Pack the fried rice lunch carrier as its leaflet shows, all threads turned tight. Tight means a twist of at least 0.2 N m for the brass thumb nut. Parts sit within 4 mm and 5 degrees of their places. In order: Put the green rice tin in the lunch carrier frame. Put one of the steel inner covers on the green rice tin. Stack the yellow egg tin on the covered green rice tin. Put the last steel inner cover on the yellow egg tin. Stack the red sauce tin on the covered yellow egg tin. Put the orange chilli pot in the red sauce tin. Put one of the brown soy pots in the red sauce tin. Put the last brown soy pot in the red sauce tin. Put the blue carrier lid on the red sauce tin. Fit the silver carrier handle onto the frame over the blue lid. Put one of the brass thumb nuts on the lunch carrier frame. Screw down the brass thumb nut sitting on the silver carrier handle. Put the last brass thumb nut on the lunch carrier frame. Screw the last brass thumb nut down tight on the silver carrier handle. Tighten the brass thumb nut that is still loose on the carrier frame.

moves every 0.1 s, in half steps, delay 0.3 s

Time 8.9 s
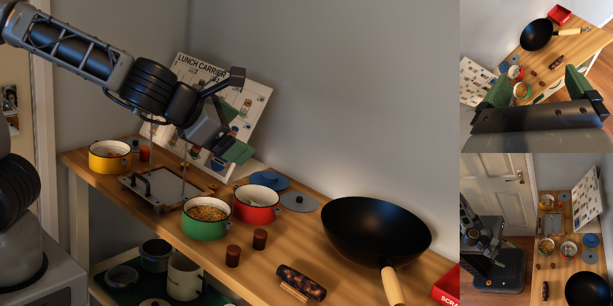C526 R515598466576552539528528408094e395555463

hold
R500494500
R500480500e500482500
R500464500e500464500
R500458500e500456500
R500464500e500458500
R500476500e501470498
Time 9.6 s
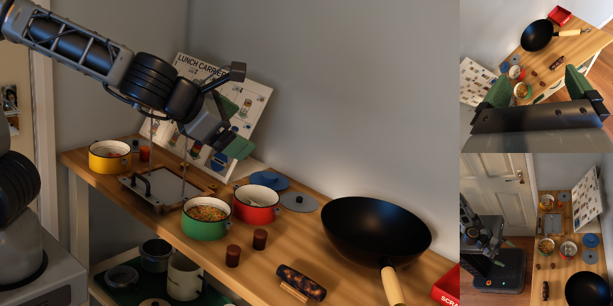C526 R515593466576552539528528408094e395551464

hold
hold
hold
hold
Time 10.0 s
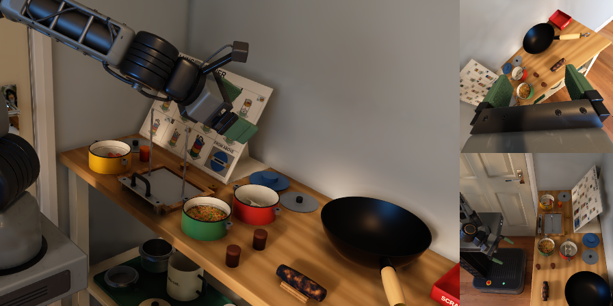C526 R515588466576552539528528408094e395545463

hold
B503500500
B513500500
B527500499
B535500499
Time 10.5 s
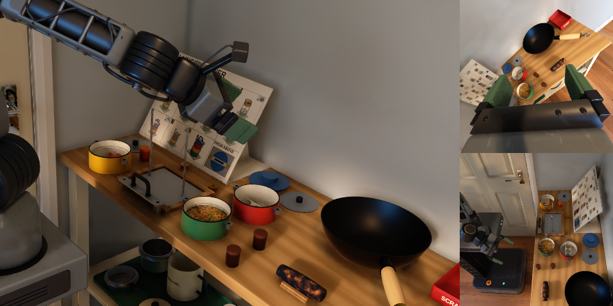C526 R515588466576552539528528408094e395545464

B531500499
B518500500
hold
hold
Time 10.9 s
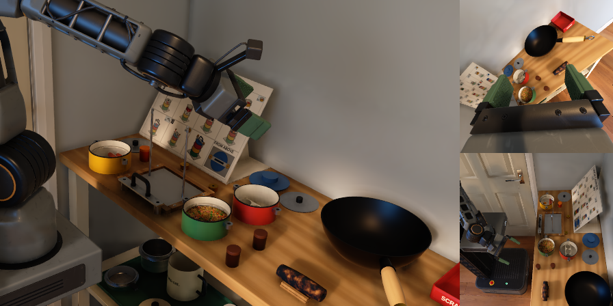C526 R524588475576552539528528408094e405545473

hold
hold
hold
hold
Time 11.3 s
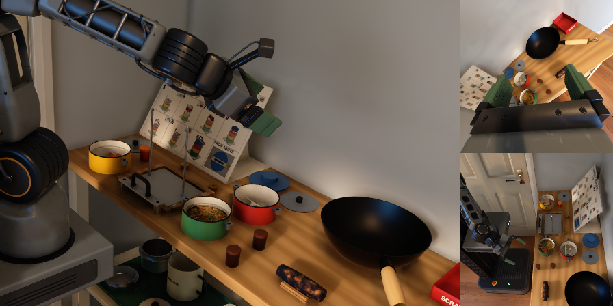C526 R525588476576552539528528408094e406545474

R494498510499492502500
R486502522495482503460
R475524542490468505460
R465550557488456505460
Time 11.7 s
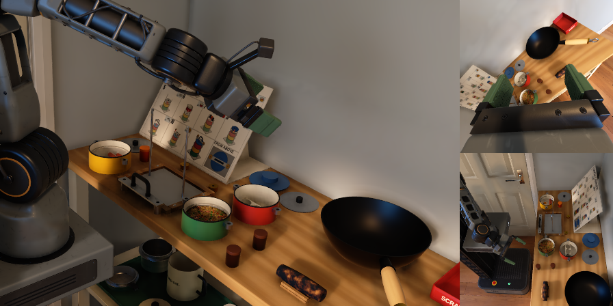C526 R525588476576552540529528408094e405545474

R460570566486450504460
R458580567486448504460
R458584567487448502460
R458584564486448501466
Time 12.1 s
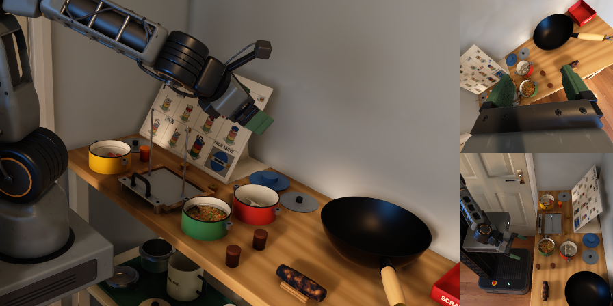C526 R518598489558559556555521420071e407545472

R457586563487450500500
R458586561489450498500
R461586561487450497500
R459586560485450495500
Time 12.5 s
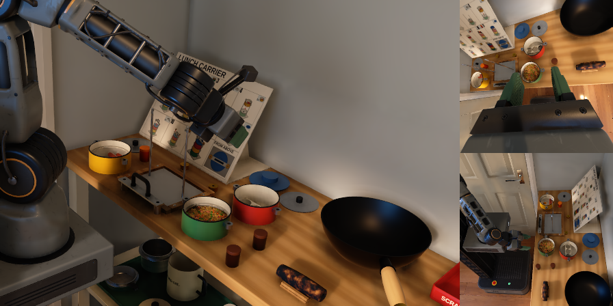C526 R508616503533566567582515445037e416544471

R459586560487452494500
R461586558490452494500
R460588556490450494500
R463586553489452491500
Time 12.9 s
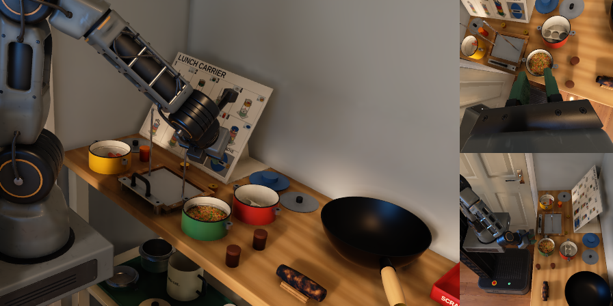C526 R500633515512571569596509474028e430545472

R471578543491460492500
R480568530494472495500
R489550516497484495500
R495530506
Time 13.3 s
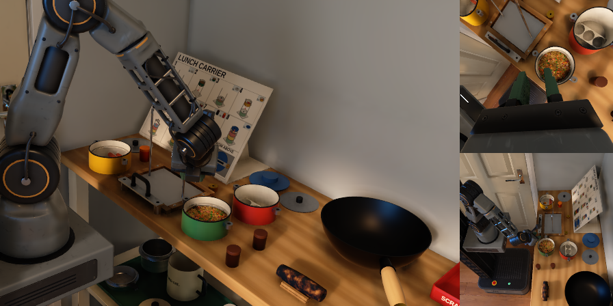C526 R492652527492577564599502510028e446549480

R499512502500498500500
hold
hold
hold
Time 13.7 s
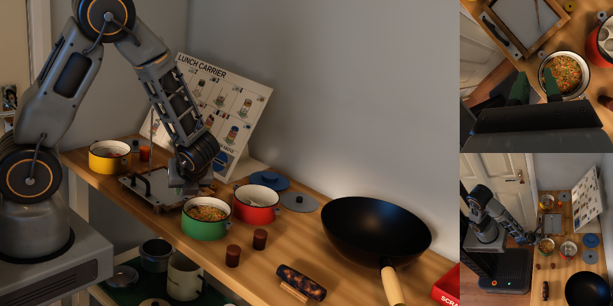C526 R489662530487579561598500521028e452552483

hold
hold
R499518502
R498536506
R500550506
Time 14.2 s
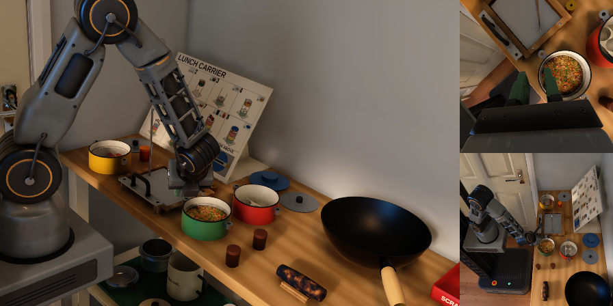C526 R490662530487578561598500521028e452552483

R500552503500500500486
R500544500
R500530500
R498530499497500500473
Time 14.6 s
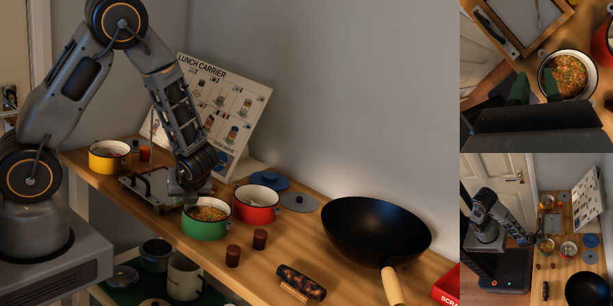C526 R489672531487578561598500521028e460557487

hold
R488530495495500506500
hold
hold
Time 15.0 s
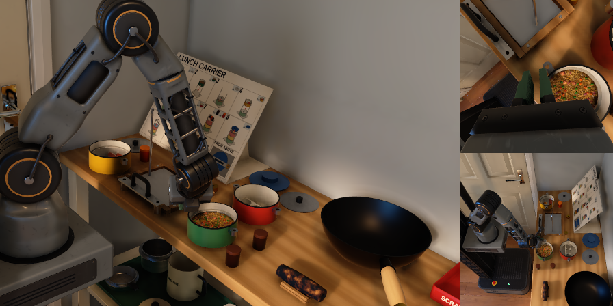C526 R491672532489578562598497521005e461557487

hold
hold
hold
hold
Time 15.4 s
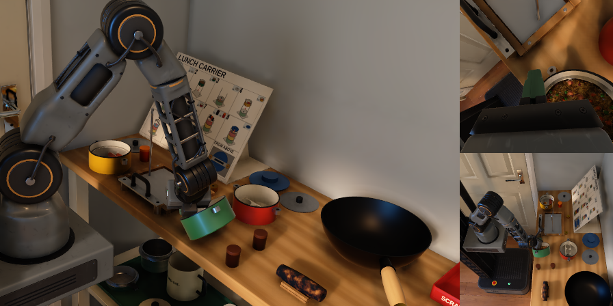C526 R489675531487578561598500521000e463559488

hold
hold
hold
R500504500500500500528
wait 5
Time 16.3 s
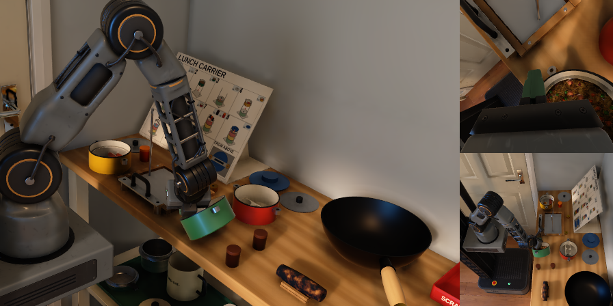C526 R489675531487578561598499521007e463559488

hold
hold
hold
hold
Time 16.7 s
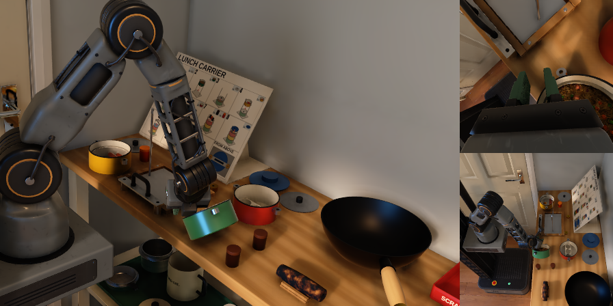C526 R489675531487579561598499521027e463559488

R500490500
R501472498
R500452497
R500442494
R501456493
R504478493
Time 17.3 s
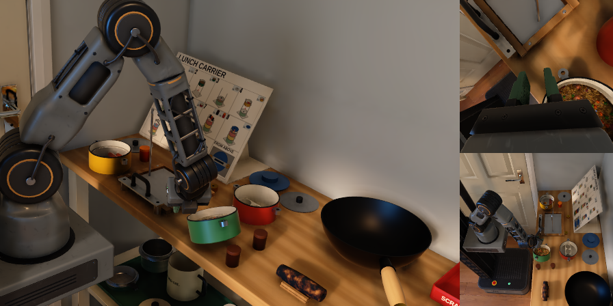C526 R489671531487579561598500521028e458555486

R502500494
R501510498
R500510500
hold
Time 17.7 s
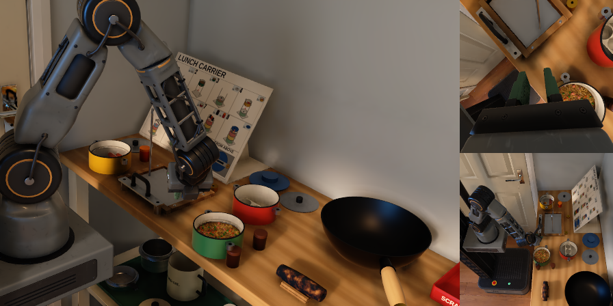C526 R490663530487579561598500521028e454553483

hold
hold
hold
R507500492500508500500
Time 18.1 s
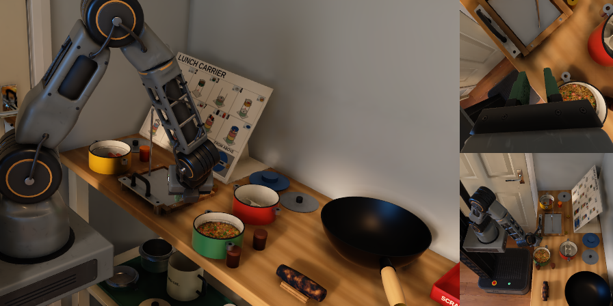C526 R490665529487578561598500521028e455553484

R514500483500518500500
R522502471500530500500
R527508462499538502500
R526516464499538502500
R522524471500532500500
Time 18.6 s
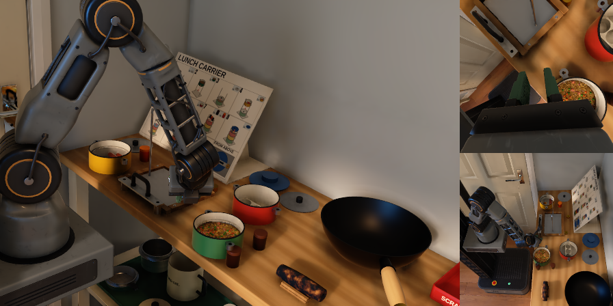C526 R492665527493578562599500512028e454553482

R514532480498520499500
R508534491498508499486
R503530497
R500522500500502500472
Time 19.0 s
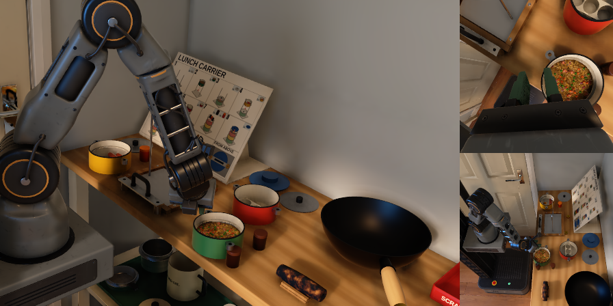C526 R497670519509579561599500485028e457554480

R500510500
hold
R500500500
hold
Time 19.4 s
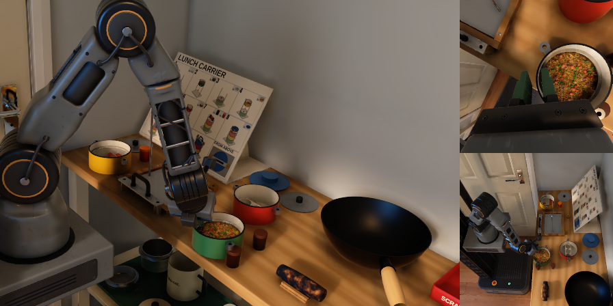C526 R497675519510579561599500484011e462557481

hold
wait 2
R500484500
R500466500
R500440500
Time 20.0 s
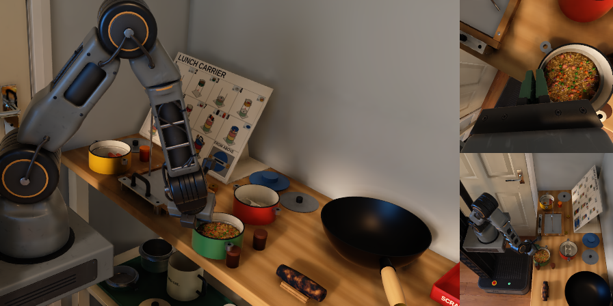C526 R497675519510579561599500484004e462557481

R500416500
R499400502
R497396503501498498500
R495396512501496498500
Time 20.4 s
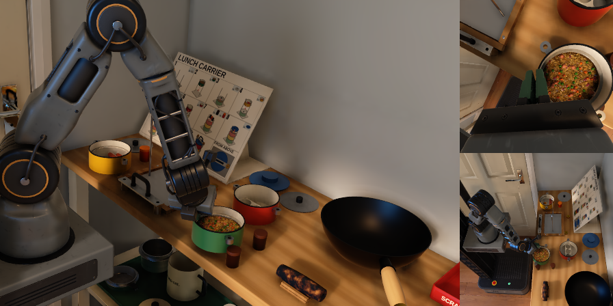C526 R497666519510579560599501483004e450550478

R490398521500494500500
R480404536500490500500
R476412550501486498500
R469426563501484498500
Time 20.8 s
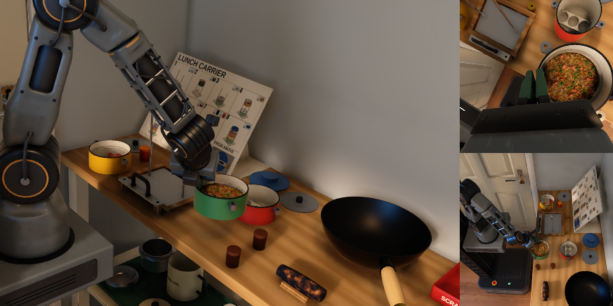C526 R496641522508579561599501485004e431545474

R463436571501482498500
R459444578501480498500
R457452584501480498500
R456460586501482498500
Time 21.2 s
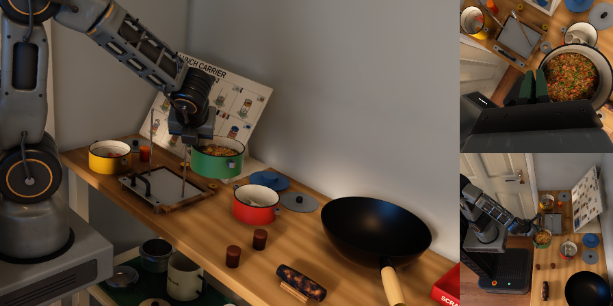C526 R489624535501579561600501497004e422544471

R456464586501482498500
R456468589501482498500
R455476590501484498500
R456486589501486498500
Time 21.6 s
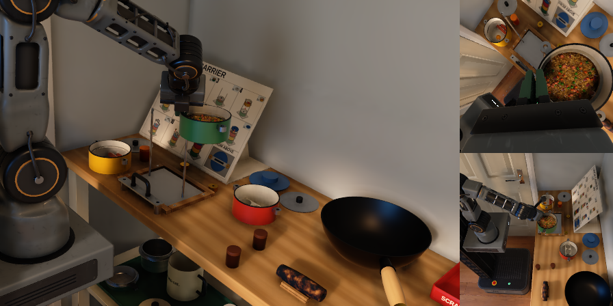C526 R481616551494579561600501510004e423544473

R459496581503488500500
R471514562503492500500
R481528541501494498500
R490528521
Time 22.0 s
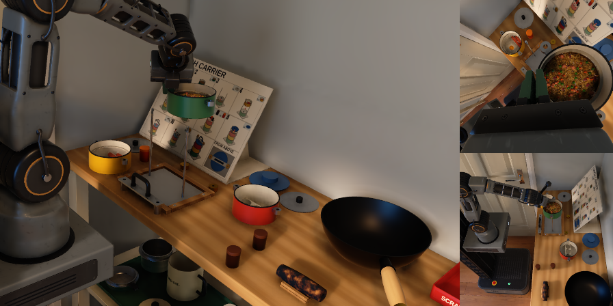C526 R470612572486579559597501522004e427545480

R498524506
R500512500
hold
hold
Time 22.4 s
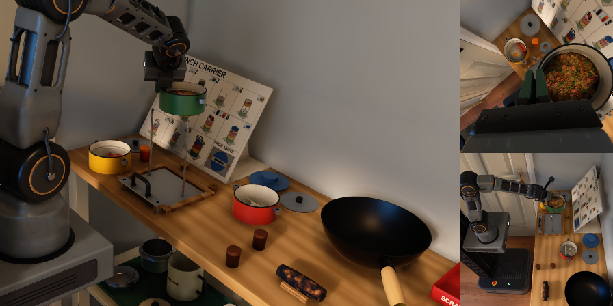C526 R467617578484579559597501525004e430546484

hold
hold
R485500495503500497500
R469504490504500498500
R464518487504500498500
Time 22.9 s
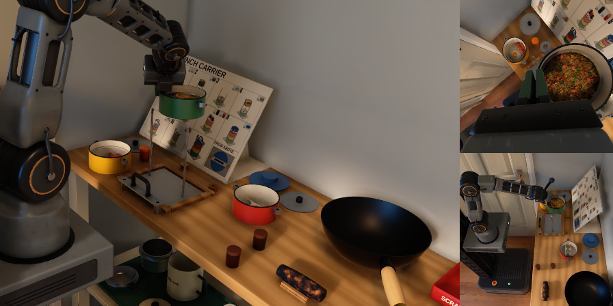C526 R467619578484579560597500525004e430546485

R471534491504500498500
R483544496
R494544498
R500536497
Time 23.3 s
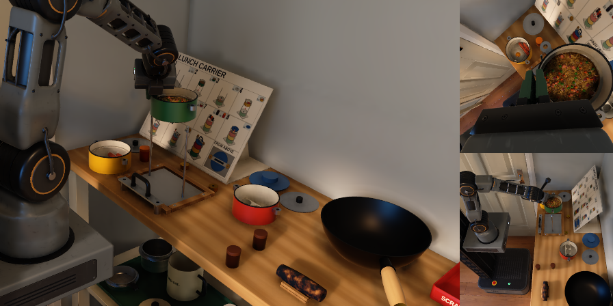C526 R460624576485577562597499525004e427545482

R501526498
R501518498
R500514500
R500508500
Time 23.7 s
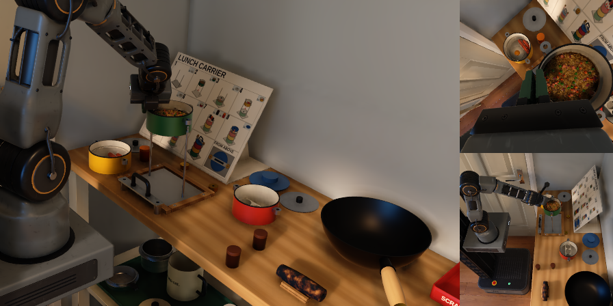C526 R460632576485577562597499525004e429546485

hold
hold
hold
hold
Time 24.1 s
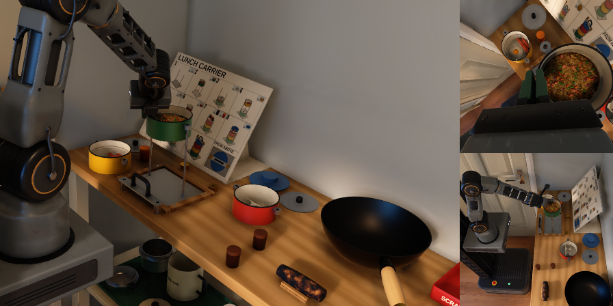C526 R460634576485577562597499525004e430546486

R501514498
R501530498
R500550500
R500562500
R500568500
R501570498
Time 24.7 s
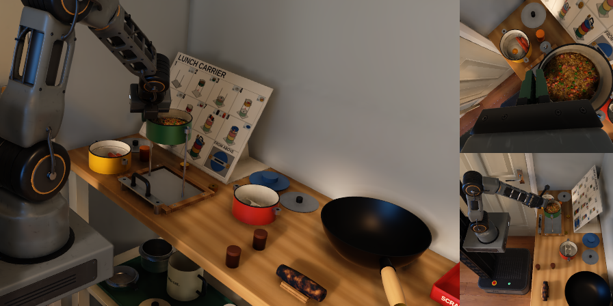C526 R460638576485577562597499525004e432547490

R500570497
R501568498
R501566498
R501562498
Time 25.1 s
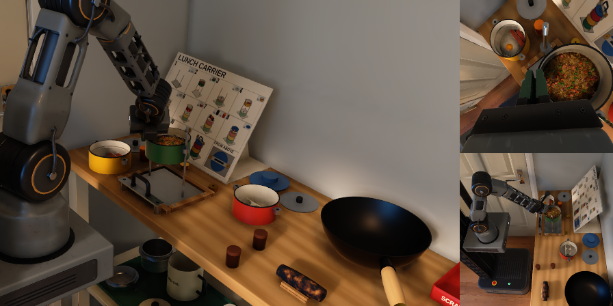C526 R460654576485577562597499525004e438552500

R500548500
R500534500
R501522498
R501514498501500498500
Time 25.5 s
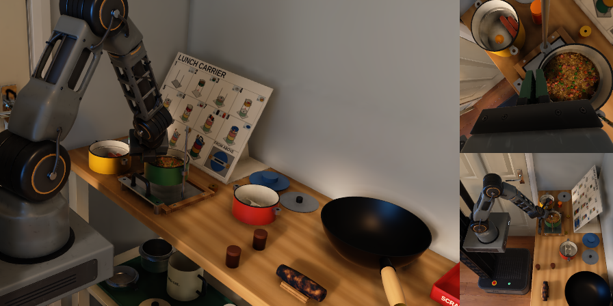C526 R460670576485577562597499525004e444558509

hold
R500500500
hold
hold
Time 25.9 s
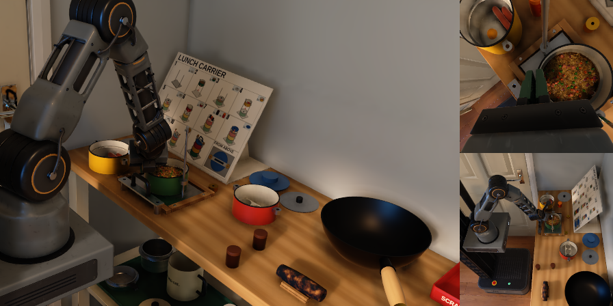C526 R460674576485577562597499525004e446560511

R500500500500500500522
hold
hold
hold
hold
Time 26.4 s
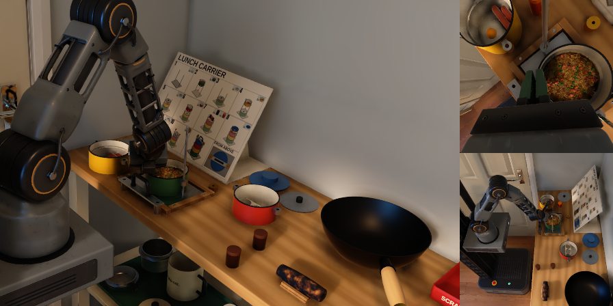C526 R460674576485577562597500525004e446560511

hold
hold
hold
hold
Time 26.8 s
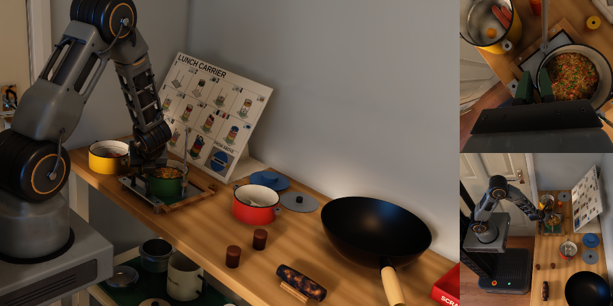C526 R460674576485577562597499525024e446560511

hold
R500484494
R499466489500500500508
R492448488
R478442495500496500500
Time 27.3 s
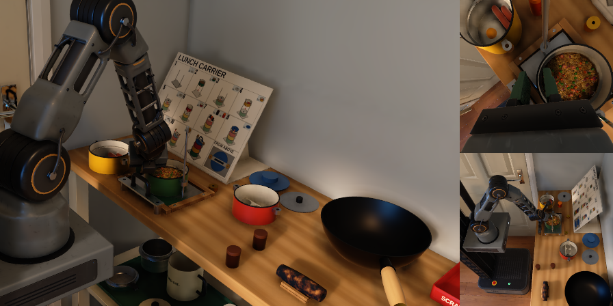C526 R460671575485577562597499525026e445559510

R457448516500492500500
R442464537502488501500
R435480560502484501500
R434494577503484503500
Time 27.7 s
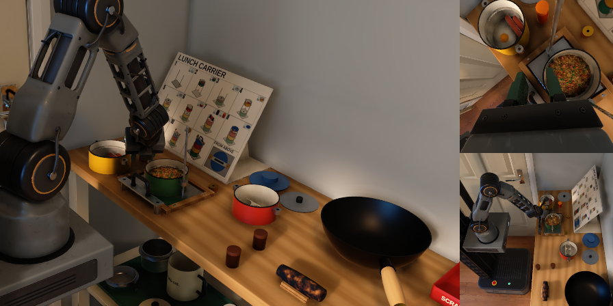C526 R455661576483577562596499527034e438553503

R439502590503488503500
R449506596504492501500
R464504601504498501500
R475502603503502503500
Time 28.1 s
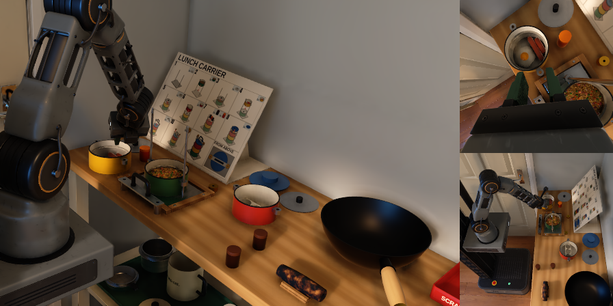C526 R439659594476576561592499538034e434556510

R488500606505504504500
R500502608506506502500
R512516605504508501500
R523528599504508501500
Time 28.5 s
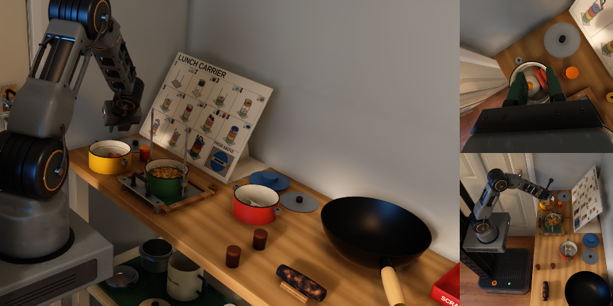C526 R434660617475574563593500537034e432565522

R531542584502508501500
R535548564502508501500
R531542540503506500500
R525530524
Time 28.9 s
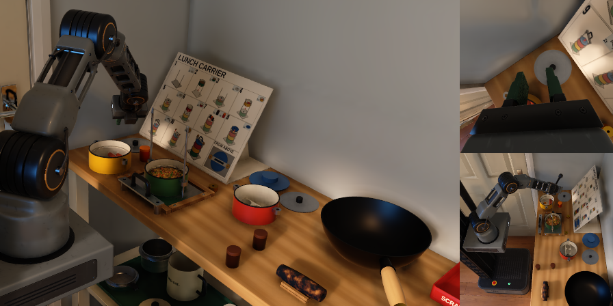C526 R438665635478573565595500533034e434580535

R515514510500502500500
R506504502500502500500
hold
hold
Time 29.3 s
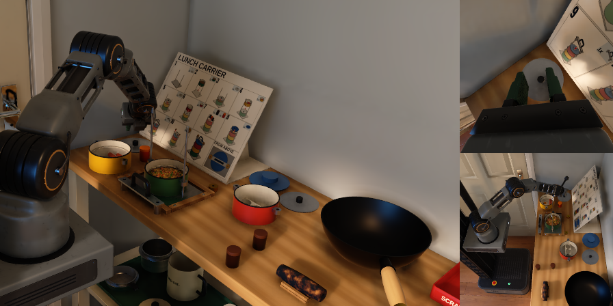C526 R443672641479572566595500530034e436589540

hold
R499512507
R497526516
R498542514
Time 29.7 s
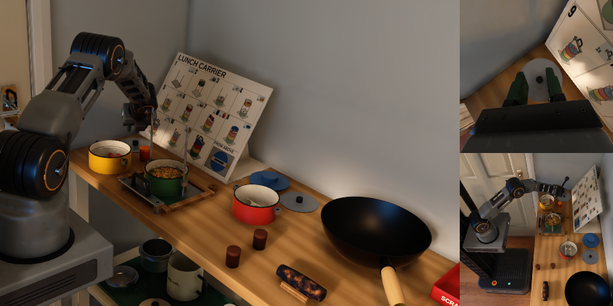C526 R443672641480572566596500529034e436589540

R500548506500500500490
R502542501
R500530500
R500514500
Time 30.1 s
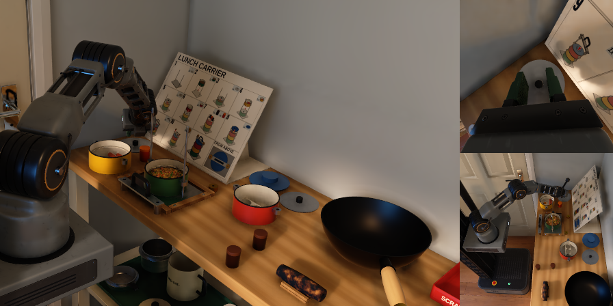C526 R443680644480572566596500530034e437596543

hold
hold
R500500500500500500476
hold
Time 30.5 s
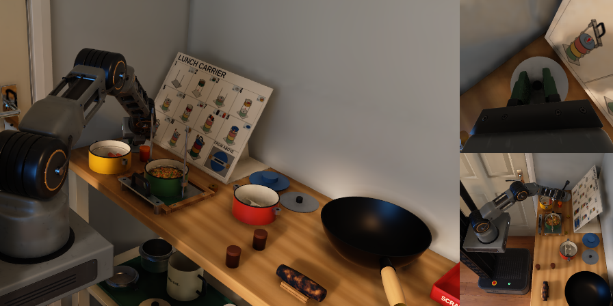C526 R443684644480572566596500530024e437599544

hold
hold
hold
hold
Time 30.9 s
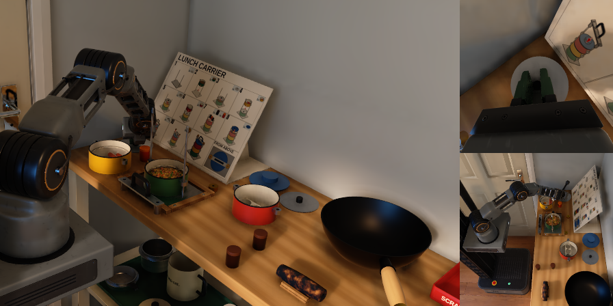C526 R443684644480572566596500530016e437599544

R501482498
R498462496
R489436485
R481422470500498500500
R475424447
R470438427500500500500
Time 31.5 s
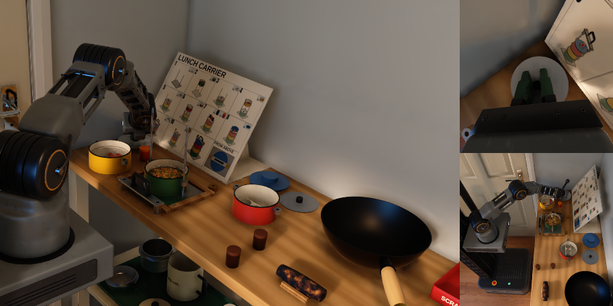C526 R442676643480572566596500530016e436592541

R472460410500504500500
R478476397499506502500
R489486390499508502500
R497490390500510500500
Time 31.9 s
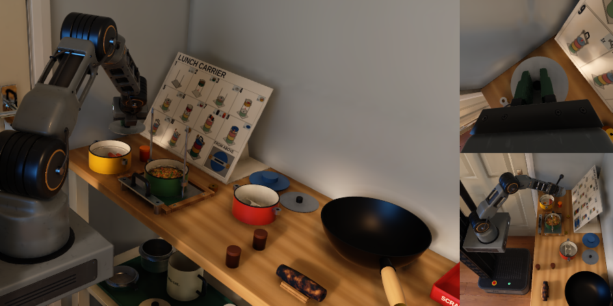C526 R436663628480572567596499529016e432573530

R507492390500514500500
R520490391498520499500
R534488395498524499500
R547486398499526502500
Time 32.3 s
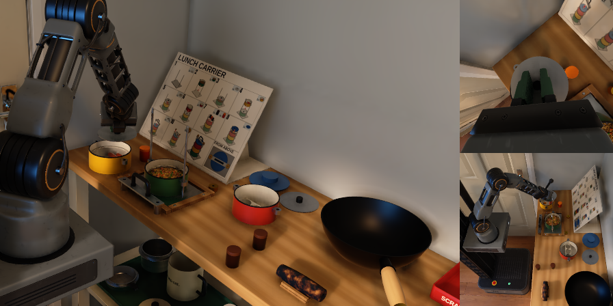C526 R435660604486571568598500521016e430559516

R565488408499530502500
R579494420500536500500
R589506442498538499500
R597516464498536499500
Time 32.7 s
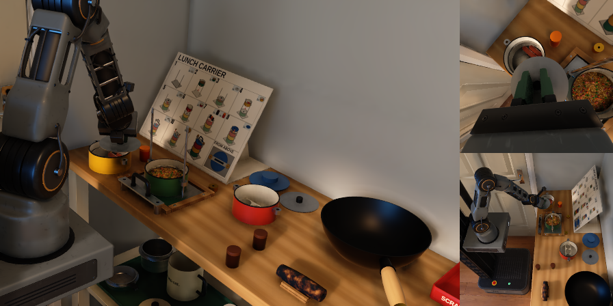C526 R445656582499572570600500501016e430551501

R592528491500528500500
R579532512500520500500
R557528520498512499500
R533518517500508500500
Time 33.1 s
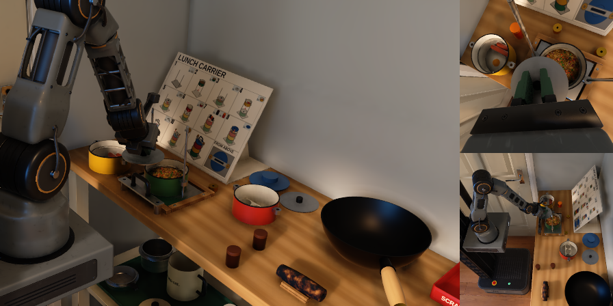C526 R464660574516572568597500477016e435551500

R515508510
hold
hold
hold
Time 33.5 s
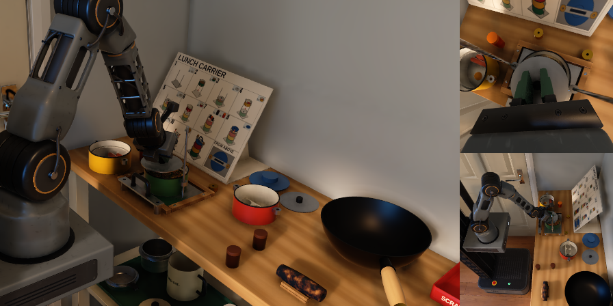C526 R473664577520572566595500470016e440555506

hold
R509502508
R517506514
R515516513
R508524507500500497500
R502522501
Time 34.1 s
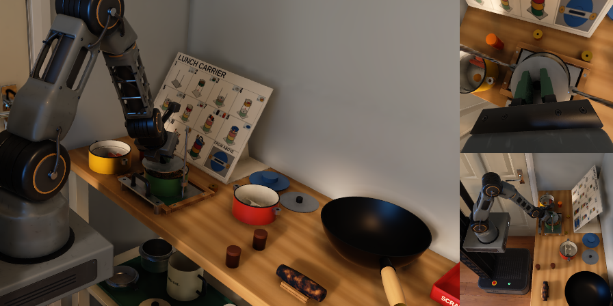C526 R474664578520572566595500470016e441556507

R500520500500500500500
R500520500
R501520498
R500518500
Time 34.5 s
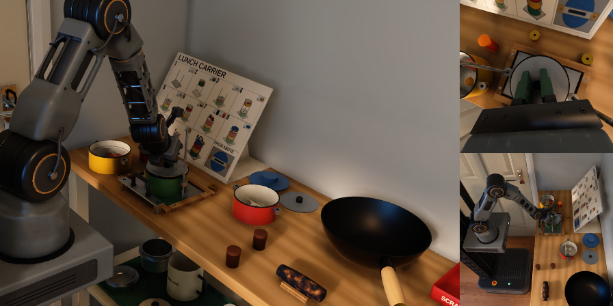C526 R475669580521572566595500470016e444559511

R500514500
R500508500
hold
hold
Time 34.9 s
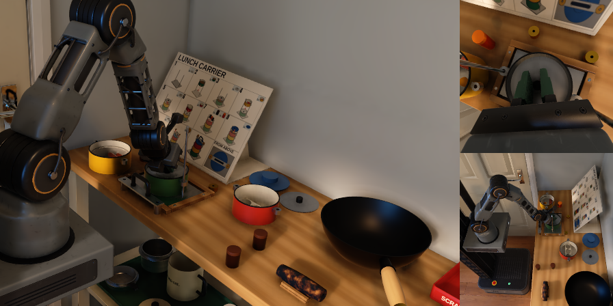C526 R475673580521572566595500470016e445562514

R500506500500500500514
hold
hold
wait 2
R498500499
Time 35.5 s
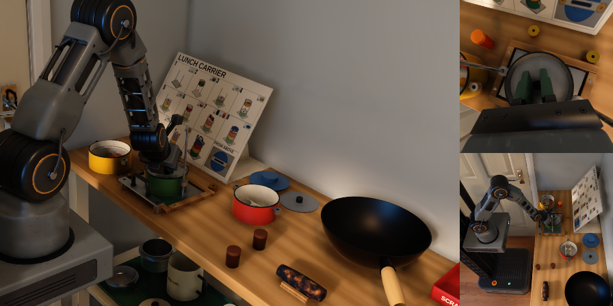C526 R475674580521572566595500470021e445562514

hold
hold
hold
R500486500
R498472499
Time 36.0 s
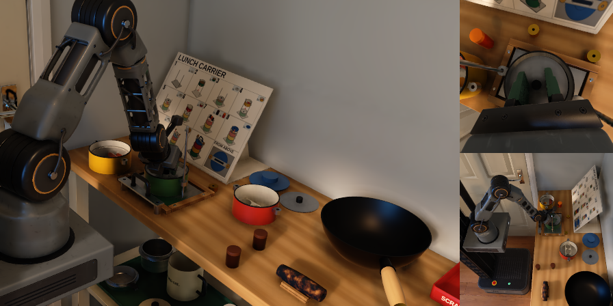C526 R475674580521572566595500470030e445562514

R488464492500498500500
R475462486500494500497
R452460488500490500500
R430462495503484500500
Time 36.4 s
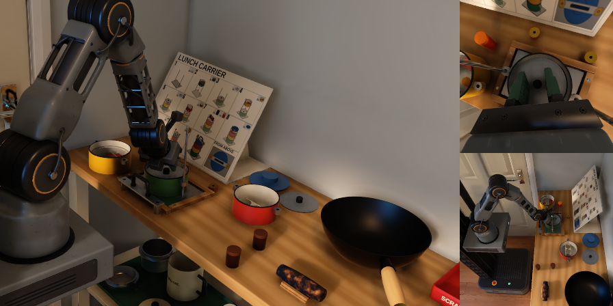C526 R473668579520572567596500471030e443559510

R413472510503478500500
R405484524503474500500
R403492536503472500500
R404496544504472501500
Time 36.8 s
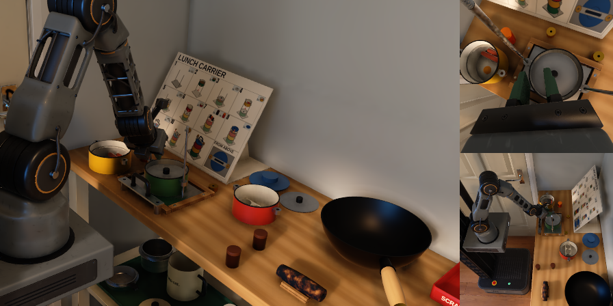C526 R460661578513571569598500482027e435553504

R407500550504474501500
R410502552504476501500
R413504555504476501500
R418508553504478501500
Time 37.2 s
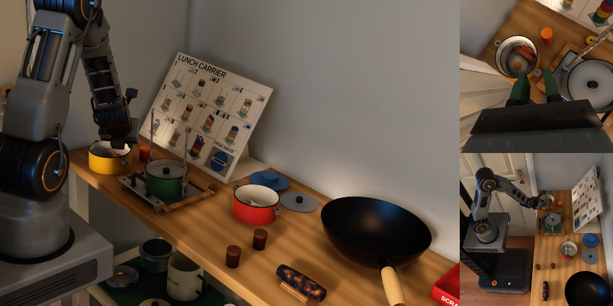C526 R437660589497569573600500504027e429554507

R430510545503482500500
R446512535503486500500
R469514521502490501500
R485514508
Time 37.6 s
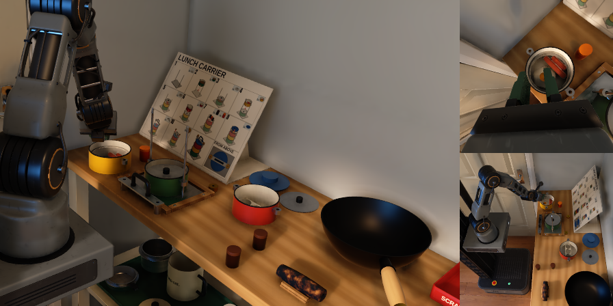C526 R420662599486567573598499519027e424557515

hold
hold
hold
R502500501
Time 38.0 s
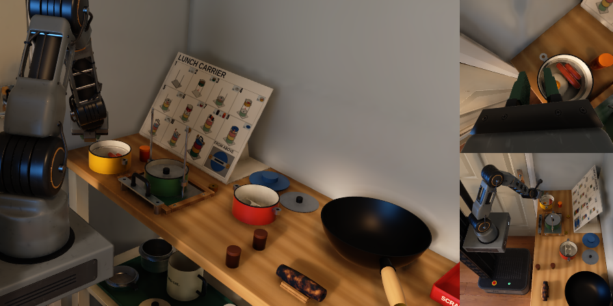C526 R417664601484567573598500522027e422560518

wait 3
R496514505502498501500
R495530509502496501500
R496540507
R499544504500498500487
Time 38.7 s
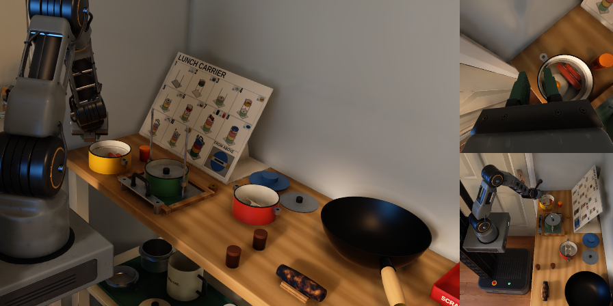C526 R417664602483566573597500522027e423561519

R500536500
R500526500
hold
R500504500
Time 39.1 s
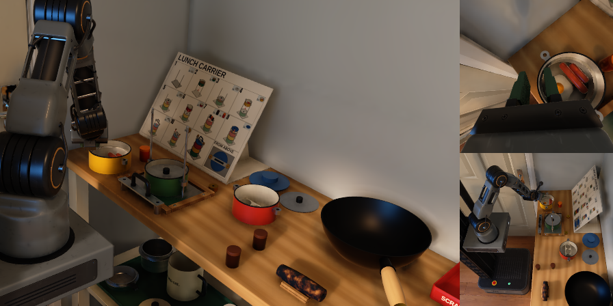C526 R416673603482566573597500524027e423566525

hold
R501500498500500500486
hold
hold
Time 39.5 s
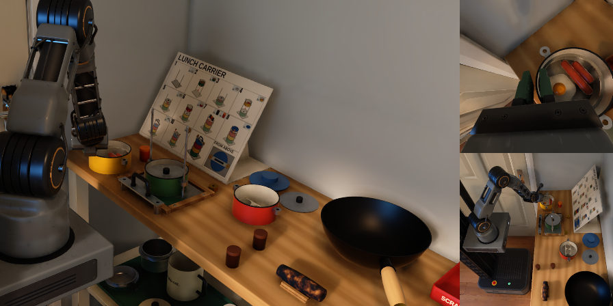C526 R416676603482566573597500524014e423567527

hold
hold
hold
R498482499
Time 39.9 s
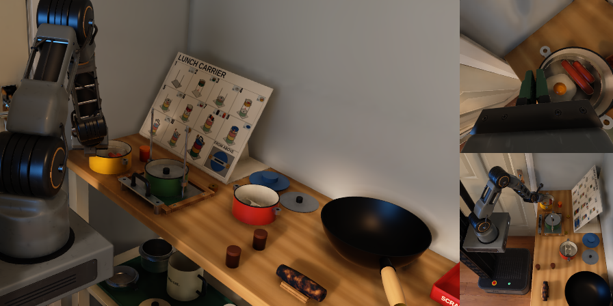C526 R416676603481566573597500524005e423567527

R497462495
R495438485501496498500
R492418472501494498500
R497408458501492498500
R506408447501490498500
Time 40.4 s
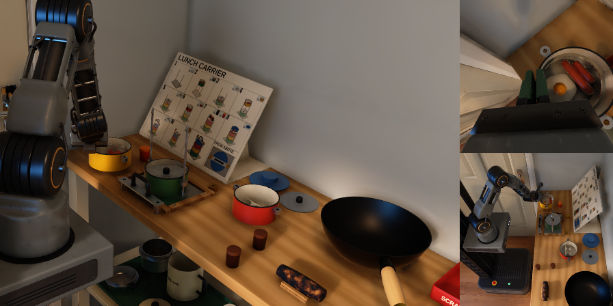C526 R416670602481566572597501525005e423562521

R518412442500490500500
R525414440500490500500
R534416439498492499500
R542418441500494497500
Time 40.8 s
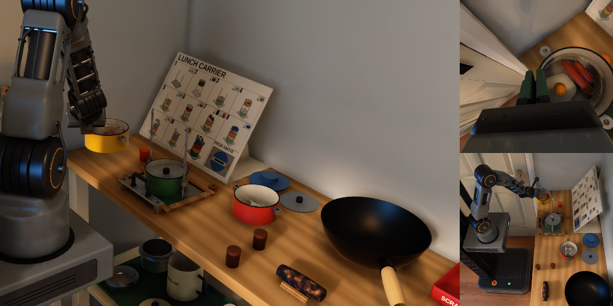C526 R416651592477566572595500531005e423550501

R551420446501496498500
R556422450
R563426454498502499500
R572428462498504499500
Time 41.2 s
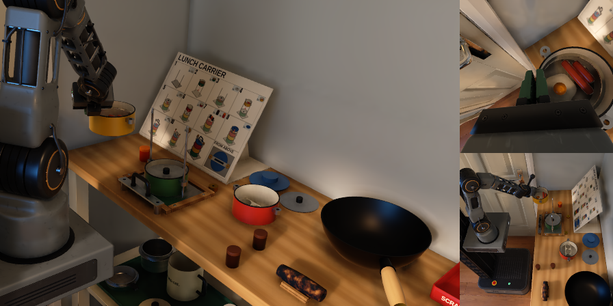C526 R425630578473566570593500536005e422544479

R583436474501506498500
R591448489501508498500
R594468507500510500500
R595488524500510500500
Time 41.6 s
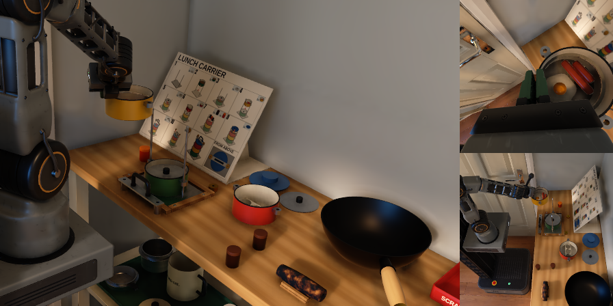C526 R441615570475566571594500533005e418544467

R585506536501510498500
R568518540500508497500
R547520535500506497500
R527514523501504498500
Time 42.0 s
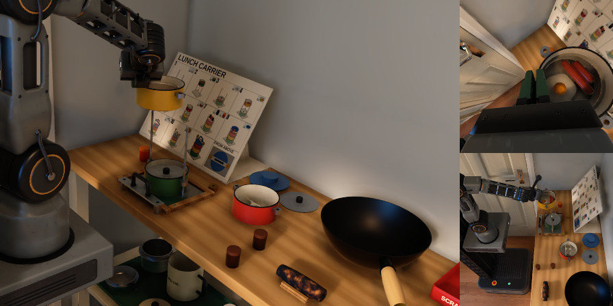C526 R460612574479566572596501527005e424544476

R512506510
hold
hold
hold
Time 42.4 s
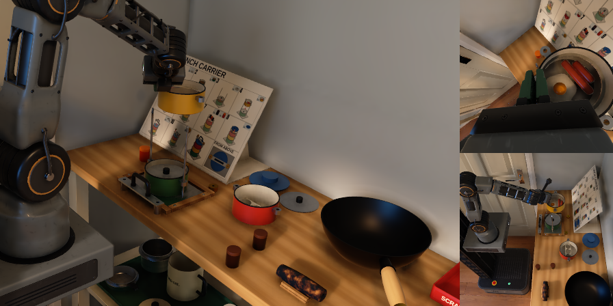C526 R467615579482566573597501524005e429545482

hold
R487500497501500498500
R474504494
R468514491503500497500
R468530491
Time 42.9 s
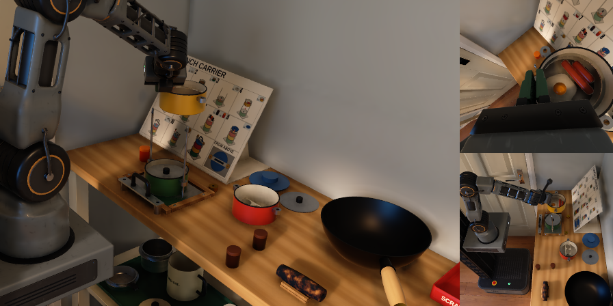C526 R465616579482566573597500524005e429545482

R478544495
R490552499
R497548500
R501538498
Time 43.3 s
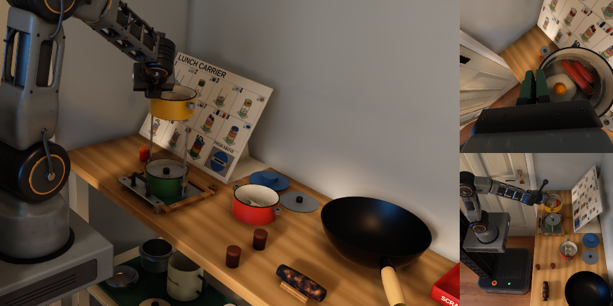C526 R460622577483565574597499524005e427545481

R500528497
R501520498
R500516500
R500512500
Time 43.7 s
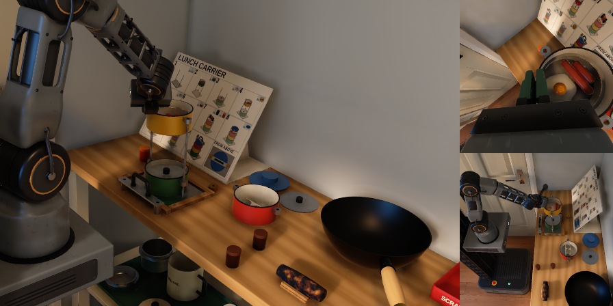C526 R460631577483565574597499524005e430546485

R501508498
R501502498
hold
hold
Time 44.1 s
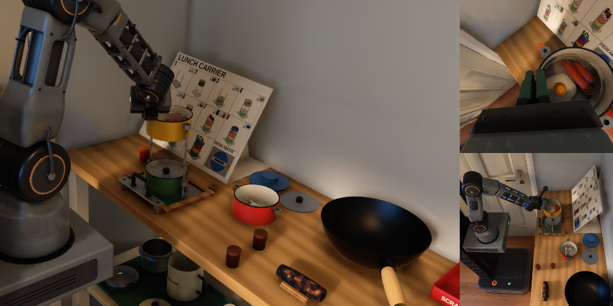C526 R460634577483565574597499524005e431546487

hold
R500514500
R500534500
R500554500
R501566498
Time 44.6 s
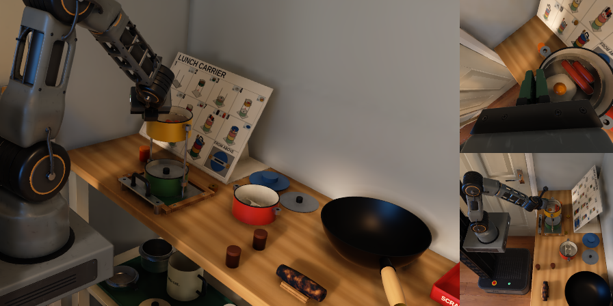C526 R460637577483565574597499524005e432547488

R503570500
R502570501
R500556500
R500540500
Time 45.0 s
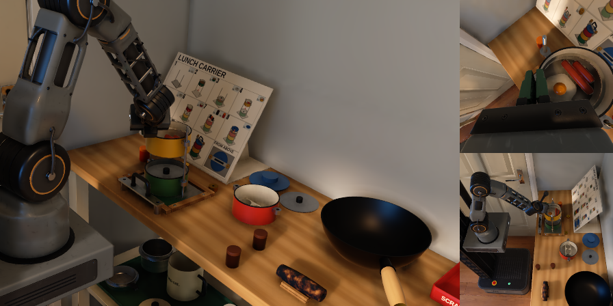C526 R460651577482565574597499524005e438551497

R501526498501500498500
R501516498
R500508500
R500502500
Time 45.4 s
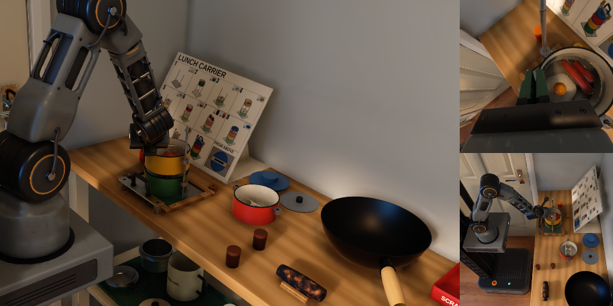C526 R460660577482565574597499524005e443555503

hold
hold
R500504500500500500521
hold
hold
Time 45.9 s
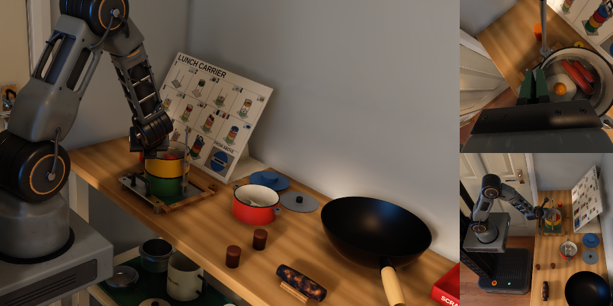C526 R460660577483565574597499524005e443555504

hold
hold
hold
hold
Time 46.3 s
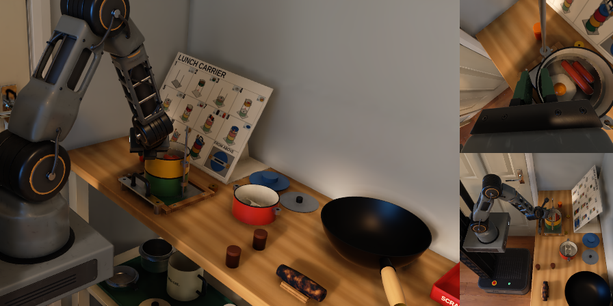C526 R460661577483565574597499524026e443555504

hold
R500482500
R500462503500500500508
R503438503
R510420503499502502500
R529414503499508502500
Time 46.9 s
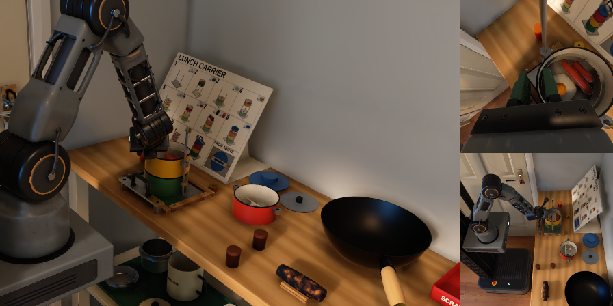C526 R460658578483565574597499524026e441553502

R547418503498512499500
R571438503498518499500
R592458500497524500500
R605480498497526500500
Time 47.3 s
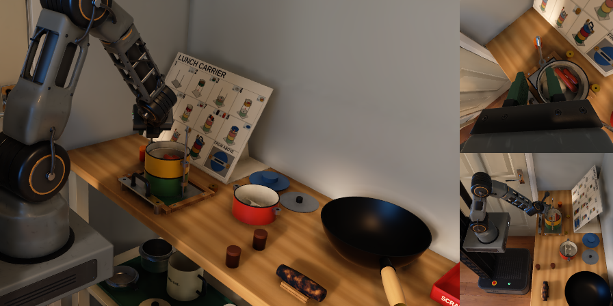C526 R464641578485566574598499520034e435548491

R609496499497526500500
R609508499497524500500
R609518499497522500500
R608526497497522500500
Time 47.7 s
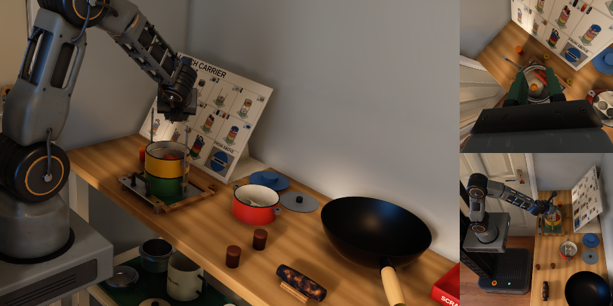C526 R485633578499567574600499503034e440549492

R605532498497522500500
R601538499500520500500
R598544499500518500500
R596550498497516500500
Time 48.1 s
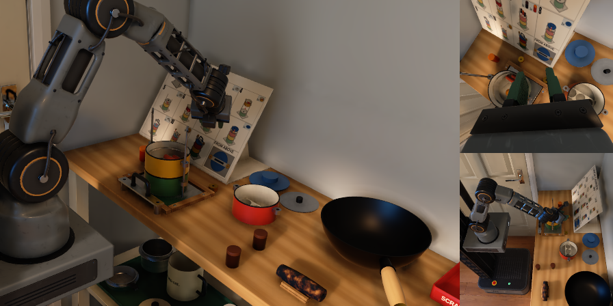C526 R508637578510569572599500486034e452555497

R595554500497516500500
R592558500498514499500
R589562497500514500500
R588564496500512500500
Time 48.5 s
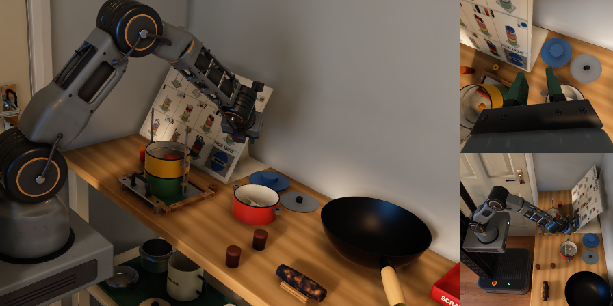C526 R530647577519570569596500473034e465566502

R585564496500512500500
R579562497500510500500
R570554495500508500500
R555542494500508500500
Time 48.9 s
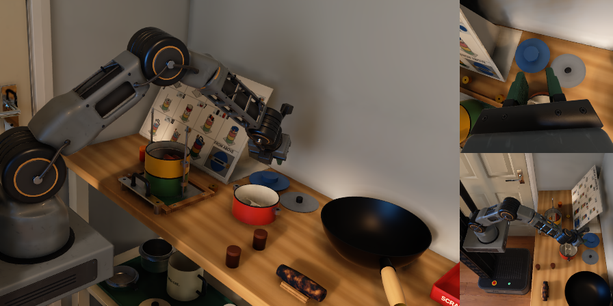C526 R550661576526571566593500464034e477582506

R538530496
R518514500
R507504501
hold
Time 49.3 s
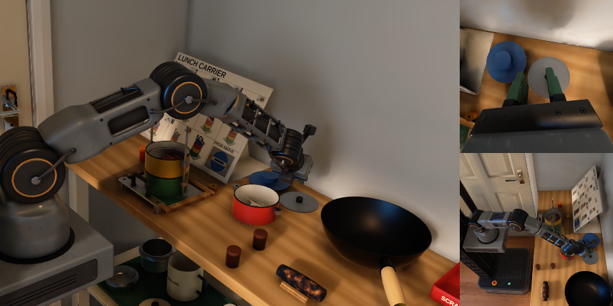C526 R564671575529571564591501458034e485596507

hold
hold
R506504505
R513512509
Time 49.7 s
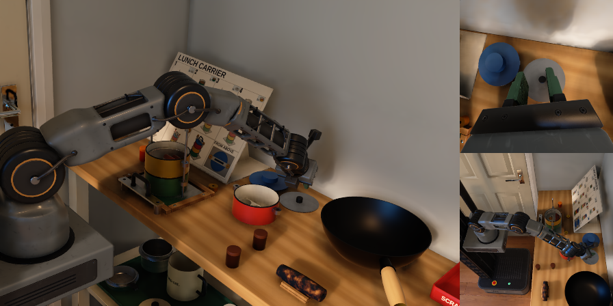C526 R566672575530571564591500458034e485597507

R512528508
R509540505
R506540502
R503534500500502497490
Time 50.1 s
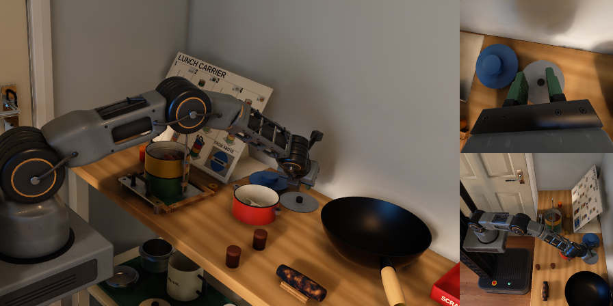C526 R568677576529571564591500458034e486602508

R500526500
R499520502500500500500
R500510500
hold
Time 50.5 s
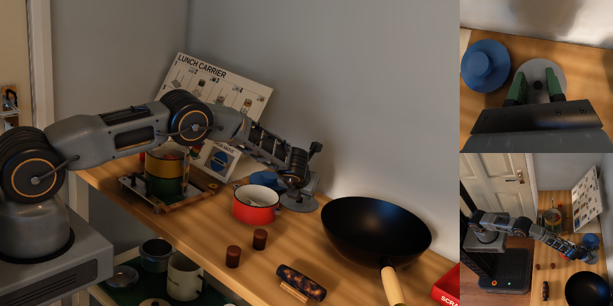C526 R568683577531571564590499457031e487608508

hold
R500500500500500500476
hold
hold
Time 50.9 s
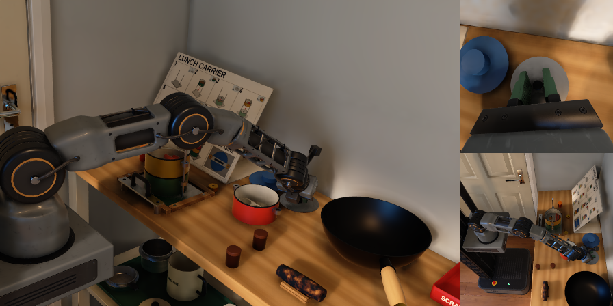C526 R568684576530571564591500458020e488609508

hold
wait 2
R496484502
R488464505500498500500
R475442510500496500500
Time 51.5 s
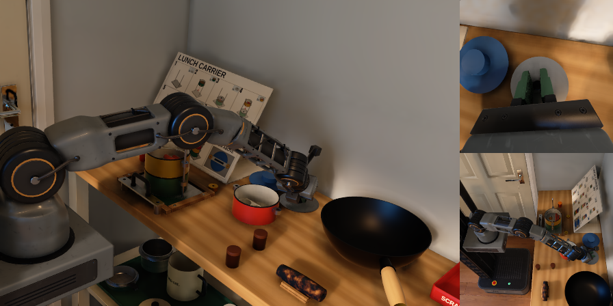C526 R568684576530571564591500458016e488609508

R464430514500496500500
R454420513500494500500
R446414511499494502500
R440414509499494502500
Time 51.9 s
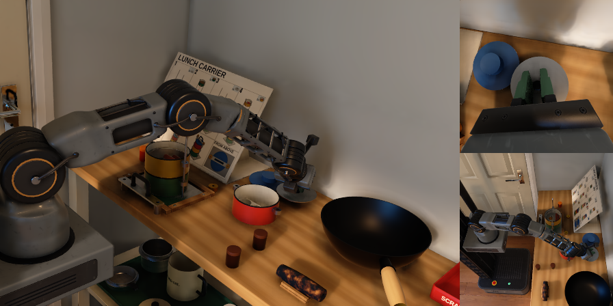C526 R563673579529570565591499459016e484597509

R434418507500494500500
R428422501
R423426497500496500500
R417432495499494502500
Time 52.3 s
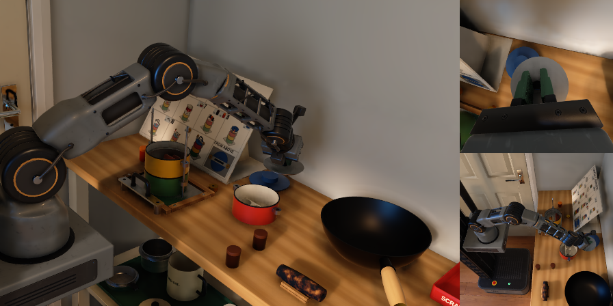C526 R551655581527571566593499463016e475579507

R415440495
R411446493500496500500
R407450492500494500500
R403456491499494502500
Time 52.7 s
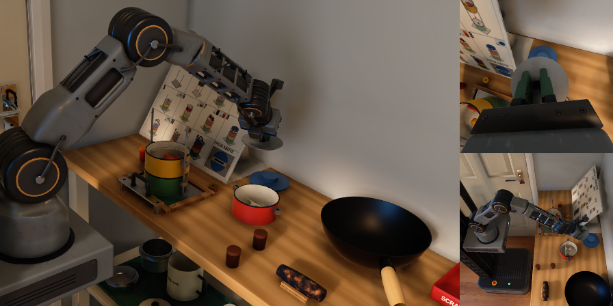C526 R530638580525571566594499466016e461563502

R403462491499494502500
R400466491500494500500
R398470489502492501500
R396476490500492503500
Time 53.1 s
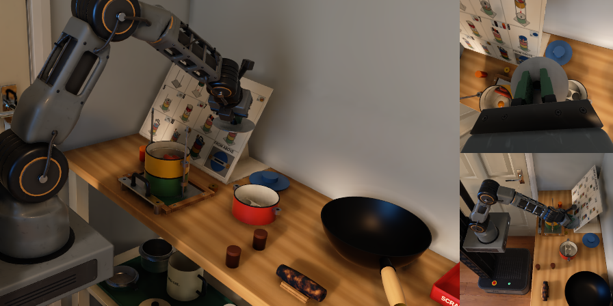C526 R509628577522571567595499470016e446552494

R396482490499490502500
R397490488500490500500
R398502487500490500500
R413522488500492500500
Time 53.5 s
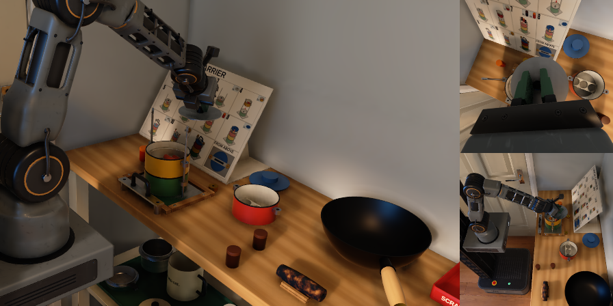C526 R489624575518571568597499475016e432546485

R434540494499494502500
R462558502499496502500
R485570508
R504576514500502500500
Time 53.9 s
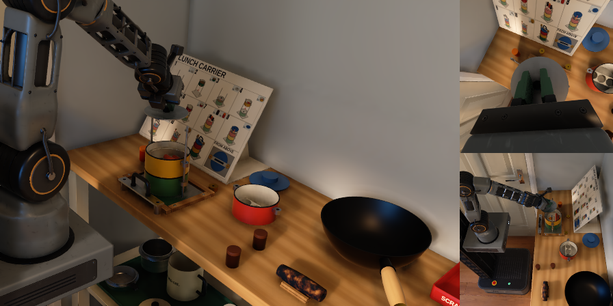C526 R469629573514571569598499481016e425545479

R516580519
R520568520501502498500
R518546516501504498500
R512522508
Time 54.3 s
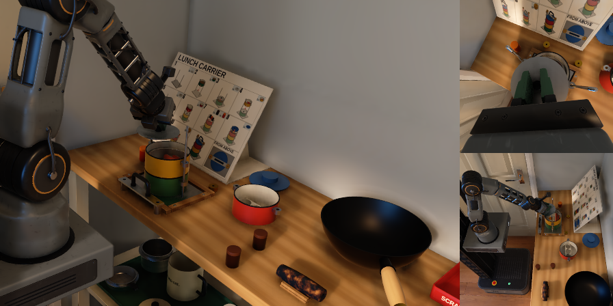C526 R470647576514571569598500480016e432548491

R504508501
hold
hold
hold
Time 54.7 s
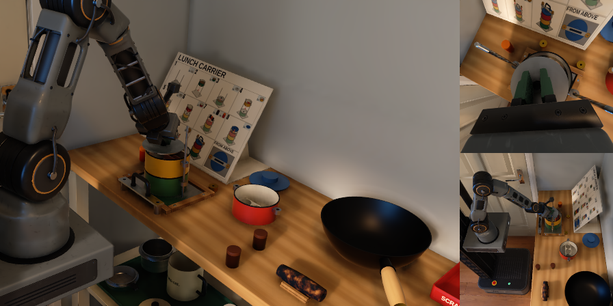C526 R472651578516571569598499479016e436550497

R509500508
R517502514
R515512513
R509518508
R505520504
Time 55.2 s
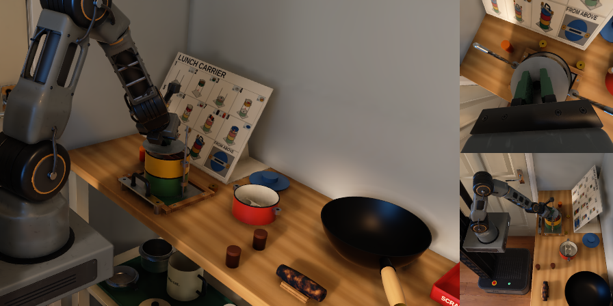C526 R473651579516571569598499479016e437551499

R502518501
R500520500
R498520499
R498518499
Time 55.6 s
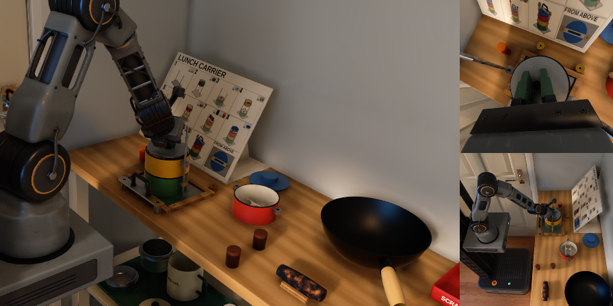C526 R475655580516571569598499479016e440553502

R500514500
hold
R501504498
hold
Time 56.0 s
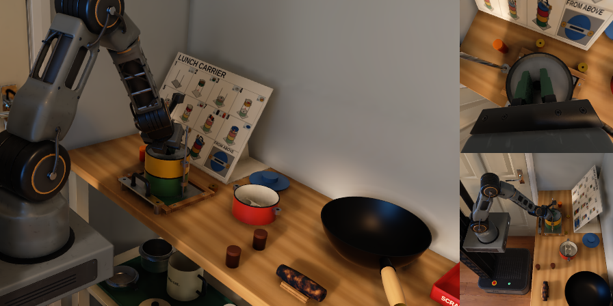C526 R475660580516571569598499479016e441555505

hold
R501504498499500502514
hold
hold
hold
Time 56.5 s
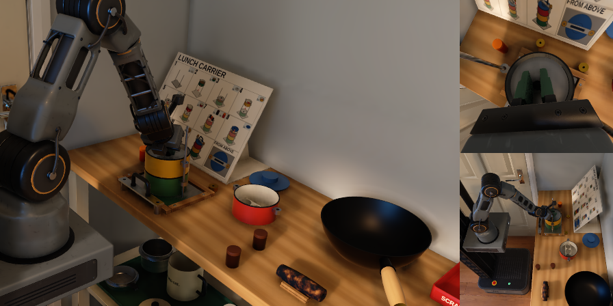C526 R475660580515571569598500479016e441555505

hold
hold
hold
hold
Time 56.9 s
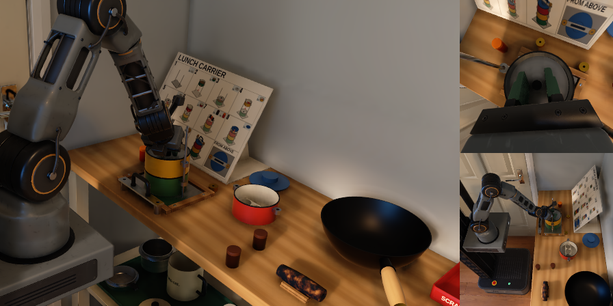C526 R475660580515571569598500479030e441555505

R492486493500498500500
R485470484500498500497
R478452471500498500500
R475444458500496500500
R482446445
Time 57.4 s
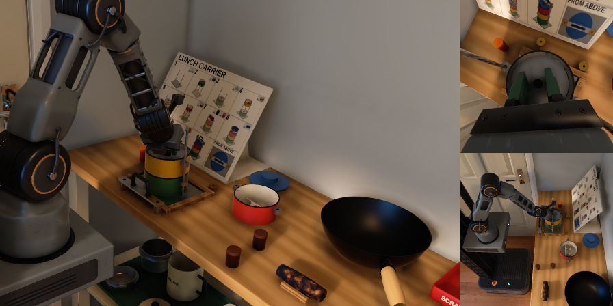C526 R474657579515571569598500479030e439553502

R492454435500498500500
R510474433500498500500
R530496434500498500500
R554518441500496500500
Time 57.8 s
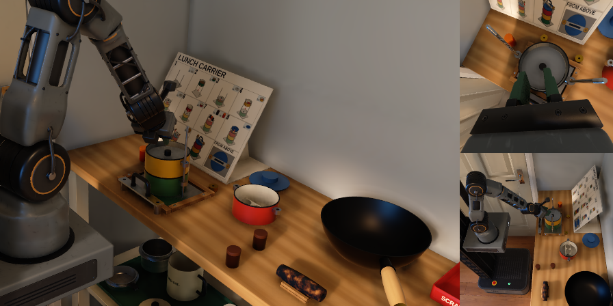C526 R470644565513571570598500482027e431546486

R571534448500494500500
R581544461500492500500
R585546475500488500500
R589542492500482500500
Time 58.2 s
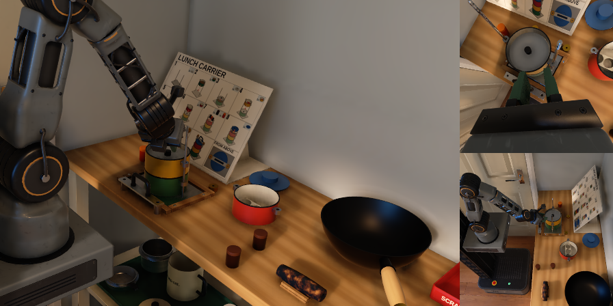C526 R483649553511570570599500485027e435546484

R591536504500478500500
R593528514500478500500
R591520520501480498500
R581520516501488498500
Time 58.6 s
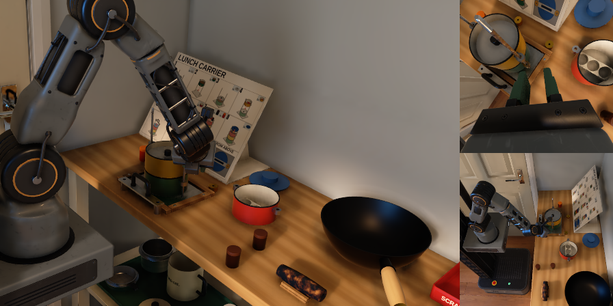C526 R500657551501570571600500498027e454554490

R565524511
R544520504
R528514501500504500500
R514506499
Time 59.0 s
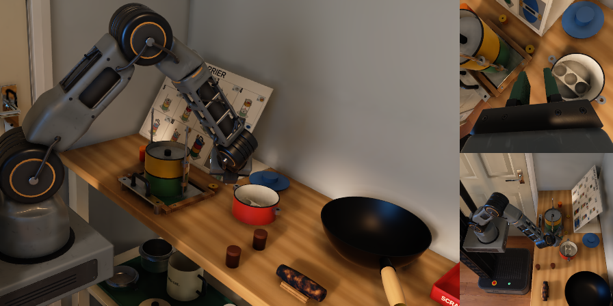C526 R517662555494570571600500508027e468565494

hold
hold
hold
hold
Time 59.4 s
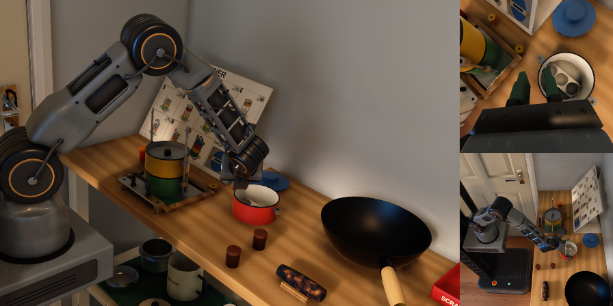C526 R521664554496570572600500506027e471567494

R498514506500498500500
R498528511
R499538510498498499500
R499542504498500499487
R500536500500500500500
R500526500
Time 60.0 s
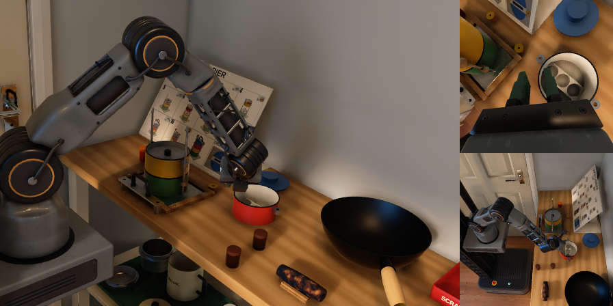C526 R521668556495570571600500507027e473570496

R500512500
hold
hold
R500500500500500500486
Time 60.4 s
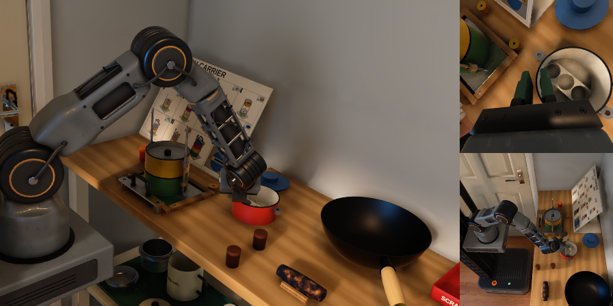C526 R521675556495570571600500507014e476574498

hold
hold
hold
hold
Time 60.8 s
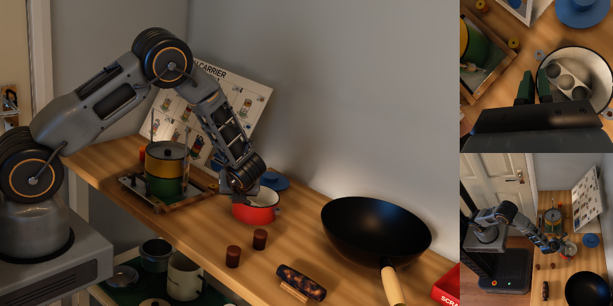C526 R521675556495570571600500507005e476574498

hold
R500482500
R498464499
R495440496
R492424493
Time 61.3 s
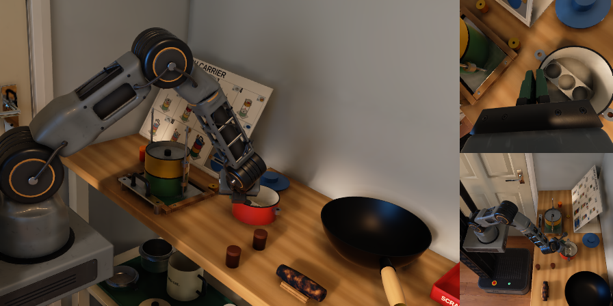C526 R521674556494570571600500507004e475573497

R488410492
R484404494
R477400496500502500500
R471402497
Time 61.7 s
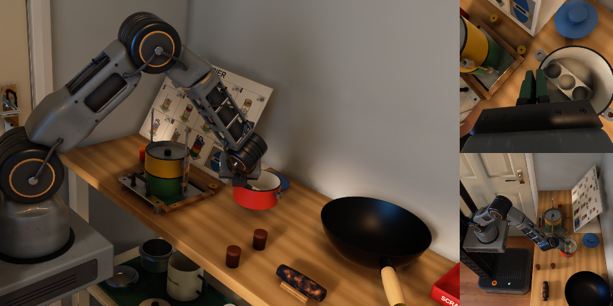C526 R519656555495570571600500507004e467564493

R462406499
R452410504501500498500
R441418510
R432428518500500500500
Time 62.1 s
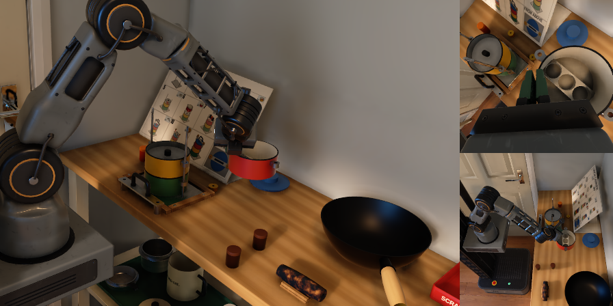C526 R513637554495570571600500506004e453553487

R426442528
R421452537
R418462543500498500500
R416468549
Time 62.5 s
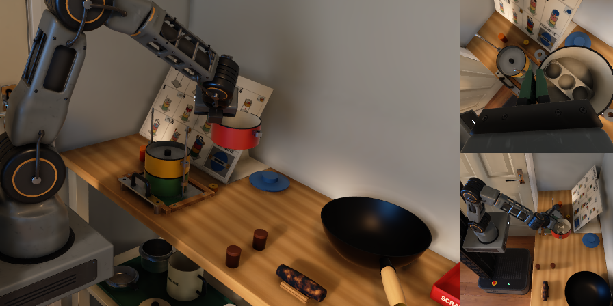C526 R498621558496570571600500505004e437547482

R418478553501496498500
R420484553
R433492545502500501500
R449502535
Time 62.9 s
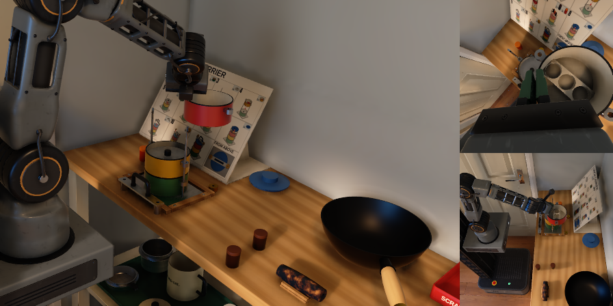C526 R480614569495570571600500507004e428545478

R469508521
R487510510
R495506503
hold
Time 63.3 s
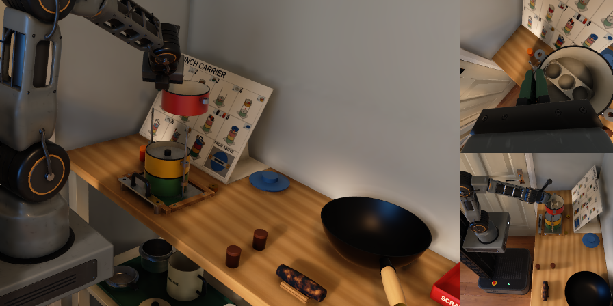C526 R468615577495570571600500507004e426544478

hold
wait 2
R489502504
R475504508500500497500
R468516507
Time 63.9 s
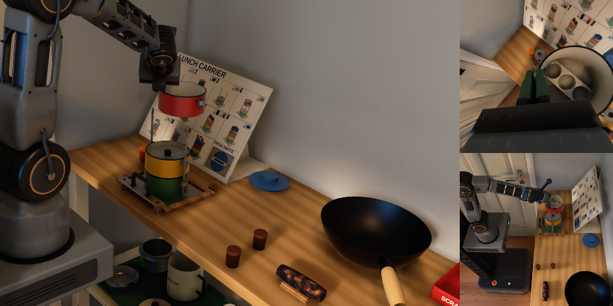C526 R467615578495570571600500507004e426545479

R468532507
R479546506
R492552503
R499546502
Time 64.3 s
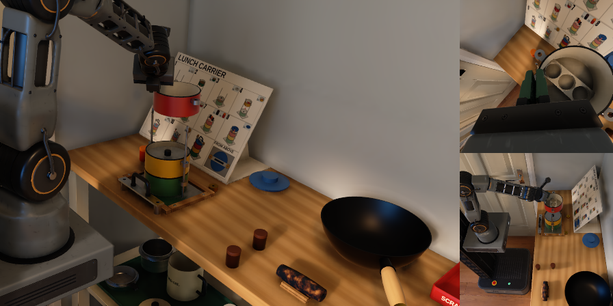C526 R462618579496570571600499507004e425545479

R501538498
R500528497
R500522497
R500516500
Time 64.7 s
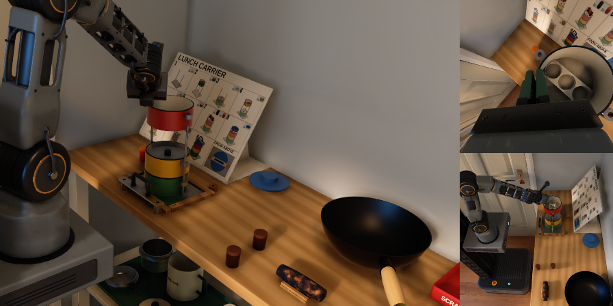C526 R460630580495570571600499507004e428545484

R500512500
R500506500
R500502500
hold
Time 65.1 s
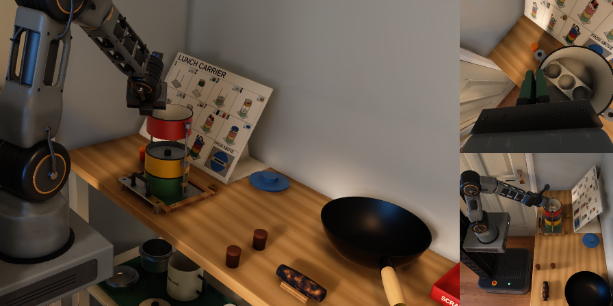C526 R460634580495570571600499507004e429546486

hold
hold
R501510498
R501524498
R500536500
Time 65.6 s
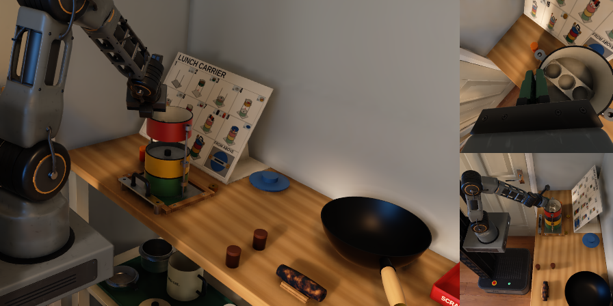C526 R460634580495570571600499507004e429546487

R500544500
R500538500
R501526498
R501518498
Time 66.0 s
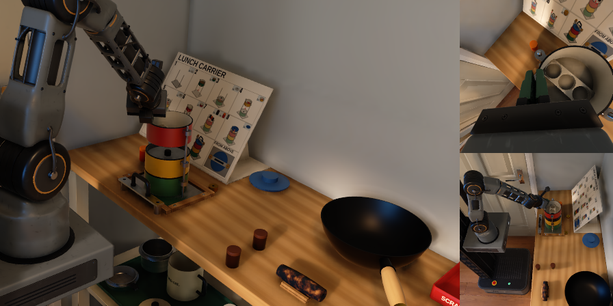C526 R460640580495570571600499507004e432548491

R500514500
hold
hold
R500504500500500500521
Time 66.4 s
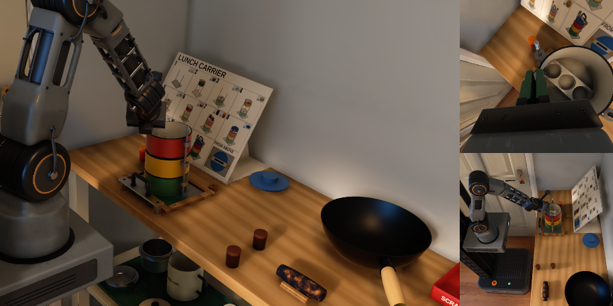C526 R460646580495570571600499507004e434549494

hold
hold
hold
hold
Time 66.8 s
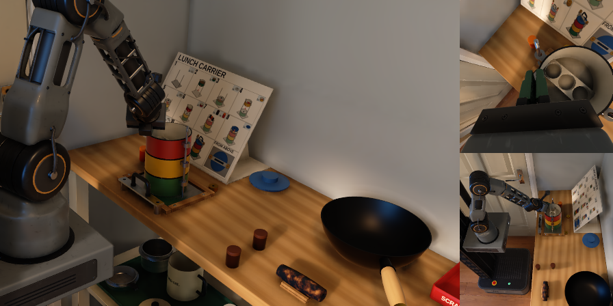C526 R460647580495570571600500507007e434549494

hold
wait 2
R500482494
R498464490497496500524
R492448488494484500500
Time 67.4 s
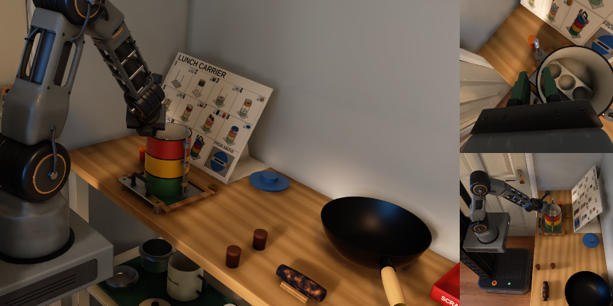C526 R460647580495570571600499507025e434549495

R486438488491474498500
R481436492485458495500
R471444497480434493500
R469462502476414488500
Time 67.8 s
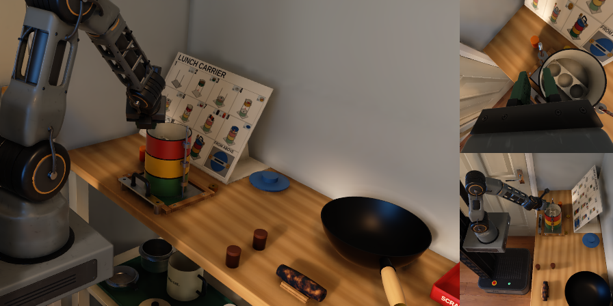C526 R459638578490572569599500515025e430546487

R469478508479402485500
R471492512483398486500
R476502516487398484500
R479510519492398485500
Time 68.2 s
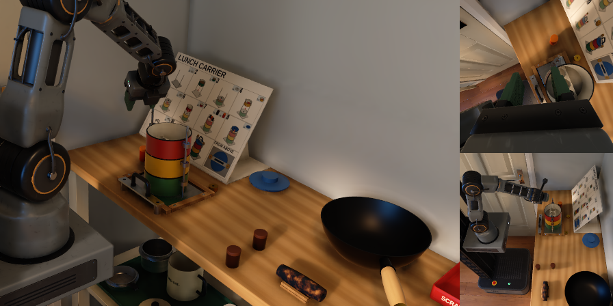C526 R453627578465582545578498563049e432548492

R480516520498398487500
R485520521501398490500
R486524522502398491500
R488528524502396491500
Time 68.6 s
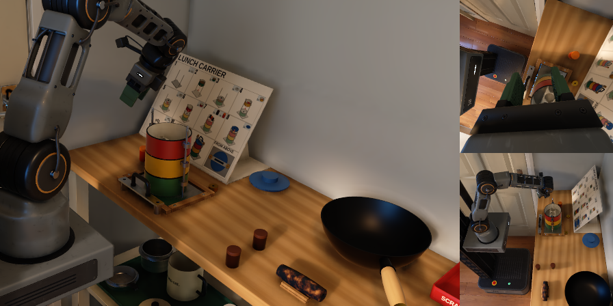C526 R447629582456590500500500600049e436555508

R491530526502396494500
R494532529503398497500
R497534529503398500500
R498536530500396500500
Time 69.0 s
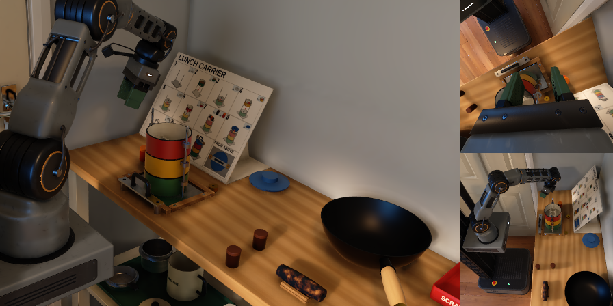C526 R445634586471592475436501577049e435565522

R500538531497396500500
R501540533496398499500
R505540534496398499500
R508540533494396498500
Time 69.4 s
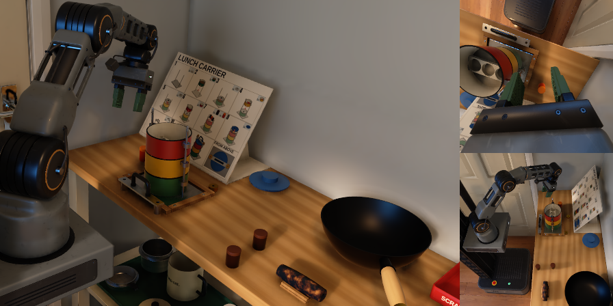C526 R444642594501592461400500499049e430574532

R511540536492398493500
R513542537491398489500
R514542539490396487500
R519542540494398482500
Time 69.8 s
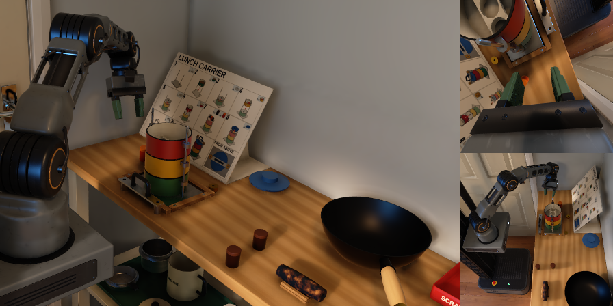C526 R446651601531590470430500429049e424579536

R525540542500400479500
R527538542501408477500
R528534538504422477500
R525530529507442482500
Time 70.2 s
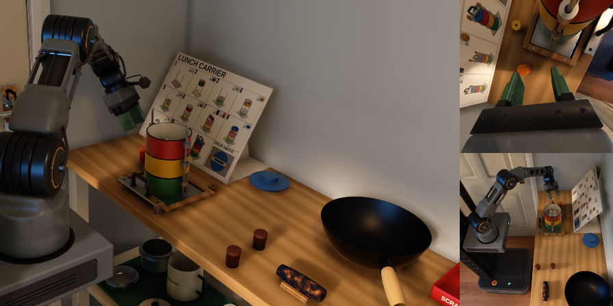C526 R449660609554584495491500400049e421579536

R518522518506468490500
R511512509504486495500
hold
hold
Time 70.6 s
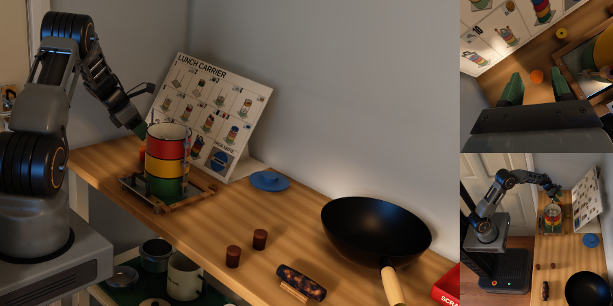C526 R455667617560574529543499410049e422578536

R501500498
hold
hold
R504512501500500500496
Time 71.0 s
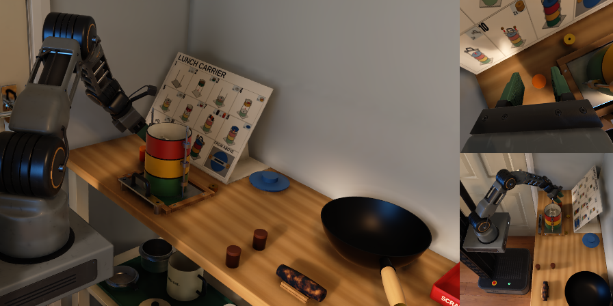C526 R456668618560574530545500411049e423578536

R509528502
R509538502
R504540501
R502534501
R500524500500500500496
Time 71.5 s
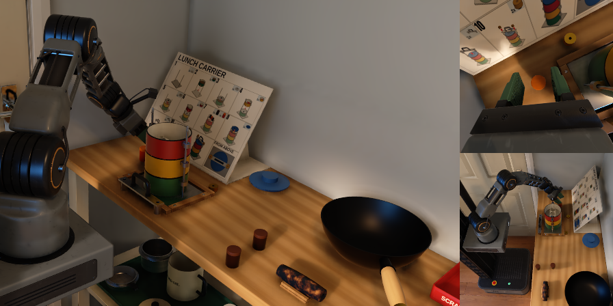C526 R457672618560574530545500411049e423582538

R500512500
hold
hold
R500500500500500500496
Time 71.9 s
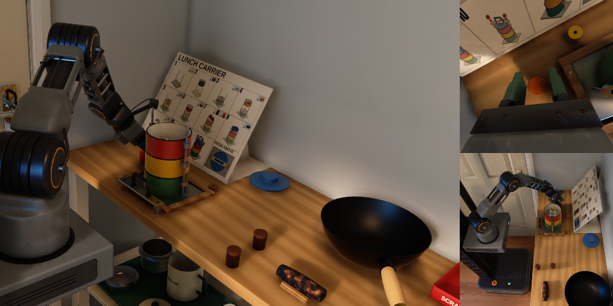C526 R457679618560574530545500411041e424585540

hold
R500500500500500500496
hold
R500500500500500500496
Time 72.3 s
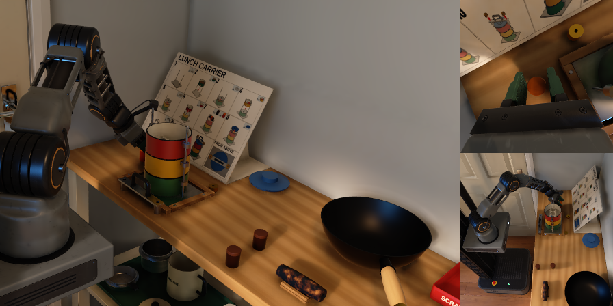C526 R457679618560574530545500411037e424585540

hold
R500498500500500500496
hold
hold
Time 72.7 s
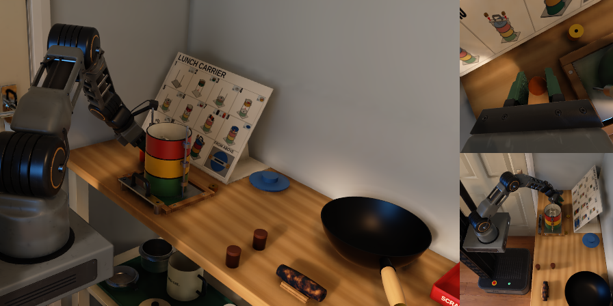C526 R457679618560574530545500411032e424585540

hold
R497484497
R495462493
R489438485500498500500
R481422479500496500500
R476410466500496500500
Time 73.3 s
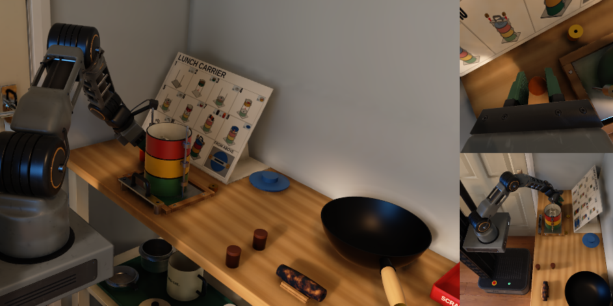C526 R457676618560574530545500411032e423582538

R475408455499494502500
R477412444499494502500
R481418436500494500500
R490424428498494499500
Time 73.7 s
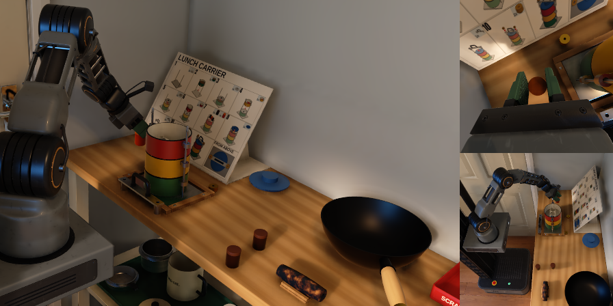C526 R452659612559574532548500412032e421567527

R502430420498494499500
R518434418
R535440419
R554448425499502502500
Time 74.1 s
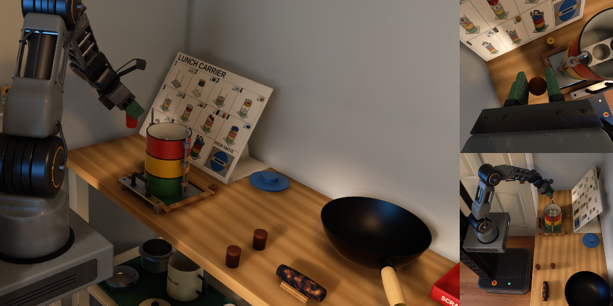C526 R449639595557574536553500415032e420553508

R570456434499506502500
R577472453498508499500
R577492474498508499500
R569514496500508500500
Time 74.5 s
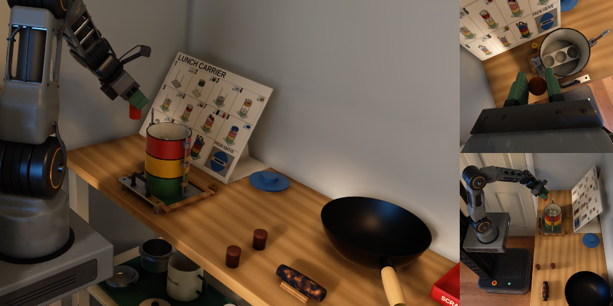C526 R458628581557574536553500415032e422546489

R556528511500506500500
R537528516
R520522514501502498500
R508510507
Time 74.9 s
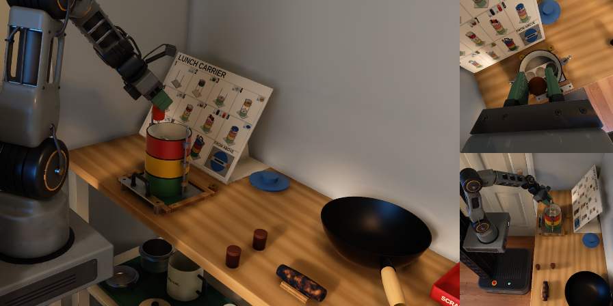C526 R475629577559574532548500412032e426547491

hold
hold
hold
hold
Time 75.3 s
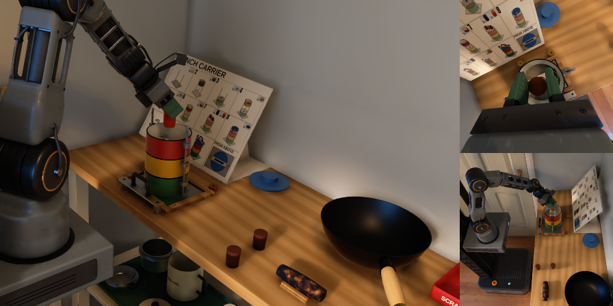C526 R477632579560574532547500412032e427548495

R499514502
R500528503
R500538503
R500542500
R500542500
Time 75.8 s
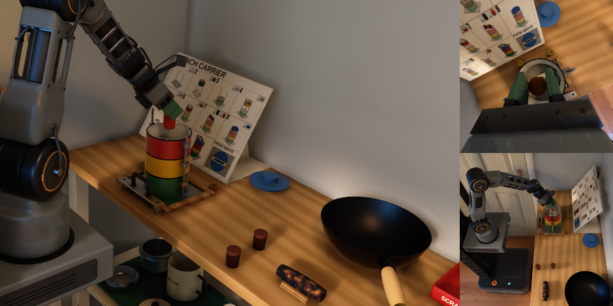C526 R477636579560574531547500412032e428549497

R500538500
R500532500
R500526500
R500520500
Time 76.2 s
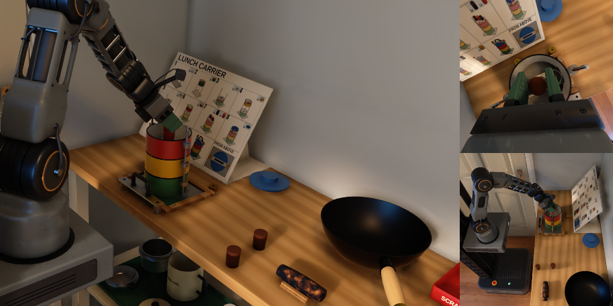C526 R477645579559574531547500412032e429551502

R500516500
hold
hold
hold
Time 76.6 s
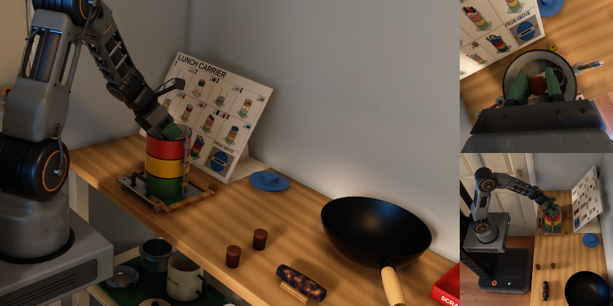C526 R477649579560574531547500412032e430552505

R501504498499500502510
R501504498499500502506
hold
hold
hold
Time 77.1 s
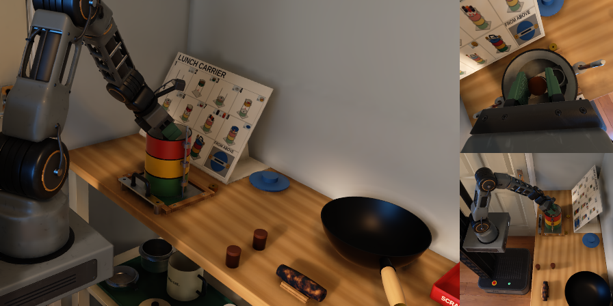C526 R477649579559574531547500412033e430552505

hold
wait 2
R500484500
R498466499
R491452489
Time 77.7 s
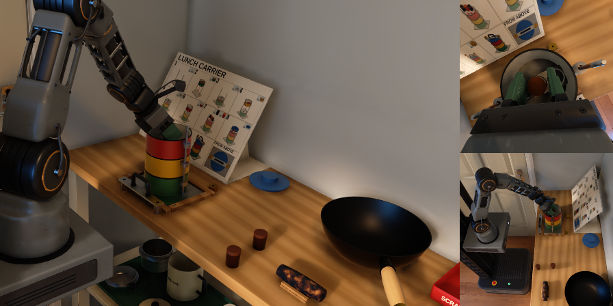C526 R478649579559574531547500412038e430553505

R484446479499500502512
R477442459497502503500
R478444439496506507500
R491462424494514513500
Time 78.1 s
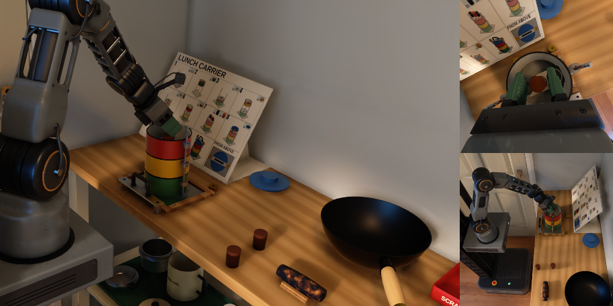C526 R476641578559574531547500412038e428549498

R513486417493520518500
R539512415492530522500
R556530413490536523500
R568540421492538525500
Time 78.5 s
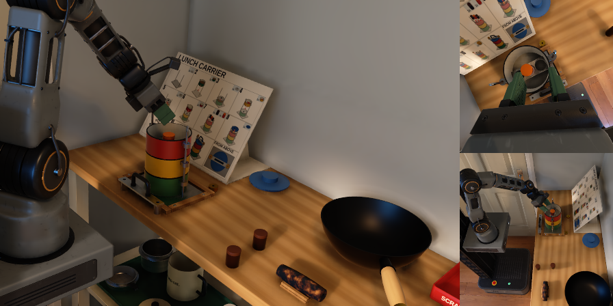C526 R473631564555579525541500409050e424545482

R573546431495540525500
R576550439496538523500
R578552443497536521500
R580554447500536521500
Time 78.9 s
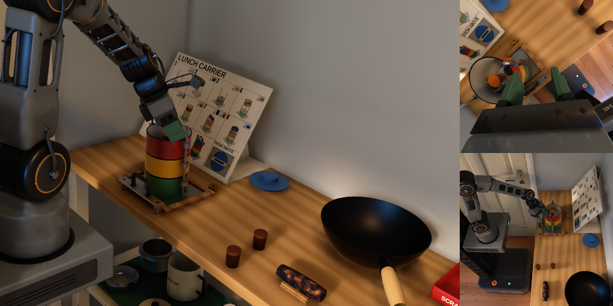C526 R488639544542590505511500401050e428545483

R583554450503536521500
R583554452503534521500
R582552454503532521500
R582552457506530521500
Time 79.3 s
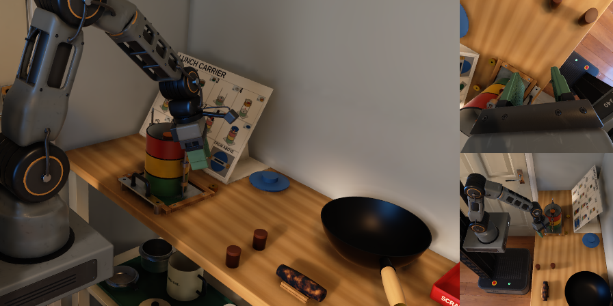C526 R503649534528596496487500401050e442550490

R580552458507528519500
R568546464508524518500
R554538470508520515500
R535526480505512510500
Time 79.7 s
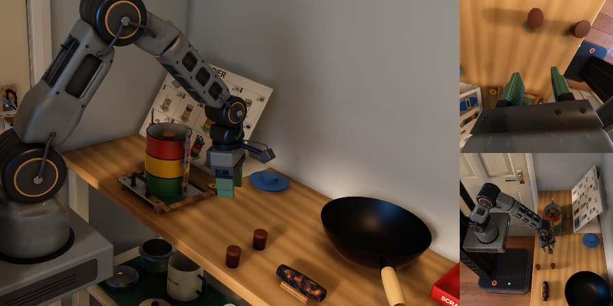C526 R521661524511599496464500407050e461559493

R516518490502506504500
R505508497
hold
R500500500500500500500
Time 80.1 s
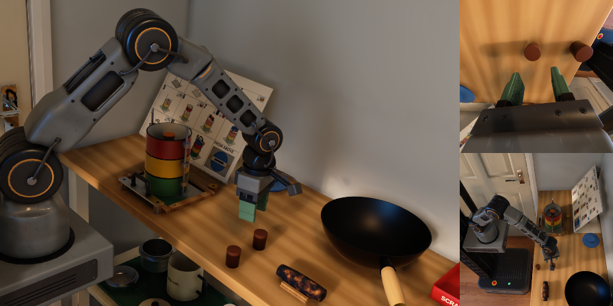C526 R531669518500600500452500412050e470566492

hold
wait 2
R507512498500500500496
R513528498
R513542498
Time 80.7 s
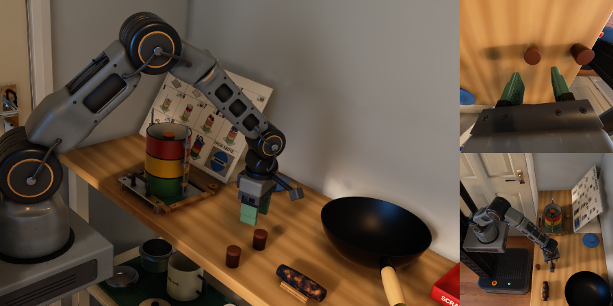C526 R531669518500600500452500412050e470566492

R507546501
R503538500
R500526500501500498496
R500512500
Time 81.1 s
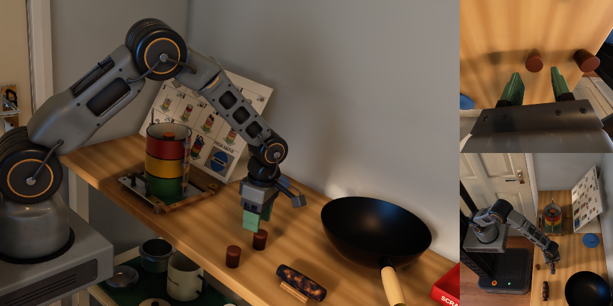C526 R533676517500600500452499412046e475571493

R500504500500500500500
hold
R500500500500500500496
hold
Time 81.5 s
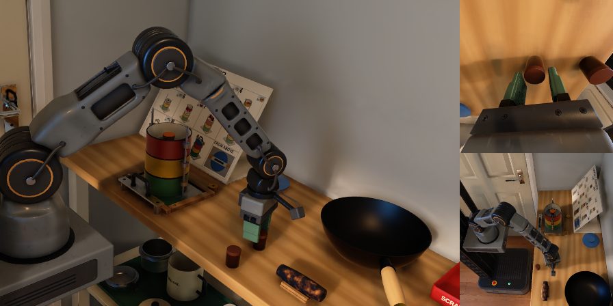C526 R534681517500600500452500412042e476573494

R500500500500500500496
hold
R500500500500500500496
hold
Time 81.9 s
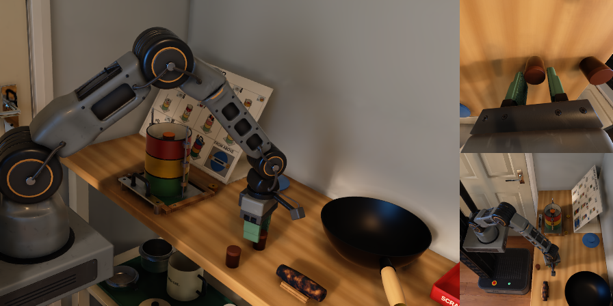C526 R534681517500600500452500412034e476573494

R500500500500500500496
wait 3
R499484502500502500500
R493468502500506500500
R477456509500512500500
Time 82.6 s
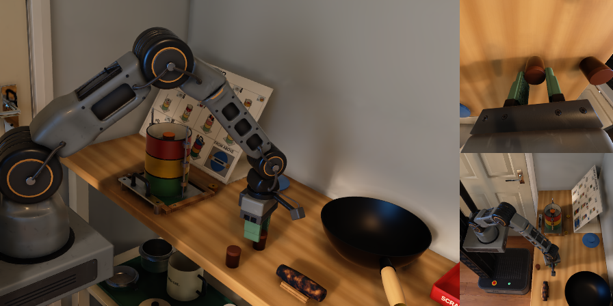C526 R534681517500600500452500412032e476573494

R457446519500518500500
R443438527500518500500
R432434534499516502500
R426436537499514502500
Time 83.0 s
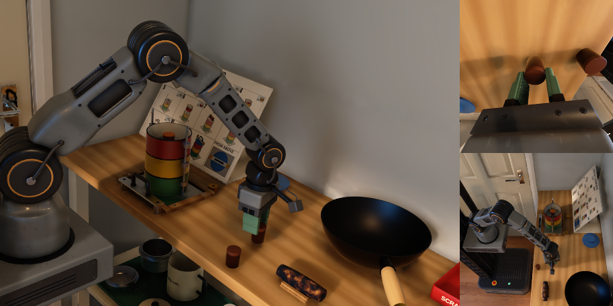C526 R530674519500600500446500416032e470566493

R426438540502510501500
R425438541502508501500
R425440544
R424442548499504502500
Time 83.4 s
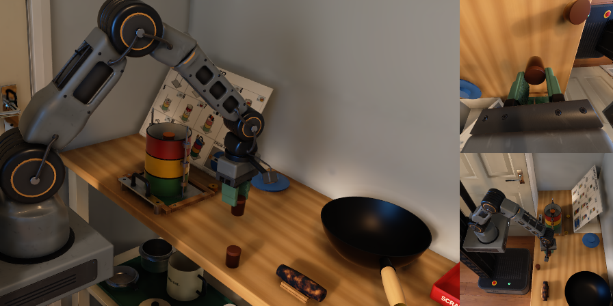C526 R513658528501600500436500423032e455556493

R426444550
R427446551
R426448553
R427452558502498501500
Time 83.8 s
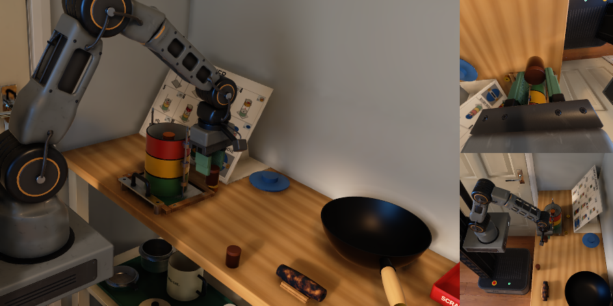C526 R499646536500600499433500426032e442550491

R430454564
R433460569
R441468576
R459482576500502500500
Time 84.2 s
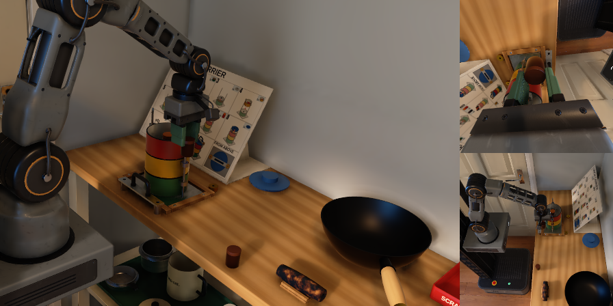C526 R483635549500600500434500425032e434547489

R484496571500504500500
R512512557502508501500
R532522543502510501500
R536520526500508500500
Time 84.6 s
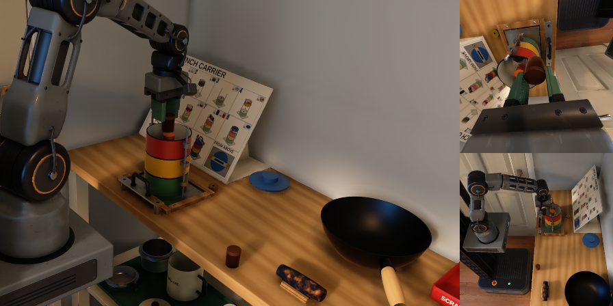C526 R472630564501600499433500426032e434550496

R529514512500506500500
R516508503
hold
R500500500
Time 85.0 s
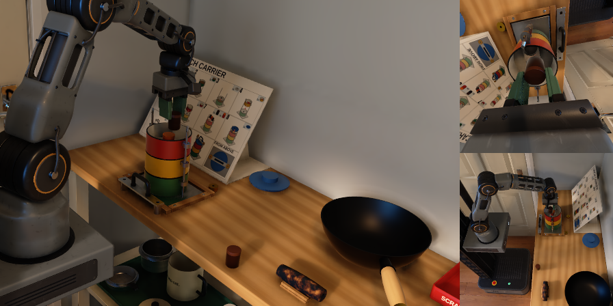C526 R478634573500600499428499431032e439554504

hold
hold
R500514500
R502528501
R502538501
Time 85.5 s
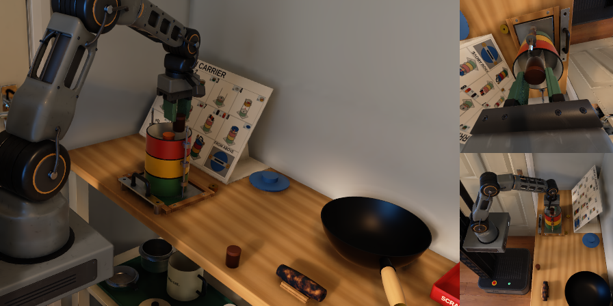C526 R479634573500600500428500431032e439554504

R500542500
R500542500
R500538500
R500532500501500498500
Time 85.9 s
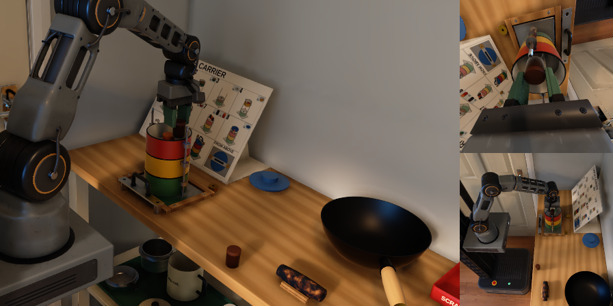C526 R479641573500600500428499431032e441556506

R500524500
R500518500
R500516500
hold
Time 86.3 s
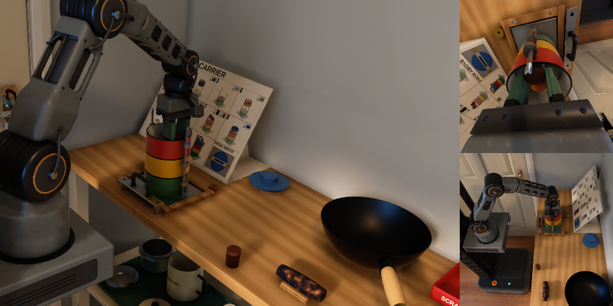C526 R479649573500600500428500431032e442557509

hold
hold
R500500500500500500510
R500500500500500500506
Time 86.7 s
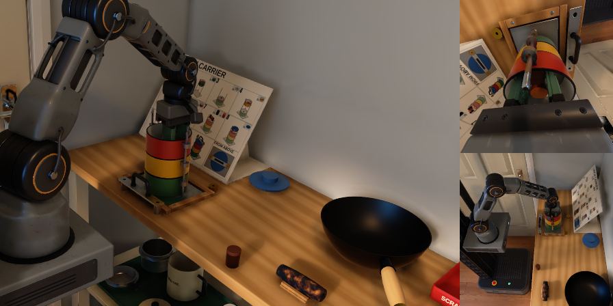C526 R479651573500600500428500431032e442558509

hold
hold
hold
hold
hold
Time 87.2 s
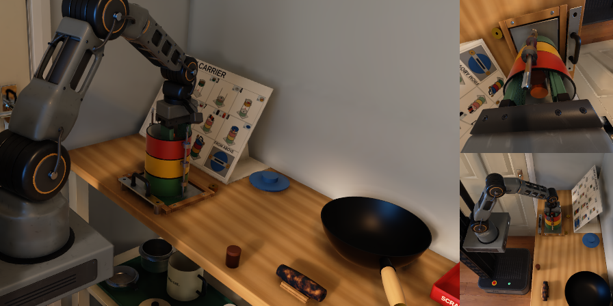C526 R479651573500600500428500431038e442558509

hold
R500482500
R500462500
R501436496
R505418491500500500512
R512422476500498500500
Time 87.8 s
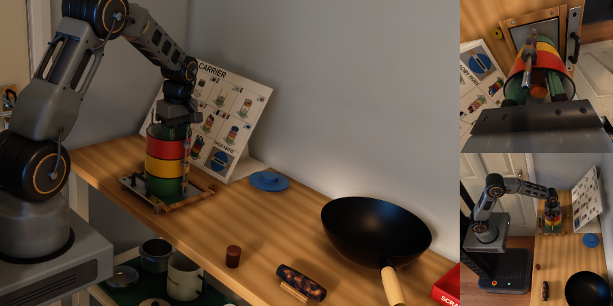C526 R479649573500600500428500431038e441557508

R522438459499496502500
R536464433499494502500
R546486416
R551504407500498500500
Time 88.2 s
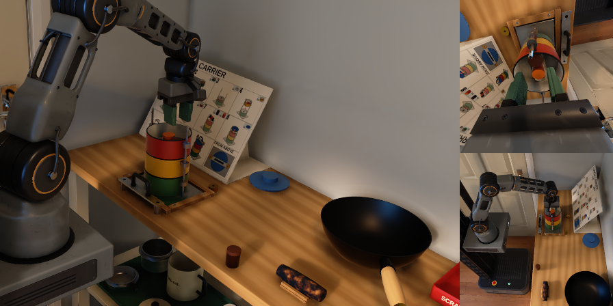C526 R482631568500600500429500430049e439552500

R552518405
R552526408
R552530408
R551534407498502499500
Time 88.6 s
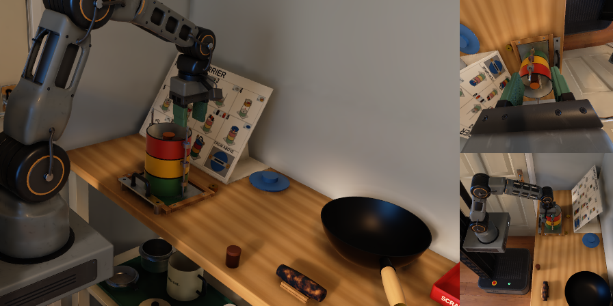C526 R491630551500600500430500428050e439549491

R551536407498504499500
R550540411498504499500
R550544411500504500500
R549548413
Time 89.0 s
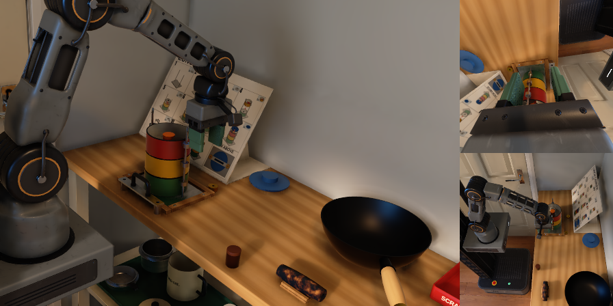C526 R502637530500600500430500429050e442548485

R547554414498502499500
R545562420
R541572430
R529576451
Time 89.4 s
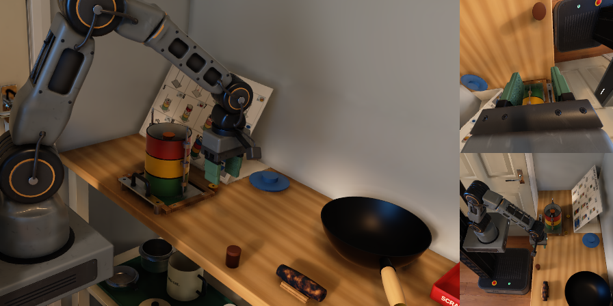C526 R513647511499600501428500430050e449550482

R518576470498498499500
R509558487
R504538495
R500518500
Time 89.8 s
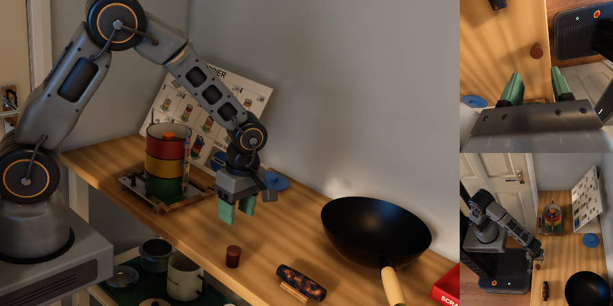C526 R520662497500600500428500431050e461556481

R499506502
hold
R500500500
hold
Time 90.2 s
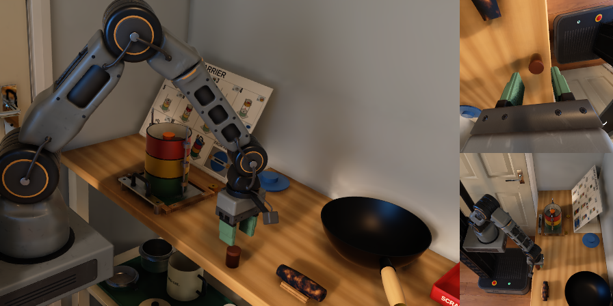C526 R521670496500600500429500430050e464558482

hold
R505514497502500501496
R509528492
R509540492
R505542497
R501536498500500500496
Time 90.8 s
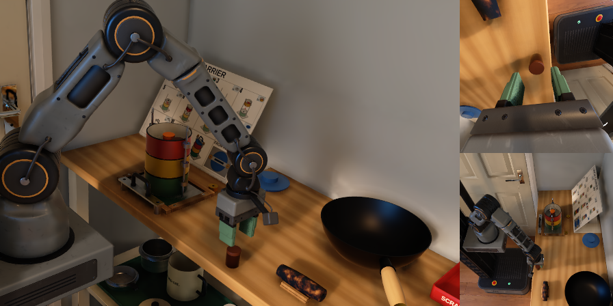C526 R522673495499600500429500430049e466560482

R500526500
R500512500
hold
R500500500
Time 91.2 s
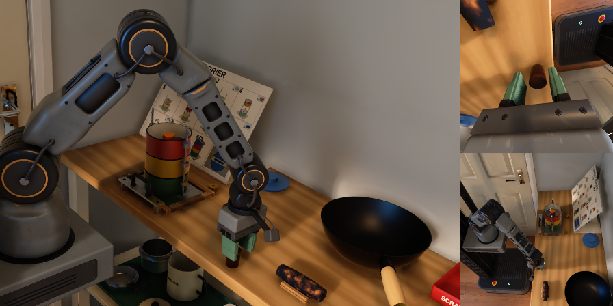C526 R523680495499600500429500430042e471564483

R500500500500500500496
hold
R500500500500500500496
hold
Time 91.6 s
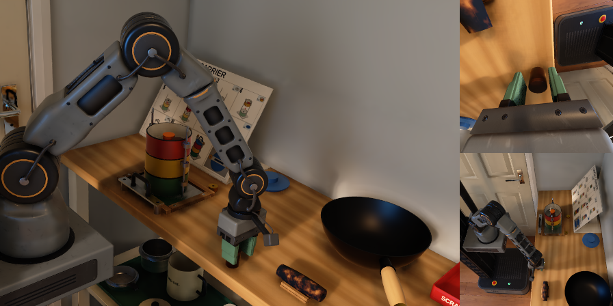C526 R523681495499600500429500430038e471564483

R500500500500498500496
hold
R500500500500500500496
hold
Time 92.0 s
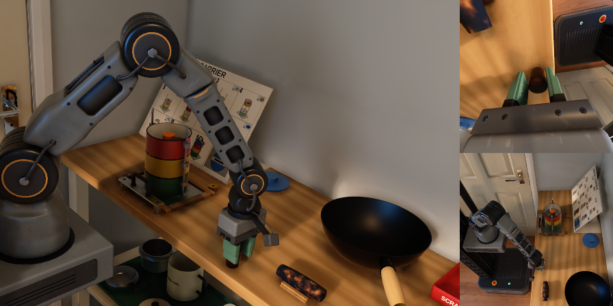C526 R523681495499600500429500430032e472564483

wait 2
R497486500
R491470498500502500500
R473454503500504500500
R456444512500506500500
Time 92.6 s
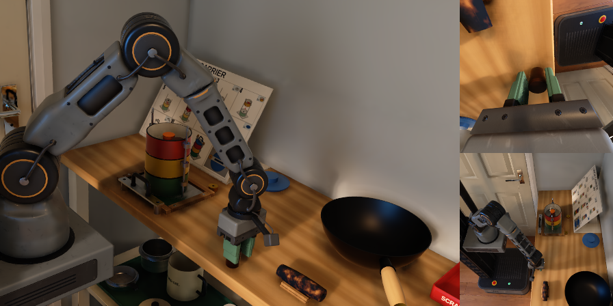C526 R523680495499600500429500430032e471564483

R440442530500506500500
R434444546500504500500
R434446559
R436448566
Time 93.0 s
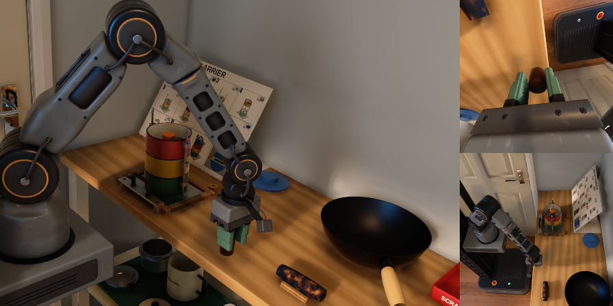C526 R514669498500600500426500432032e459555482

R437450570502496501500
R440450573502494501500
R445450574500494500500
R446452578499494502500
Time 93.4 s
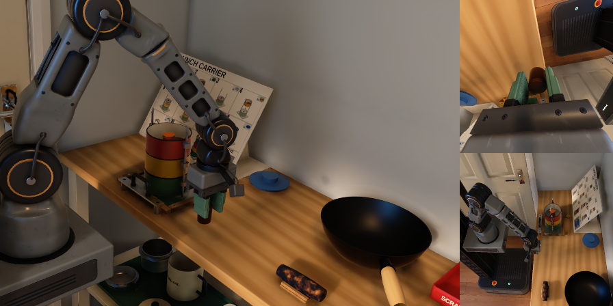C526 R499657512501600500427500432032e444549483

R447452581500492503500
R450454581502492501500
R451454582502494501500
R451456585502496501500
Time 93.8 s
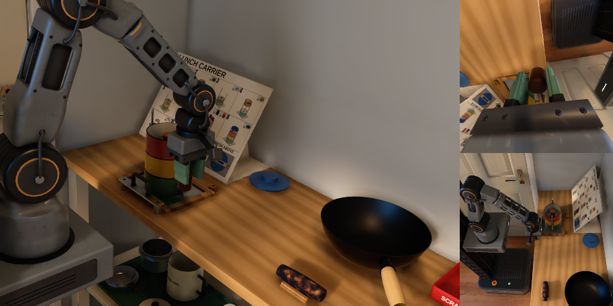C526 R487646528500600499430500428032e435546484

R454458587502496501500
R459460588
R462462591
R463468595500502500500
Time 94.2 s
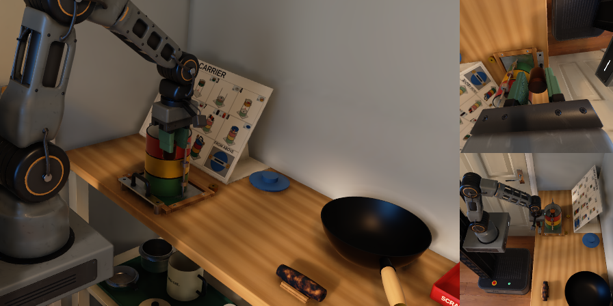C526 R478638544500600500433500426032e432546486

R471478596500506500500
R480490594502508501500
R496506581502508501500
R509520563502508501500
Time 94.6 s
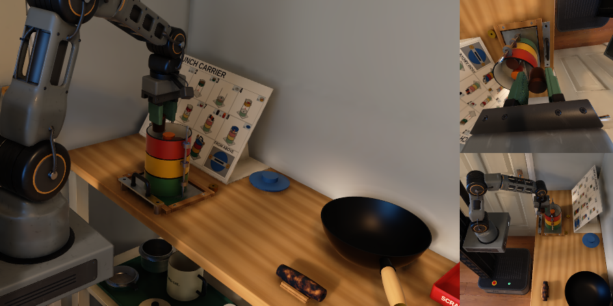C526 R469630567500600500432500427032e433549496

R514524539
R513520519501502498500
R506510508
hold
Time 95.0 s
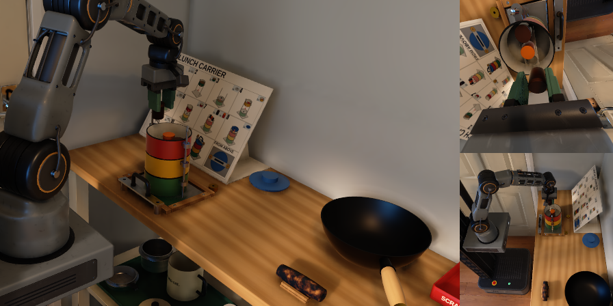C526 R470633581499600500428499431032e437555508

hold
hold
hold
R501512498
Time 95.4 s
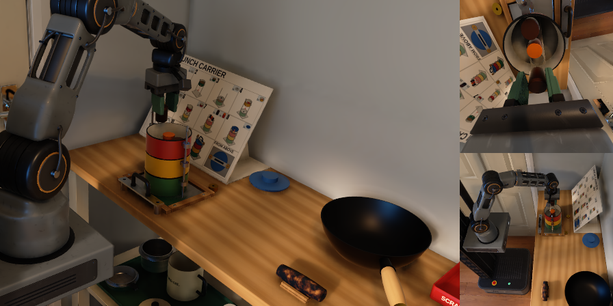C526 R470634582500600500428500431032e437556509

R501528498
R501540498499502502500
R500542500
R500540500
R500538500
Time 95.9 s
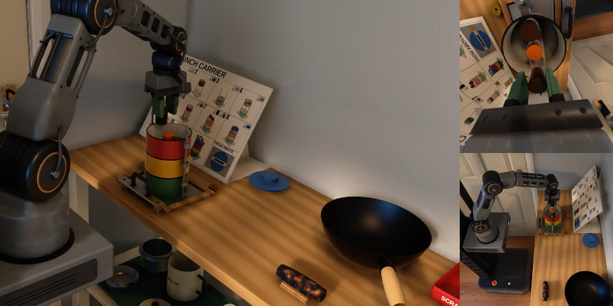C526 R471638582500600500428500431032e438557510

R500534500
R500526500
R500520500
R500514500
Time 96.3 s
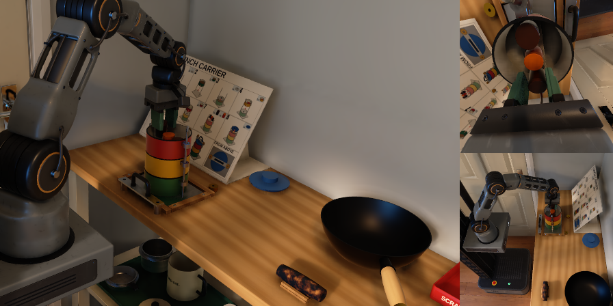C526 R471648582500600500427500432032e439559513

R500508500
hold
hold
R500500500500500500510
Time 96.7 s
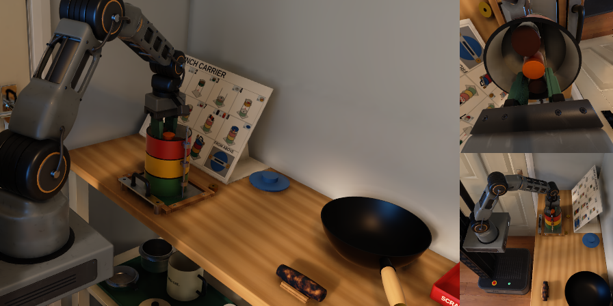C526 R471651582500600500427500432032e440560514

R500500500500500500506
hold
hold
hold
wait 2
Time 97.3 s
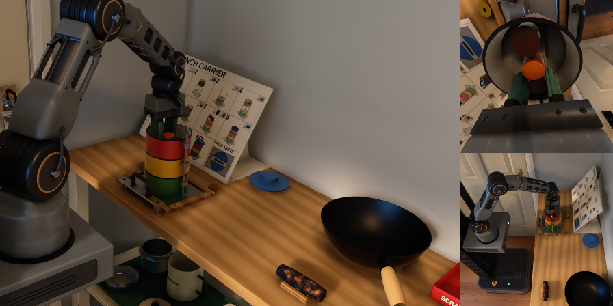C526 R471651582500600500427500432039e440560514

hold
R500484500
R501464498
R504446498500508500500
R508440499500522500500
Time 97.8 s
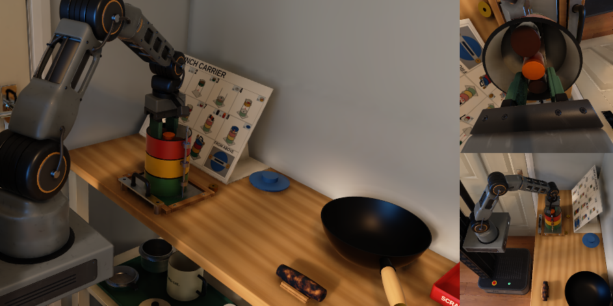C526 R471649582500600500427500432038e440560514

R521452497498548499500
R535470493494572498530
R545486491493588499500
R547498488493598499500
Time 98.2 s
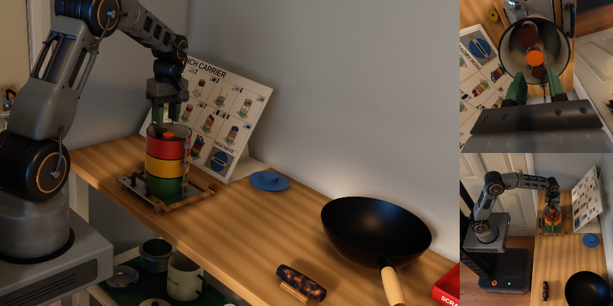C526 R473638581500600500415500447038e439557510

R550504485490602499500
R551508486489602501500
R553512487489604504500
R553514487489602507500
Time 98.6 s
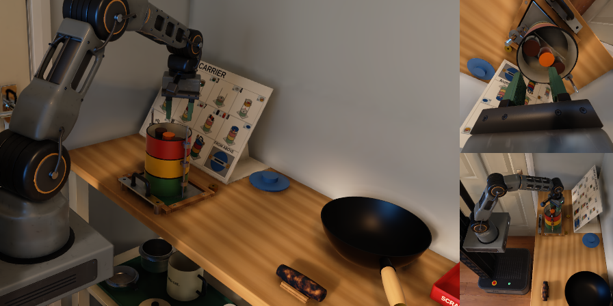C526 R485637578498600493403500526056e444560512

R553516487490602512500
R555516491491602513500
R555518494493602515500
R556518496496600517500
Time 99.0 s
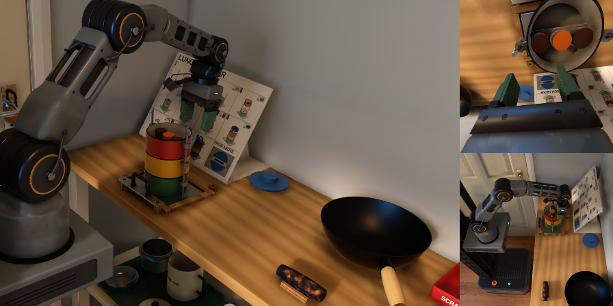C526 R496640576483598491450499587068e453567515

R558520500500600521500
R561522505505602522500
R564522508510600522500
R566522512515598523500
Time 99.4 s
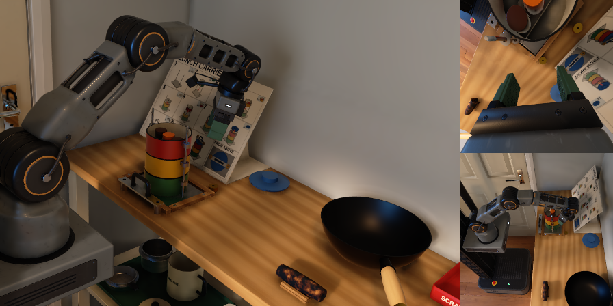C526 R507644575469595505515500599068e464575515

R569524517521598521500
R574528524527598518500
R579530531532596515500
R581534538538594508500
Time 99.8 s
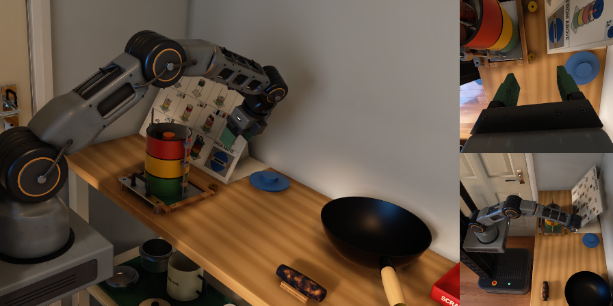C526 R524650579472585544585500553068e472579510

R577540548540586503500
R572548554541576498500
R557556554532556493500
R537560552522536493500
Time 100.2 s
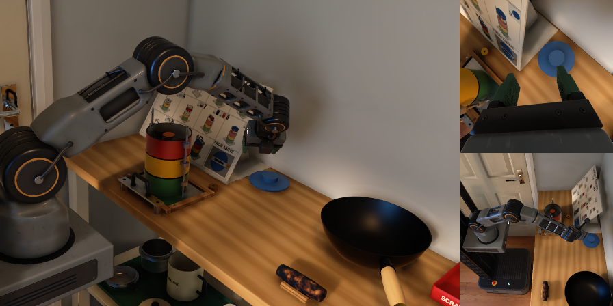C526 R541658588508567574599501489068e476582509

R515548544514518493500
R502534531
R498516517
R498506506501500498500
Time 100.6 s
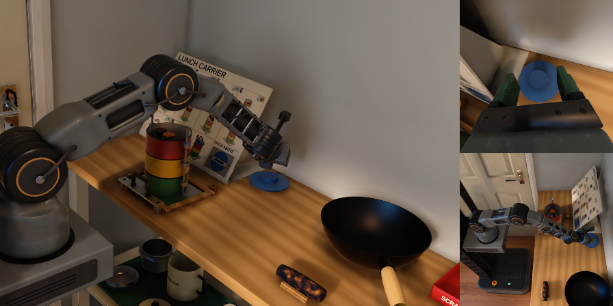C526 R548669597528555579594501466068e478593515

hold
hold
hold
R500514506
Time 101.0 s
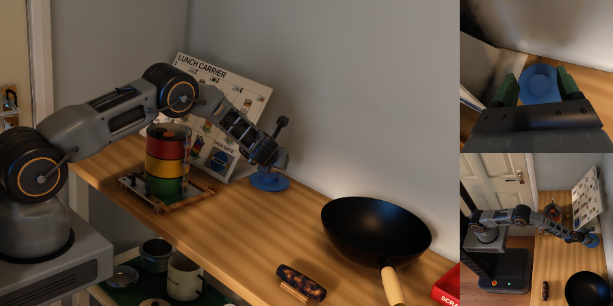C526 R548671599529554579594500465068e478596516

R501530511
R502542510
R500542506500500500487
R499534502
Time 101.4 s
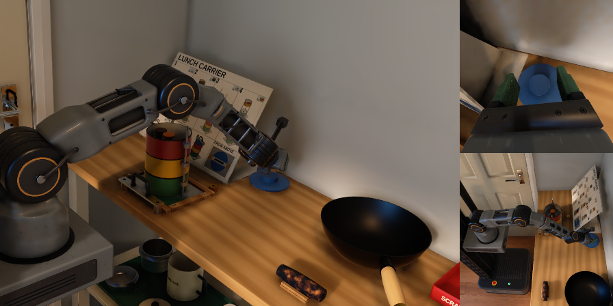C526 R548674600529554579594500466068e479599517

R500524500
R500514500
hold
hold
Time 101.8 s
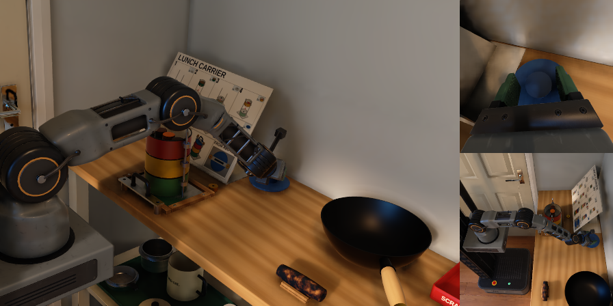C526 R548682601529554579594500466055e480605518

R500500500498500499460
R500500500498500499460
R500502500500500500460
R500502500500500500490
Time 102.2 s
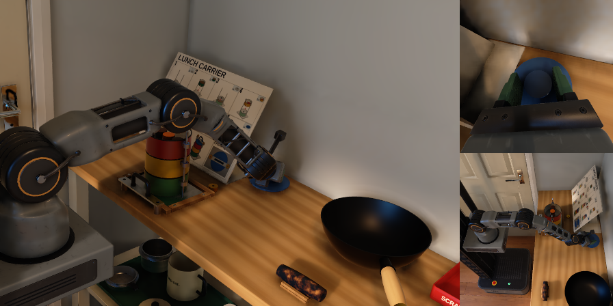C526 R548682601529555579594500466047e480605519

R500500500500500500490
R500502500500500500490
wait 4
R501486493
R500470484500502500500
R500448466500504500500
R498438451500506500500
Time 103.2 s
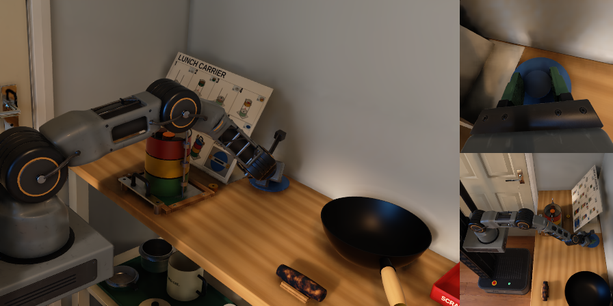C526 R548682600529554579594500466047e480604518

R489424446500506500500
R479414448500506500500
R467410459500504500500
R456412468
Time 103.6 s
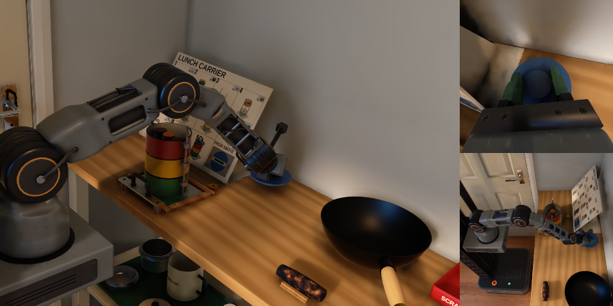C526 R547668591532554578592500462047e477588513

R443416477
R432420484
R424426490
R417432495499498502500
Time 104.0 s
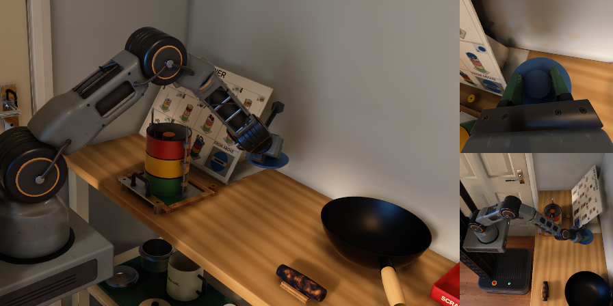C526 R538649583534554577592500460047e467570505

R413438497499494502500
R410444497500494500500
R406450496500494500500
R402454495500492500500
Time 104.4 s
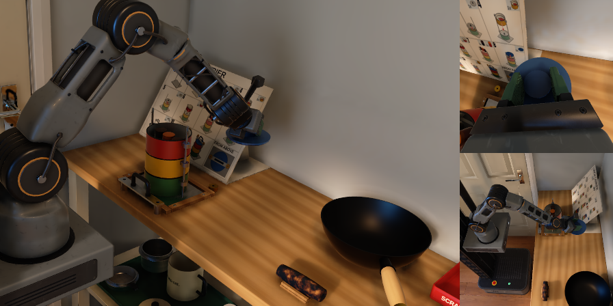C526 R523636582533555577592500461047e452556498

R402460492500492500500
R401464489502492501500
R397470485502492501500
R397478483500492500500
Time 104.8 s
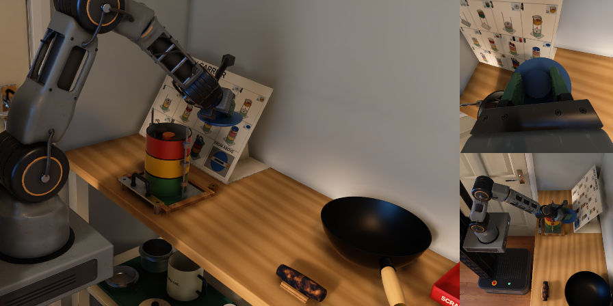C526 R502625580529555578594500465047e438548490

R402490476500492500500
R409502474500492500500
R432520478
R459538486
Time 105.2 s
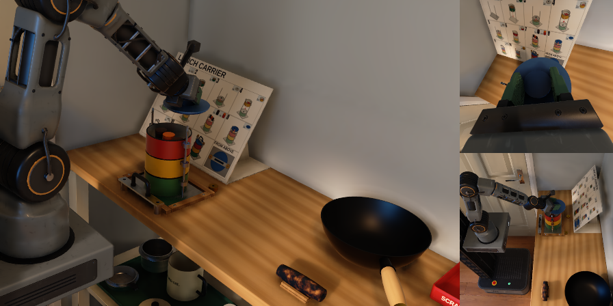C526 R478620576524554580596500471047e425544478

R487554497499502502500
R506560505500504500500
R512548510
R512532510500502500500
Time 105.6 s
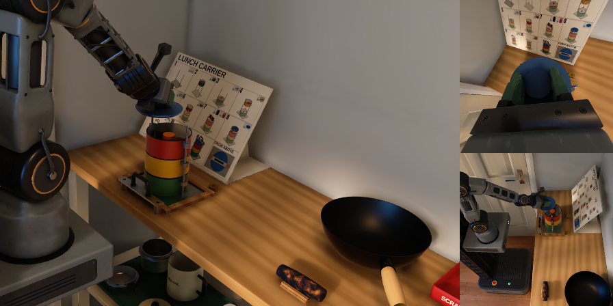C526 R468627573523555580596500472047e424544477

R506514505
hold
hold
hold
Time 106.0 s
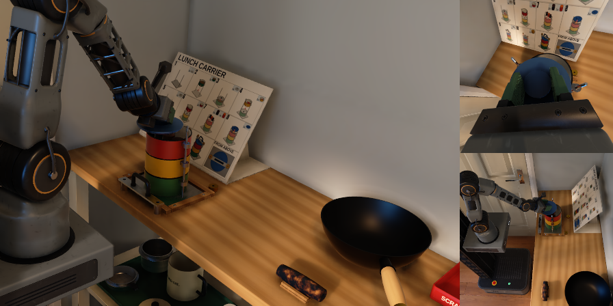C526 R470635575524555580596500471047e428546485

hold
R511500509
R523500517
R527508521
R521514518
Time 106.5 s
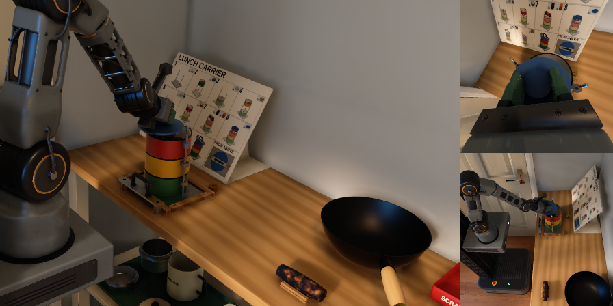C526 R470635575524555580596500471047e429546485

R512516510
R503518503
R500518500
R500516500
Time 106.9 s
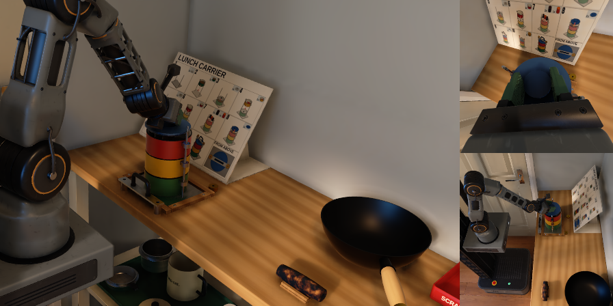C526 R475637579524555580596500471047e432547490

hold
hold
R500502497500500500515
hold
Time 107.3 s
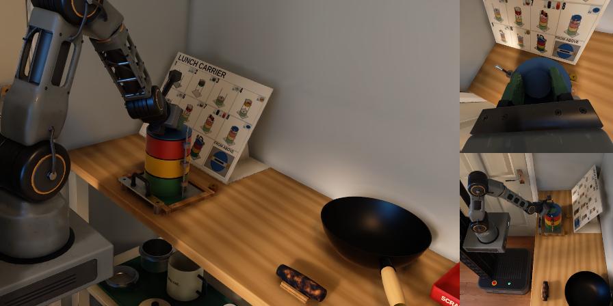C526 R475640579524554580596500471047e434548493

hold
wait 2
R500502500
hold
hold
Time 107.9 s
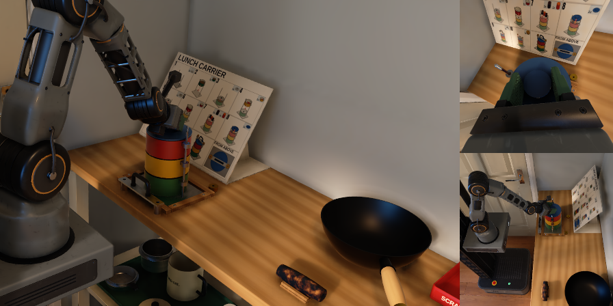C526 R475641579524554580596500471060e434548493

R500486500
R498472499499498502500
R490466494496488502500
R481468489490476502500
R478472486487470502530
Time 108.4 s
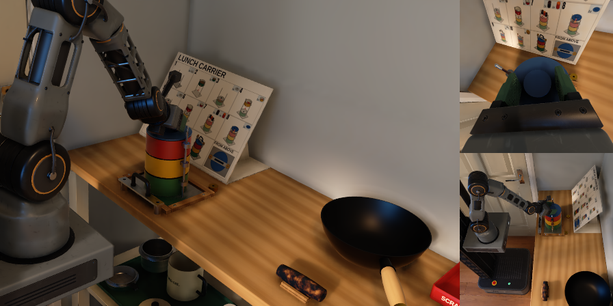C526 R475638579524555580596500472062e432547490

R476478482484464500500
R473486479483456498500
R470490480483452498500
R470492480483448498500
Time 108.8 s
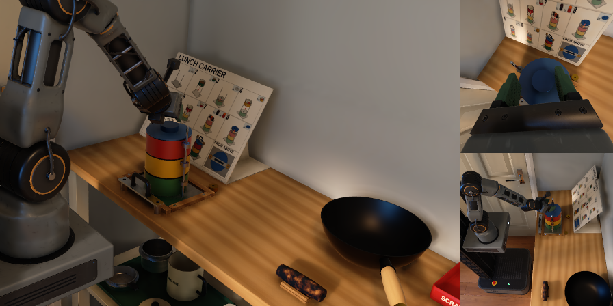C526 R471632576509560579599500489062e430546484

R464492474480432496500
R459494468477412490500
R459498465478402486500
R462500467482398484500
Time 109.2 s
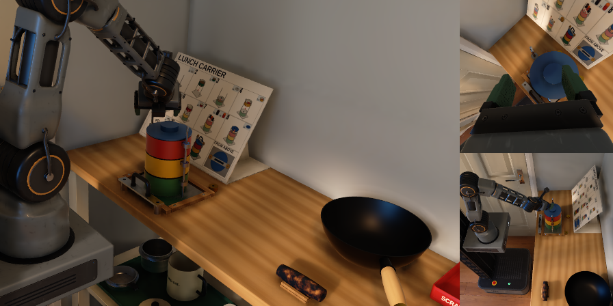C526 R463629571476572566594499535092e431546484

R467502471487398484500
R470506474493398484500
R473508477496398486500
R476510479498398487500
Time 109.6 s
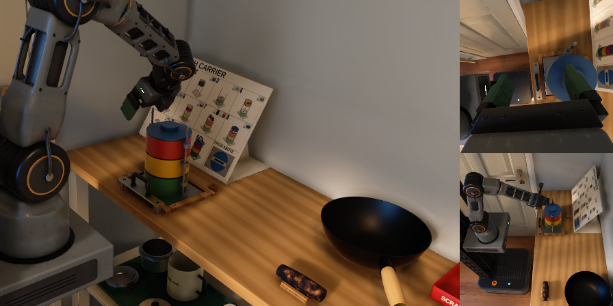C526 R455629564450583525545500589092e435548491

R480512480502398489500
R483512483503398490500
R486512485504398493500
R489516488504398495500
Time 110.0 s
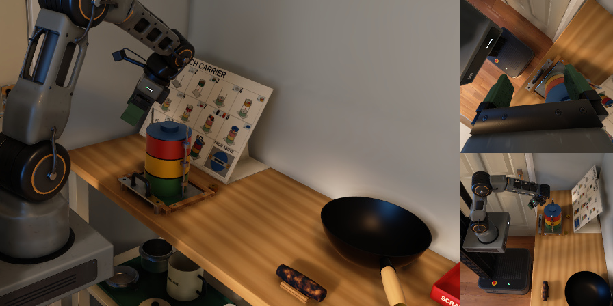C526 R451630560453588490478500598092e435551498

R492518491505398497500
R492518493504400498500
R494518495503400500500
R497520497500398500500
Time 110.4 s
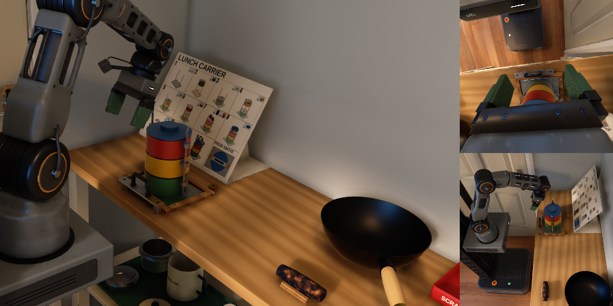C526 R448634556477591464416500554092e431552503

R499522502498398499500
R499524504498398499500
R502524504497400497500
R503524505495398496500
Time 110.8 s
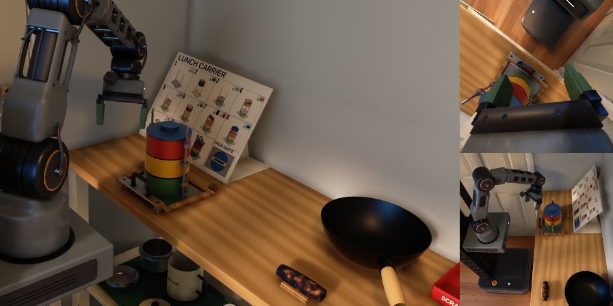C526 R447638556509591460402500479092e426551503

R505528510495398493500
R507530511496400489500
R511532512498400487500
R512532513500402484500
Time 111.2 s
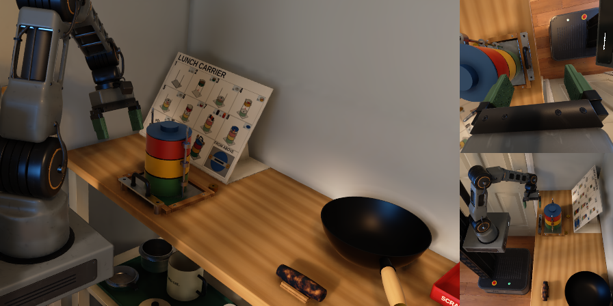C526 R448644557540589479454500411092e422549499

R518532513502412483500
R521532513504424483500
R525532511507436485500
R530534508509452487500
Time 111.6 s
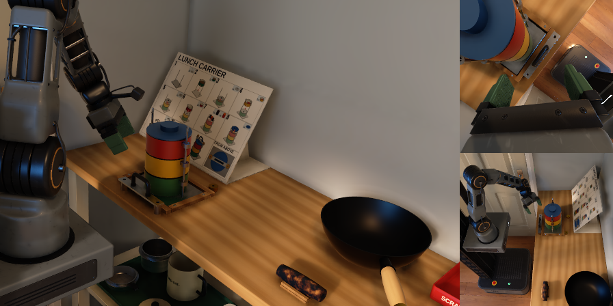C526 R450651560553584510518500402092e421548495

R536534504508464488500
R534530503507476492500
R528522501504490495500
R520512498
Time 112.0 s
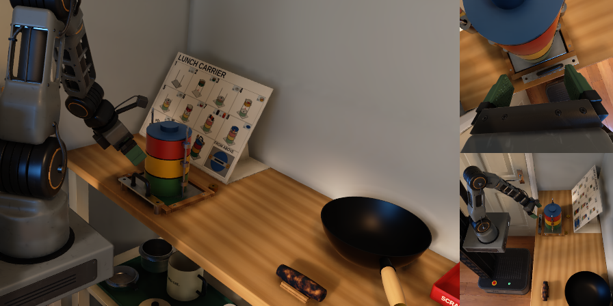C526 R457659562551577539561500421092e424549498

hold
hold
hold
hold
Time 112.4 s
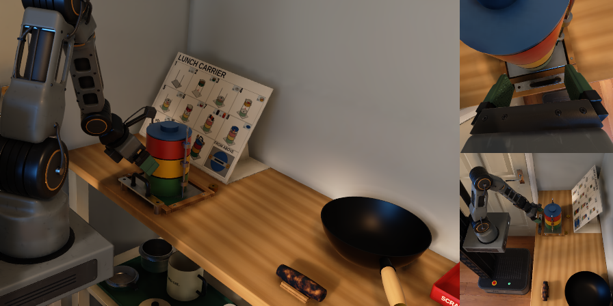C526 R461663562550575542564500423092e427550501

R504506493
R508514488501500498500
R506530490
R504544493500498500493
R503544497
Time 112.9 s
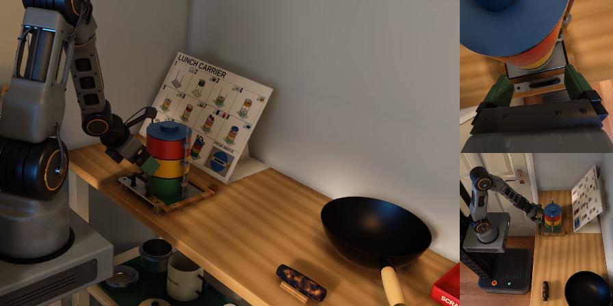C526 R461664560551575543564500423092e427551502

R501538498
R500528500
R499520502
R500510500500500500497
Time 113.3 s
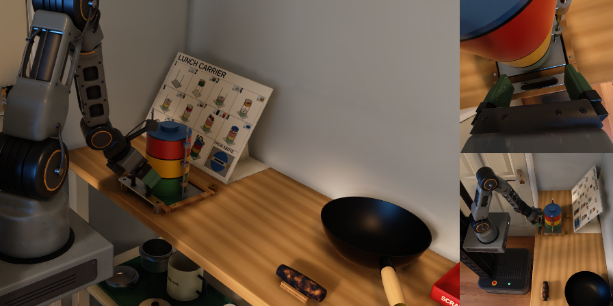C526 R462672559551575543565500424092e430555510

hold
hold
R500500500500500500493
hold
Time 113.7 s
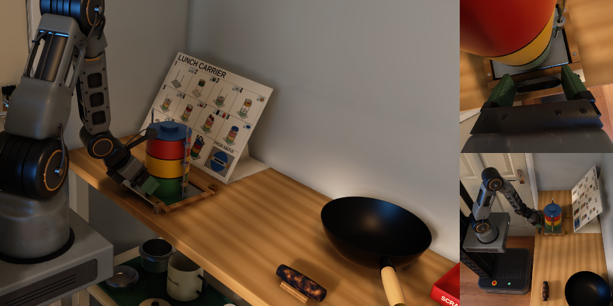C526 R462676559551575543565500424081e430557513

R500500500500500500493
hold
hold
hold
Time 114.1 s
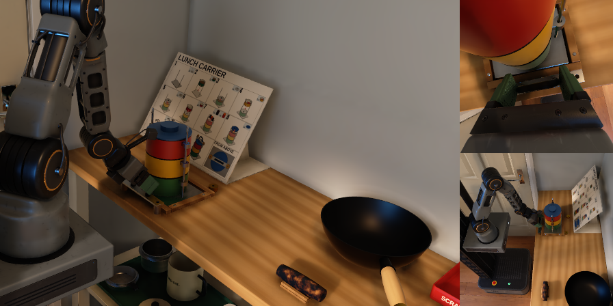C526 R462676559551575543565500424074e430557513

R500486500500500500493
R499472502500500500504
R491472508500498500500
R479476516500494500500
R464466524500488500500
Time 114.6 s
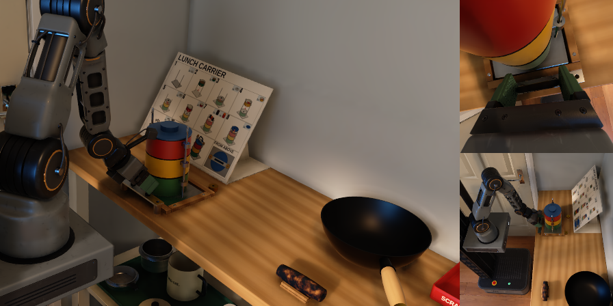C526 R462674559551575543565500424073e430555510

R454448526500486500500
R458426522500488500500
R467408517500492500500
R482400511
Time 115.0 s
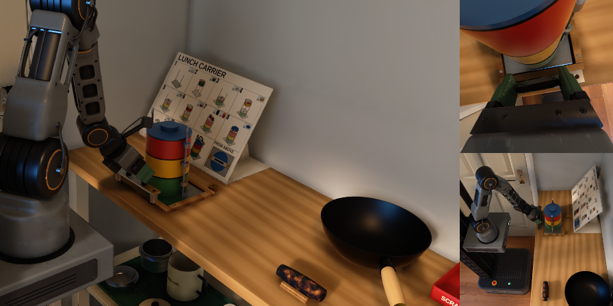C526 R456667563548575546569500428073e425551503

R494398510
R508400512500502500500
R521402513500506500500
R537408516499508502500
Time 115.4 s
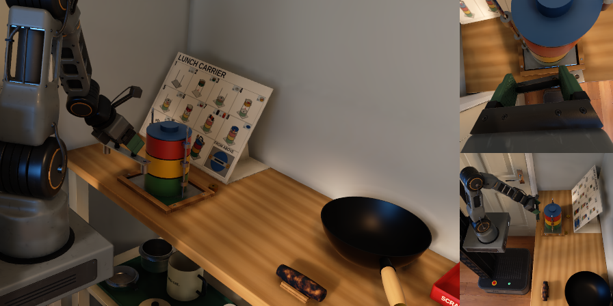C526 R450643567546575548573500431073e421545484

R547416522499510502500
R552438526500512500500
R549462529498510499500
R537484524498506499500
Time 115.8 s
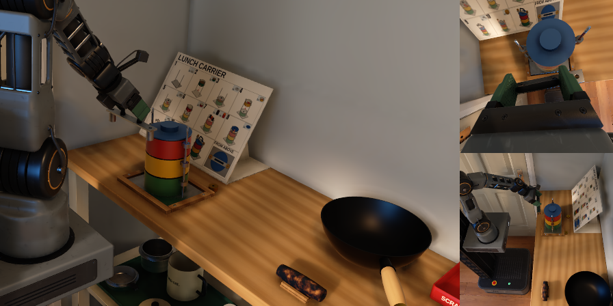C526 R456625570547575546570501428073e421544475

R524496515501504498500
R510500506
hold
hold
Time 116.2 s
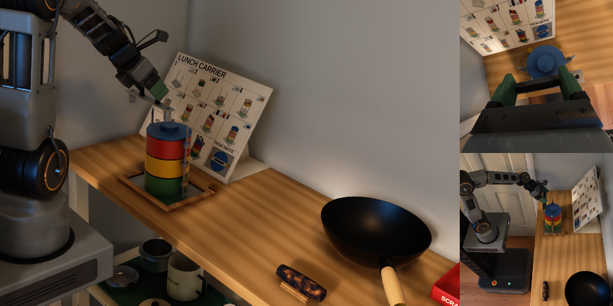C526 R466618576551575543564500424073e422544480

hold
hold
R515500505
R529500509500502500500
R542502512
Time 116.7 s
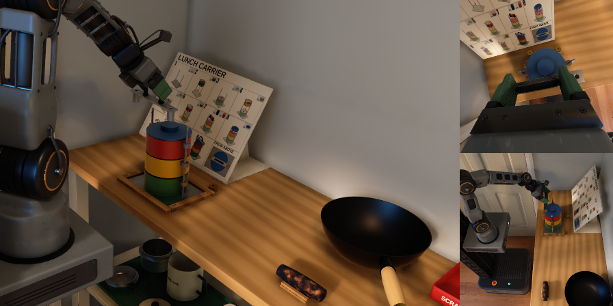C526 R466618576551575543564500423073e422544480

R546504513501502498500
R535512511
R518520507
R506520502
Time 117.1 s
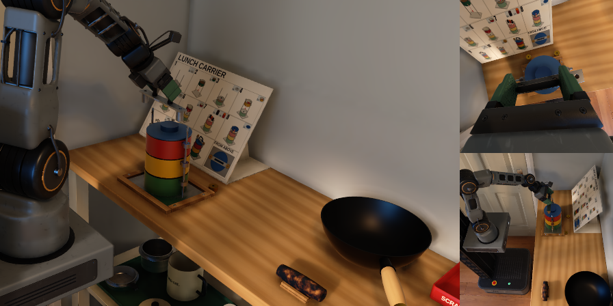C526 R474619579551575542563500423073e425545485

R501520498
R500518500
R500516500
hold
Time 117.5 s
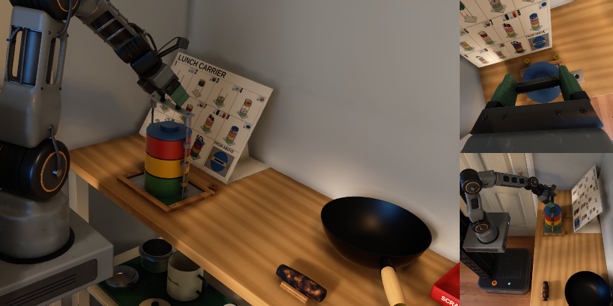C526 R477624580552574542563500423073e426546488

R498502499
hold
hold
R500510500
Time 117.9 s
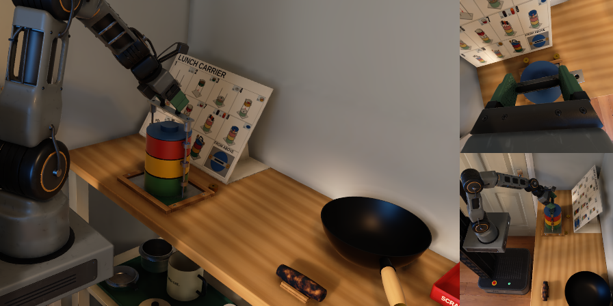C526 R477626580552574542563500423073e426546489

R500520500
R500526500
R500528500
R500524500
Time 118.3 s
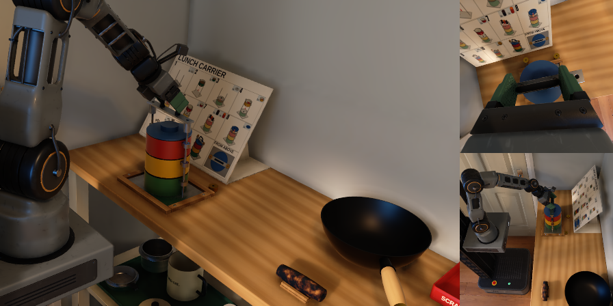C526 R477628580552574542563500423073e427547490

R500520500
R500516500
R500512500
hold
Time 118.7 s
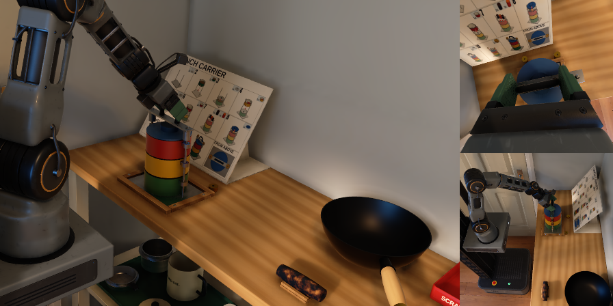C526 R477633580552574542563500423073e428547493

R500512500
hold
hold
R500508500500500500512
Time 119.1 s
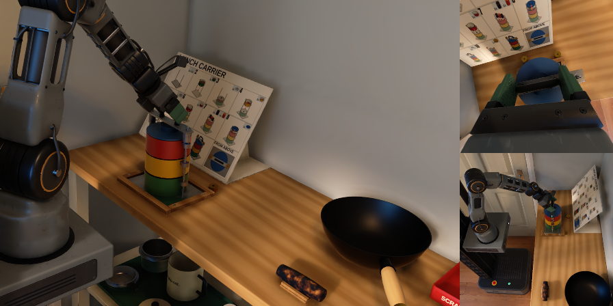C526 R477634580552574543563500422074e428548493

hold
hold
hold
hold
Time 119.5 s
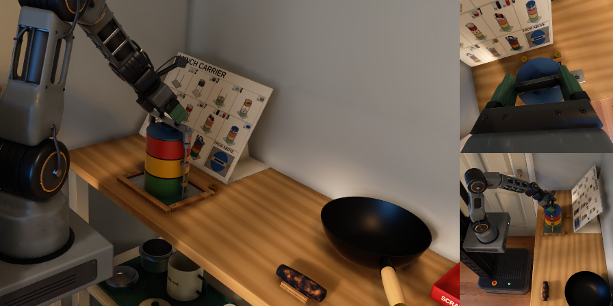C526 R477634580552573543563500422074e428548493

hold
hold
hold
R500484500
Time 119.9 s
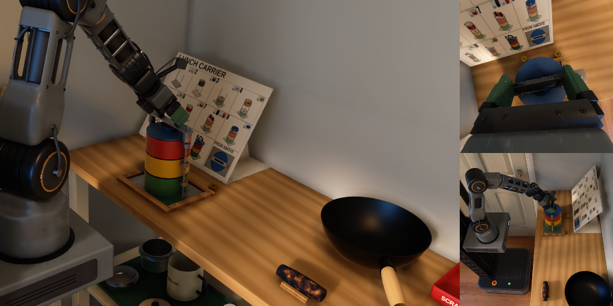C526 R476635580552574543563500422086e428548494

R500468500
R500454500
R502450501499500502500
R515466507496500505500
R532488515493500508500
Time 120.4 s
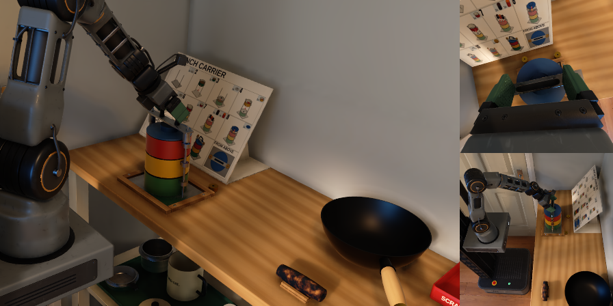C526 R477629580552574543563500422086e427547490

R554514520488500514500
R570534523483500520493
R577550521480500523500
R577560518480500523500
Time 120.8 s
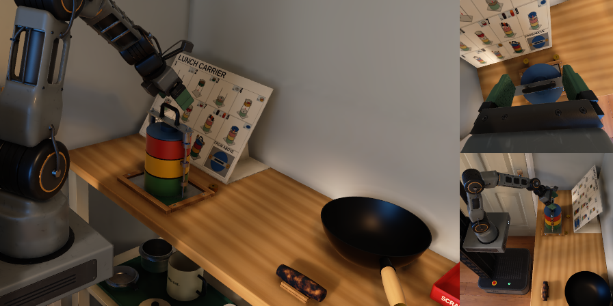C526 R483625582547579539563500422086e430548493

R575564514482498524500
R572568511482498524500
R563574509482498521493
R553582506484496518500
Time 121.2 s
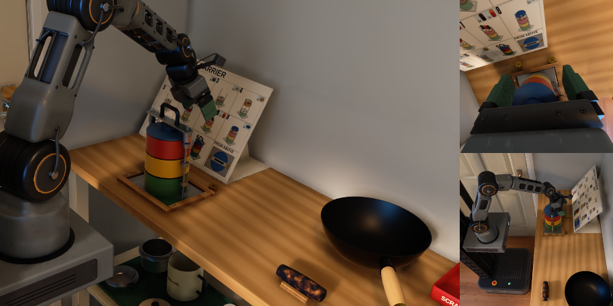C526 R500638587532591526563500422079e443557508

R534592500488496514493
R516596493492498509500
R500592487495498506493
R490582487
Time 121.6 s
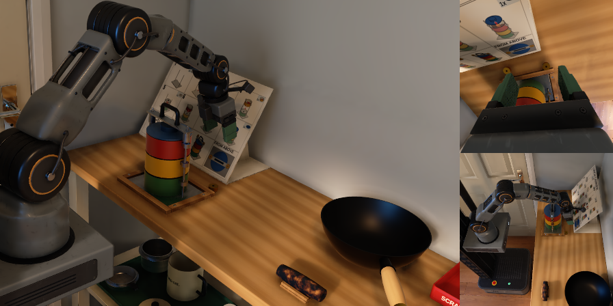C526 R511654588518597516565500424068e456572519

R488562487500500500493
R491540489
R495520496500500500493
R498506499
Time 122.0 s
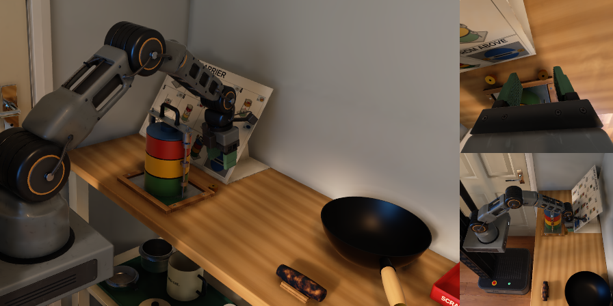C526 R511674585514598513565500424050e460579522

R500498500500500500494
R500498500
hold
hold
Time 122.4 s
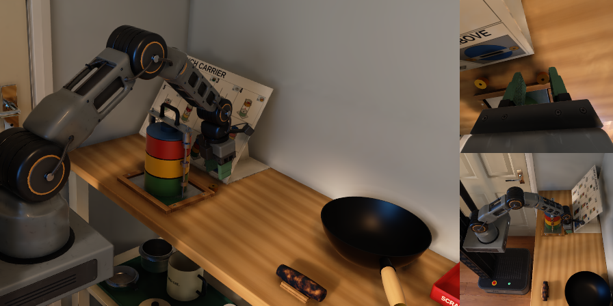C526 R510677584514598512565500424039e460579523

hold
R498506487
R494514476500498500500
R496530480
R498544490
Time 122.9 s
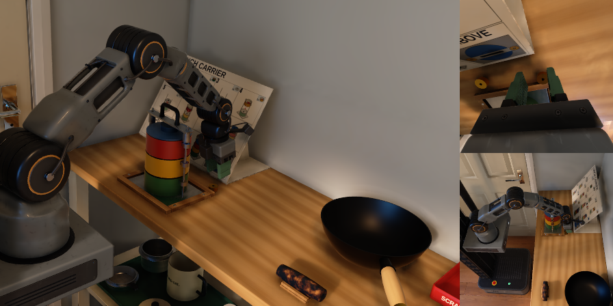C526 R510677583514598512565500424037e460579522

R498542496
R500528497
R500514500
hold
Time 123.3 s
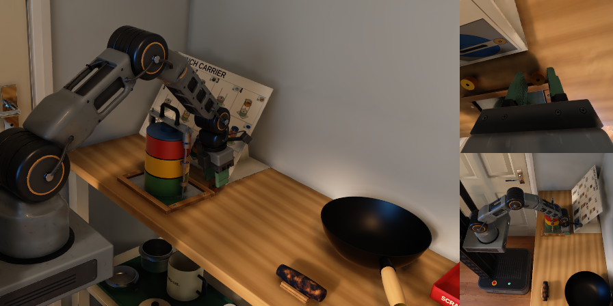C526 R509684581514598513566500425037e461581523

hold
R498498499500500500463
hold
R500500500
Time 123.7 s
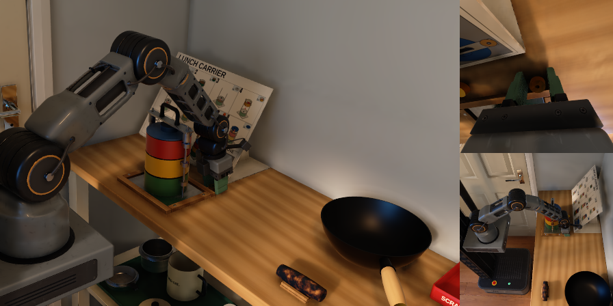C526 R509687581514598513566500425037e462582524

hold
hold
hold
hold
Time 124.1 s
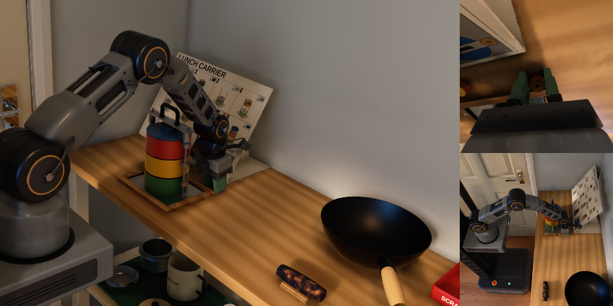C526 R509687581514598513566500425026e462582524

hold
R500482500
R503464497
R510444488500504500500
R517430477500508500500
R522414469500510500500
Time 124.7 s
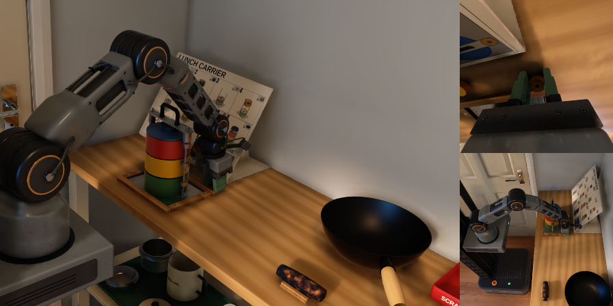C526 R509684581514598513566500425025e461580523

R523404461500512500500
R517400459500514500500
R505400460499516502500
R490400462499520502500
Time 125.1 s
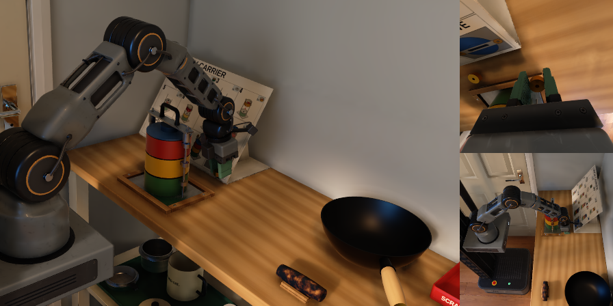C526 R513665574515598512560500420025e458570514

R476402466498522499500
R455408469498526499500
R437416475499532502500
R419432484499538502500
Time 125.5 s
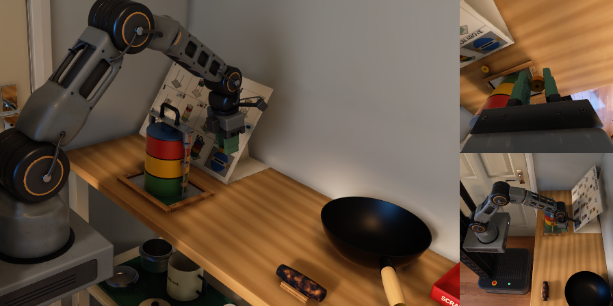C526 R513646567517598510550500413025e451558504

R410450489499542502500
R416472491500544500500
R430492493500542500500
R454506495499530502500
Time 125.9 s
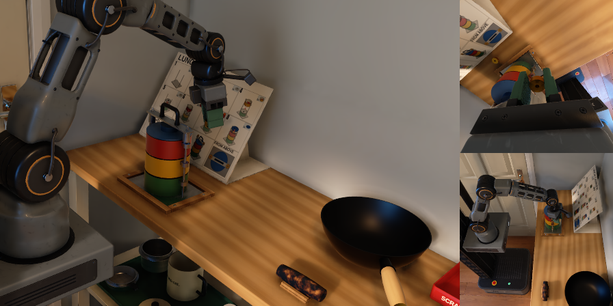C526 R498629562519598505526500404025e438550495

R479514497499516502500
R494510498
R498504499
hold
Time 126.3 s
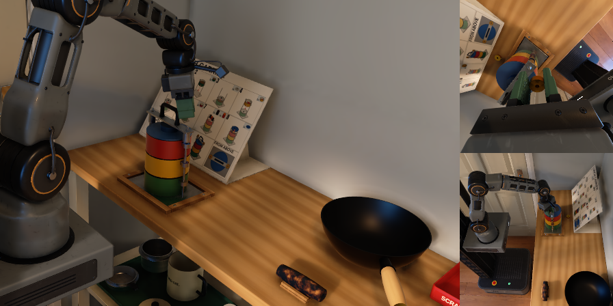C526 R485628560519598500500500400025e434548493

hold
hold
R509500508500492500500
R520502517500482500500
R524506521502478501500
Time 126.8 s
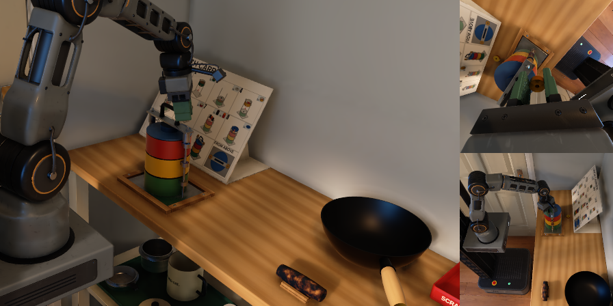C526 R485628560519598500499500400025e434548493

R521510518502480501500
R514512512501486498500
R506514505
R502510501500502500500
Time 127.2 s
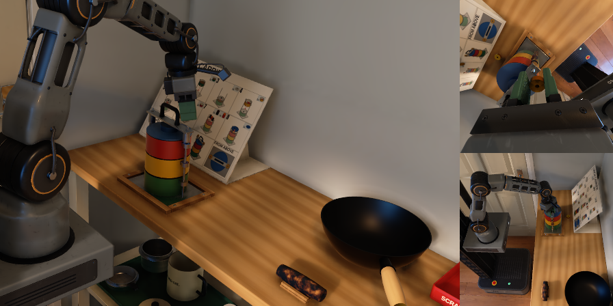C526 R489629563518598502512500401025e437550496

R501508498500512500500
R500506497500524500500
R500508497500534500500
R500508497500538500500
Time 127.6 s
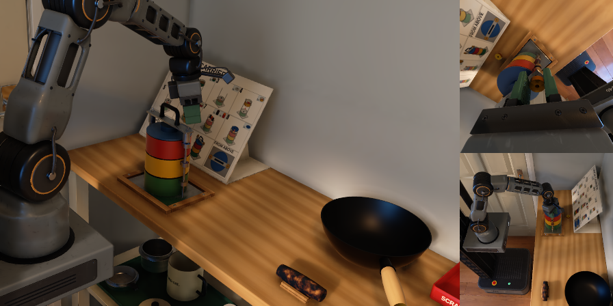C526 R490632564519598503512500401025e437551497

R500506497500538500500
R500502497500524500500
hold
hold
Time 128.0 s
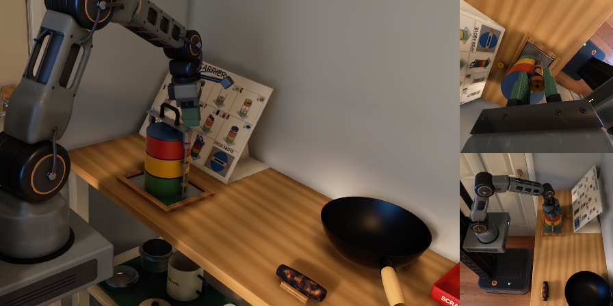C526 R490634564519598498489500401025e438551499

R500508500
R500514500500500500510
R500514500499500502507
hold
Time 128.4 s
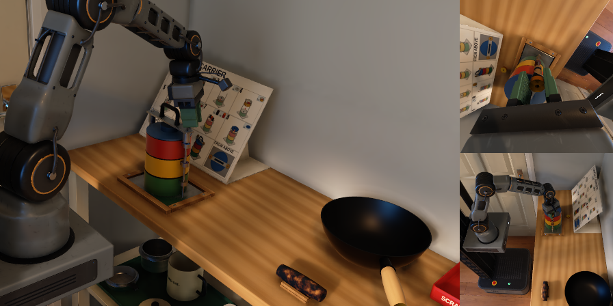C526 R490634564519598497482501402025e438552499

hold
hold
hold
hold
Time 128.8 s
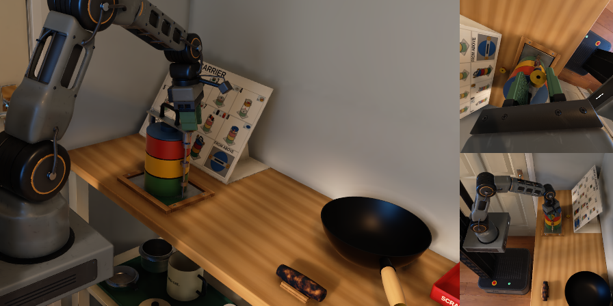C526 R490636564518598496482500402032e439552500

hold
hold
hold
hold
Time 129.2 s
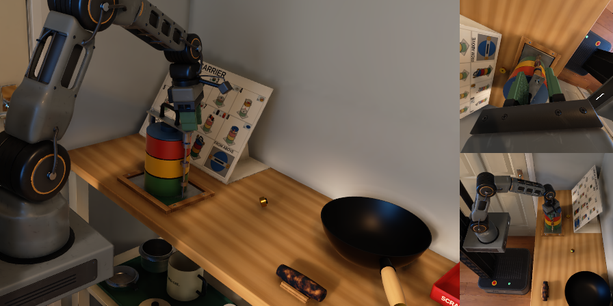C526 R490636564518598496482500402032e439552500

hold
R499492502502490501500
R499486502502476504500
R497484500501456508500
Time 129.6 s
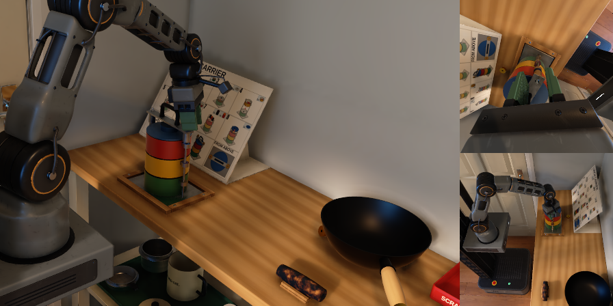C526 R490636564518598496482500402032e439552500

R493488502498438514500
R493492502497428516500
R493494502495424515500
R494496500494432513500
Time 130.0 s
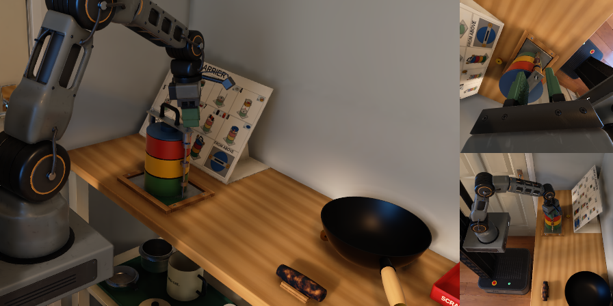C526 R489633564512599502513500401032e439551498

R494500500494446510500
R496504499495464506500
R498502499497480503500
hold
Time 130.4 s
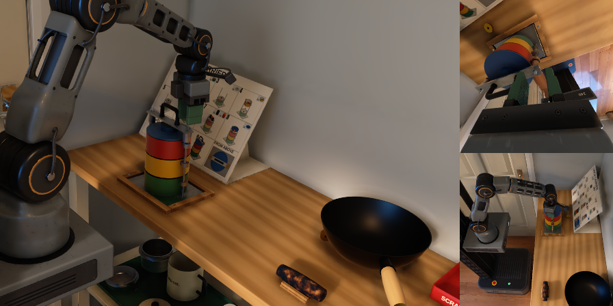C526 R488632564501600501562500421032e440552499

R500500500500498500500
hold
hold
hold
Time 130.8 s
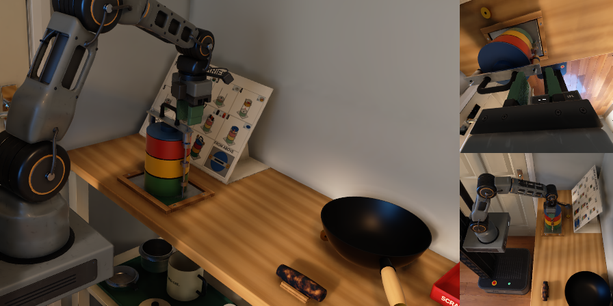C526 R488632564500600500566500425032e441552500

R500510500
R500518500
R500520500
R500516500
R500508500
hold
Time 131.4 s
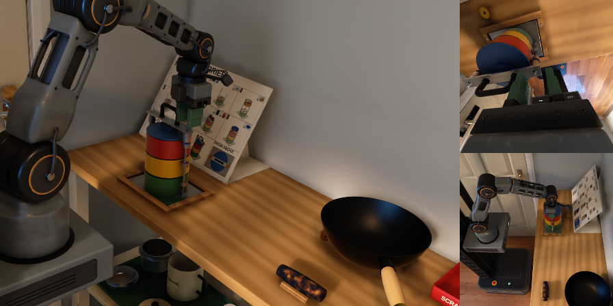C526 R488635564500600500566500425032e441553500

hold
R500500500500500500467
hold
hold
hold
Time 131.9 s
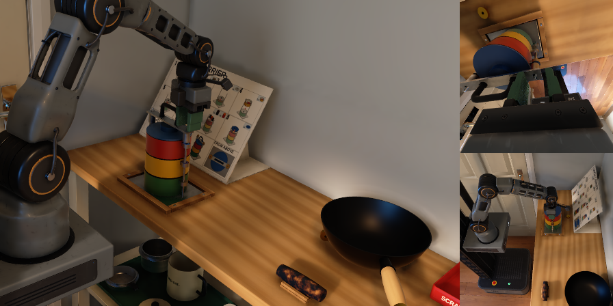C526 R488636564500600500566500425032e442553501

hold
hold
hold
hold
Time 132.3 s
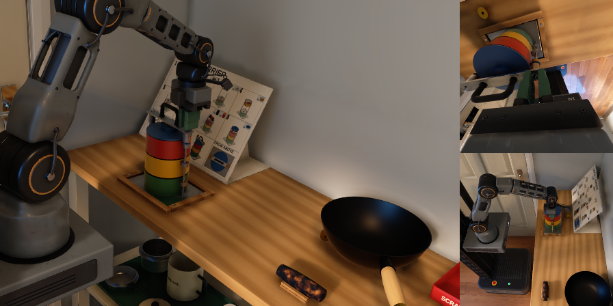C526 R487636564500600500566500425005e442553501

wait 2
R501500498500528500500
R501500498500558500500
R501500498500584500500
R501500498500606500500
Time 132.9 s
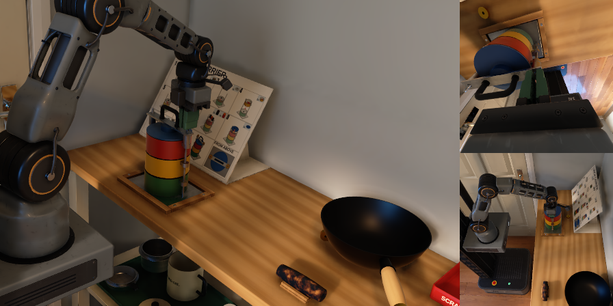C526 R487636564500600500560500420005e442553501

R501500498500616500500
R501500498500618500500
R500500497500616500500
R498500499500618500500
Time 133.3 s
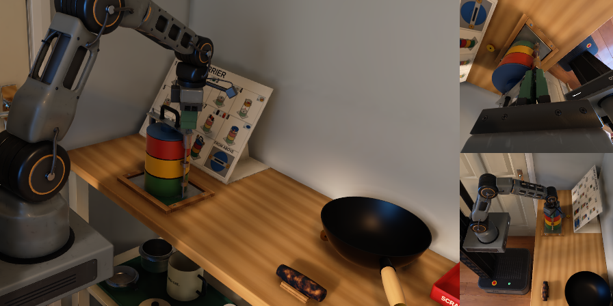C526 R488636564500600500478500402005e442553501

R500500500502618501500
R500500500502618501500
R502500501500618500500
R502500501499616502500
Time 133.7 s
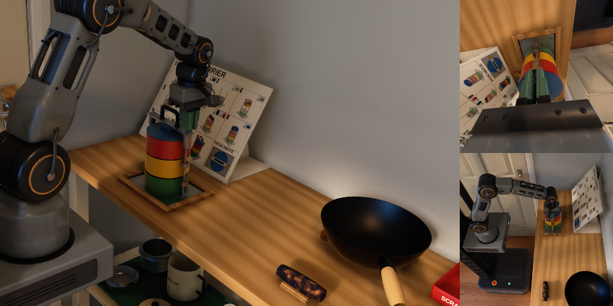C526 R487636564500600500416500445005e441553500

R502502501500618500500
R502502501500618500500
R503502500500618500500
R503502500500618500500
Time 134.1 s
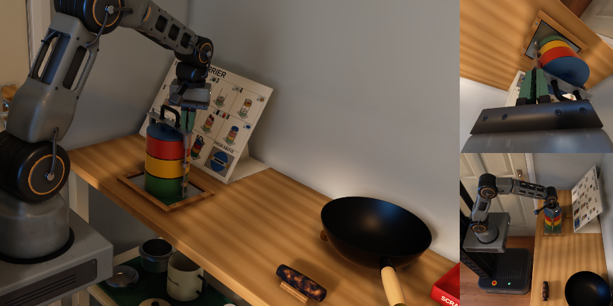C526 R487636564500600500405500531005e441553501

R503502500500616500500
R503502500500616500500
R501502498500618500500
R501502498500618500500
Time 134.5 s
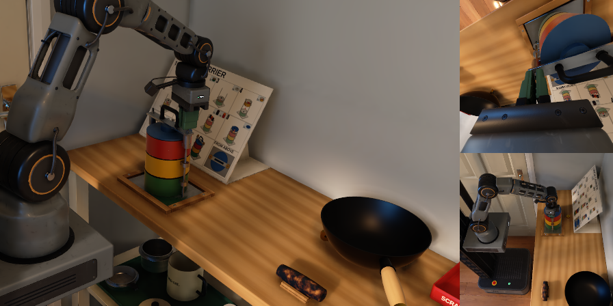C526 R487636564500600500464500593005e442553501

R501502498500616500500
R501502498500616500500
R500502500500618500500
R500502500502618501500
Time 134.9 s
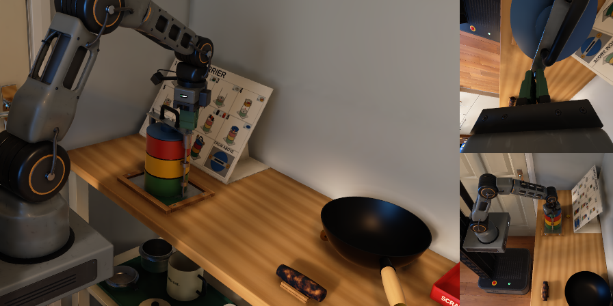C526 R488636564500600500549500587005e442553501

R500502500502618501500
R502500501500614500528
R502500501498598499500
R503500503500576500500
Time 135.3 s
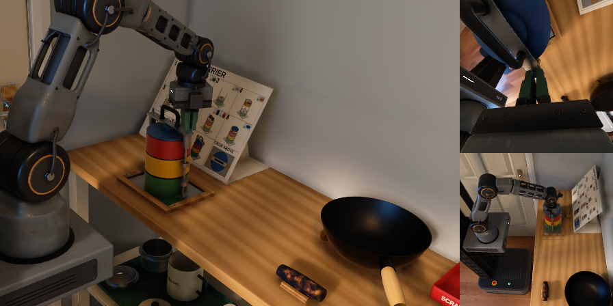C526 R487636564499600500600501505005e442553500

R502500501500542500500
R500500500500514500500
hold
hold
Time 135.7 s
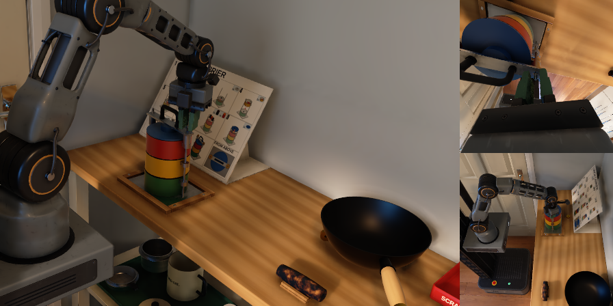C526 R488637564500600500592500461024e442553501

hold
hold
R500500500500472500500
R500500500500442500500
R500500500500414500500
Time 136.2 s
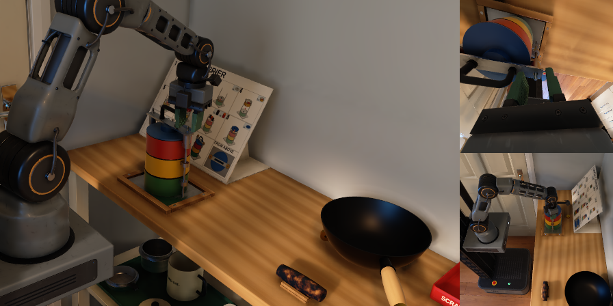C526 R488637564500600500592500460033e442553501

R500500500500394500500
R500500500501386498500
R500500500501384498500
R500500500500382500500
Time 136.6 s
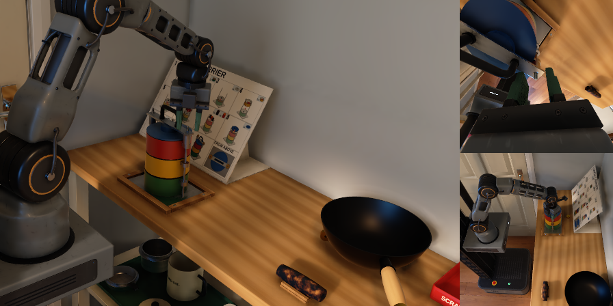C526 R487637564500600500598500520033e442553501

R500500500500382500500
R501500498500384500500
R501498498500384500500
R500500500498382499500
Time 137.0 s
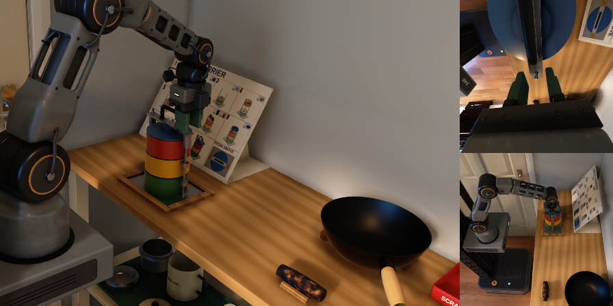C526 R487637564500600500536500593033e442553501

R500500500498382499500
R500500500500384500500
R500500500500384500500
R500500500500382500500
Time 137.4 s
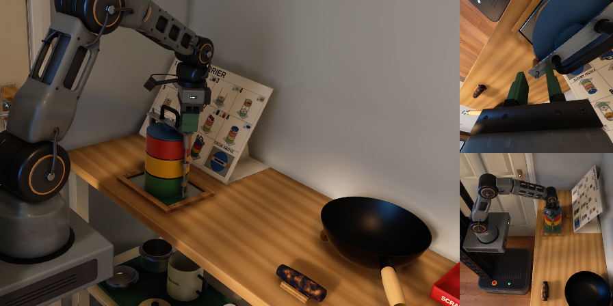C526 R488637564500600500460500592033e442553501

R500500500500382500500
R500498500500382500500
R500500500500384500500
R500500500500384500500
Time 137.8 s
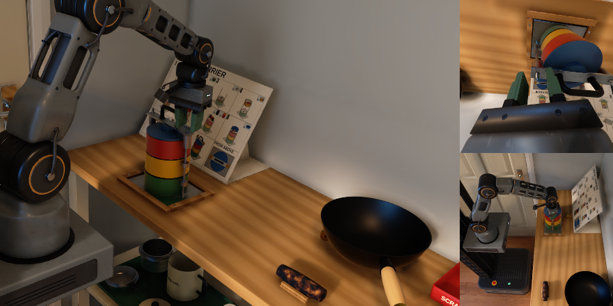C526 R488636564500600500401500516033e442553501

R500500500500382500500
R500498500501384498500
R500500500501384498500
R500500500500384500500
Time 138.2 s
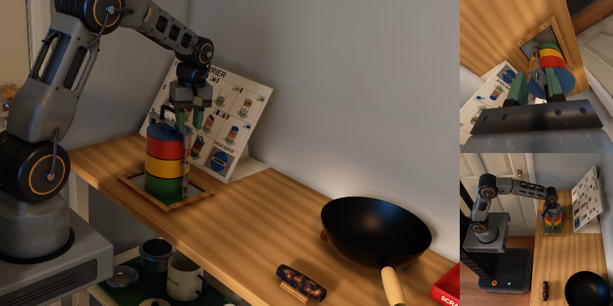C526 R488636564500600500419500442033e442553501

R500500500500382500500
R500500500500382500500
R500500497498386499467
R500500500500404500500
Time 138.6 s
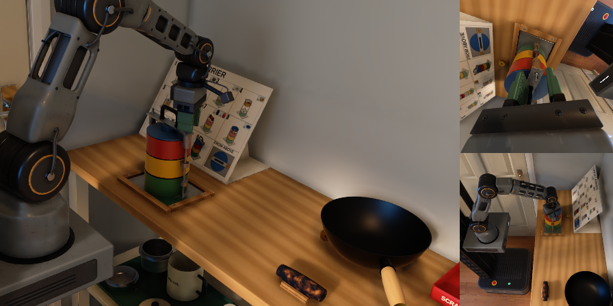C526 R488636564500600500494500400033e442553501

R500500500500426500500
R500500500501458498500
hold
R500498500500498500500
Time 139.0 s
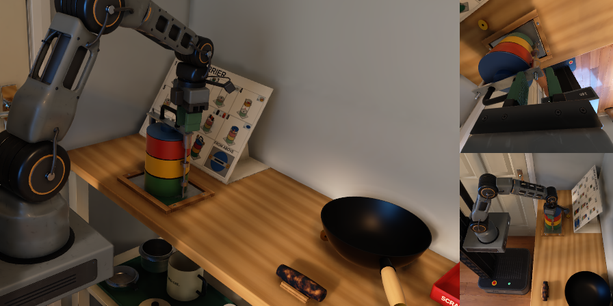C526 R488636564500600500561500421033e442553501

hold
hold
hold
hold
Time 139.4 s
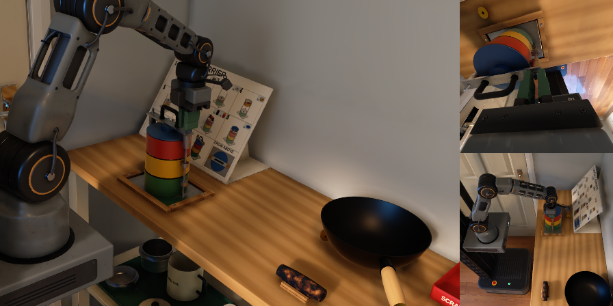C526 R487636564500600500566500425005e441553500

R501500498500528500500
R501500498500558500500
R501500498500586500500
R501502498500606500500
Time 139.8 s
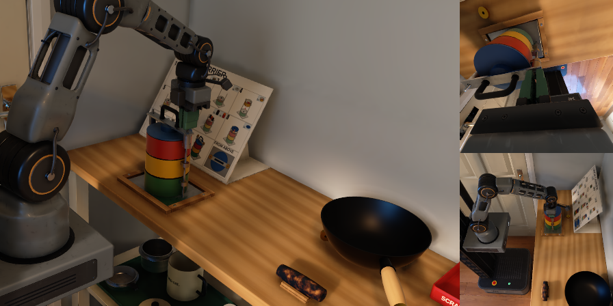C526 R487636564500600500555500416005e441553500

R501502498500616500500
R501502498499618502500
R501502498499618502500
R501502498500618500500
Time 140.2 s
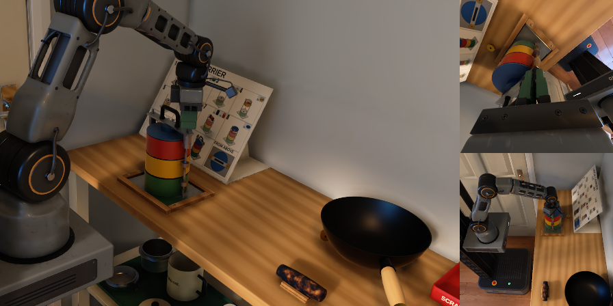C526 R487636564500600500479500402005e441553500

R500502500500616500500
R500502500500616500500
R500500500500618500500
R500500500502618501500
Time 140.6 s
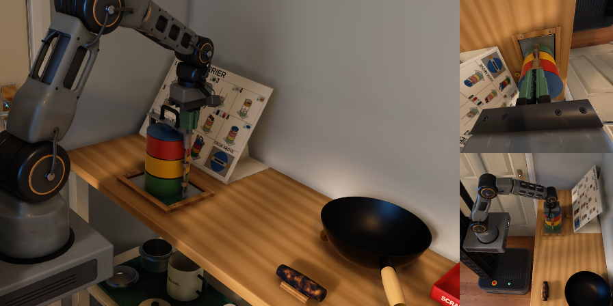C526 R488636564500600500416500445005e442553501

R502500501502618501500
R502500501500616500500
R502500501500618500500
R503502500500616500500
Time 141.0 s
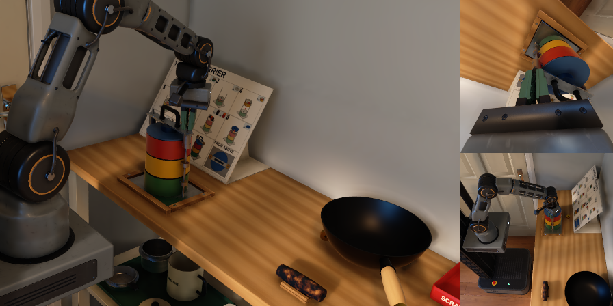C526 R487636564499600500405499531005e442553500

R501502498500618500500
R501502498500618500500
R501502498500618500500
R501502498499616502500
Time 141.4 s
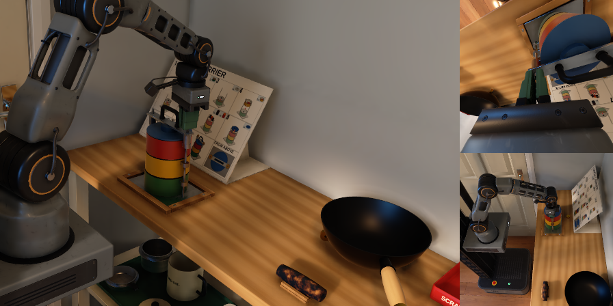C526 R487636564500600500475500597005e441553500

R501500498499616502500
R501500498500618500500
R500502500500618500500
R500502500500618500500
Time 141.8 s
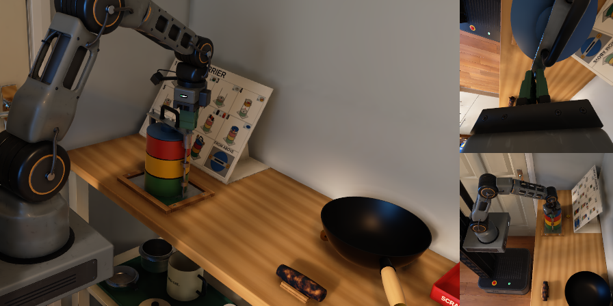C526 R488636564500600500550500587005e442553501

R500502500500616500500
R500500500500614500528
R502500501500598500500
R502500501500574500500
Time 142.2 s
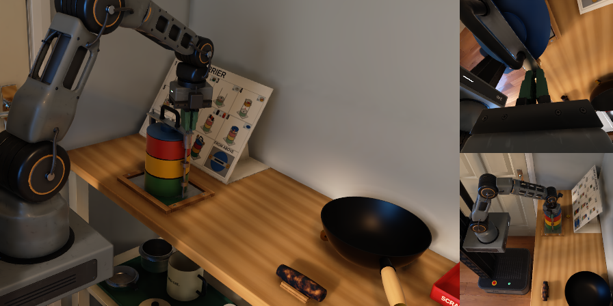C526 R487636564500600500600500505005e442553501

R502500501501542498500
R500500500
R498500499500502500500
hold
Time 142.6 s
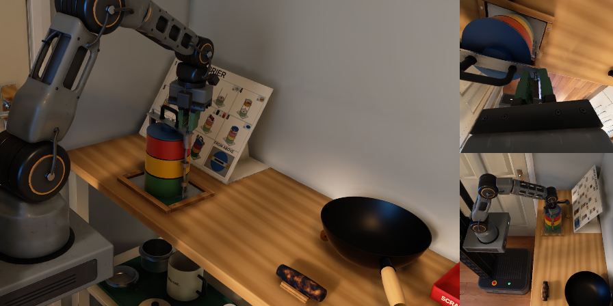C526 R488637564500600500592500461025e442553501

hold
hold
R500500500500472500500
R500500500500442500500
R500500500500414500500
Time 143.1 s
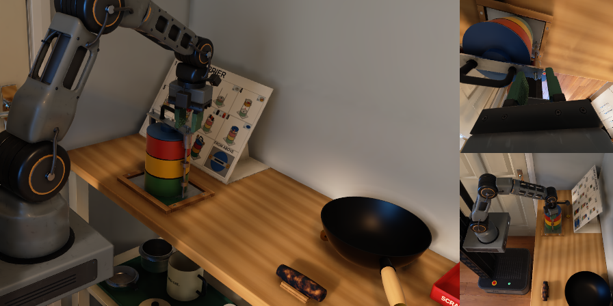C526 R487637564500600500592500460033e442553500

R500500500500394500500
R500500500500384500500
R500500500500382500500
R500500500500382500500
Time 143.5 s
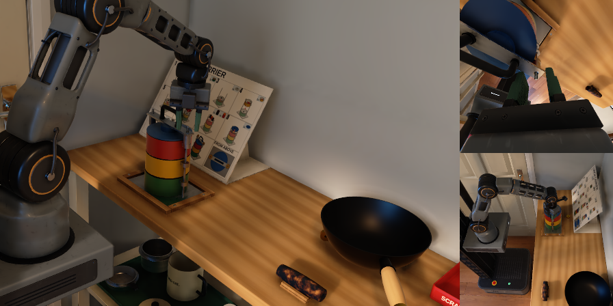C526 R487637564500600500595500530033e442553501

R500500500500382500500
R500500500500384500500
R500500500500384500500
R500500500501382498500
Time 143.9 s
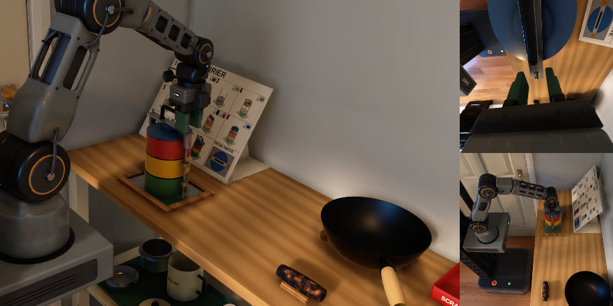C526 R487637564500600500546500589033e442553501

R500500500501382498500
R500498500500384500500
R502500501500384500500
R503500500500384500500
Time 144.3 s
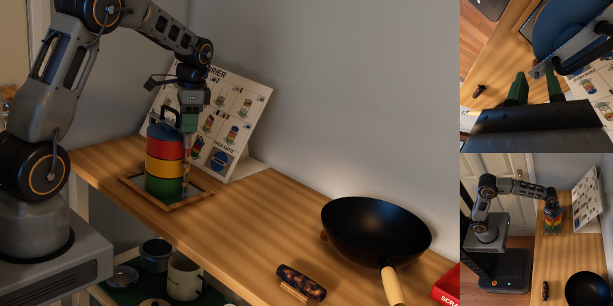C526 R487637564500600501460500592033e441553500

R501500498498382499500
R498500499498384499500
R497500500500384500500
R500500500500382500500
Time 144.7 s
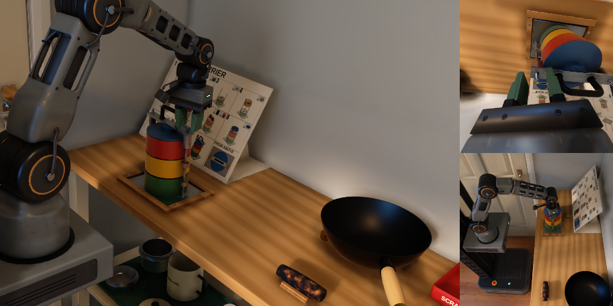C526 R488637564500600500401500516033e442553501

R501500498500382500500
R500500500500384500500
R500500500500384500500
R500500500501384498500
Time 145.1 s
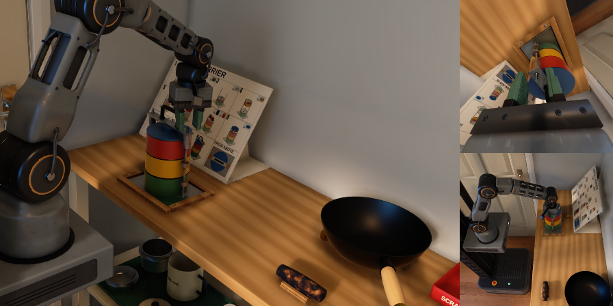C526 R487637564500600500425500433033e442553501

R500500500501382498500
R500498500500382500500
R500500500500386500467
R500500500500402500500
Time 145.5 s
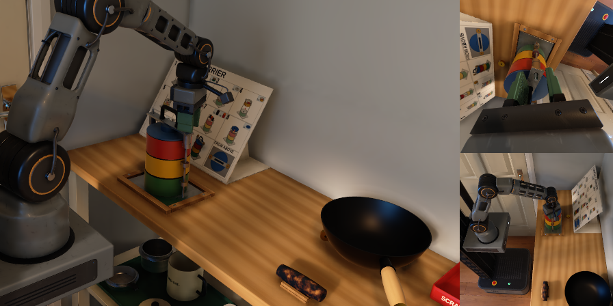C526 R487637564500600500494500400033e441553500

R500500500500426500500
R500500500500458500500
hold
hold
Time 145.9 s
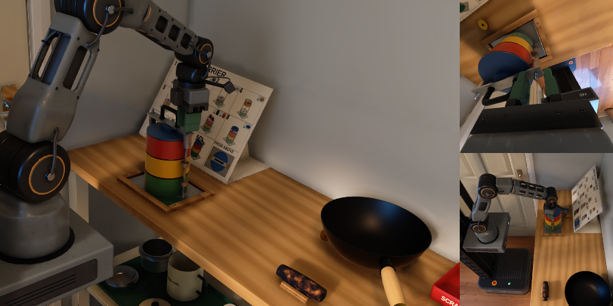C526 R487637564500600500562500421018e442553501

hold
hold
hold
R501500498500528500500
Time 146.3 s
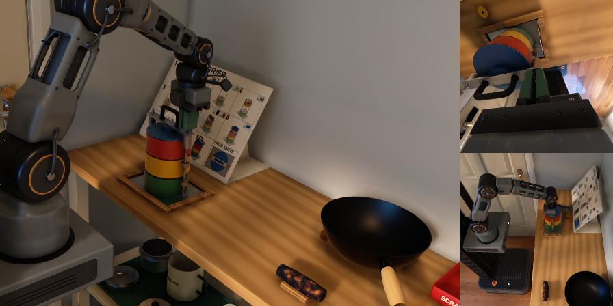C526 R487637564500600500566500425005e442553501

R501500498500558500500
R501500498500586500500
R503500500500606500500
R501500498500616500500
R501500498500618500500
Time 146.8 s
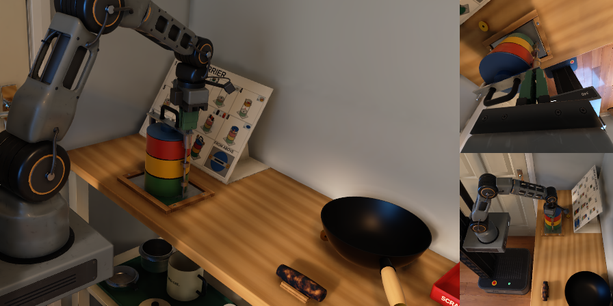C526 R487637564500600500523500403005e442553501

R501500498499618502500
R501500498499618502500
R500500500500616500500
R500500500500618500500
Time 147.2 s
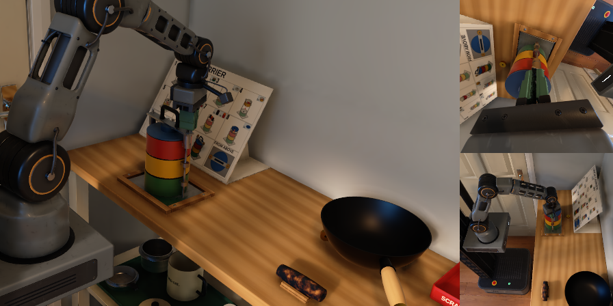C526 R488637564500600500439500421005e442553501

R500500500500618500500
R500500500500618500500
R502500501500618500500
R502500501500616500500
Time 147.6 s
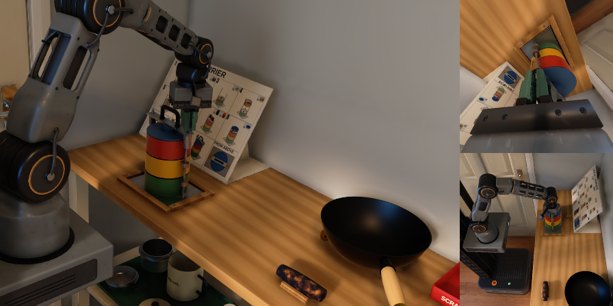C526 R487637564500600500401500487005e442553501

R502500501500618500500
R501500498500616500500
R501500498500616500500
R501500498500618500500
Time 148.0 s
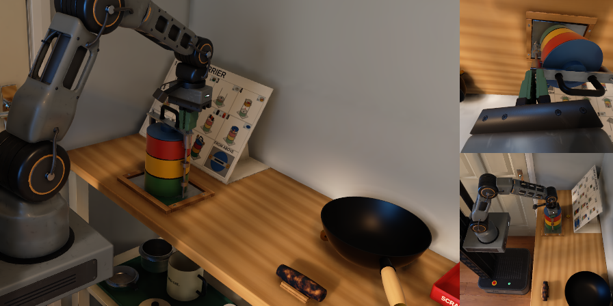C526 R487637564500600500435500576005e442553501

R501500498500618500500
R501500498500618500500
R501502498500618500500
R500502500500618500500
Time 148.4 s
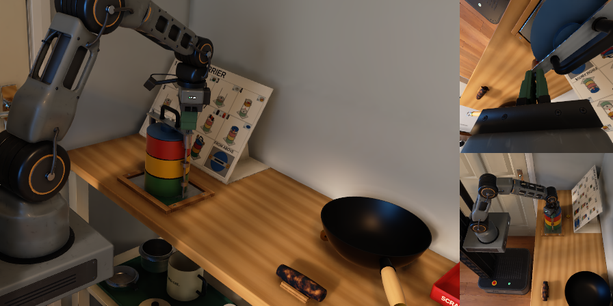C526 R487637564500600500508500600005e442553501

R498502499500616500500
R500502500500616500500
R500502500502618501500
R500500500500616500528
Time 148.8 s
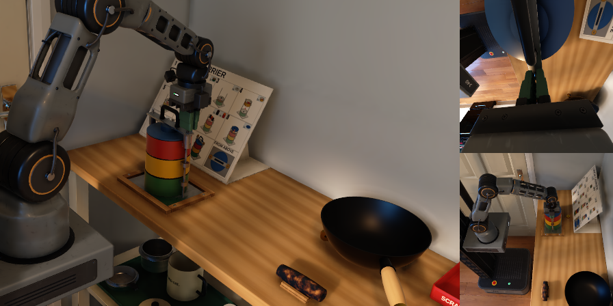C526 R488637564500600500588500548005e442553501

R500500500500598500500
R502500501500574500500
R502500501500542500500
hold
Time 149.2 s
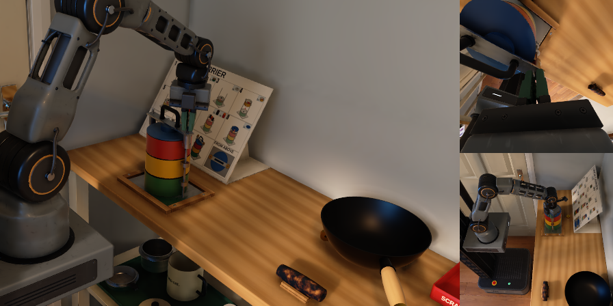C526 R487637564500600500596500471005e442553501

hold
hold
hold
hold
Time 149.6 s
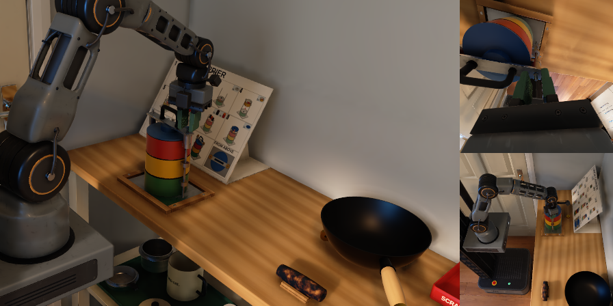C526 R488637564500600500592500460029e442553501

R501500498500474500500
R501500498500442500500
R500500500500414500500
R498500499500394500500
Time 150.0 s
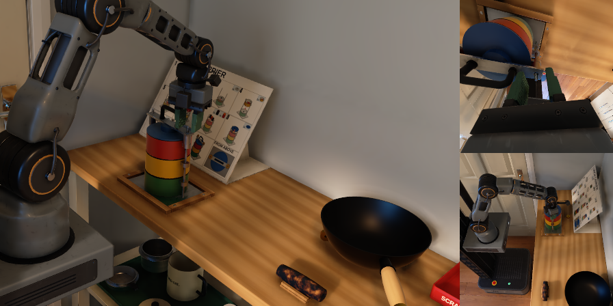C526 R488637564500600500596500473033e442553501

R498500499500384500500
R500500500500384500500
R502500501500384500500
R500500500500384500500
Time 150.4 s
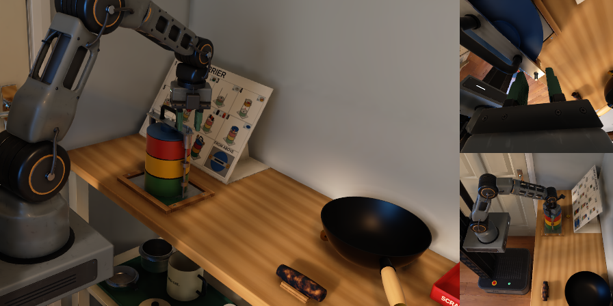C526 R487637564500600500591500541033e442553501

R500500500500382500500
R500500500500382500500
R500500500500384500500
R500500500500382500500
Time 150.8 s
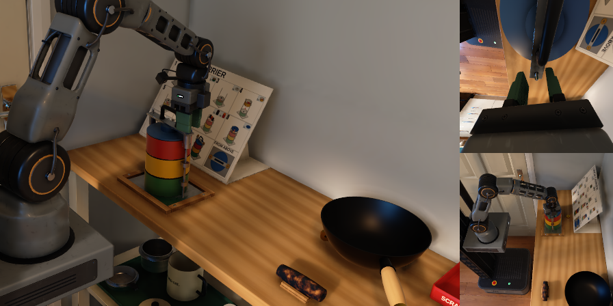C526 R487637564500600500525500597033e442553501

R500500500500384500500
R500500500500384500500
R500500500500382500500
R501500498500384500500
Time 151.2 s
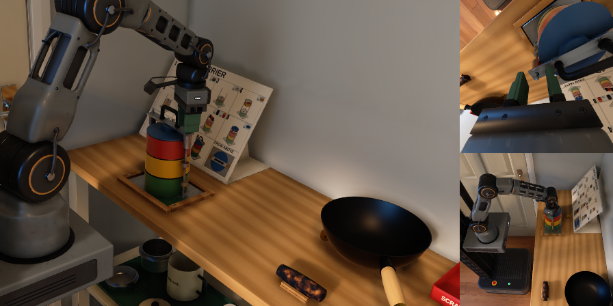C526 R487637564500600500441500581033e442553501

R501500498501384498500
R500500500501382498500
R500498500500382500500
R500500500500382500500
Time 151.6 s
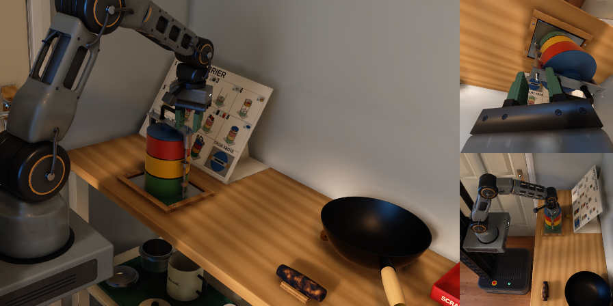C526 R488637564500600500400500506033e442553501

R500500500500382500500
R500500500498384499500
R500500500500384497500
R500500500500384500500
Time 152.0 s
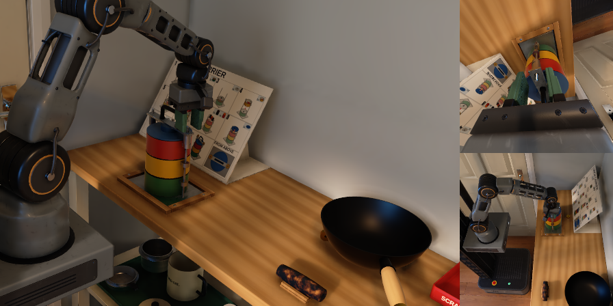C526 R488637564500600500442500419033e442553501

R500500500500382500500
R500500500500386500467
R500500500500404500500
R500500500500426500500
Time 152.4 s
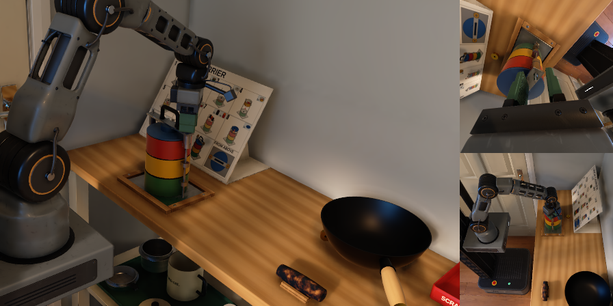C526 R488637564500600500516500401033e442553501

R500500500500458500500
hold
R500500500500498500500
R501500498
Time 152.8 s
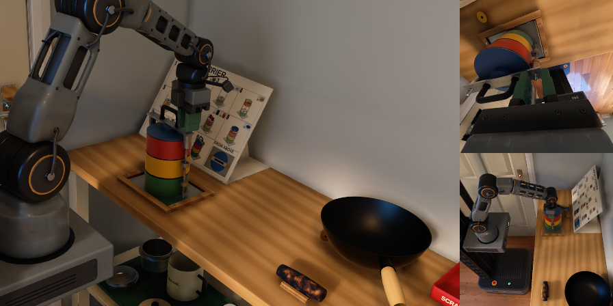C526 R488637564500600500566500425007e442553501

hold
hold
R501500498500528500500
R501500498500558500500
R501500498500586500500
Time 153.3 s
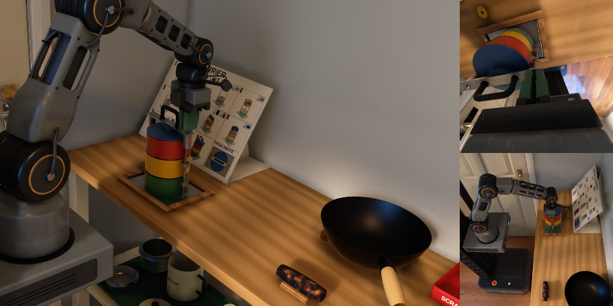C526 R487637564500600500564500424005e442553501

R501500498500606500500
R501500498500616500500
R501500498500618500500
R501500498500618500500
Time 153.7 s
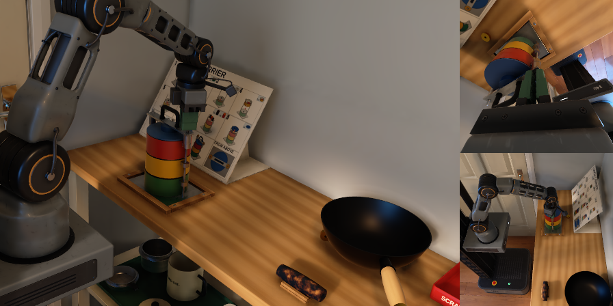C526 R487637564500600500501500400005e442553501

R500500497500618500500
R498500499500618500500
R500500500500616503500
R500500500500616503500
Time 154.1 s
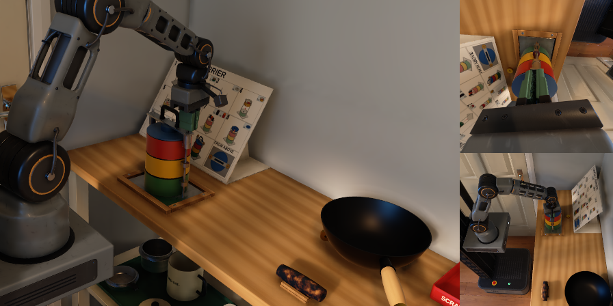C526 R488637564500600500430500429005e442553500

R500500500500618500500
R500500500500618500500
R502500501500616500500
R502500501500616500500
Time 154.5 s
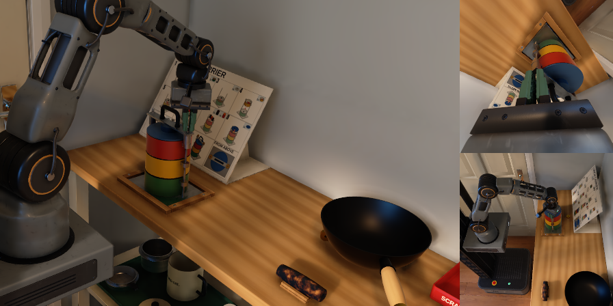C526 R487637564500600500400500509005e442553501

R503500500500618500500
R501500498500618500500
R501500498500618500500
R501500498500618500500
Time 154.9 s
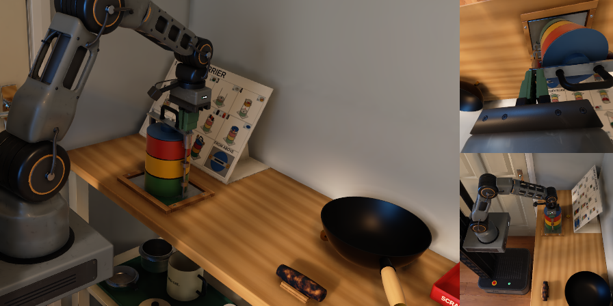C526 R487637564500600500454500589005e442553501

R501500498502618501500
R501502498502616501500
R500502497500618500500
R498502499499618502500
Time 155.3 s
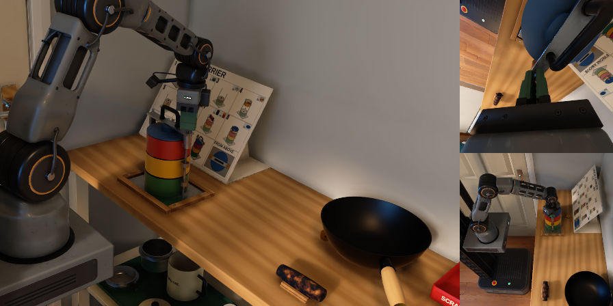C526 R488637564500600500529500596005e442553501

R500502500499618502500
R500502500500616500500
R500502500500614500528
R500500500500598500500
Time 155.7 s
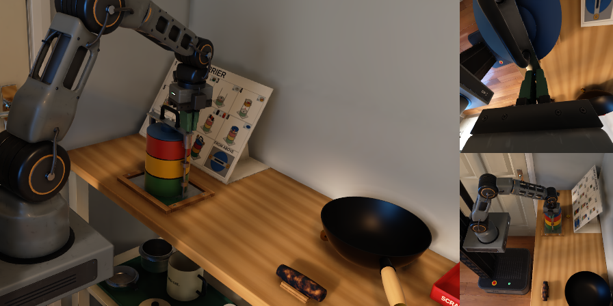C526 R488637564500600500593500537005e442553501

R502500501500576500500
R502500501500542500500
R500500500500514500500
R500500500
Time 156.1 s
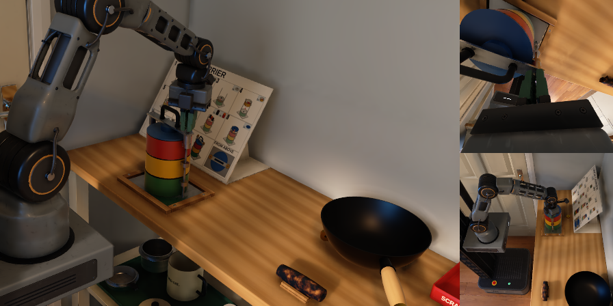C526 R487637564500600500594500466007e442553501

R500500500
hold
hold
hold
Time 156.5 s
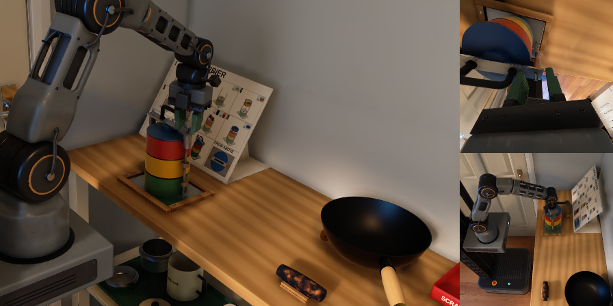C526 R488637564500600500592500460033e442553501

R500482500
R500464500
R501458498500494500500
R507464495500484500500
R518480492503460500500
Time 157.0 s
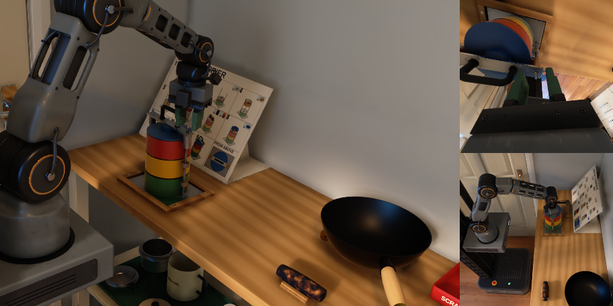C526 R488633564500600500592500460033e441552500

R529496485504434498500
R538512480506412500500
R543522474507400501500
R546528471509396502500
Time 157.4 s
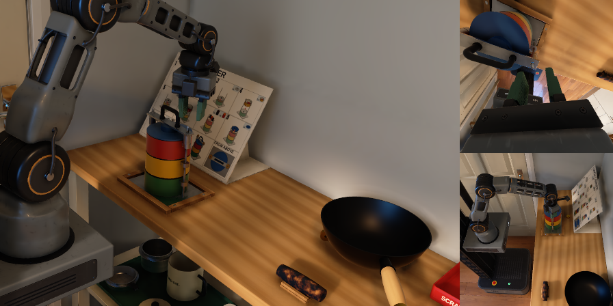C526 R492629561500600502600500497033e441552498

R547530469507394504500
R550534469508394507500
R551536468508394509500
R550538466507394511500
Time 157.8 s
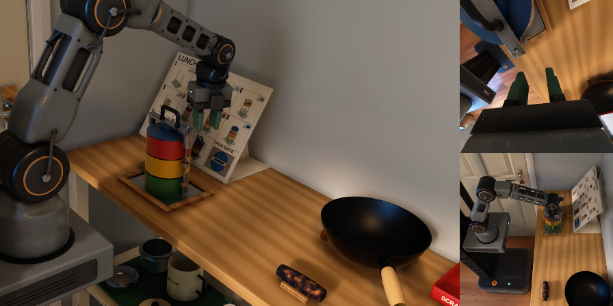C526 R501634556495600506579500562033e447554497

R548540465504394511500
R550542464501394514500
R551540465497396516500
R552540463494396516500
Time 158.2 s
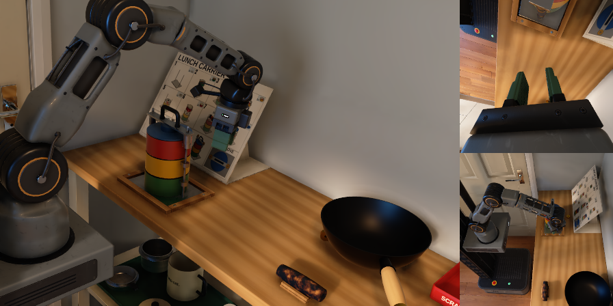C526 R512643548483598502510500599033e458560500

R555540463491396516500
R557540462485396514500
R558542463481396513500
R560540467477396509500
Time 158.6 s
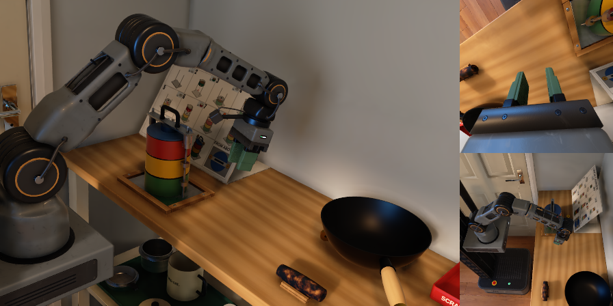C526 R524652540476595481436500577033e470573505

R563538470475398505500
R564538471472398499500
R566538475470398495500
R568534482469398487500
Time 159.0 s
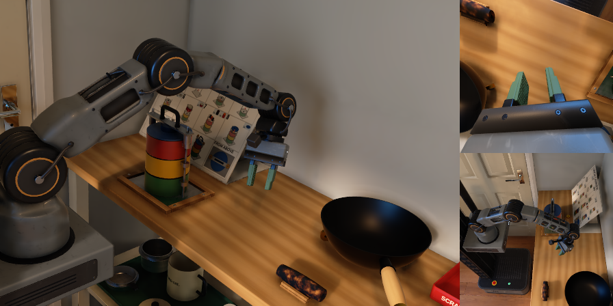C526 R537660532495588453401500510033e475583510

R570534489472400481500
R568532495474406475500
R564528502477414472500
R558530513482422472500
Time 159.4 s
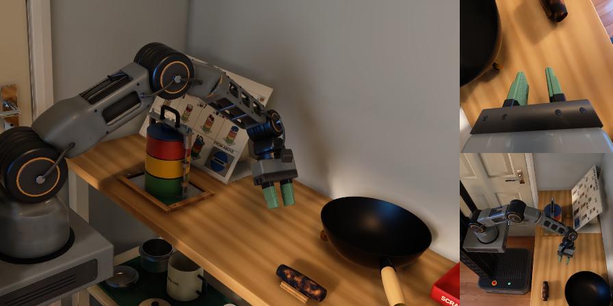C526 R552669527541574447421500439033e475584512

R556534521488432471500
R544534525494448476500
R527528523498470487500
R511516515501488496500
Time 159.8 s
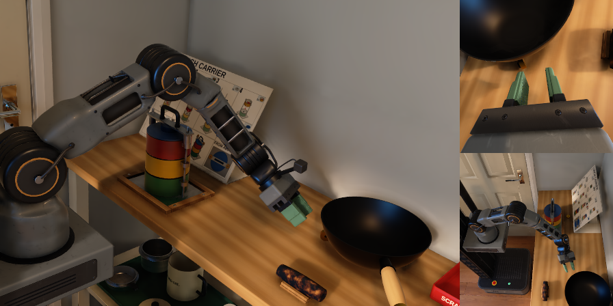C526 R566676529579555473468500405033e478586510

R503506508501496498500
hold
hold
hold
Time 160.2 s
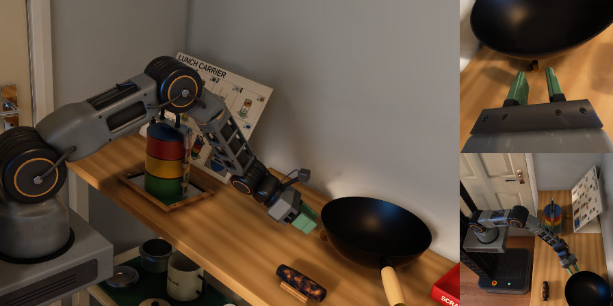C526 R570680532585550483481500402033e480591510

hold
R501500498502500507495
R501502498504500514500
R503502497505500522500
R504506498505498531500
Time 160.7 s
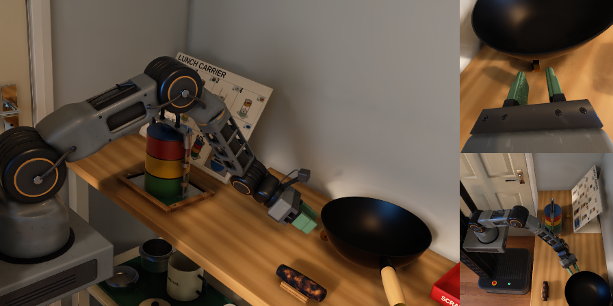C526 R570680532584552484481500402033e480590510

R506508500506498536500
R508512499506498536500
R511514499507498532500
R514516499505498525500
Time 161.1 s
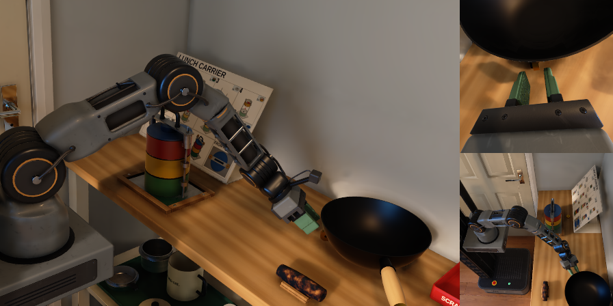C526 R571681532571569487482500402028e481589507

R513514500503498515500
R511514499502498510500
R513510498
R510508498
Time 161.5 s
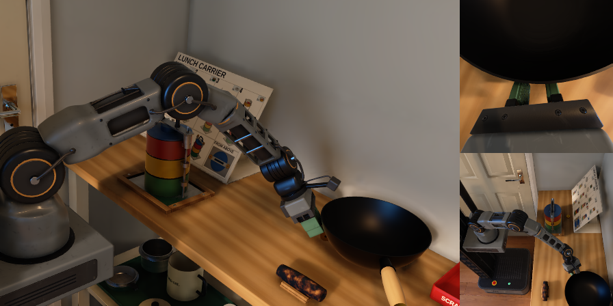C526 R574684532557581490483500401028e484593505

R504504498
hold
R500498500500500500472
hold
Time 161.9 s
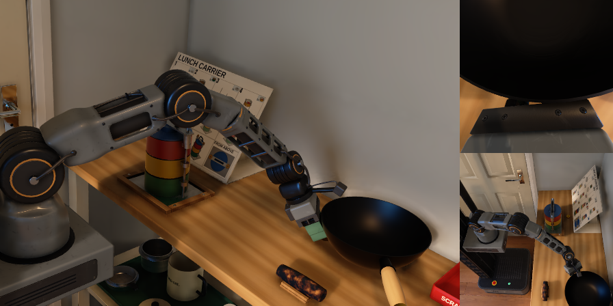C526 R575686531556583491484500401028e486596504

hold
R500500500
hold
hold
hold
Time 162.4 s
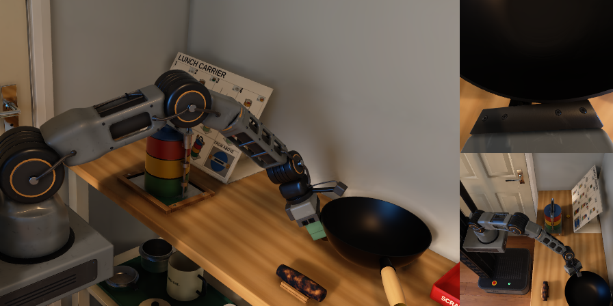C526 R575686531556583491484500401016e486595504

hold
R485496503
R468492504
R452490509
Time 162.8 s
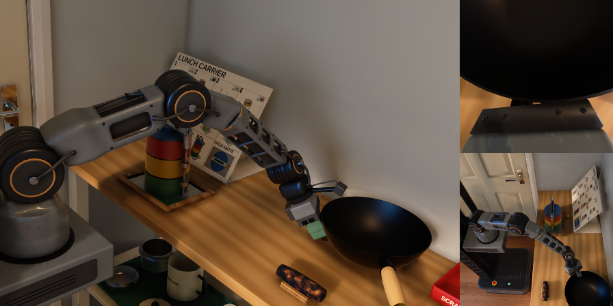C526 R575686531556583491484500401016e486595504

R444490510
R440492509
R437494509
R438498510
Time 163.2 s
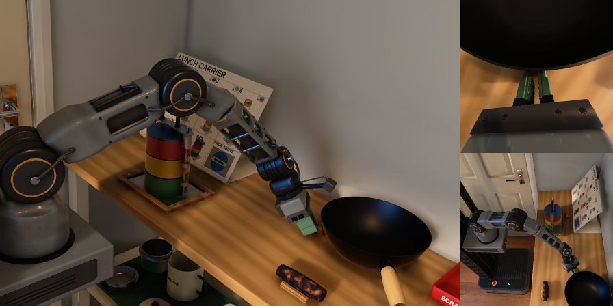C526 R564683533556582491484500401011e481588506

R444500510
R454504508
R464508506
R479512503
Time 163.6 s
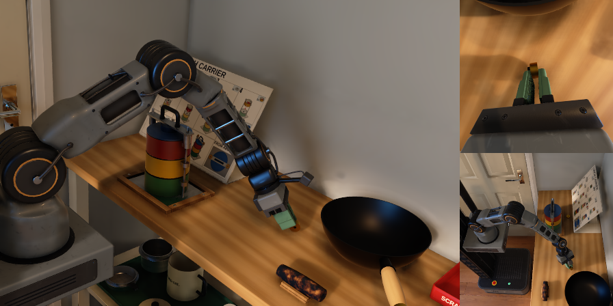C526 R551683536556583491484500401011e475581507

R490512502
hold
R497504500
hold
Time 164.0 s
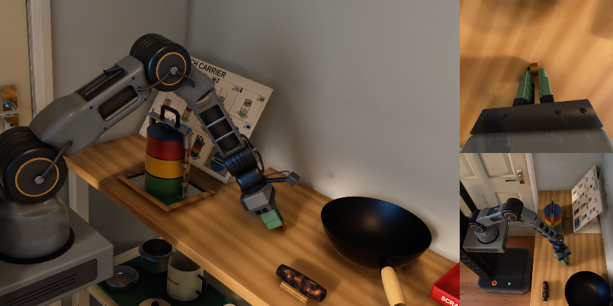C526 R547685536556583491484500401011e474580509

hold
hold
R500502500
R500500500500500500529
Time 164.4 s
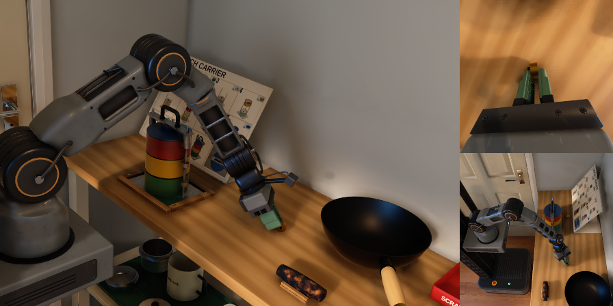C526 R547685536556582491484500401011e474580509

hold
hold
R501498498
hold
hold
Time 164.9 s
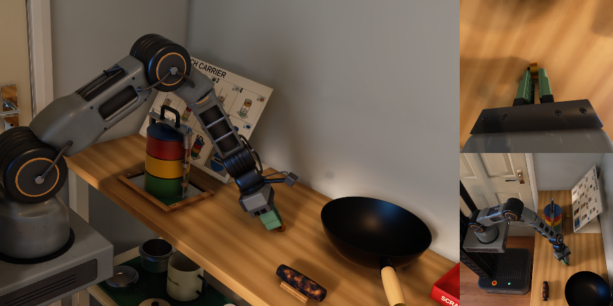C526 R547685536556582491484500401011e474580509

R500500500
hold
hold
hold
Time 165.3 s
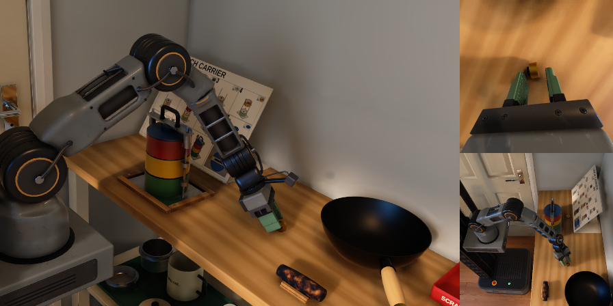C526 R547685536556582491484500401040e474579509

R500488500500502503500
R498476499502508504500
R501476496502520510500
R501484496504534517500
R501488496509548523500
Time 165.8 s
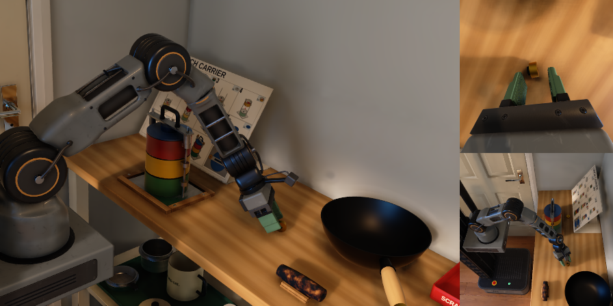C526 R547682536555583490481501402040e473578508

R500488494515558529500
R500490494519560530500
R501490498521562528500
R501492498522562524500
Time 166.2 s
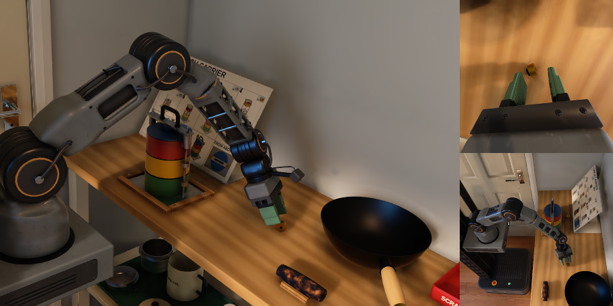C526 R548679535539590481454501411040e475580508

R503492500526562519500
R504492501528562516500
R507492501530562515500
R507494501531560510500
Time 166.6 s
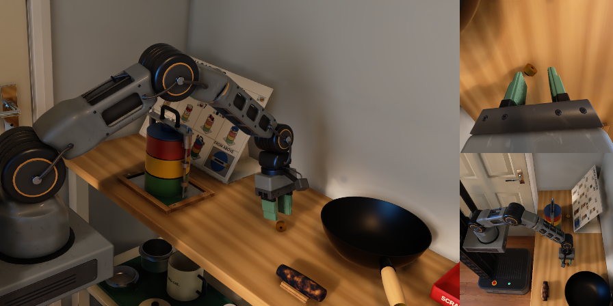C526 R548677535509599487415501447040e480584505

R509496502532558506500
R509498502529552503500
R506504502523542501500
R504508501514526499500
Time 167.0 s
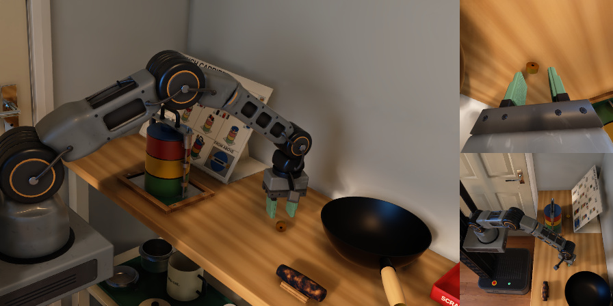C526 R549676535500600506401500486040e482584500

R502510501507514498500
R500508500503506500500
hold
hold
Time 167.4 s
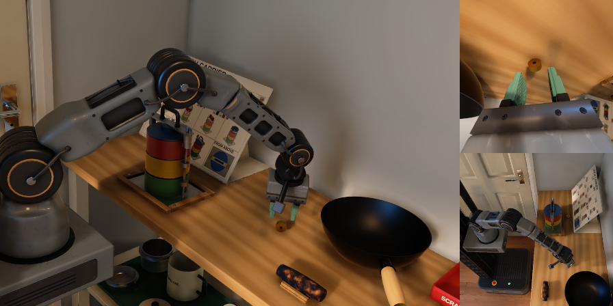C526 R551677535503598520401500514040e483583497

hold
hold
R501514493
R500528487
R501536490
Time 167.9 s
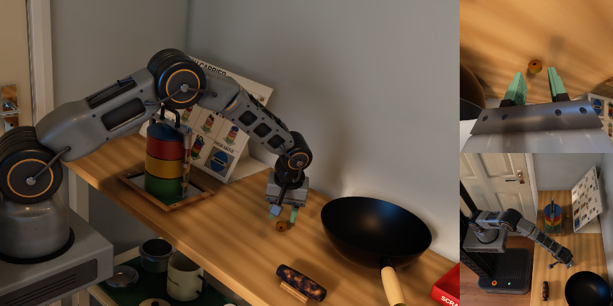C526 R551678535503598521401500514040e483583497

R501534496
R501530498
R500520500
R500510500
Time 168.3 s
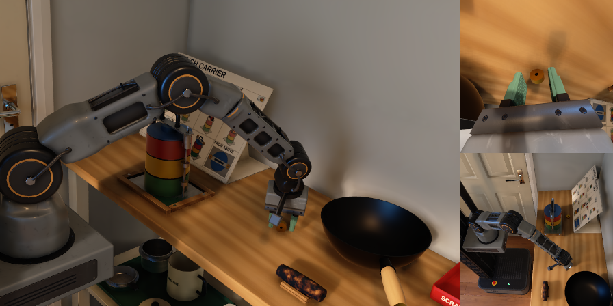C526 R551684533503598521401500515040e485587497

hold
R500500500
R498500499500500500460
hold
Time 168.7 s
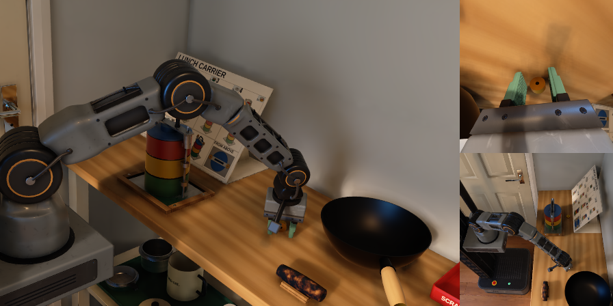C526 R551687533503598521401500514040e486588497

hold
hold
hold
hold
hold
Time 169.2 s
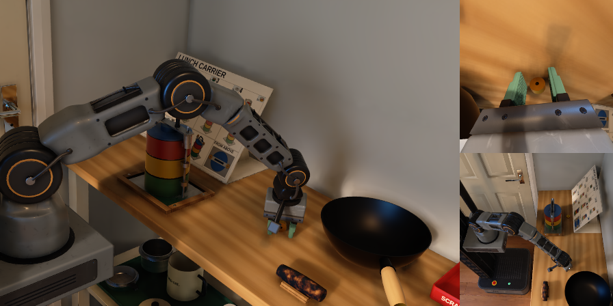C526 R551687533503598521401500514034e485588497

hold
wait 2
R500488500497498500500
R500476500494494500500
R498476499484484500500
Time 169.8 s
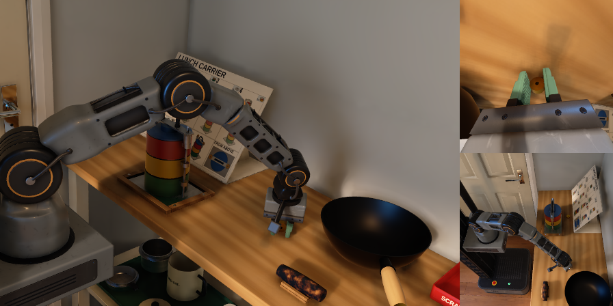C526 R551687533503598521401500514025e485588497

R497486497472470502500
R497490497462458499500
R498494496454450495500
R500494497451448490500
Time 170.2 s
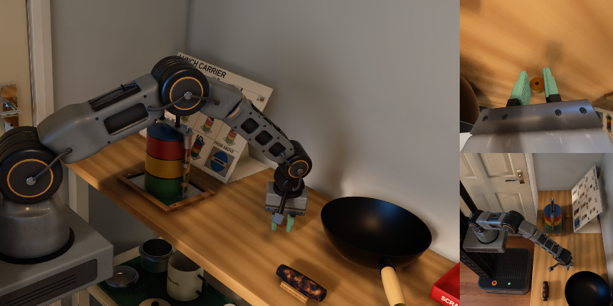C526 R550683533500600509400500501025e484588499

R503494500452448485500
R504494498454446479500
R504494498457446476500
R506494502458448472500
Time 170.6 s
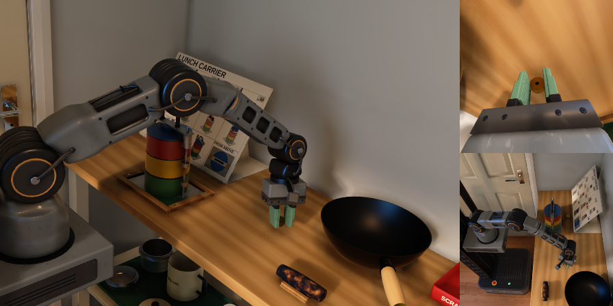C526 R550682532510596475407501463025e482591507

R507494504462448467500
R507496504466448463500
R508494507470446461500
R508496509474448459500
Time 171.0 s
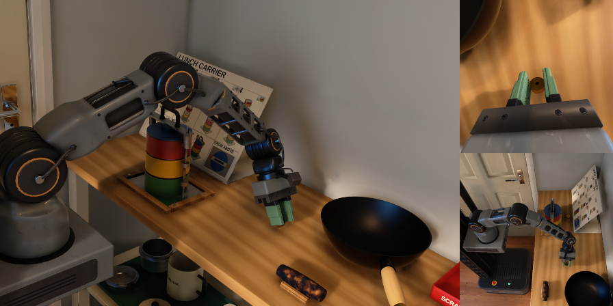C526 R552680532543580458430500429025e476588513

R507498511478450458500
R505504510486458464500
R502510510491468474500
R503516505496484486500
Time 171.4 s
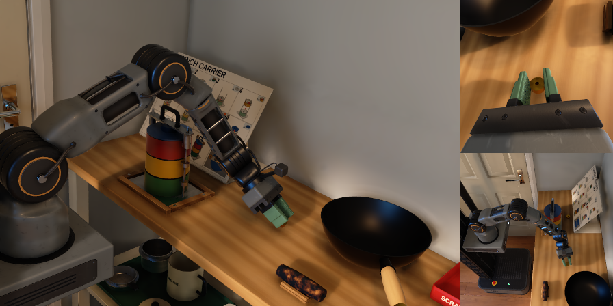C526 R553680534578553468462500407025e473587516

R503518503500494494512
R502510501
hold
R500500500
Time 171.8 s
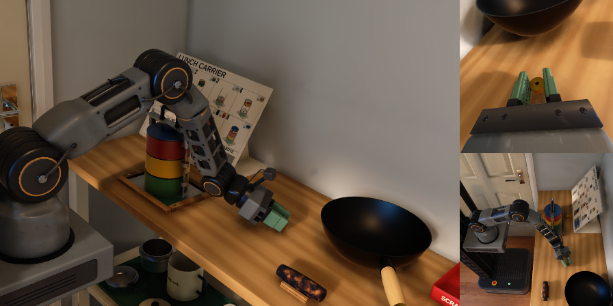C526 R553683535589542479477500403025e475590517

hold
hold
R500484500
R500470500500502503500
R498470499502508510500
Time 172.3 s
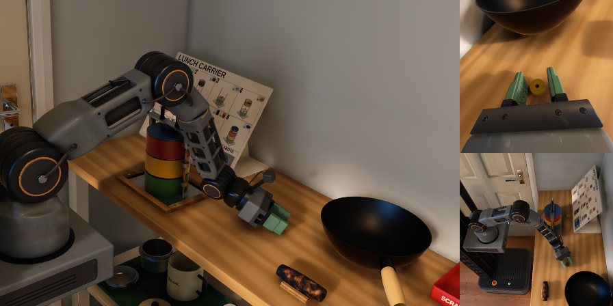C526 R553683535589542479477500403037e475590517

R497478497506514521500
R497486497511522536500
R494490498518530547500
R492492501522534551500
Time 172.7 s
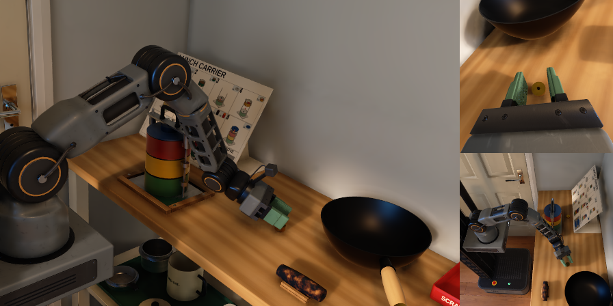C526 R553678535585547476473500404037e473585515

R490496502527534552500
R490496505531534553500
R490496505534534550500
R491498508536534547500
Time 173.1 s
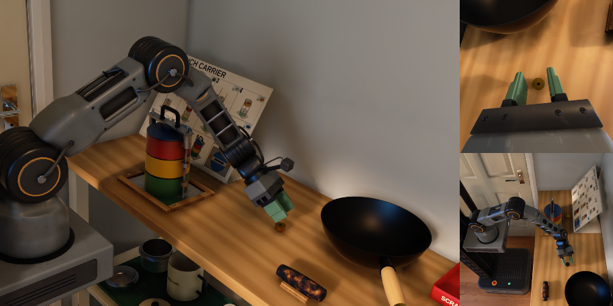C526 R552676535558575469452501412037e473582511

R489500509539534544500
R492504509535528536500
R493506508530522526500
R496512505520516517500
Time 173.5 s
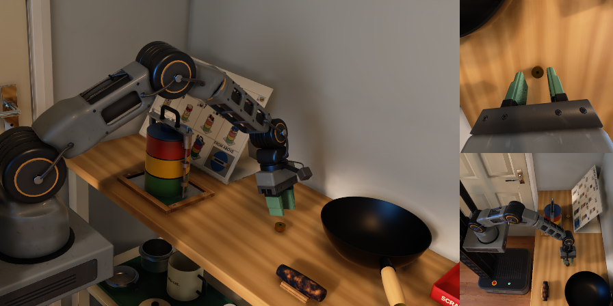C526 R550675536519596482430500428037e479584506

R499512502511508509500
R497508500505504504500
hold
hold
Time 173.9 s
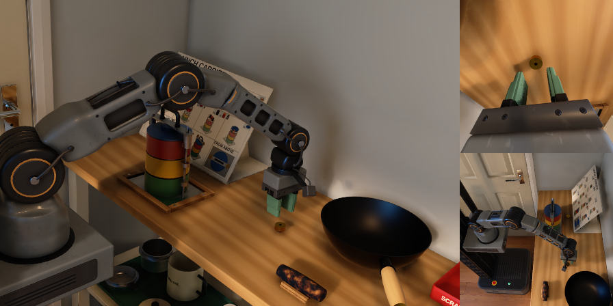C526 R549677538501600499420500439037e482587503

R500502500
hold
R500500500
hold
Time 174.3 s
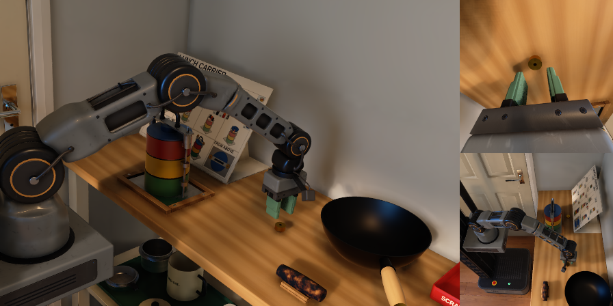C526 R549677538500600500420500440037e482587503

hold
R504512495
R509524489
R508534491
R505536494
R501532498
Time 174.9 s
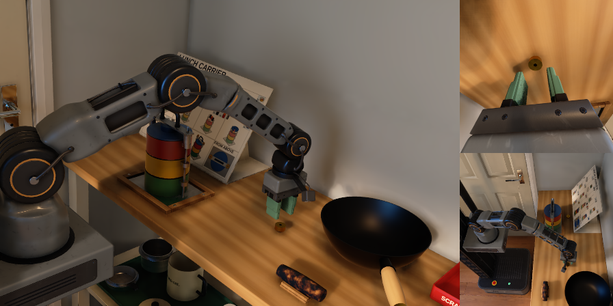C526 R550680537500600500420500440037e483589503

R501524498
R500512500
hold
R500500500
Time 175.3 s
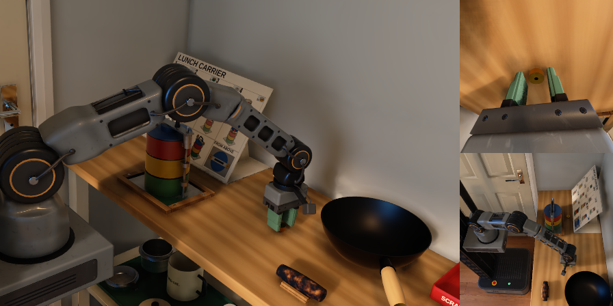C526 R550686536500600500420500440037e485593504

R500500500500500500463
hold
hold
hold
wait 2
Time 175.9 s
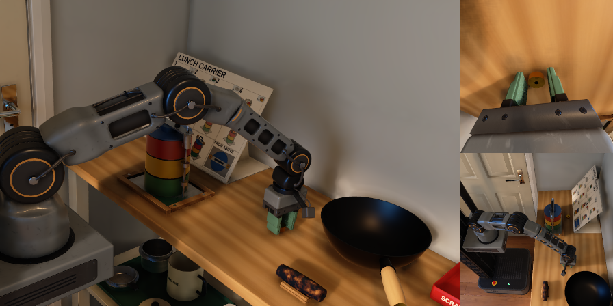C526 R551687536500600500420500440037e485593504

hold
hold
hold
hold
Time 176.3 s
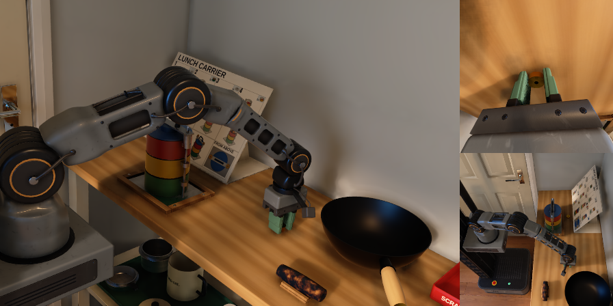C526 R551687536500600500420500440025e485593504

R500482500
R497462500500498500500
R489434504500492500500
R479416509500482500500
R462410517500470500500
R444412526499460502500
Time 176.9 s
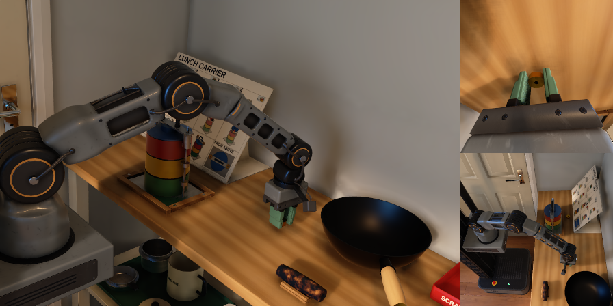C526 R550679536500600500421500438025e483588503

R431420531499452502500
R425428533500446500500
R420432535500444500500
R418434535499444502500
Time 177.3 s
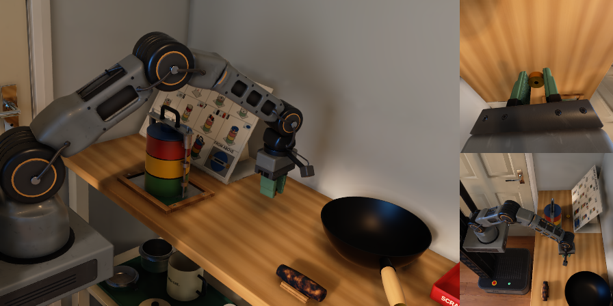C526 R538660542500600500442500418025e472573502

R416436536499442502500
R416438536502442501500
R415440538502440501500
R415442538499438502500
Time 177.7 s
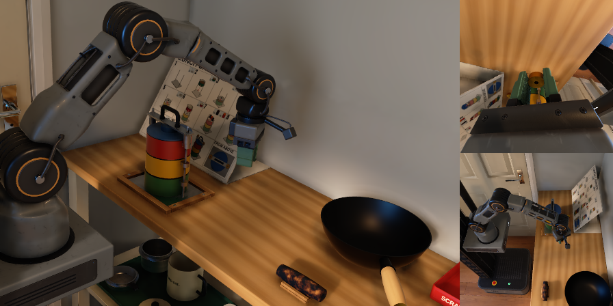C526 R521645549501600500482500402025e459561501

R414446539499436502500
R412450538500434500500
R425464533500440500500
R441478526502450501500
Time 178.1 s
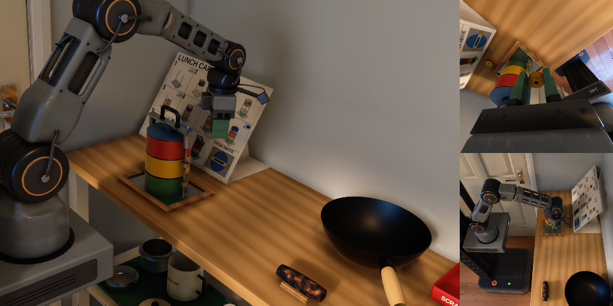C526 R502633558500600500529500404025e447554499

R463494518500466503500
R479504509499482502500
hold
hold
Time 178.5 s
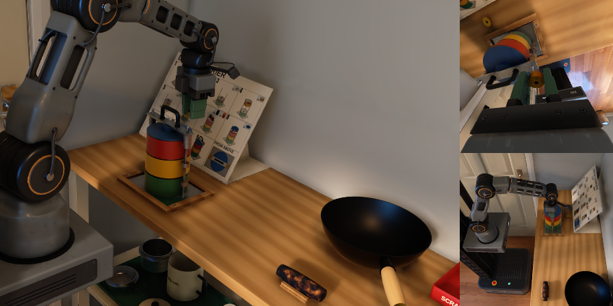C526 R488627563500600500562500422025e440552498

hold
hold
hold
R502512501
R502522501
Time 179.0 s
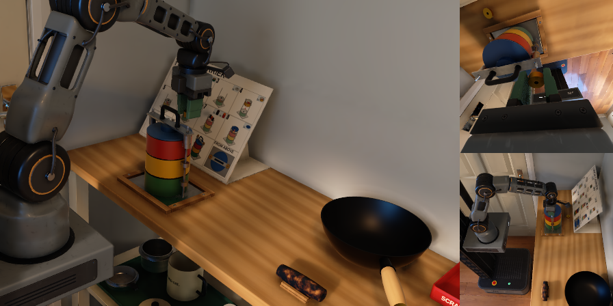C526 R487628564500600500564500424025e440552498

R502522501501500498500
R500518500
R498512499500502500500
R500508500500508500500
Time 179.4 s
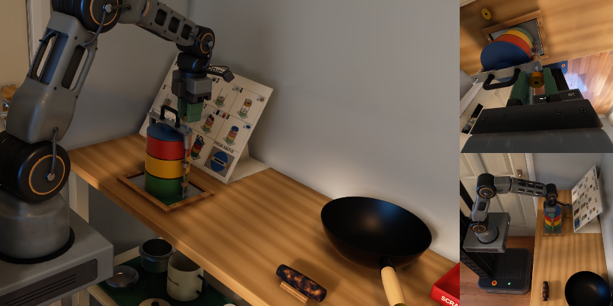C526 R488632564500600500564500423025e441552499

R502504501500518500500
R500504500500528500500
R500504500500542500500
R500504500500554500500
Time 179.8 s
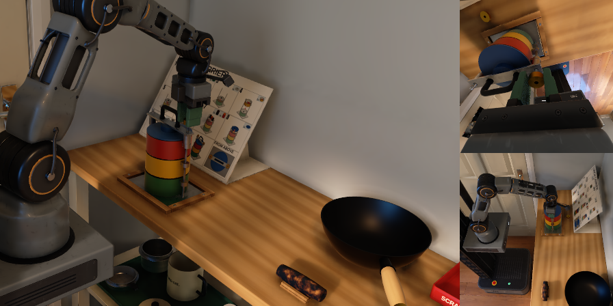C526 R488634564500600500557500418025e441553500

R500504500500560500500
R500506500500562500500
R500506500500556500500
R500504500500544500500
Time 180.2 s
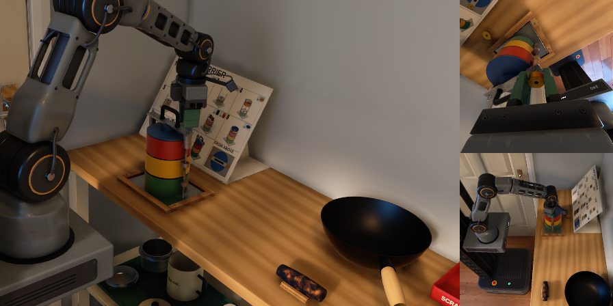C526 R488635564500600500525500403025e441553500

R500502500502524501500
hold
R500498500500500500500
hold
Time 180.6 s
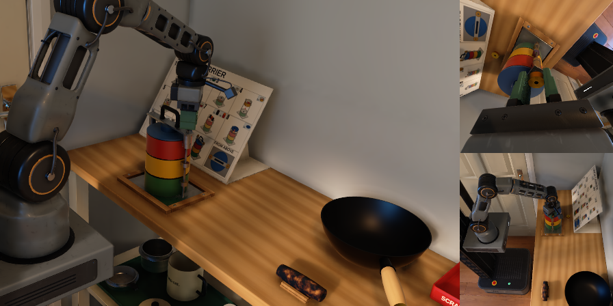C526 R488636564500600501492501400025e441553500

R500500500500504500500
R500504500500526500500
R500510500500552500500
R500510500500578500500
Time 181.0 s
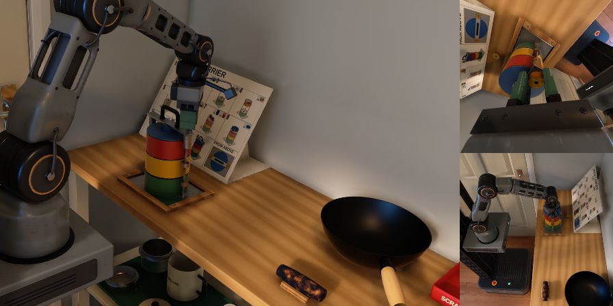C526 R488635564500600500491500400025e441553500

R500508500500598500500
R502504501500608500500
R502504501502610501500
R502504501502608501500
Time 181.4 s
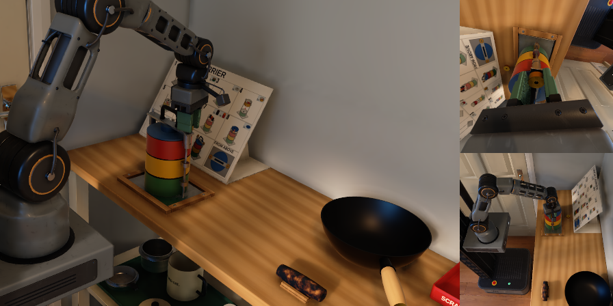C526 R488637564500600500440500420025e442553501

R502504501500608500500
R502504501500608500500
R503504500502610501500
R503504500502610501500
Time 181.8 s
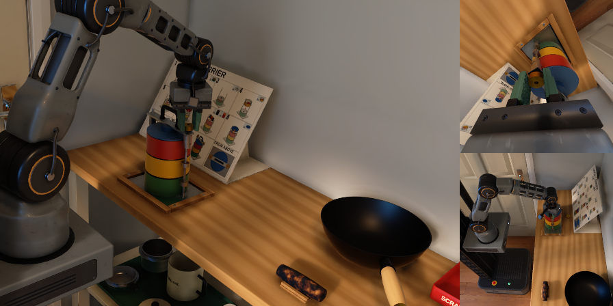C526 R488637564500600500400500491025e442553501

R503504500500610500500
R501504498500610500500
R501504498500610500500
R501504498499608502500
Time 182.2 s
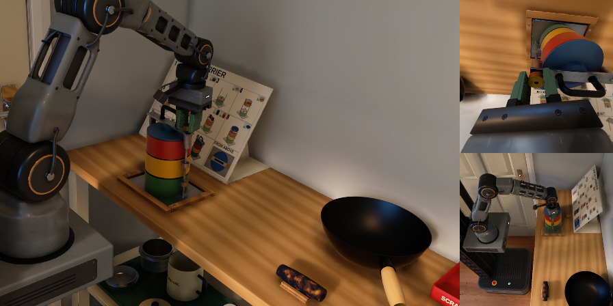C526 R488637564500600500434500575025e442553501

R501504498502608501500
R501504498502610501500
R501504498500610500500
R501504498500608500500
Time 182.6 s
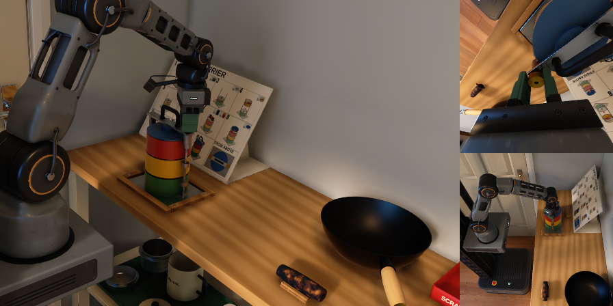C526 R488637564500600500499500600025e442553501

R501504498500610500500
R500504500500610500500
R500504500502608501500
R500504500502608501500
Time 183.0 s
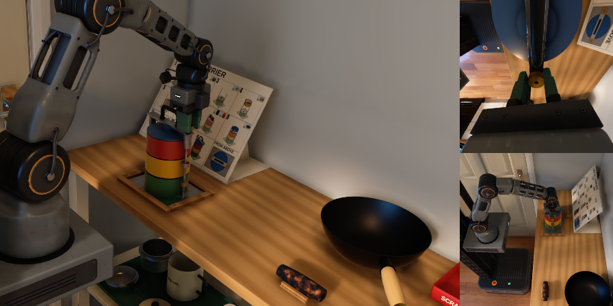C526 R488637564501600500580499560025e442553501

R500506500499606502510
R501506498499592502508
R501506498500570500500
R501506498500540500500
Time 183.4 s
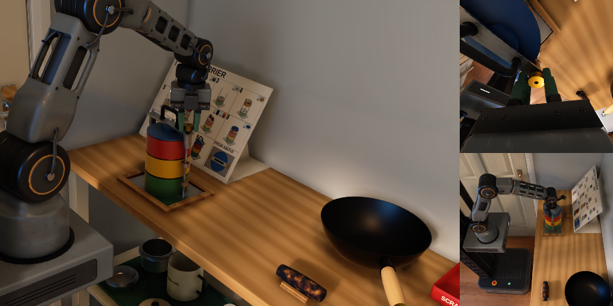C526 R488637564500600500600500493025e442553501

hold
hold
R499498502
hold
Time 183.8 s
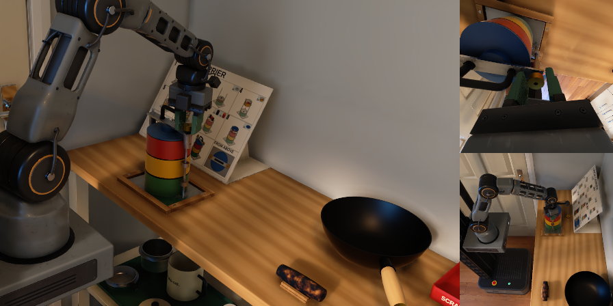C526 R488638564500600500592500460033e442553501

hold
hold
R501500498500474500500
R501500498500442500500
R501500498500414500500
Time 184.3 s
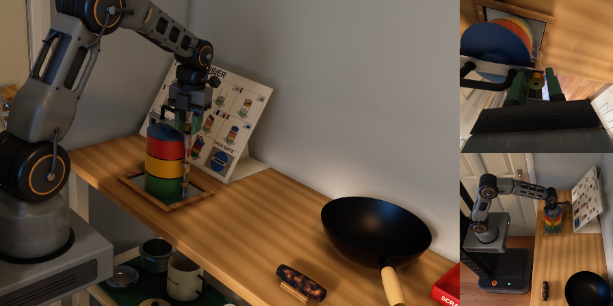C526 R488638564500600500592500460033e442553501

R500500500500394500500
R500500500500386500500
R500500500500384500500
R500498500500382500500
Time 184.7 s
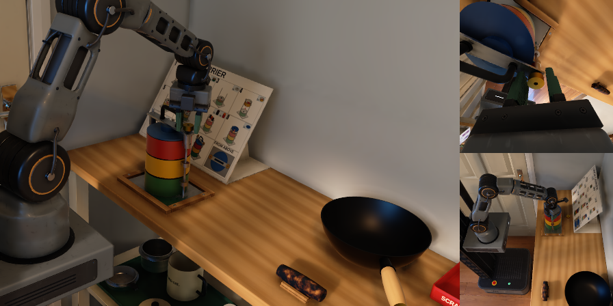C526 R488638564500600500600500509033e442553501

R500498500500384500500
R500500500500384500500
R500500500500382500500
R500500500500382500500
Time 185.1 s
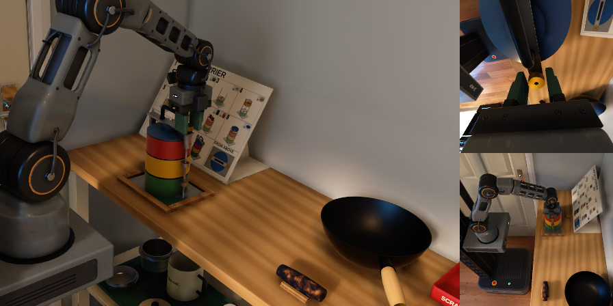C526 R488638564500600500547500588033e442553501

R500500500500384500500
R500500500500384500500
R500500500501382498500
R501500498501382498500
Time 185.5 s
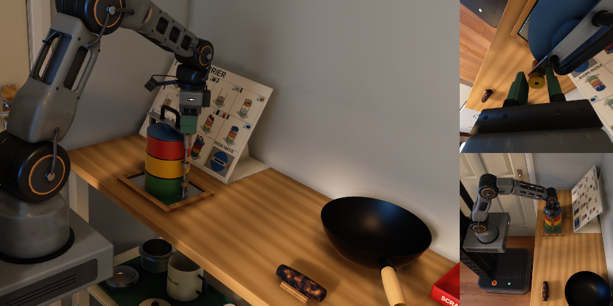C526 R488638564500600500471500596033e442553501

R501500498498382499500
R500500500498384499500
R499500502500384500500
R500498500500384500500
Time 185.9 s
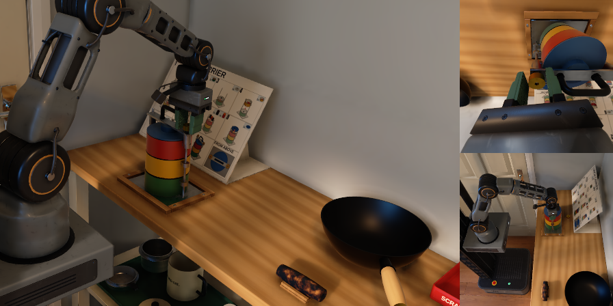C526 R488638564500600500404500527033e442553501

R500498500500382500500
R500500500500382500500
R500500500500384500500
R500500500501384498500
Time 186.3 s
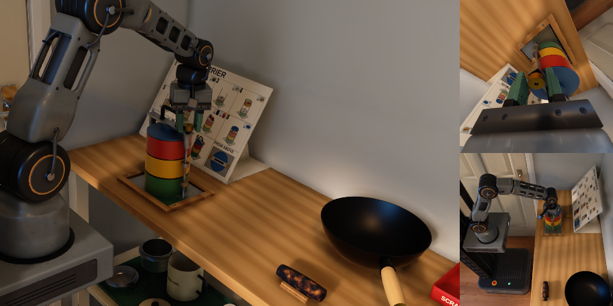C526 R488638564500600500412500452033e442553501

R500500500501384498500
R500500500498382499500
R500500500498386499467
R500500500500402500500
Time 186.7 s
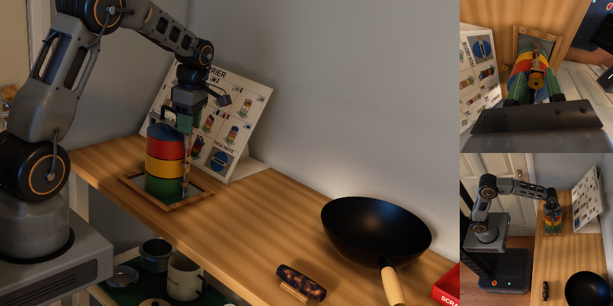C526 R488638564500600501493501400033e442553501

R501500498500424500500
R501500498500458500500
R500500500
hold
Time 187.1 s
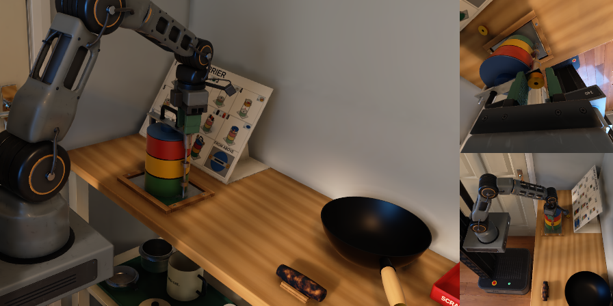C526 R488638564500600500562500422033e442553501

hold
hold
R501500498500500500500
hold
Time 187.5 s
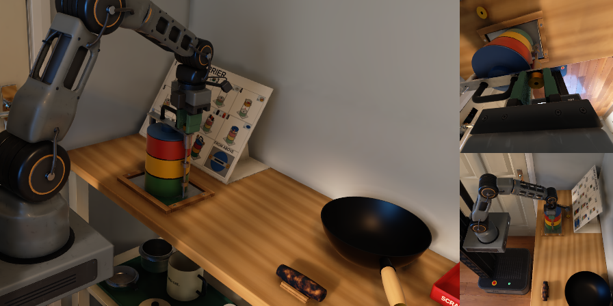C526 R488638564500600500567500425025e442553501

hold
R501500498500528500500
R501500498500558500500
R501500498500586500500
R500500500500608500500
R500500500500616500500
R501500498502616501500
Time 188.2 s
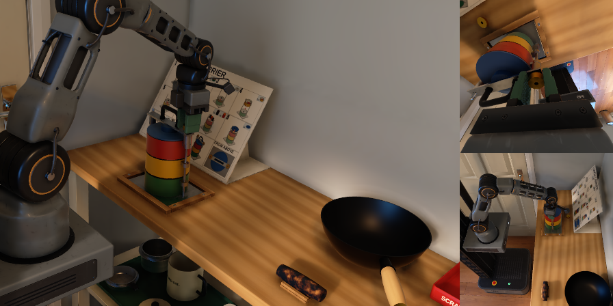C526 R488638564500600500542500409025e442553501

R501500498502616501500
R501500498500618500500
R501500498500618500500
R501500498500618500500
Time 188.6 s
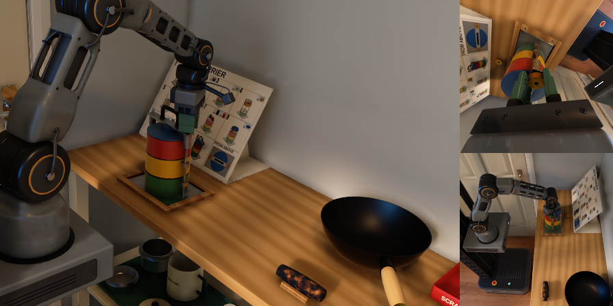C526 R488638564500600500448500415025e442553501

R501500498500618500500
R501500498500618500500
R500500500500616500500
R500500500502616501500
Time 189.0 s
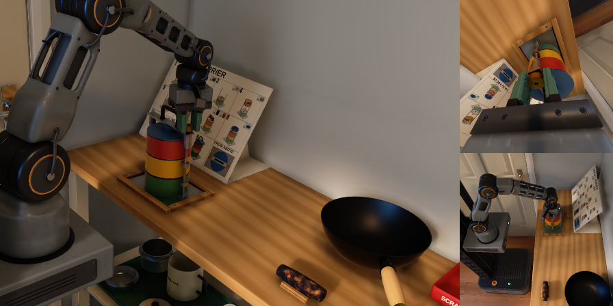C526 R488638564500600500403500476025e442553501

R501500498502618501500
R501500498500618500500
R501500498502616501500
R501500498502618501500
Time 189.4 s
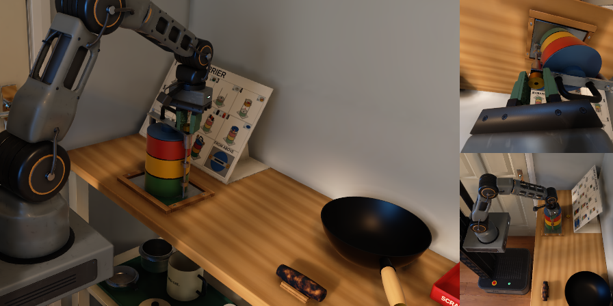C526 R488638564500600500428500569025e442553501

R501500498500616500500
R501500498500616500500
R501500498502618501500
R501500498502618501500
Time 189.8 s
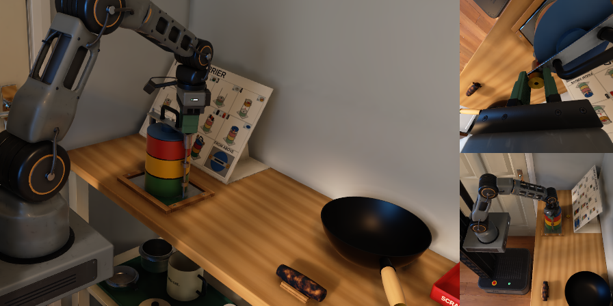C526 R488638564500600500497500600025e442553501

R501500498500616500500
R501500498500618500500
R501500498500618500500
R501500498500614500510
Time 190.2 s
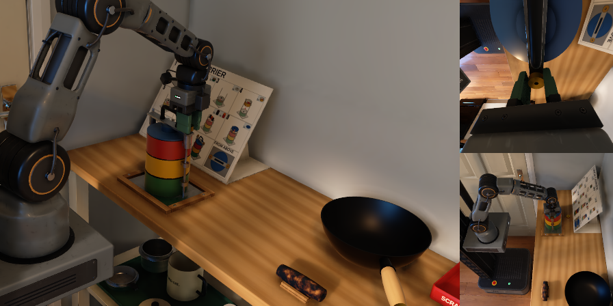C526 R488638564500600500575500566025e442553501

R501500498500596500508
R501500498500574500500
R501500498502542501500
hold
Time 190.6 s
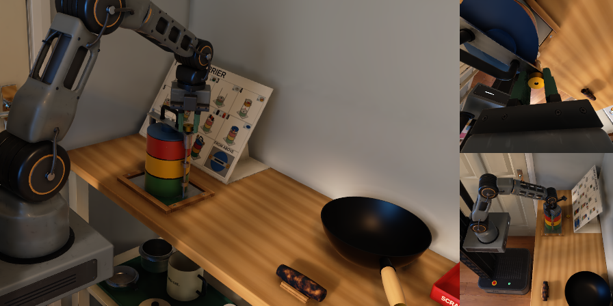C526 R488638564500600500598500478025e442553501

R500500500500502500500
hold
hold
hold
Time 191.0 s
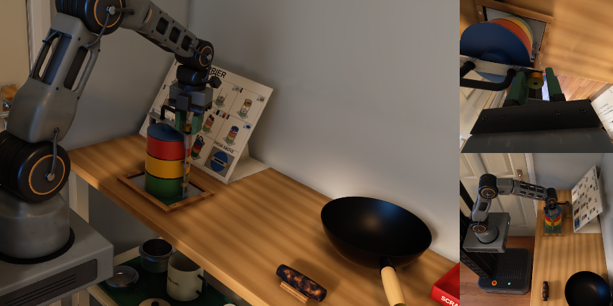C526 R488638564500600501592500460033e442553501

R499498502500472500500
R499498502500442500500
R500500500500414500500
R500500500500394500500
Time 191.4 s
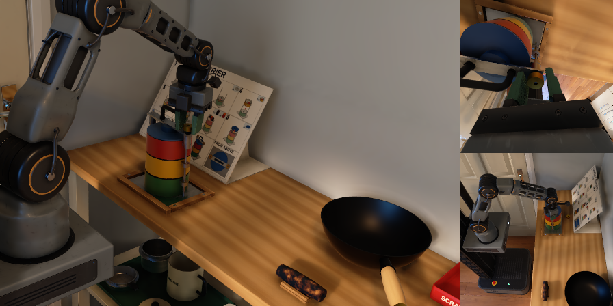C526 R488638564500600500595500468033e442553501

R500500500500386500500
R500500500500382500500
R500500500500382500500
R500500500500384500500
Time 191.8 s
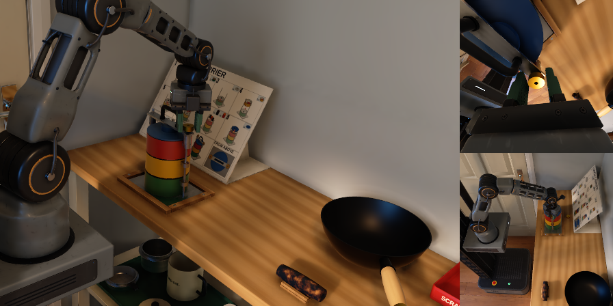C526 R488638564500600500586500551033e442553501

R500500500501384498500
R500500500501382498500
R500500500498384499500
R500500500498384499500
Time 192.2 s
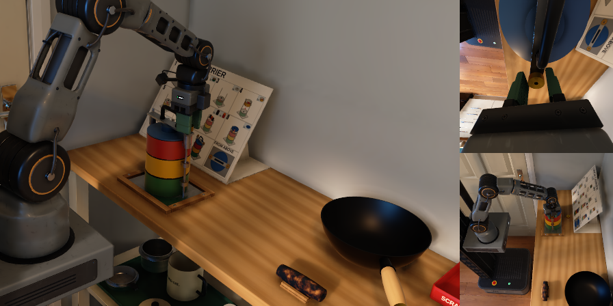C526 R488638564500600501525499597033e442553501

R500500500500384500500
R500498500500382500500
R500498500500384500500
R500500500500382500500
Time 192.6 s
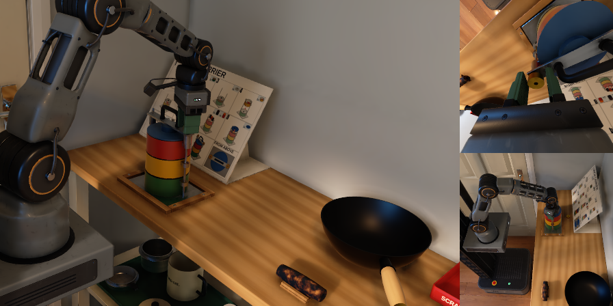C526 R487638564500600500441500581033e442553501

R501500498500382500500
R501500498498382499500
R500500500500382497500
R499500502500384500500
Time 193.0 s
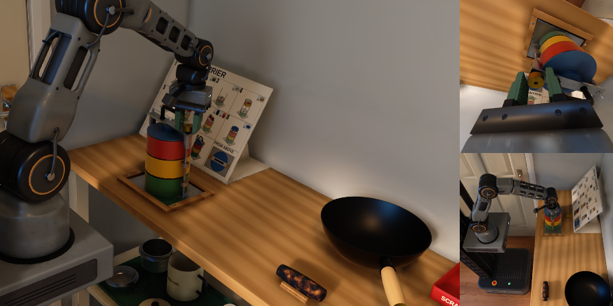C526 R488638564500600500400500505033e442553501

R500498500500384500500
R500500500500384500500
R500500500500384500500
R500500500500382500500
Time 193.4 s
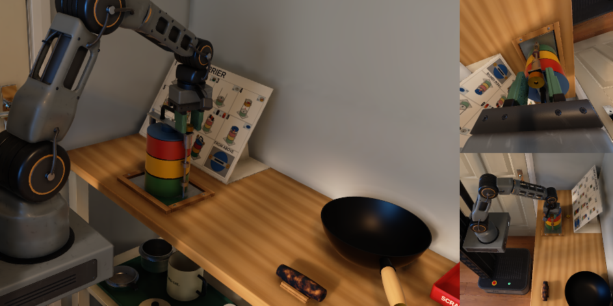C526 R488638564500600500433500426033e442553501

R500500500500382500500
R500500500501386498467
R500500500501404498500
R500500500500426500500
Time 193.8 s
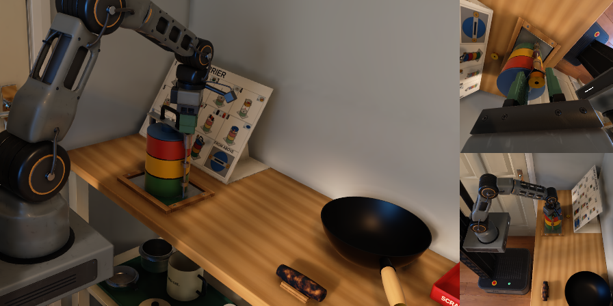C526 R488638564500600500516500401033e442553501

R500498500500458500500
R500498500500486500500
hold
hold
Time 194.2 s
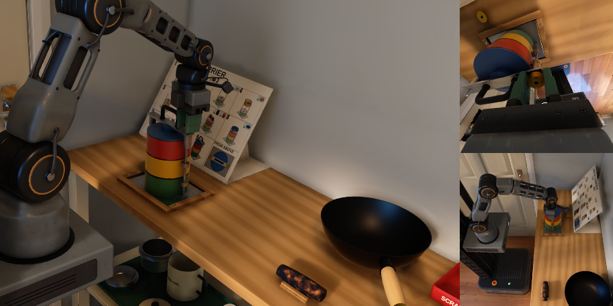C526 R487638564500600500566500425025e442553501

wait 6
R500496500500528500500
R500496500500558500500
R500498500500586500500
R500498500500606500500
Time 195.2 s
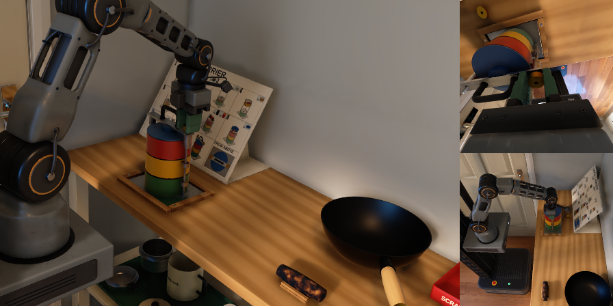C526 R487638564500600500560500420025e442553501

R500498500500614500500
R500498500500618500500
R500498500500618500500
R500498500500616500500
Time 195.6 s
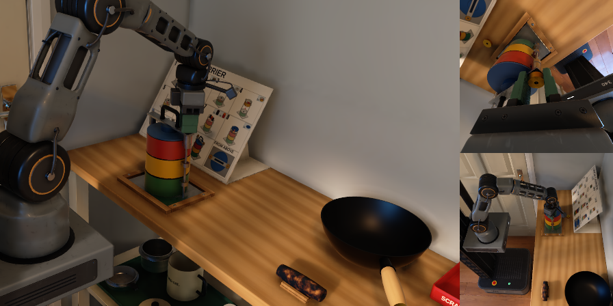C526 R487638564500600500501500400025e442553501

R500498500502616501500
R500498500502618501500
R500498500500618500500
R500498500500618500500
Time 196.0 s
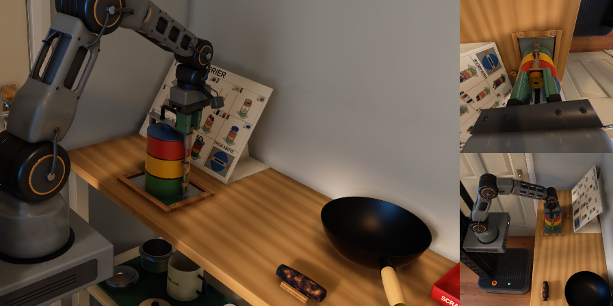C526 R487638564500600500423500436025e442553501

R500498500500618500500
R498498499502616501500
R498498499502618501500
R498498499500616503500
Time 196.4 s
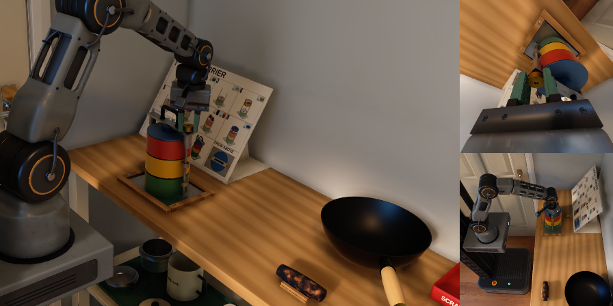C526 R488638564500600500405500531025e442553501

R498498499500616503500
R498498499500616500500
R498498499500616500500
R500498500502618501500
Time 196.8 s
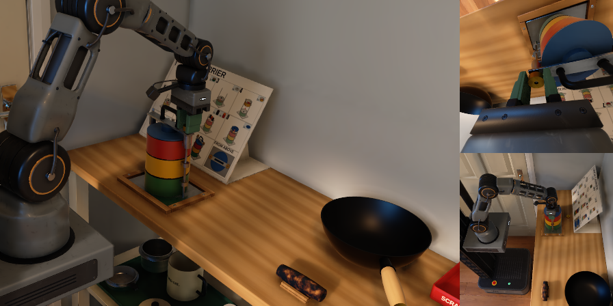C526 R488638564500600500464500593025e442553501

R500498500502618501500
R500498500500618500500
R499498502500618500500
R499498502500618500500
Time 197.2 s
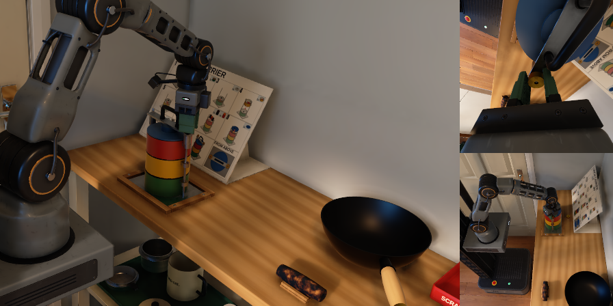C526 R488638564500600500550500587025e442553501

R499498502502616501500
R499498502502614501510
R500498500500598500508
R500498500500574500500
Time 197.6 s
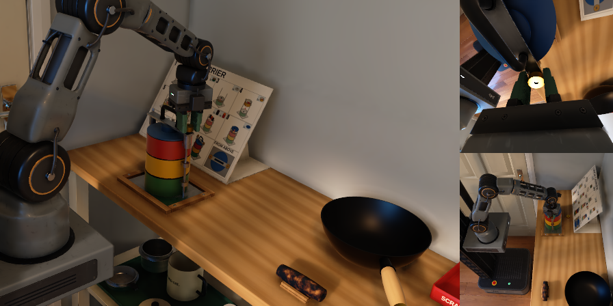C526 R488638564500600500596500527025e442553501

R500498500500542500500
hold
hold
hold
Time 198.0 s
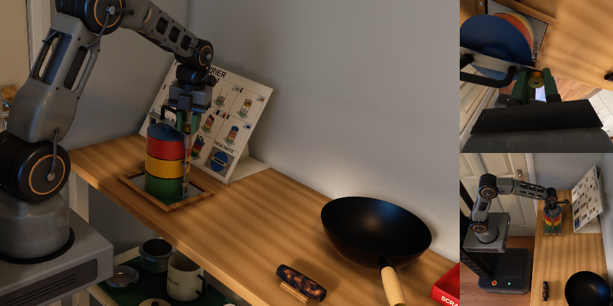C526 R488638564500600500592500461033e442553501

R500500500
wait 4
R500502500
hold
hold
hold
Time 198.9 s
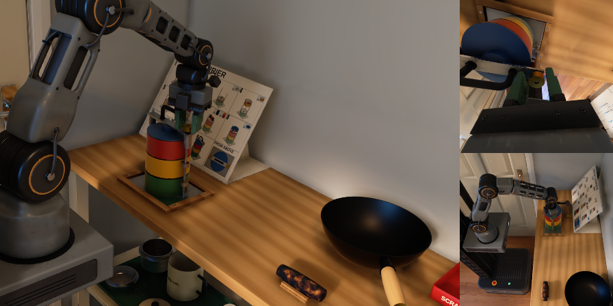C526 R488638564500600500592500460033e442553501

R501500498500474500500
R501500498500442500500
R500500500500414500500
R500500500500394500500
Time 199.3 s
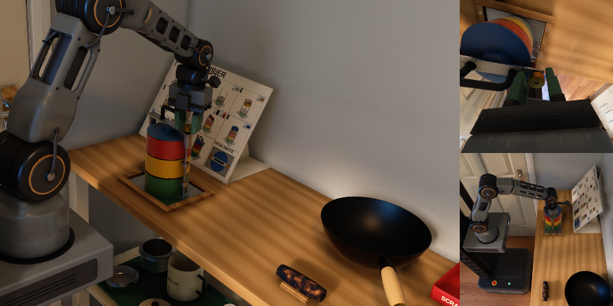C526 R488638564500600500595500468033e442553501

R500500500500386500500
R500500500500384500500
R500500500500382500500
R500500500500382500500
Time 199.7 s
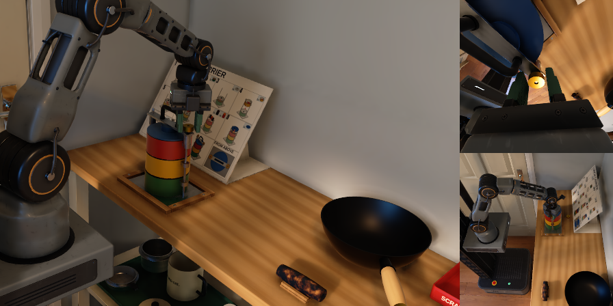C526 R488638564500600500591500541033e442553501

R501500498500384500500
R501498498500384500500
R500498500500382500500
R500500500500382500500
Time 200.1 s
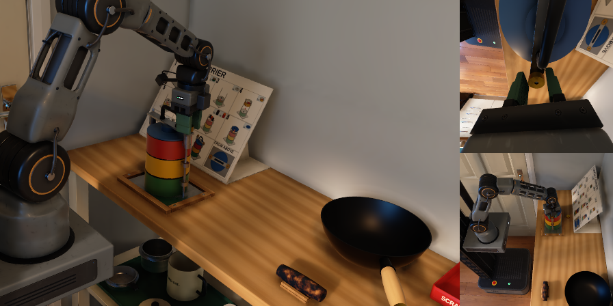C526 R488638564500600500526500597033e442553501

R500500500500382500500
R500500500501384498500
R500500500501384498500
R500500500498382499500
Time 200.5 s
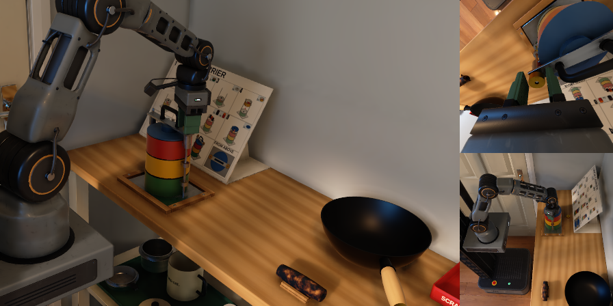C526 R488638564500600500441500581033e442553501

R500500500498382499500
R500500500500382500500
R500500500500382500500
R500500500500384500500
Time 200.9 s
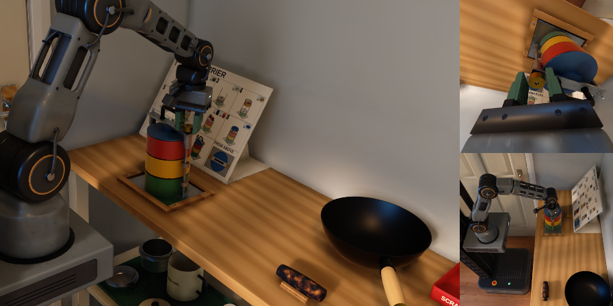C526 R488638564500600500400500505033e442553501

R500500500500384500500
R500500500500384500500
R500500500501384498500
R500500500501382498500
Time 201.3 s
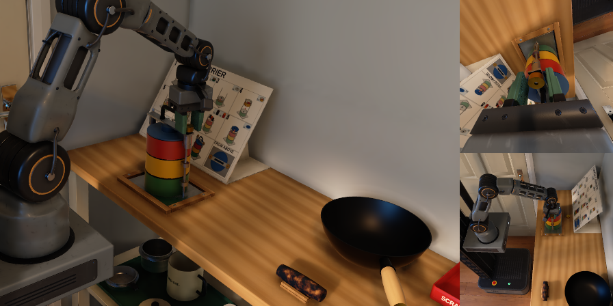C526 R488638564500600500433500426033e442553501

R500498500498382499500
R500500500498386499467
R500500500500404500500
R500500500500426500500
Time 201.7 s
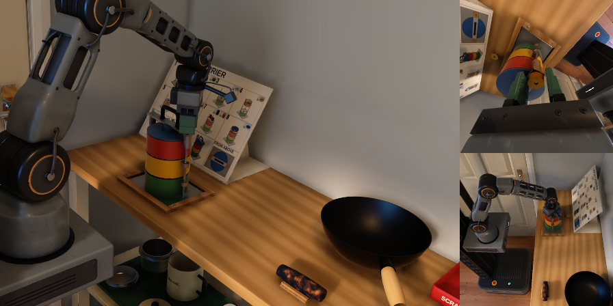C526 R488638564500600500516500401033e442553501

R500500500500458500500
R501500498500486500500
hold
hold
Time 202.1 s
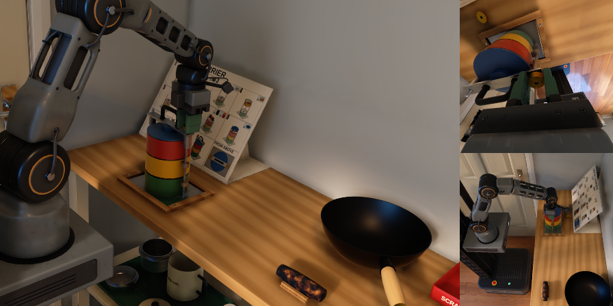C526 R488638564500600500566500425026e442553501

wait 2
R501500498500528500500
R501500498500558500500
R501500498500586500500
R501500498500606500500
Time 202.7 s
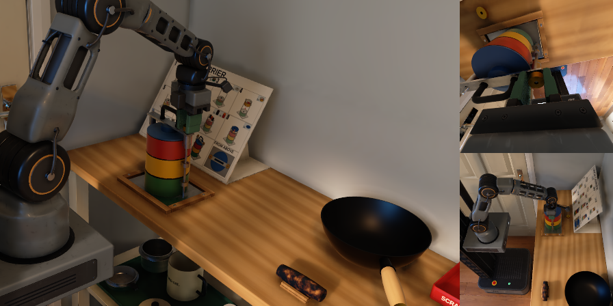C526 R488638564500600500564500423025e442553501

R501500498500616500500
R501500498502618501500
R501500498502620501500
R501500498500620500500
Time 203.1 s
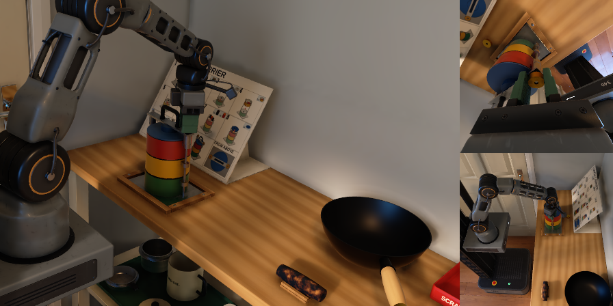C526 R488638564500600500502500400025e442553501

R501500498500618500500
R501500498500618500500
R501500498500618500500
R501500498500618500500
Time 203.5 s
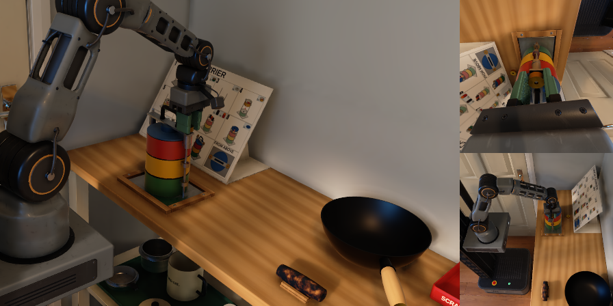C526 R488638564500600500423500436025e442553501

R501500498500620500500
R501500498502618501500
R501500498502618501500
R501500498502618501500
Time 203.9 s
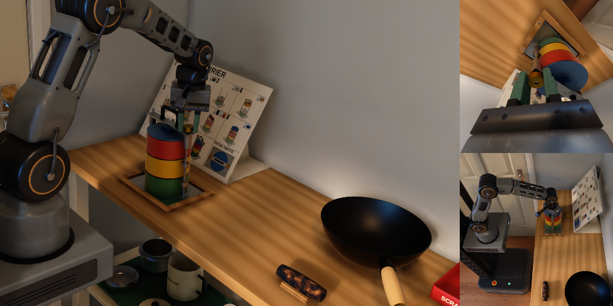C526 R488638564500600500402500520025e442553501

R501500498499618502500
R501500498500620503500
R501500498500618500500
R501500498500616500500
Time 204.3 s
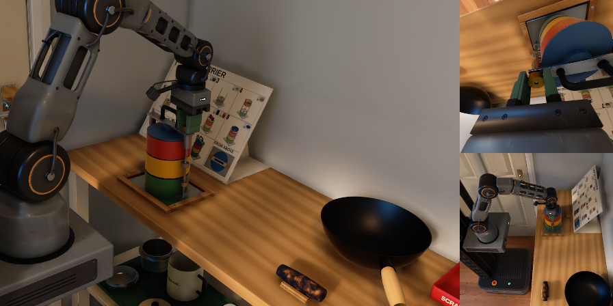C526 R488638564500600500464500593025e442553501

R501500498500618500500
R501500498500618500500
R501500498500618500500
R501500498500616500500
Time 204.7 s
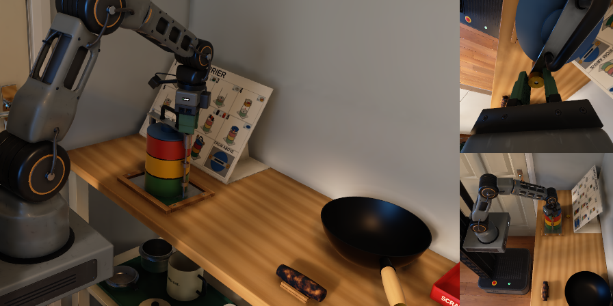C526 R488638564500600500550500587025e442553501

R501500498500618500500
R501500498500614500510
R501500498500596500507
R501500498500574500500
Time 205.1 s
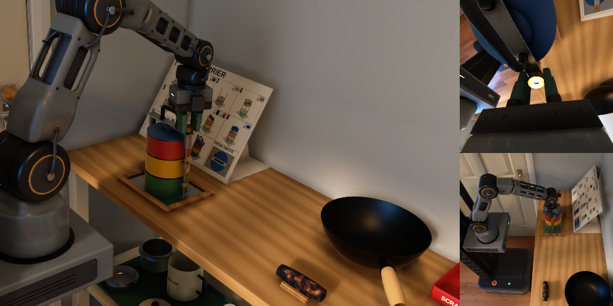C526 R488638564500600500599500516025e442553501

R501500498500542500500
R500500500500514500500
hold
hold
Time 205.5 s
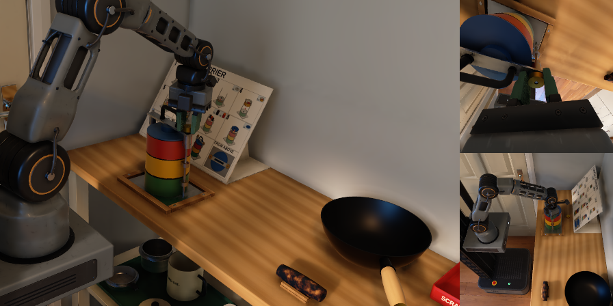C526 R488638564500600500593500463030e442553501

hold
hold
R500484500
R501466498
R500452497
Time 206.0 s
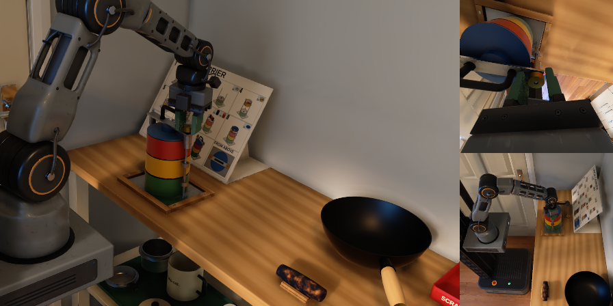C526 R488638564500600500592500460032e442553501

R497450495500498500500
R487458484502480501500
R475466471503458500504
R466466466503432500500
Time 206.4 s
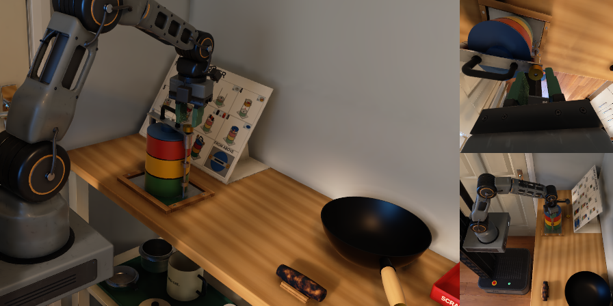C526 R488630564500600500592500461032e440552498

R462468467503412500500
R463474479504400501500
R465478491506398502500
R469482502506396502500
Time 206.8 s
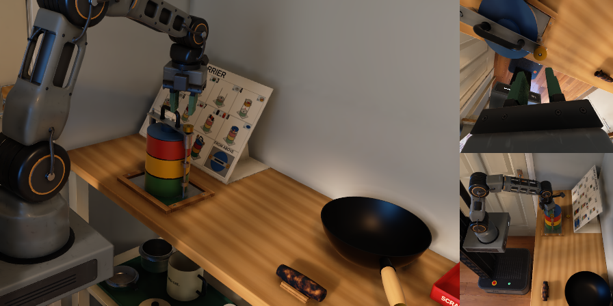C526 R481621557500600503600500508033e433547489

R474488509505396504500
R479490516505396507500
R480492523503396508500
R479496527502396510500
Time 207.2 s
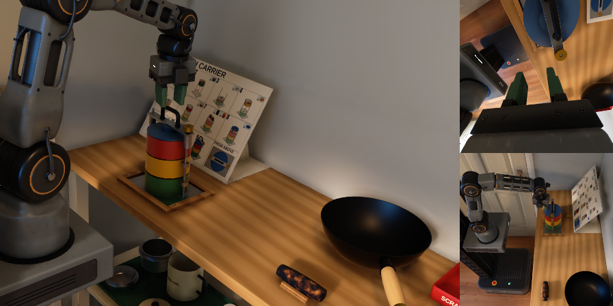C526 R474618556496600505572500570036e430546486

R482500530501398511500
R487502534498398511500
R489502538495396512500
R490506542492398512500
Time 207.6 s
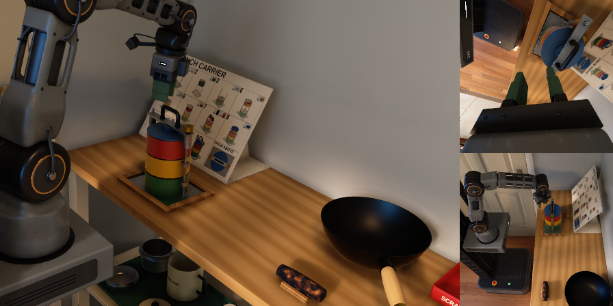C526 R470616561486599500501500600036e433548492

R492508543491398511500
R497512547488398511500
R500514550485398508500
R504518554483398504500
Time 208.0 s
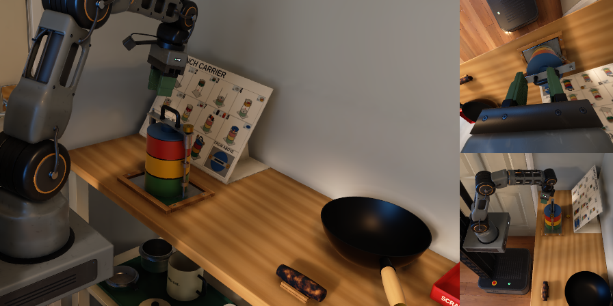C526 R467617570484597483430501571036e437554506

R507522556480398502500
R512526557479400497500
R515532563478400492500
R519540567479400487500
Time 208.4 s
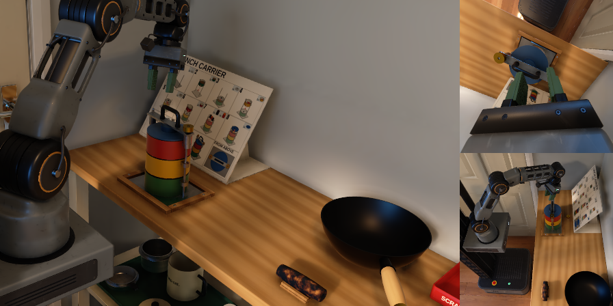C526 R468620581500593464400500501036e438566522

R525548569480400483500
R532562570483404477500
R536574568487410473500
R537584558491424471500
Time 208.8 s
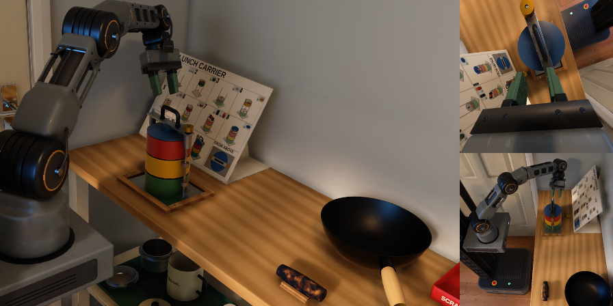C526 R472630597541584464434500425036e434577533

R539592544495440475500
R542598528498456480500
R542598515502472486500
R539590504502486491500
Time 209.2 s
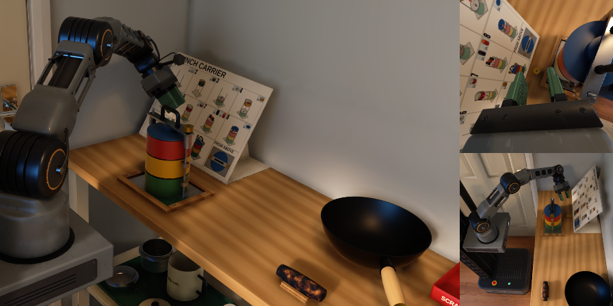C526 R480648610571570489485500401036e431582537

R535580496501494496500
R529566493
R521550494501500498500
R510526495
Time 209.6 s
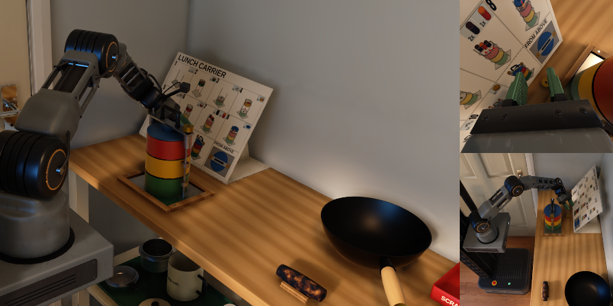C526 R487665612577564499499500400036e435591541

hold
R501498498
hold
hold
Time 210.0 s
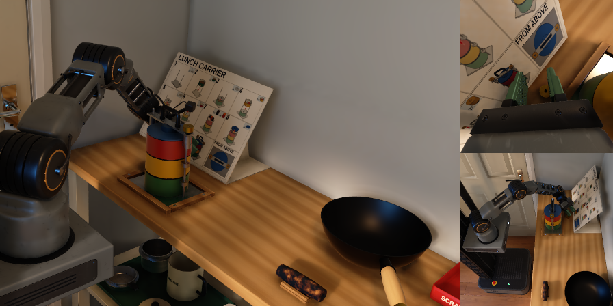C526 R491674611577563499499500400036e436595542

hold
R491506492
R483516483500502500500
R486530485
R492542493
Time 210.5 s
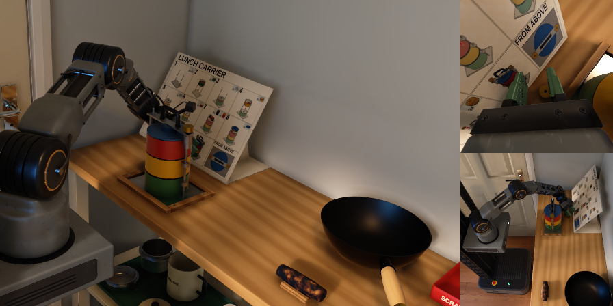C526 R491674611577564499499500400036e436594542

R497542497
R498528499
R498514499
hold
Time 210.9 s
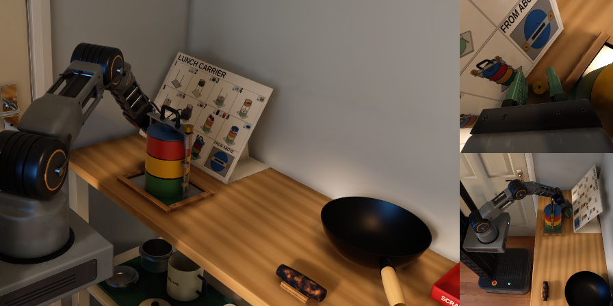C526 R488681608577564499498500400036e436598544

hold
R500500500500500500463
hold
hold
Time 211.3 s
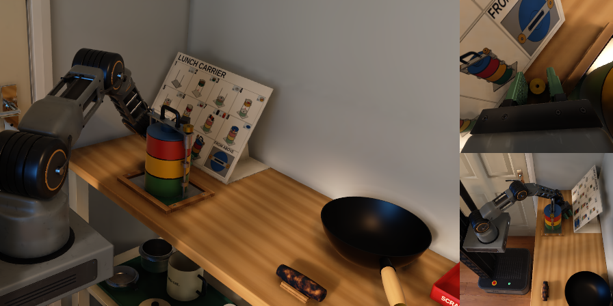C526 R488684608577564499498500400036e436599544

hold
hold
hold
hold
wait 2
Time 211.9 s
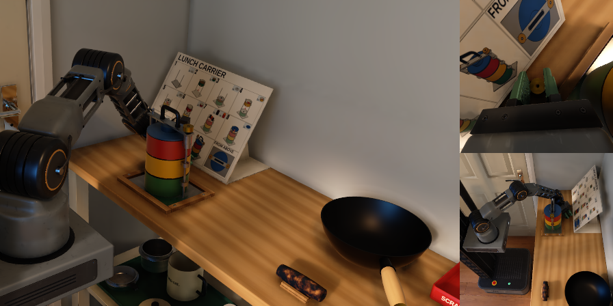C526 R488684608577564499498500400026e436599544

hold
R500482503
R501462508
R500442513500498500500
R500426518
R499412520500496500500
R497402519500496500500
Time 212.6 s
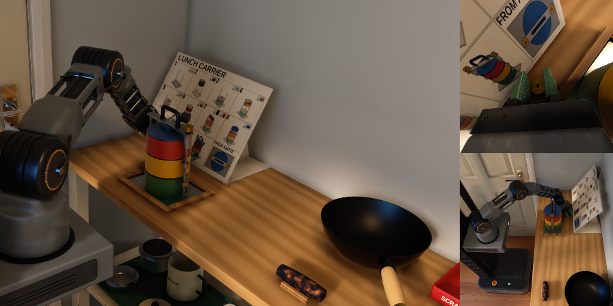C526 R488679609577564499498500400026e435595543

R494398513500494500500
R492398506500492500500
R488400495500490500500
R482402484500488500500
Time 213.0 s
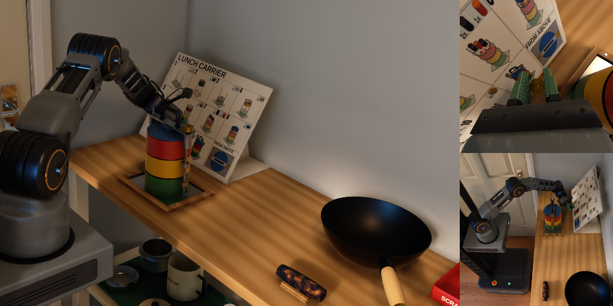C526 R487656614577564502502500400026e434585539

R474408472500484500500
R466416460500480500500
R455434448500474500500
R446450438500468500500
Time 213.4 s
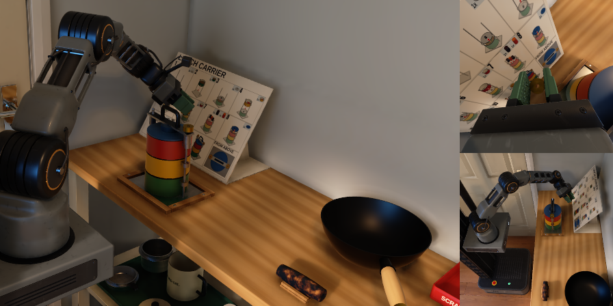C526 R484637612577564508511500401026e431570528

R438468431498462499500
R435486434500460500500
R441502446499464502500
R453512460499468502500
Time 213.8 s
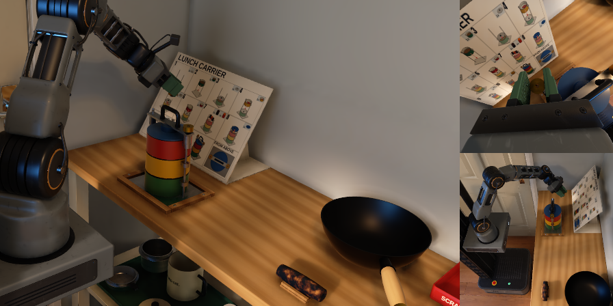C526 R474623600573563525532501405026e425554508

R471516478500480500500
R488516490500490500500
R496512499
hold
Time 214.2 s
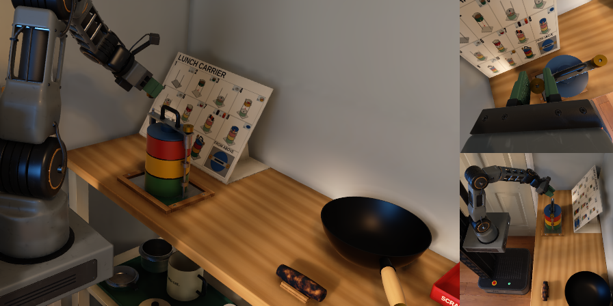C526 R462624589564563543556500417026e422548495

hold
hold
hold
R509500508500490500500
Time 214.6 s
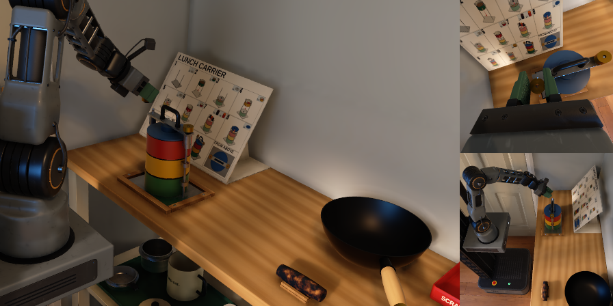C526 R461626588563563545558500418026e422548495

R514502517500480500500
R517508520500476500500
R514516517500480500500
R508518509500488500500
R505516504
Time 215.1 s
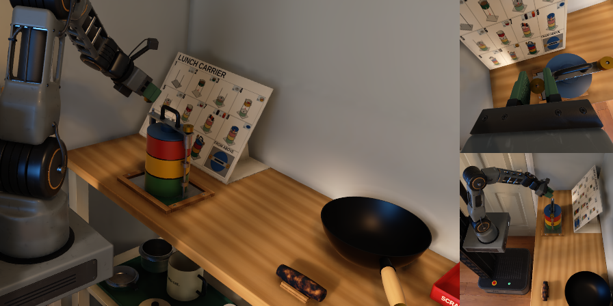C526 R463626591558563551565500424026e424548495

R500510500500504500500
R501508498500512500500
R501506498500524500500
R503508497500536500500
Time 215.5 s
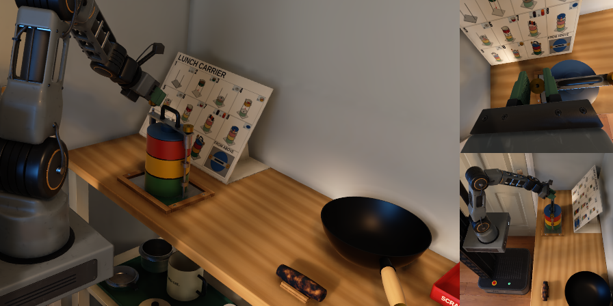C526 R464630592555564555571500429026e425549497

R501508496500540500500
R501508496500536500500
R500506497500522500500
hold
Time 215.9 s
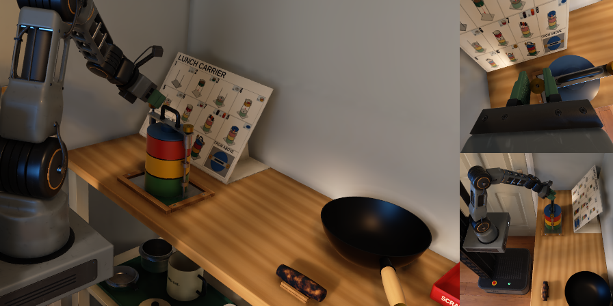C526 R465632592566563540551500414026e424551503

hold
hold
R500504500
R502508501500500500510
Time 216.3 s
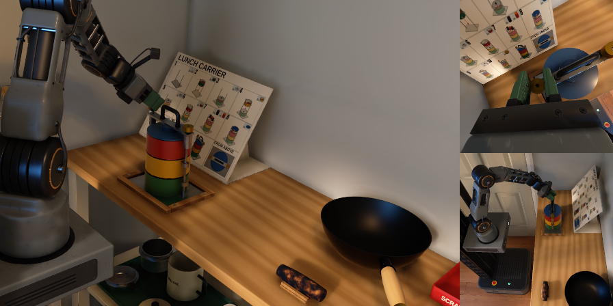C526 R465633592570563533543500410026e423552506

R502506501500500500507
hold
hold
hold
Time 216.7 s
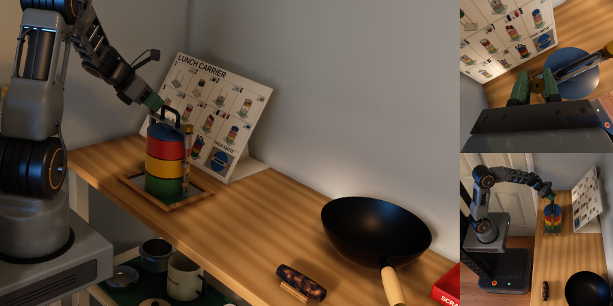C526 R465634592570563533543500410026e423552506

hold
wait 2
R498496499494494510500
R498490499487484521500
R497490497481476531500
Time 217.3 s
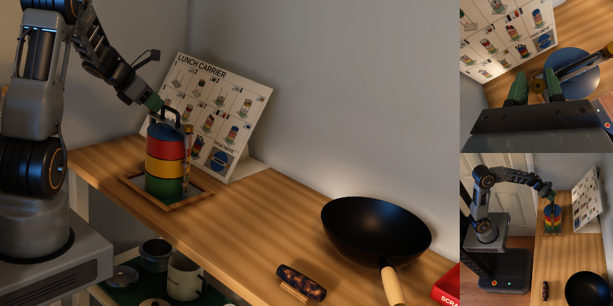C526 R465634592569564533543500410033e423552506

R494496498475470539500
R493498502469468542500
R493500499465466541500
R491502498462462541500
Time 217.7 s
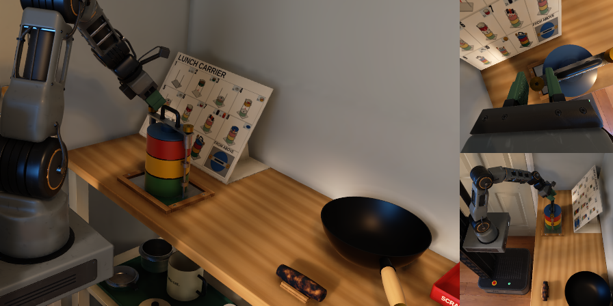C526 R464632591548581533557499418033e426551502

R490504497462464538500
R491504495462466536500
R494504495469474526500
R498504496481482516500
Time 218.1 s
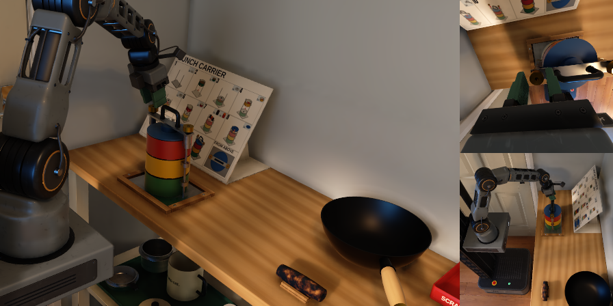C526 R463632591515598516576499435033e431554507

R498502496489492507500
R498500499496498502500
hold
hold
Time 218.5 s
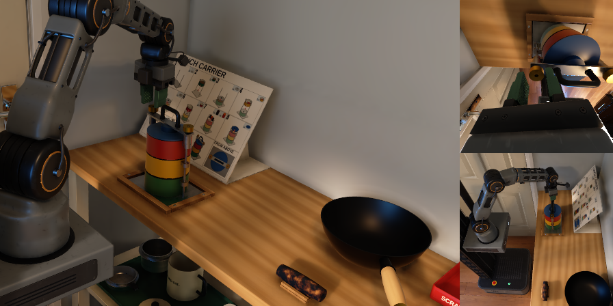C526 R462633590500600500585500447033e435558513

hold
R502510501
R503518503
R503522503
R500518500
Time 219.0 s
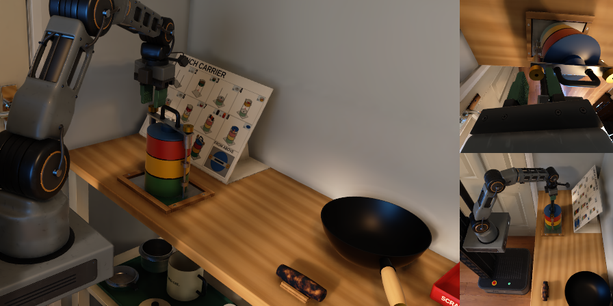C526 R462634590500600500585500447033e435558514

R500510500
R500504500
hold
R500500500500500500467
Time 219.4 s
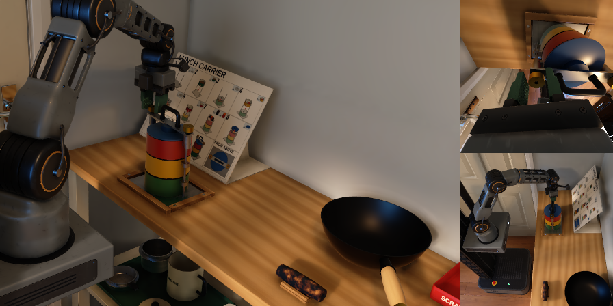C526 R462637590500600500585500447033e435559515

hold
hold
hold
hold
hold
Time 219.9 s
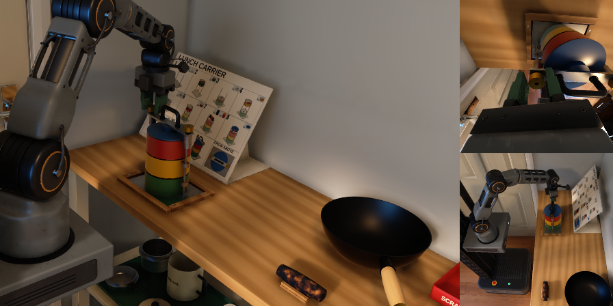C526 R462637591500600500585500447032e436559515

hold
hold
R500500500500526500500
R500500500500558500500
R500500500500586500500
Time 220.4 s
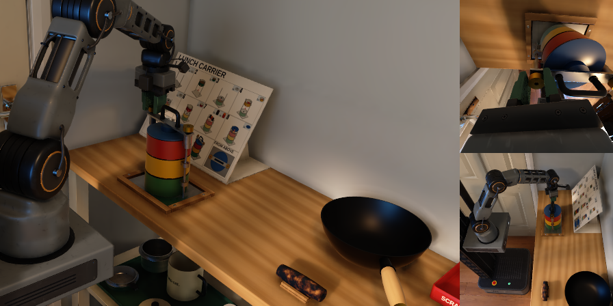C526 R462637590500600500585500447026e436559515

R500500500500606500500
R500500500500616500500
R499500502500616500500
R499500502500618500500
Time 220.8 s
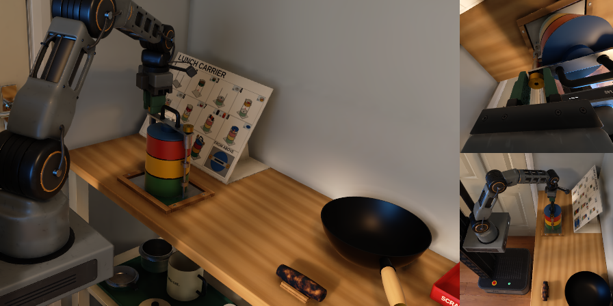C526 R462638590500600500529500404026e436559515

R499500502500616500500
R499500502500616500500
R499500502500616500500
R499500504500618500500
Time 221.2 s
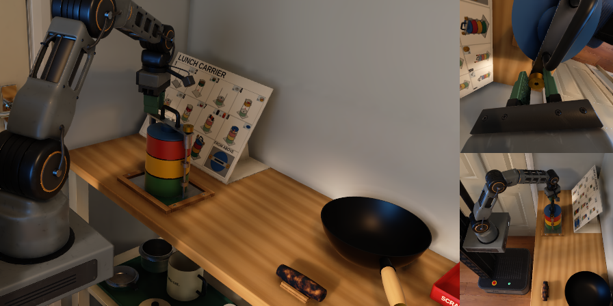C526 R462638590500600500453500412026e435559515

R499500504500618500500
R500500503502616501500
R500500503503618500500
R502500504501618498500
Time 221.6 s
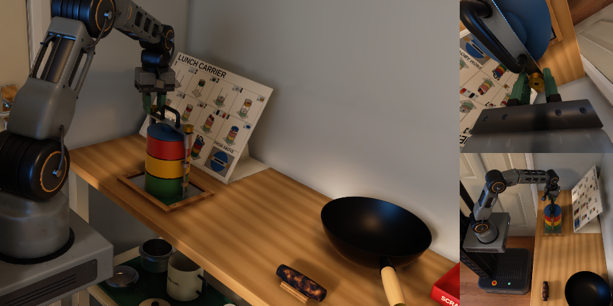C526 R462638590500600499400500491026e435559515

R502500504500616500500
R502500504500618500500
R502500504500618500500
R503500503501616498500
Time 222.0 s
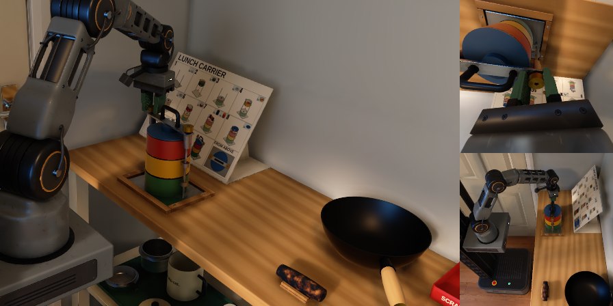C526 R462638590500600500423500564026e435559515

R503500503501618498500
R503500503502616501500
R503500503502616501500
R503500500501616498500
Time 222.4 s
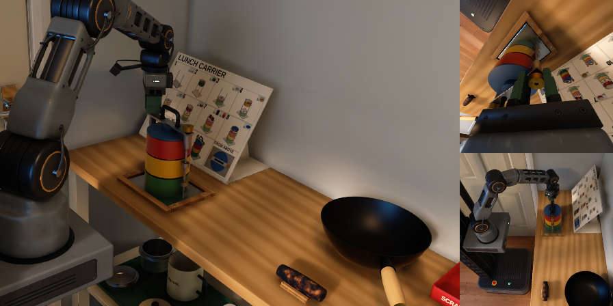C526 R462638590500600500501500600026e435559515

R503500500501618498500
R503500500500618500500
R503500500500614500510
R501500498500598500507
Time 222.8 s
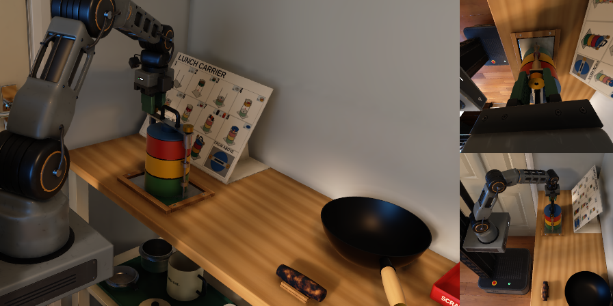C526 R462638590500600500585500553026e435559515

R501500498500576500500
R501500498500542500500
hold
hold
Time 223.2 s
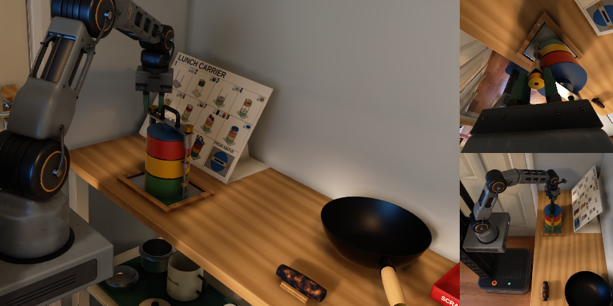C526 R462638591500600500600500494026e435559515

hold
R500500500500500500500
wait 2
R499500502500472500500
R497500500500442500500
R498500499500414500500
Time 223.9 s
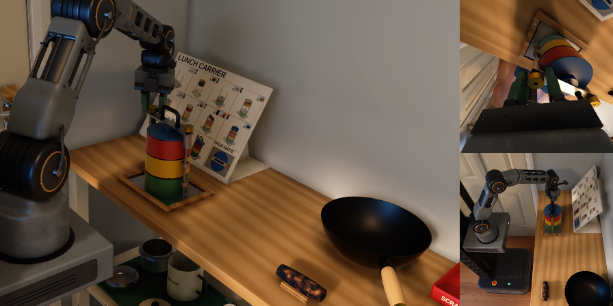C526 R462638590500600500599500488033e435559515

R500500500500394500500
R500500500500386500500
R500500500500384500500
R500498500500382500500
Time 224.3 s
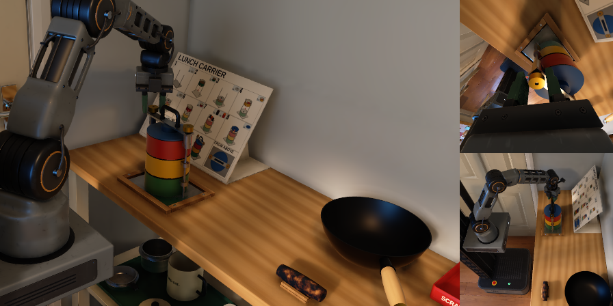C526 R462638590500600500588500547033e435559515

R501498498500384500500
R501500498500384500500
R500500500500384500500
R500500500501382498500
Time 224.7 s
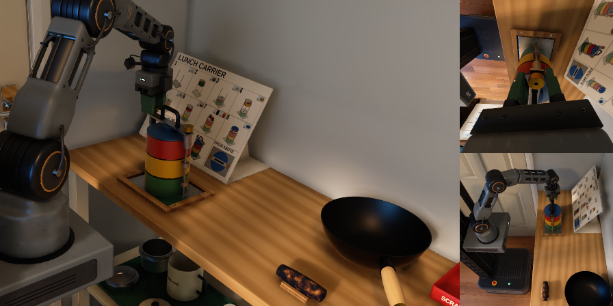C526 R462638590500600500530500595033e435559515

R500500500501382498500
R500500500498382499500
R500500500498384499500
R500500500500384500500
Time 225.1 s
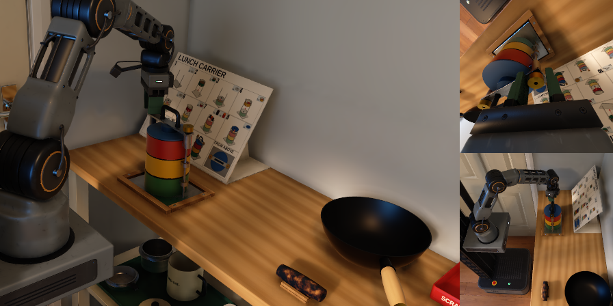C526 R462638590500600501445500583033e435559514

R500500500500382500500
R500500500500384500500
R500500500500384500500
R500500500500382500500
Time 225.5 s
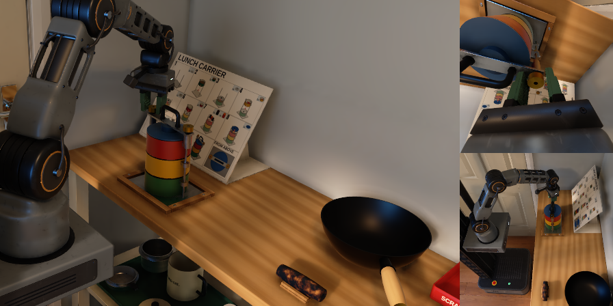C526 R462638590500600500400500509033e435559515

R500500500498382499500
R500500500498384499500
R500500500500384500500
R501500498500382500500
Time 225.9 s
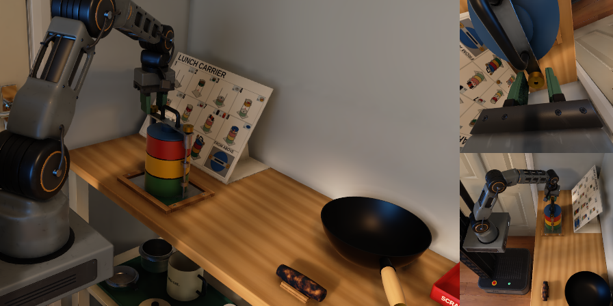C526 R462638590500600500438500421033e435559515

R501500498500384500500
R500500500500384500500
R500500500500386500467
R500500500500402500500
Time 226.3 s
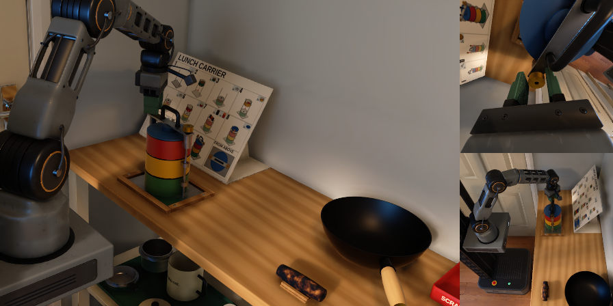C526 R462638590500600500511500401033e435559515

R500500500500426500500
R500500500500458500500
hold
hold
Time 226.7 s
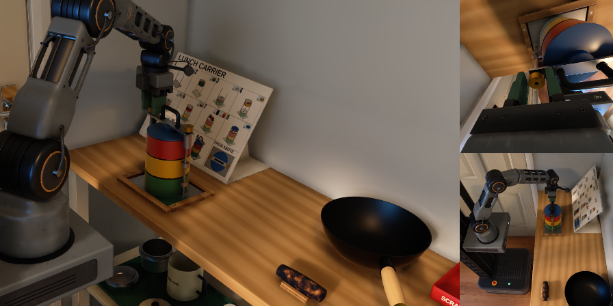C526 R462638590500600500581500442026e435559515

hold
hold
hold
R499500502502526501500
R499500502502558501500
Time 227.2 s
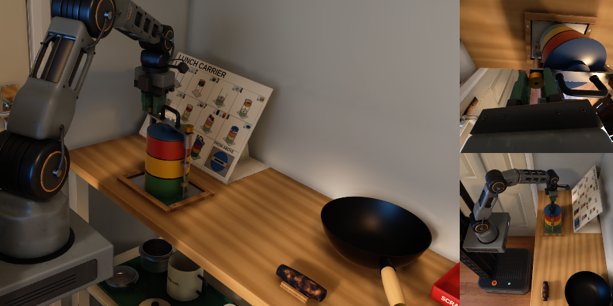C526 R462638590500600500585500447026e435559515

R499500502500586500500
R499500502500606500500
R500500500502616501500
R500500500500618500500
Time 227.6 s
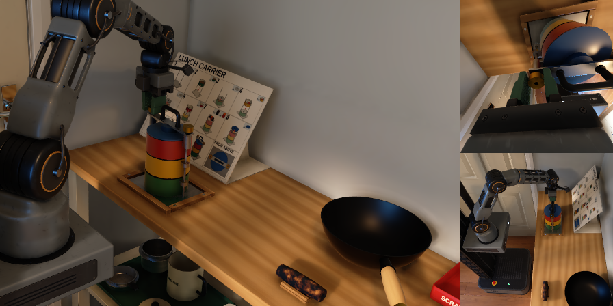C526 R462638590500600500558500419026e435559515

R499500502500618500500
R499500502500616500500
R499500502500616500500
R499500502502618501500
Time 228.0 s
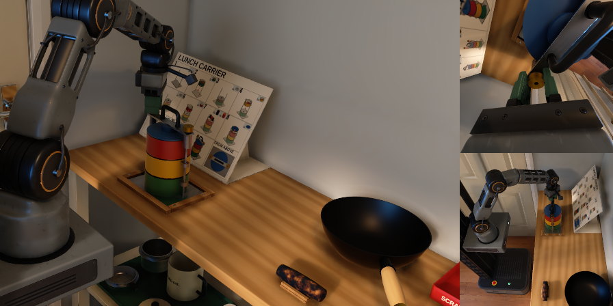C526 R462638590500600500474500403026e435559515

R500500500502618501500
R500500500500618500500
R500500500500616500500
R499500502500618500500
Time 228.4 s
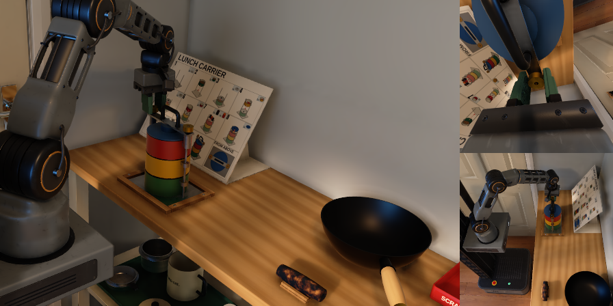C526 R462638590500600500405500470026e435559515

R499500502500618500500
R499500502500618500500
R499500502500618500500
R499500502500616500500
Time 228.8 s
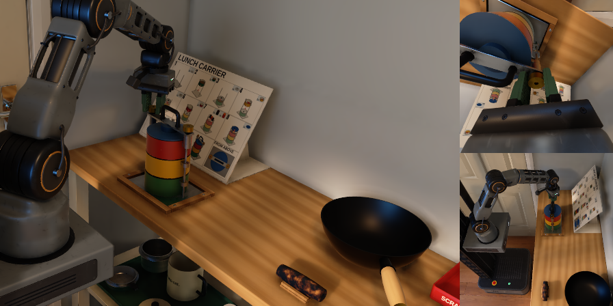C526 R462638590500600500417500555026e435559515

R499500502500616500500
R499500502500618500500
R499500502500618500500
R499500502500616500500
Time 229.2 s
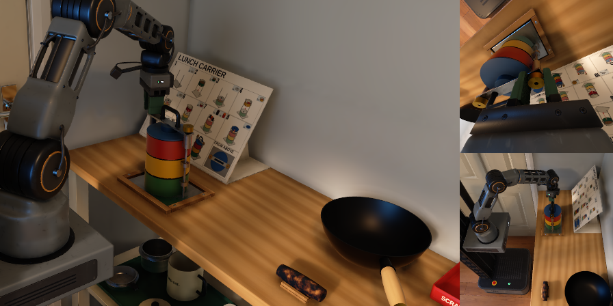C526 R462638590500600500479500598026e435559515

R499500502501616498500
R499500502501616498500
R499500502502616501500
R499500502502614501510
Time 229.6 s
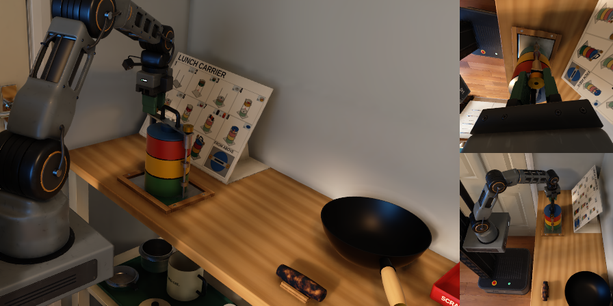C526 R462638590500600500563500578026e435559515

R499500502500598500507
R499500502500576500500
R499500502500542500500
R500500500500514500500
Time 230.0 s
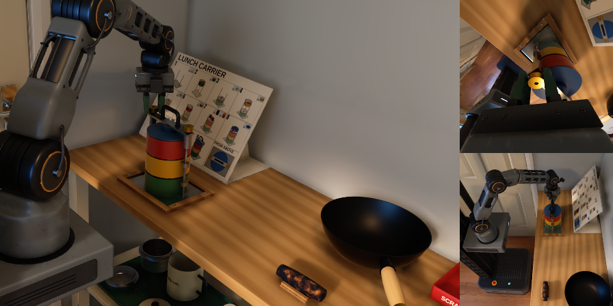C526 R462638590500600500600500500026e435559515

hold
hold
hold
hold
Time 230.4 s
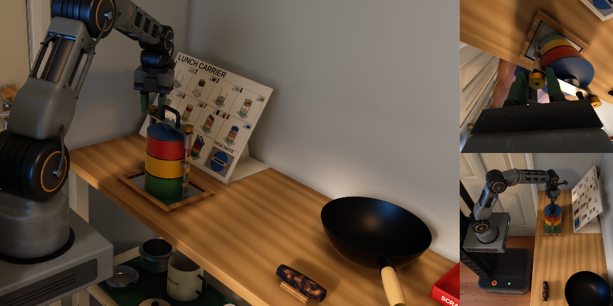C526 R462638590500600500599500488033e435559515

R501500498500472500500
R501500498500442500500
R502500501500414500500
R500500500500394500500
R500500500500386500500
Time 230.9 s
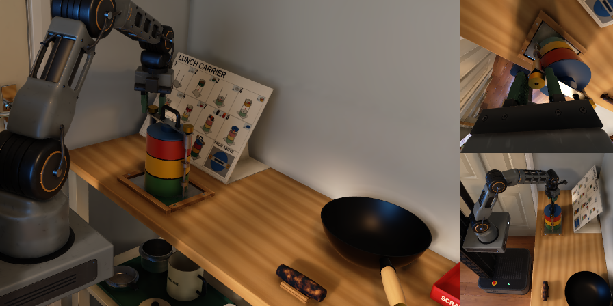C526 R462638590500600500598500518033e435559515

R500498500500384500500
R500498500500382500500
R500500500500382500500
R501500498500384500500
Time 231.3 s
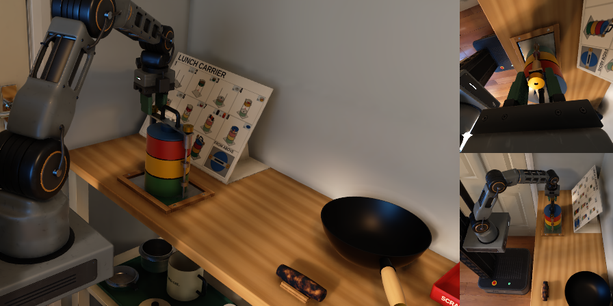C526 R462638590500600500550500586033e435559515

R501500498500382500500
R500500500500384500500
R500500500500384500500
R500500500500384500500
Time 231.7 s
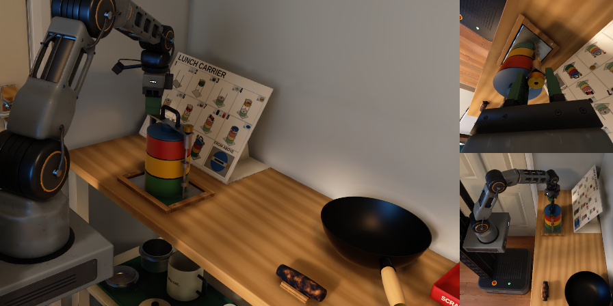C526 R462638590500600500475500597033e435559515

R500500500500382500500
R500500500500382500500
R500500500500382500500
R500498500500384500500
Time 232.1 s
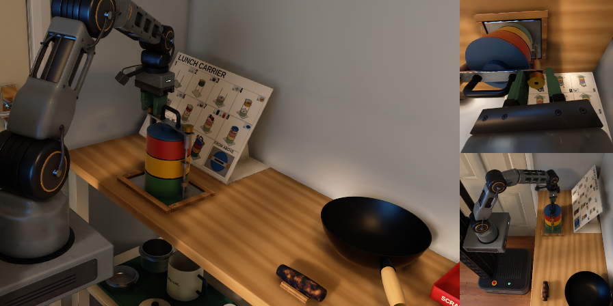C526 R462638590500600500405500531033e435559515

R500498500500384497500
R500500500501382498500
R500500500500382500500
R501500498500384500500
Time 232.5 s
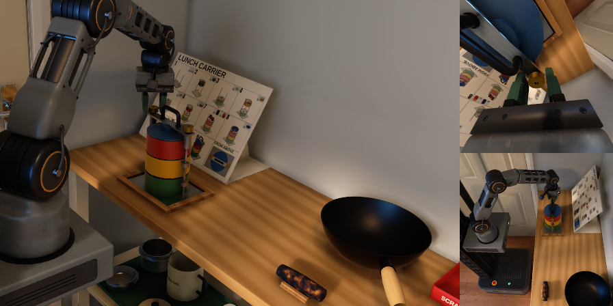C526 R462638590500600500416500446033e435559515

R500500500498384499500
R500500500498382499500
R500500500500382500500
R500500500500384500500
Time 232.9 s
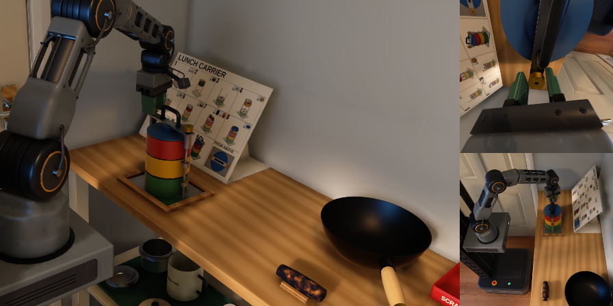C526 R462638590500600500477500403033e435559515

R500498500500386500467
R500500500500402500500
R500500500500424500500
R500500500500458500500
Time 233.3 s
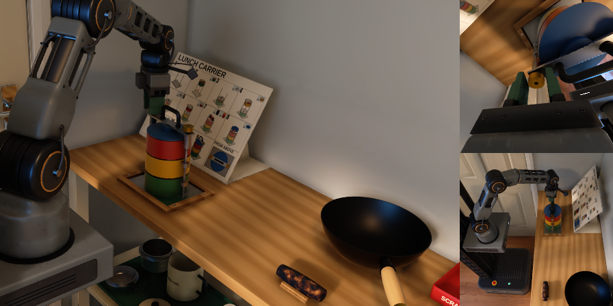C526 R462638590500600500568500427033e435559515

hold
hold
R500500500500500500500
hold
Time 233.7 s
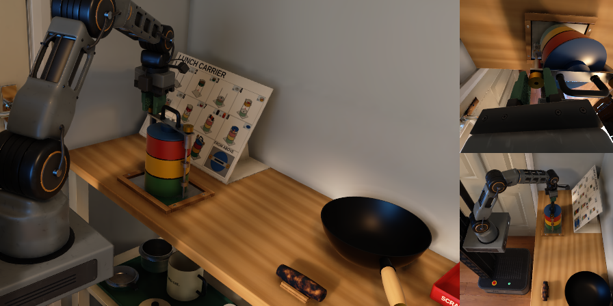C526 R462638590500600500585500447025e435559515

hold
R500500500500528500500
R500500500500558500500
R500500500500586500500
R500500500500606500500
R500500500500616500500
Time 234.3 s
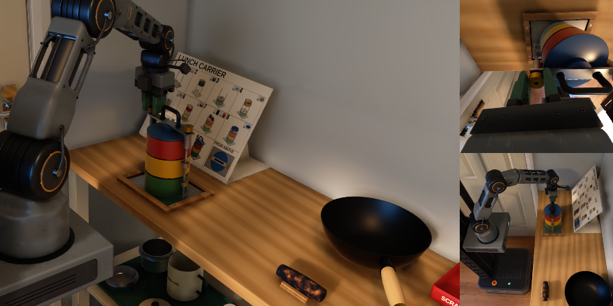C526 R462638590500600500566500425025e435559515

R500500500500616500500
R500500500500616500500
R500500500500616500500
R500500500500618500500
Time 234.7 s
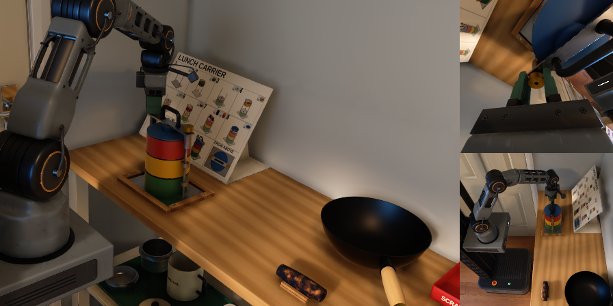C526 R462638590500600500496500400025e435559515

R500500500500618500500
R500500500500616500500
R500500500500616500500
R500500500501618498500
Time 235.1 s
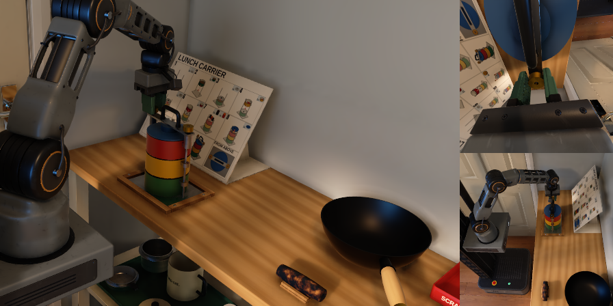C526 R462638590500600500420500440025e435559515

R502500501501618498500
R502500501500616500500
R502500501502616501500
R502500501502618501500
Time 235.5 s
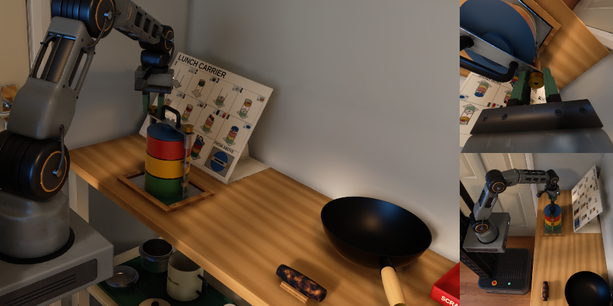C526 R462638590500600500403500525025e435559515

R502500501500618500500
R502500501500616500500
R502500501500616500500
R502500501500618500500
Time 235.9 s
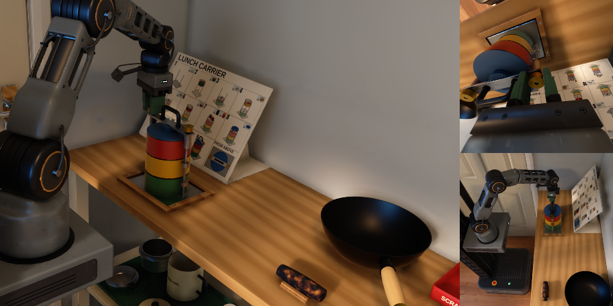C526 R462638590500600500468500595025e435559515

R502500501500616500500
R502500501500616500500
R500500500500618500500
R501500498500616500500
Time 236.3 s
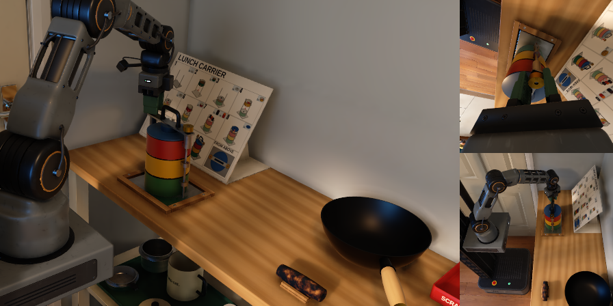C526 R462638590500600500544500590025e435559515

R501500498500614500510
R501500498500598500508
R501500498500576500500
R500500500500542500500
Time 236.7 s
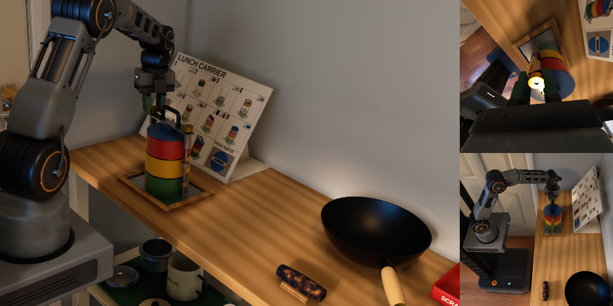C526 R462638590500600500597500524025e435559515

hold
hold
hold
hold
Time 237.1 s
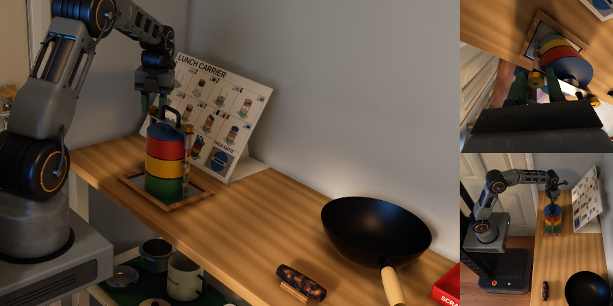C526 R462638590500600500599500488033e436559515

hold
R500500500500474500500
R500500500500442500500
R500500500500414500500
R500500500500394500500
R500500500500384500500
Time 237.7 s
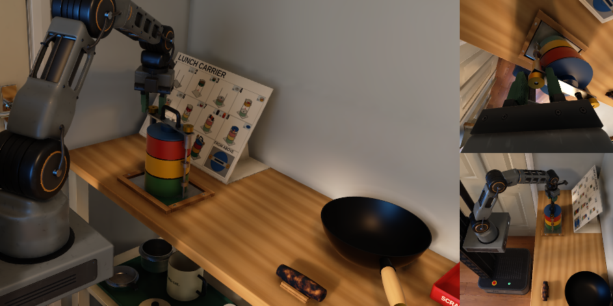C526 R462638590500600500600500502033e435559515

R500500500500384500500
R500500500500384500500
R500500500500382500500
R500498500500382500500
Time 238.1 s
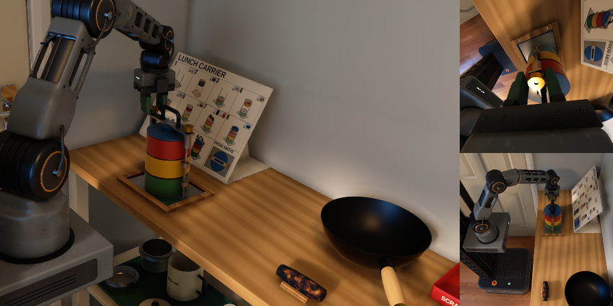C526 R462638590500600500560500580033e435559515

R500498500500384500500
R501500498500384500500
R501500498500382500500
R500500500500382500500
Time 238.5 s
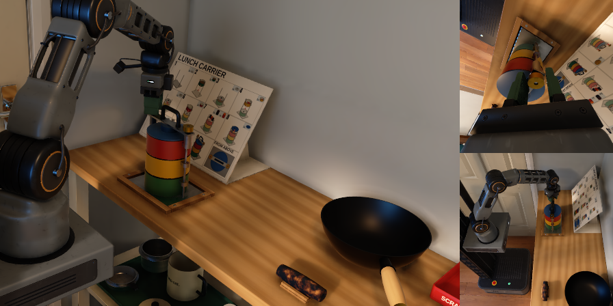C526 R462638590500600500486500599033e435559515

R500500500500382500500
R500500500500384500500
R500500500500384500500
R500500500500384500500
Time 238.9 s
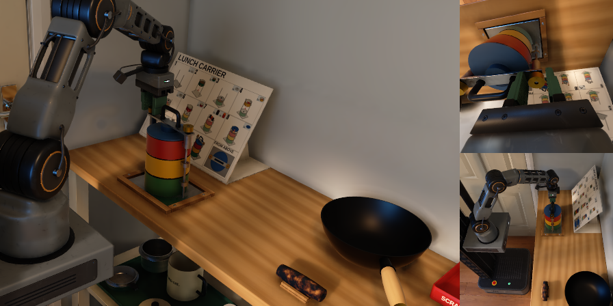C526 R462638590500600500409500542033e435559515

R500500500500382500500
R500500500501382498500
R500500500501382498500
R500500500498382499500
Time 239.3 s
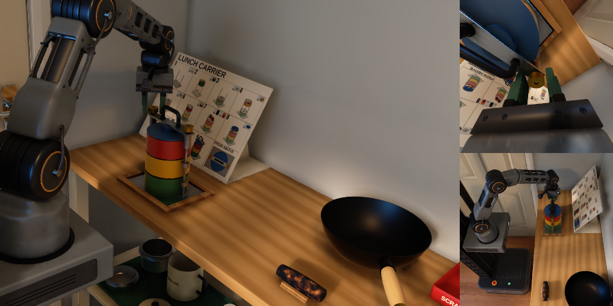C526 R462638590500600500410500456033e435559515

R502500501498382499500
R500500500500384500500
R500500500500384500500
R500500500500384500500
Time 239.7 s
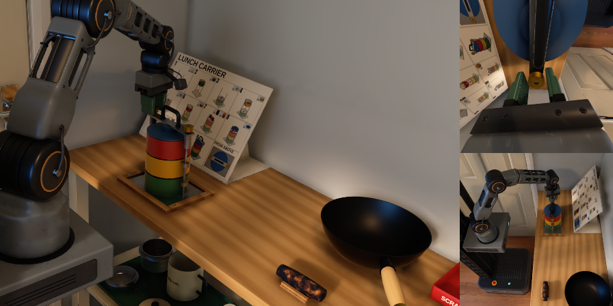C526 R462638590500600500468500405033e435559515

R500500500500386500467
R501500498500402500500
R501498498500426500500
R500500500500458500500
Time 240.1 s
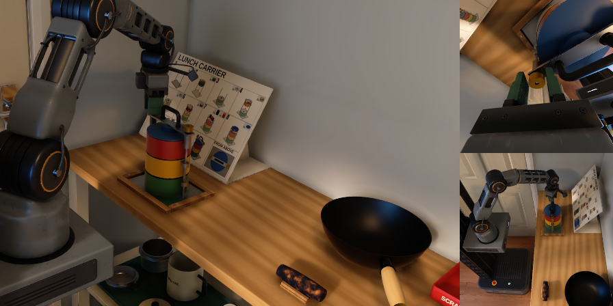C526 R462638590500600500552500415033e435559515

hold
R500500500
hold
hold
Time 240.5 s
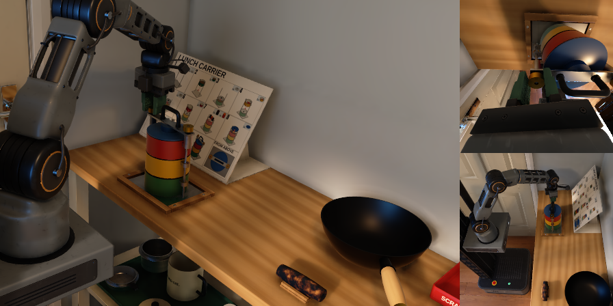C526 R462638590500600500585500447026e435559515

hold
R500500500500528500500
R500500500500558500500
R500500500500586500500
R500500500500606500500
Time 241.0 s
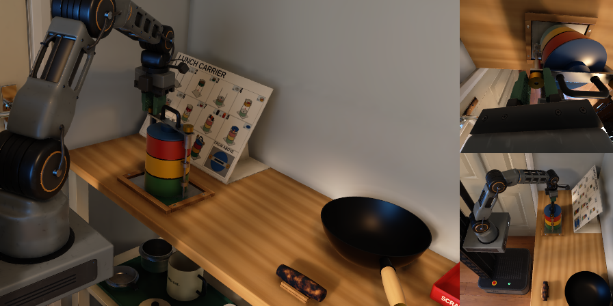C526 R462638590500600500580500440025e435559515

R500500500500614500500
R500500500500616500500
R500500500500618500500
R499500502500618500500
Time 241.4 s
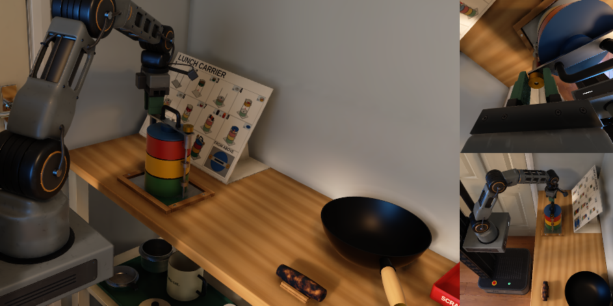C526 R462638590500600500518500402025e435559515

R499500502500616500500
R499500502502616501500
R499500502502618501500
R500500503500618500500
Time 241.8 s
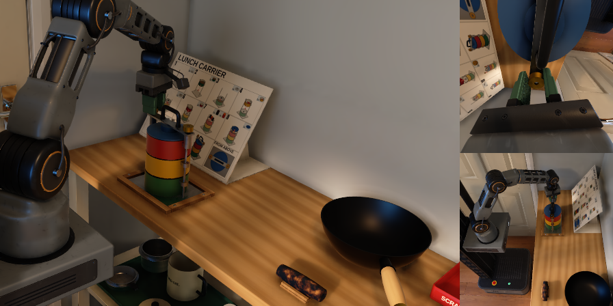C526 R462638590500600500427500432025e435559515

R500500503500616500500
R500500503500616500500
R500500503500618500500
R502500501501618498500
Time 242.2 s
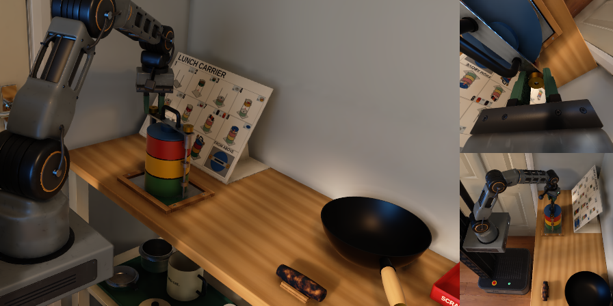C526 R462638590500600500401500513025e435559515

R502500501501618498500
R502500501500616500500
R502500501502618501500
R502500501500618500500
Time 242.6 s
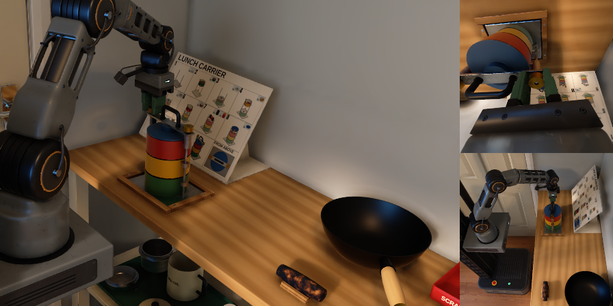C526 R462638590500600500439500579025e435559515

R502500501500618500500
R502500501500618500500
R502500501500618500500
R502500501500616500500
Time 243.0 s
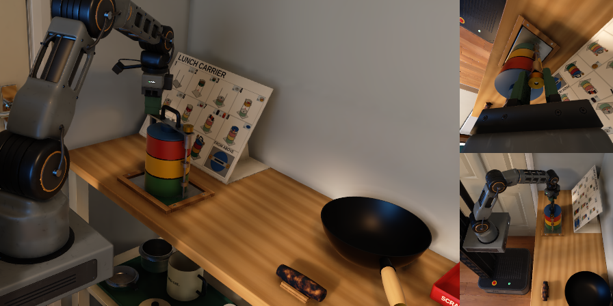C526 R462638590500600500534500594025e435559515

R500500500501616498500
R500500500501614498510
R500500500500598500507
R501500498500576500500
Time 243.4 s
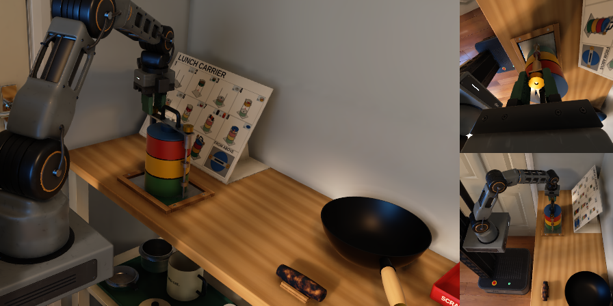C526 R462638590500600500590500544025e435559515

R501500498500542500500
R500500500
hold
hold
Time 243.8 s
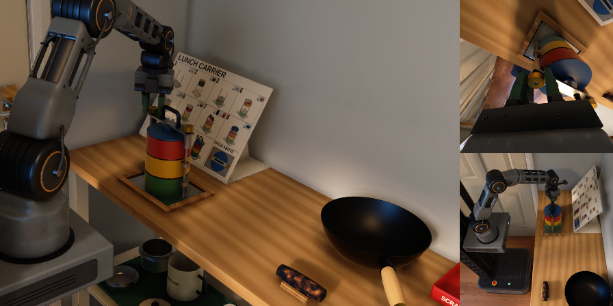C526 R462638590500600500599500488035e435559515

hold
hold
R500500500500474500500
R500500500500444500500
R500500500500416500500
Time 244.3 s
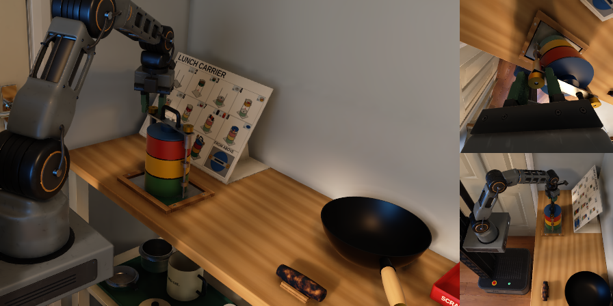C526 R462638590500600500599500488032e435559515

R500500500500398500500
R500500500500388500500
R501500498500386500500
R501500498500386500500
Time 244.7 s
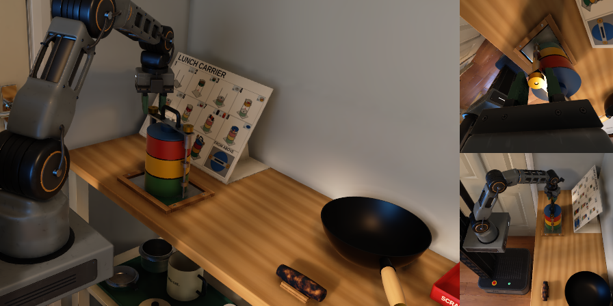C526 R462638590500600500589500545032e435559515

R500500500500386500500
R500500500500386500500
R500500500500386500500
R500500500500386500500
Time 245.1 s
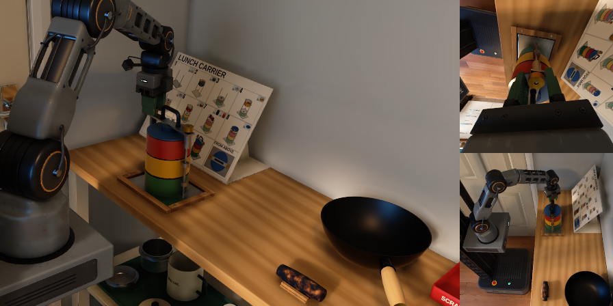C526 R462638590500600500513500599032e435559515

R500500500500386500500
R500500500500386500500
R500500500500386500500
R500500500500386500500
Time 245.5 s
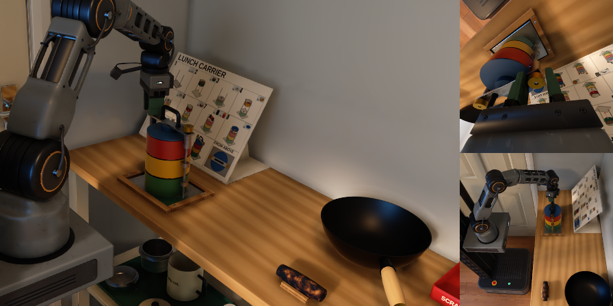C526 R462638590500600500441500580032e435559515

R500500500498386499500
R500500500500386497500
R500500500500386500500
R500498500500386500500
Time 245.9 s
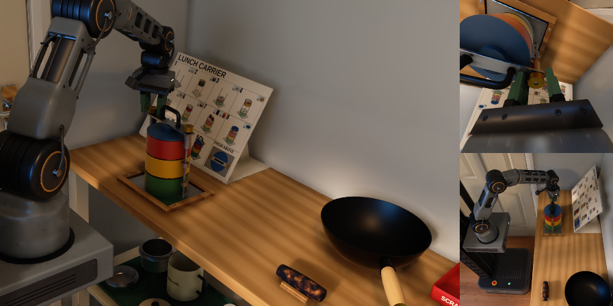C526 R462638590500600500400500507032e435559515

R502500501500386500500
R500500500500386500500
R501500498500388500467
R501498498500406500500
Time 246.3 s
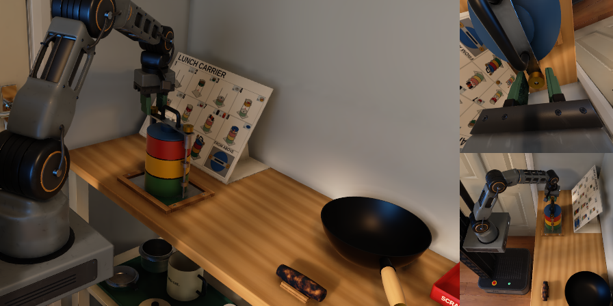C526 R462638590500600500430500428032e435559515

R500500500500428500500
R500500500500460500500
R500500500500486500500
hold
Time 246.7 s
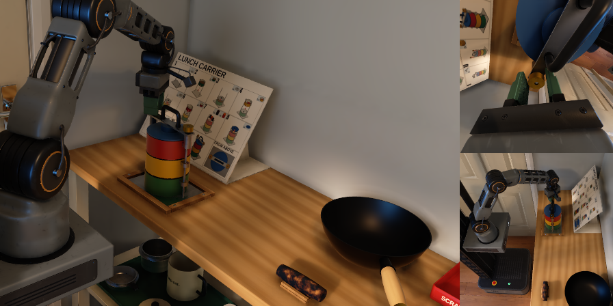C526 R462638590500600500494500400032e436559515

hold
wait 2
R500500500500526500500
R500500500500556500500
R500500500500584500500
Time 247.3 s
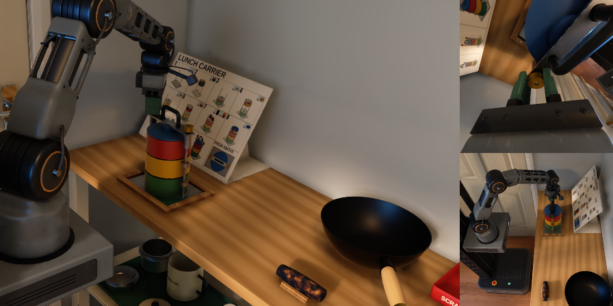C526 R462638590500600500498500400025e436559515

R500500500500602500500
R500500500500610500500
R500500500500612500500
R500500500500612500500
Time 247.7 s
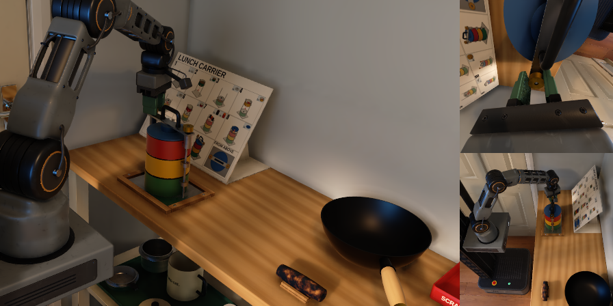C526 R462638590500600500445500417025e436559515

R502498501500614500500
R502498501500614500500
R502498501500612500500
R502498501500612500500
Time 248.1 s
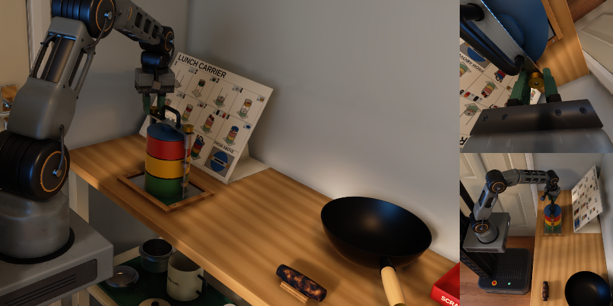C526 R462638590500600500400500498025e435559515

R502498501500614500500
R502498501500614500500
R502498501500614500500
R502498501500612500500
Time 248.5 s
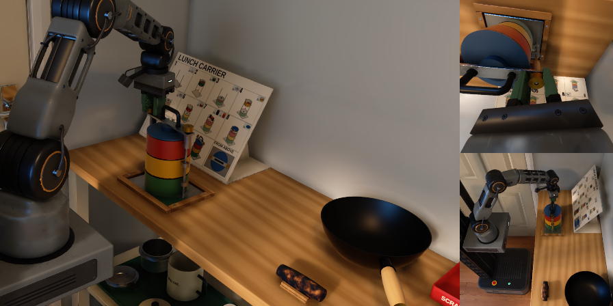C526 R462639590500600500425500566025e435559515

R502498501500612500500
R502498501500614500500
R502498501500612500500
R502498501500614500500
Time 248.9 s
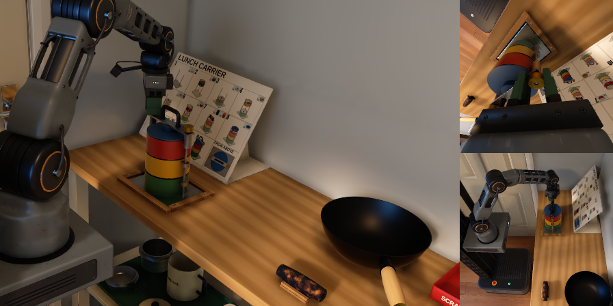C526 R462639590500600500512500599025e435559515

R502498501500612500500
R502498501500594500500
R500498500500574500500
R500498500501542498500
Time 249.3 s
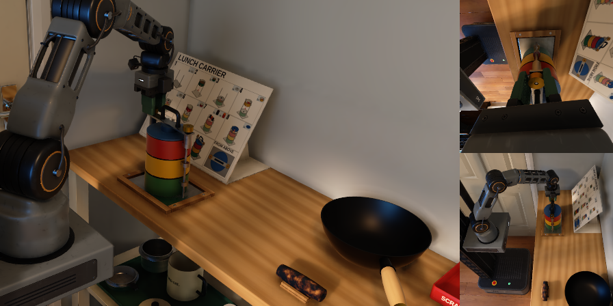C526 R462639590500600500575500566026e435560515

hold
R500500500500504500500
hold
hold
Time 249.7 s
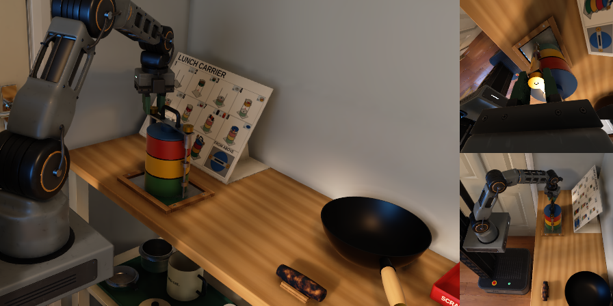C526 R462638590501600500593500537025e435559515

R500500500500500500510
R500500500500500500508
hold
hold
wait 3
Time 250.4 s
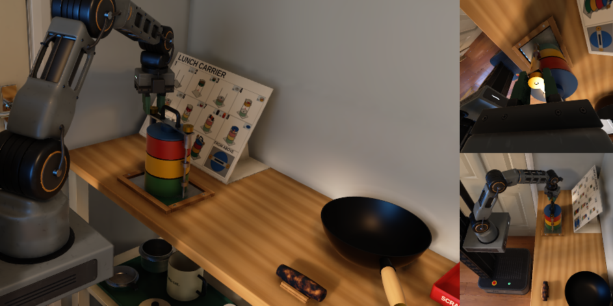C526 R462638590500600500593500536028e435559515

hold
R501498498500482500500
R501494498500460500500
R500488500500432500500
R500482500500408500500
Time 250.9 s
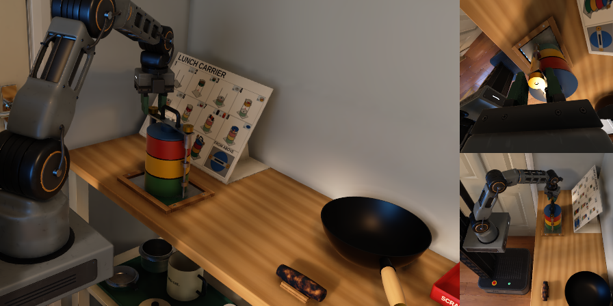C526 R462638590500600500589500545033e435559515

R500472500500394500500
R501462498500388500500
R504454495500386500500
R511452491500384500500
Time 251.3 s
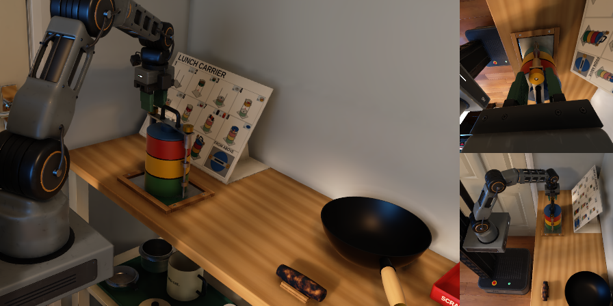C526 R462634590500600500548500588033e435558514

R520462480498384499500
R530472468498384499500
R542484457500384500500
R550492448500384500500
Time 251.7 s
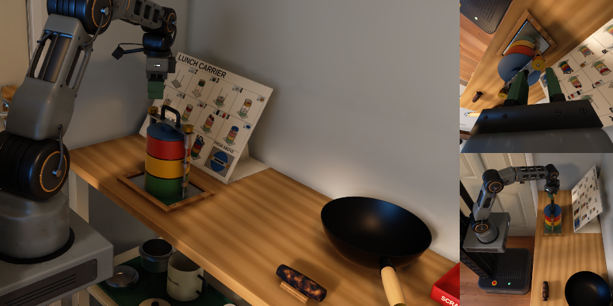C526 R464625588501600500464500593033e435556510

R554496443498384499500
R554498443498384499500
R554502446498384499500
R551510449498384499500
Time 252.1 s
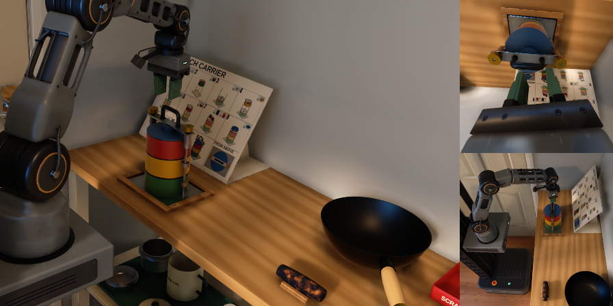C526 R475622577500600500405500531033e437553503

R539518460498386499500
R528530471500384500500
R516542482500384500500
R509548492498384499500
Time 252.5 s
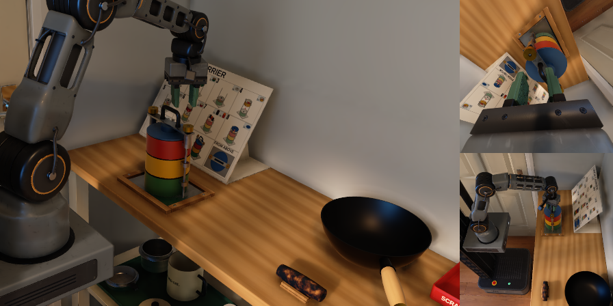C526 R486625566500600500421500438033e439551499

R504542498498384499500
R500534500500386500500
R500526500500390500500
R500516500501398498500
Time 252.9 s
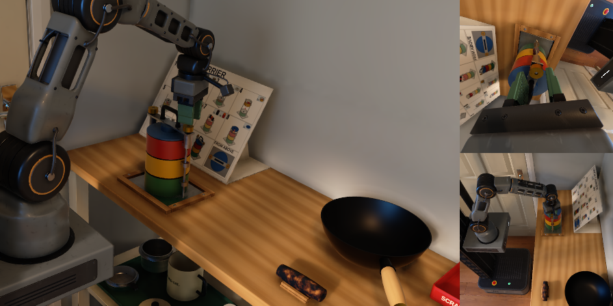C526 R488635564500600500498500400033e441553500

R500510500501420498500
R500504500500448500467
R500500500500474500500
hold
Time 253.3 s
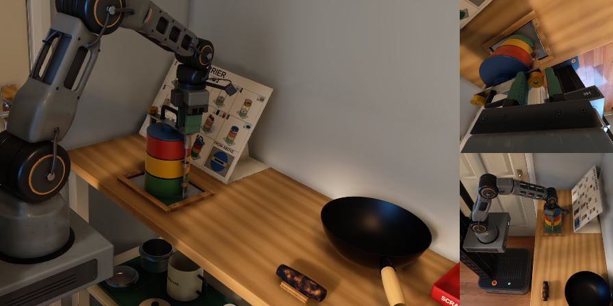C526 R488638564500600500561500421033e442553501

hold
R500500500
hold
hold
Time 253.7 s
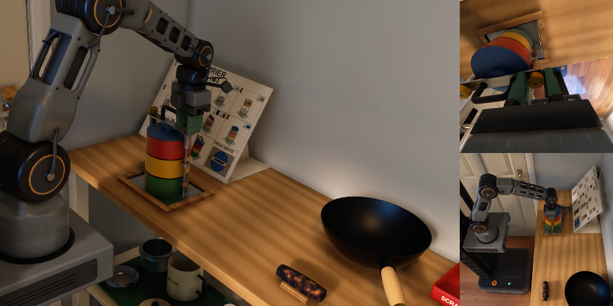C526 R488638564500600500566500425026e442553501

hold
R501500498500526500500
R501500498500558500500
R501500498500586500500
R501500498500606500500
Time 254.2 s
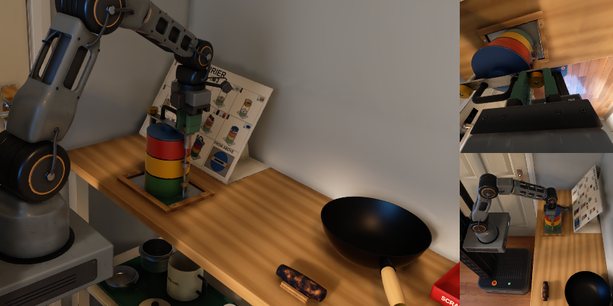C526 R488638564500600500561500420025e442553501

R501500498500616500500
R501500498500618500500
R501500498502618501500
R501500498502618501500
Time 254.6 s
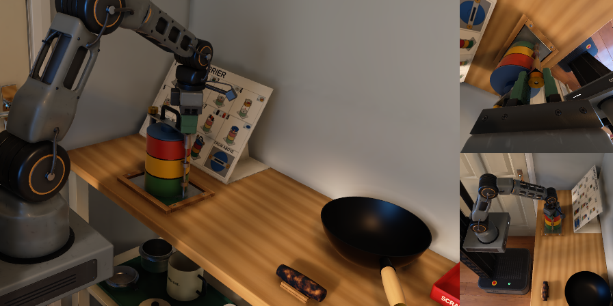C526 R488638564501600500491500400025e442553501

R501500498500618500500
R501500498500618500500
R501500498500618500500
R501500498500618500500
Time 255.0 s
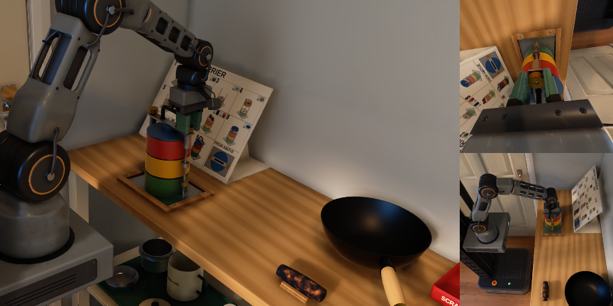C526 R488638564500600500412500453025e442553501

R501500498502618501500
R501500498502618501500
R501500498500620500500
R503500500500618500500
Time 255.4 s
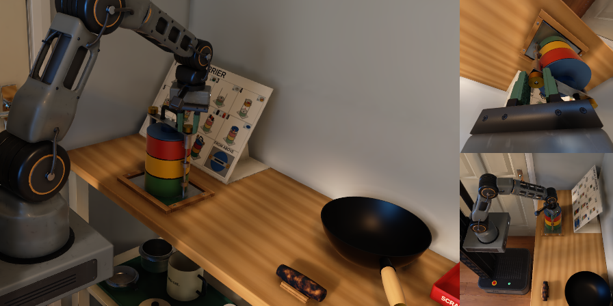C526 R488638564500600500404500528025e442553501

R503500500502618501500
R503502500502620501500
R501502498500620500500
R498500499500618500500
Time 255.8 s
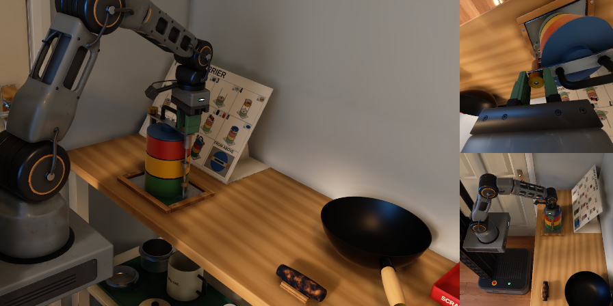C526 R488638564500600500460500592026e442553501

R498500499502618501500
R500500500502618501500
R500500500500618500500
R500500500500614500500
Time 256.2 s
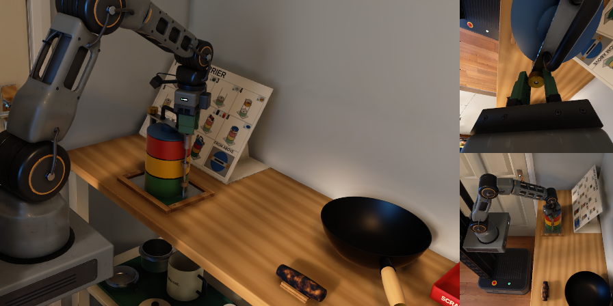C526 R488638564500600500555500583026e442553501

R500500500500598500500
R502500501500576500500
R502500501500544500500
hold
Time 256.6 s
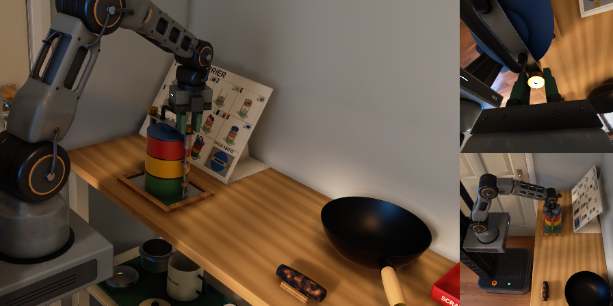C526 R488638564500600500598500520026e442553501

hold
hold
R502500501501502498510
R502500501501502498508
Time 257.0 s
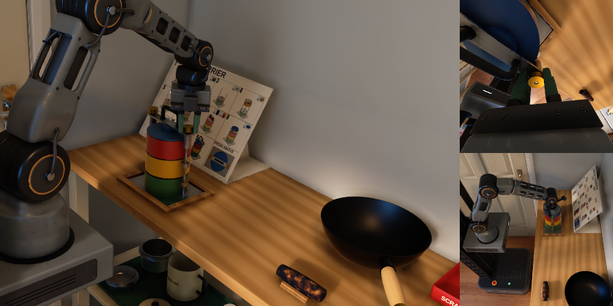C526 R488638564500600500600500508025e442553501

hold
R502500501500500500500
hold
hold
hold
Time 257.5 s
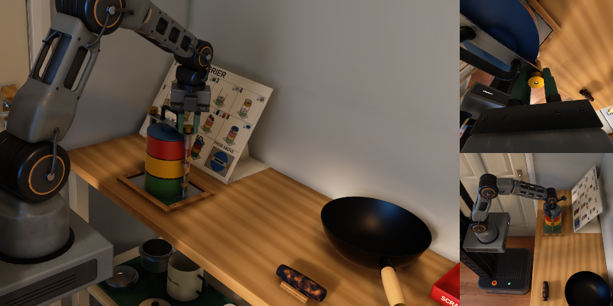C526 R488638564500600500600500508033e442553501

hold
hold
hold
R500500500500500500467
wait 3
R501500498
hold
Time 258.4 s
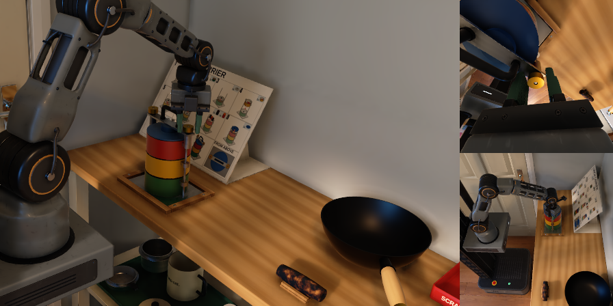C526 R488638564500600500600500508026e442553501

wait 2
R501500498500526500500
R501500498500550500500
R501500498500562500500
R502500501500562500500
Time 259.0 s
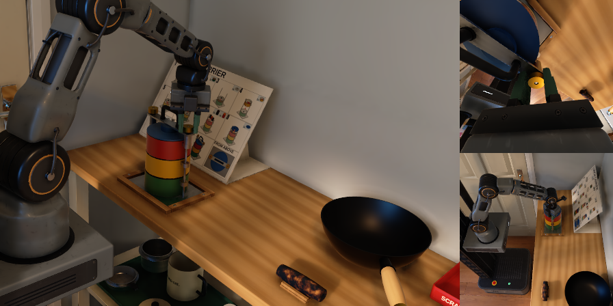C526 R488638564500600500600500506025e442553501

R502500501500540500500
hold
hold
R501500498500502500500
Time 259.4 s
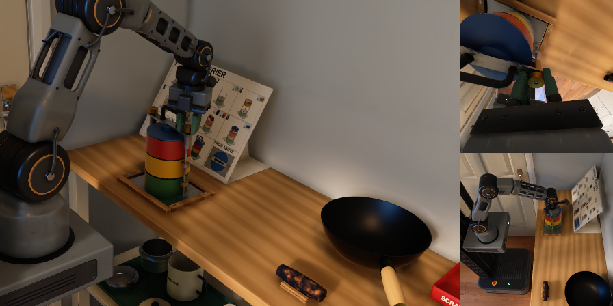C526 R487638564500600500593500464026e442553501

R501500498500506500500
R503500500500506500500
R503500500500506500500
hold
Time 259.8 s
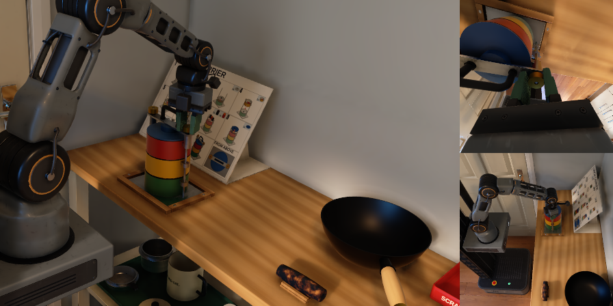C526 R487638564500600500592500460025e442553501

R503500500501504498500
hold
hold
R501500498500502500510
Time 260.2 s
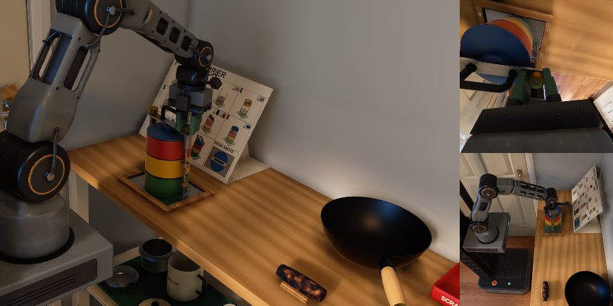C526 R487638564500600500590500457025e442553501

R501500498500502500508
hold
hold
hold
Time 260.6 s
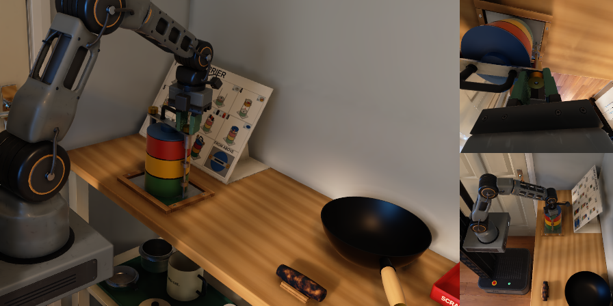C526 R487638564500600500590500456025e442553501

hold
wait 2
R500484500
R500464500
R500436500501498498500
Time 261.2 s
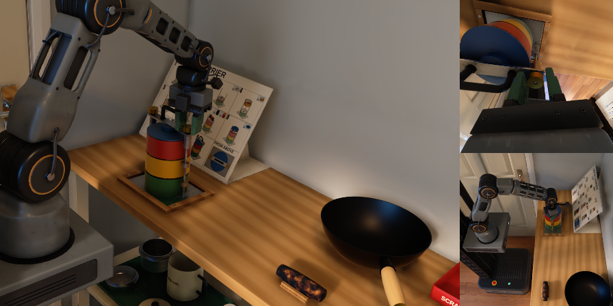C526 R488638564500600500590500456033e442553501

R497418497504496498537
R490412494512490495500
R482420487522484490500
R471440478534476487500
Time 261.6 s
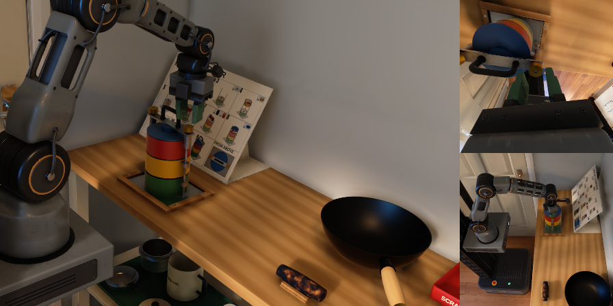C526 R488626564501600502590500457033e439551497

R462464470543468487500
R455484467550462488500
R451496468553462490500
R458504472546468495500
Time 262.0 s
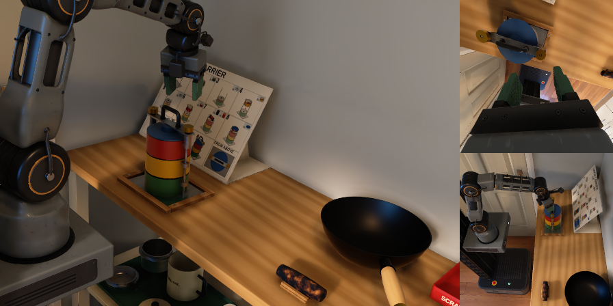C526 R481612559507596527597500474066e427545480

R469508478538474498500
R482512487525482498500
R491514495513490498500
R497510500
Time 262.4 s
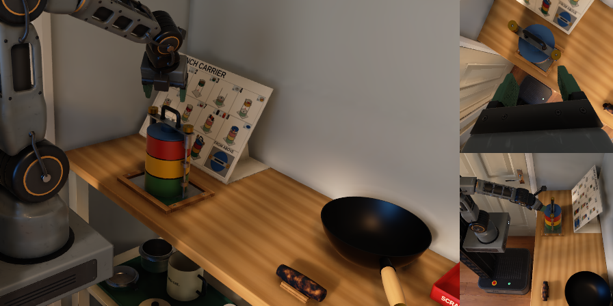C526 R472613553501580560600500498070e416544466

hold
hold
hold
hold
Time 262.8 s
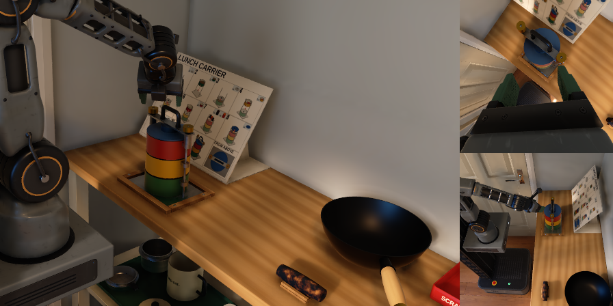C526 R471614552499577564600499502070e415544466

hold
hold
hold
hold
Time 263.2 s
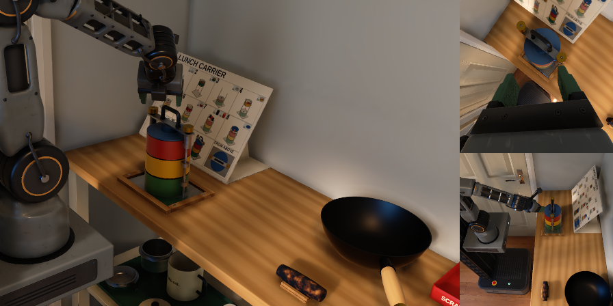C526 R471614552499577564600499502070e415544466

hold
hold
hold
hold
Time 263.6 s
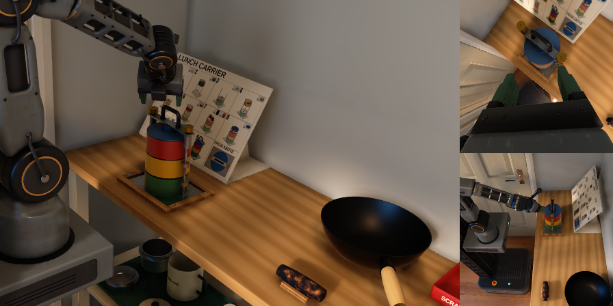C526 R471614552499577564600499502070e415544466

done
